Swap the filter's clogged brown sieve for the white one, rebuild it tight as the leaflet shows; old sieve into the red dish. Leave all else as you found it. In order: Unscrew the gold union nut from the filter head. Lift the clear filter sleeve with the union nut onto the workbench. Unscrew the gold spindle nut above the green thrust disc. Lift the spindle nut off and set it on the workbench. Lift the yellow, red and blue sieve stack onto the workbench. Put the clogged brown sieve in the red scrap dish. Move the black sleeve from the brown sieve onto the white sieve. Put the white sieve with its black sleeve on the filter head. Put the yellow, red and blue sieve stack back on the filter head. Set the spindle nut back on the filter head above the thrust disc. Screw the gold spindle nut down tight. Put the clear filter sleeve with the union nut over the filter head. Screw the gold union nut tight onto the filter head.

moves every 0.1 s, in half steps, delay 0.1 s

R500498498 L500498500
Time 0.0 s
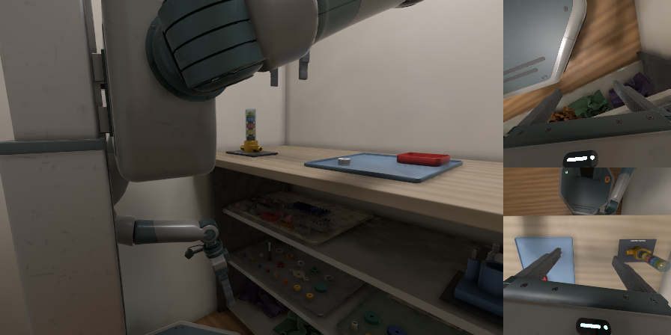C510 R528469447500600500450500587128e573430382 L476655458522597509466499594128e383570425

R500494498 L500494500
R500482498e500484500 L500482500e502484500
R498464499e500466500 L500464498e502466500
R497446497e500450500 L500446498e500450500
R497434497e498442500 L500434498e498444500
R499432496e498440500 L500434500e498444500
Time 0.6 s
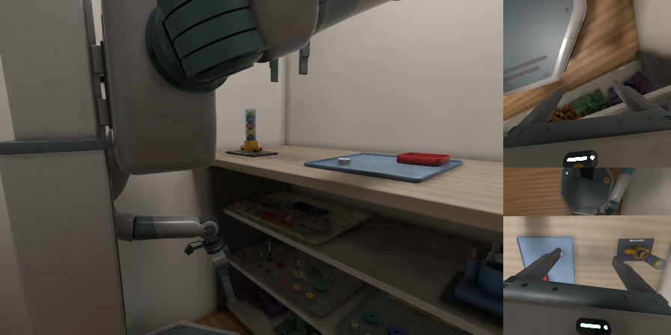C510 R528463447500600500450500587128e573423382 L476649458522597508466499594128e383563425

R500438498e500444500 L500440500e500444500
R500440498e500444500 L500440500e500444500
R500444498e500446500 L500442498e500444500
R500444498e500446500 L500444498e500446500
R499448496e502450500 L498448499e502448500
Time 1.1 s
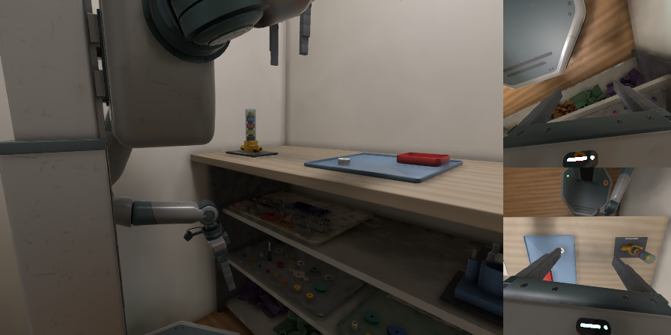C510 R528451447500600500450500587128e573411382 L476636458522597508466499594128e383552425

R499458496e504456499 L500458500e504450501
Le504464501
R500488498
hold
hold
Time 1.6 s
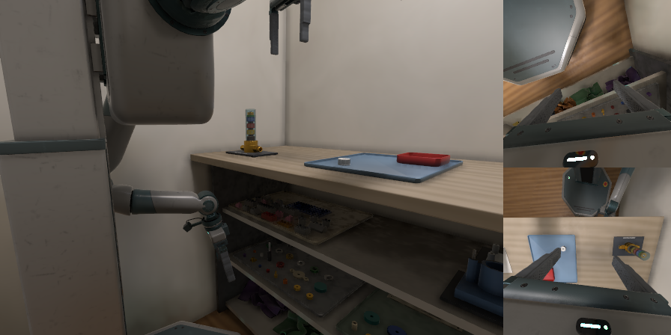C510 R528444447500600500450500587128e573405382 L476630458522597508466499594128e383545425

hold
hold
B499500506
B497501517
B495501529
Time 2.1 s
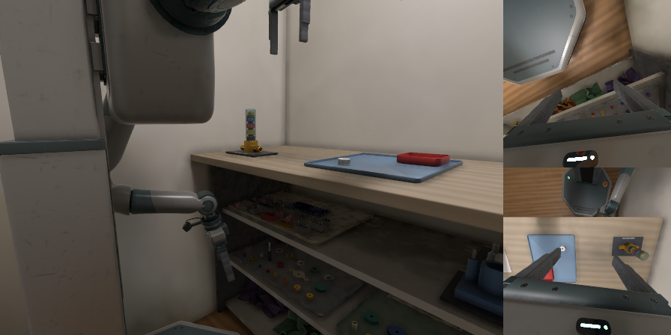C510 R526444449500600500448500586128e573405385 L474630458521597509464499593128e382545423

B493501539
L498498499 B491501549
B490502558
B489502566
B488502571
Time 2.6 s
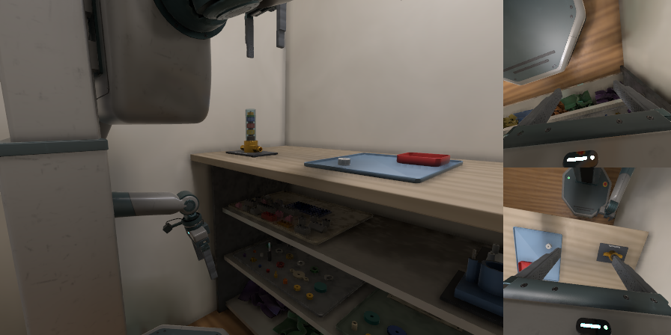C510 R505444462500600500432500574128e564405408 L452630461519597513447499584128e369545408

B487502575
B487502576
R499498496 B487502576
B487502574
B488501570
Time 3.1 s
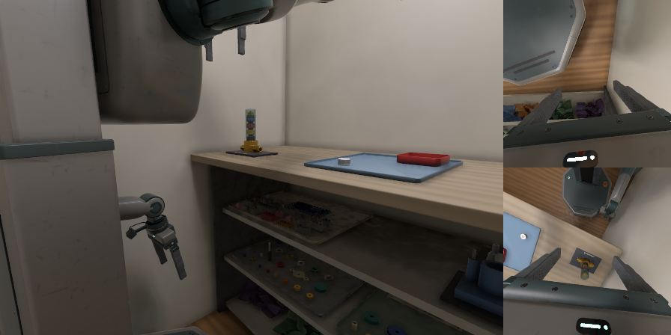C510 R475444473500600500416500554128e548405433 L424630458515597518426499568128e358545388

B489501563
B490502556
B492502547
B494501536
B496501525
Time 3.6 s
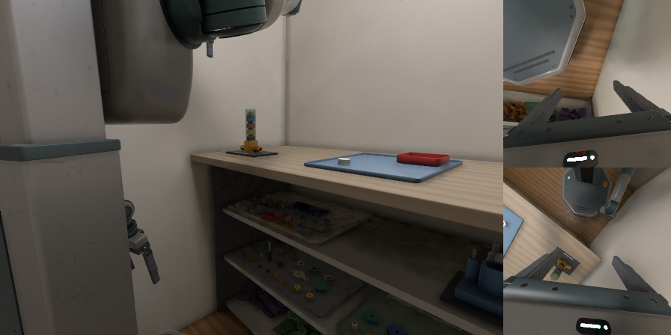C510 R447444475500600500406500533128e524405455 L401630449511597521413500549128e352545363

B498500514
hold
hold
hold
R499498496
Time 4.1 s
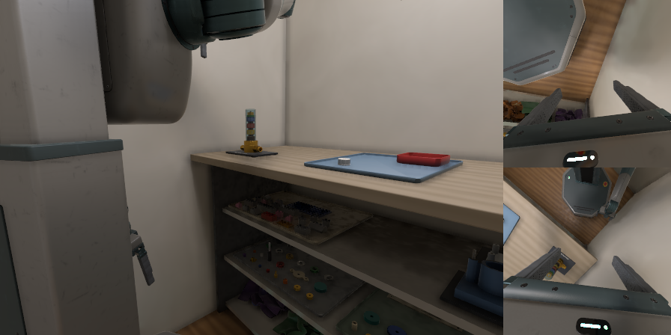C510 R445444475500600500405500531128e522405457 L399630448510597521412499547128e352545361

hold
hold
hold
R516504506498514500460e516492490
R533512517495532503460e535478475
R559524533491562506460e562466458
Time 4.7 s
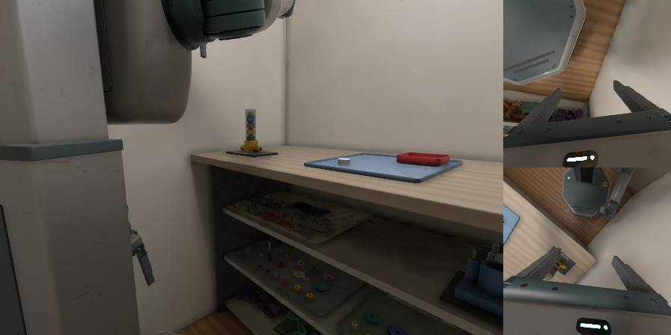C510 R445445476500600499406500535098e524403455 L399630448511597521412499547128e352545361

R581532546488590509500e579480454
R599540558487612514500e596506456
R606544565488626517500e605526456
R611546566491632521500e611534450
R611548566493634522500e612544446
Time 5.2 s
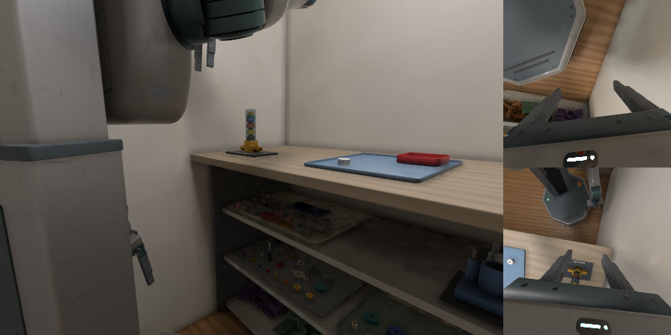C510 R463452487489599494451500587073e543404446 L399630448511597521412499547128e352545361

R608550562497634523500e609546440
R602552562501634522500
R597552559507634521500
R591552554511634520500
R587552551514630517500
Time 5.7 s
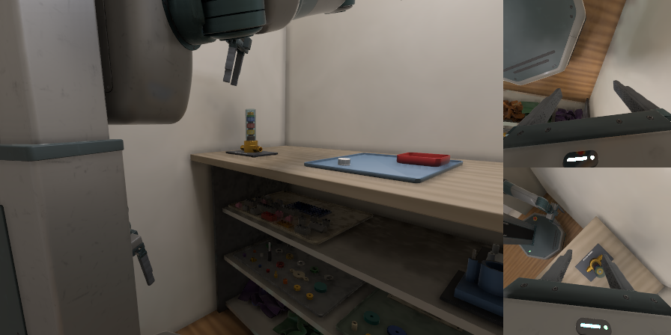C510 R484464501475596513544500590073e564411433 L399630448510597521412499547128e352545361

R580550548516620515500
R565542540513596511500e527498467
R548532529510568508500
R529518518507540504500
hold
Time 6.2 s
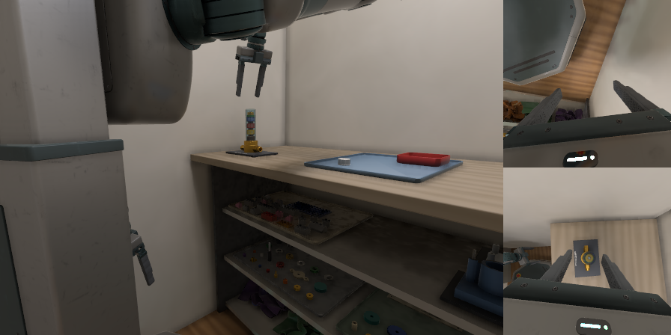C510 R498473510484592536592501539073e570412426 L399630448510597521412499547128e352545361

hold
hold
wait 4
R497496497
hold
hold
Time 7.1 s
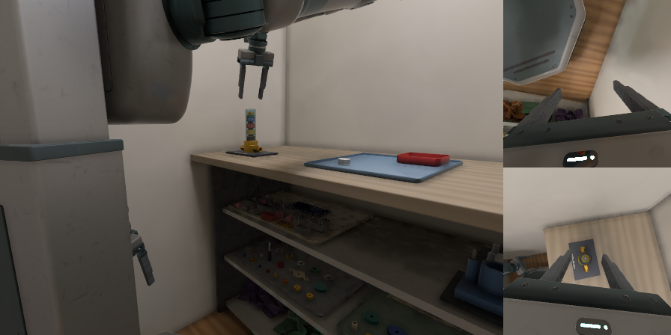C510 R499474510486591538594501534073e570411426 L399630448510597521412499547128e352545361

hold
R497508495500514500500
R498518490500530498500
R497534488500556498500
R498546490500578500500
R498556492500598500500e439476554
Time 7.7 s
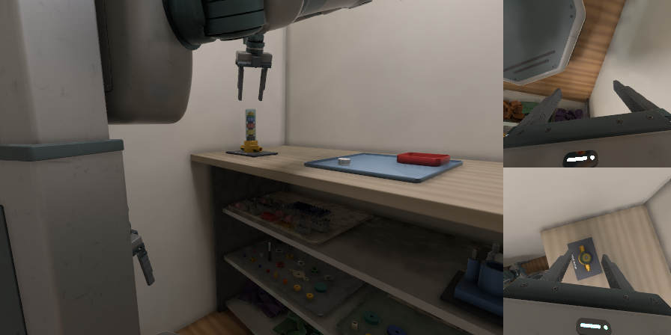C510 R499477509494591540599500514073e567409429 L399630448510597521412499547128e352545361

R499562496500610500500e423480570
R500566498501618498500e409488582
R500568498501622498500e402504588
R498572499501624498500e398518589
R500572498502626500500e401530584
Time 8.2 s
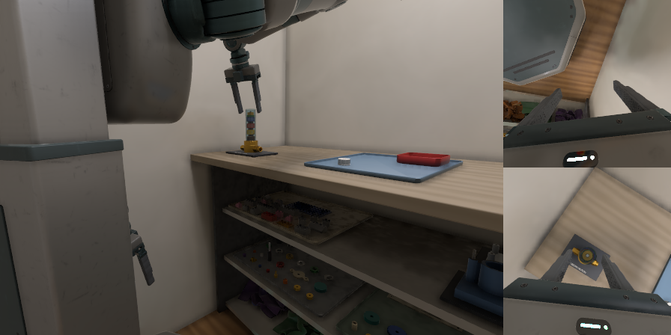C510 R499491509524592532579500439073e549408444 L399630448510597521412499547128e352545361

R500572498502626500500e407540576
R500570498502626500500
R499572496500622498500
R499572496500616498500
R499568496500592498500
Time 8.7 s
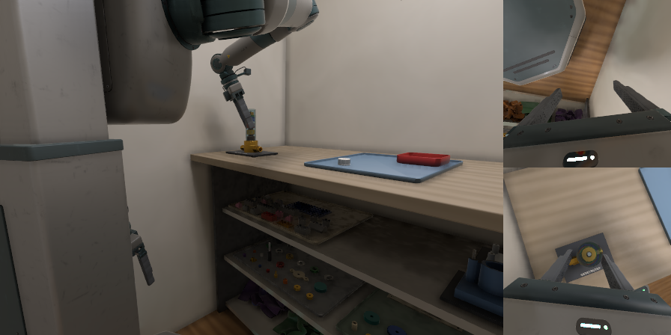C510 R499506509540592500502500400073e533419458 L399630448510597521412499547128e352545361

R500560498502566500500
R499550496502538500500
R501542498
R499530496
R500516498
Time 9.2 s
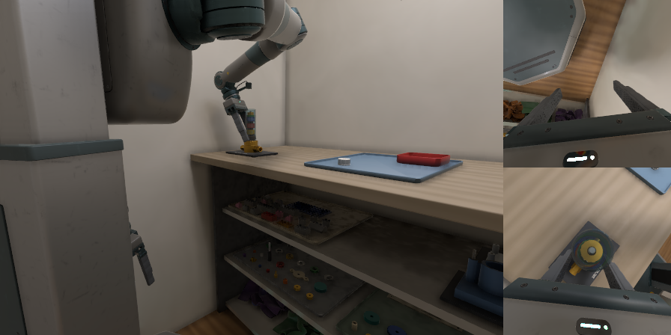C510 R499518509538591485464500407073e529427462 L399630448510597521412499547128e352545361

hold
hold
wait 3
R502500500
hold
hold
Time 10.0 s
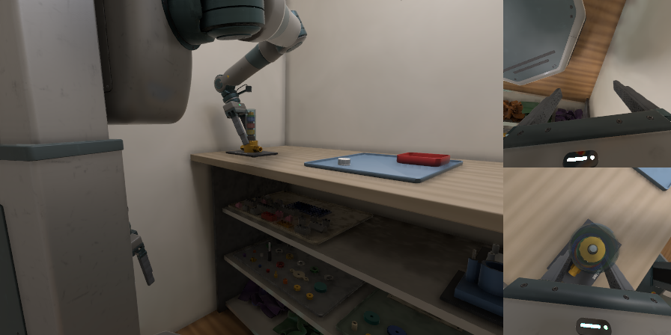C510 R499520509538591485464500407073e529428462 L399630448510597521412499547128e352545361

R501498498
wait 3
R501498498500500500460
R501498498500500500460
R500498498500500500460
R499498496500500500490
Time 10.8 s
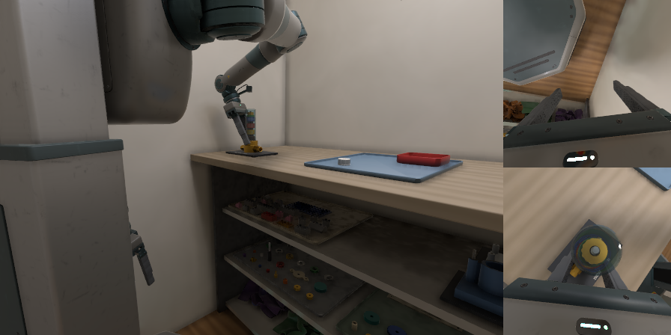C510 R499520509538591486464500407058e530428462 L399630448510597521412499547128e352545361

R499498496500498500490
R499498496500494500490
R501498496500474500500
R501498496500430500500
R501498498500384500500
R501498498500354500500e563466462
R500496498496344501490
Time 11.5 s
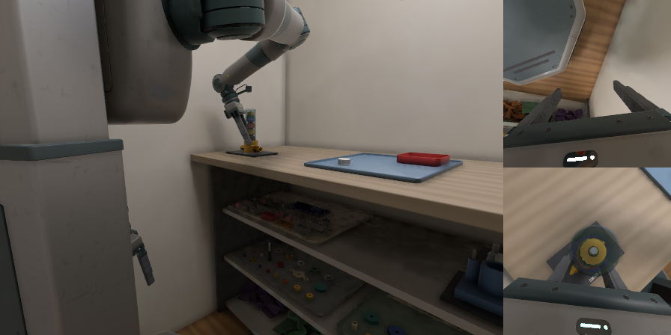C510 R500520509541591503502502400058e535424459 L399630448511597521412499547128e352545361

R500496498496340499490e596472437
R500496498498340500490
R501496498500348500490e610490420
R499496496500356500500e602494420
R499496494500370498500e579484427
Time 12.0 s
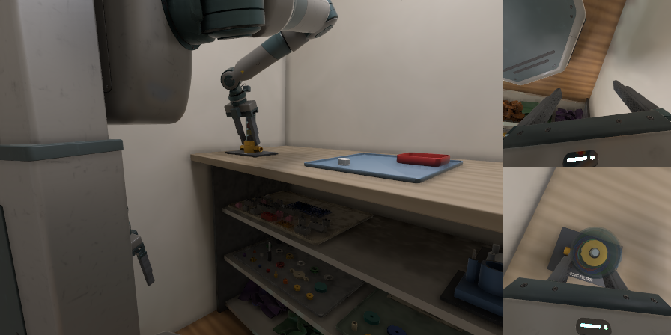C510 R500520510518591537589501455058e555421445 L399630448510597521412499547128e352545361

R499496494500384498500
R501496494500398500500e551490446
R501496494500406500500
R501496494500412500500
R501496496500418502500
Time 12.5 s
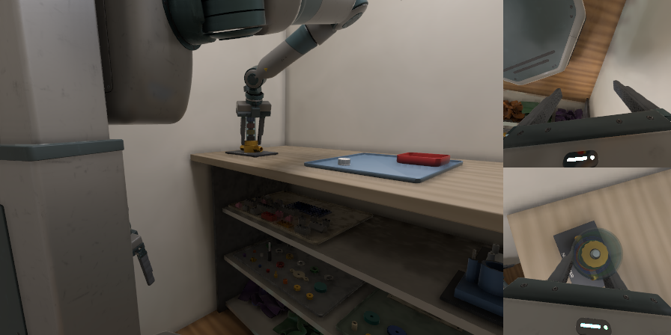C510 R499520510487592538595500532058e566419435 L399630448510597521412499547128e352545361

R501496496500420502500e539550474
R503496495500420502500
R503496495500418502500
R503496495500418502500
R503496495500418502500
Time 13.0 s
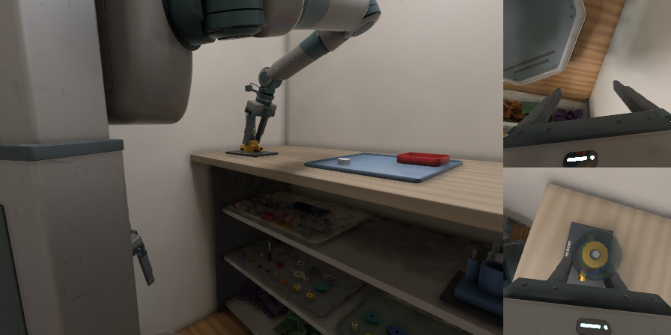C510 R499520509470592526565500576058e572427432 L399630448510597521412499547128e352545361

R503496497500410502500
R503496497500402502500
R503496497500396500500
R504496499500386500500
R502496500500376500500e419532582
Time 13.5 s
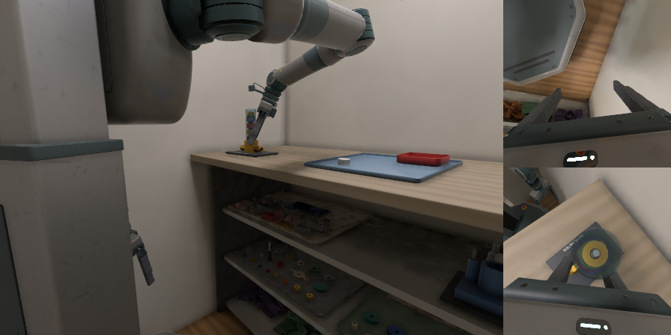C510 R499520509459591502505500600058e570439436 L399630448510597521412499547128e352545361

R502496500500366500500
R502496500500360498500
R502496500500354498500
R500496502500350498500e373500580
R500496502500348498500
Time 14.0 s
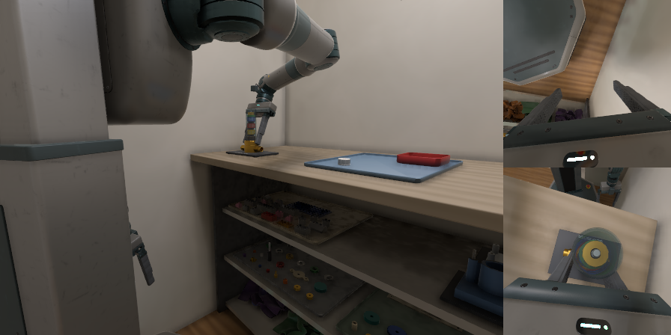C510 R500520508478591466415499553058e546445456 L399630448510597521412499547128e352545361

R499496502501346498500
R499496502501376498500
R499496502500424498500
R497496503
hold
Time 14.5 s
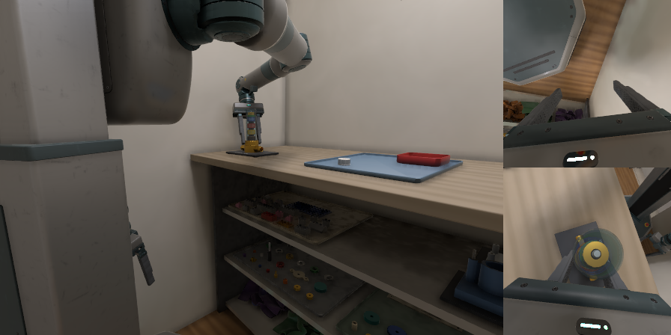C510 R500520508511591461405499470058e534443462 L399630448510597521412499547128e352545361

R497496503501496498500
hold
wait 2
R498498499500500500500
hold
hold
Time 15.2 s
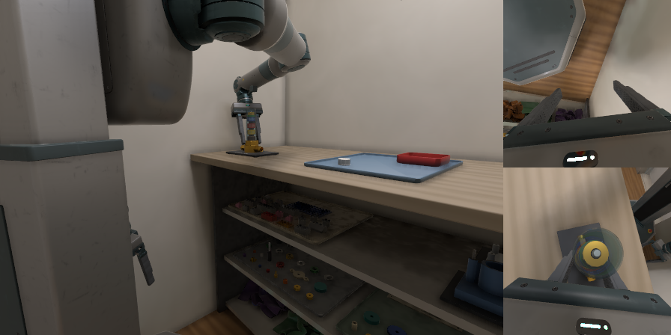C510 R500520508513591461406499467058e534443462 L399630448510597521412499547128e352545361

hold
R500498498
hold
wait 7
R500498498500500500515
hold
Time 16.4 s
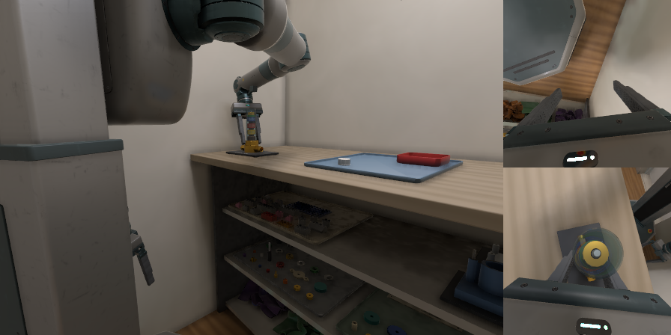C510 R500520508513591461406499467073e534443462 L399630448510597521412499547128e352545361

hold
hold
R500498498502526500500
R498498500501572498500
R499498502501612498500
R500498502500636500500
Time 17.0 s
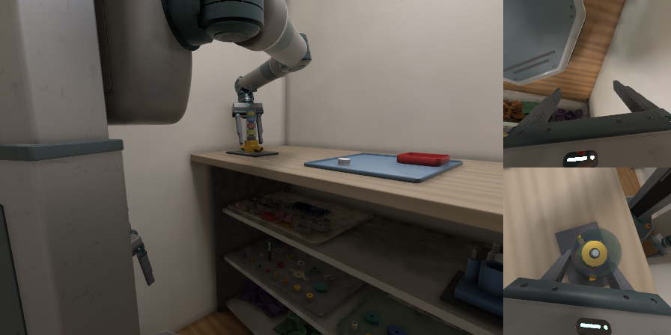C510 R500520508505591460401500489073e537444461 L399630448511597521412499547128e352545361

R500496500500644502500e592504449
R501496498500646502500
R500494498500646502500
R500496498500644502500
R500494498500640502500e600474412
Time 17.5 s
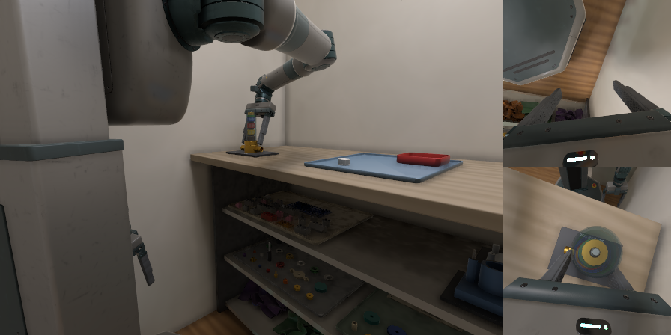C510 R500520509469592476438500579073e558444447 L399630448510597521412499547128e352545361

R500496498501630504500e583460418
R498496499501620504500
R497496497501610504500
R497496497500600502500
R497496497500594502500e515444470
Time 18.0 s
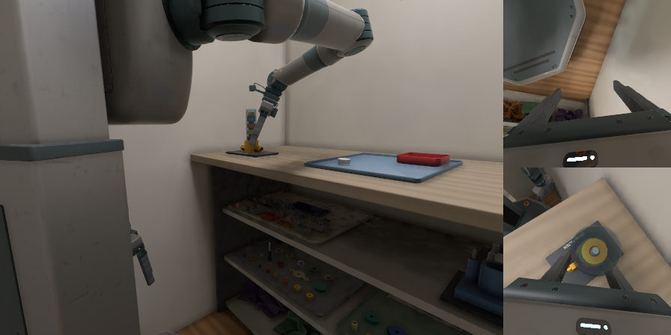C510 R500520509461592507515499599073e571437435 L399630448510597521412499547128e352545361

R497496497500588502500
R498496499500584502500
R498496499500582502500
R498498499500580502500e483468508
R498498499500582502500
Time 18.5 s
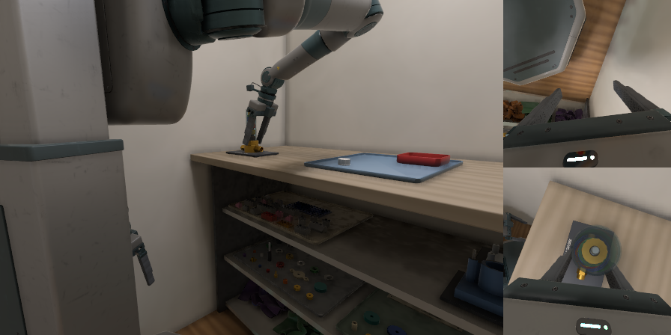C510 R500520509474591531575500566073e571424431 L399630448510597521412499547128e352545361

R498498499500584502500
R498496499500586500500
R498496499500592500500
R498496500500600500500
R500498498500608500500
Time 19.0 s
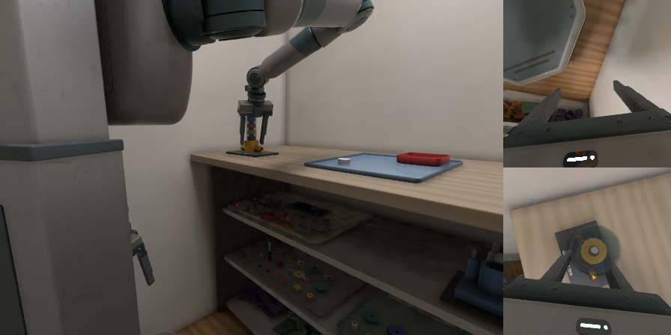C510 R500520509493592540598500518073e566422436 L399630448510597521412499547128e352545361

R500498500502620500500e417500574
R500498498502632500500
R500496498501642498500e392506582
R498498499500646498500
R499498496500648498500e399516566
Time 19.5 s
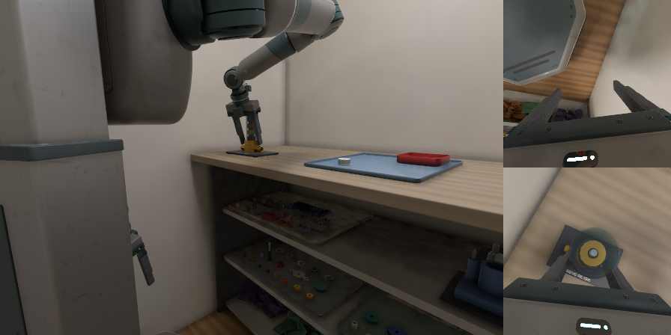C510 R500519509528592528570500429073e546423453 L399630448510597521412499547128e352545361

R497498497500648498500
R499496496501648498500
R497496497501644498500
R497498497500608500500
R499498496500562500500
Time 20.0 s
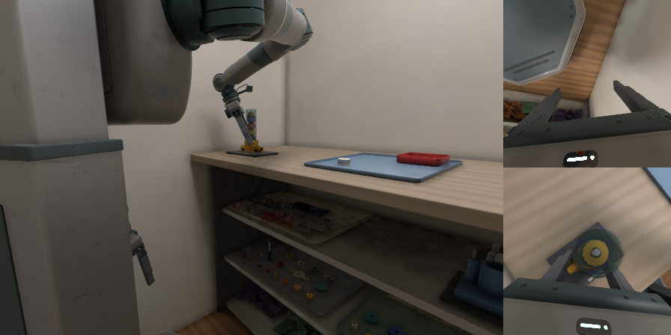C510 R500520509540591493482500402073e533428461 L399630448510597521412499547128e352545361

hold
hold
R500498498
hold
R500498500500500500460
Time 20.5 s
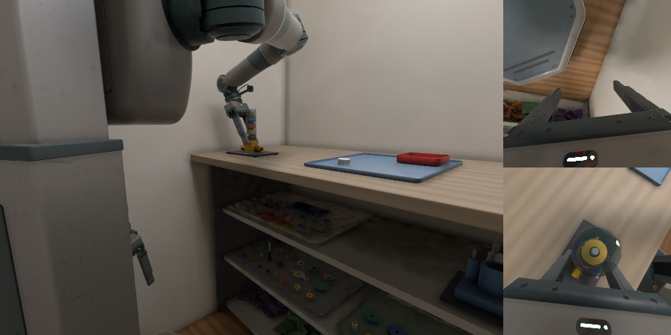C510 R500520509536591482456500410073e530430462 L399630448510597521412499547128e352545361

R500498498500500500460
R500498498500500500460
hold
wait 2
R501498498500500500490
R501498498500500500490
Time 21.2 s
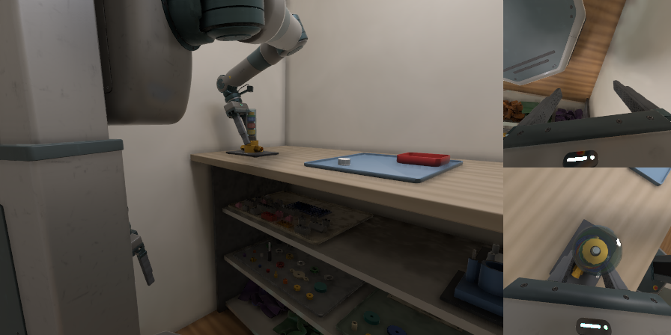C510 R500519509536591482456500410058e530430462 L399630448510597521412499547128e352545361

R501498498500494500490
R500498498502480500500
R500498498502454500500
R502498500502414500500
R502498500502378500500
R502498500502356500500e566464459
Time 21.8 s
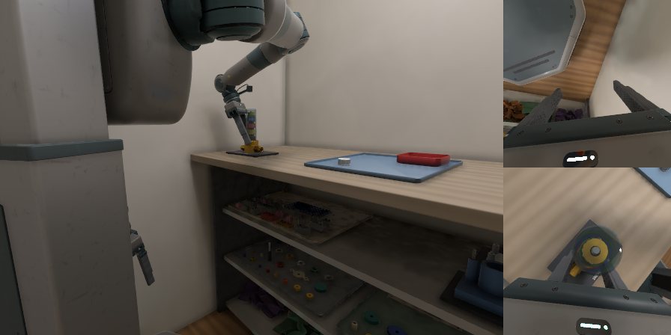C510 R500519509540591491478500402058e532429461 L399630448511597521412499547128e352545361

R502498500502348500500
R502498500500346500500
R501498498500350502500e607484424
R501498498500356502500
R501498498500364502500e597492419
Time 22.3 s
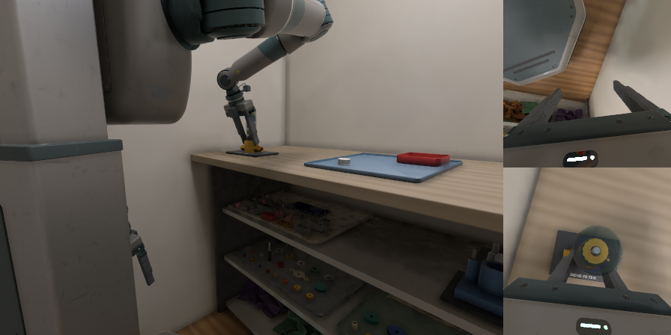C510 R500519509524592532581499442058e553422447 L399630448511597521412499547128e352545361

R500498498502378501500e582488424
R500498500502392501500
R500498498502402501500e554494444
R500498498500408502500
R500498498500414502500
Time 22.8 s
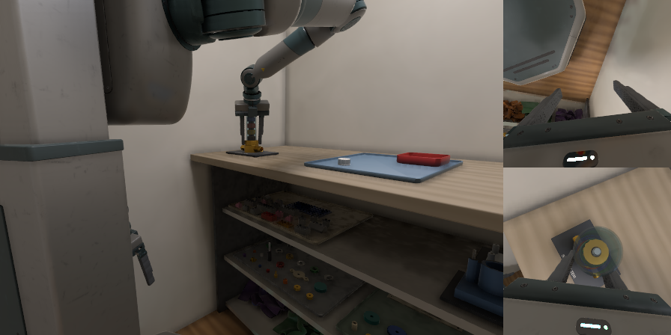C510 R500519509495592540599499514058e565421437 L399630448510597521412499547128e352545361

R500498498500420502500
R500498498501422504500e520518483
R500498498500422502500
R500498498499422502500
R500498498499422502500
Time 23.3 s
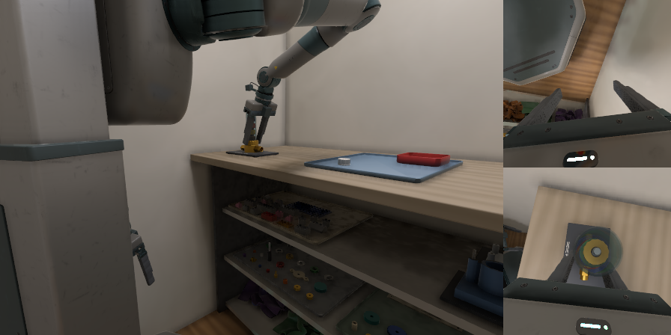C510 R500519509472592529569499572058e571425431 L399630448510597521412499547128e352545361

R500498498499420502500
R500498498499412502500
R500498498499404502500
R500498498498398500500e461550553
R500498498498388500500
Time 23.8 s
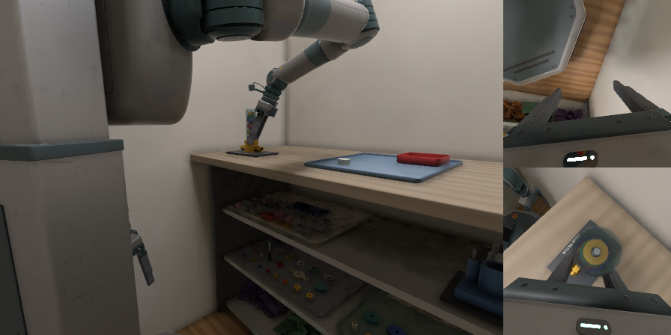C510 R500519509460591506514499599058e570437436 L399630448510597521412499547128e352545361

R500498498498378500500
R500498498498368499500
R500498498500360498500e386520596
R500498498500354498500
R500498498500350498500
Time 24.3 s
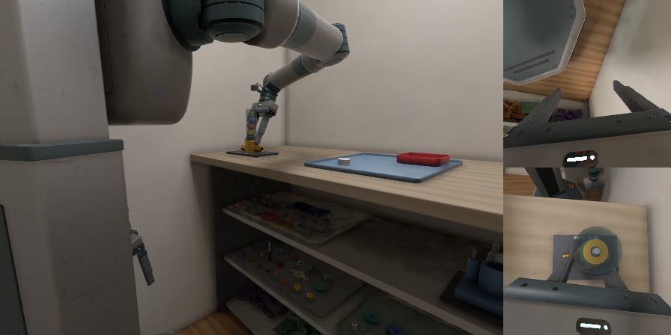C510 R500519509471591472430499571058e551443452 L399630448510597521412499547128e352546361

R500498498500348498500
R500498498500346498500e400490553
R500498498499372496500
R500498498499418496500
hold
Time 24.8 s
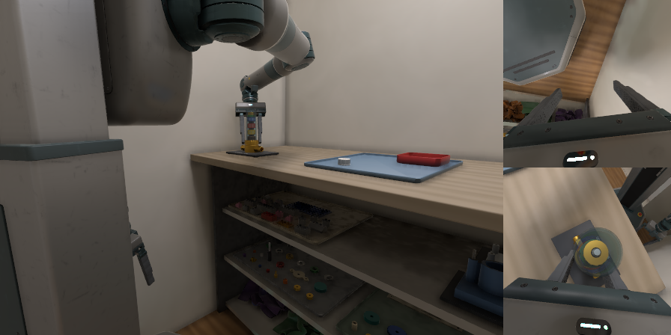C510 R500519509508592461403499477058e534442462 L399630448510597521412499547128e352545361

hold
hold
hold
R500498498501500498515
hold
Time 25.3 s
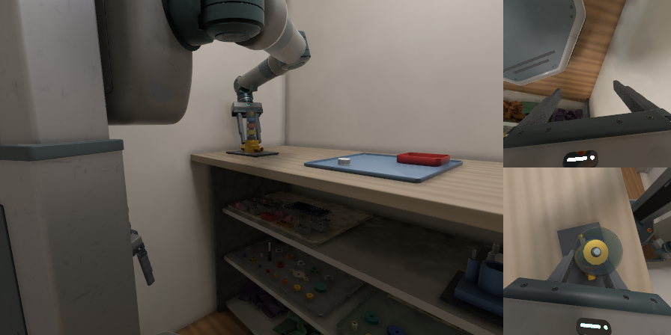C510 R500519509512591461405499468064e533441462 L399630448510597521412499547128e352545361

hold
hold
R500498498500508498500
R500498498500546500500
R501500498500590500500
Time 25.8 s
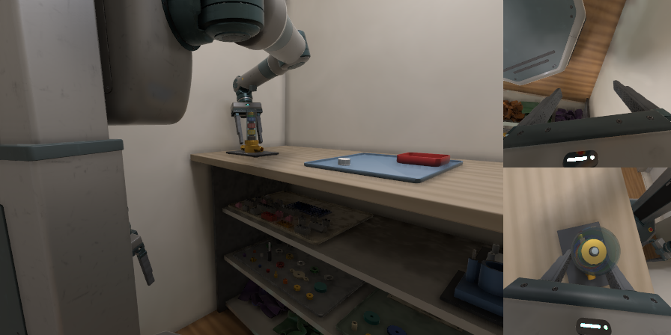C510 R500519509512591461405500470073e533442462 L399630448510597521412499547128e352545361

R503500497500624500500
R504498499500638500500e582506455
R501498498500644502500
R501496498500644502500
R500496498500644502500
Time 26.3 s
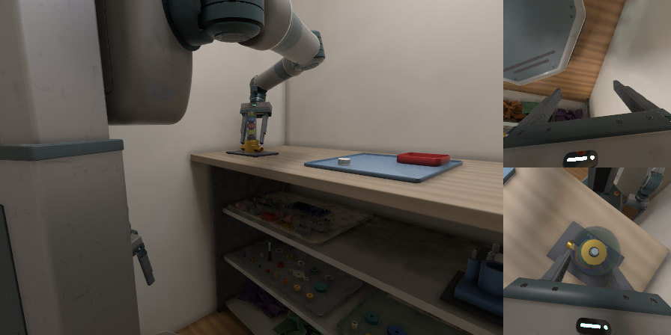C510 R500520509482592465411500546073e546443456 L399630448510597521412499547128e352545361

R500494500500640502500e604478413
R498494499501634504500e589460417
R498496499501628504500
R497496497501620504500
R497496497501610504500e537442448
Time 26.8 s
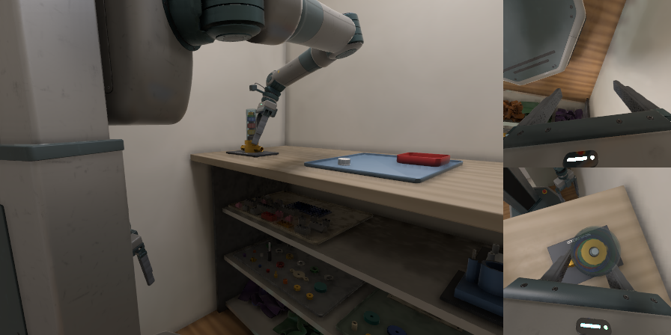C510 R500520509461592500498500600073e569435436 L399630448510597521412499547128e352545361

R497496497500600502500
R497496497500592502500
R497496497500584502500
R498496499500580502500
R498496499500576502500
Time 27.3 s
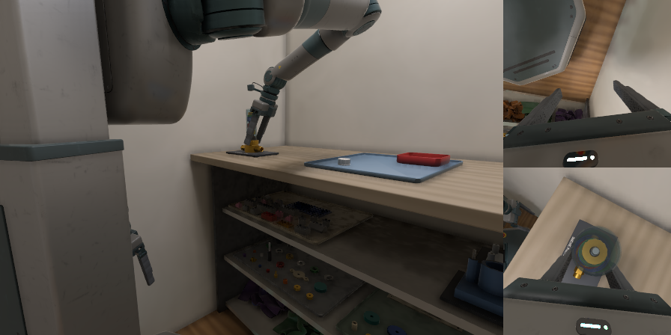C510 R500519509468592524558499582073e571424432 L399630448510597521412499547128e352545361

R498498499500576502500e474462512
R500498498500576502500e490500511
R500498498500578500500e499534515
R500498500500580500500e499544521
R500498500500588500500
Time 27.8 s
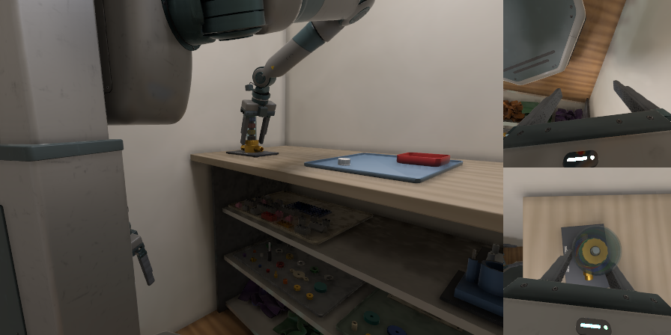C510 R500519509486591538594500535073e567421434 L399630448510597521412499547128e352545361

R498496500500598500500
R498496500502610500500e435502563
R498498499502624500500
R500498498502636500500e402500580
R500498498502642500500
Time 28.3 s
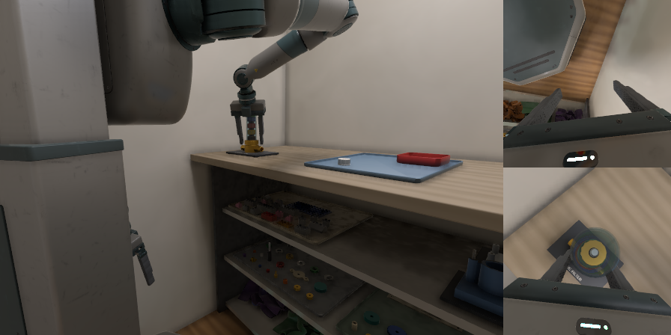C510 R500519509512592538595500470073e558423443 L399630448510597521412499547128e352545361

R500496498500644498500e396508573
R499498496500644498500
R497496497500644498500
R497498497501644498500
R497498497501632498500
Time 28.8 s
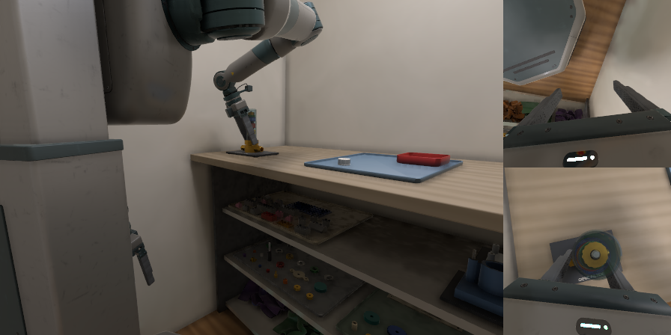C510 R501519509540592505513500401073e535427459 L399630448510597521412499547128e352545361

R497498497500590500500
R499498496500546500500
hold
hold
hold
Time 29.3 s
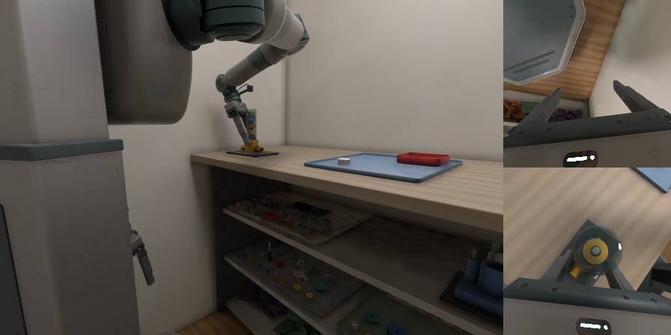C510 R500519509538591485464500407073e531430462 L399630448510597521412499547128e352545361

R500498498502500500460
R500498498500500500460
R500498498500500500460
R501496498500500500490
R501496498500500500490
R501496498500496500490
R501496498500490500500
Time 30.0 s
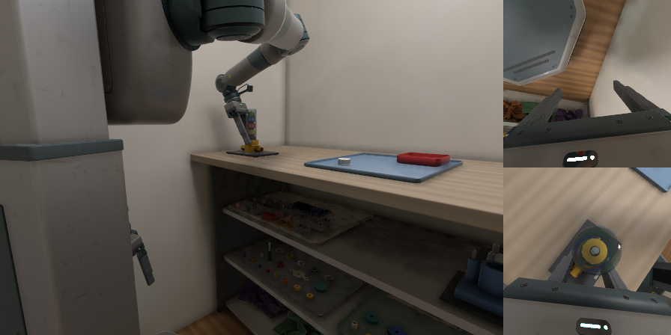C510 R500519509538591485464500407058e531430461 L399630448510597521412499547128e352545361

R501496498500454500500
R501496498500408500500e530472480
R502496500500372500500
R502496500500354500500
R502496500500348500500e591470441
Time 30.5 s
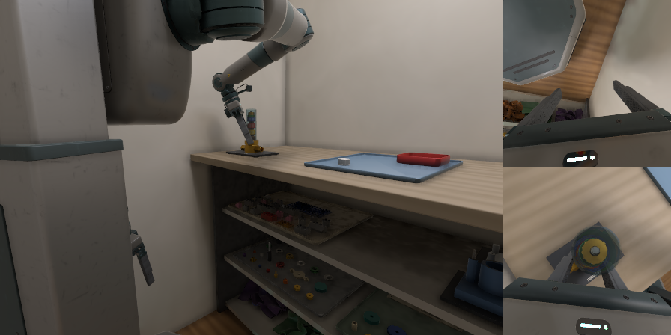C510 R500519509541591502505500400058e536427459 L399630448511597521412499547128e352545361

R502496500500346500500
R502496500500348500500e605486423
R501496498500354500500e605492417
R501496498502366500500e588484421
R501496498502382500500
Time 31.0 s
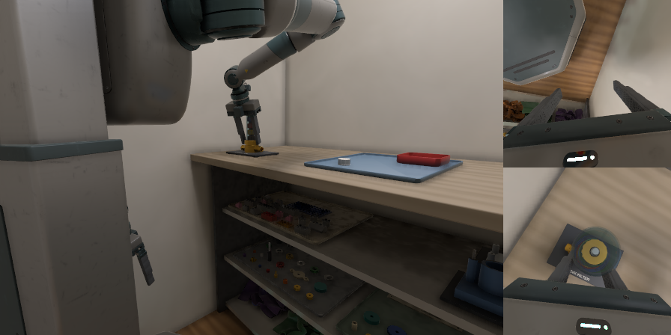C510 R500519509513592538594500467058e559422442 L399630448511597521412499547128e352545361

R501496498502394500500e556492441
R500496498502404500500
R500496500502410500500
R500496500502416500500
R500498498502420501500e520512481
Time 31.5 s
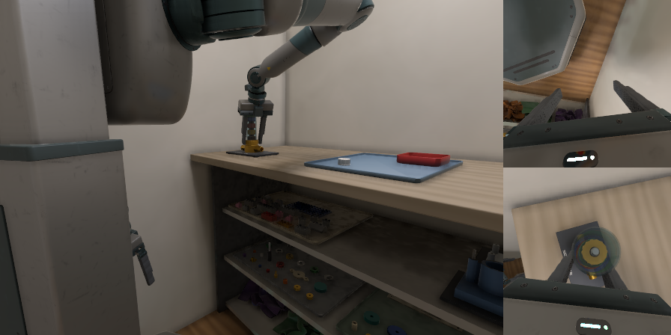C510 R500519509484592537592500539058e569422433 L399630448510597521412499547128e352545361

R500498498502422501500
R500498498502422500500
R500498498500420500500
R500498498500420500500
R500498498500416500500
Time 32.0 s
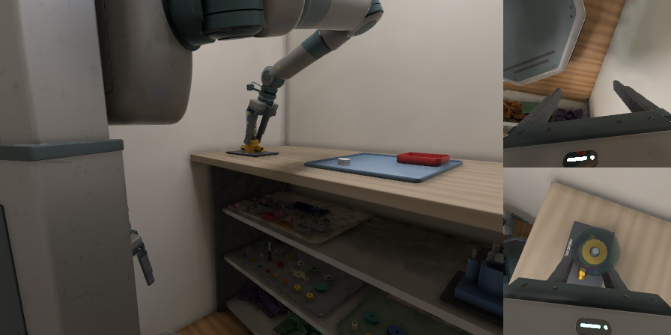C510 R500519509468592525561500579058e572427431 L399630448510597521412499547128e352545361

R500498498500408500500
R500498498500400500500e470550544
R500498498500392500500
R500498498500382500500
R500498498500372500500
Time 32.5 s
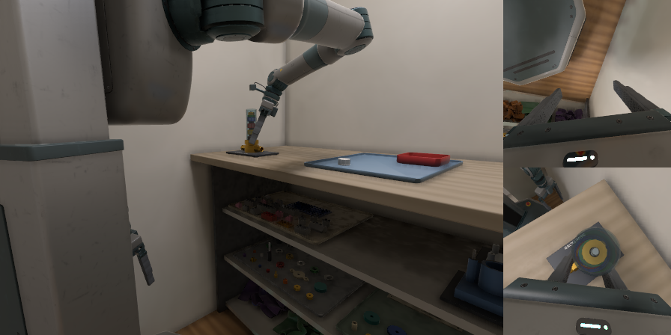C510 R500519509460592496490500600058e566440440 L399630448510597521412499547128e352545361

R500498498500364500500e398524589
R500498498500358500500
R500498498500352500500
R500498498500348500500
R500498498500346500500e396494556
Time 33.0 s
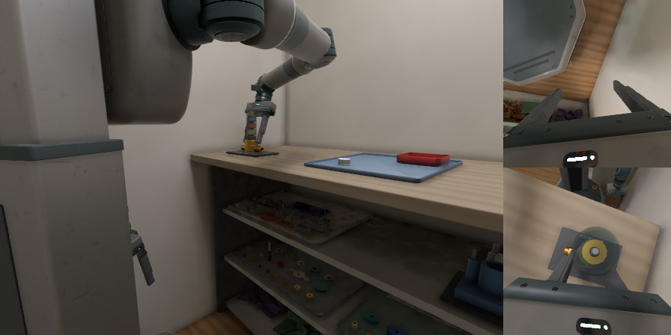C510 R500519509478591466416500555058e549443454 L399630448510597521412499547128e352545361

R500498498500352500500
R500498498500394500500
R500498498500442500500
R500498498500478500500
hold
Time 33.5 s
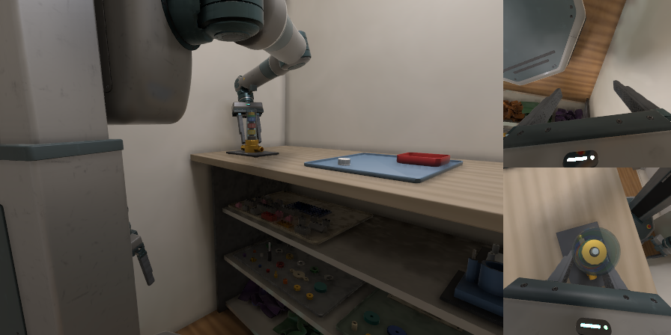C510 R500519509513591461405500469058e534442462 L399630448511597521412499547128e352545361

hold
hold
R500498498500500500515
hold
hold
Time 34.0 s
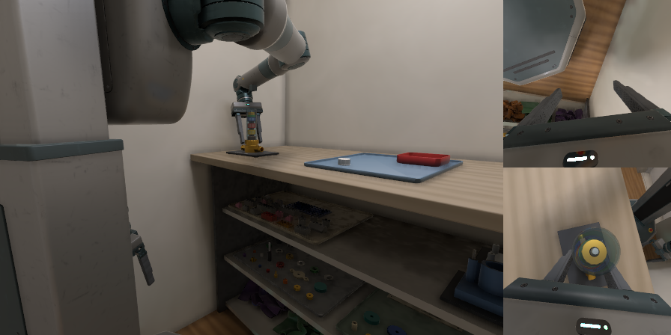C510 R500519509513591462405500468073e533441462 L399630448510597521412499547128e352545361

hold
R501498498500524500500
R501498498500568500500
R501498498500610500500
R501498498500634500500e573508462
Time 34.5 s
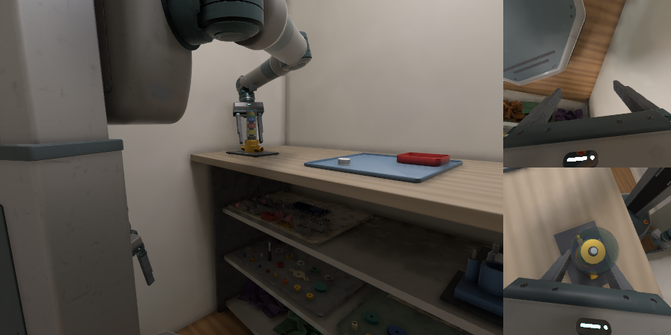C510 R500519509501591460400500497073e537443461 L399630448511597521412499547128e352545361

R501498498500642500500
R501498498500644502500
R500496498500644502500
R500496498500642502500e609482414
R500496498500638502500e596466415
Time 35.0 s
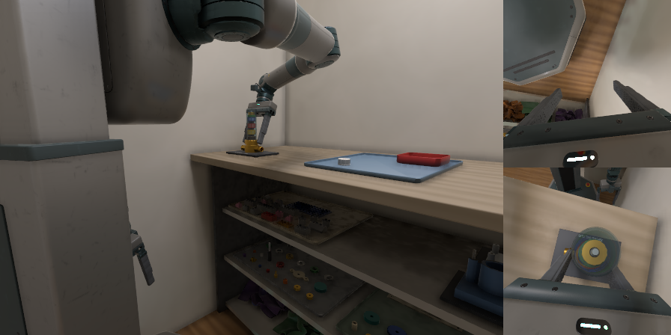C510 R501519509467592478445500584073e558442448 L399630448510597521412499547128e352545361

R498496499501632504500e581454418
R498496499501624504500
R497496497501614504500
R497496497500604502500
R497496497500596502500e509434471
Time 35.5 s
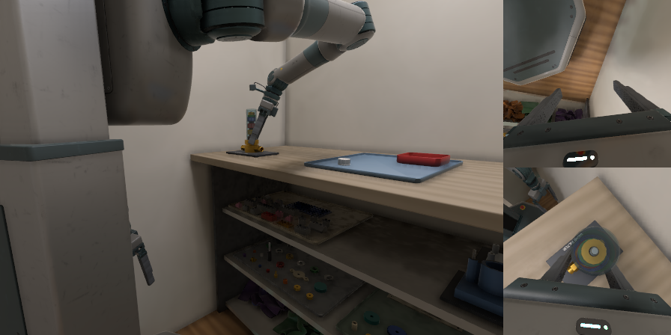C510 R501519509462592512529499596073e571432433 L399630448510597521412499547128e352545361

R498496499500590502500
R498496499500584502500
R497496497500578502500
R497496497500576502500e474452511
R499498496500578500500e484486512
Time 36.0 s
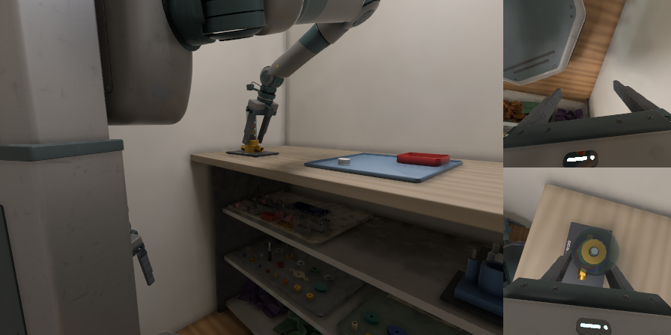C510 R501519509475591532578500562073e568418432 L399630448510597521412499547128e352545361

R498498499500580500500e496524516
R498498500500582500500e499546521
R500498500500588502500
R500496502502596501500
R500496500502606500500e442504559
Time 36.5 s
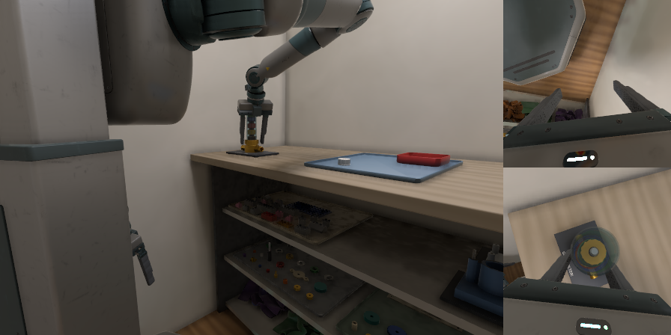C510 R501519509497592540600500507073e566423437 L399630448510597521412499547128e352545361

R498496500502618500500
R498498500502632500500e405498581
R498498499500640500500
R499498496500644498500
R499498496500646498500e399516568
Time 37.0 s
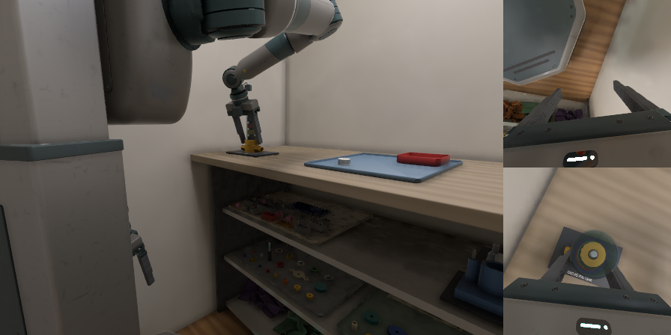C510 R501519509530592526566500425073e548424451 L399630448510597521412499547128e352545361

R499496496500646498500
R499496496501644498500
R497498497500640498500
R497498497500602498500
R497498497500558500500
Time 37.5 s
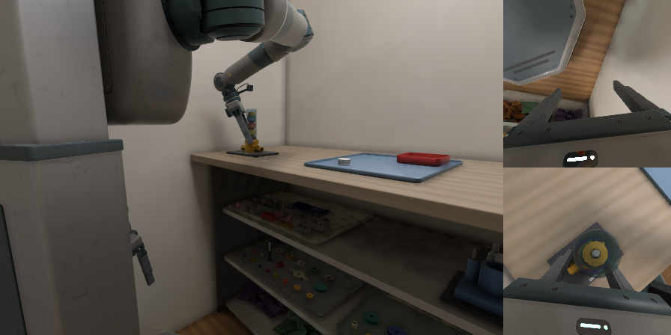C510 R501519509539591489473500404073e532430461 L399630448510597521412499547128e352545361

hold
R499498496502506500500
R501498498
hold
R502498500500500500460
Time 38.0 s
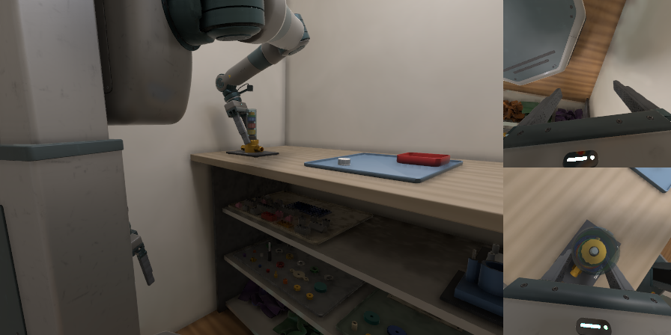C510 R500519509538591485464500407073e532430461 L399630448510597521412499547128e352545361

R502498500500500500460
R500498498500500500460
R500498498500500500490
R500498498500496500490
R500498500500492500490
R502498500500468500500
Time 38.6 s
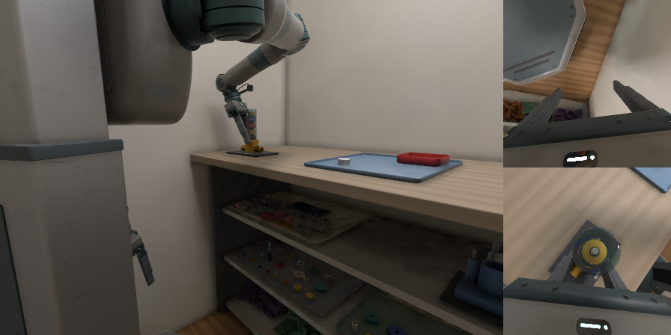C510 R500519509538591485464500407058e532430461 L399630448510597521412499547128e352545361

R502498500500422500500
R502498500500382500500e548468470
R502498500500358500500
R502498500500348500500
R501498498500344500500e601476432
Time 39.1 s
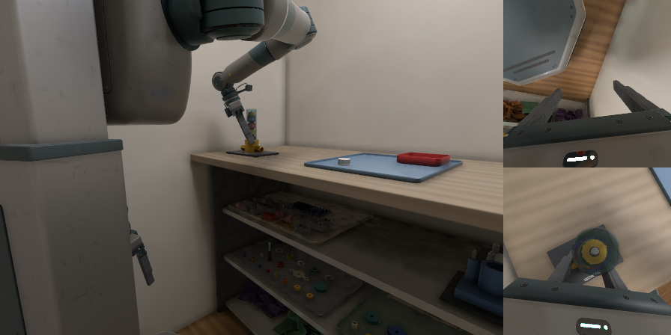C510 R500519509539591512530500405058e542425455 L399630448511597521412499547128e352545361

R500498498500346500500
R500498498500352500500e604490419
R500498498500362500500e595486417
R500498498500378500500e578486425
R500498498500392500500
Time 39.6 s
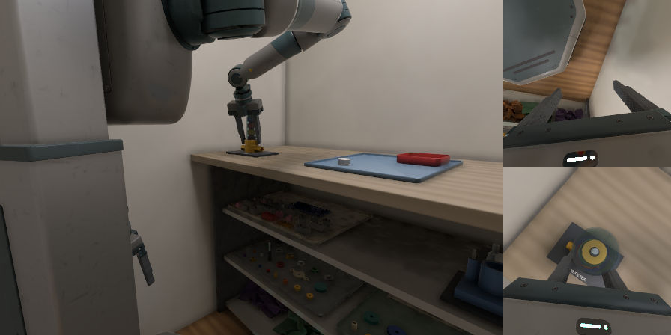C510 R500519509508591540598500479058e562422440 L399630448510597521412499547128e352545361

R500498498500400500500e551498446
R500498498500408500500
R500498498502414500500
R500498498502418500500e523514478
R500498498502420500500e517516486
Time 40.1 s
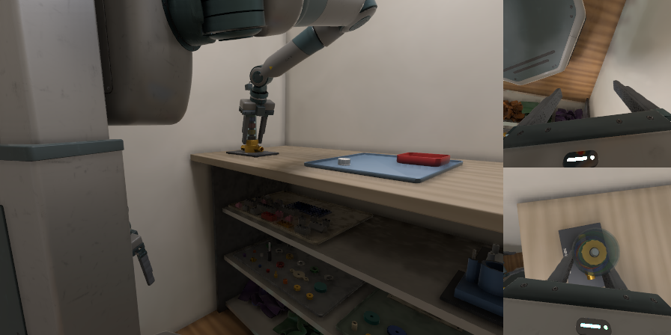C510 R500519509484592537591500541058e569422433 L399630448510597521412499547128e352545361

R500498498500418500500
R500498498500418500500
R500498498500418500500
R500498498500414500500
R500500498500408500500
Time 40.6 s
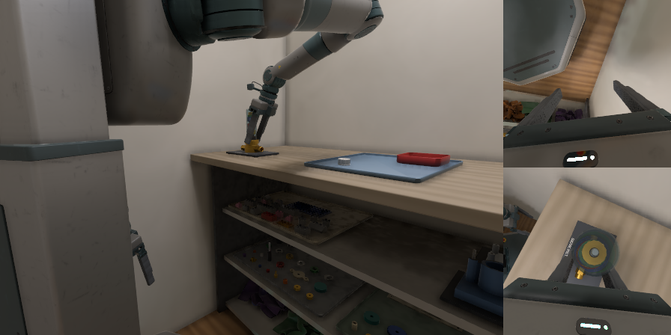C510 R500519509466592521553500585058e573429431 L399630448510597521412499547128e352545361

R500500498500400502500e472552544
R500500498500392500500
R500500498500382500500
R500500498500374500500
R500500498500364500500e399530591
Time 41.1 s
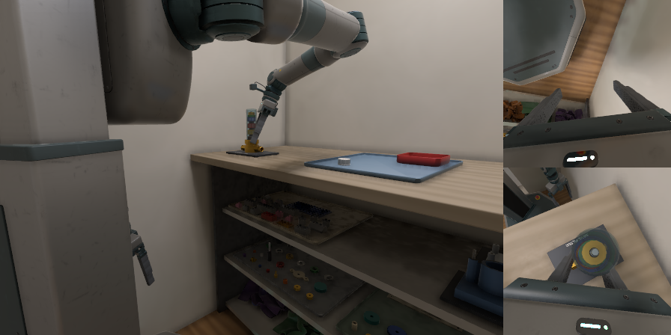C510 R500519509461592490474500597058e563441443 L399630448510597521412499547128e352545361

R500500498500358500500
R500500498500350500500
R500500498500348500500e382504574
R500500498500346498500
R500498498500350498500
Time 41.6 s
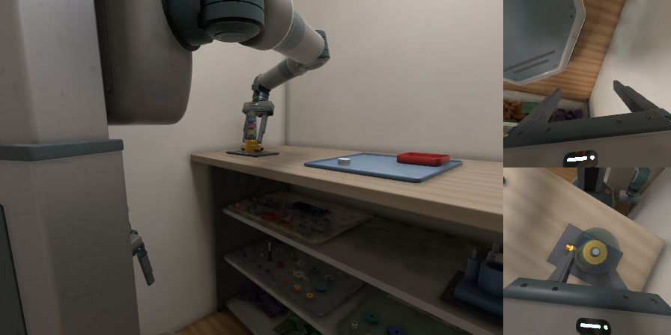C510 R500518509488591461404499527058e540443459 L399630448510597521412499547128e352545361

R500496498500388498500
R500492500500436500500
R502492500500474500500
R501492498
R500494498
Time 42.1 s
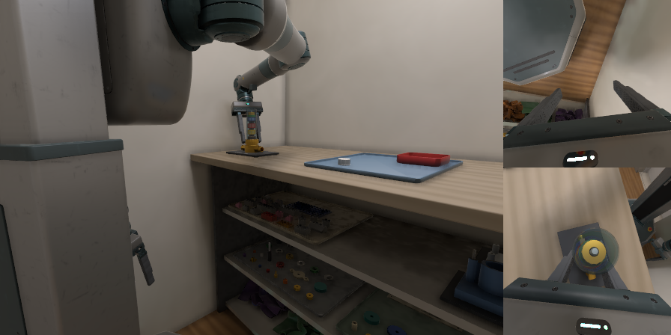C510 R500518509513591461405500468058e534441462 L399630448510597521412499547128e352545361

hold
hold
hold
R500498498500500500512
hold
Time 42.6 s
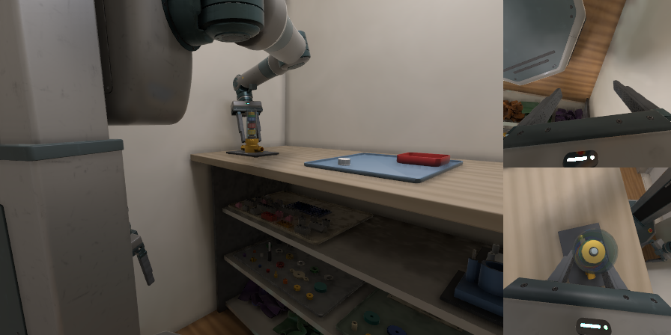C510 R500518509513591461405500468059e533441462 L399630448510597521412499547128e352545361

hold
hold
hold
R501494498500510500500
R501488498500524500500
R501482498502552500500
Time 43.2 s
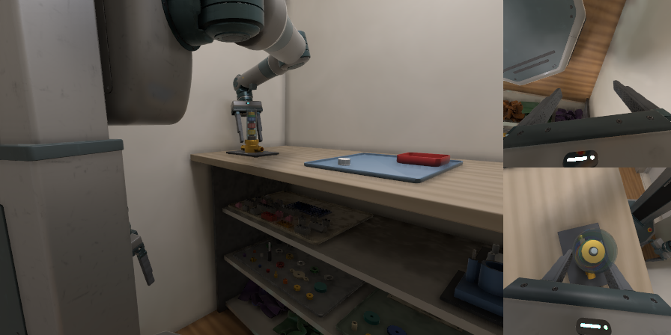C510 R500517509511591461404500472070e534441462 L399630448510597521412499547128e352545361

R501476498502578500500e533492484
R501470498500604500500e549486474
R500464498500618500500e567482461
R500462498504626499500
R500460498509630496500
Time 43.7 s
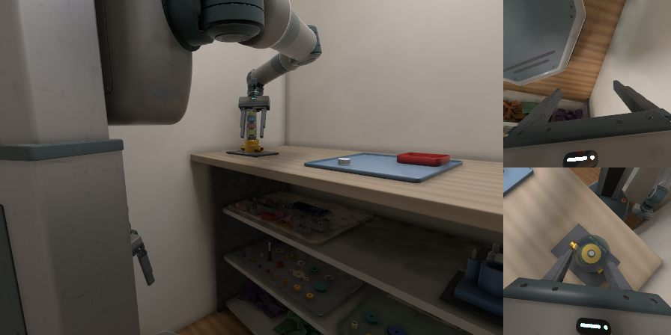C510 R500512509485592464409501541070e545438456 L399630448511597521412499547128e352545361

R500458498514630490500
R499458496515628484500e580430425
R497458497514626480500e554412435
R497460497509622477500e526402448
R497462497504622476500
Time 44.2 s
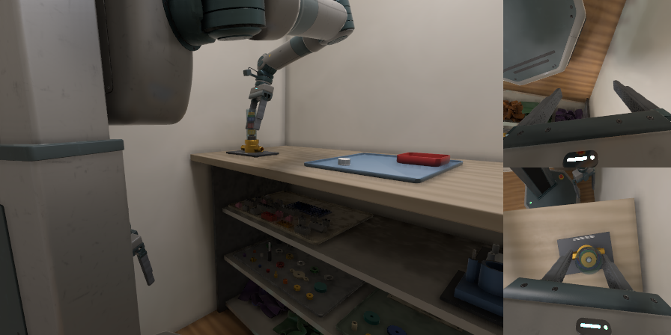C510 R501504509476597494476500597070e561423442 L399630448510597521412499547128e352545361

R498462499500622475500
R498464499496622474500
R500468498489618474500e435416514
R500472498488600478500e432430519
R500478498489574482500e443454520
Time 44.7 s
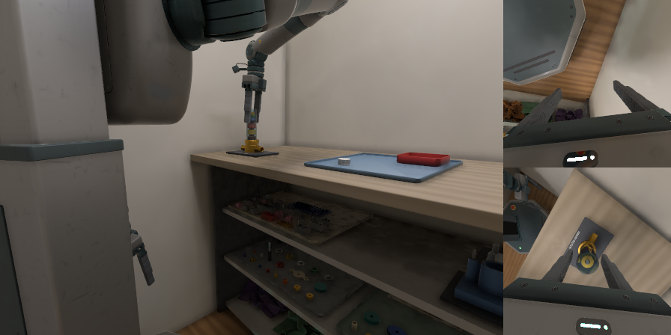C510 R500497509495600503557501582070e552405441 L399630448510597521412499547128e352545361

R500484498493548489500e463476515
Re478488510
R501496498498512499500
hold
R500498498
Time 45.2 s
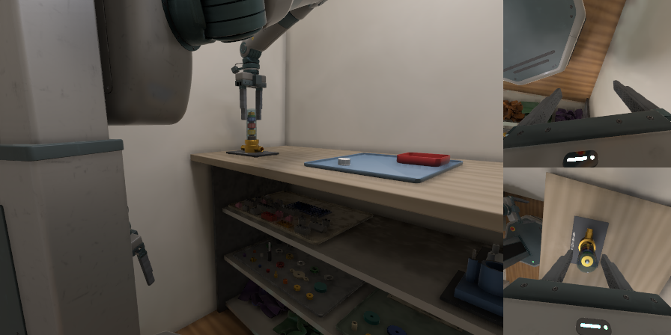C510 R500495509500600500573500568070e547402442 L399630448510597521412499547128e352545361

hold
hold
hold
R500498498500498500468
hold
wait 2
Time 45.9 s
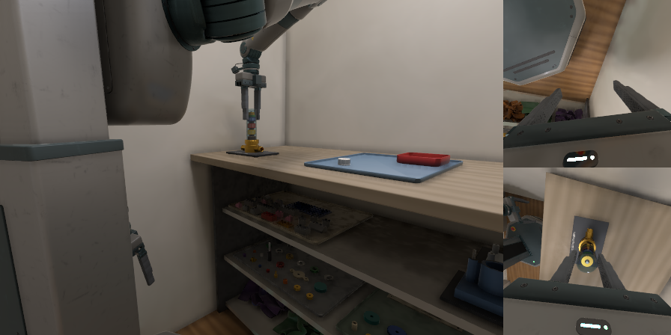C510 R500495509500600500573500569042e547402442 L399630448510597521412499547128e352545361

R500496498
R500490498501504498500
R500480498501508498500
R498466499500514500500
R498452499500522500500
R500440498500532500500
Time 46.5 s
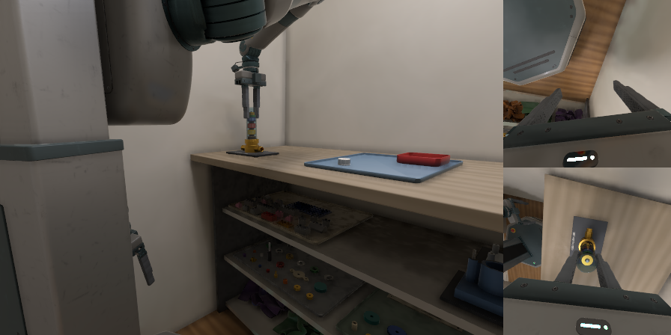C510 R500492509500600500576500565042e546399441 L399630448510597521412499547128e352545361

R499434496500540500500
R499432496500544500500
R500432498500546500500
R500432500502548500500
R500432498500550500500
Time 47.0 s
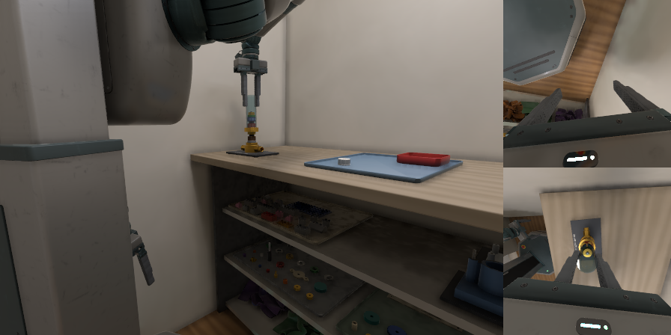C510 R500479509500600500592500540042e544392438 L399630448510597521412499547128e352545361

R500432498500550500500e475458483
R497432497500550500500
R497432497502548500500
R497432497502548500500
R497434497500548500500
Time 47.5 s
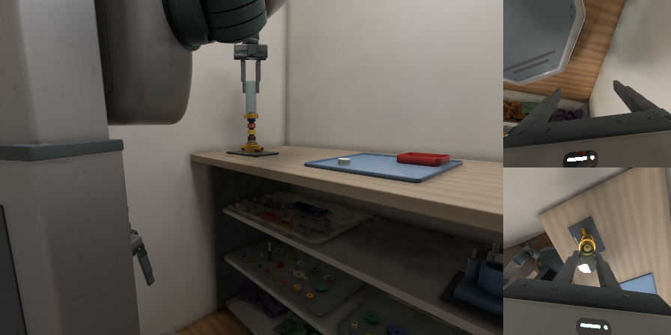C510 R500466509500600500600500505042e539383434 L399630448510597521412499547128e352545361

R491436496500550500500
R475452490500550500500e479480497
R455470486500550498500e477484499
R439492480500548500500
R429508478500548500500
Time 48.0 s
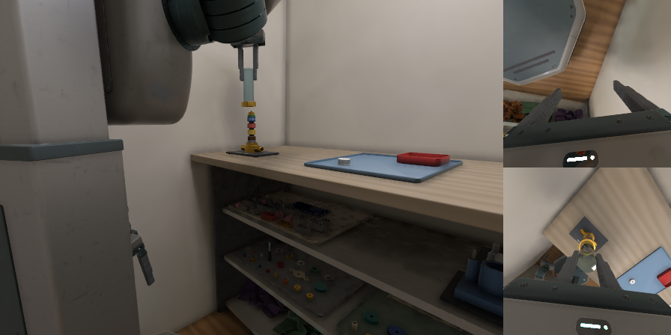C510 R496456507500600500595500470042e534378432 L399630448510597521412499547128e352545361

R424520475500548500500
R424528475500546500500
R428536474500540500500
R433544477500534500500
R439552480500524500500
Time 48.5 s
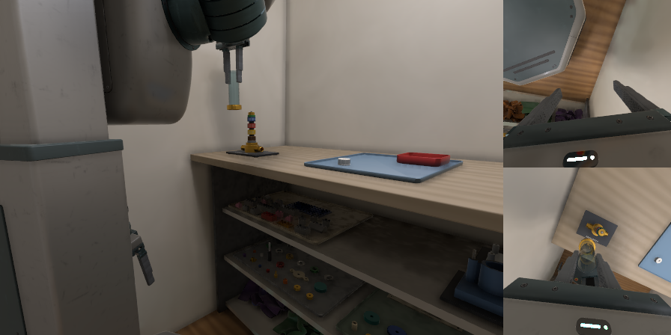C510 R480462503501600500581500441042e525374434 L399630448510597521412499547128e352545361

R446560480500516500500
R454578482
R461592485500504502500e473522531
R470606489e481534540
R481612490e499554548
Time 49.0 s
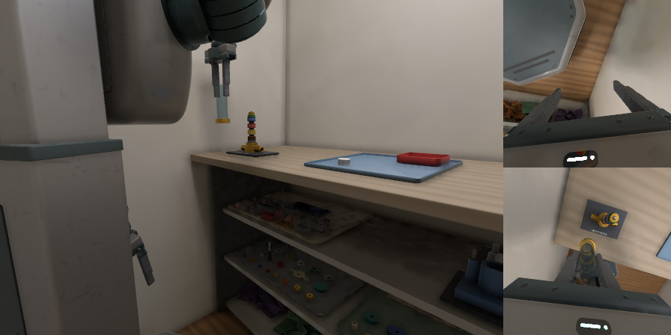C510 R470477499500600500575500434042e519377439 L399630448511597521412499547128e352545361

R490616494500500500500e507562552
R497614497e506564550
R499598496e509560543
R499578496e515558537
R499558496e515548527
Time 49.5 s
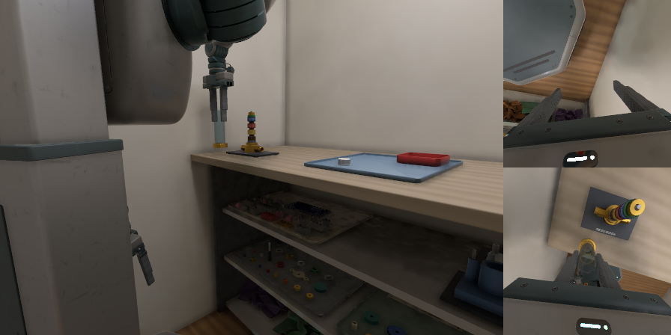C510 R468501499500600500575500433042e520389448 L399630448510597521412499547128e352545361

R500540498
R501524498
R501512498500500500520
hold
hold
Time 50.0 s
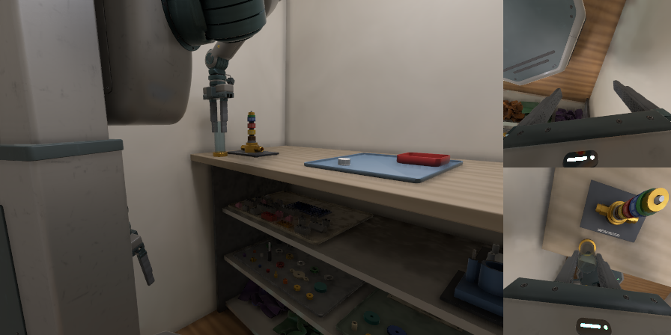C510 R468508499500600500575500433063e521394451 L399630448511597521412499547128e352545361

hold
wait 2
R501490498500506500500
R501484498500512500500
R501474498500524500500
R500468498500538500500
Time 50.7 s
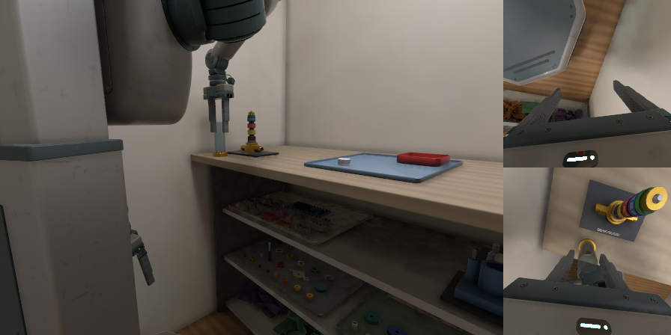C510 R468507499500600500573500431062e521393451 L399630448510597521412499547128e352545361

R499458496500550500500e501478485
R499450496502560500500e504478483
R500444498502566500500e499472480
R501444498500568500500e490464476
R506442501500568500500e492464477
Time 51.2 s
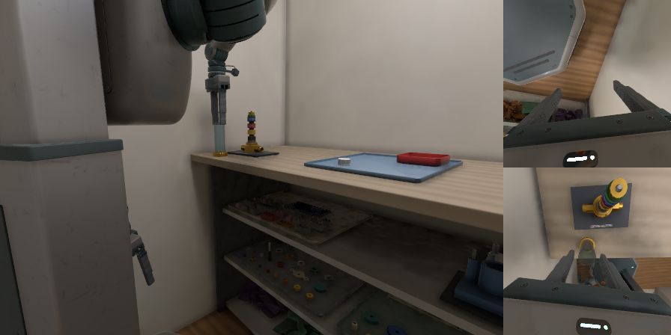C510 R468499499500600500545500411062e521388447 L399630448510597521412499547128e352545361

R513446501500568500480e507476480
R524448504500568500500e514480480
R534454506500568500500e511480479
R542458510500568500500e506476476
R548460511500568500500e504476474
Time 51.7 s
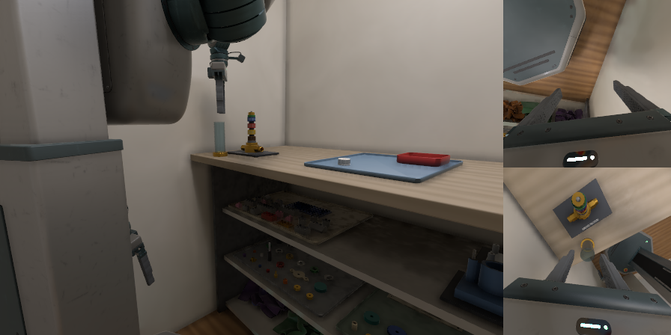C510 R472487500500600500492500400062e521381441 L399630448510597521412499547128e352545361

R553464514500568500500e504478476
R557464515500568500500
R560470516500568500500
R562470516500566500500
R562474516500558500500
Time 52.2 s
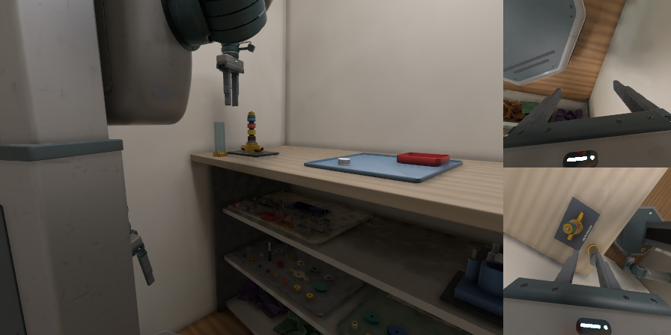C510 R484480503500600500446500416042e523376436 L399630448510597521412499547128e352545361

R563478515500546500500
R566486517500532500500
R566496517502520500500
R553510514
R537520507
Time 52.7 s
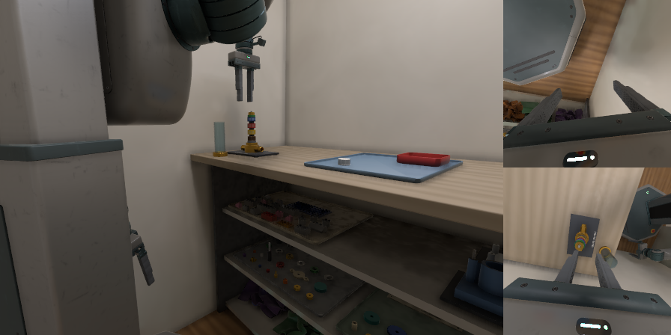C510 R497477507500600500425500434042e527377435 L399630448510597521412499547128e352545361

R519520503
hold
hold
hold
hold
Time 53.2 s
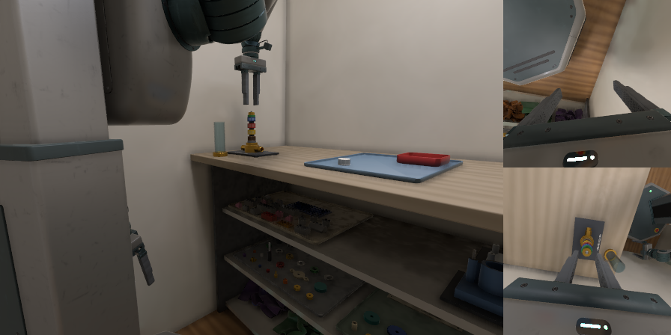C510 R500480508500600501424500435042e528378436 L399630448510597521412499547128e352545361

R502510500
R504520499
R504534499
R502540500
R500538498
R499532496
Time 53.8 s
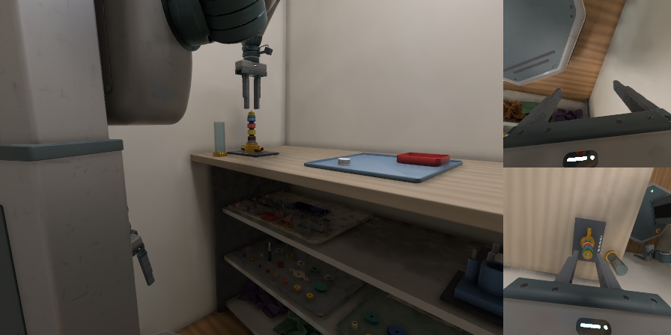C510 R501486509500600500424500435042e529381438 L399630448510597521412499547128e352545361

R500520498
hold
R500502498
hold
hold
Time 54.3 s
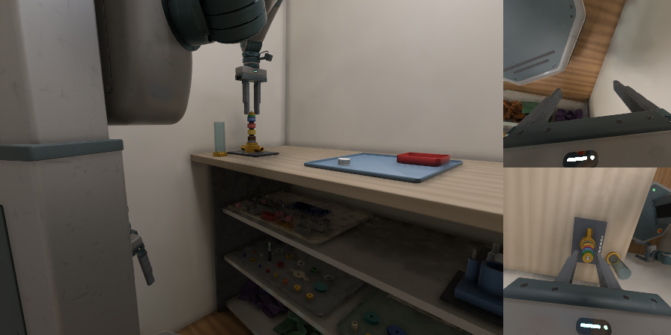C510 R501490509500600500424500435042e529382439 L399630448510597521412499547128e352545361

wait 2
R501498498500500500460
R501498498500500500460
R502498500500500500475
hold
R502498500500492500500
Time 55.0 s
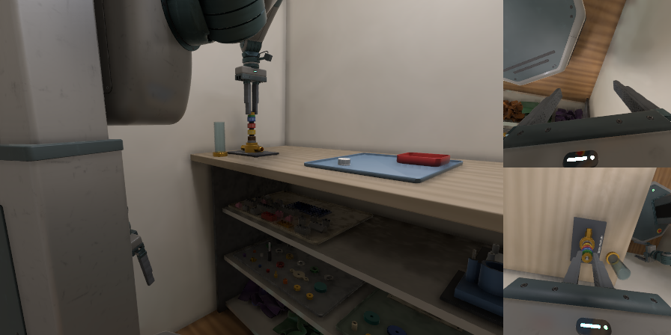C510 R501490508500600500424500435025e529382439 L399630448511597521412499547128e352545361

R502498500500478500500
R502498500500446500500e534526506
R501498498500404500500e574562509
R500498498500370500500e599590511
R501498498500354500500
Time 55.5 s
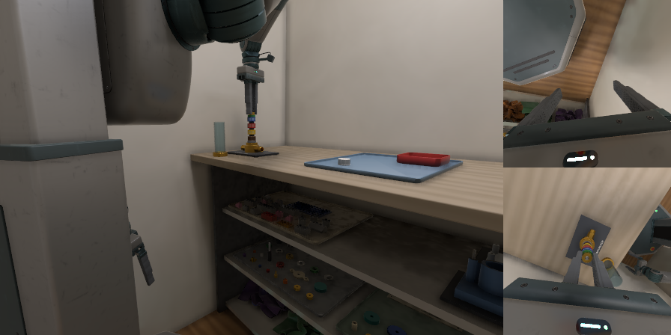C510 R501490509501600500461500408025e538389440 L399630448511597521412499547128e352545361

R501498498500348502500
R500498498500346502500
R500498498498344500500
R499498496498344500500
R501498496498344500500
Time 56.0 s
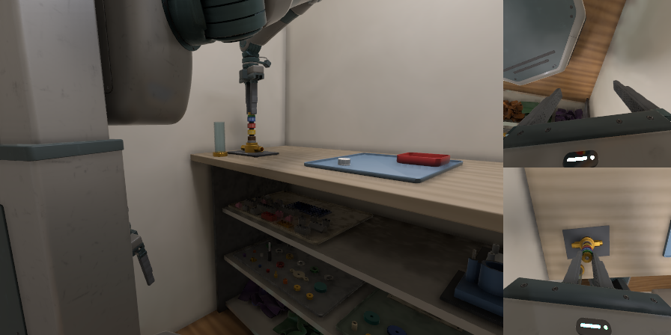C510 R501490509500600500564500424025e548402441 L399630448510597521412499547128e352545361

R501498496498344500500
R501498496498344500500
R501498496498348500500e516538506
R501498496500350500500
R503498495500350500500
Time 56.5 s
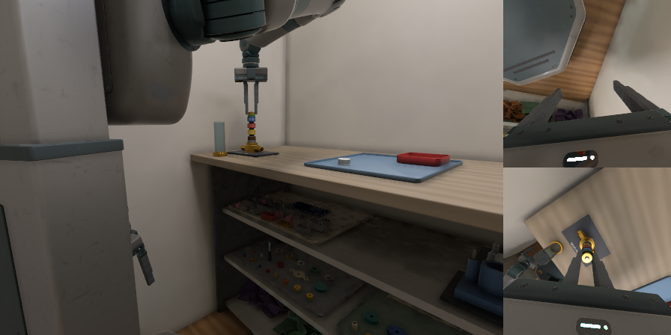C510 R500490509500600500597500523025e553410443 L399630448510597521412499547128e352545361

R503498495500352500500
R503498495500352498500e510530506
R503498495500352498500
R503498495500352498500
R505498497500352498500e505524505
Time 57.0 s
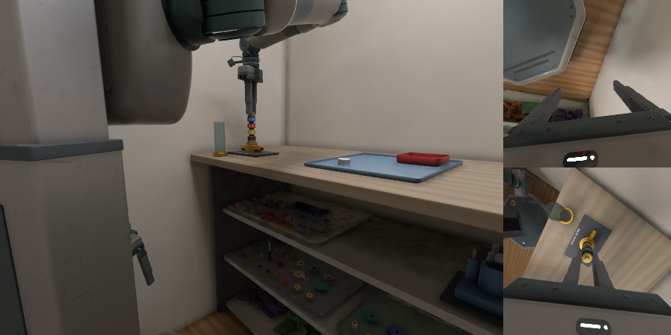C510 R500490509500600500527500596025e555417444 L399630448510597521412499547128e352545361

R505498497500352498500
R505498497500350498500
R505498497500350498500
R505498497500352500500e503522505
R504498499500352500500
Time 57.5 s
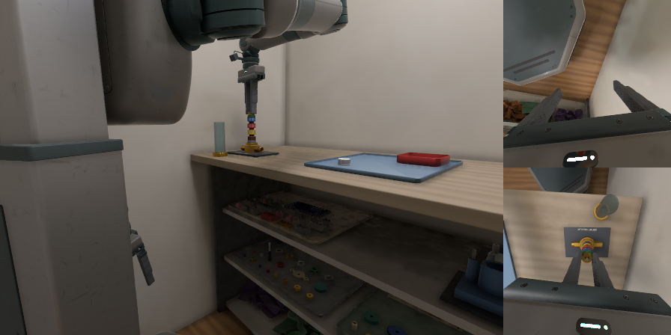C510 R500490508500600500429500570025e556422445 L399630448511597521412499547128e352545361

R504498499502356500500
R504498499502390500500
R504498499502436500500
hold
hold
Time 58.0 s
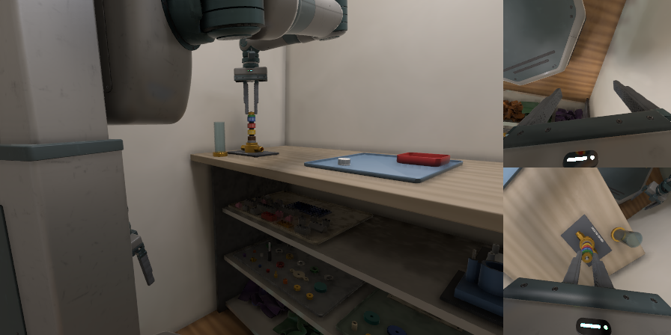C510 R500490508500600500400500509025e557425445 L399630448511597521412499547128e352545361

hold
hold
R500498498500500500500
hold
hold
hold
R500498498500500500500
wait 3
R500498498500500500512
hold
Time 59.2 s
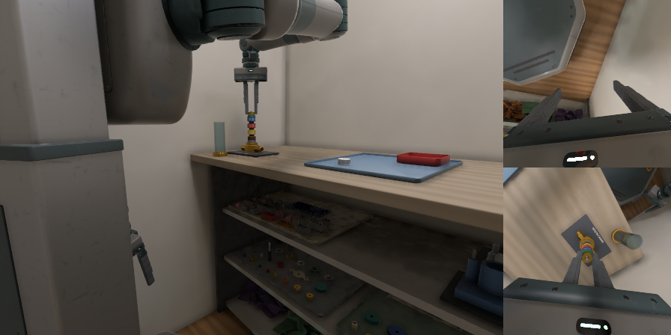C510 R500490508500600500400500507025e557425445 L399630448510597521412499547128e352545361

hold
hold
R500498498500506500500
R500498498500544500500e497482497
R502498500502590500500
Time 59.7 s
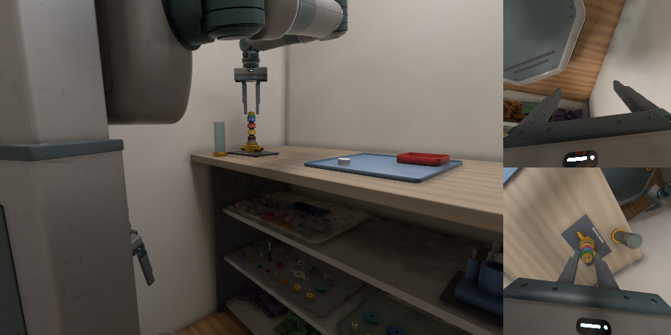C510 R501490508500600500401500513037e557425445 L399630448510597521412499547128e352545361

R500498500502624500500
R500498498500640500500e493476498
R500498498500644500500
R500498498500646500500
R500498498500648500500
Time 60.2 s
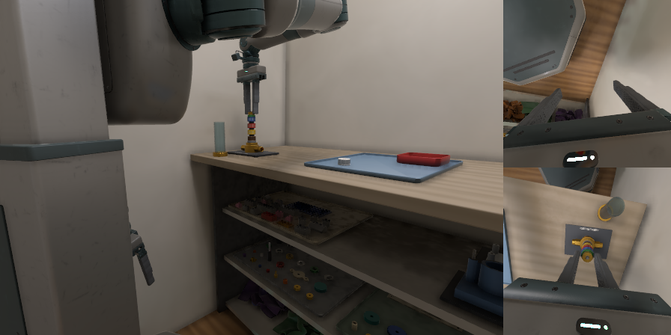C510 R501490509500600500453500588037e556419444 L399630448510597521412499547128e352545361

R500496498500648500500e491472496
R500498498500648500500
R500498500502648500500
R498498499502648500500
R500498498502650500500e487468497
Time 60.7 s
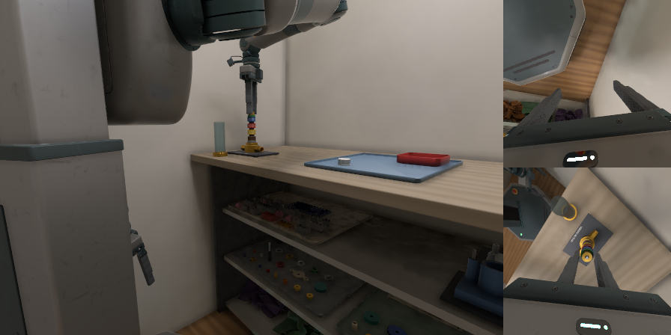C510 R501490509500600500554500584037e554414443 L399630448510597521412499547128e352545361

R500498498500652500500
R500498498500654500500
R500498498500654500500e484464494
R500498498502654500500
R500496498502656500500
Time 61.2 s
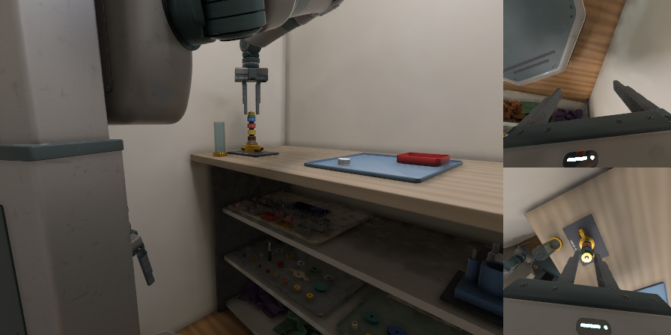C510 R501490509500600500599500490037e551406442 L399630448510597521412499547128e352545361

R500496498502656500500
R500498498500656500500e474460496
R500498498500654500500
R500498498500654500500
R500496498500654500500
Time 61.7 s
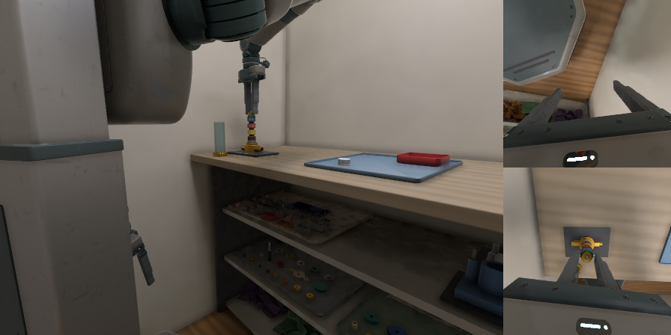C510 R501490509500600500535500406037e546398441 L399630448510597521412499547128e352545361

R500498498500654500500
R500498498500654500500e454454497
R500498498500632500500
R500496498500588500500
hold
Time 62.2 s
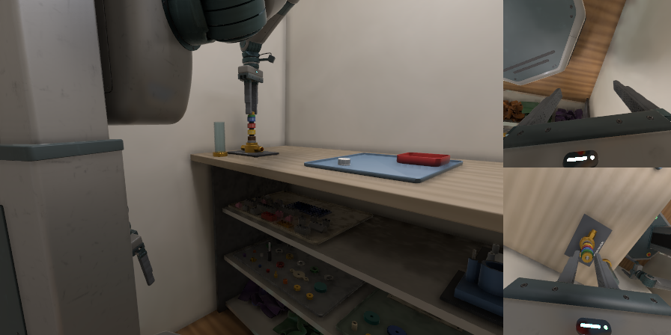C510 R500490509500600500442500419037e538389440 L399630448510597521412499547128e352545361

hold
hold
hold
R500498498500500500463
hold
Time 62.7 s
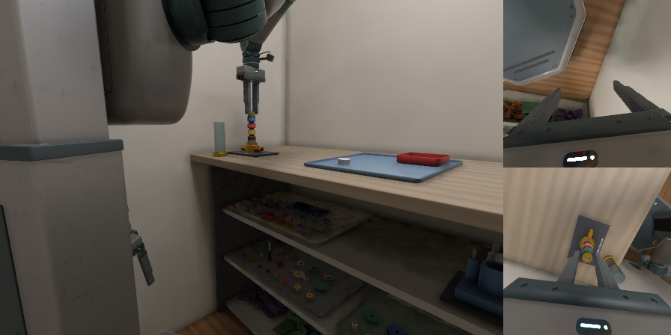C510 R501490509500600500436500423037e538389440 L399630448510597521412499547128e352545361

hold
hold
R500498498502498500500
R500500498502486500500
R500500498500466500500
R500500498500428498500
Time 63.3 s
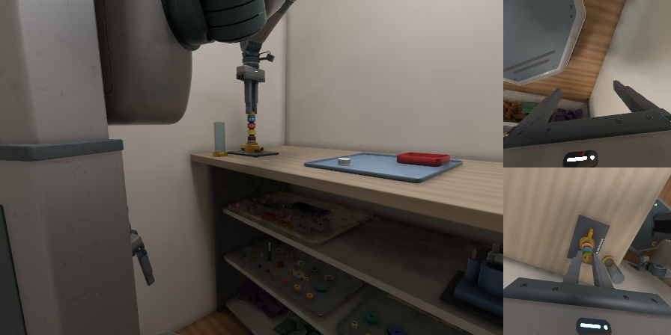C510 R500489509500600500442500419024e539389440 L399630448510597521412499547128e352545361

R500500498500390498500
R500500498500362500500
R500500498500350502500
R500498498500346502500
R500498498500344502500
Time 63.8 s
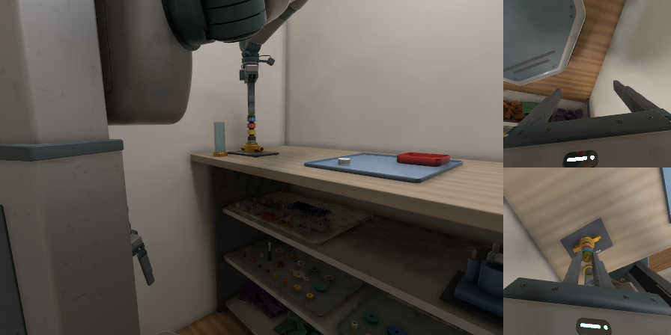C510 R500489509501600500529500404024e545398441 L399630448510597521412499547128e352545361

R500498498500344500500e530544505
R501498498500344500500
R501500498500344500500
R501500498500344500500e520540507
R501500498500346500500
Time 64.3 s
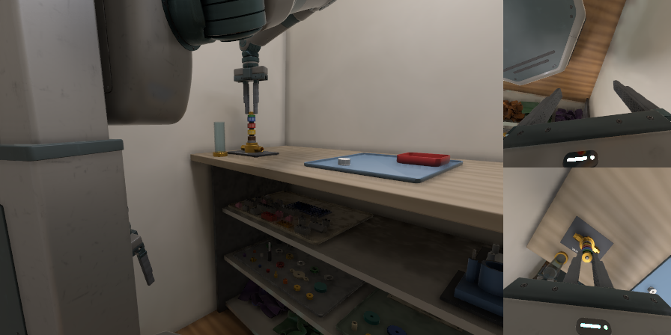C510 R500489509500600500596500473024e550405442 L399630448510597521412499547128e352545361

R501500498498348500500
R501500498498350500500
R501500498500352500500e512532505
R501500498500352500500
R501500498500352500500
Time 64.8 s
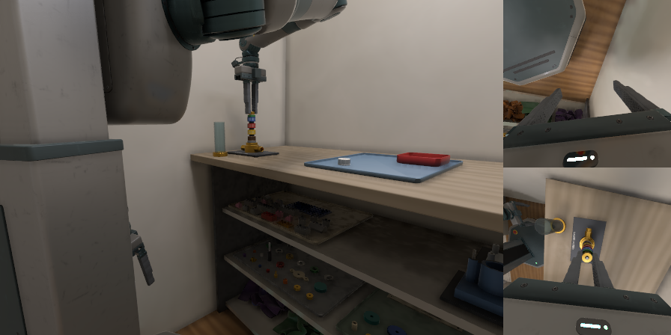C510 R500489509500600500569500573024e554412443 L399630448510597521412499547128e352545361

R501500498500350500500
R501500498500350500500e508528506
R501500498500352500500
R501500498500352500500
R501500498500352498500
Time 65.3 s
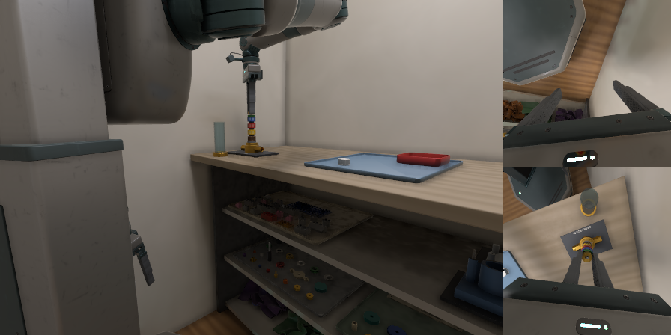C510 R500489509500600500460500592024e556419444 L399630448510597521412499547128e352545361

R501500498500352498500e503526505
R501500498500352498500
R501500498500352500500
R501500498500364500500e501516504
R501500498500408500500
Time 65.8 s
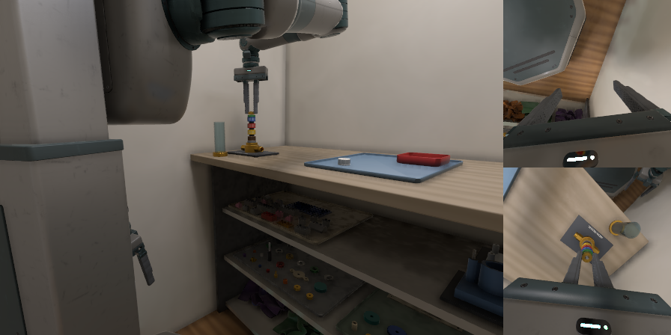C510 R500489509500600500401500511024e557424445 L399630448510597521412499547128e352545361

R501500498500452498500
hold
hold
hold
R501500498500500500513
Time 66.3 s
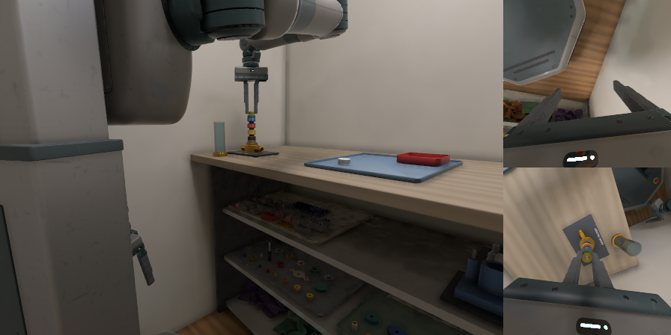C510 R500489509500600500400500490024e557424445 L399630448510597521412499547128e352545361

hold
hold
hold
hold
R498496499500534498500
R498498499500580498500
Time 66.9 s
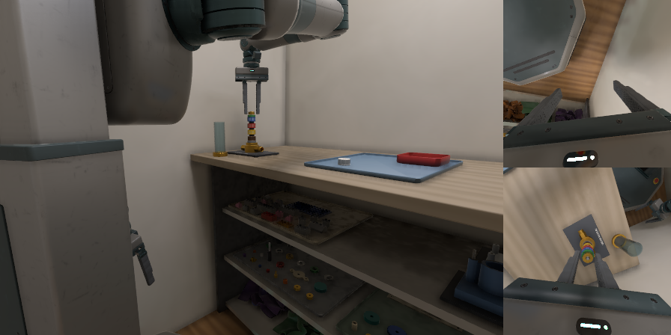C510 R501489509500600500400500491037e557424445 L399630448510597521412499547128e352545361

R498498499500618500500
R500498498500638500500
R500498498502644500500e495476497
R500496498502646500500
R500498498500648500500
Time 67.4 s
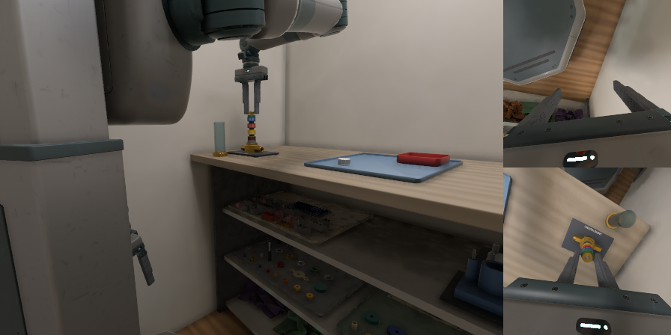C510 R501489509500600500421500561037e556422445 L399630448510597521412499547128e352545361

R500498498500648500500e493476496
R500498500500648500500
R500498498502648500500
R500496498502648500500e491472496
R497498497502648500500
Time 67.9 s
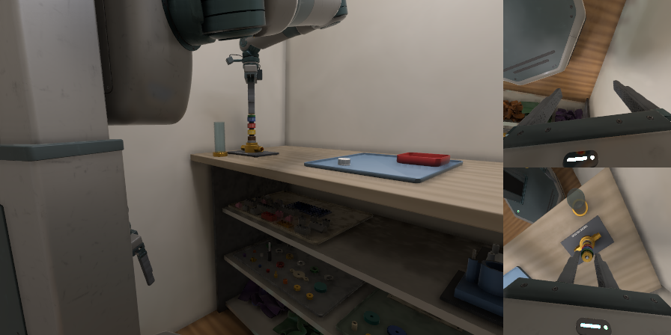C510 R501489509501600500525500597037e554415444 L399630448510597521412499547128e352545361

R500498498500646500500
R498498499500646502500e488468495
R500498498500648502500
R500496498502648500500
R500498498502648500500
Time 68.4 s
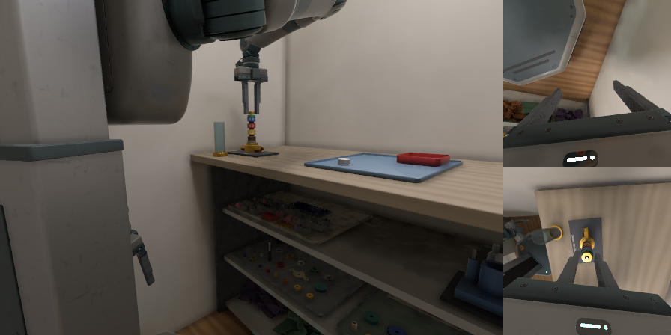C510 R500489509500600500593500536037e553410443 L399630448510597521412499547128e352545361

R500498498500648500500
R500498498500648500500e479464497
R500498498500648500500
R500496498500646500500
R500498498500646500500
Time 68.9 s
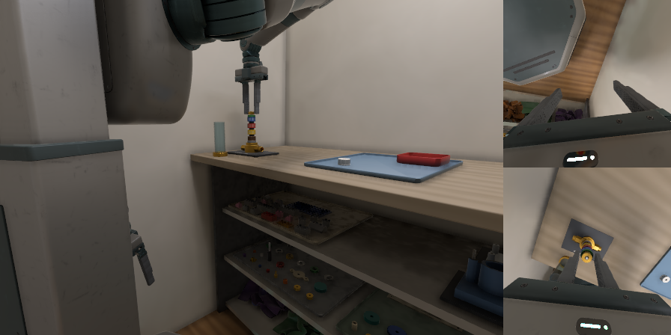C510 R500489509500600500570500428037e548401441 L399630448510597521412499547128e352545361

R500498498500648500500e466458496
R500498498500648498500
R500496498500648498500
R500496498500646500500
R501496498502614500500
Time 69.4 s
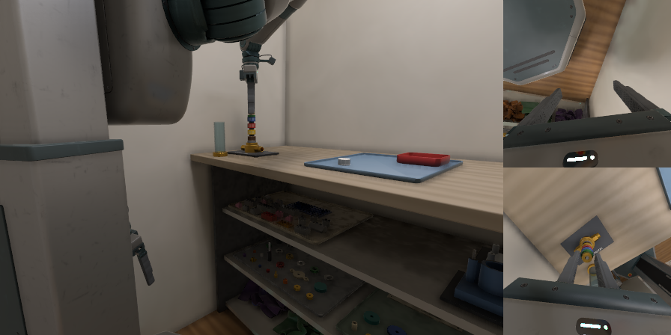C510 R500489509500600500472500404037e541392440 L399630448510597521412499547128e352545361

R501498498500568500500
hold
hold
hold
hold
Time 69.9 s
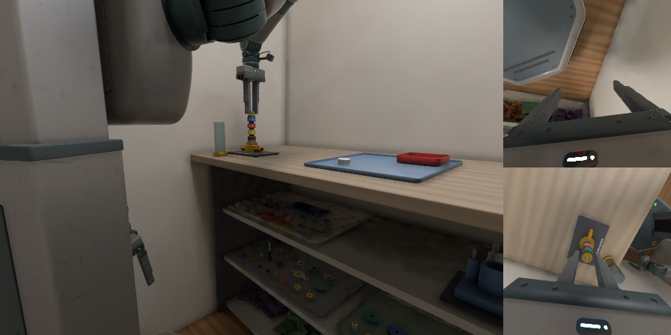C510 R501489509500600500437500423037e539390440 L399630448510597521412499547128e352545361

R500498498502500500463
hold
hold
hold
R500498498500496500500
R500498498500482500500
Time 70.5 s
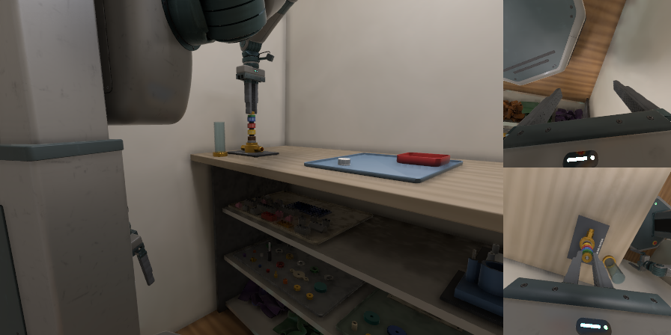C510 R501489509500600500437500423024e539390440 L399630448510597521412499547128e352545361

R500498498500458500500
R500498498500416500500
R500498498500380500500
R500498498500358500500
R500498498500350500500e532542506
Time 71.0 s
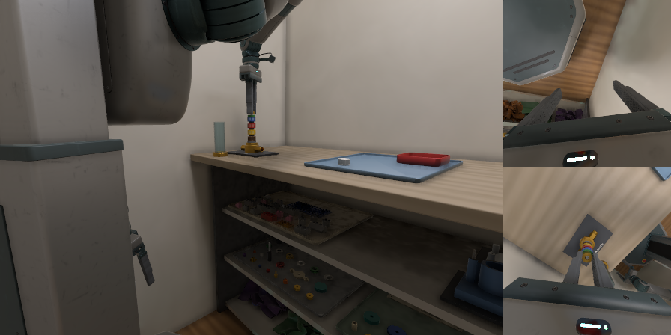C510 R501489509500600500482500402024e544395441 L399630448510597521412499547128e352545361

R500498498500346500500
R500498498500344500500
R500498498500344500500
R500498498500344500500
R500498498500344500500e520540507
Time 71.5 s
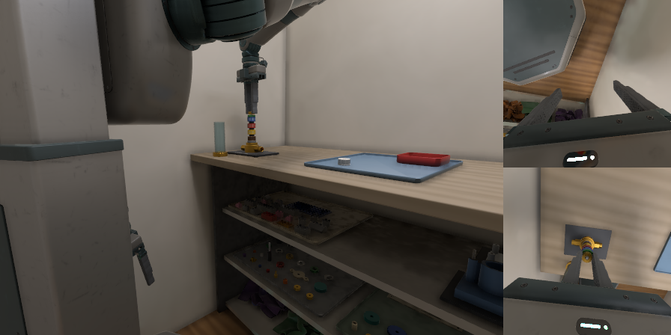C510 R500489509501600500580500440024e550404442 L399630448510597521412499547128e352545361

R500498498498344500500
R499498496498348500500
R499498496498350500500
R501498498500350500500e512532505
R501498498500350500500
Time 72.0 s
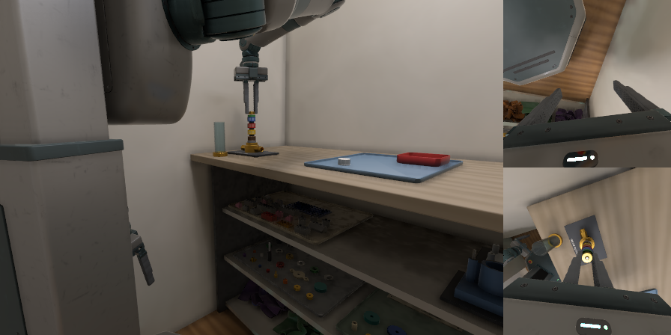C510 R500489509500600500590500543024e553411443 L399630448510597521412499547128e352545361

R501498498500352500500
R501498498500352500500
R501498498500352500500e508528506
R501498498500352500500
R501498498500352500500
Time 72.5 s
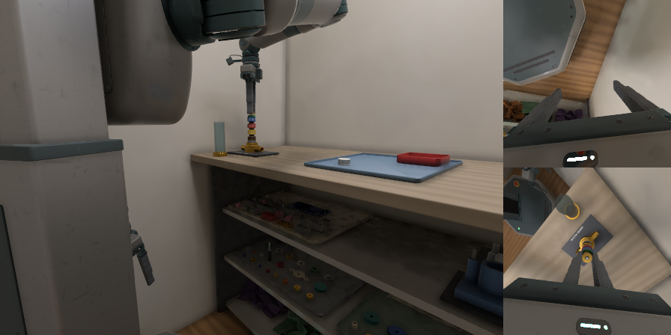C510 R500489509500600500506500600024e555417444 L399630448510597521412499547128e352545361

R501498498500352498500
R501498498500350498500e503524505
R501498498500350498500
R502498500500352500500
R502498500500352500500e501520506
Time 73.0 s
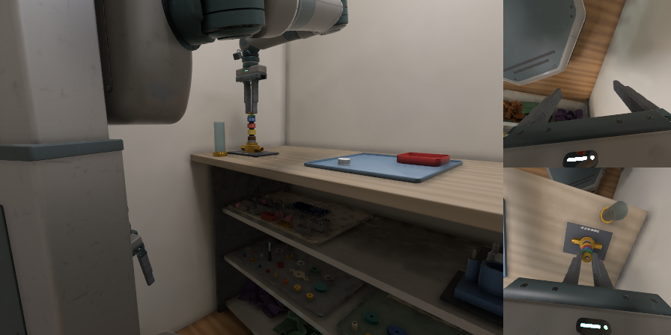C510 R500489509500600500415500553024e557423445 L399630448510597521412499547128e352545361

R502498500500376498500
R502498500500422498500
hold
hold
hold
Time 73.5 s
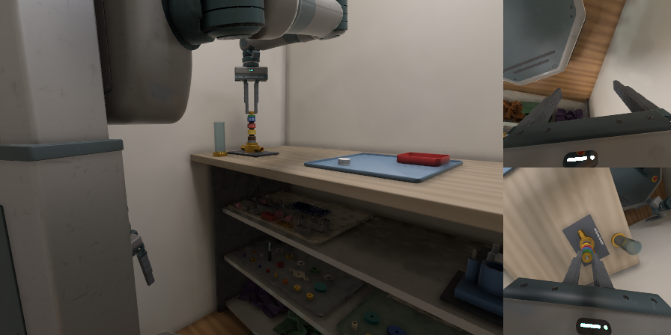C510 R500489509500600500400500491024e557425445 L399630448510597521412499547128e352545361

hold
R500498498500500500500
hold
hold
hold
R500498498500500500500
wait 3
R500498498500500500513
hold
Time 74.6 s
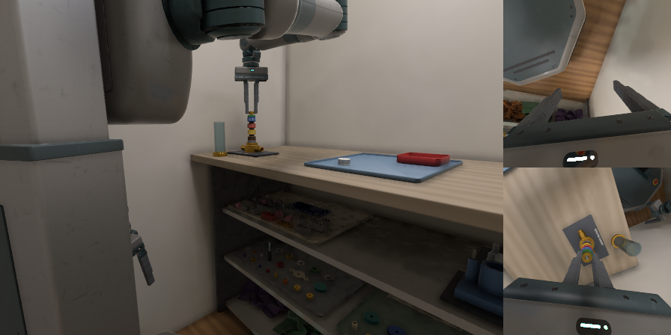C510 R500489509500600499401500490029e557425445 L399630448510597521412499547128e352545361

hold
R500498498502530500500e496484499
R500498498502576500500
R500498498502616500500
R500498498500636500500e493474498
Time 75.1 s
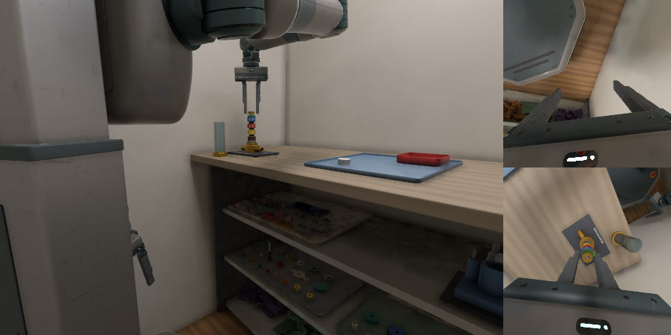C510 R501489509500600500401500514037e557422445 L399630448510597521412499547128e352545361

R500498500500644500500
R500498498500646500500
R500498498500648500500
R498496499500648500500e491472496
R500498498500648500500
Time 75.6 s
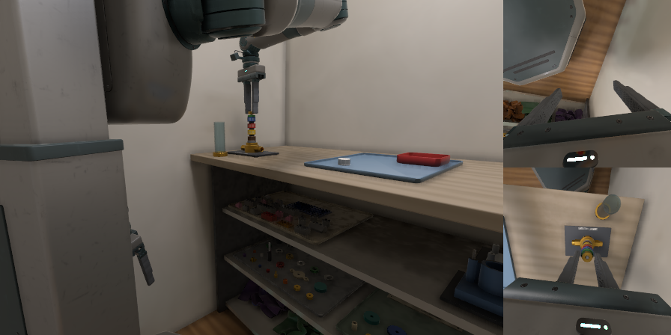C510 R501489509500600500461500592037e555417444 L399630448510597521412499547128e352545361

R500498498502648500500
R500498498500648500500e488470495
R500498498500648500500
R500496498500648500500
R500498498502648500500
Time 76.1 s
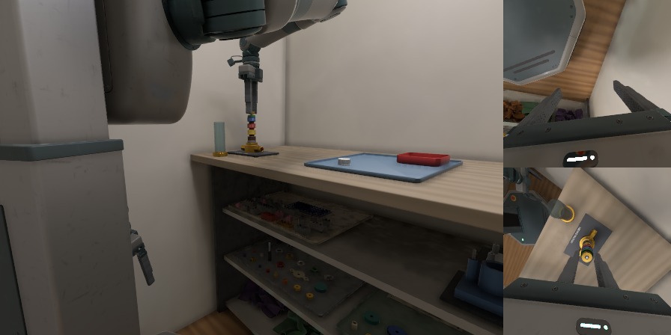C510 R501489509500600500552500585037e553412443 L399630448510597521412499547128e352545361

R500498498502646500500e486468495
R500498498502646500500
R500496498500648500500
R498498499500648500500e476462496
R498498499500648500500
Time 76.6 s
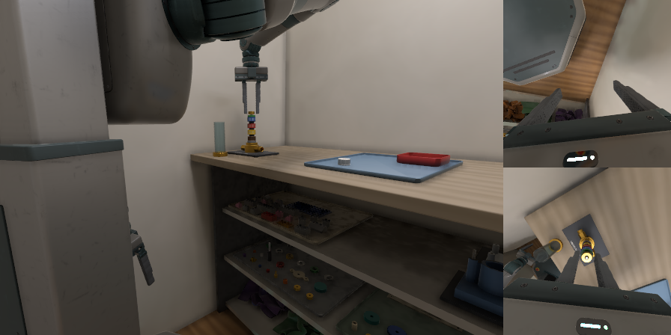C510 R501489509500600500599500486037e549403442 L399630448510597521412499547128e352545361

R500498498502648500500
R500496498502648500500
R500496498500646500500e468458495
R500498498500646500500
R500498498500648500500
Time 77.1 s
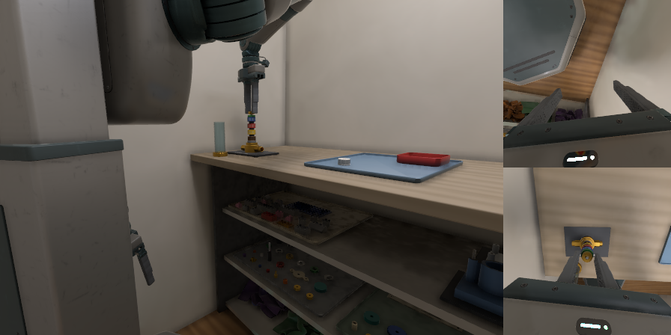C510 R500489509500600500537500407037e543395440 L399630448510597521412499547128e352545361

R500498498500648500500
R500498498500648500500
R500496498500618500500
R501496498500572500500
R500498498500532500500
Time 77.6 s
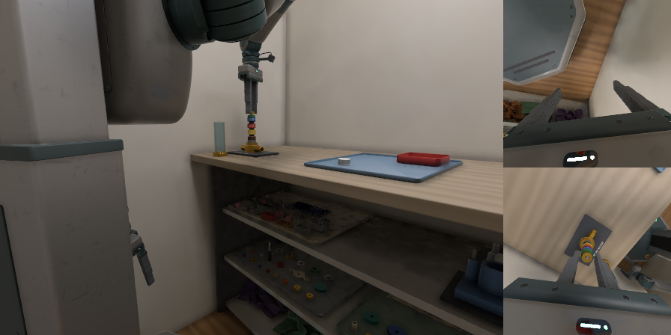C510 R500489509500600500443500418037e536387440 L399630448510597521412499547128e352545361

hold
R500498498
hold
R500498498500500500463
hold
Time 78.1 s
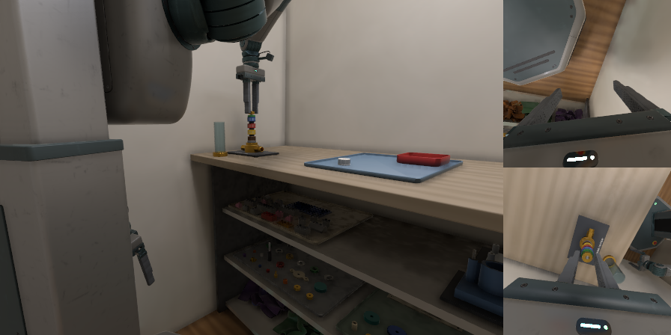C510 R500489509500600500437500423032e536387439 L399630448510597521412499547128e352545361

hold
hold
R500498498502496500500
R501498498502484500500
R501498498500462500500
R500498498500420500500e532534506
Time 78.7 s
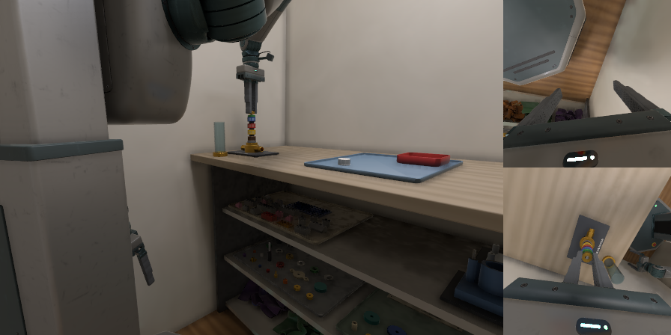C510 R500489509500600500443500418024e537387439 L399630448510597521412499547128e352545361

R501498498500384500500e551554508
R501498498500360500500
R501498498500350500500
R501498498500346500500
R500498498500344500500
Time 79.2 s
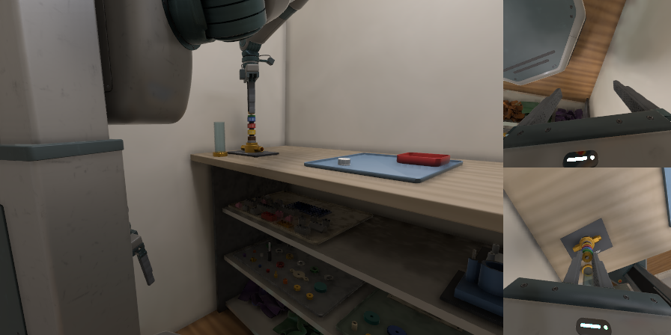C510 R501489509501600500533500406024e546398441 L399630448510597521412499547128e352545361

R500498498500344502500
R499498496500344502500e526542506
R499498496500344500500
R499498496500344500500
R501498496500346500500
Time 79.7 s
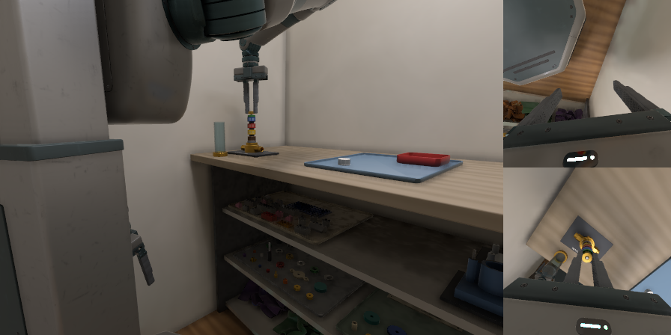C510 R500489509500600500599500489023e551406442 L399630448510597521412499547128e352545361

R501498496500348500500
R501498496498352500500e512536507
R501498496498352500500
R501498496500352500500
R501498496500352500500e506526507
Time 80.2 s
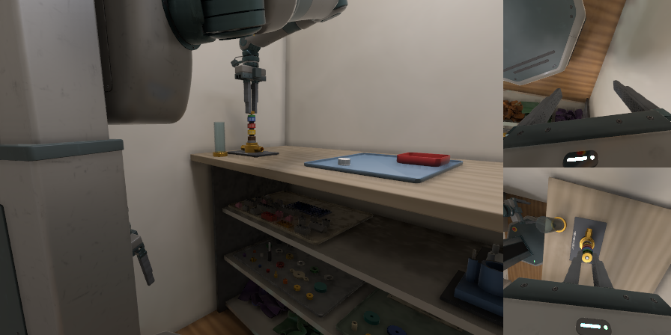C510 R500489509500600500557500582023e555414443 L399630448511597521412499547128e352545361

R501498498500352498500
R501498498500352498500
R501498498500352498500
R501498498500350498500
R501498498500350498500e503524505
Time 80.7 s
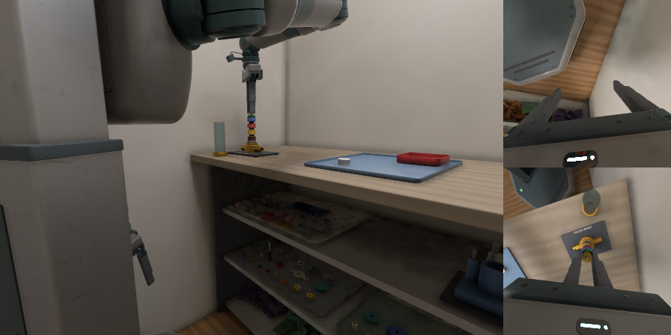C510 R500489509500600500456500590023e556419444 L399630448510597521412499547128e352545361

R501498498500352500500
R501498498500352500500
R501498498500352500500e501520506
R501498498500372498500
R501498498500416498500
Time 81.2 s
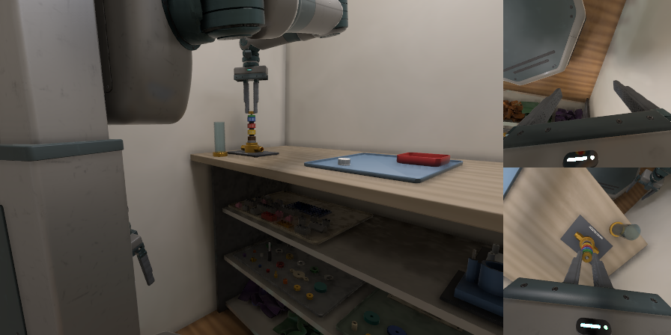C510 R500489509500600500400500508023e557424445 L399630448510597521412499547128e352545361

hold
hold
hold
hold
R501498498500500500514
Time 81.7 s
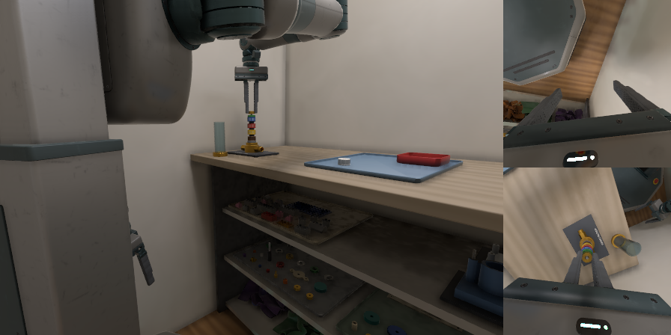C510 R500489509500600500401500490023e557424445 L399630448510597521412499547128e352545361

hold
R500498498
hold
R498498499500506498500
R498498499500544498500
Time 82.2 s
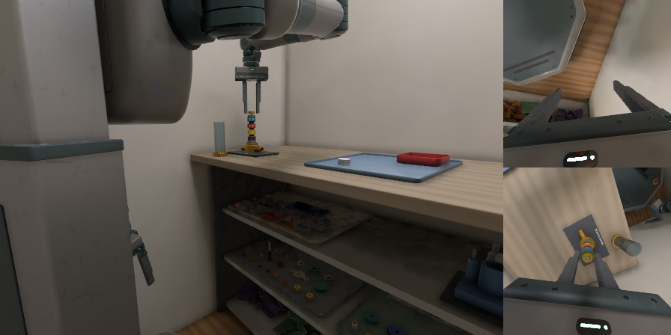C510 R501489509500600500400500491037e557424445 L399630448510597521412499547128e352545361

R500498498502588500500
R500498498502624500500e497482497
R500498498500640500500
R500498498500646500500
R500498498500648500500e493476498
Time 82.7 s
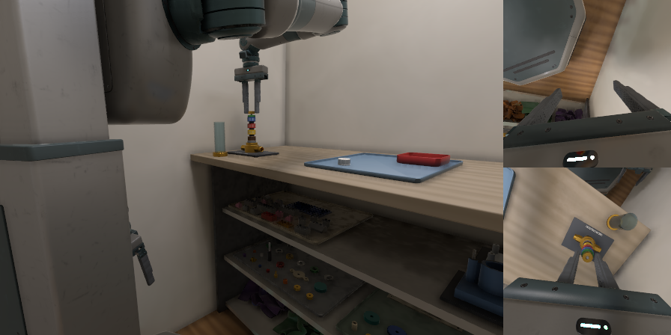C510 R501489509500600500424500565037e556421445 L399630448510597521412499547128e352545361

R500498498500648500500
R500498498502648500500
R500496498502648500500e493474496
R498498499502648501500
R500498498502648501500
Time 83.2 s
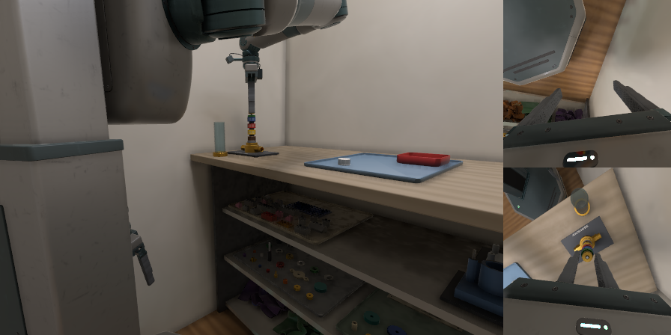C510 R501489509501600500519500598037e555416444 L399630448510597521412499547128e352545361

R500498498500648502500e489470497
R500498498500650500500
R498496499500652500500
R497498497500654500500
R500498498500654500500e484466496
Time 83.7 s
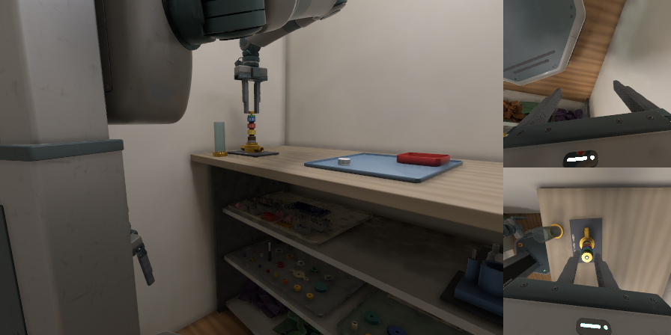C510 R500489509500600500596500529037e553409443 L399630448510597521412499547128e352545361

R501498498500656500500
R500496498502656500500
R500498498502638500500
R500498498500592500500
R500498498
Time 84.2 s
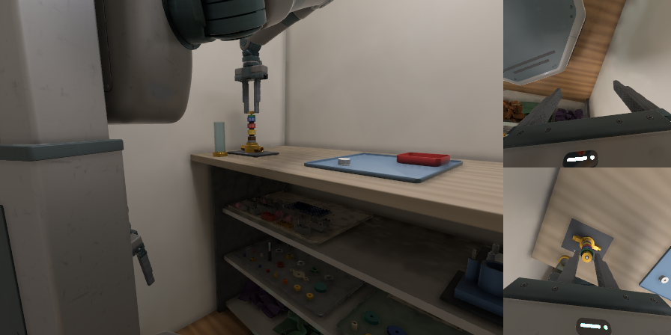C510 R501489509500600500576500435037e550403442 L399630448510597521412499547128e352545361

R500498498500516500500
R500498498
hold
R500498498500500500463
hold
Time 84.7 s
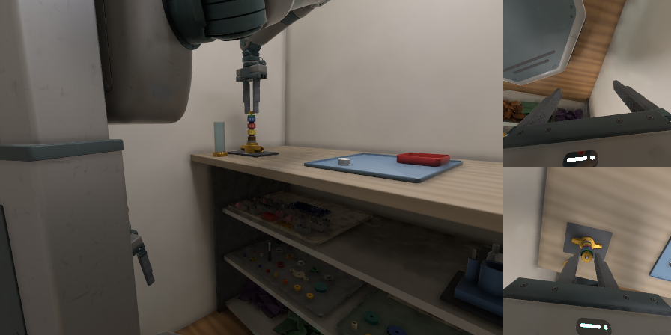C510 R501489509500600500571500430028e549402441 L399630448510597521412499547128e352545361

R500498498
hold
R501498498500496500500
R500498498500460500500e500506502
R500498498500412500500
R500498498500374500500
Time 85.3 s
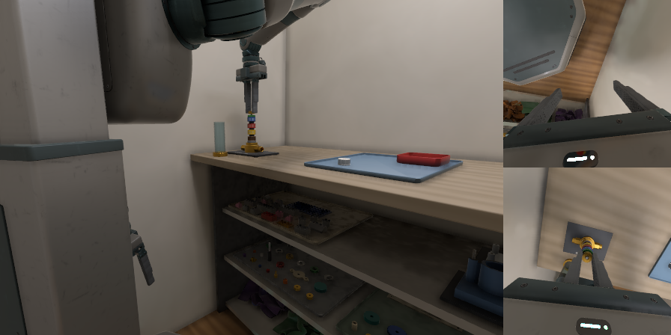C510 R500489509500600500579500439023e550403442 L399630448510597521412499547128e352545361

R501498498500354500500
R501498498500350500500
R501498498500350500500e514534507
R501498498500350500500
R501498498500352500500
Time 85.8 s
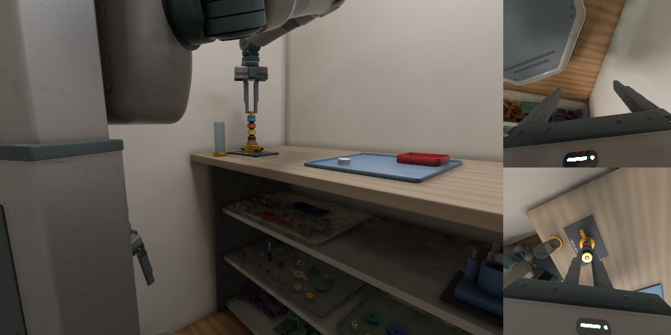C510 R500489509500600500593500536023e553411443 L399630448510597521412499547128e352545361

R501498498500352500500
R501498498500352500500e509528504
R501498498500352500500
R501498498500350500500
R501498498500350500500
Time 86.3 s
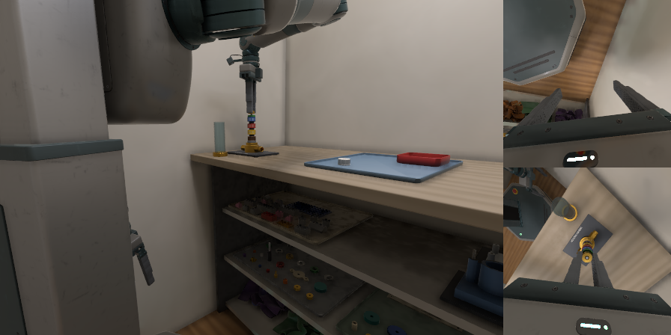C510 R500489509500600500514500599023e555417444 L399630448511597521412499547128e352545361

R501498498500352500500e505524505
R501498498500352500500
R502498500500352500500
R502498500500352500500
R502498500500352500500e503520503
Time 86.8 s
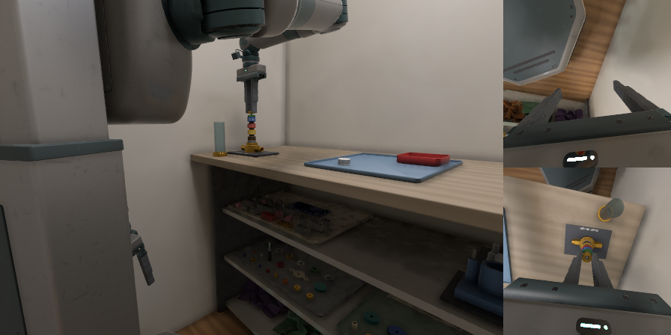C510 R500489509500600500420500560023e556422445 L399630448510597521412499547128e352545361

R502496500502362500500
R501494498502402500500
R501492498
R501492498500480498500
hold
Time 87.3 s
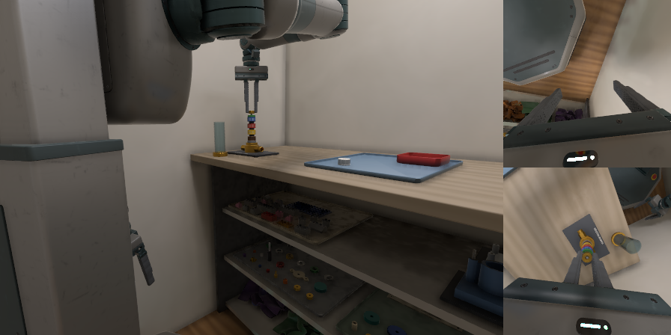C510 R501488509500600500400500491023e557424445 L399630448510597521412499547128e352545361

hold
R500496498
hold
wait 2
R500478498500506500500
R499458496500512500500
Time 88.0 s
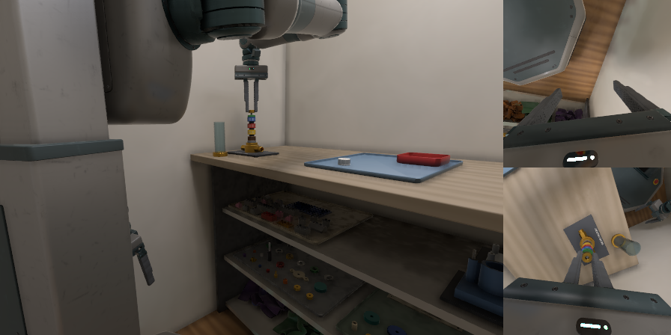C510 R501487509500600500400500490023e557424445 L399630448510597521412499547128e352545361

R496440483502520500500
R487438462502526500500
R477462430500530500500
R468496403500532500500e529480466
R464528385498534500500e533494467
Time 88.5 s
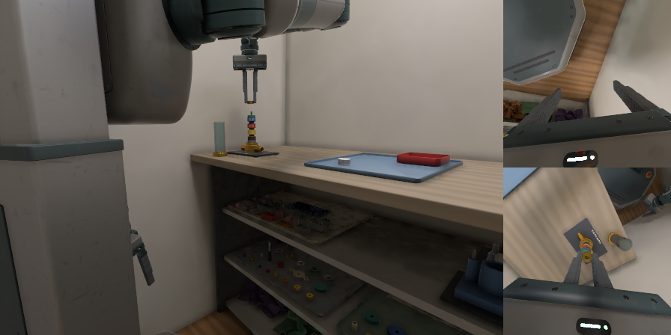C510 R498478502501600501400501506023e559417441 L399630448510597521412499547128e352545361

R462550380499532502500e534504469
R464570385499528502500
R467586397499522502500
R471600416498514500500
R478608437
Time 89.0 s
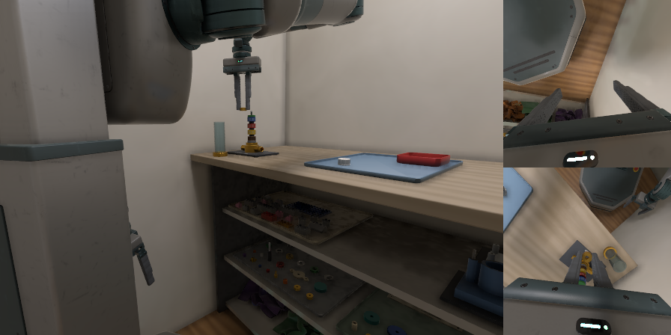C510 R492489481501600501403500525023e564419437 L399630448510597521412499547128e352545361

R486612458e507560513
R489614474e507564513
R494614483e503568514
R498612490e499572515
R499598494e502562510
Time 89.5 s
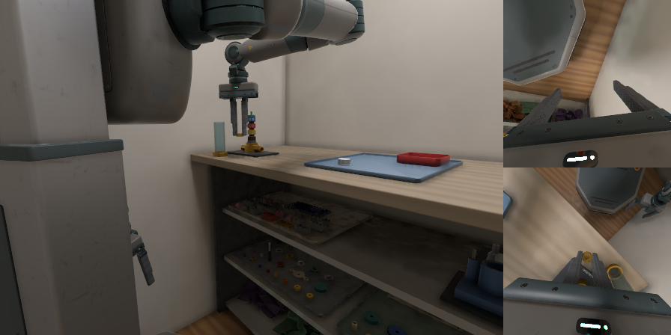C510 R489514472501600500404501528023e566434440 L399630448510597521412499547128e352545361

R500580498e500552508
R500558498e498538507
R498542499e499528504
R498524499
R500512498500500500519
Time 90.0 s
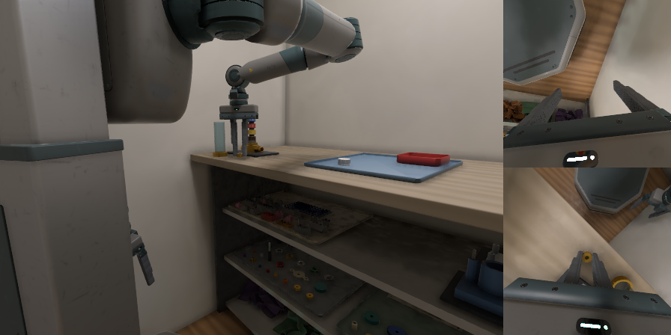C510 R489529472501600500404500528023e565442441 L399630448510597521412499547128e352545361

hold
hold
hold
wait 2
R500480500
R498460500500502500500
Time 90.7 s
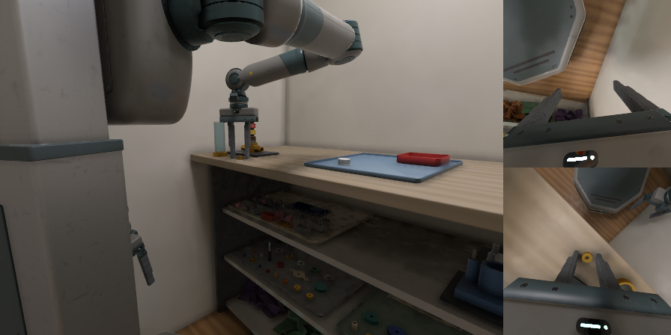C510 R489530472501600500404500528042e565443441 L399630448510597521412499547128e352545361

R498430500
R498410499
R500396498500502500500
R500390500e501430485
R502388508500502500500e497430486
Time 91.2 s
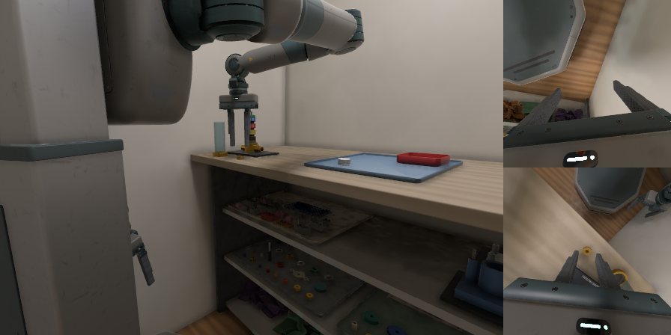C510 R489514472500600500404500529042e566432439 L399630448510597521412499547128e352545361

R504388517500504500508e495432487
R510392531e493442489
R515396546e490448492
R521402567500502500500e484456500
R527410584500502500500e477464508
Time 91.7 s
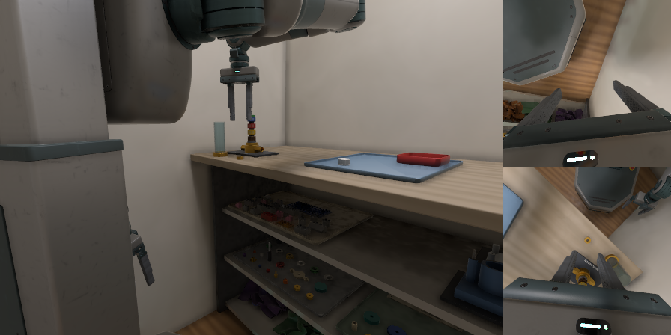C510 R491494477500600500405500531050e565421437 L399630448510597521412499547128e352545361

R531422600500502500500e471474517
R534438607500502500500e465484527
R535454611e462492532
R534472605
R528496580
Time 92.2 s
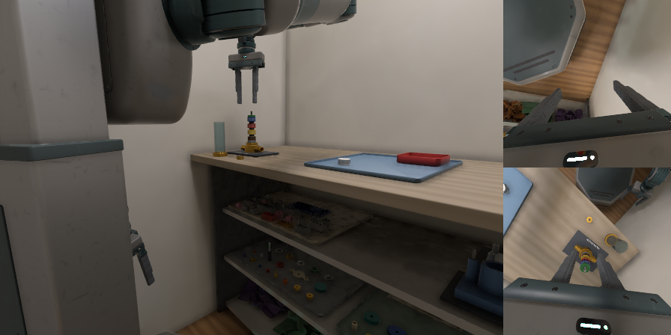C510 R498479500499600499405500532050e558416442 L399630448510597521412499547128e352545361

R519514551
R508518525
R505512511
hold
hold
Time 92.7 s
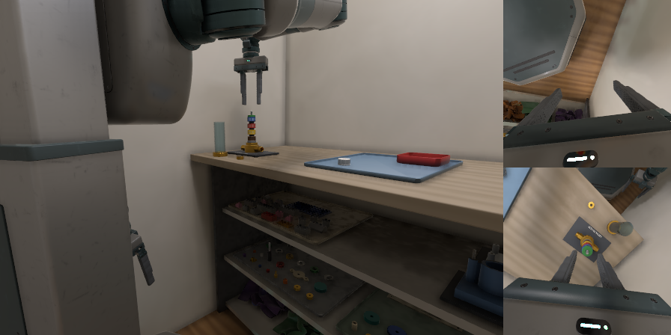C510 R501480509500600500405500532050e556418444 L399630448510597521412499547128e352545361

R500500498
hold
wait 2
R498512499
R498530499
R499554496
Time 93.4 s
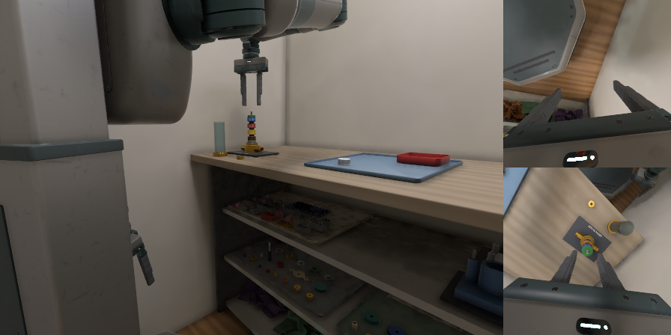C510 R500483509500600500405500532050e556419444 L399630448510597521412499547128e352545361

R500570498
R500582498
R500586498
R499584496e506542507
R500578498
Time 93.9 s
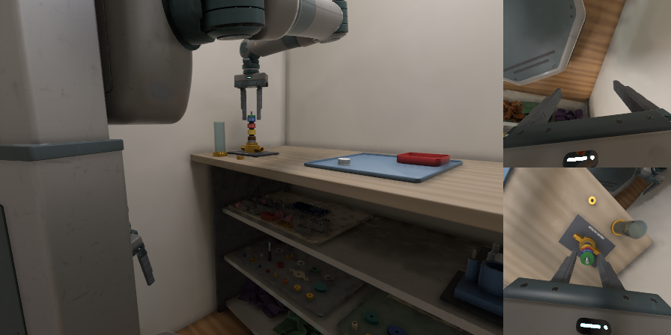C510 R501497509500600500405500532050e557427446 L399630448510597521412499547128e352545361

R500564498
R500546498
R500528498
hold
R500504498
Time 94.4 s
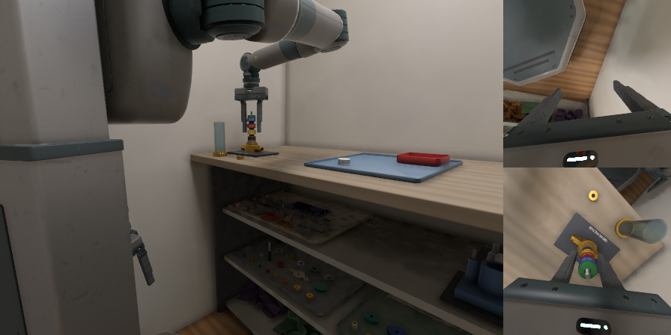C510 R501509509500600500405500532050e558433446 L399630448510597521412499547128e352545361

hold
hold
hold
R500498498500500500479
hold
hold
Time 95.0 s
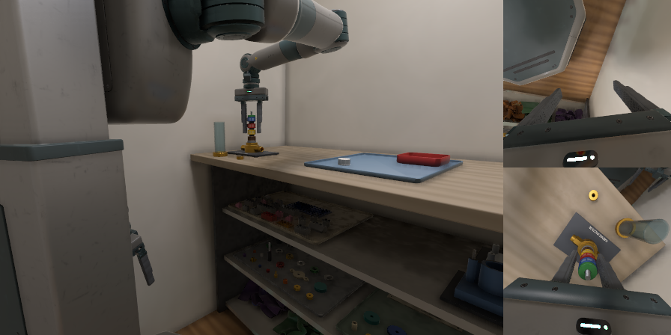C510 R501509509500600500405500532033e558433447 L399630448510597521412499547128e352545361

hold
R500490498
R500472498
R500446498
R499422496
R499406496
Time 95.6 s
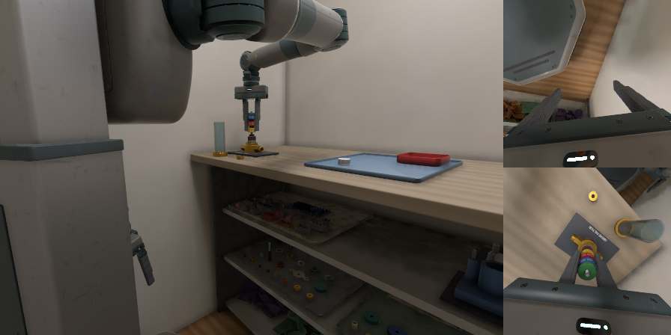C510 R501504509500600500405500532033e558430446 L399630448510597521412499547128e352545361

R500398498
R500394498e488442493
R500394498
R506406484
R517428461
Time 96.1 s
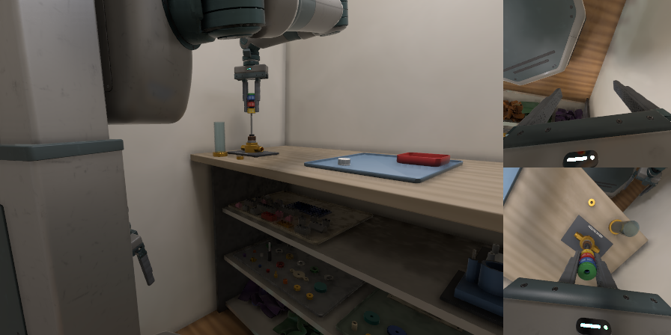C510 R501483509500600500405500532033e556419444 L399630448510597521412499547128e352545361

R533462432
R545498407
R554526392
R557544387e582524416
R555556388e578530415
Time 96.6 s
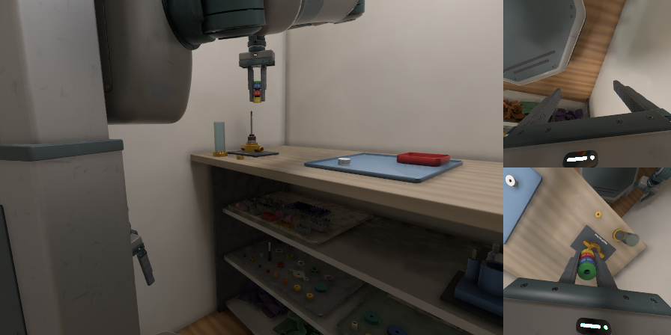C510 R509480493500600501405500532033e570419431 L399630448510597521412499547128e352545361

R553566390e574538414
R548576400e563544423
R541588414e554550433
R531596433
R521604452
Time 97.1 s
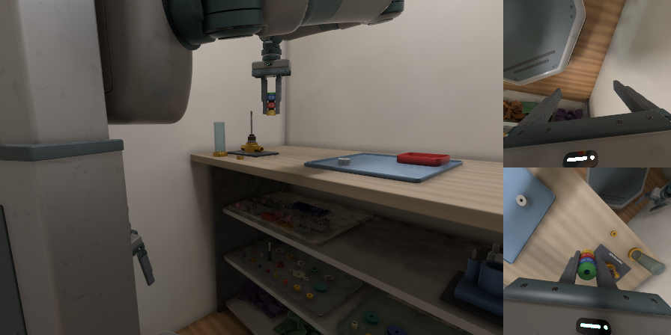C510 R520495473500600501405500532033e583427415 L399630448510597521412499547128e352545361

R513606468
R505608480
R501596487e506548501
R501576494
R499550496
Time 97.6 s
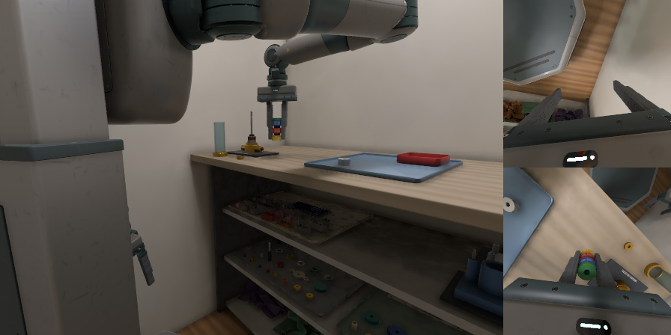C510 R522517468500600500405500532033e586439413 L399630448510597521412499547128e352545361

R498528499
hold
hold
hold
hold
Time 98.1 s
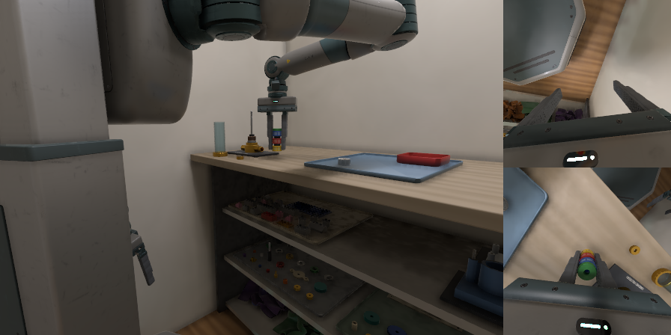C510 R522522468500600500405500532033e586441414 L399630448510597521412499547128e352545361

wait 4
R496510499
R498522499
R498530499
R498530500
R498528499
R498522499
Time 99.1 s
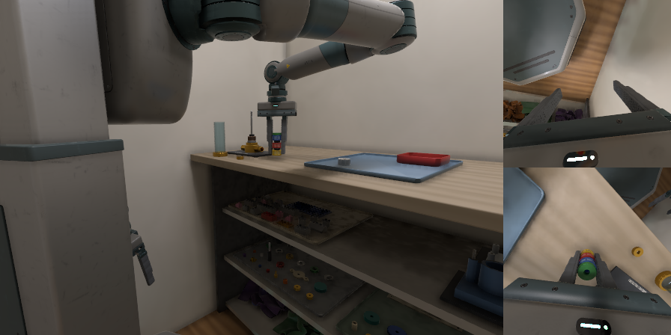C510 R522527468500600500405500532033e586444415 L399630448510597521412499547128e352545361

R500514500
R500506498500502500517
hold
hold
R498498499
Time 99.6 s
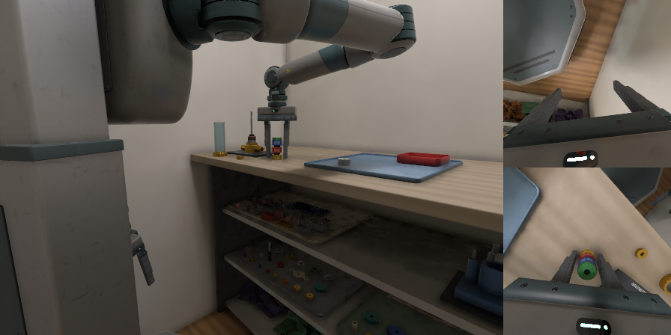C510 R522530468500600500406500533050e586445415 L399630448510597521412499547128e352545361

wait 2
R498480500
R500458500
R500426500
R498404499e500446492
R498390499e496434493
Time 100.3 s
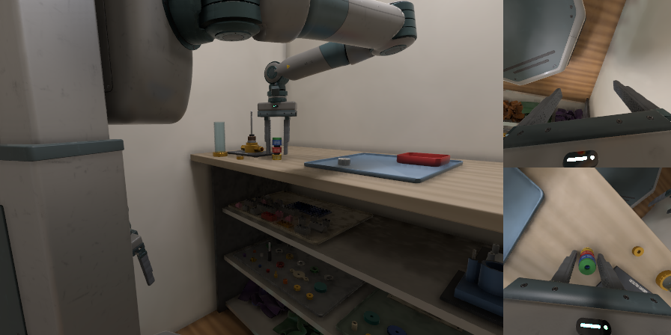C510 R522522468500600500406500533050e586440414 L399630448510597521412499547128e352545361

R494384501e495436495
R491384513e485440508
R482386527e477440522
R473394550
R461402569
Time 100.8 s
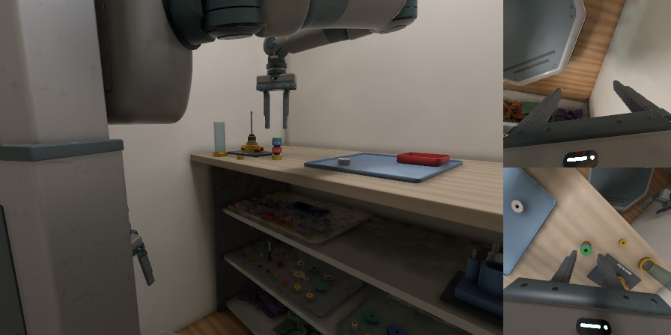C510 R521499471500600500406500533050e583427415 L399630448510597521412499547128e352545361

R452414588
R444426600
R440434609
R439440612
R439452612e410474588
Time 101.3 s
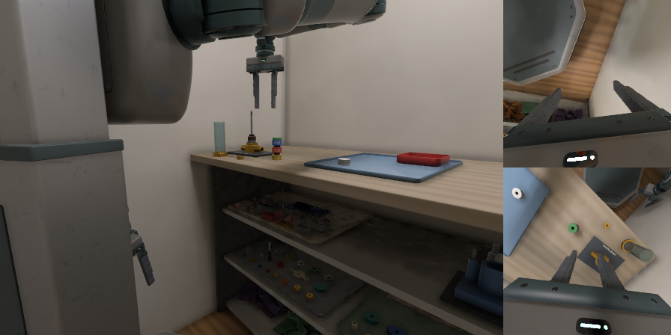C510 R511483490500600499406500533050e568419433 L399630448510597521412499547128e352545361

R442468607e412480579
R456492581
R472512552
R488518526
hold
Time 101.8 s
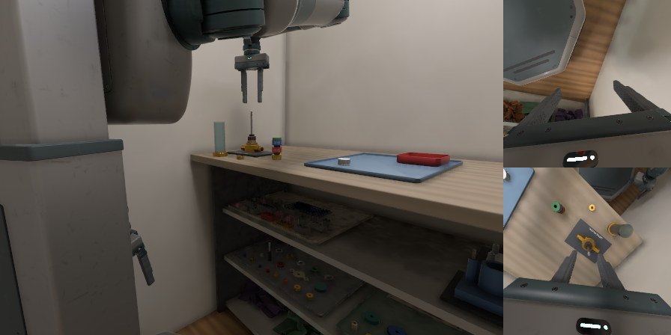C510 R501479507500600499406500533050e556417443 L399630448510597521412499547128e352545361

R499506502
hold
hold
hold
R500498498
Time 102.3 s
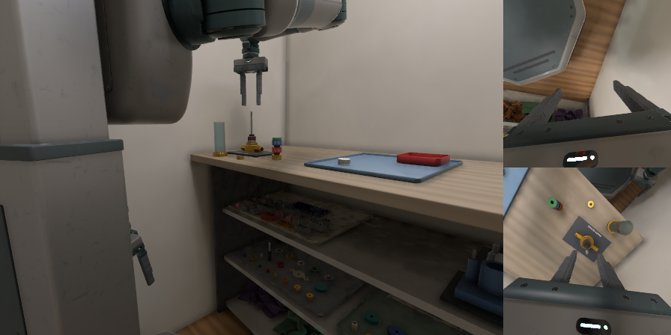C510 R501481509500600500406500533050e555418444 L399630448510597521412499547128e352545361

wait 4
R501498498
hold
hold
hold
R499516496
R499538496
R499566496
R500586498
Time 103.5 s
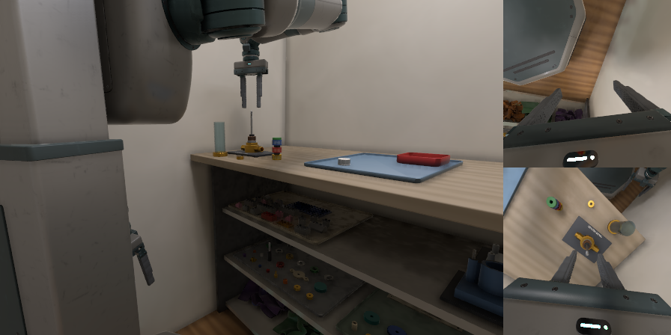C510 R501486509500600500406500533050e556421445 L399630448510597521412499547128e352545361

R500598498
R500602498
R500602498e504552509
R500598498
R498580499
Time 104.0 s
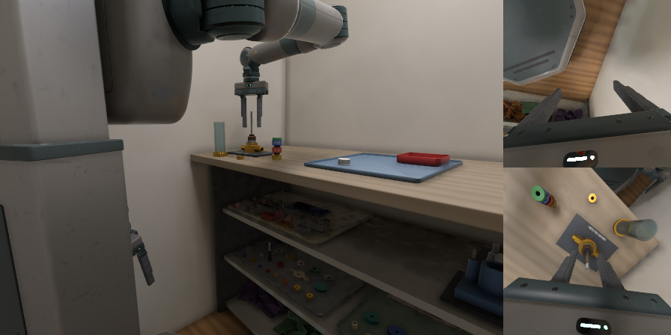C510 R501507509500600500406500533050e558432446 L399630448510597521412499547128e352545361

R497560497
R498536499
R500516498
hold
hold
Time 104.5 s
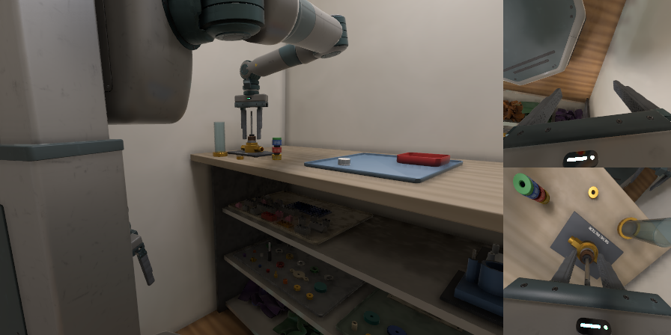C510 R501515509500600500406500533050e558437447 L399630448510597521412499547128e352545361

hold
R500498498500500500479
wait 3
R500496498
R500480498
R500460498
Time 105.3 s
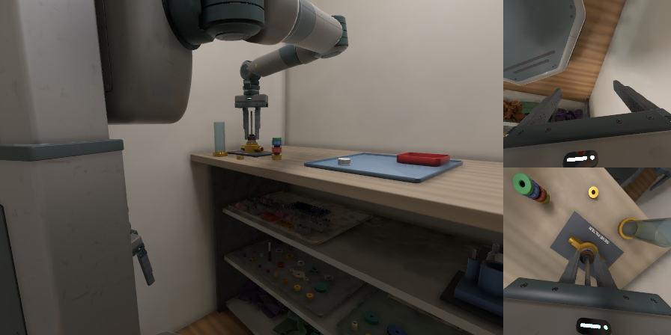C510 R501515509500600500406500533033e558436447 L399630448510597521412499547128e352545361

R500432498500502500500
R500410498500506500500
R500396498500508498500
R500394498500510500500
R500392498500512500500e490440492
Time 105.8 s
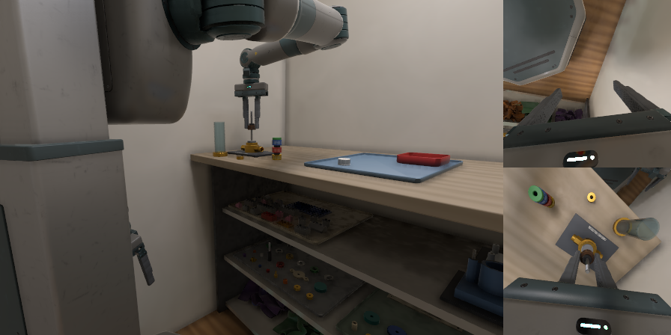C510 R501500509500600500407500536033e557427446 L399630448510597521412499547128e352545361

R500392498500516500500e487438491
R505394495500516500500e489440488
R514400488500518500500
R540424472500518500500
R569454452500518500500
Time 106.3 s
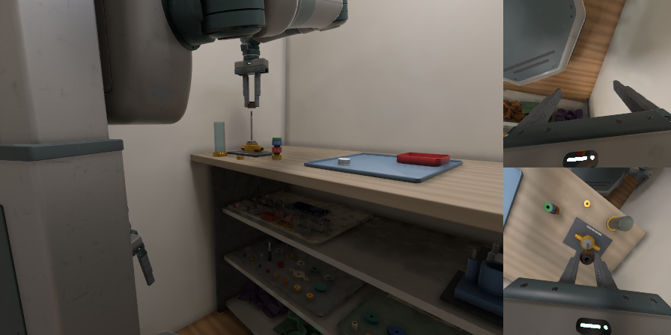C510 R502479508500600500411500546033e557416442 L399630448510597521412499547128e352545361

R594488438500516500500
R610510428500516500500
R615522424498516500500e585518409
R615528422498518500500
R615528422498518499500
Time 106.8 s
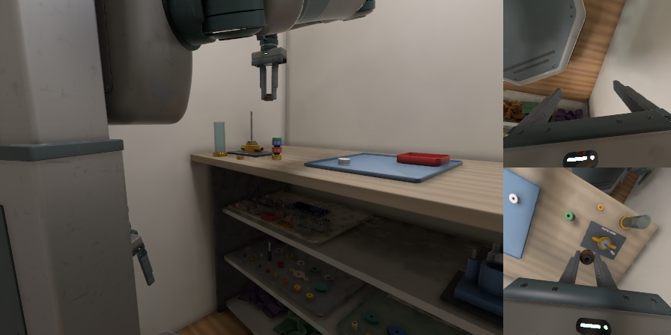C510 R522478496500600501417499556033e574418425 L399630448510597521412499547128e352545361

R615530422500518498500
R615530422500518498500
R615530424500518500500e557530397
R615530424498516500500
R613530425500516500500
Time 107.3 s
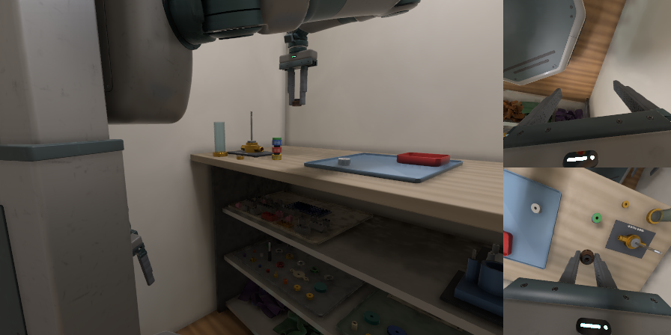C510 R544484482500600501425500566033e586423408 L399630448510597521412499547128e352545361

R613530425500516498500
R613530423500518498500
R613530423500518498500e529530398
R615530424500518498500
R613528425500518498500
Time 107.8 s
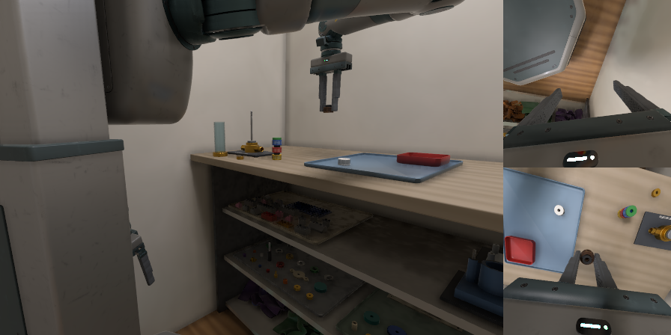C510 R569490467500600500433500574033e595431386 L399630448510597521412499547128e352545361

R615530424500518500500
R613530425500516500500
R615530424500516498500
R615528422500514498500
R615530422500512498500
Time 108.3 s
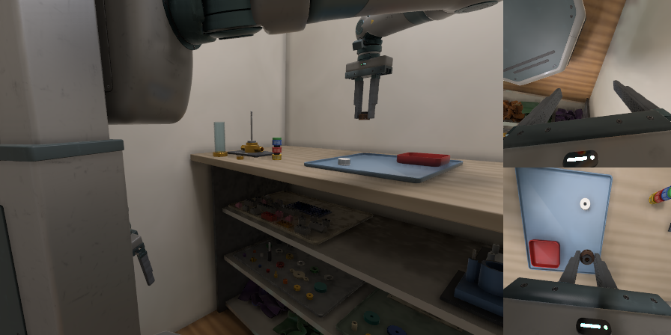C510 R596498451499600501444499583033e598439364 L399630448510597521412499547128e352545361

R613530423500508498500
R611534425500506498500
R605542431
R592550438
R565552455500502498500
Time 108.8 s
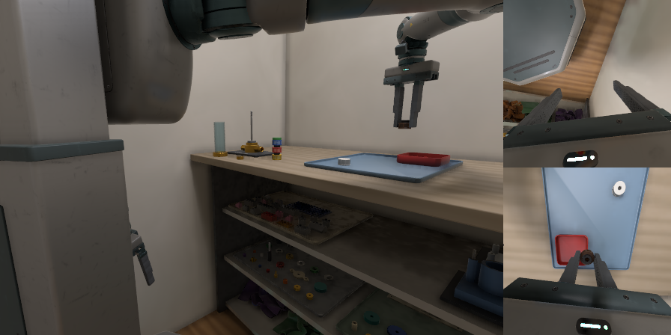C510 R619506436499600500448499585033e598444353 L399630448510597521412499547128e352545361

R538546472
R517530486
R507514494
R501504498
hold
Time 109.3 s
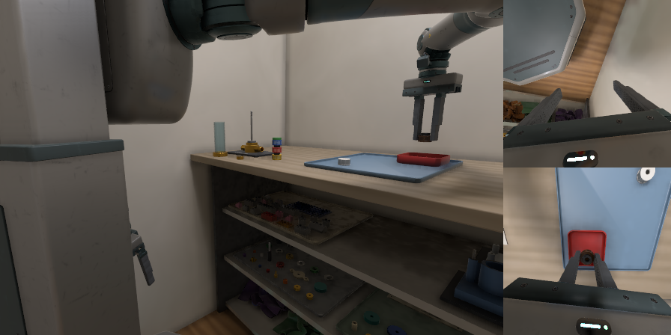C510 R627513432500600500449500586033e598446352 L399630448510597521412499547128e352545361

hold
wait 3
R496496499
R494496499
hold
hold
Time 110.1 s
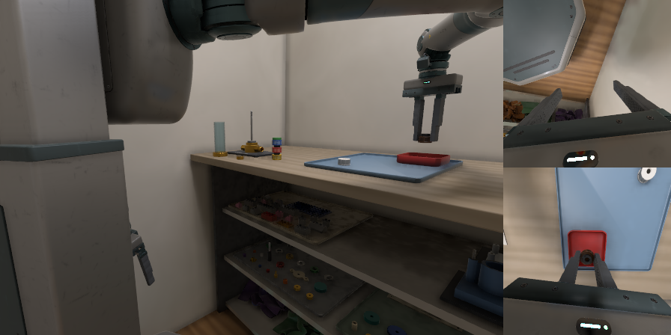C510 R626514432500600500449500586033e598446352 L399630448510597521412499547128e352545361

hold
R498510499e499496502
R500524498e498496500
R498542500
R498554500
R498552499
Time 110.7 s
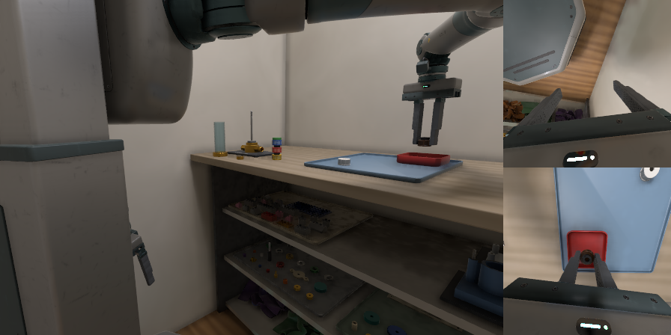C510 R627517432500600500449500586033e598445352 L399630448510597521412499547128e352545361

R498544499
R498534499
R498524499
R498516499
R498506499500500500510
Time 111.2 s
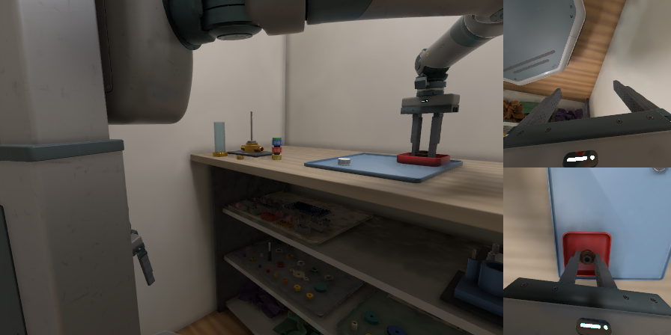C510 R626527432500600500449500586033e598447353 L399630448510597521412499547128e352545361

hold
hold
hold
hold
R498488499
R498480499
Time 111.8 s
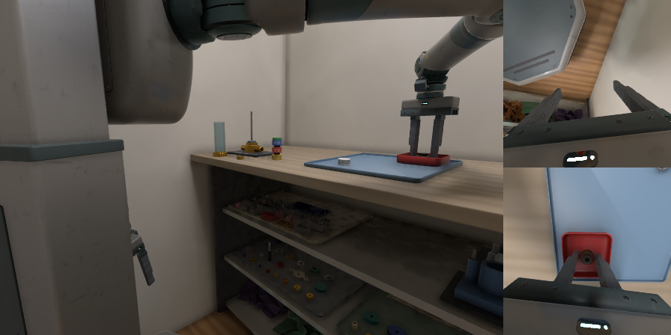C510 R626528432500600500448500586043e598447353 L399630448510597521412499547128e352545361

R498476500
R498476499
R498482499
hold
hold
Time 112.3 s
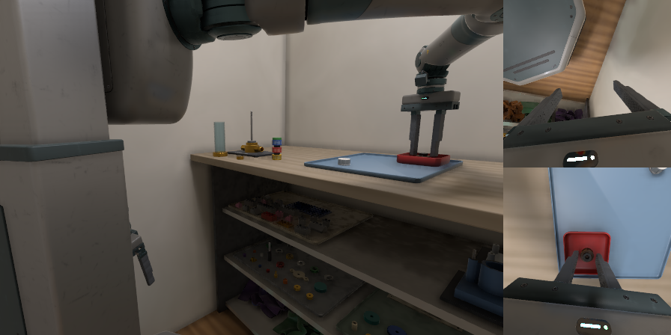C510 R626524432500600500449500586043e598446352 L399630448510597521412499547128e352545361

hold
R498496500500500500475
hold
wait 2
R498494499
R498480499
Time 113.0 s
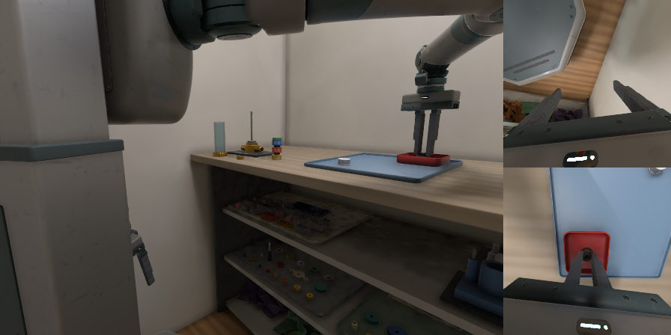C510 R626524432500600500449500586020e598446352 L399630448510597521412499547128e352545361

R495460497
R477440497
R452428497
R421430497
R396438495
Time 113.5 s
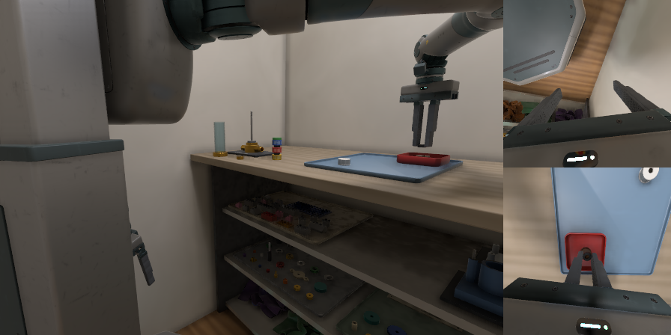C510 R622514432500600500449500586020e598445350 L399630448510597521412499547128e352545361

R379450495500500500500
R371460493
R367464494
R366466492
R365468494
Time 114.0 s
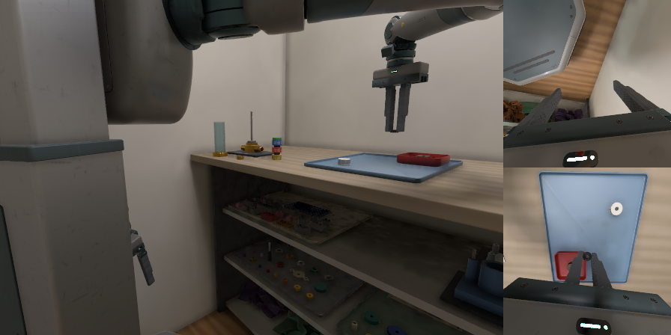C510 R598505430501600501449500586020e597445346 L399630448510597521412499547128e352545361

R367472494
R369484495e501486520
R379498495e503484522
R408514494
R441524496
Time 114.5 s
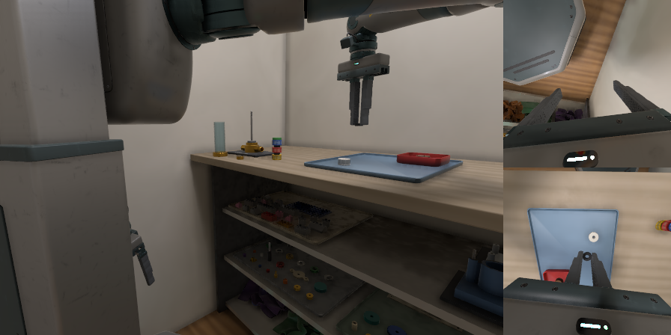C510 R572502429501600501448500586020e598443349 L399630448510597521412499547128e352545361

R470522497
hold
R491504498
hold
R496498499
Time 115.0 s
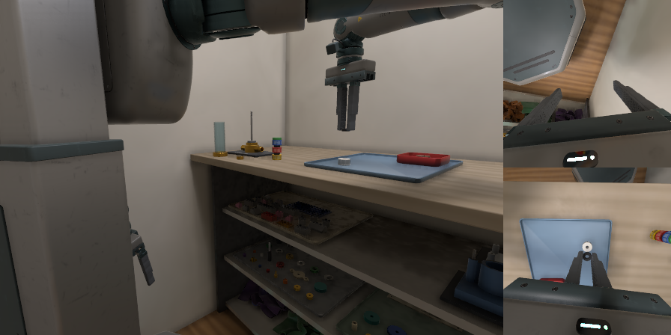C510 R567505429500600500449500586020e598443350 L399630448510597521412499547128e352545361

hold
hold
R498516499
R498534499
R498560499
R500576500
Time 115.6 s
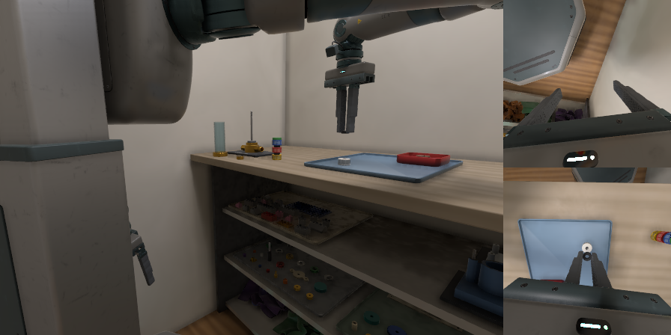C510 R567509429500600500449500586020e598444350 L399630448510597521412499547128e352545361

R498574499
R498564499
R498548499
R498536499
R498520499
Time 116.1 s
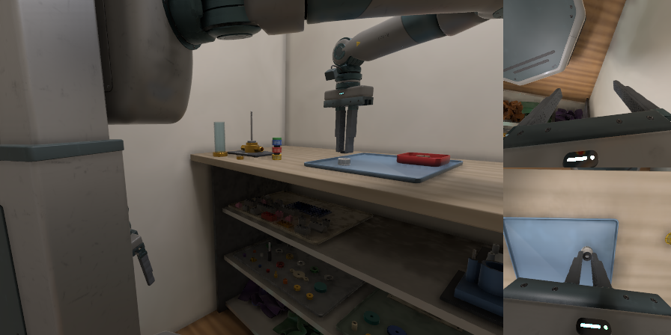C510 R567523429500600500449500586020e598447351 L399630448510597521412499547128e352545361

R498508499500500500525
hold
hold
hold
R498500500
R498506499
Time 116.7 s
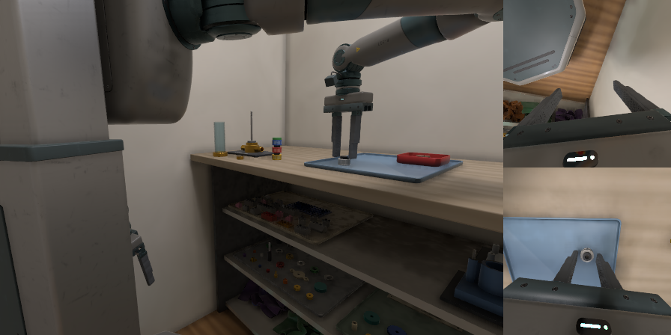C510 R567525429500600500449500586045e598447351 L399630448510597521412499547128e352545361

R498514499
R498520499
R498520499
R498514499
hold
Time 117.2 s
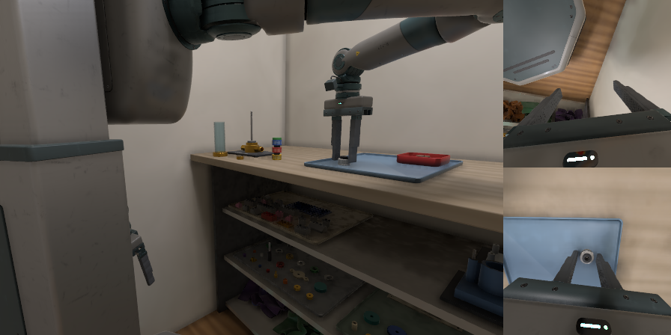C510 R567528429500600500449500586045e598448351 L399630448510597521412499547128e352545361

R498502499
hold
hold
hold
R498498500500500500484
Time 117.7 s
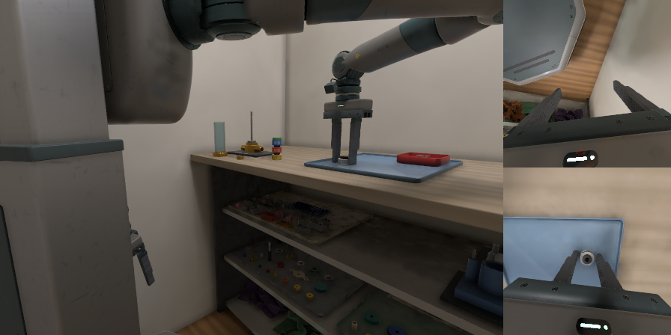C510 R567529428500600500449500586045e598448351 L399630448510597521412499547128e352545361

hold
hold
R498496499
R498494499
R498480499
R496460499
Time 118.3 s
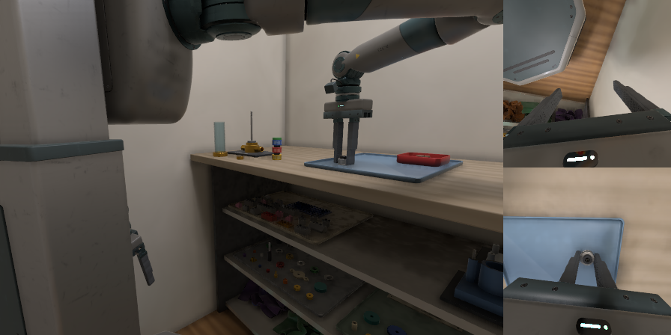C510 R567529429500600500449500586033e598448351 L399630448510597521412499547128e352545361

R490436509501500498500
R480418521
R461416542e504466559
R446420565
R433432580
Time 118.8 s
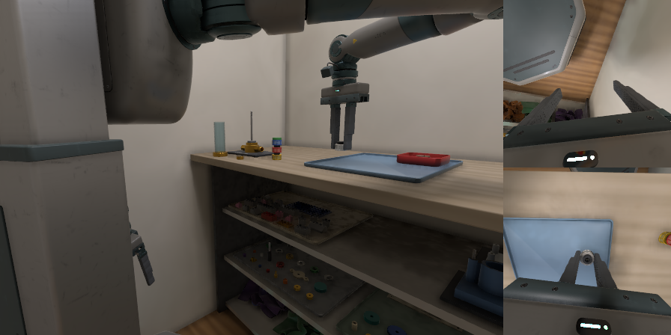C510 R564517432500600501449500586033e598445354 L399630448510597521412499547128e352545361

R425438590
R420444596
R419446596e479450633
R419448596
R419448596
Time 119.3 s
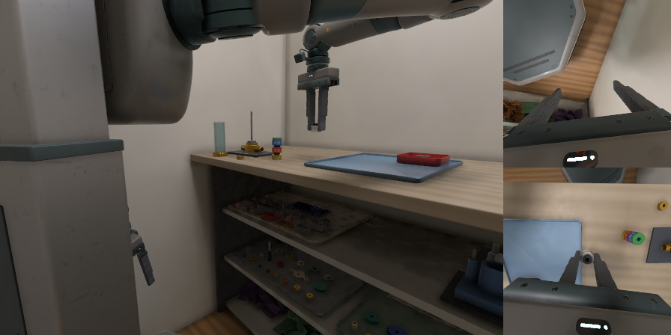C510 R548503452501600500449501586033e595433386 L399630448510597521412499547128e352545361

R417448599
R417448599
R417448599e446458616
R419448596e439456612
R419448596e433458607
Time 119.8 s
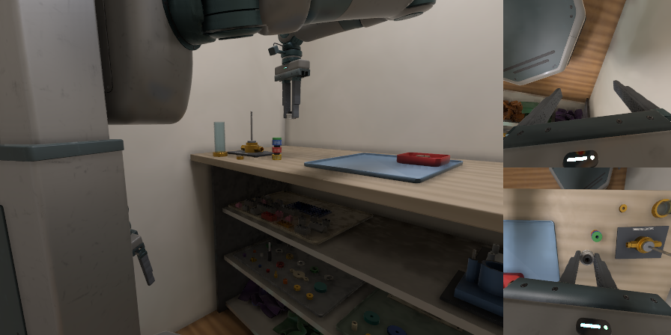C510 R531493472501600500449501586033e585424411 L399630448510597521412499547128e352545361

R419448596e429462604
R419448598e424468601
R419448598e419468596
R417450599e414472593
R419454596e410474588
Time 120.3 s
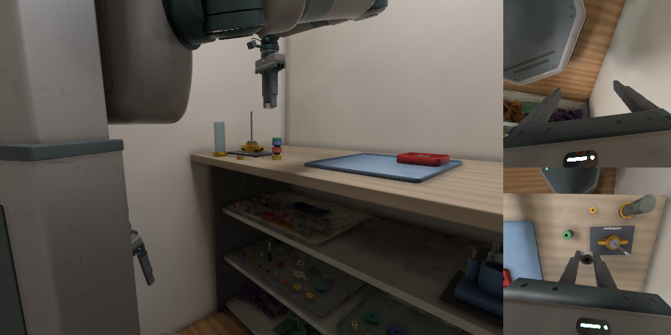C510 R514483492501600499449501586033e568417431 L399630448510597521412499547128e352545361

R425470588e415484581
R434490576e426496568
R457512550e452508547
R478526526
R494526508
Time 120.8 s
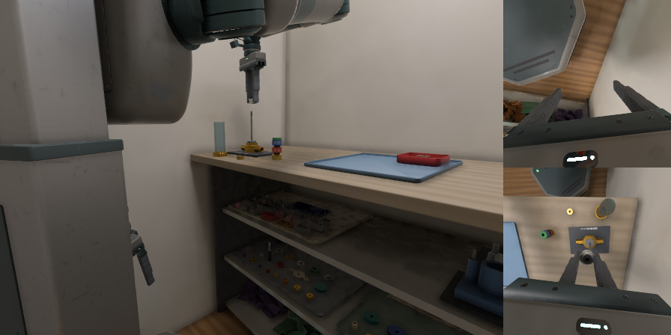C510 R501479508501600500449501586033e555416444 L399630448510597521412499547128e352545361

hold
hold
hold
hold
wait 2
R501500498
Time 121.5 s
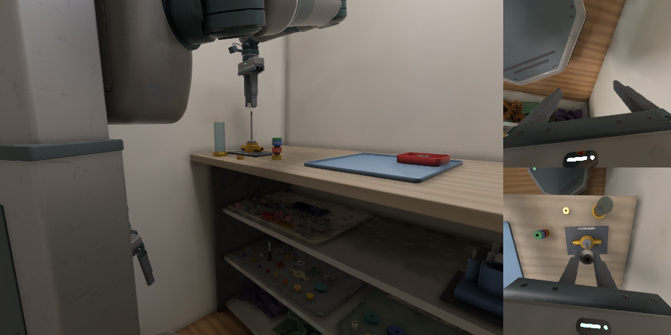C510 R500482509501600500449500586033e555417444 L399630448510597521412499547128e352545361

hold
R501500498
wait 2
R499506496
R499514496
R500520498
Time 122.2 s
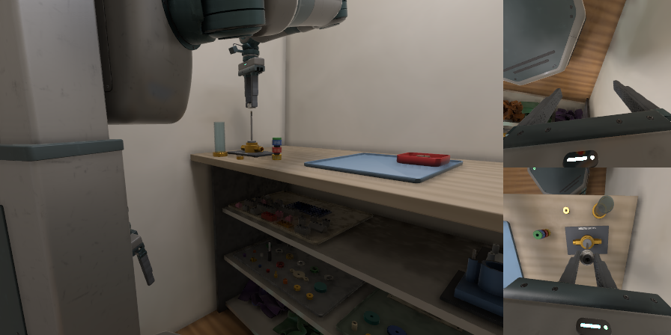C510 R501483509501600500449500586033e555417444 L399630448510597521412499547128e352545361

R500524498
R500530498
R500536498
R501546498500500500500
R501554498
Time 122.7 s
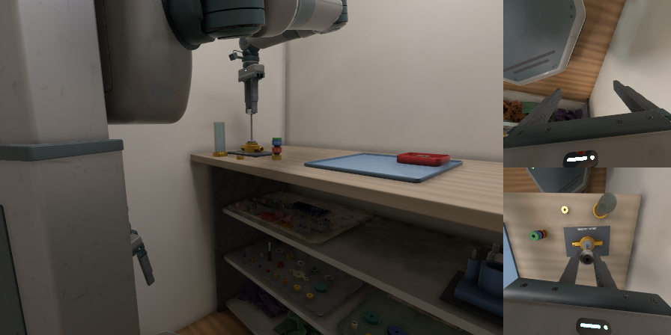C510 R500490509500600500449500586033e556421445 L399630448510597521412499547128e352545361

R501566498
R501576498
R501582498e500540510
R501582498
R501570498
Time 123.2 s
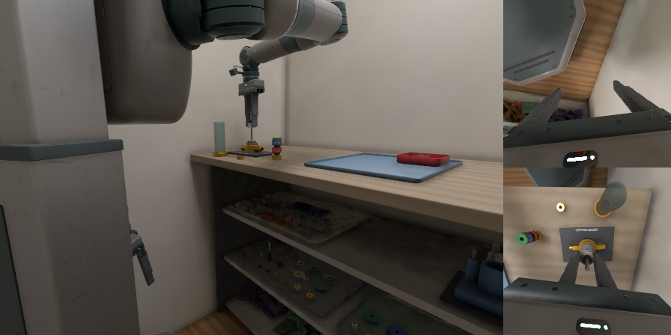C510 R500504509500600500449500586033e557428446 L399630448510597521412499547128e352545361

R501556498
R501540498
R501530498
R502518500
R501508498500500500516
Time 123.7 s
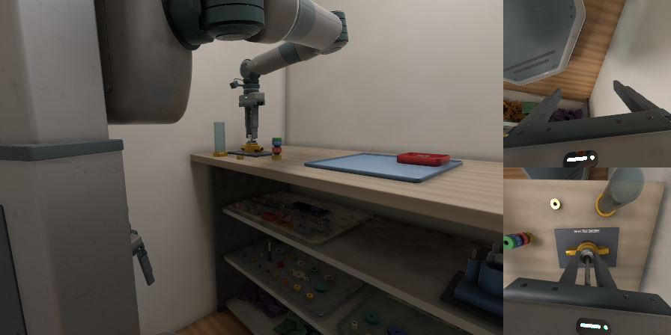C510 R500515509500600500449500586033e558434447 L399630448510597521412499547128e352545361

R501502498
hold
hold
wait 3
R498480500
R498462500500498500500
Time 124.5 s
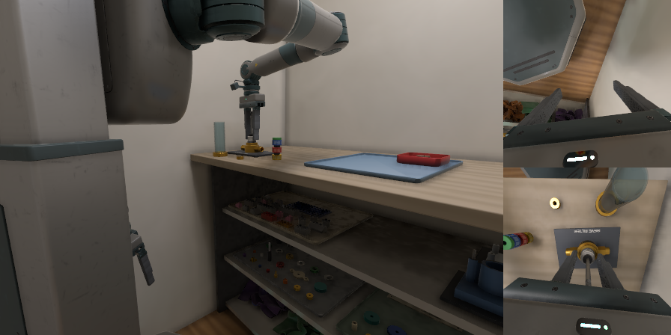C510 R501515509500600500449500586049e558434447 L399630448510597521412499547128e352545361

R498434500500496500500
R498414499500494500500
R498398499500492500500
R500392498500490500500e493440489
R500388498500490500500
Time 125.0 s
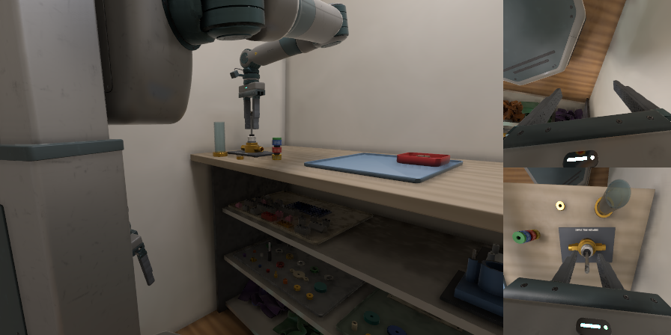C510 R501500509500600500446500584049e557426445 L399630448510597521412499547128e352545361

R502392493500492500500
R513412470500492500500
R527440442500492500500
R541476416500490500500
R551508397500490498500
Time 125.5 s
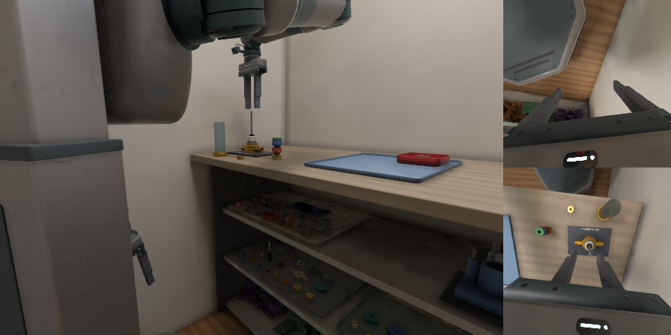C510 R503482504500600501440499580049e562417439 L399630448511597521412499547128e352545361

R555530390500490500500
R555540388498492500500e578522415
R555548390498494500500
R552552393498494500500
R546560402
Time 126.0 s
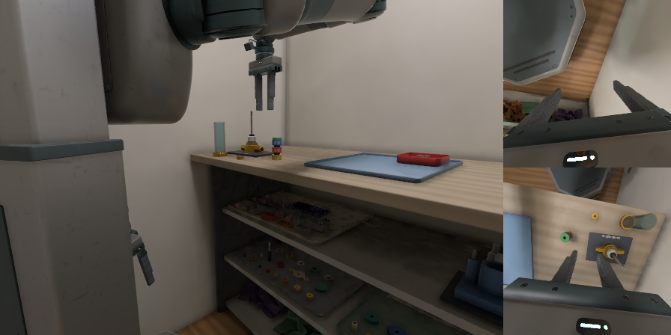C510 R515489482500600501435499576049e578422421 L399630448510597521412499547128e352545361

R539562416
R527558442
R516548465
R506530482
R502516491
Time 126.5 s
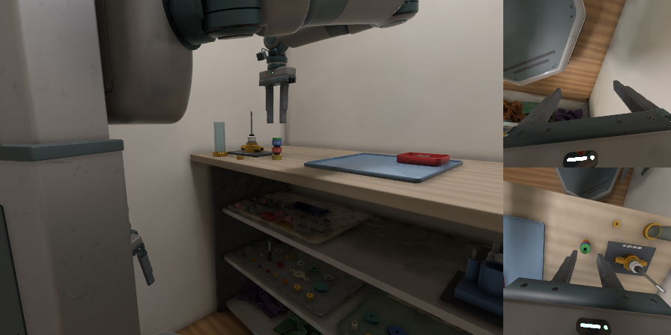C510 R522501469500600500434499575049e585429412 L399630448510597521412499547128e352545361

hold
hold
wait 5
R496498499
hold
hold
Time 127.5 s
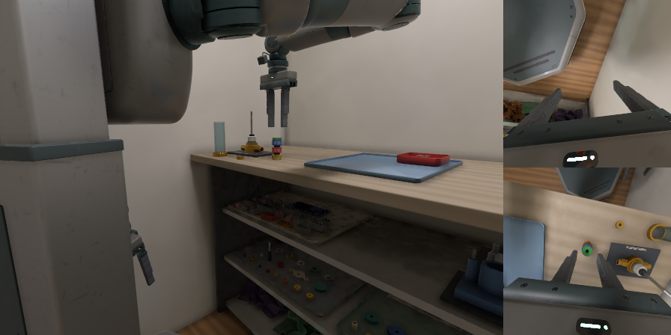C510 R522502468500600500434500575049e585430412 L399630448510597521412499547128e352545361

hold
R498512499
R496528499e498508507
R498552499
R498570499
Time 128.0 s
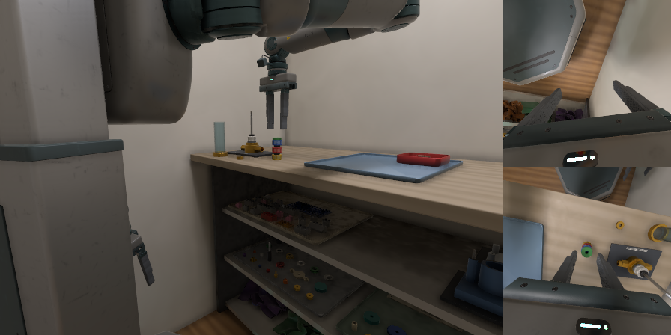C510 R522507468500600500434500575049e585431412 L399630448510597521412499547128e352545361

R499582496
R498586499
R498582499
R498574499e495536514
R500558498
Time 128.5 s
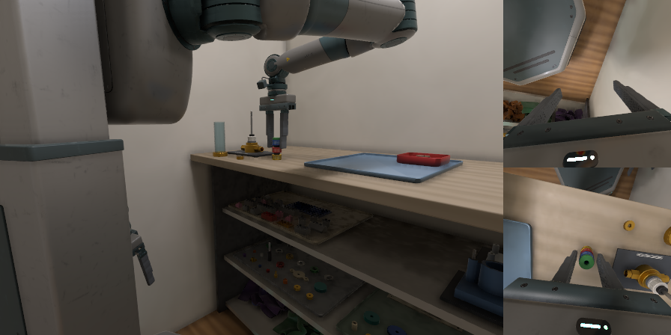C510 R522524468500600500434500575049e585440415 L399630448510597521412499547128e352545361

R500542498
R500526498
hold
R498504499
hold
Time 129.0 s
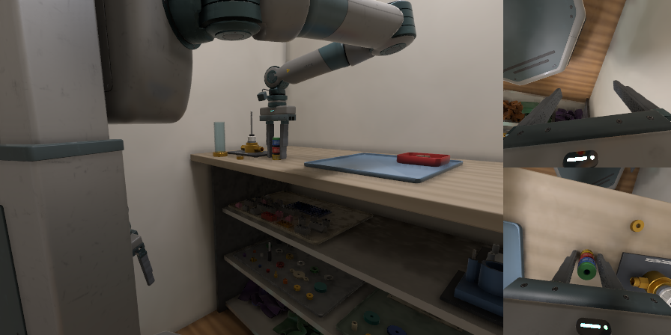C510 R522530468500600500434500575049e585443415 L399630448510597521412499547128e352545361

hold
hold
hold
R500498498500500498481
hold
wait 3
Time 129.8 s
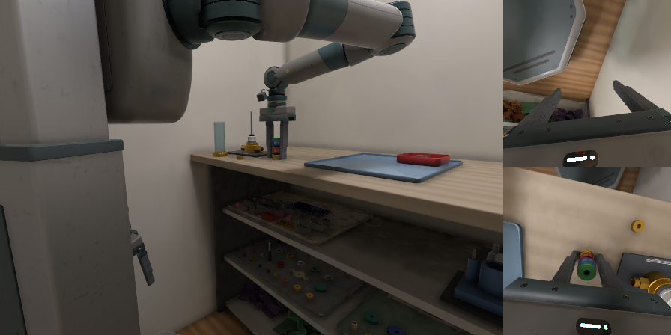C510 R522530468500600500434500575049e585443415 L399630448510597521412499547128e352545361

hold
hold
hold
R498488499
R498470499
R498442499
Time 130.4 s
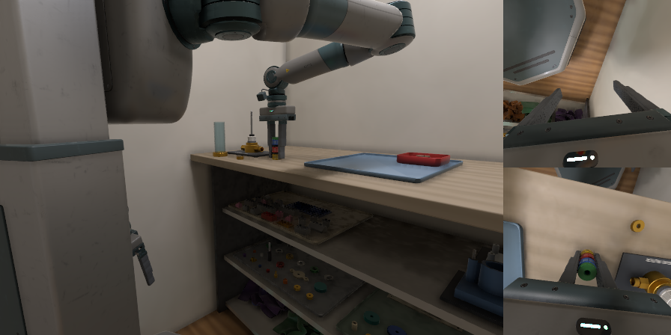C510 R522528468500600500434500575034e585442415 L399630448510597521412499547128e352545361

R498414500
R497392503
R494382508e495438495
R490382517e487434505
R482384529e480436517
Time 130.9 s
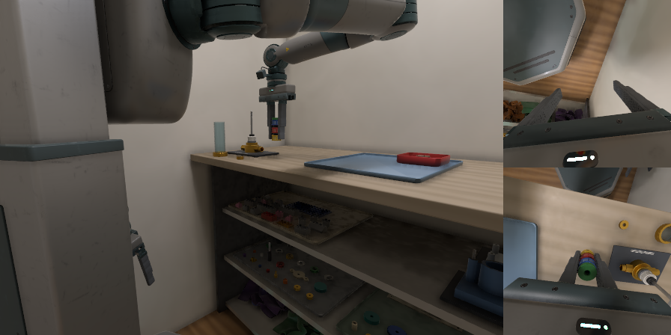C510 R522510469500600500434500575034e585435414 L399630448510597521412499547128e352545361

R473388548e466440537
R461394567e452442557
R452406588e439448572
R445418602e428454584
R440432609e421466589
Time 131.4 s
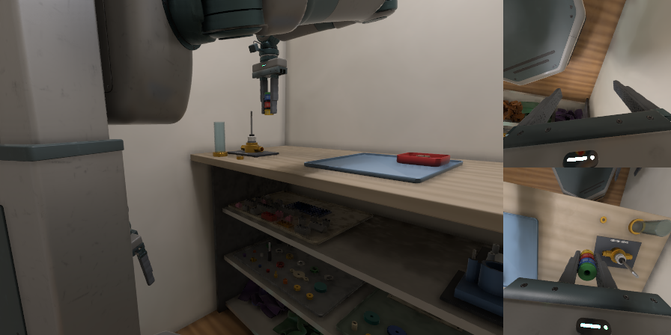C510 R514488484500600499434501575034e574420425 L399630448510597521412499547128e352545361

R437436614e413468589
R439450612e412476585
R444466606e414486579
R454490583e433500562
R473516550e462512538
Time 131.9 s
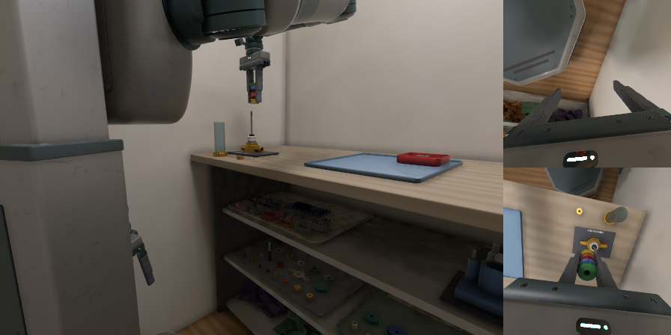C510 R503478504500600499434501575034e560416440 L399630448510597521412499547128e352545361

R489526521
R498522507
R500512500
hold
hold
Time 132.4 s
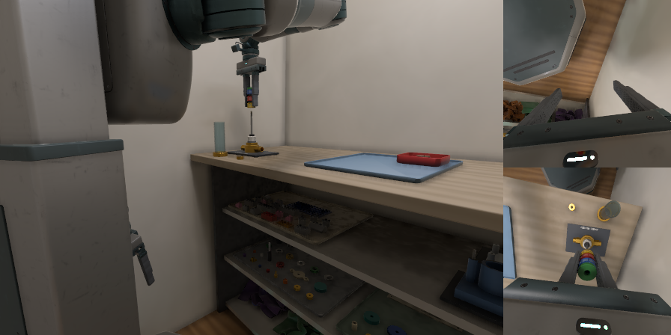C510 R500482509501600500434500575034e555418444 L399630448510597521412499547128e352545361

hold
hold
hold
hold
R501498496
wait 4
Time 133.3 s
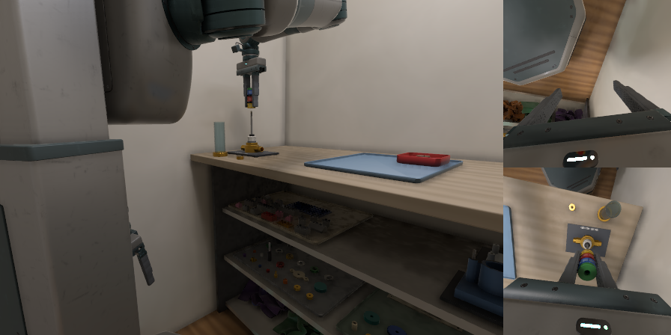C510 R501483509501600500434500575034e555418444 L399630448510597521412499547128e352545361

R500506498
R500514500
R500520498
R500524498
R500528498
R500534498
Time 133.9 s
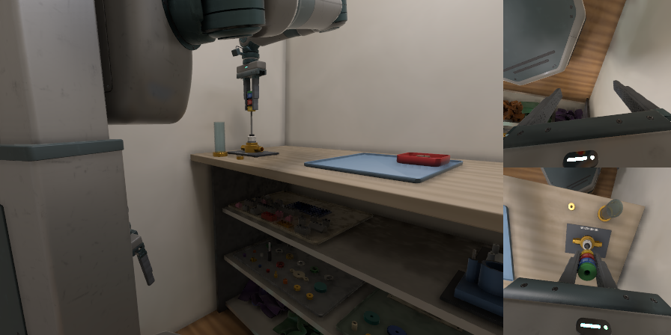C510 R501487509500600500434500575034e556420445 L399630448510597521412499547128e352545361

R500540498
R500546498
R500550498
R500552498
R500552498
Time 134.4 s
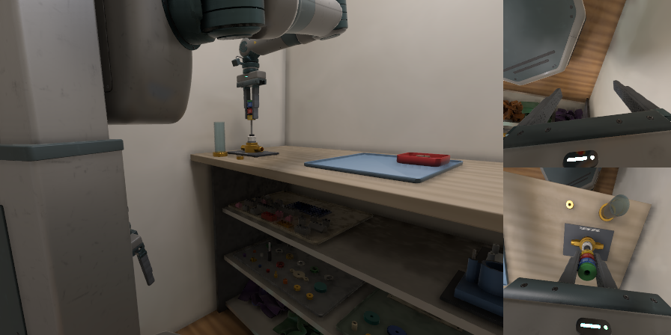C510 R501497509501600500434501575034e557426446 L399630448510597521412499547128e352545361

R500550498
R501546498e503524503
R501542498e502516501
R500534498e502518501
R500528498e499516504
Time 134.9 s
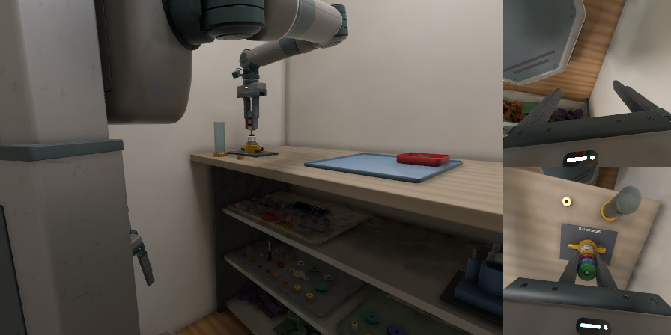C510 R501506509501600500434500575034e557430446 L399630448510597521412499547128e352545361

R500518498
R500508498500500500515
hold
hold
R500498498
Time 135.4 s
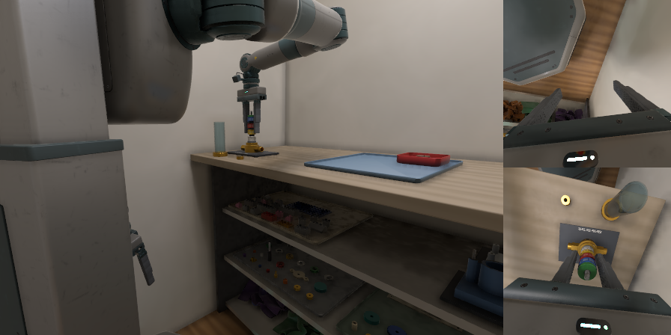C510 R501509509500600500434500575049e557431447 L399630448510597521412499547128e352545361

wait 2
R500486498500494500500
R500470498500484500500
R500446498500468500500
R500428498500454500500
R500416498500442500500
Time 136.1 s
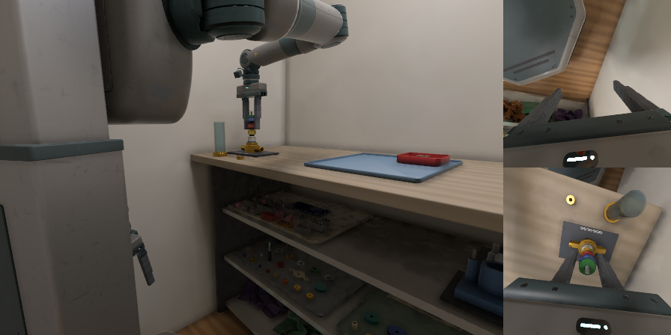C510 R501502509500600500424500565049e557429446 L399630448510597521412499547128e352545361

R498408499500436500500
R497406497500432500500
R496410491500432500493
R490430467500430500500e503468487
R481458441500430500500e516480480
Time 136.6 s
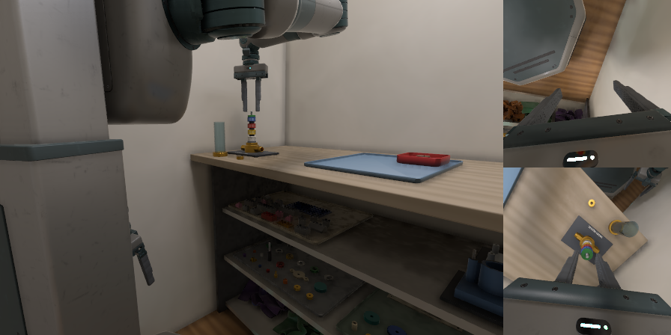C510 R500484507500600500403500522042e557421444 L399630448510597521412499547128e352545361

R473490416500430500500e527494475
R468516405500430500500
R469534400498432500500
R468546401498434500500
R471556406498442500500
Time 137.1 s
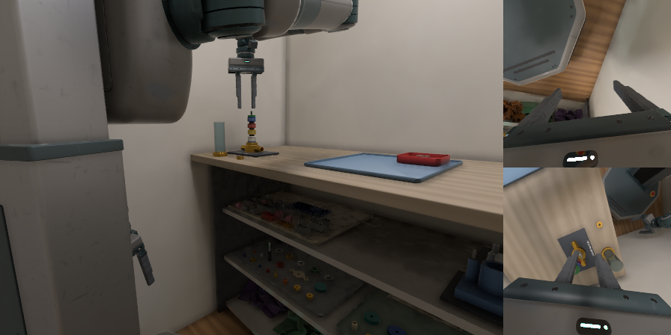C510 R495487489500600501404500473042e563423439 L399630448510597521412499547128e352545361

R473566414498452500500
R476578426498470500500e514540497
R478588437498484500500
R484598452
R490598466
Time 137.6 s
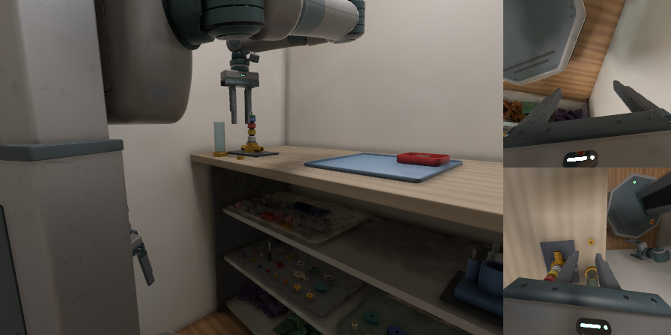C510 R490503475500600500412500452042e566432439 L399630448510597521412499547128e352545361

R493586479
R495566487
R497540495
hold
R500506498
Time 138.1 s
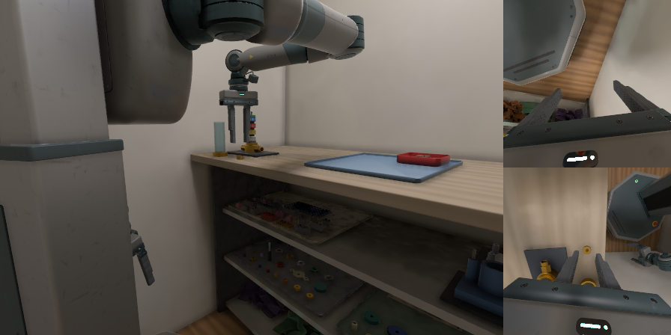C510 R489516472500600500412500452042e567440440 L399630448510597521412499547128e352545361

hold
hold
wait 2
R500514498
R500530498e499512502
R500552498
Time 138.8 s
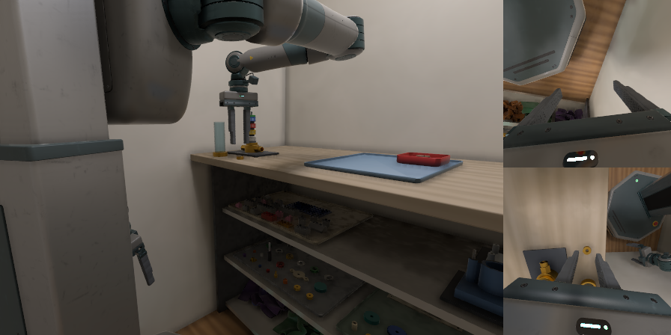C510 R489517472500600500412500452042e567441439 L399630448510597521412499547128e352545361

R500562498
R500558498
R500546498
R498526499
R498512499
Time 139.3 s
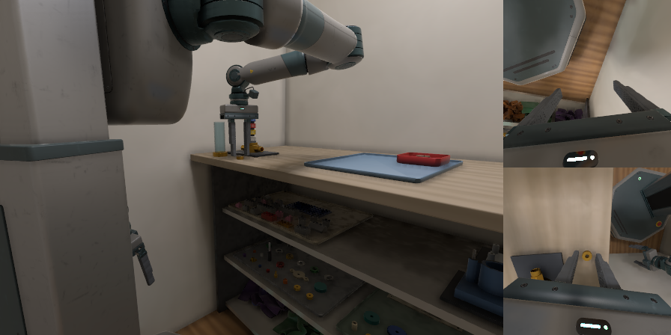C510 R490529472500600499412500452042e566448440 L399630448510597521412499547128e352545361

hold
hold
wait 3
R500498498502500500460
R500498498502500500460
R500498498500500500460
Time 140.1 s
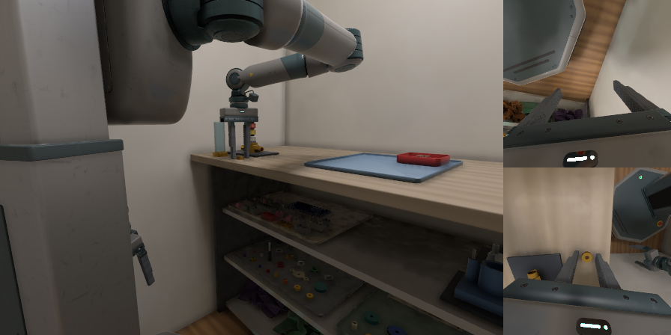C510 R489530472500600500412500452027e566448440 L399630448510597521412499547128e352545361

R500500498500500500490
R500490498500500500490
R500472498500500500490
R500446498
R500420498
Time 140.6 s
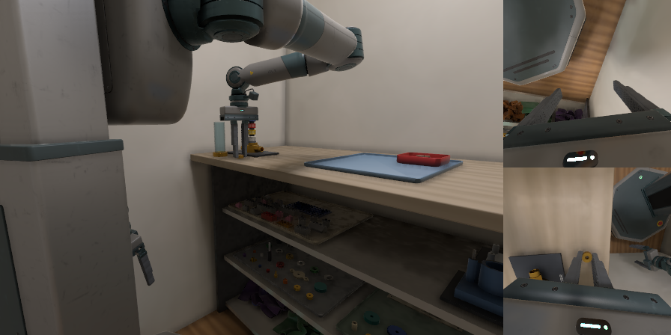C510 R490527472500600500412500452023e567446440 L399630448510597521412499547128e352545361

R500400498
R500390502500502500500e500430492
R502386508e496430493
R504386517e494432493
R510390533500502500500e490436494
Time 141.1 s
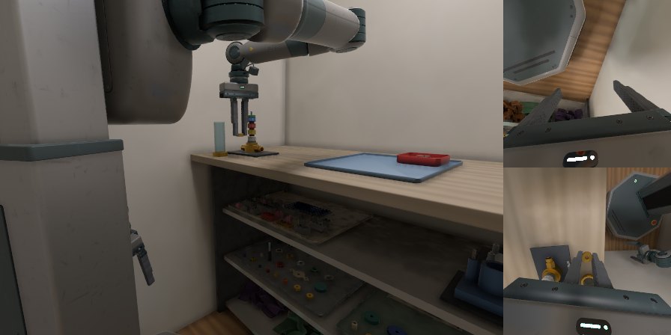C510 R490505473500600500412500453023e567433438 L399630448510597521412499547128e352545361

R516392550
R521400569500502500500
R528410588
R531424602500502498500
R535436611e463474527
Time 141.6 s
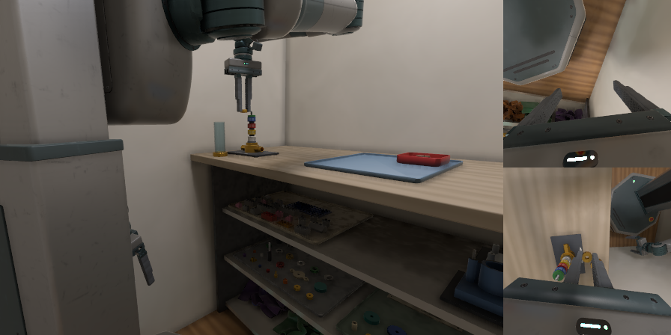C510 R494487486499600500411499454023e565424438 L399630448510597521412499547128e352545361

R535452611e459482533
R534472605e461492532
R526496582
R516518550
R507526521
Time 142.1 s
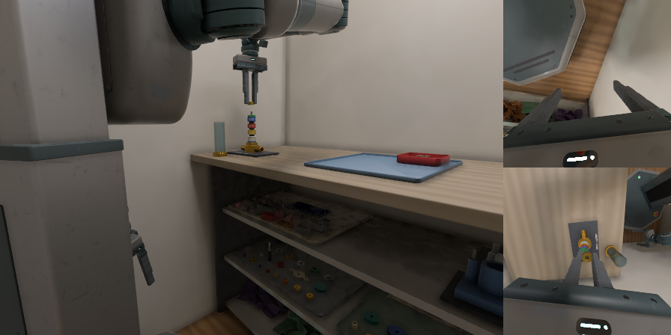C510 R500480507500600499411499455023e557421444 L399630448510597521412499547128e352545361

R503520505
hold
R500504498
hold
hold
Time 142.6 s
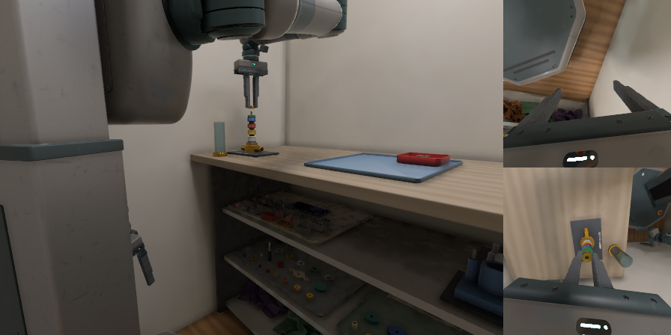C510 R501483509500600500411500455023e556424445 L399630448510597521412499547128e352545361

hold
R500504498
R500512498
R500518498
R500520498
R500518498
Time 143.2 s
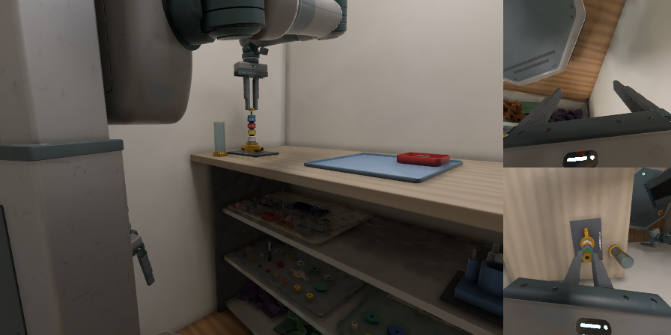C510 R501486509500600500411500455023e557425446 L399630448510597521412499547128e352545361

R500516498
R500512498
R500506498500508500500
R500502498500548500500
R502500500500594500500e498486499
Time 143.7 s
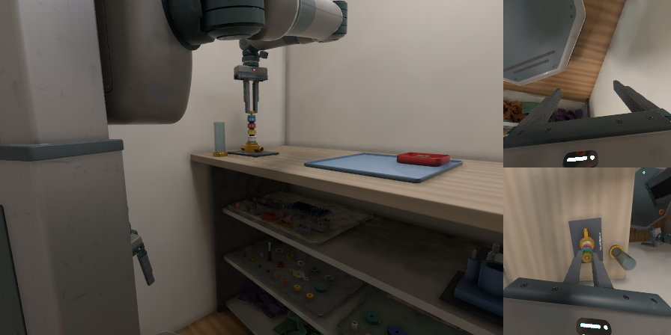C510 R500488509500600500408500461023e557426446 L399630448510597521412499547128e352545361

R502500500502626500500
R502500500502640500500
R502500500500646500500
R502500500500648500500e497482497
R502500500500648500500
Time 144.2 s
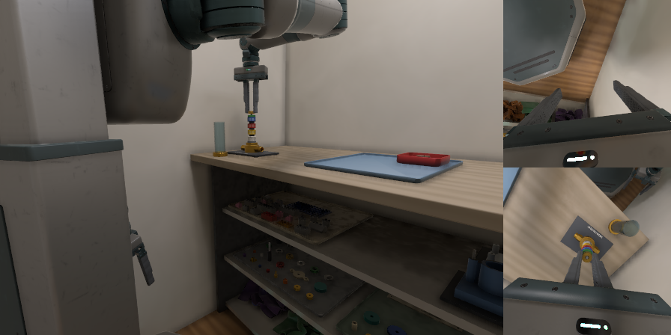C510 R500489509500600500415500553023e556423445 L399630448510597521412499547128e352545361

R502500500502648500500
R502500500500650500500e495474495
R502500500500650500500
R502500500500650500500
R501500498500648500500
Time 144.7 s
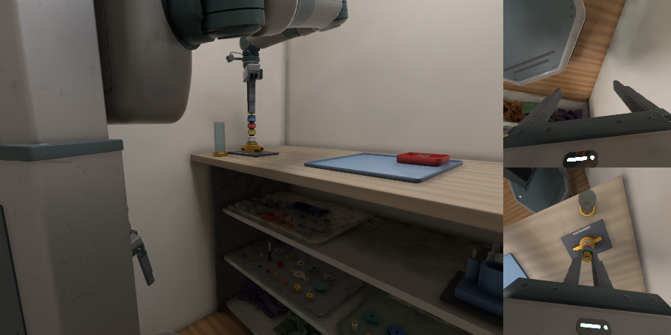C510 R500489509500600500505500600023e556418444 L399630448510597521412499547128e352545361

R501500498500648500500e491472496
R501500498500648500500
R501500498500648500500
R501500498500648500500
R501500498500648500500e485468497
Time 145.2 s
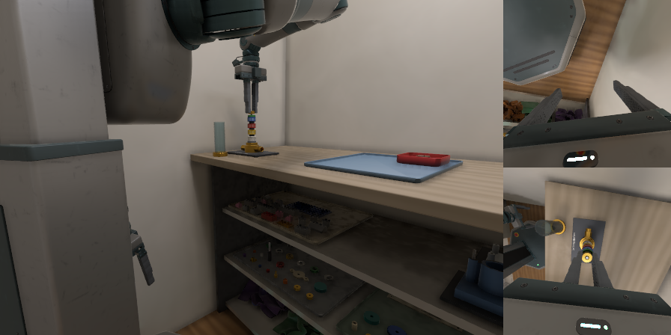C510 R500489509500600500589500545023e554412443 L399630448510597521412499547128e352545361

R501500498500648500500
R501500498500648500500
R501500498500648500500e481464497
R501500498500648500500
R501500498500648500500
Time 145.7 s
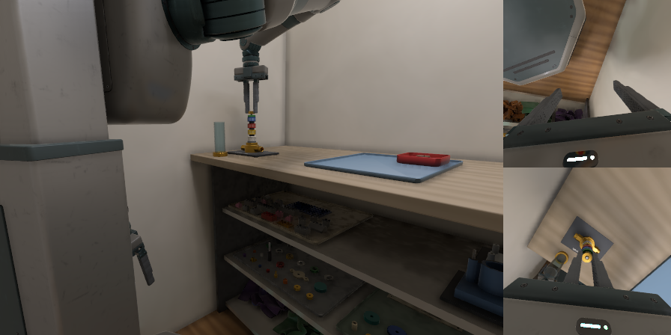C510 R500489509500600500583500444023e551405442 L399630448510597521412499547128e352545361

R501500498500648500500
R501500498500648500500e472460496
R500500498500648500500
R500500498500640500500
R500500498500602500500
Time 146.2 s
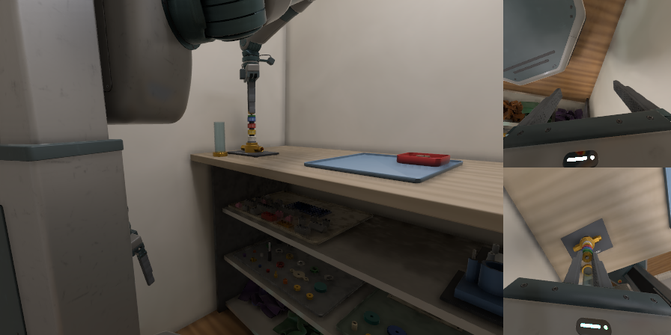C510 R501489509500600500493500400023e545397441 L399630448510597521412499547128e352545361

hold
R500500498500522500500
hold
hold
hold
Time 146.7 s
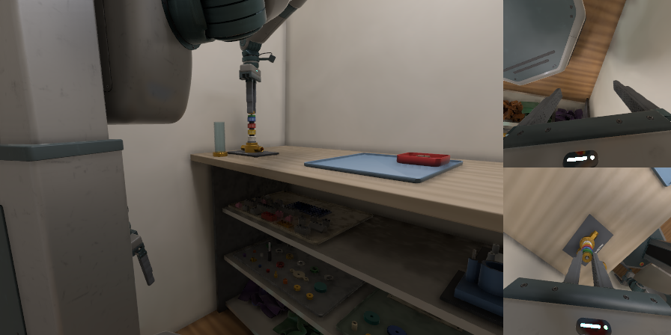C510 R501489509500600500468500405023e544395440 L399630448510597521412499547128e352545361

R500500498500498500514
hold
hold
hold
R500496498500474500500
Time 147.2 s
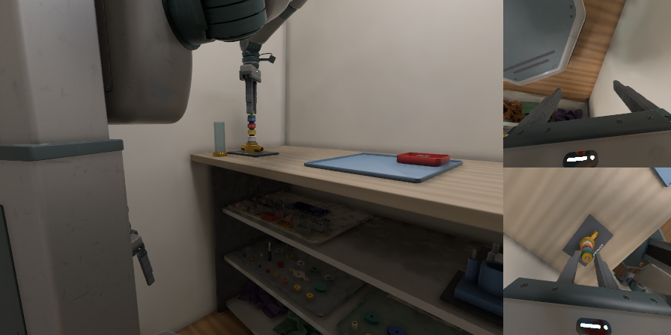C510 R501489509500600500469500405037e544395440 L399630448510597521412499547128e352545361

R500496498500430500500
R500498498500390500500
R500500498500366500500
R500500498500356500500e524540506
R500498498500354500500
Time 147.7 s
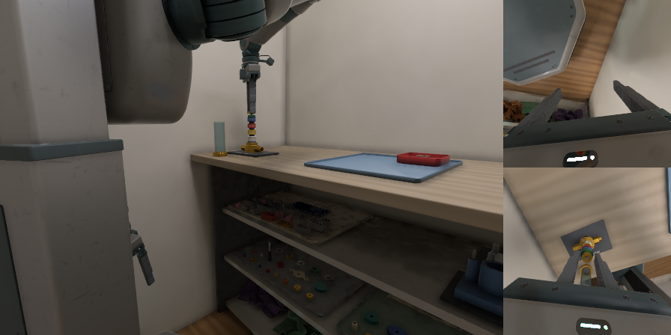C510 R501489509500600500529500404037e547399441 L399630448510597521412499547128e352545361

R500498498500352500500
R500498498500352500500
R500498498500352500500e518536506
R500498498500352500500
R500498498500352500500
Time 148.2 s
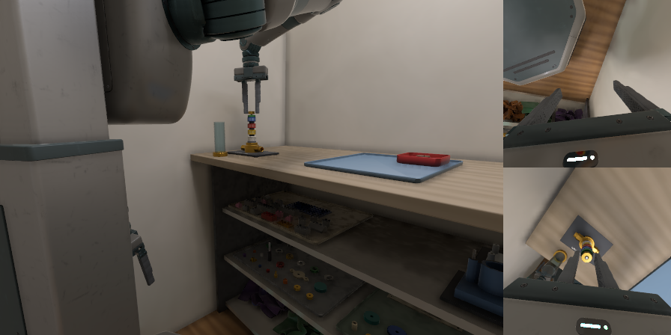C510 R501489509500600500599500489037e552408443 L399630448510597521412499547128e352545361

R500500498500354500500
R500500498500354500500e510530506
R500498498500354500500
R500498498500352500500
R500498498500352500500
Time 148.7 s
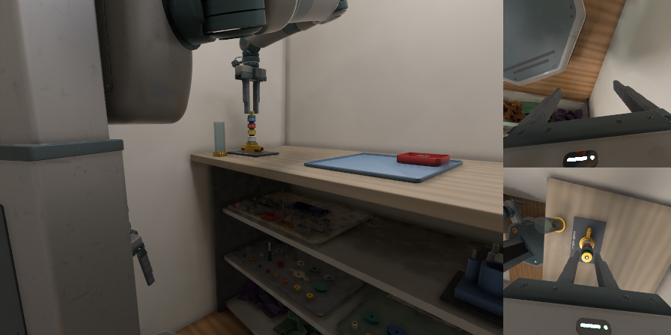C510 R501489509500600500559500581037e555415444 L399630448510597521412499547128e352545361

R500498498500352500500e507528504
R500498498500352500500
R500498498500352500500
R500498498500352500500e503522505
R500498498500352500500
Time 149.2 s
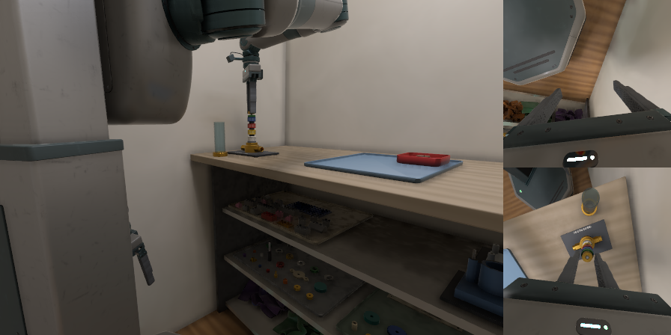C510 R501489509500600500458500591037e556421444 L399630448510597521412499547128e352545361

R500498498500354500500
R500500498500354500500
R500500498500352498500
R500498498500352498500e499520506
R498498499500352500500
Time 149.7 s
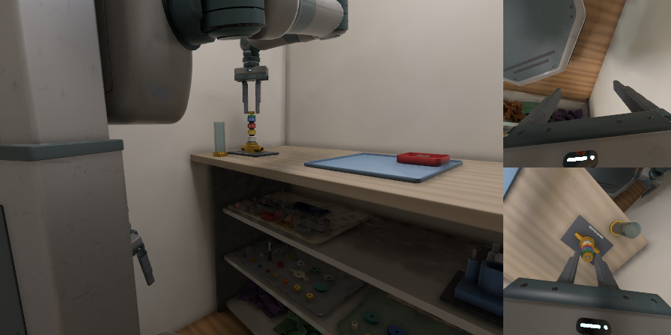C510 R501489509500600500400500509037e557425445 L399630448510597521412499547128e352545361

R500498498500378500500
R500498498500422500500
hold
hold
hold
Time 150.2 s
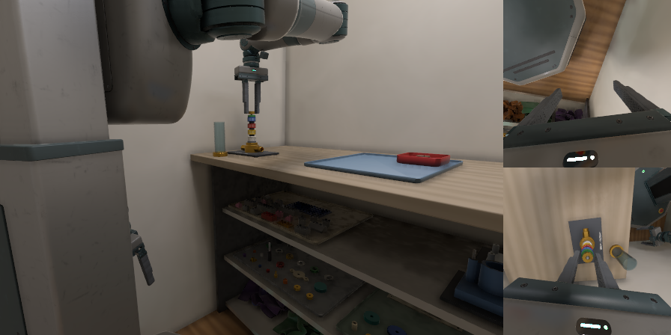C510 R501489509500600500411500455037e557427446 L399630448510597521412499547128e352545361

hold
R500498498502500500463
hold
hold
hold
hold
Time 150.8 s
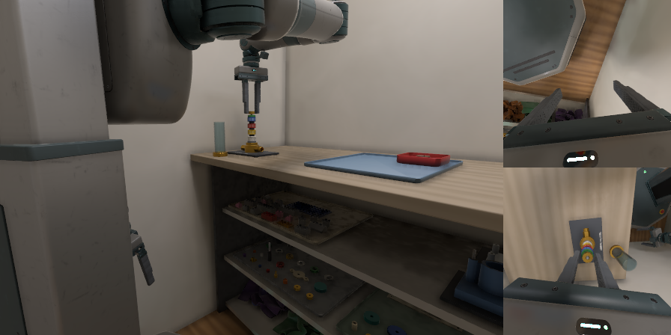C510 R501489509500600500411500455037e557427446 L399630448510597521412499547128e352545361

hold
R500498500500508500500
R500498500500548500500e496490501
R500500498500592500500
R500500498500626500500
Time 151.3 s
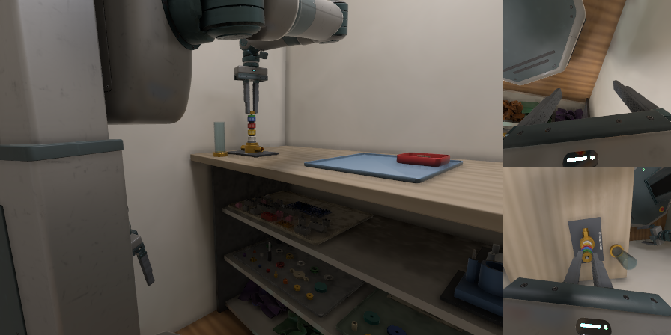C510 R500489509500600500405500467023e557426445 L399630448510597521412499547128e352545361

R500500498500642500500e494480499
R500500498500646500500
R500500498500648500500
R500500500500648500500e495480497
R500500498500648500500
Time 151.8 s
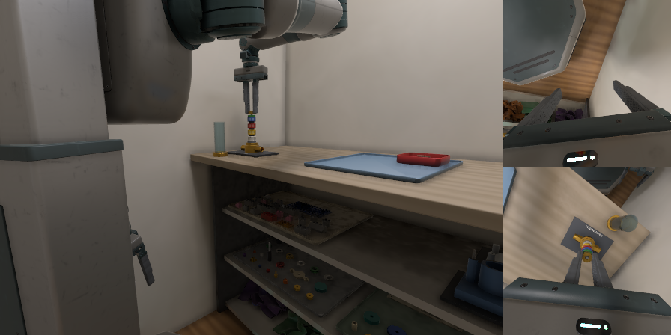C510 R500489509500600500416500554023e557423445 L399630448510597521412499547128e352545361

R500500498500648500500
R501500498500648502500e495474495
R501500498500648500500
R501500498500648500500
R501500498500648500500
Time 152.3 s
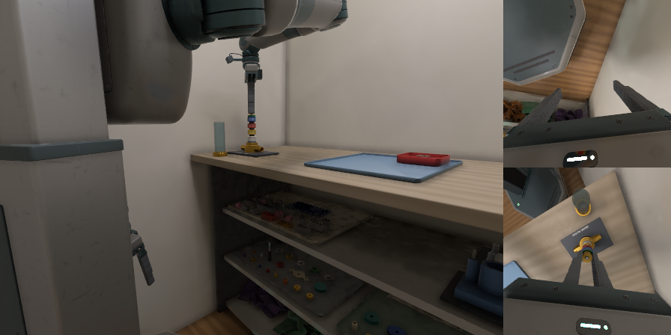C510 R500489509500600500516500599023e555417444 L399630448510597521412499547128e352545361

R501500498500648500500
R500500498500648500500e491472496
R500500498500646500500
R500500498500646500500
R500500498500648500500
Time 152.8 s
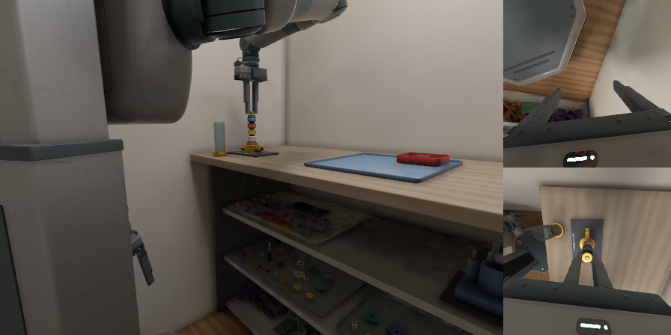C510 R500489509500600500590500544023e554412443 L399630448510597521412499547128e352545361

R500500498500648500500e484466494
R500500498500648500500
R500500498500648500500
R500500498500648500500
R500500498500648500500
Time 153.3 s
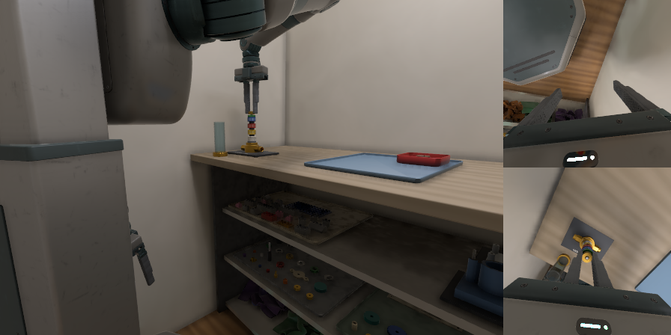C510 R500489509500600500583500444023e551406442 L399630448510597521412499547128e352545361

R500500498500648500500e474458496
R500500498500648500500
R500500498500640500500
R500500498500600500500
R500498498500556500500
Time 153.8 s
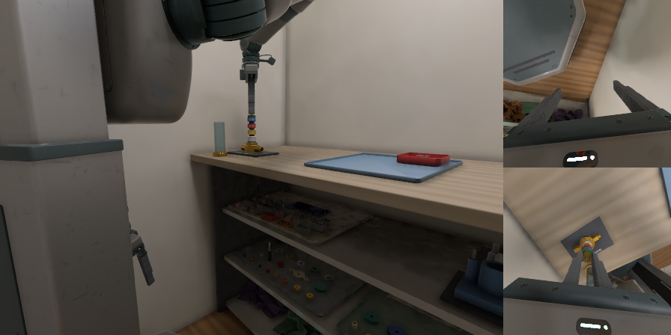C510 R501489509500600500484500401023e545396441 L399630448510597521412499547128e352545361

hold
hold
hold
hold
R500498498500500500514
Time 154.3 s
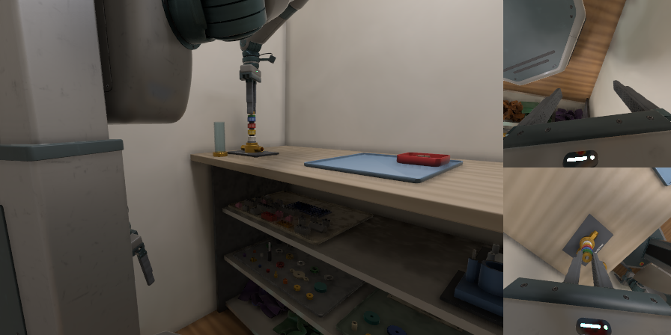C510 R501489509500600500468500405023e544395441 L399630448510597521412499547128e352545361

hold
hold
hold
R500498498500474500500
R500498498500428500500
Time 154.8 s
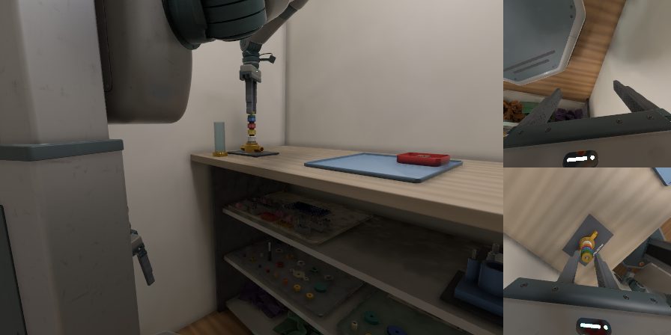C510 R500489509500600500471500404037e545395441 L399630448510597521412499547128e352545361

R500500498500388500500
R500500498500366500500
R500498498502358500500
R500498498502354500500e520536505
R500498498502352500500
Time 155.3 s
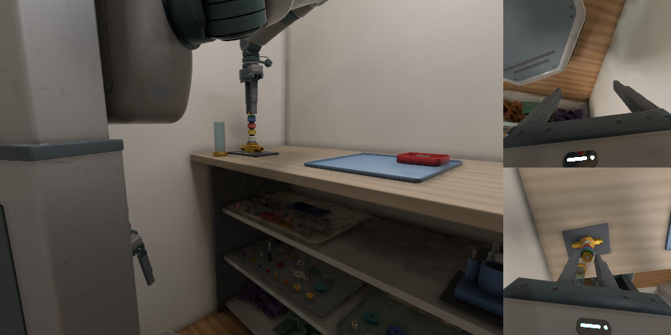C510 R500489509500600500557500418037e550403442 L399630448510597521412499547128e352545361

R500498498500352500500
R500498498500352500500
R500500498500352500500
R500500498500352500500e510532508
R500498498500354500500
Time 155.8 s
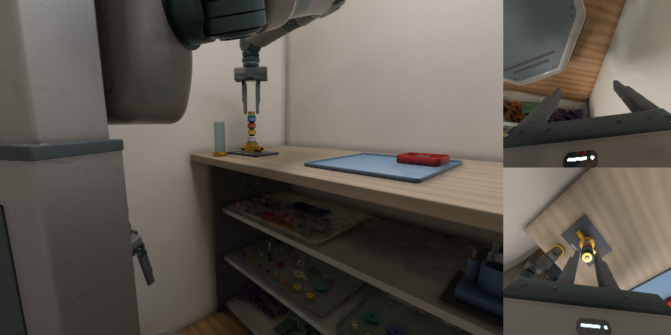C510 R500489509500600500600500510037e553411443 L399630448510597521412499547128e352545361

R500498498500354500500
R500498498500352500500
R500498498500352500500
R500498498500352500500e507526504
R500498498500352500500
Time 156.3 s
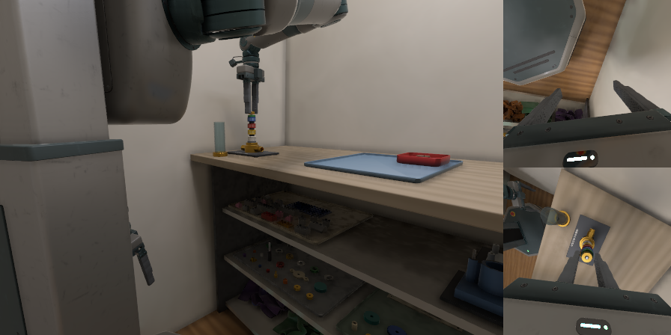C510 R501489509500600500541500591037e555417444 L399630448510597521412499547128e352545361

R500498498500352500500
R500498498500352500500
R500500498500354500500e503522505
R500498498500354500500
R500498498500352500500
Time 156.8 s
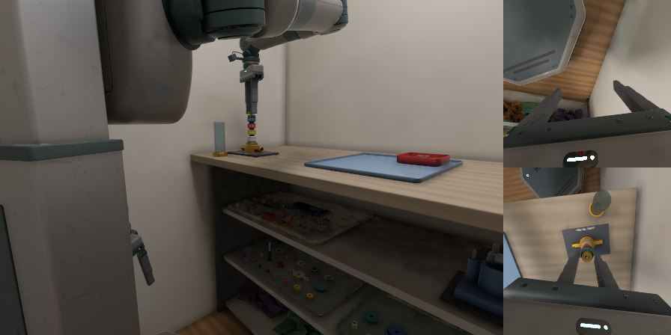C510 R501489509500600500441500580037e556422445 L399630448510597521412499547128e352545361

R500498498500352500500
R500498498500352500500e503522503
R500500498500352500500
R498498499502352500500
R500498498502378500500
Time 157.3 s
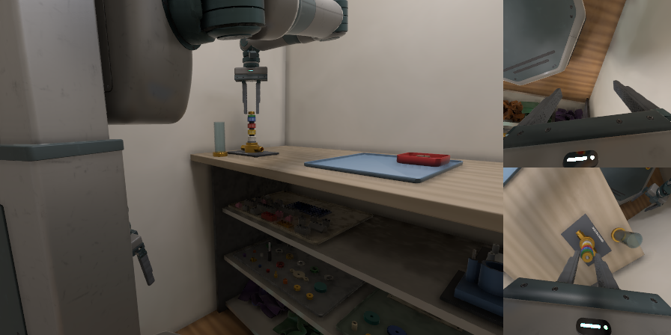C510 R501489509500600500401500487037e557426445 L399630448510597521412499547128e352545361

R500498498500422500500
R500498498500464498500
hold
hold
hold
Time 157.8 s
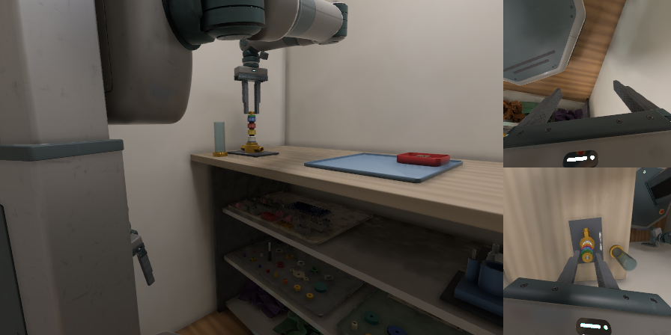C510 R500489509500600500411500455037e557428446 L399630448510597521412499547128e352545361

R500498498500500500463
hold
hold
hold
R500498498500508500500
R500500498500548500500e500492498
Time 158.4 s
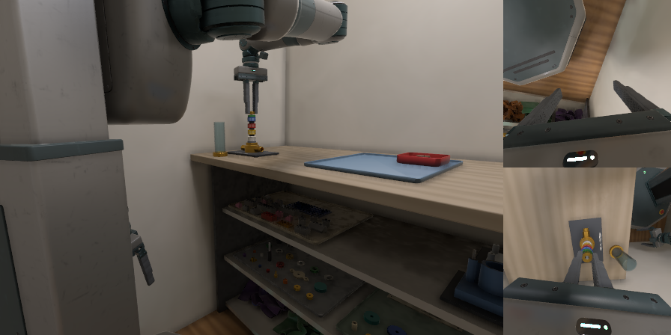C510 R500489509500600500411500455023e557428446 L399630448510597521412499547128e352545361

R500500498500592500500
R500500498500626500500
R500500498500640500500e499478494
R500500498500646500500
R500500498500648500500
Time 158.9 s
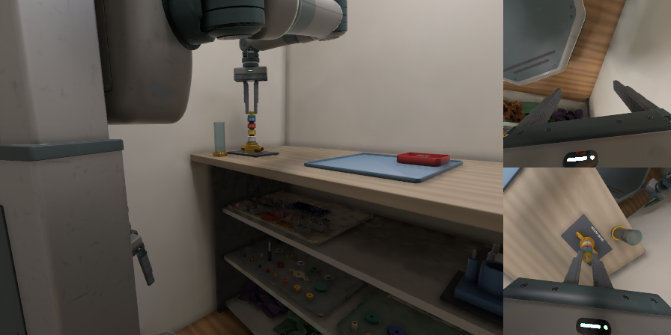C510 R500489509500600500406500535023e557424445 L399630448510597521412499547128e352545361

R500500498500648500500
R500500498502648500500
R500500498502648500500e497476495
R500500498500648500500
R500500498500648500500
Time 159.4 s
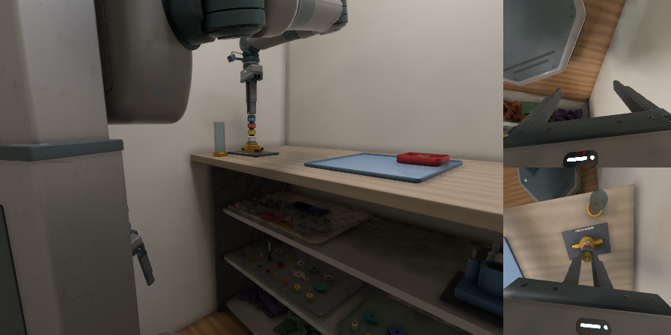C510 R500489509500600500485500599023e556420445 L399630448510597521412499547128e352545361

R500500498500646500500
R500500498500646500500e491472496
R500500498500648500500
R500500498500648500500
R500500498500648500500
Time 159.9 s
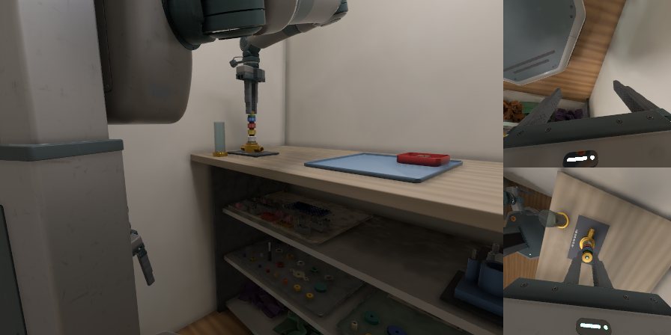C510 R500489509500600500578500562023e554414443 L399630448510597521412499547128e352545361

R500500498500648500500
R500500498500648500500e484466496
R500500498500648500500
R500500498500648500500
R500500498500648500500
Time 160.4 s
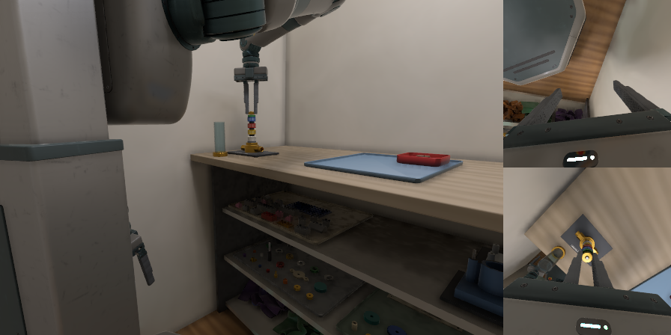C510 R500489509500600500596500472023e552409443 L399630448510597521412499547128e352545361

R500500498500648500500
R500500498500648500500e477462497
R500500498500648500500
R500500498500648500500
R500500498500640500500
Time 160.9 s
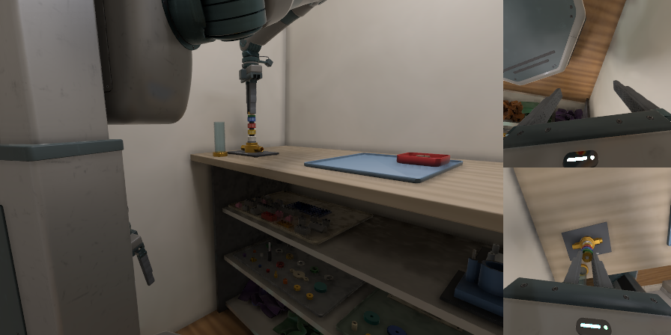C510 R500489509500600500512500401023e547400441 L399630448510597521412499547128e352545361

R500500498500600500500
R500498498500556500500
hold
hold
hold
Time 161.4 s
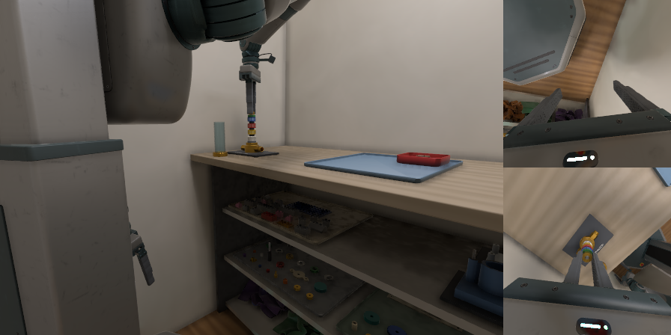C510 R500489509500600500468500405023e545396441 L399630448510597521412499547128e352545361

hold
R500498498500500500514
hold
hold
hold
R500498498500474500500
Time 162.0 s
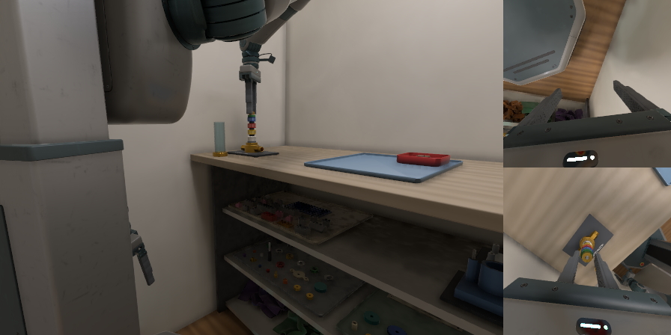C510 R500489509500600500468500405037e545396441 L399630448510597521412499547128e352545361

R500500498500430500500
R500500498500388500500e520532505
R501498498500364500500
R501498498500356500500
R500498498500354500500
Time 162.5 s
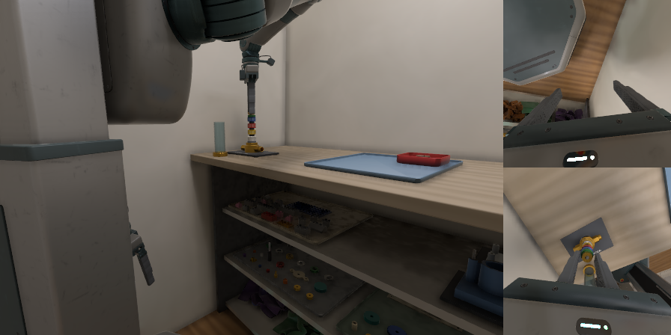C510 R500490509500600500529500404037e549402442 L399630448510597521412499547128e352545361

R500498498500354500500
R500498498500352500500e516534506
R500498498500352500500
R500498498502352500500
R500500498500352500500
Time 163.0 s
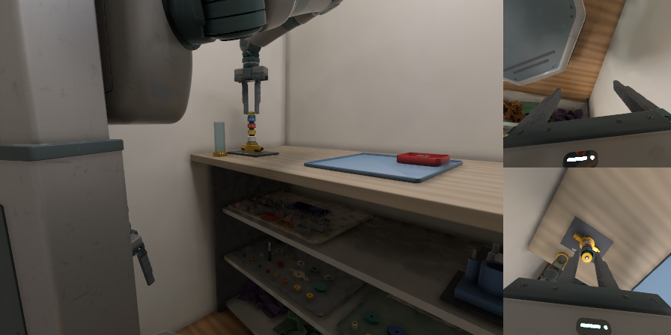C510 R500489509500600500598500478037e553409443 L399630448510597521412499547128e352545361

R500498498500352500500
R500500498500354500500e510530506
R500498498500354500500
R500498498500352500500
R500498498500352500500
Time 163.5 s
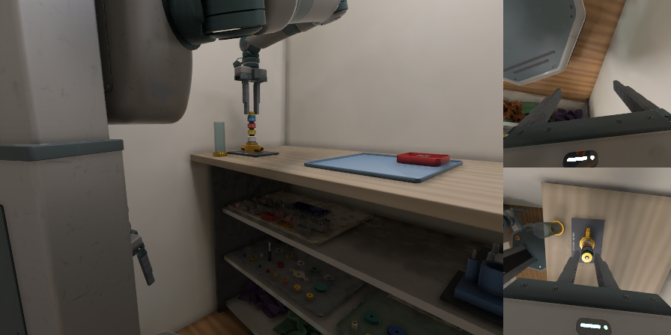C510 R501489509500600500567500574037e555416444 L399630448510597521412499547128e352545361

R500500498500352500500e505526505
R500498498500352500500
R499498496500352500500
R500498498500352500500
R500498498500354500500e503522505
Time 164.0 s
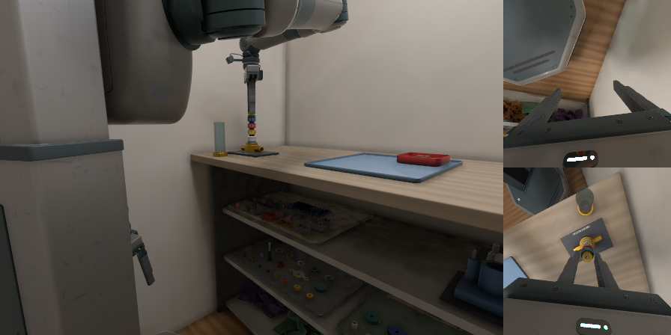C510 R500490509500600500478500598037e556420444 L399630448510597521412499547128e352545361

R500500498500354500500
R500498498500352500500
R500498498500352500500
R500498498500352498500e499516504
R498498499502352500500
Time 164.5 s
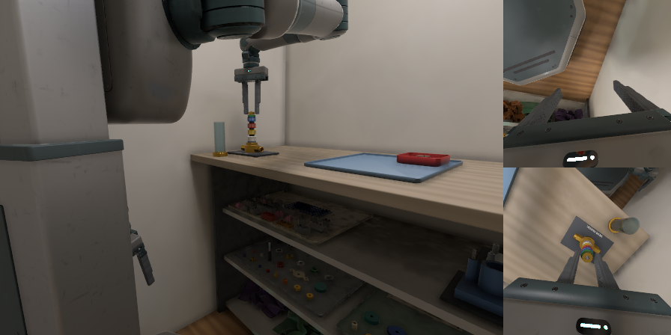C510 R501490509499600500402500519037e557426445 L399630448510597521412499547128e352545361

R498498499502378500500
R500498498500422500500
R500498498
hold
hold
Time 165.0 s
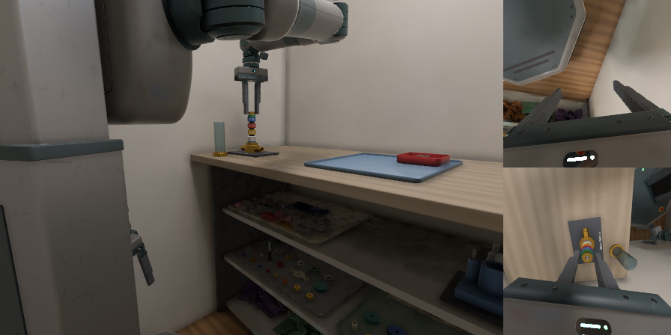C510 R501490509500600500411500455037e557428446 L399630448510597521412499547128e352545361

hold
R500498498500500500463
hold
hold
hold
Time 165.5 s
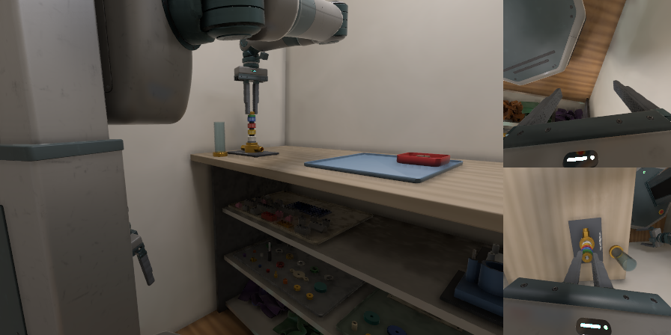C510 R500490509500600500411500455023e557428446 L399630448510597521412499547128e352545361

R500498498500508500500
R500498498500548500500
R500498498500592500500
R500498498500626500500e496482499
R500498498500640500500
R500498498500646500500
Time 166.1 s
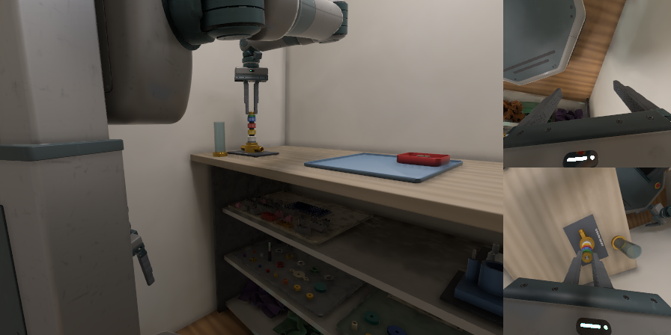C510 R500490509500600500400500504023e557425445 L399630448510597521412499547128e352545361

R500498498500648500500
R500498498500648500500e495478497
R500498498500648500500
R500498498500648500500
R500498498500648500500
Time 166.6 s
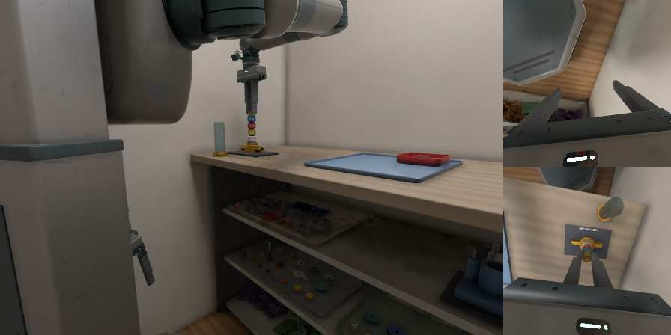C510 R500490509500600500454500589023e556421445 L399630448510597521412499547128e352545361

R500498498500648500500e491474498
R500498498500648500500
R500498498500648500500
R500498498500648500500
R500498498500648500500e489470497
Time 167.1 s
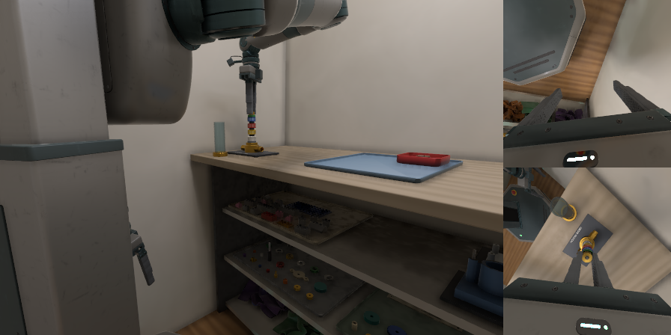C510 R500490509500600500555500583023e555416444 L399630448510597521412499547128e352545361

R500498498500648500500
R500498498500648500500
R500498498500646500500
R500498498500646500500e486468495
R500498498500648500500
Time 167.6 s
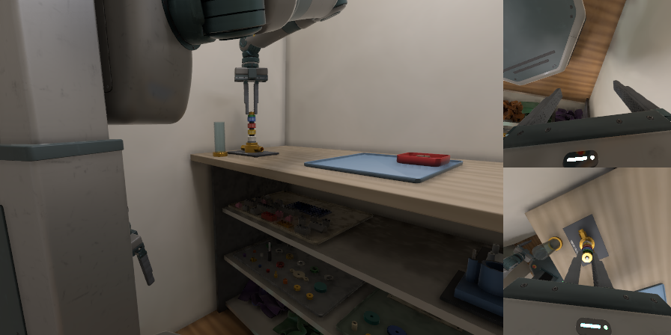C510 R500490509500600500600500504023e553411443 L399630448510597521412499547128e352545361

R500498498500648500500
R500498498500648500500
R500498498500648500500e478462495
R500498498500648500500
R500498498500648500500
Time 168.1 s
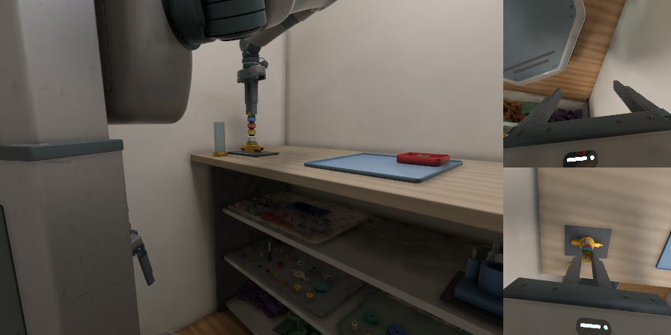C510 R500490509500600500543500410023e549402442 L399630448510597521412499547128e352545361

R500498498500640500500
R500498498502600500500
R500498498502556500500
hold
hold
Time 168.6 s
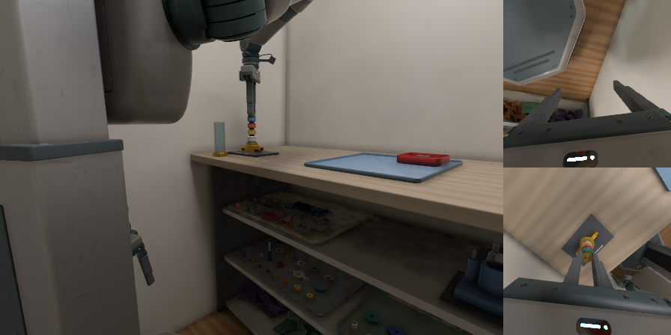C510 R500490509500600500471500404023e546397441 L399630448510597521412499547128e352545361

hold
hold
R500498498500500500514
hold
hold
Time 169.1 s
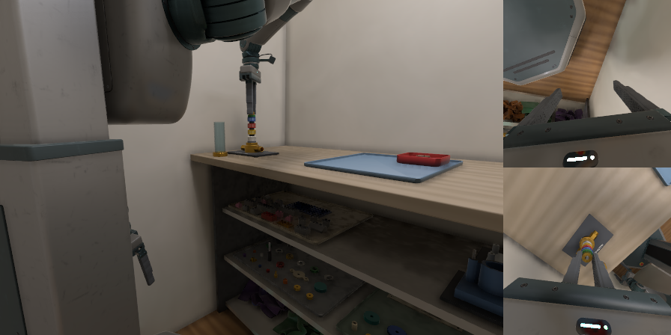C510 R500490509500600500468500405037e545397441 L399630448510597521412499547128e352545361

hold
R500498498502474500500
R500498498502428500500
R500498498500388500500e520532505
R500498498500364500500
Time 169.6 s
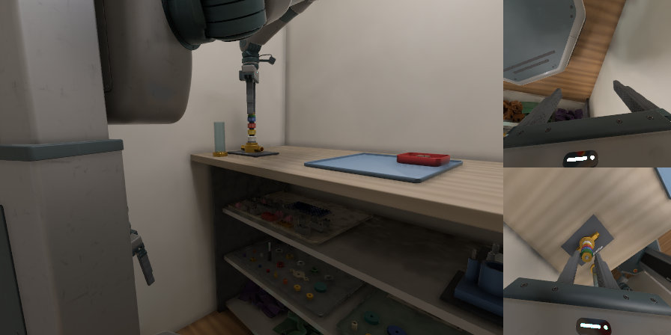C510 R500490509500600500500500400037e547400441 L399630448510597521412499547128e352545361

R500500498500354500500
R500498498500352500500
R500498498500350500500e518536506
R500498498500350500500
R500498498502350500500
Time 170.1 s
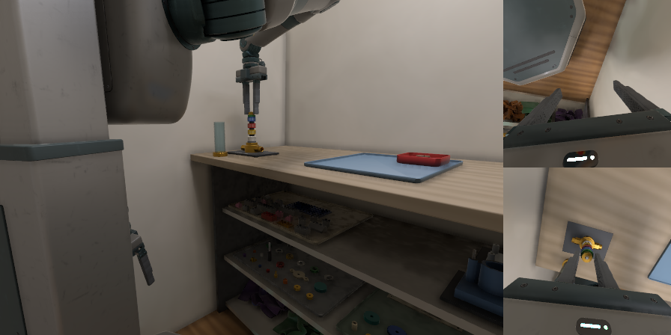C510 R500490509500600500587500450037e552407443 L399630448510597521412499547128e352545361

R500500498500352500500
R500498498500352500500e512532505
R500500498500350500500
R500498498500350500500
R500498498500350500500
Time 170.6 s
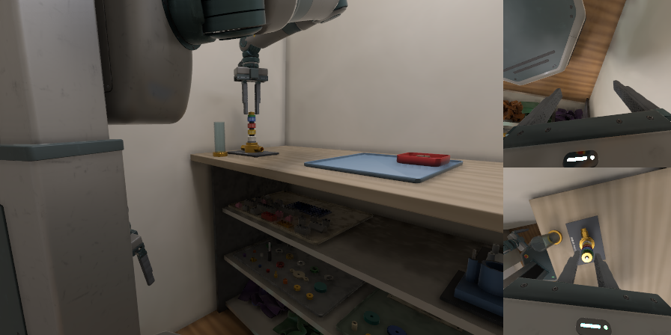C510 R500490509500600500585500552037e554414444 L399630448510597521412499547128e352545361

R500498498500350500500e507526504
R500500498500350500500
R500498498500352500500
R500498498500352500500
R500498498500352500500e503524505
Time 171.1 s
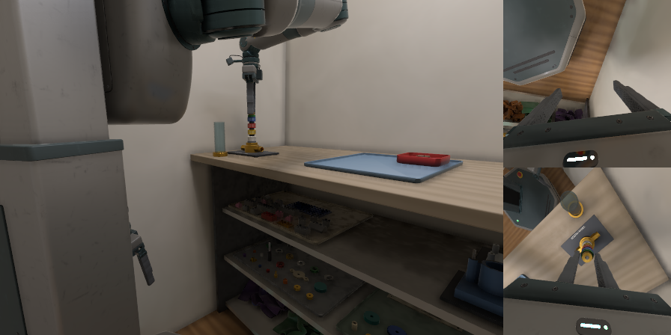C510 R500490509500600500495500600037e556420444 L399630448510597521412499547128e352545361

R500498498500350500500
R500498498500350500500
R500498498500350500500
R500498498500376500500e501516504
R500500498500422498500
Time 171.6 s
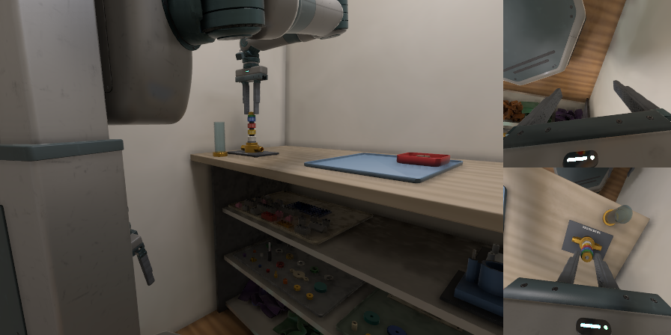C510 R501490509500600500411500546037e557425445 L399630448510597521412499547128e352545361

hold
hold
R500498498500496500500
R500498498
hold
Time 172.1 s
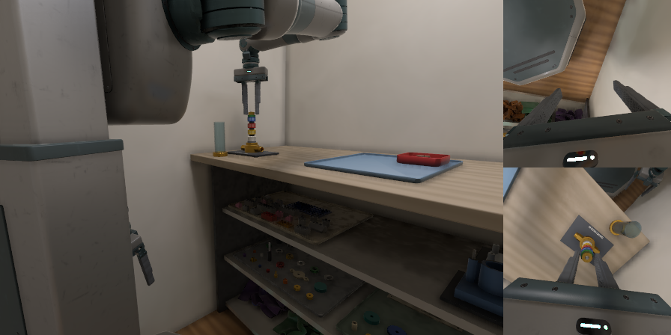C510 R501490509500600500405500531037e557425445 L399630448510597521412499547128e352545361

hold
R500498498500500500463
hold
hold
hold
R500498498502508500500
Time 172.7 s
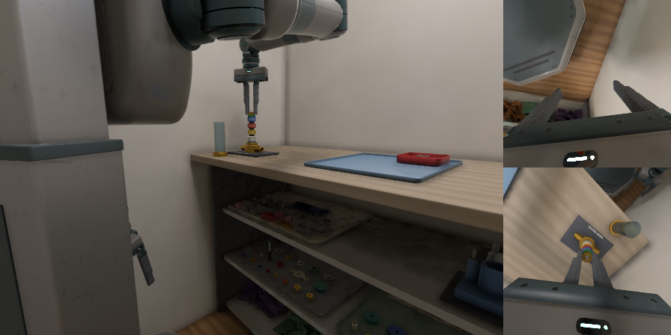C510 R500490509500600500405500531023e557425445 L399630448510597521412499547128e352545361

R500498498502544500500
R500498498500584500500
R500498498500614500500
R500498498500628500500e497480497
R500498498500632500500
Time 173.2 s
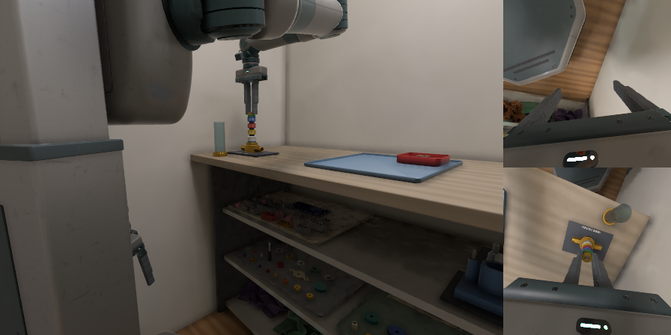C510 R500490509500600500436500577023e557423445 L399630448510597521412499547128e352545361

R500498498500634500500
R500498498500636500500
R500498498500636500500e493478498
R500498498500636500500
R500498498500634500500
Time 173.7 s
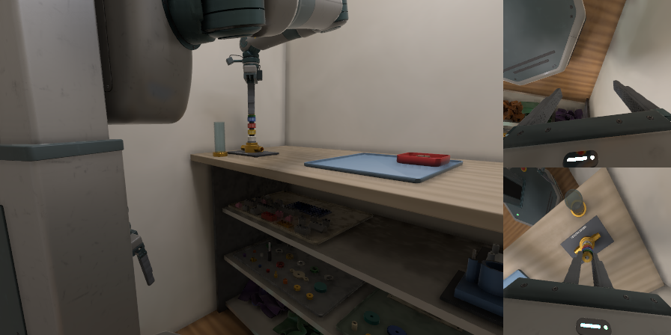C510 R500490509500600500527500596023e556418444 L399630448510597521412499547128e352545361

R500498498500634500500
R500498498500634500500e491474496
R500498498500636500500
R500498498500632500500
R500498498500608500500
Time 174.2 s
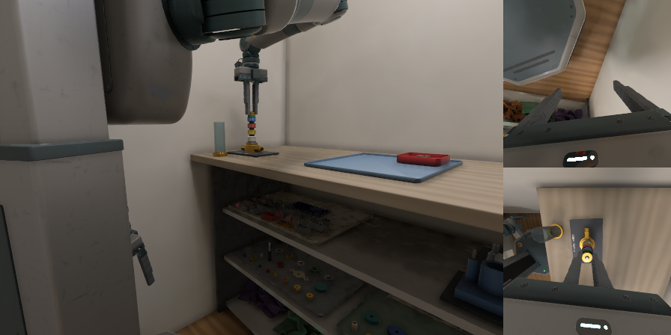C510 R500490509500600500594500533023e554413443 L399630448510597521412499547128e352545361

R500498498500580500500
R500498498500560500500
R500498498500552500500
R500498498500550500500e492484500
R500498498500550500500
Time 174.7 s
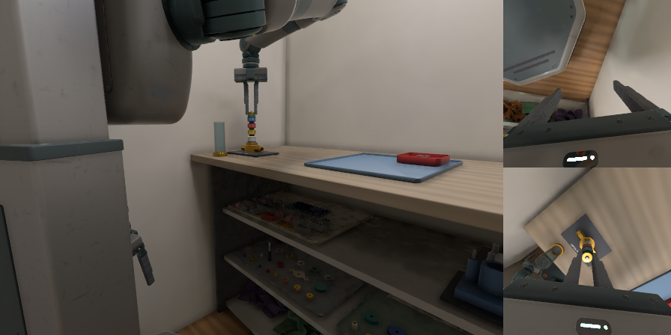C510 R500490509500600500599500488023e553411443 L399630448510597521412499547128e352545361

R500498498500550500500
R500498498500548500500
R500498498500538500500
R500498498500528500500
R500498498500522500500
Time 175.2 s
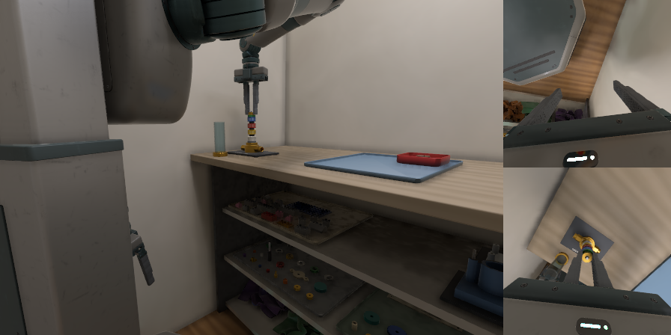C510 R500490509500600500590500457023e552408443 L399630448510597521412499547128e352545361

R500498498500500500500
hold
hold
hold
hold
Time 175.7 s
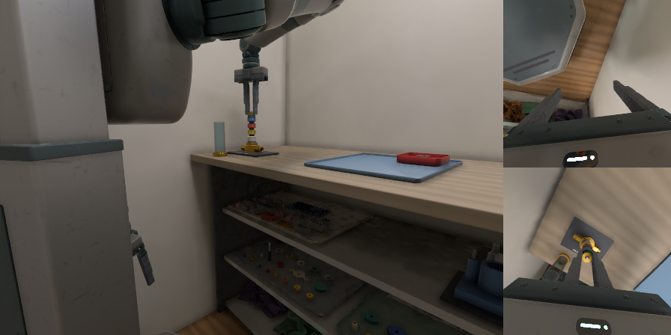C510 R500490509500600500590500456023e552408443 L399630448510597521412499547128e352545361

R500498498500498500519
hold
hold
R500488498500488500500
R500474498500472500521
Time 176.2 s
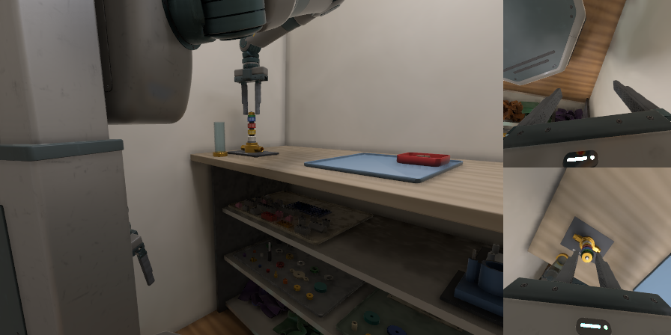C510 R500490509500600500591500458042e552408443 L399630448510597521412499547128e352545361

R488454495500448500500
R473438490500428500500
R446440482500412500500
R417458473500404500500
R395482466500404500500e459494526
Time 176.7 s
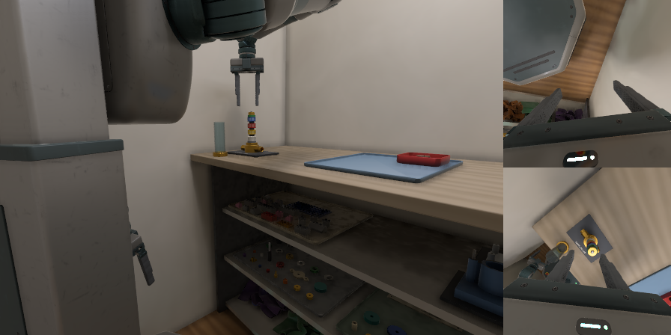C510 R493480506500600500600500506063e550406443 L399630448510597521412499547128e352545361

R384500463500408500500
R388516462500426500500
R397532466500450500500
R421542472500474500500
R450542481
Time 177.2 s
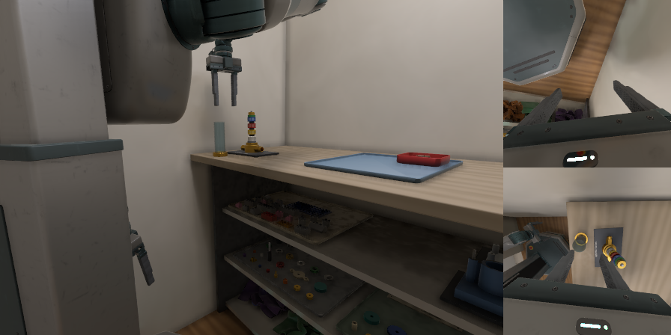C510 R472484499501600500585499552063e540407450 L399630448510597521412499547128e352545361

R475532490
hold
R497508497
hold
hold
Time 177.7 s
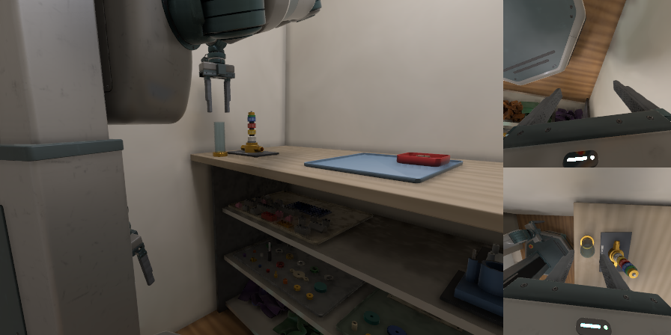C510 R468488498500600500585500553063e538409452 L399630448510597521412499547128e352545361

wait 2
R500512500
R500528500
R500552500
R500568500
R500576498
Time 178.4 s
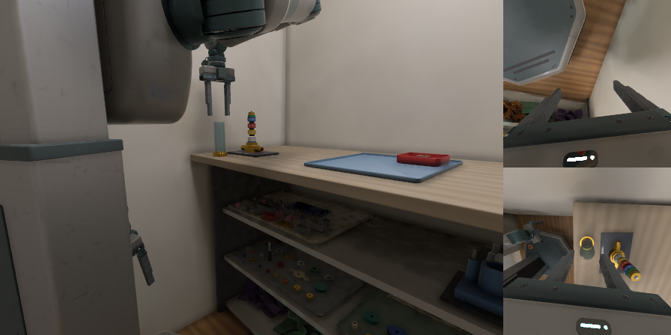C510 R468494499500600500585500553063e539413453 L399630448510597521412499547128e352545361

R500572498
R500560498
R500544498
R500526498
hold
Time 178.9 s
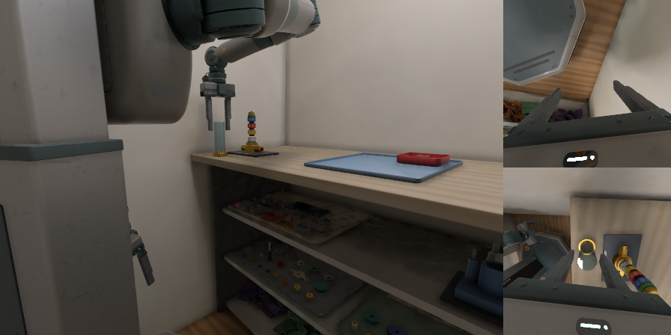C510 R468507499500600500585500553063e539420456 L399630448510597521412499547128e352545361

hold
R501500498
hold
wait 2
R500498498500500500476
hold
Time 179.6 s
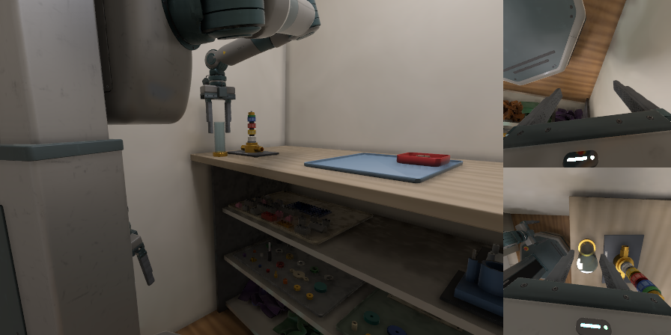C510 R468508499500600500585500553058e539420456 L399630448510597521412499547128e352545361

hold
hold
R500492498500498500500
R500480498500494500500
R500460498500486500500e501480494
R500440498500476500500e502470489
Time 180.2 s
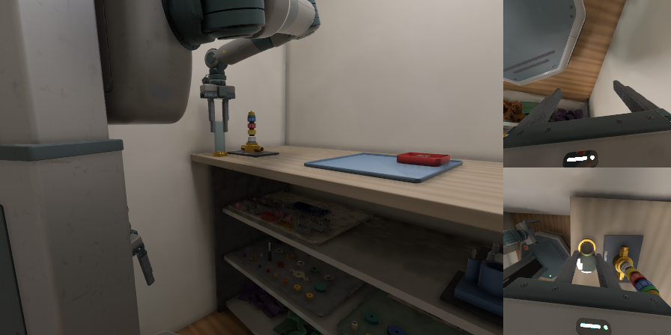C510 R468506499500600500583500556042e539419455 L399630448510597521412499547128e352545361

R500424498500466500500e501464487
R500414498500458500500e501462485
R501410498500454500500
R501406498500452500500
R504406499500452500500
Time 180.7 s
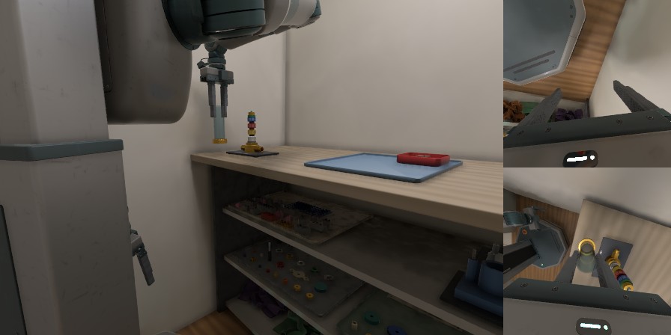C510 R469489499500600500564500577042e539412453 L399630448510597521412499547128e352545361

R508406500500452500500
R515410503500452500500
R524412504500452500500
R533412508500452500500
R546414511500450500500
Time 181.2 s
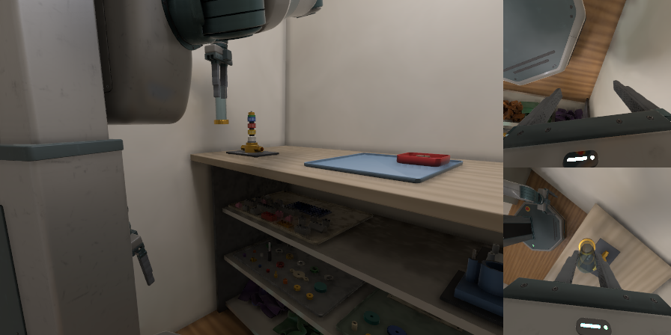C510 R471472500500600500537500593042e540407450 L399630448510597521412499547128e352545361

R562420516500452500500
R575428519500452500500
R584438523500458500500e529492476
R593448525500464500500e528494479
R593460525500474500500
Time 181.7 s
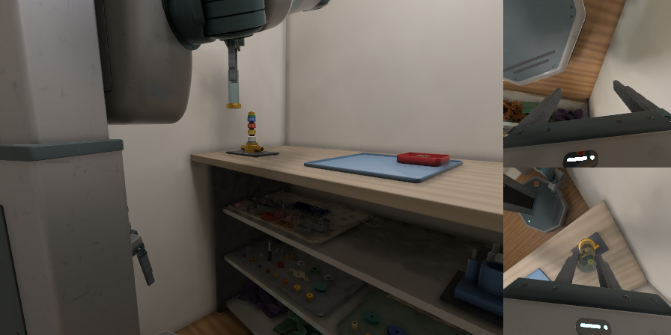C510 R485457504500600500504500600042e544404446 L399630448510597521412499547128e352545361

R591478525
R575498519
R546520511501498498500
R521526503
hold
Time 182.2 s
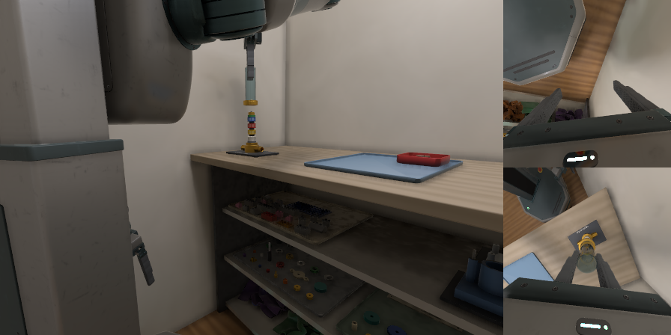C510 R500457509500600500495500600042e551407443 L399630448510597521412499547128e352545361

R500508498
hold
hold
hold
hold
R497510497
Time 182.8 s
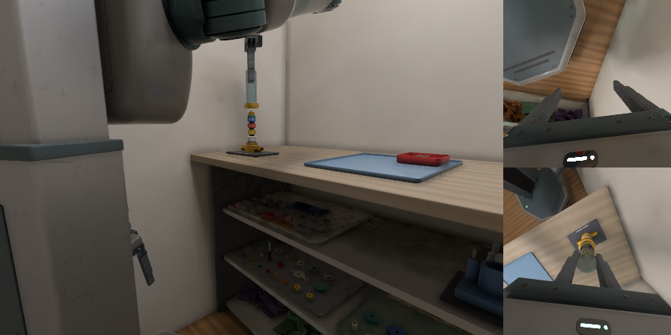C510 R501458509500600500495500600042e551407443 L399630448510597521412499547128e352545361

R497522497
R499534496
R500536498
R499538496
R499540496
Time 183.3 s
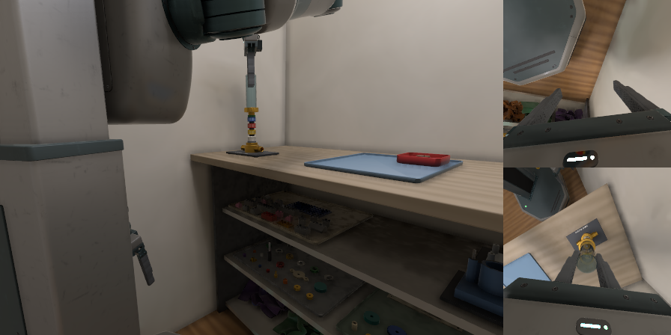C510 R500464509501600500495500600042e552411443 L399630448510597521412499547128e352545361

R499548496
R500558498
R500568498
R498574499e512538505
R500578498e510538506
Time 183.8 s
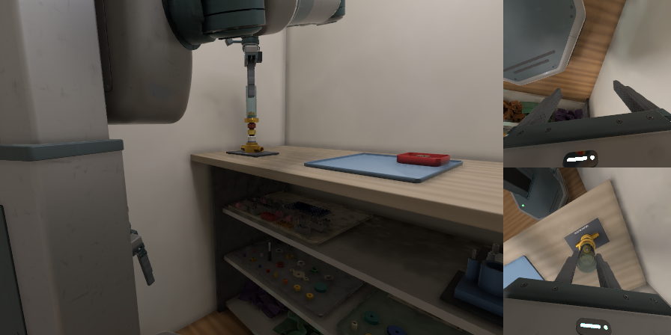C510 R500476509500600500495500600042e555417444 L399630448510597521412499547128e352545361

R499578496e510538506
R499566496e508538506
R499552496e505530505
R500538498e505524503
R500528498e501514504
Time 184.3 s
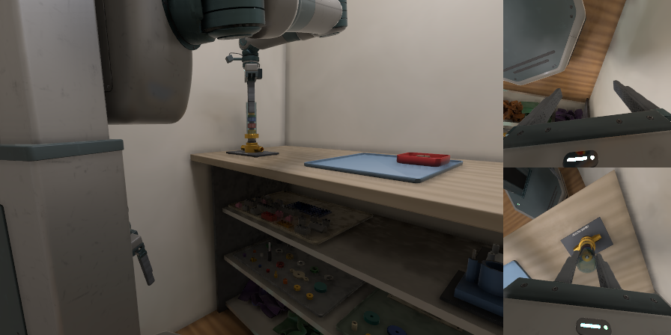C510 R500490509500600500495500600042e557424445 L399630448510597521412499547128e352545361

R500522498
R500518498
R500512498
R500506498
hold
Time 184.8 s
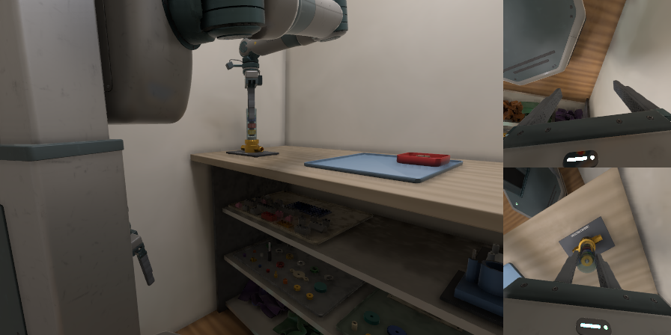C510 R500495509500600500495500600042e557426446 L399630448510597521412499547128e352545361

hold
hold
R500500498500500500531
hold
hold
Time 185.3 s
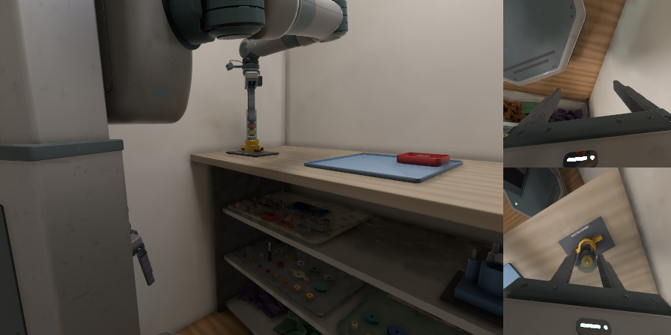C510 R500495509500600500495500600073e557426446 L399630448510597521412499547128e352545361

R500498498
R500500498500496502500
R500506498498482511500
R500518498497462519500
R500532498493432529500e520570497
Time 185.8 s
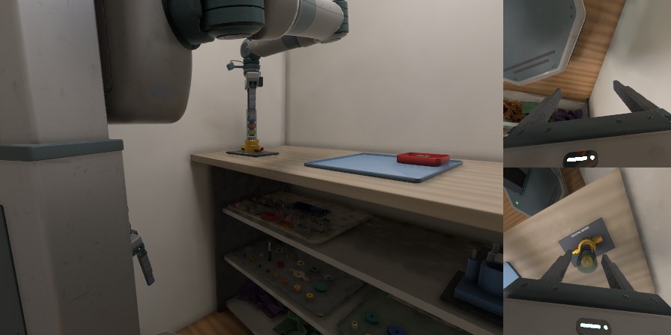C510 R500497509496600499486501599073e559429445 L399630448511597521412499547128e352545361

R500542498488408534500
R500548498482394535500
R500550498478388534500
R498550499474384529500
R497552497477376522500
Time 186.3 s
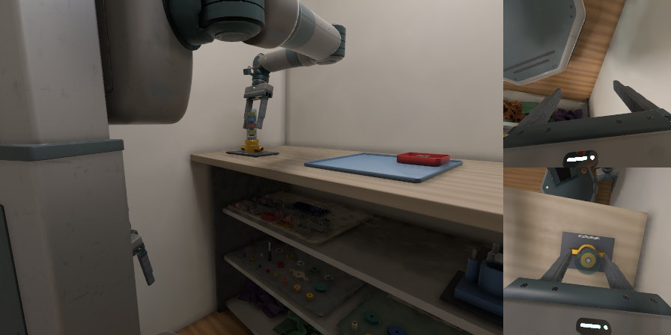C510 R501506509481595476424502565073e554444451 L399630448510597521412499547128e352545361

R497552497481370513500e393530567
R497550497489366505500e399500560 Le502500501
R497544497494374499500e416482543
R500534498500398498500e443482528
R501524498500428498500e466490514
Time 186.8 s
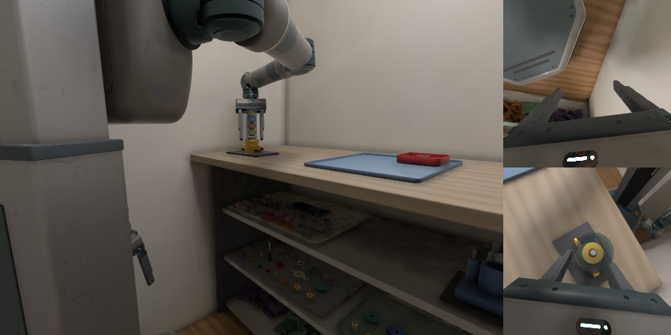C510 R500517509507591460402499482073e536446461 L399630448511597521412499547128e352544361

R504514499500458498500
R502506500500480500500
hold
hold
hold
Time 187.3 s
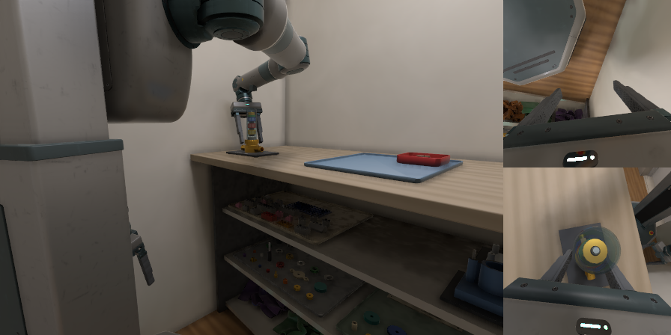C510 R500519509514591462407500464073e534445462 L399630448510597521412499547128e352544361

R500498498502500500460
R500498498502500500460
R500498498500500500460
R501498498500500500490
R501498498500500500490
R501498498500512500490
R501498496500530500500
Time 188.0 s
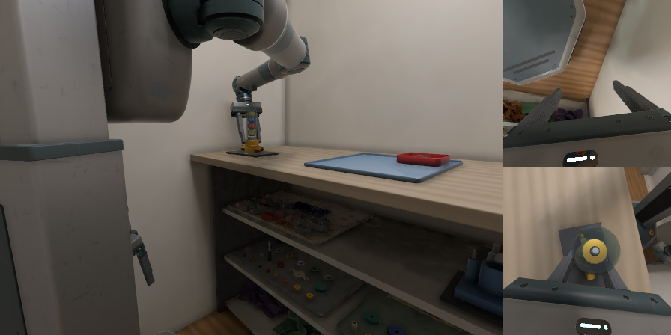C510 R500519509514591462407500464058e534445462 L399630448510597521412499547128e352544361

R501498496500568500500
R501498496500606500500
R499498496500636500500
R500498498500650500500e596512446
R500498498500652500500
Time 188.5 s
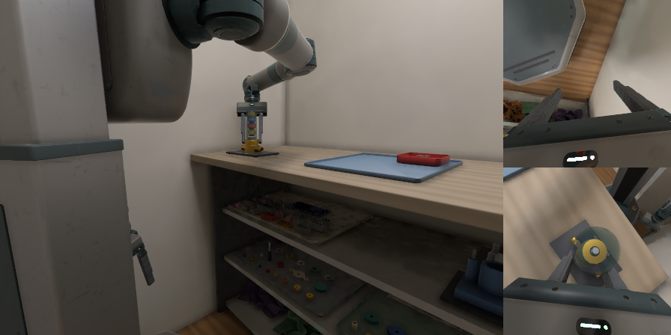C510 R500519509489591461403500526058e545448457 L399630448511597521412499547128e352544361

R500498498500650500500
R500498498500646500500e612484409
R500498498500640500500
R500498498500632502500e586470415
R500498498500620502500
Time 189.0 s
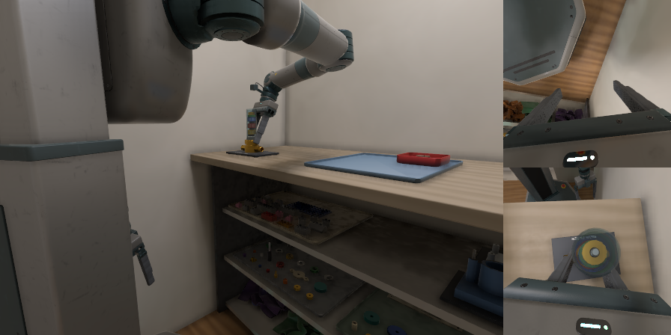C510 R501519509462592490474500597058e567445440 L399630448510597521412499547128e352544361

R500498498500612502500
R500498498500604502500e536456452
R500498498500598502500
R498498500500592502500
R500498500500588502500
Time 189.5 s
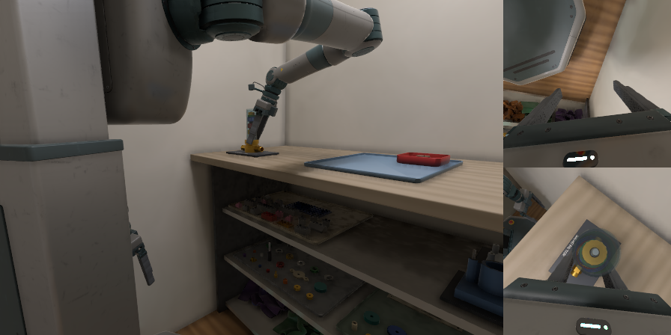C510 R500519509465592520549500587058e575437430 L399630448510597521412499547128e352545361

R500498500500586502500e494456499
R500498500502584501500e481454513
R500498500500584502500
R500498500500584500500
R500500500500590500500
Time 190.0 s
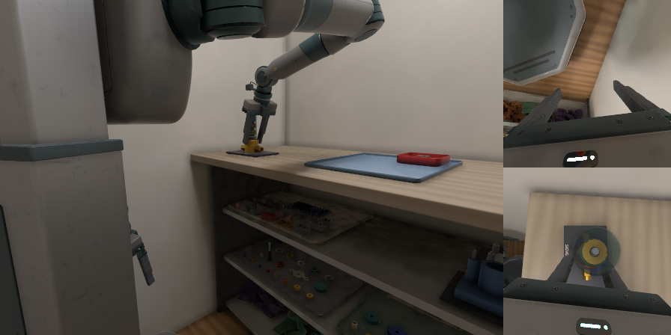C510 R500519509483591537591500543058e572429432 L399630448510597521412499547128e352545361

R500500500500596500500e453492551
R500500500500604500500
R500500500500614500500e425496572
R500500500500624500500
R500500500500636500500e401504582
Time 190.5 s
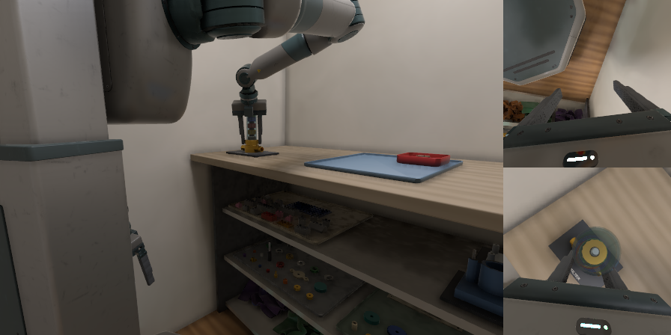C510 R500519509512592539596500471058e559427444 L399630448510597521412499547128e352545361

R500500500502644500500
R502500500502652500500
R502500500501654498500e403526565
R502500500501656498500
R501500498501654498500
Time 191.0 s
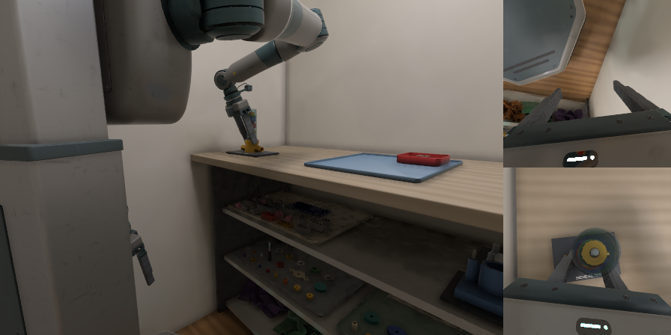C510 R500519509538592513533500406058e543430456 L399630448510597521412499547128e352545361

R500500498500620498500
R500500498500570498500
hold
hold
hold
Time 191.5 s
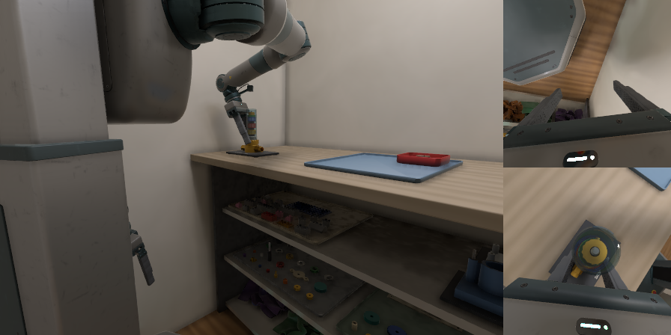C510 R500519509537591484460500408058e533435462 L399630448510597521412499547128e352545361

hold
R500500498500500500515
hold
hold
hold
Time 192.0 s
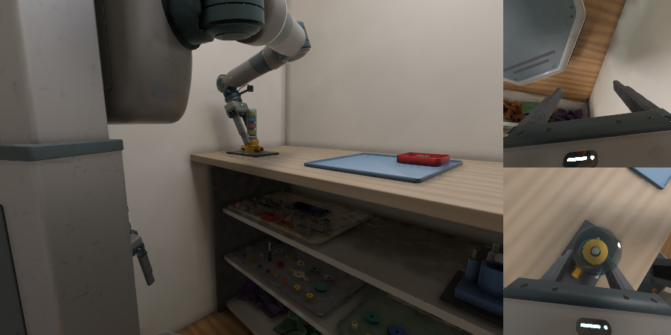C510 R500519509537591483460500409073e533435462 L399630448510597521412499547128e352545361

R500496498500486500500
R501498498500444500500
R501498498500400500500
R501498498500370500500e552468469
R499498496500358500500
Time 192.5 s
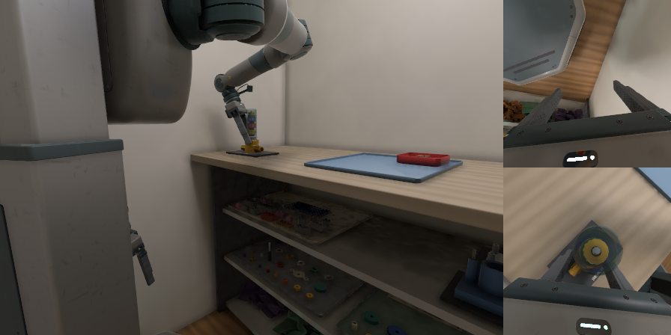C510 R501519509541591497493500400073e538432459 L399630448511597521412499547128e352545361

R499498496500354500500
R499498496500354502500e593482436
R500498498500354502500
R499496496500356500500e603492417
R497498497500366500500e590490420
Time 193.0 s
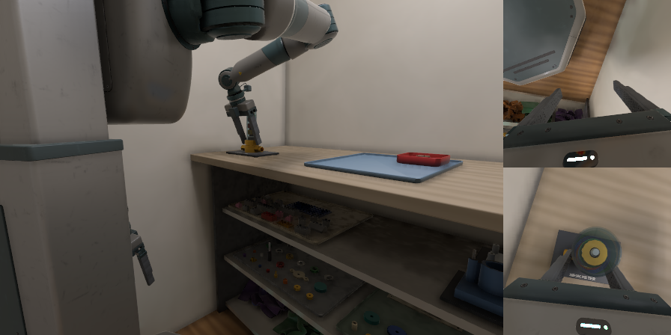C510 R501519509523591534583500444073e557428446 L399630448511597521412499547128e352545361

R497496497500376500500e578484423
R498496499500388502500
R500496498500400502500e550496444
R500496500500408502500
R500496500502412500500
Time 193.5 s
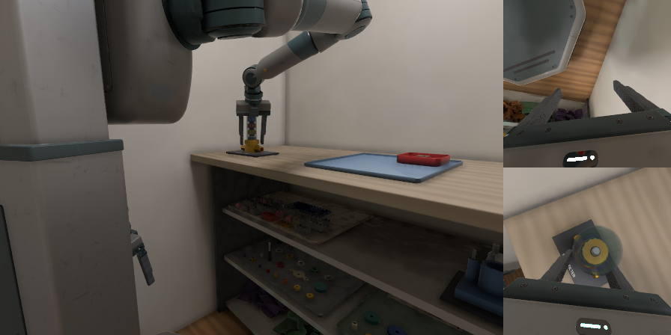C510 R500519509490592539597500524073e570426433 L399630448510597521412499547128e352545361

R498498500502414500500
R498498499500416502500e517520486
R500498500500418502500
R500498498500416502500
R498498499502412500500e497540513
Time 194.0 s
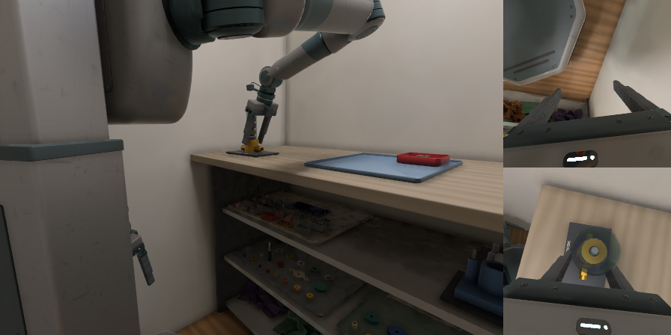C510 R501519509470592526566500575073e574431430 L399630448510597521412499547128e352545361

R498498499502408500500
R496498499500404500500
R495498497500396500500
R498498499500388500500
R497498497500376502500
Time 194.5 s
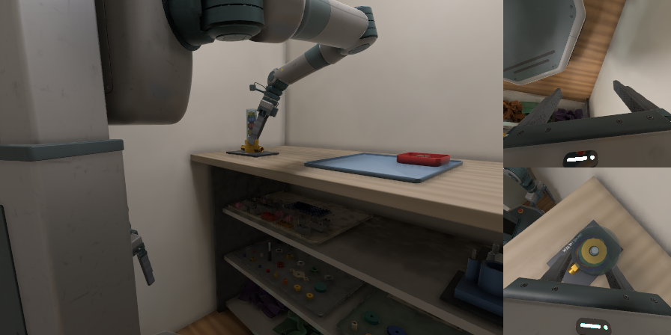C510 R501519509460592501504500600073e569440438 L399630448510597521412499547128e352545361

R497498497500368502500e412530585
R495498497500360500500
R498496499500356500500
R497498497500354498500
R500496498500352498500e385496569
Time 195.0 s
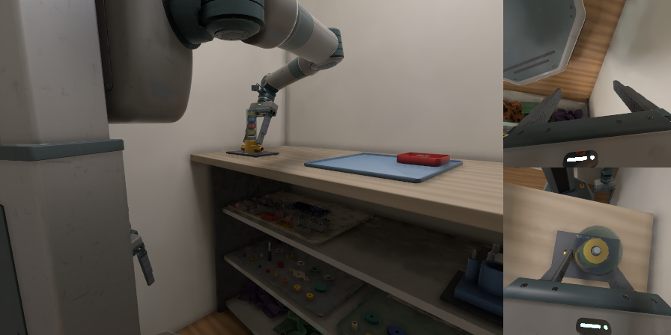C510 R501519509475591468420499560073e548445455 L399630448510597521412499547128e352544361

R499498496501352498500
R501496498501354498500
R502496500500390498500
R502496500500436498500
R502498500500474498500
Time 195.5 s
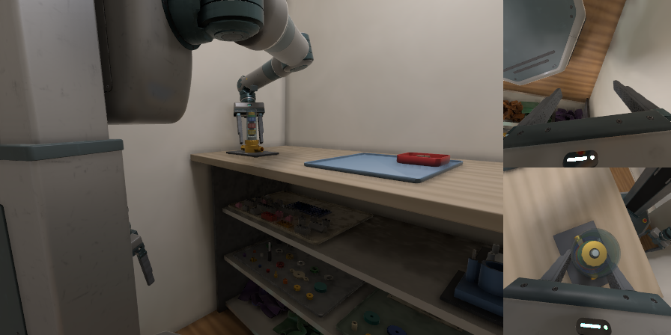C510 R500519509511591461404499470073e534443462 L399630448511597521412499547128e352545361

hold
hold
hold
R500498498500500500460
R500498498500500500460
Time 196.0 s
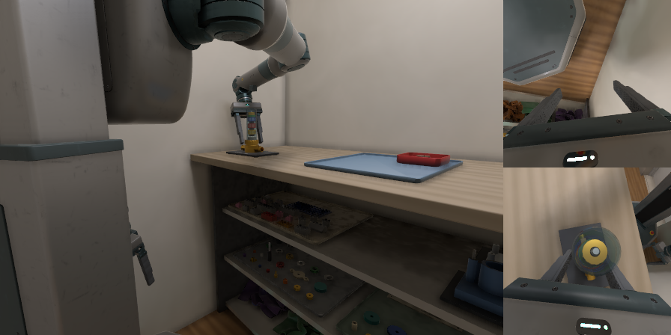C510 R500519509515591462407500464072e533443462 L399630448510597521412499547128e352545361

R500498498500500500460
R500498498500500500490
R500498498500506500490
R500498498500520500490
R500500498500546500500
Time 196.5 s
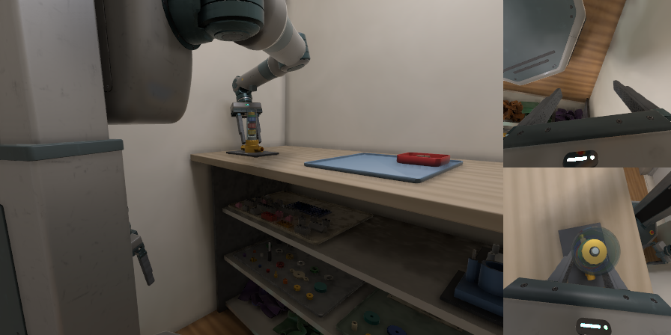C510 R500519509513591461405500467058e534443462 L399630448510597521412499547128e352545361

R500500498500588500500e531508484
R501500498502622500500
R501500498502644500500
R501500498502652500500
R502500500500652500500e615496422
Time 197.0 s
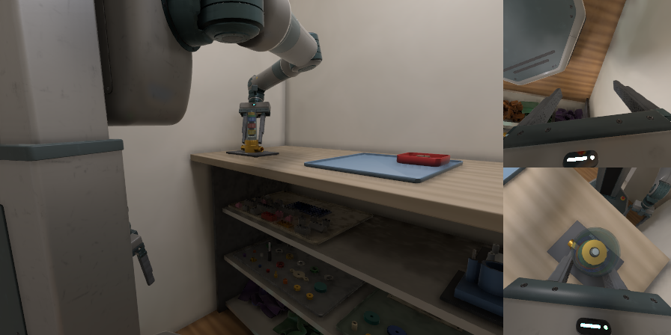C510 R500519509481592465411500546058e547444455 L399630448511597521412499547128e352546361

R502500500500648500500
R502500500500642500500e602468413
R504500499500636502500
R502500500500626502500
R502500500500616502500
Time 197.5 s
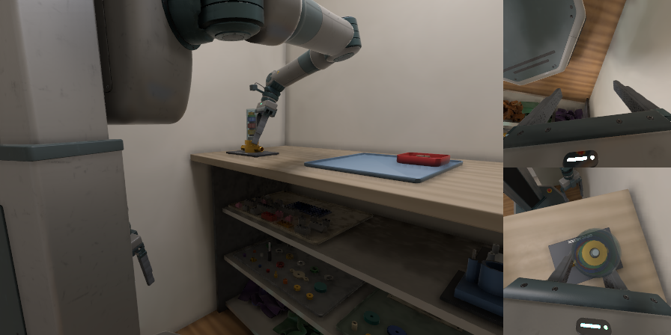C510 R500519509460592497492500600058e568439439 L399630447510597521412499547128e352545361

R502500500500608502500e539448447
R502500500500598502500
R502500500500590502500
R502500500500584502500
R503500497500582500500
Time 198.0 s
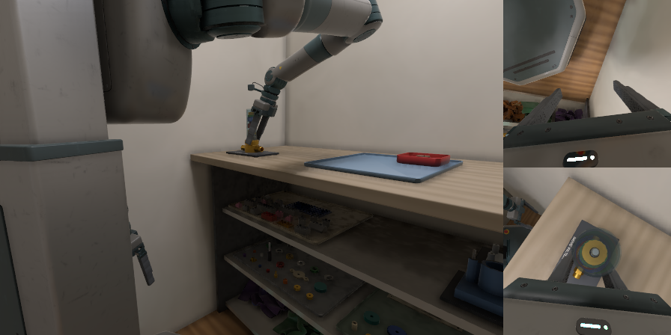C510 R500519509466591522554500584058e572430432 L399630448510597521412499547128e352545361

R503500497500580500500
R501500498500578500500e489482507
R501500498500578500500e495516512
R503500497500578500500
R503500497500584500500
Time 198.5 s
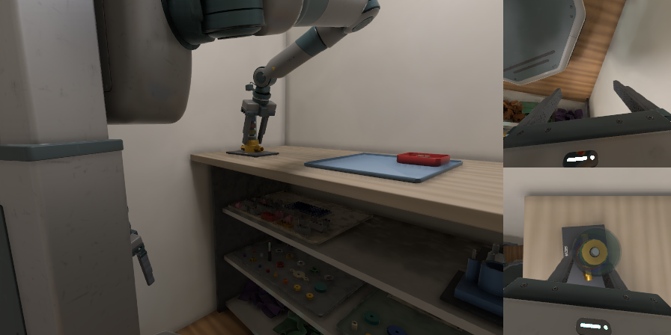C510 R500519509485591538593500537058e570424433 L399630448510597521412499547128e352545361

R501500498500592500500
R501500498500602500500
R501500498500612500500e430500569
R501500498500622500500
R501500498500634500500e401504582
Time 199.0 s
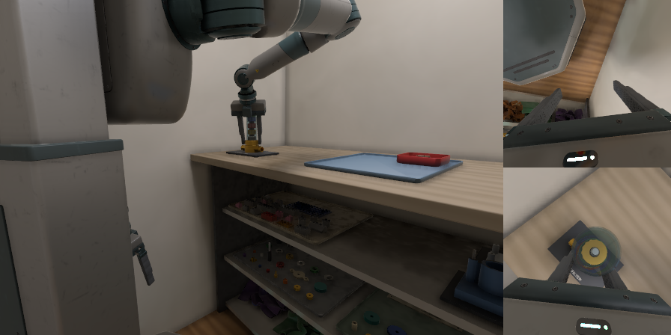C510 R500519509514591538594500465058e559425444 L399630448510597521412499547128e352545361

R501500498500644500500
R501500498500652500500e398518572
R501500498500654500500
R501500498500656498500
R501500498499654496500
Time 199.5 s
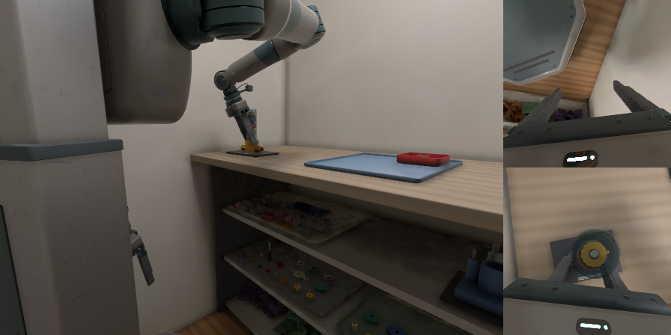C510 R501519509539592506514500401058e539429458 L399630448510597521412499547128e352545361

R501500498499624496500
R501500498499576496500
hold
hold
hold
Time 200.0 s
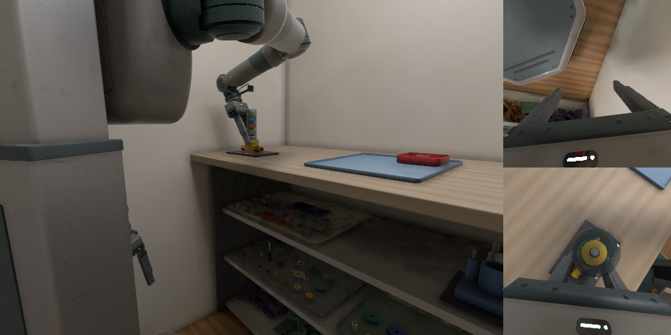C510 R501519509537591484459500409058e533433462 L399630448510597521412499547128e352545361

hold
R500500498500500500515
hold
hold
hold
R500496498500488500500
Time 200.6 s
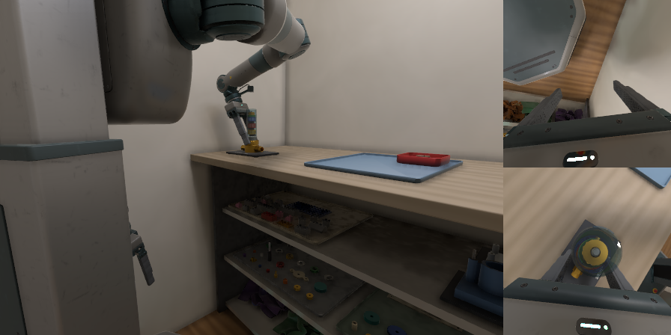C510 R501520509537591483459500409073e532433462 L399630448510597521412499547128e352545361

R501498498500448500500e509482494
R502498500500404500500
R501498498500372500500
R499496496500358500500
R498496499500354500500e578474450
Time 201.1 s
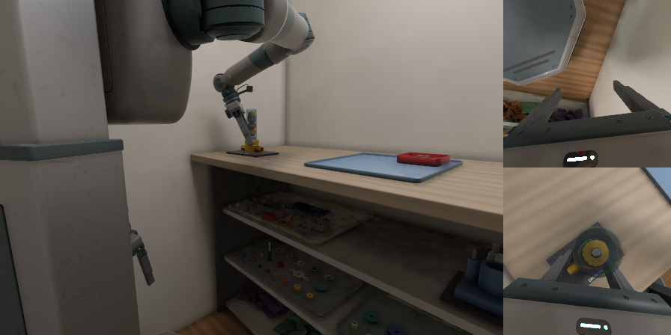C510 R501520509541591504511500401073e539428457 L399630448511597521412499547128e352545361

R498498499500354500500
R498498499500354500500e600486428
R497498497500356500500
R499498496500364500500e594490419
R499498496500374502500e580486423
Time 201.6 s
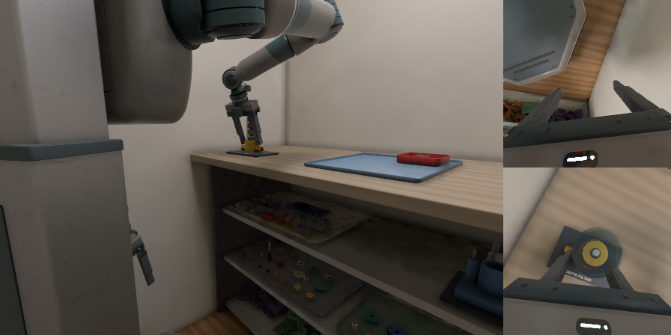C510 R501519509520591535587499451073e555425447 L399630448511597521412499547128e352545361

R498496499500388502500
R498496499500400502500
R500496498500408502500e539502458
R500496498502414500500
R498496499502416500500
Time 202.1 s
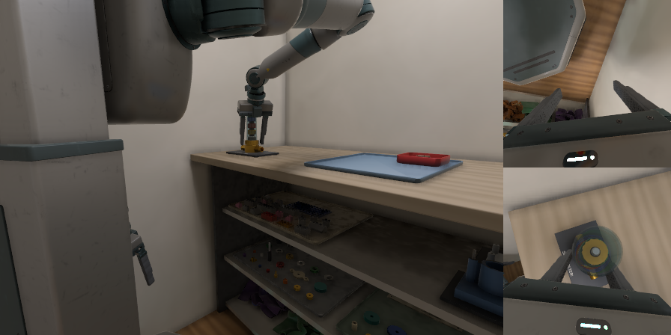C510 R501520509486592537594500535073e570424433 L399630448510597521412499547128e352545361

R498498499500418500500e517518486
R498498500500420502500
R500498500500418502500
R500498498500414502500
R498498499500410500500e495552520
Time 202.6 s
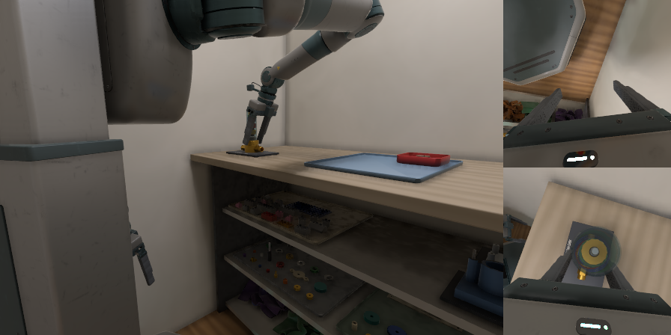C510 R501520509469592526564500577073e573428431 L399630448510597521412499547128e352545361

R498498499502406500500
R496498499502398500500
R497498497500392500500
R497498497500380500500e434540574
R497498497500372500500
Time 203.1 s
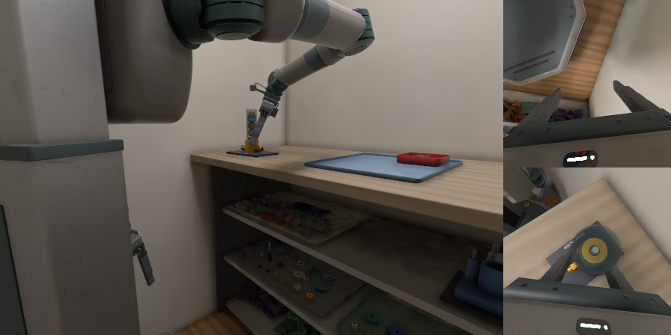C510 R501520509460592497493500600073e567440440 L399630448510597521412499547128e352545361

R495498497500362502500
R495498497500358500500e387520592
R497498497500354500500
R499498496500352498500
R500498498500352498500e392490562
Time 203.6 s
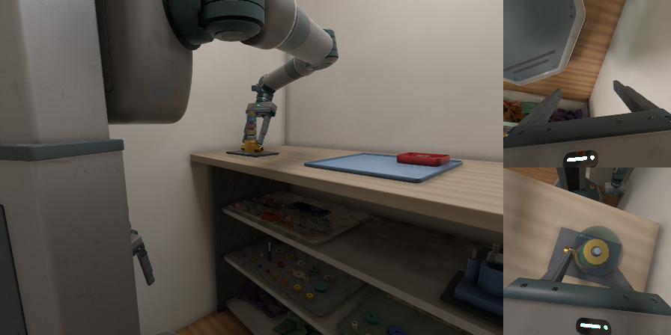C510 R500520509479591465413499548073e545445456 L399630448510597521412499547128e352545361

R500496498500352498500
R502496500501378496500
R502496500499422496500
hold
hold
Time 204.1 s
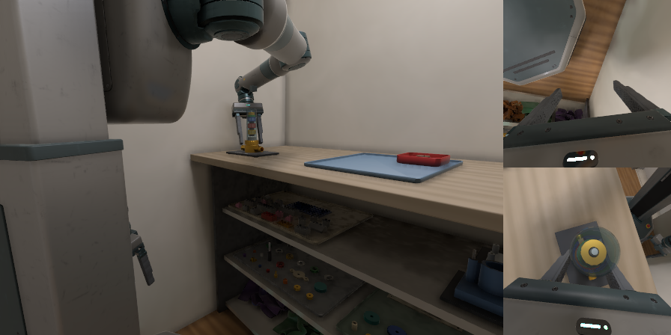C510 R500519508512591461405500469073e534442462 L399630448511597521412499547128e352545361

R502498500502496500500
R500498498
hold
hold
R500498498500500500460
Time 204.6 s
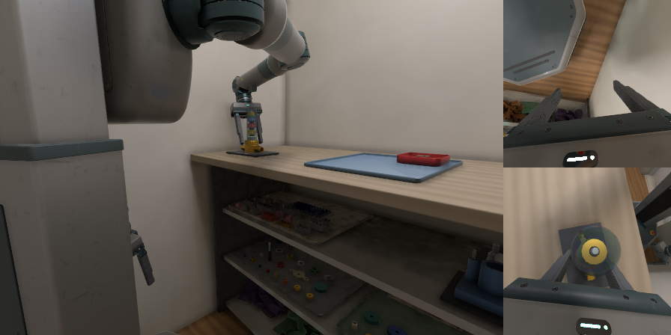C510 R500519509515591462407500464073e533442462 L399630448510597521412499547128e352545361

R500498498500500500460
R500498498500500500460
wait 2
R500498498500500500460
R500498498500502500490
R500498498500516500490
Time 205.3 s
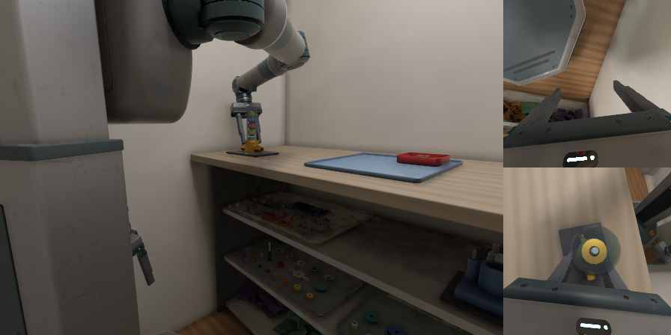C510 R500519509515591462407500464058e533442462 L399630448510597521412499547128e352545361

R501498498500536500490
R501500498500576502500
R501500498500612502500
R500500498500640502500e579512460
R500500498500650502500
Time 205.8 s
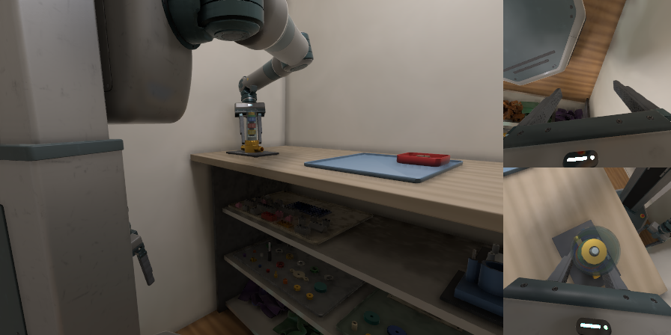C510 R500519509497591460400501509058e540444459 L399630448511597521412499547128e352545361

R500500498500652502500
R500500500500650502500e619490413
R500498500500644502500e610470409
R500498500502638501500
R500498500502628501500
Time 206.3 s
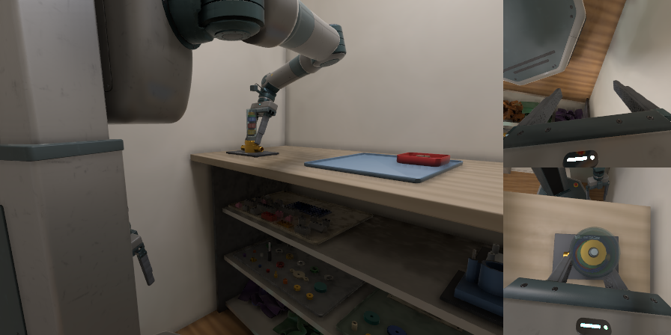C510 R500520509464592483460501592058e562440444 L399630448510597521412499547128e352545361

R500498500503616503500
R500498500503608503500e545450442
R500498500502600501500
R500498500502592501500
R500498500502584500500
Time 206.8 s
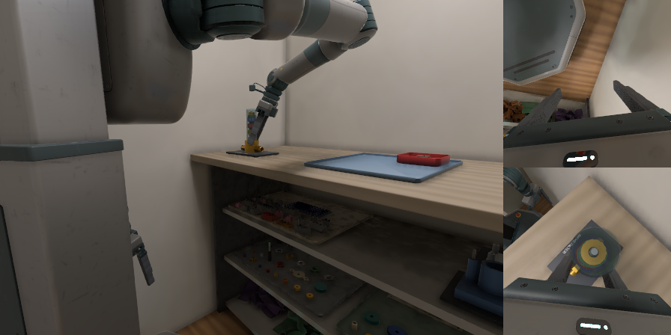C510 R500520509463592515539501592058e571430433 L399630448510597521412499547128e352545361

R500498500502580500500
R500498498502576500500
R500498498502576500500e479458507
R500498498501574498500e488494511
R500498498501576498500e495518514
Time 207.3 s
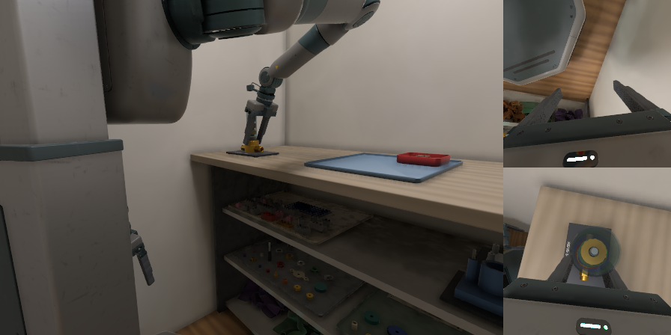C510 R500520509476591533582501557058e569420432 L399630448510597521412499547128e352545361

R500498498501578498500
R500498500501588498500
R500498500500596498500e453500551
R500498500500606498500
R500498500500618498500e419496573
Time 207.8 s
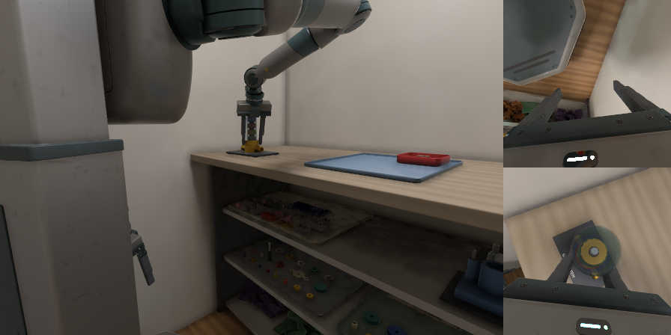C510 R500520509500591540600501499058e563422439 L399630448510597521412499547128e352545361

R500498498500632498500
R502500500500642498500e391504584
R501500498500650498500
R501500498499654496500
R501500498499656496500e400530564
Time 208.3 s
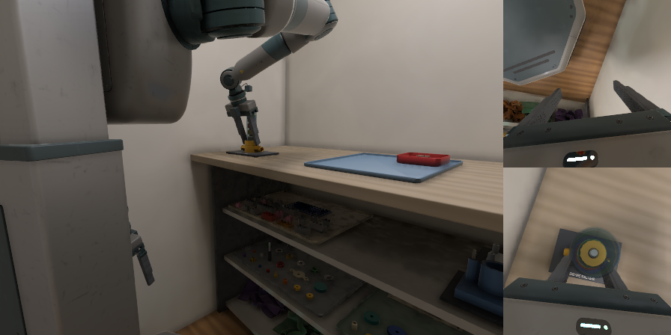C510 R501520509532592523555501417058e543424455 L399630448510597521412499547128e352545361

R500500498499654496500
R500498498500644498500
R500498498500600498500
R500498498500554500500
hold
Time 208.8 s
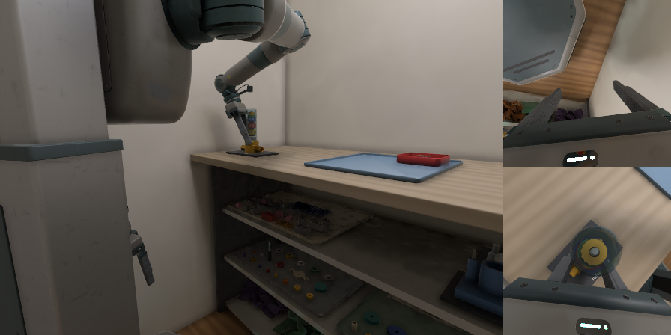C510 R501520509538591485463500407058e531430462 L399630448510597521412499547128e352545361

hold
hold
R500498498500500500515
hold
R498498499
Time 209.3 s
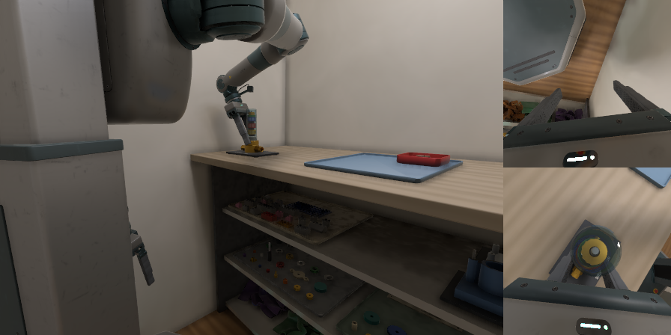C510 R501520509537591484459501409073e531430462 L399630448510597521412499547128e352545361

R500498498500470500500
R500498498500424500500
R501498498500382500500
R501498498500360500500
R499498496498352500500e575468453
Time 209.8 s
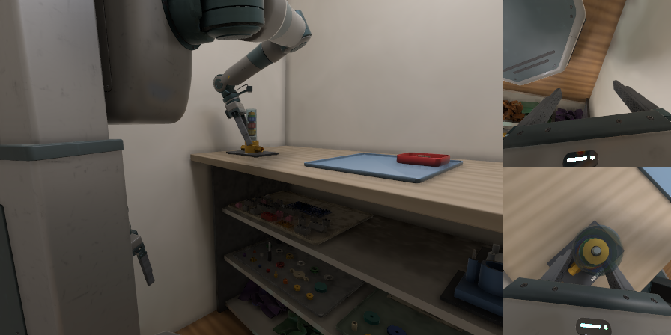C510 R501520509541591501502501400073e537426458 L399630448511597521412499547128e352545361

R499498496498352500500
R497498497498352500500e597480433
R497498497500354500500
R497498497500362500500e602494420
R497498497500374502500e586490423
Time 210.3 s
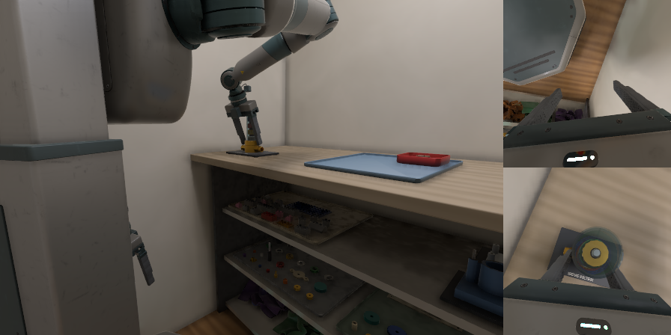C510 R501520509520591535588499452073e556422445 L399630448511597521412499547128e352545361

R500496498500384502500e568486432
R500496498500396502500
R500496498502406500500
R498496500502414501500e536506462
R498498500500418502500
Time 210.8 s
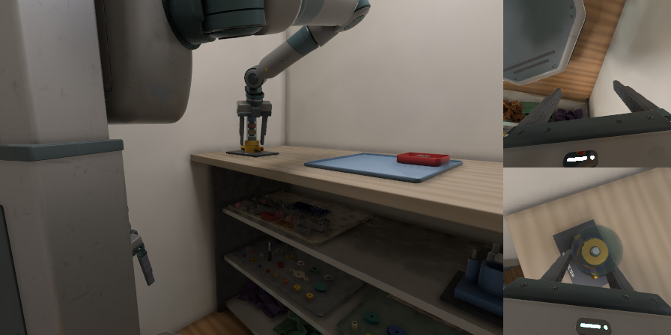C510 R501520509489592539596500528073e568421434 L399630448510597521412499547128e352545361

R498498500500420500500e531532476
R498498500502420500500e535568481
R500498498502420500500e537596483
R500498498500418500500e529614491
R500498498500410500500e515628503
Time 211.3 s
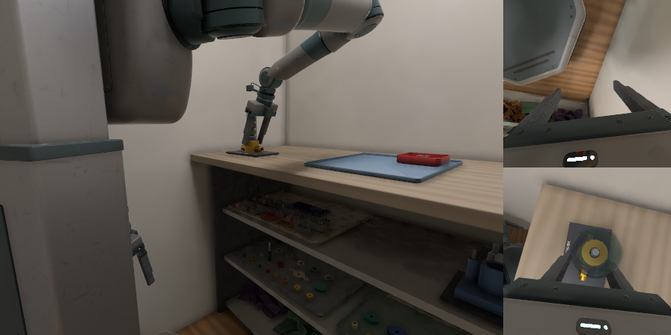C510 R500520509470592527565500576073e574434430 L399630448510597521412499547128e352545361

R497498497500402502500e494630518 Le499500502
R499500496500394502500e473632533
R497500497500386500500e445630555
R499498496500384500500e430598567
R497500497500414500500
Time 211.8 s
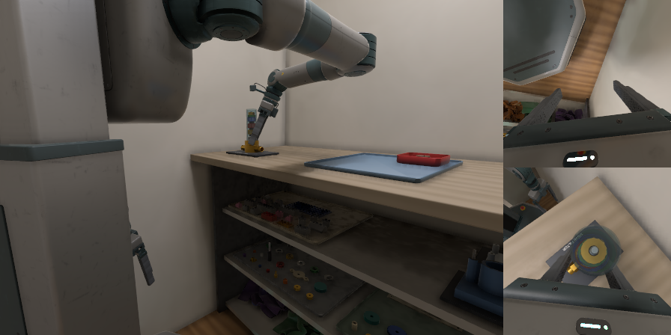C510 R501520509460592499498500600073e568460437 L399630448510597521412499547128e352545361

R497498497500452500500
R497498497500480500500
hold
hold
hold
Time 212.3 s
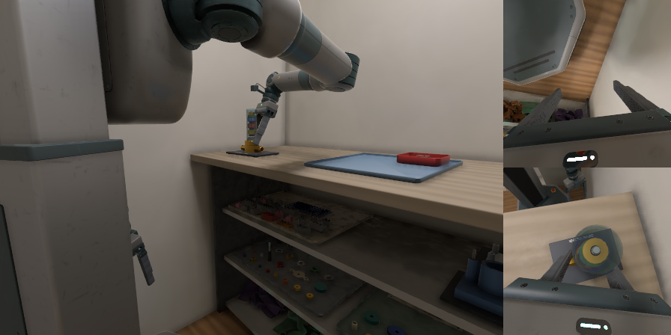C510 R500520509461591487469500595073e564463441 L399630448510597521412499547128e352545361

hold
R500498498
R500498498500500500460
R500498498500500500460
R500498498500500500460
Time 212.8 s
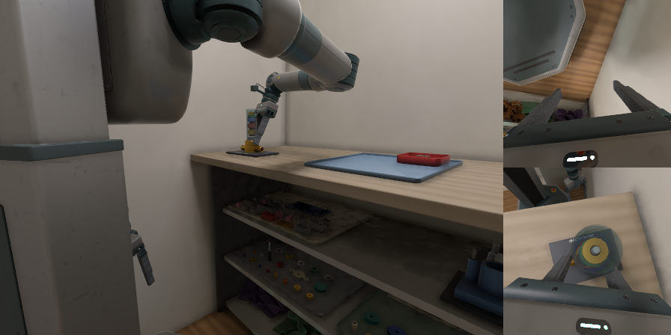C510 R500520509461591487469500595058e564462441 L399630448510597521412499547128e352545361

R500498498500500500490
R500498498500504500490
R500498498500520500490
R500498498500542500500
R500496498500570498500e547466456
R500498498500590498500e555438447
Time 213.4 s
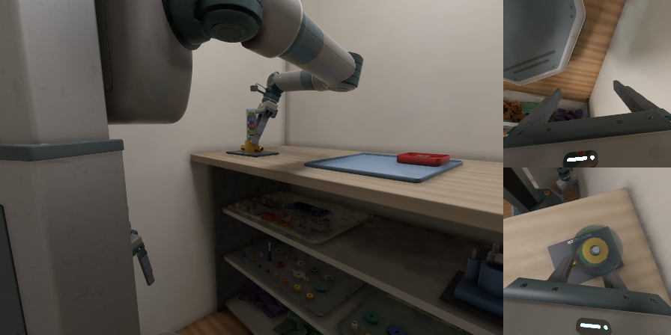C510 R500520509460591493483500598058e566463439 L399630448510597521412499547128e352545361

R500498498500602500500e556430443
R500498498500604500500
R500498498502600500500
R500498498502598500500
R500498500502596500500
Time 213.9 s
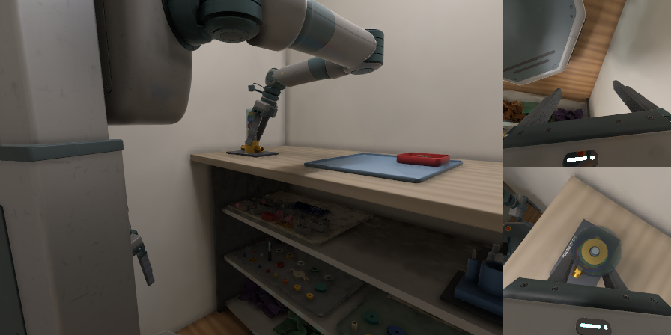C510 R500520509465592520551500586058e576452430 L399630448510597521412499547128e352545361

R500498500502594500500e499470502
R500498500502592500500
R500498500502592500500
R500498500502596500500
R500498500502600500500e457496552
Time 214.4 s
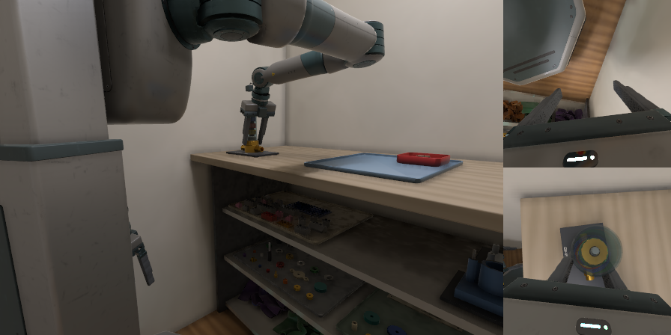C510 R500520509488591539596500529058e575448431 L399630448510597521412499547128e352545361

R500498500500608500500
R500498500500618498500
R500498500500628498500e414504587
R502498500500640498500
R502498500500650498500
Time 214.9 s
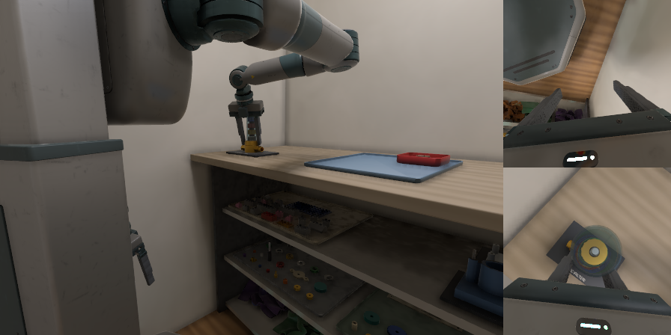C510 R501520509520592535586500449058e561448446 L399630448510597521412499547128e352545361

R500498498500660500500e389496585
R499498496501662498500e387468575
R499498496500664498500e394448563
R495496495500648500500e409448549
R496496499502604500500
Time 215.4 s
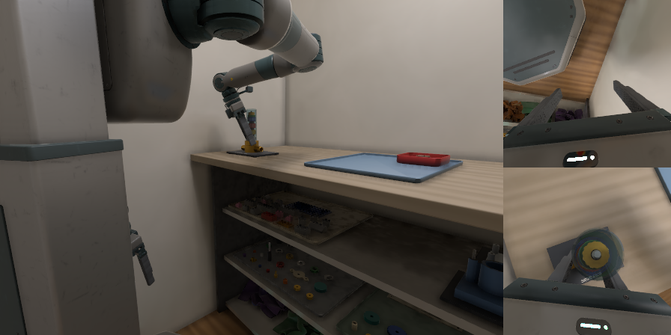C510 R500520509540591497495499400059e539443460 L399630448511597521412499547128e352545361

R500496500504556499500
hold
hold
hold
R500498498500500500500
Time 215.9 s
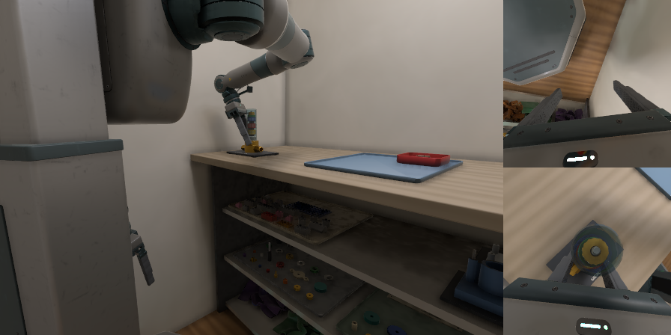C510 R500520509539591489474500404058e536441461 L399630448510597521412499547128e352545361

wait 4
R500498498500500500518
hold
hold
hold
R500488498500502500500
R500470498500504500500
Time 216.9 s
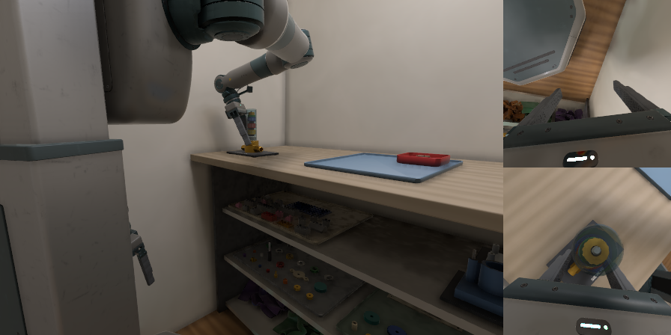C510 R500520509539591489474500404076e536441461 L399630448510597521412499547128e352545361

R502446500502502501500e497450497
R502422500503498503500e500430492
R501404498504494509500e518424479
R499392496505492519500
R501388498507490529500
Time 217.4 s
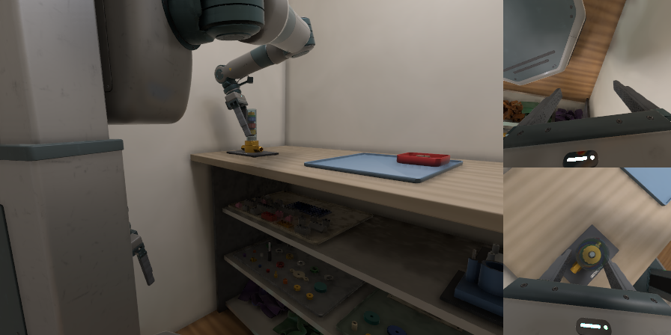C510 R500509509538592490474500403076e537431459 L399630448511597521412499547128e352545361

R501384498509490537500
R501384498510488539500
R500382498508488539500
R496384491507488535500
R489386480506490532500
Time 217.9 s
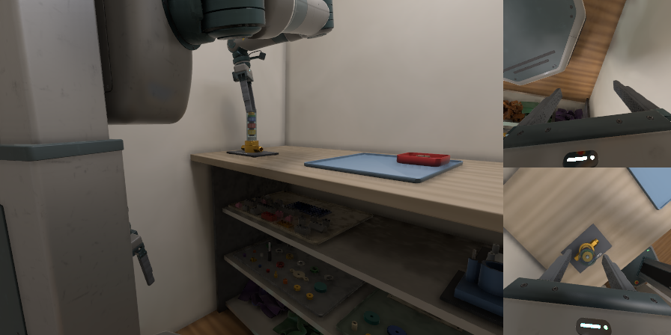C510 R500486509515599497481500402076e549421450 L399630448510597521412499547128e352545361

R479400458503490522500
R468420436501488512500
R457442418501488506500
R452460405500488502500
R449472399498490500500e511460470
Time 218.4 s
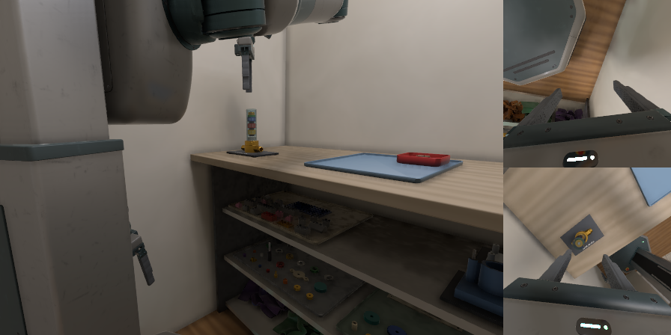C510 R496467500500600501489501401076e556414442 L399630448510597521412499547128e352545361

R448480397498490500500e505446468
R453484409498492500500e501450471
R464488427
R475492448
R485496471498498500500
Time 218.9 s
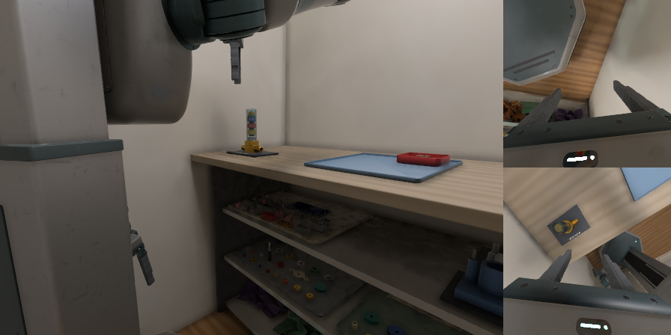C510 R486462480500600501496501400076e558404435 L399630448510597521412499547128e352545361

R492498485
hold
hold
hold
hold
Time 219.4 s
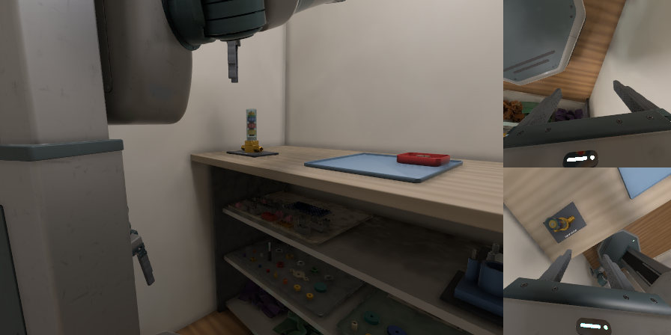C510 R485462477500600500497500400076e558404435 L399630448510597521412499547128e352545361

hold
hold
hold
hold
hold
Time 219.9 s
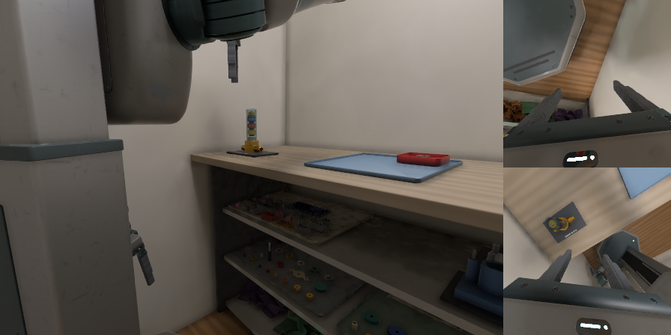C510 R485462477500600500497500400076e558404435 L399630448510597521412499547128e352545361

done
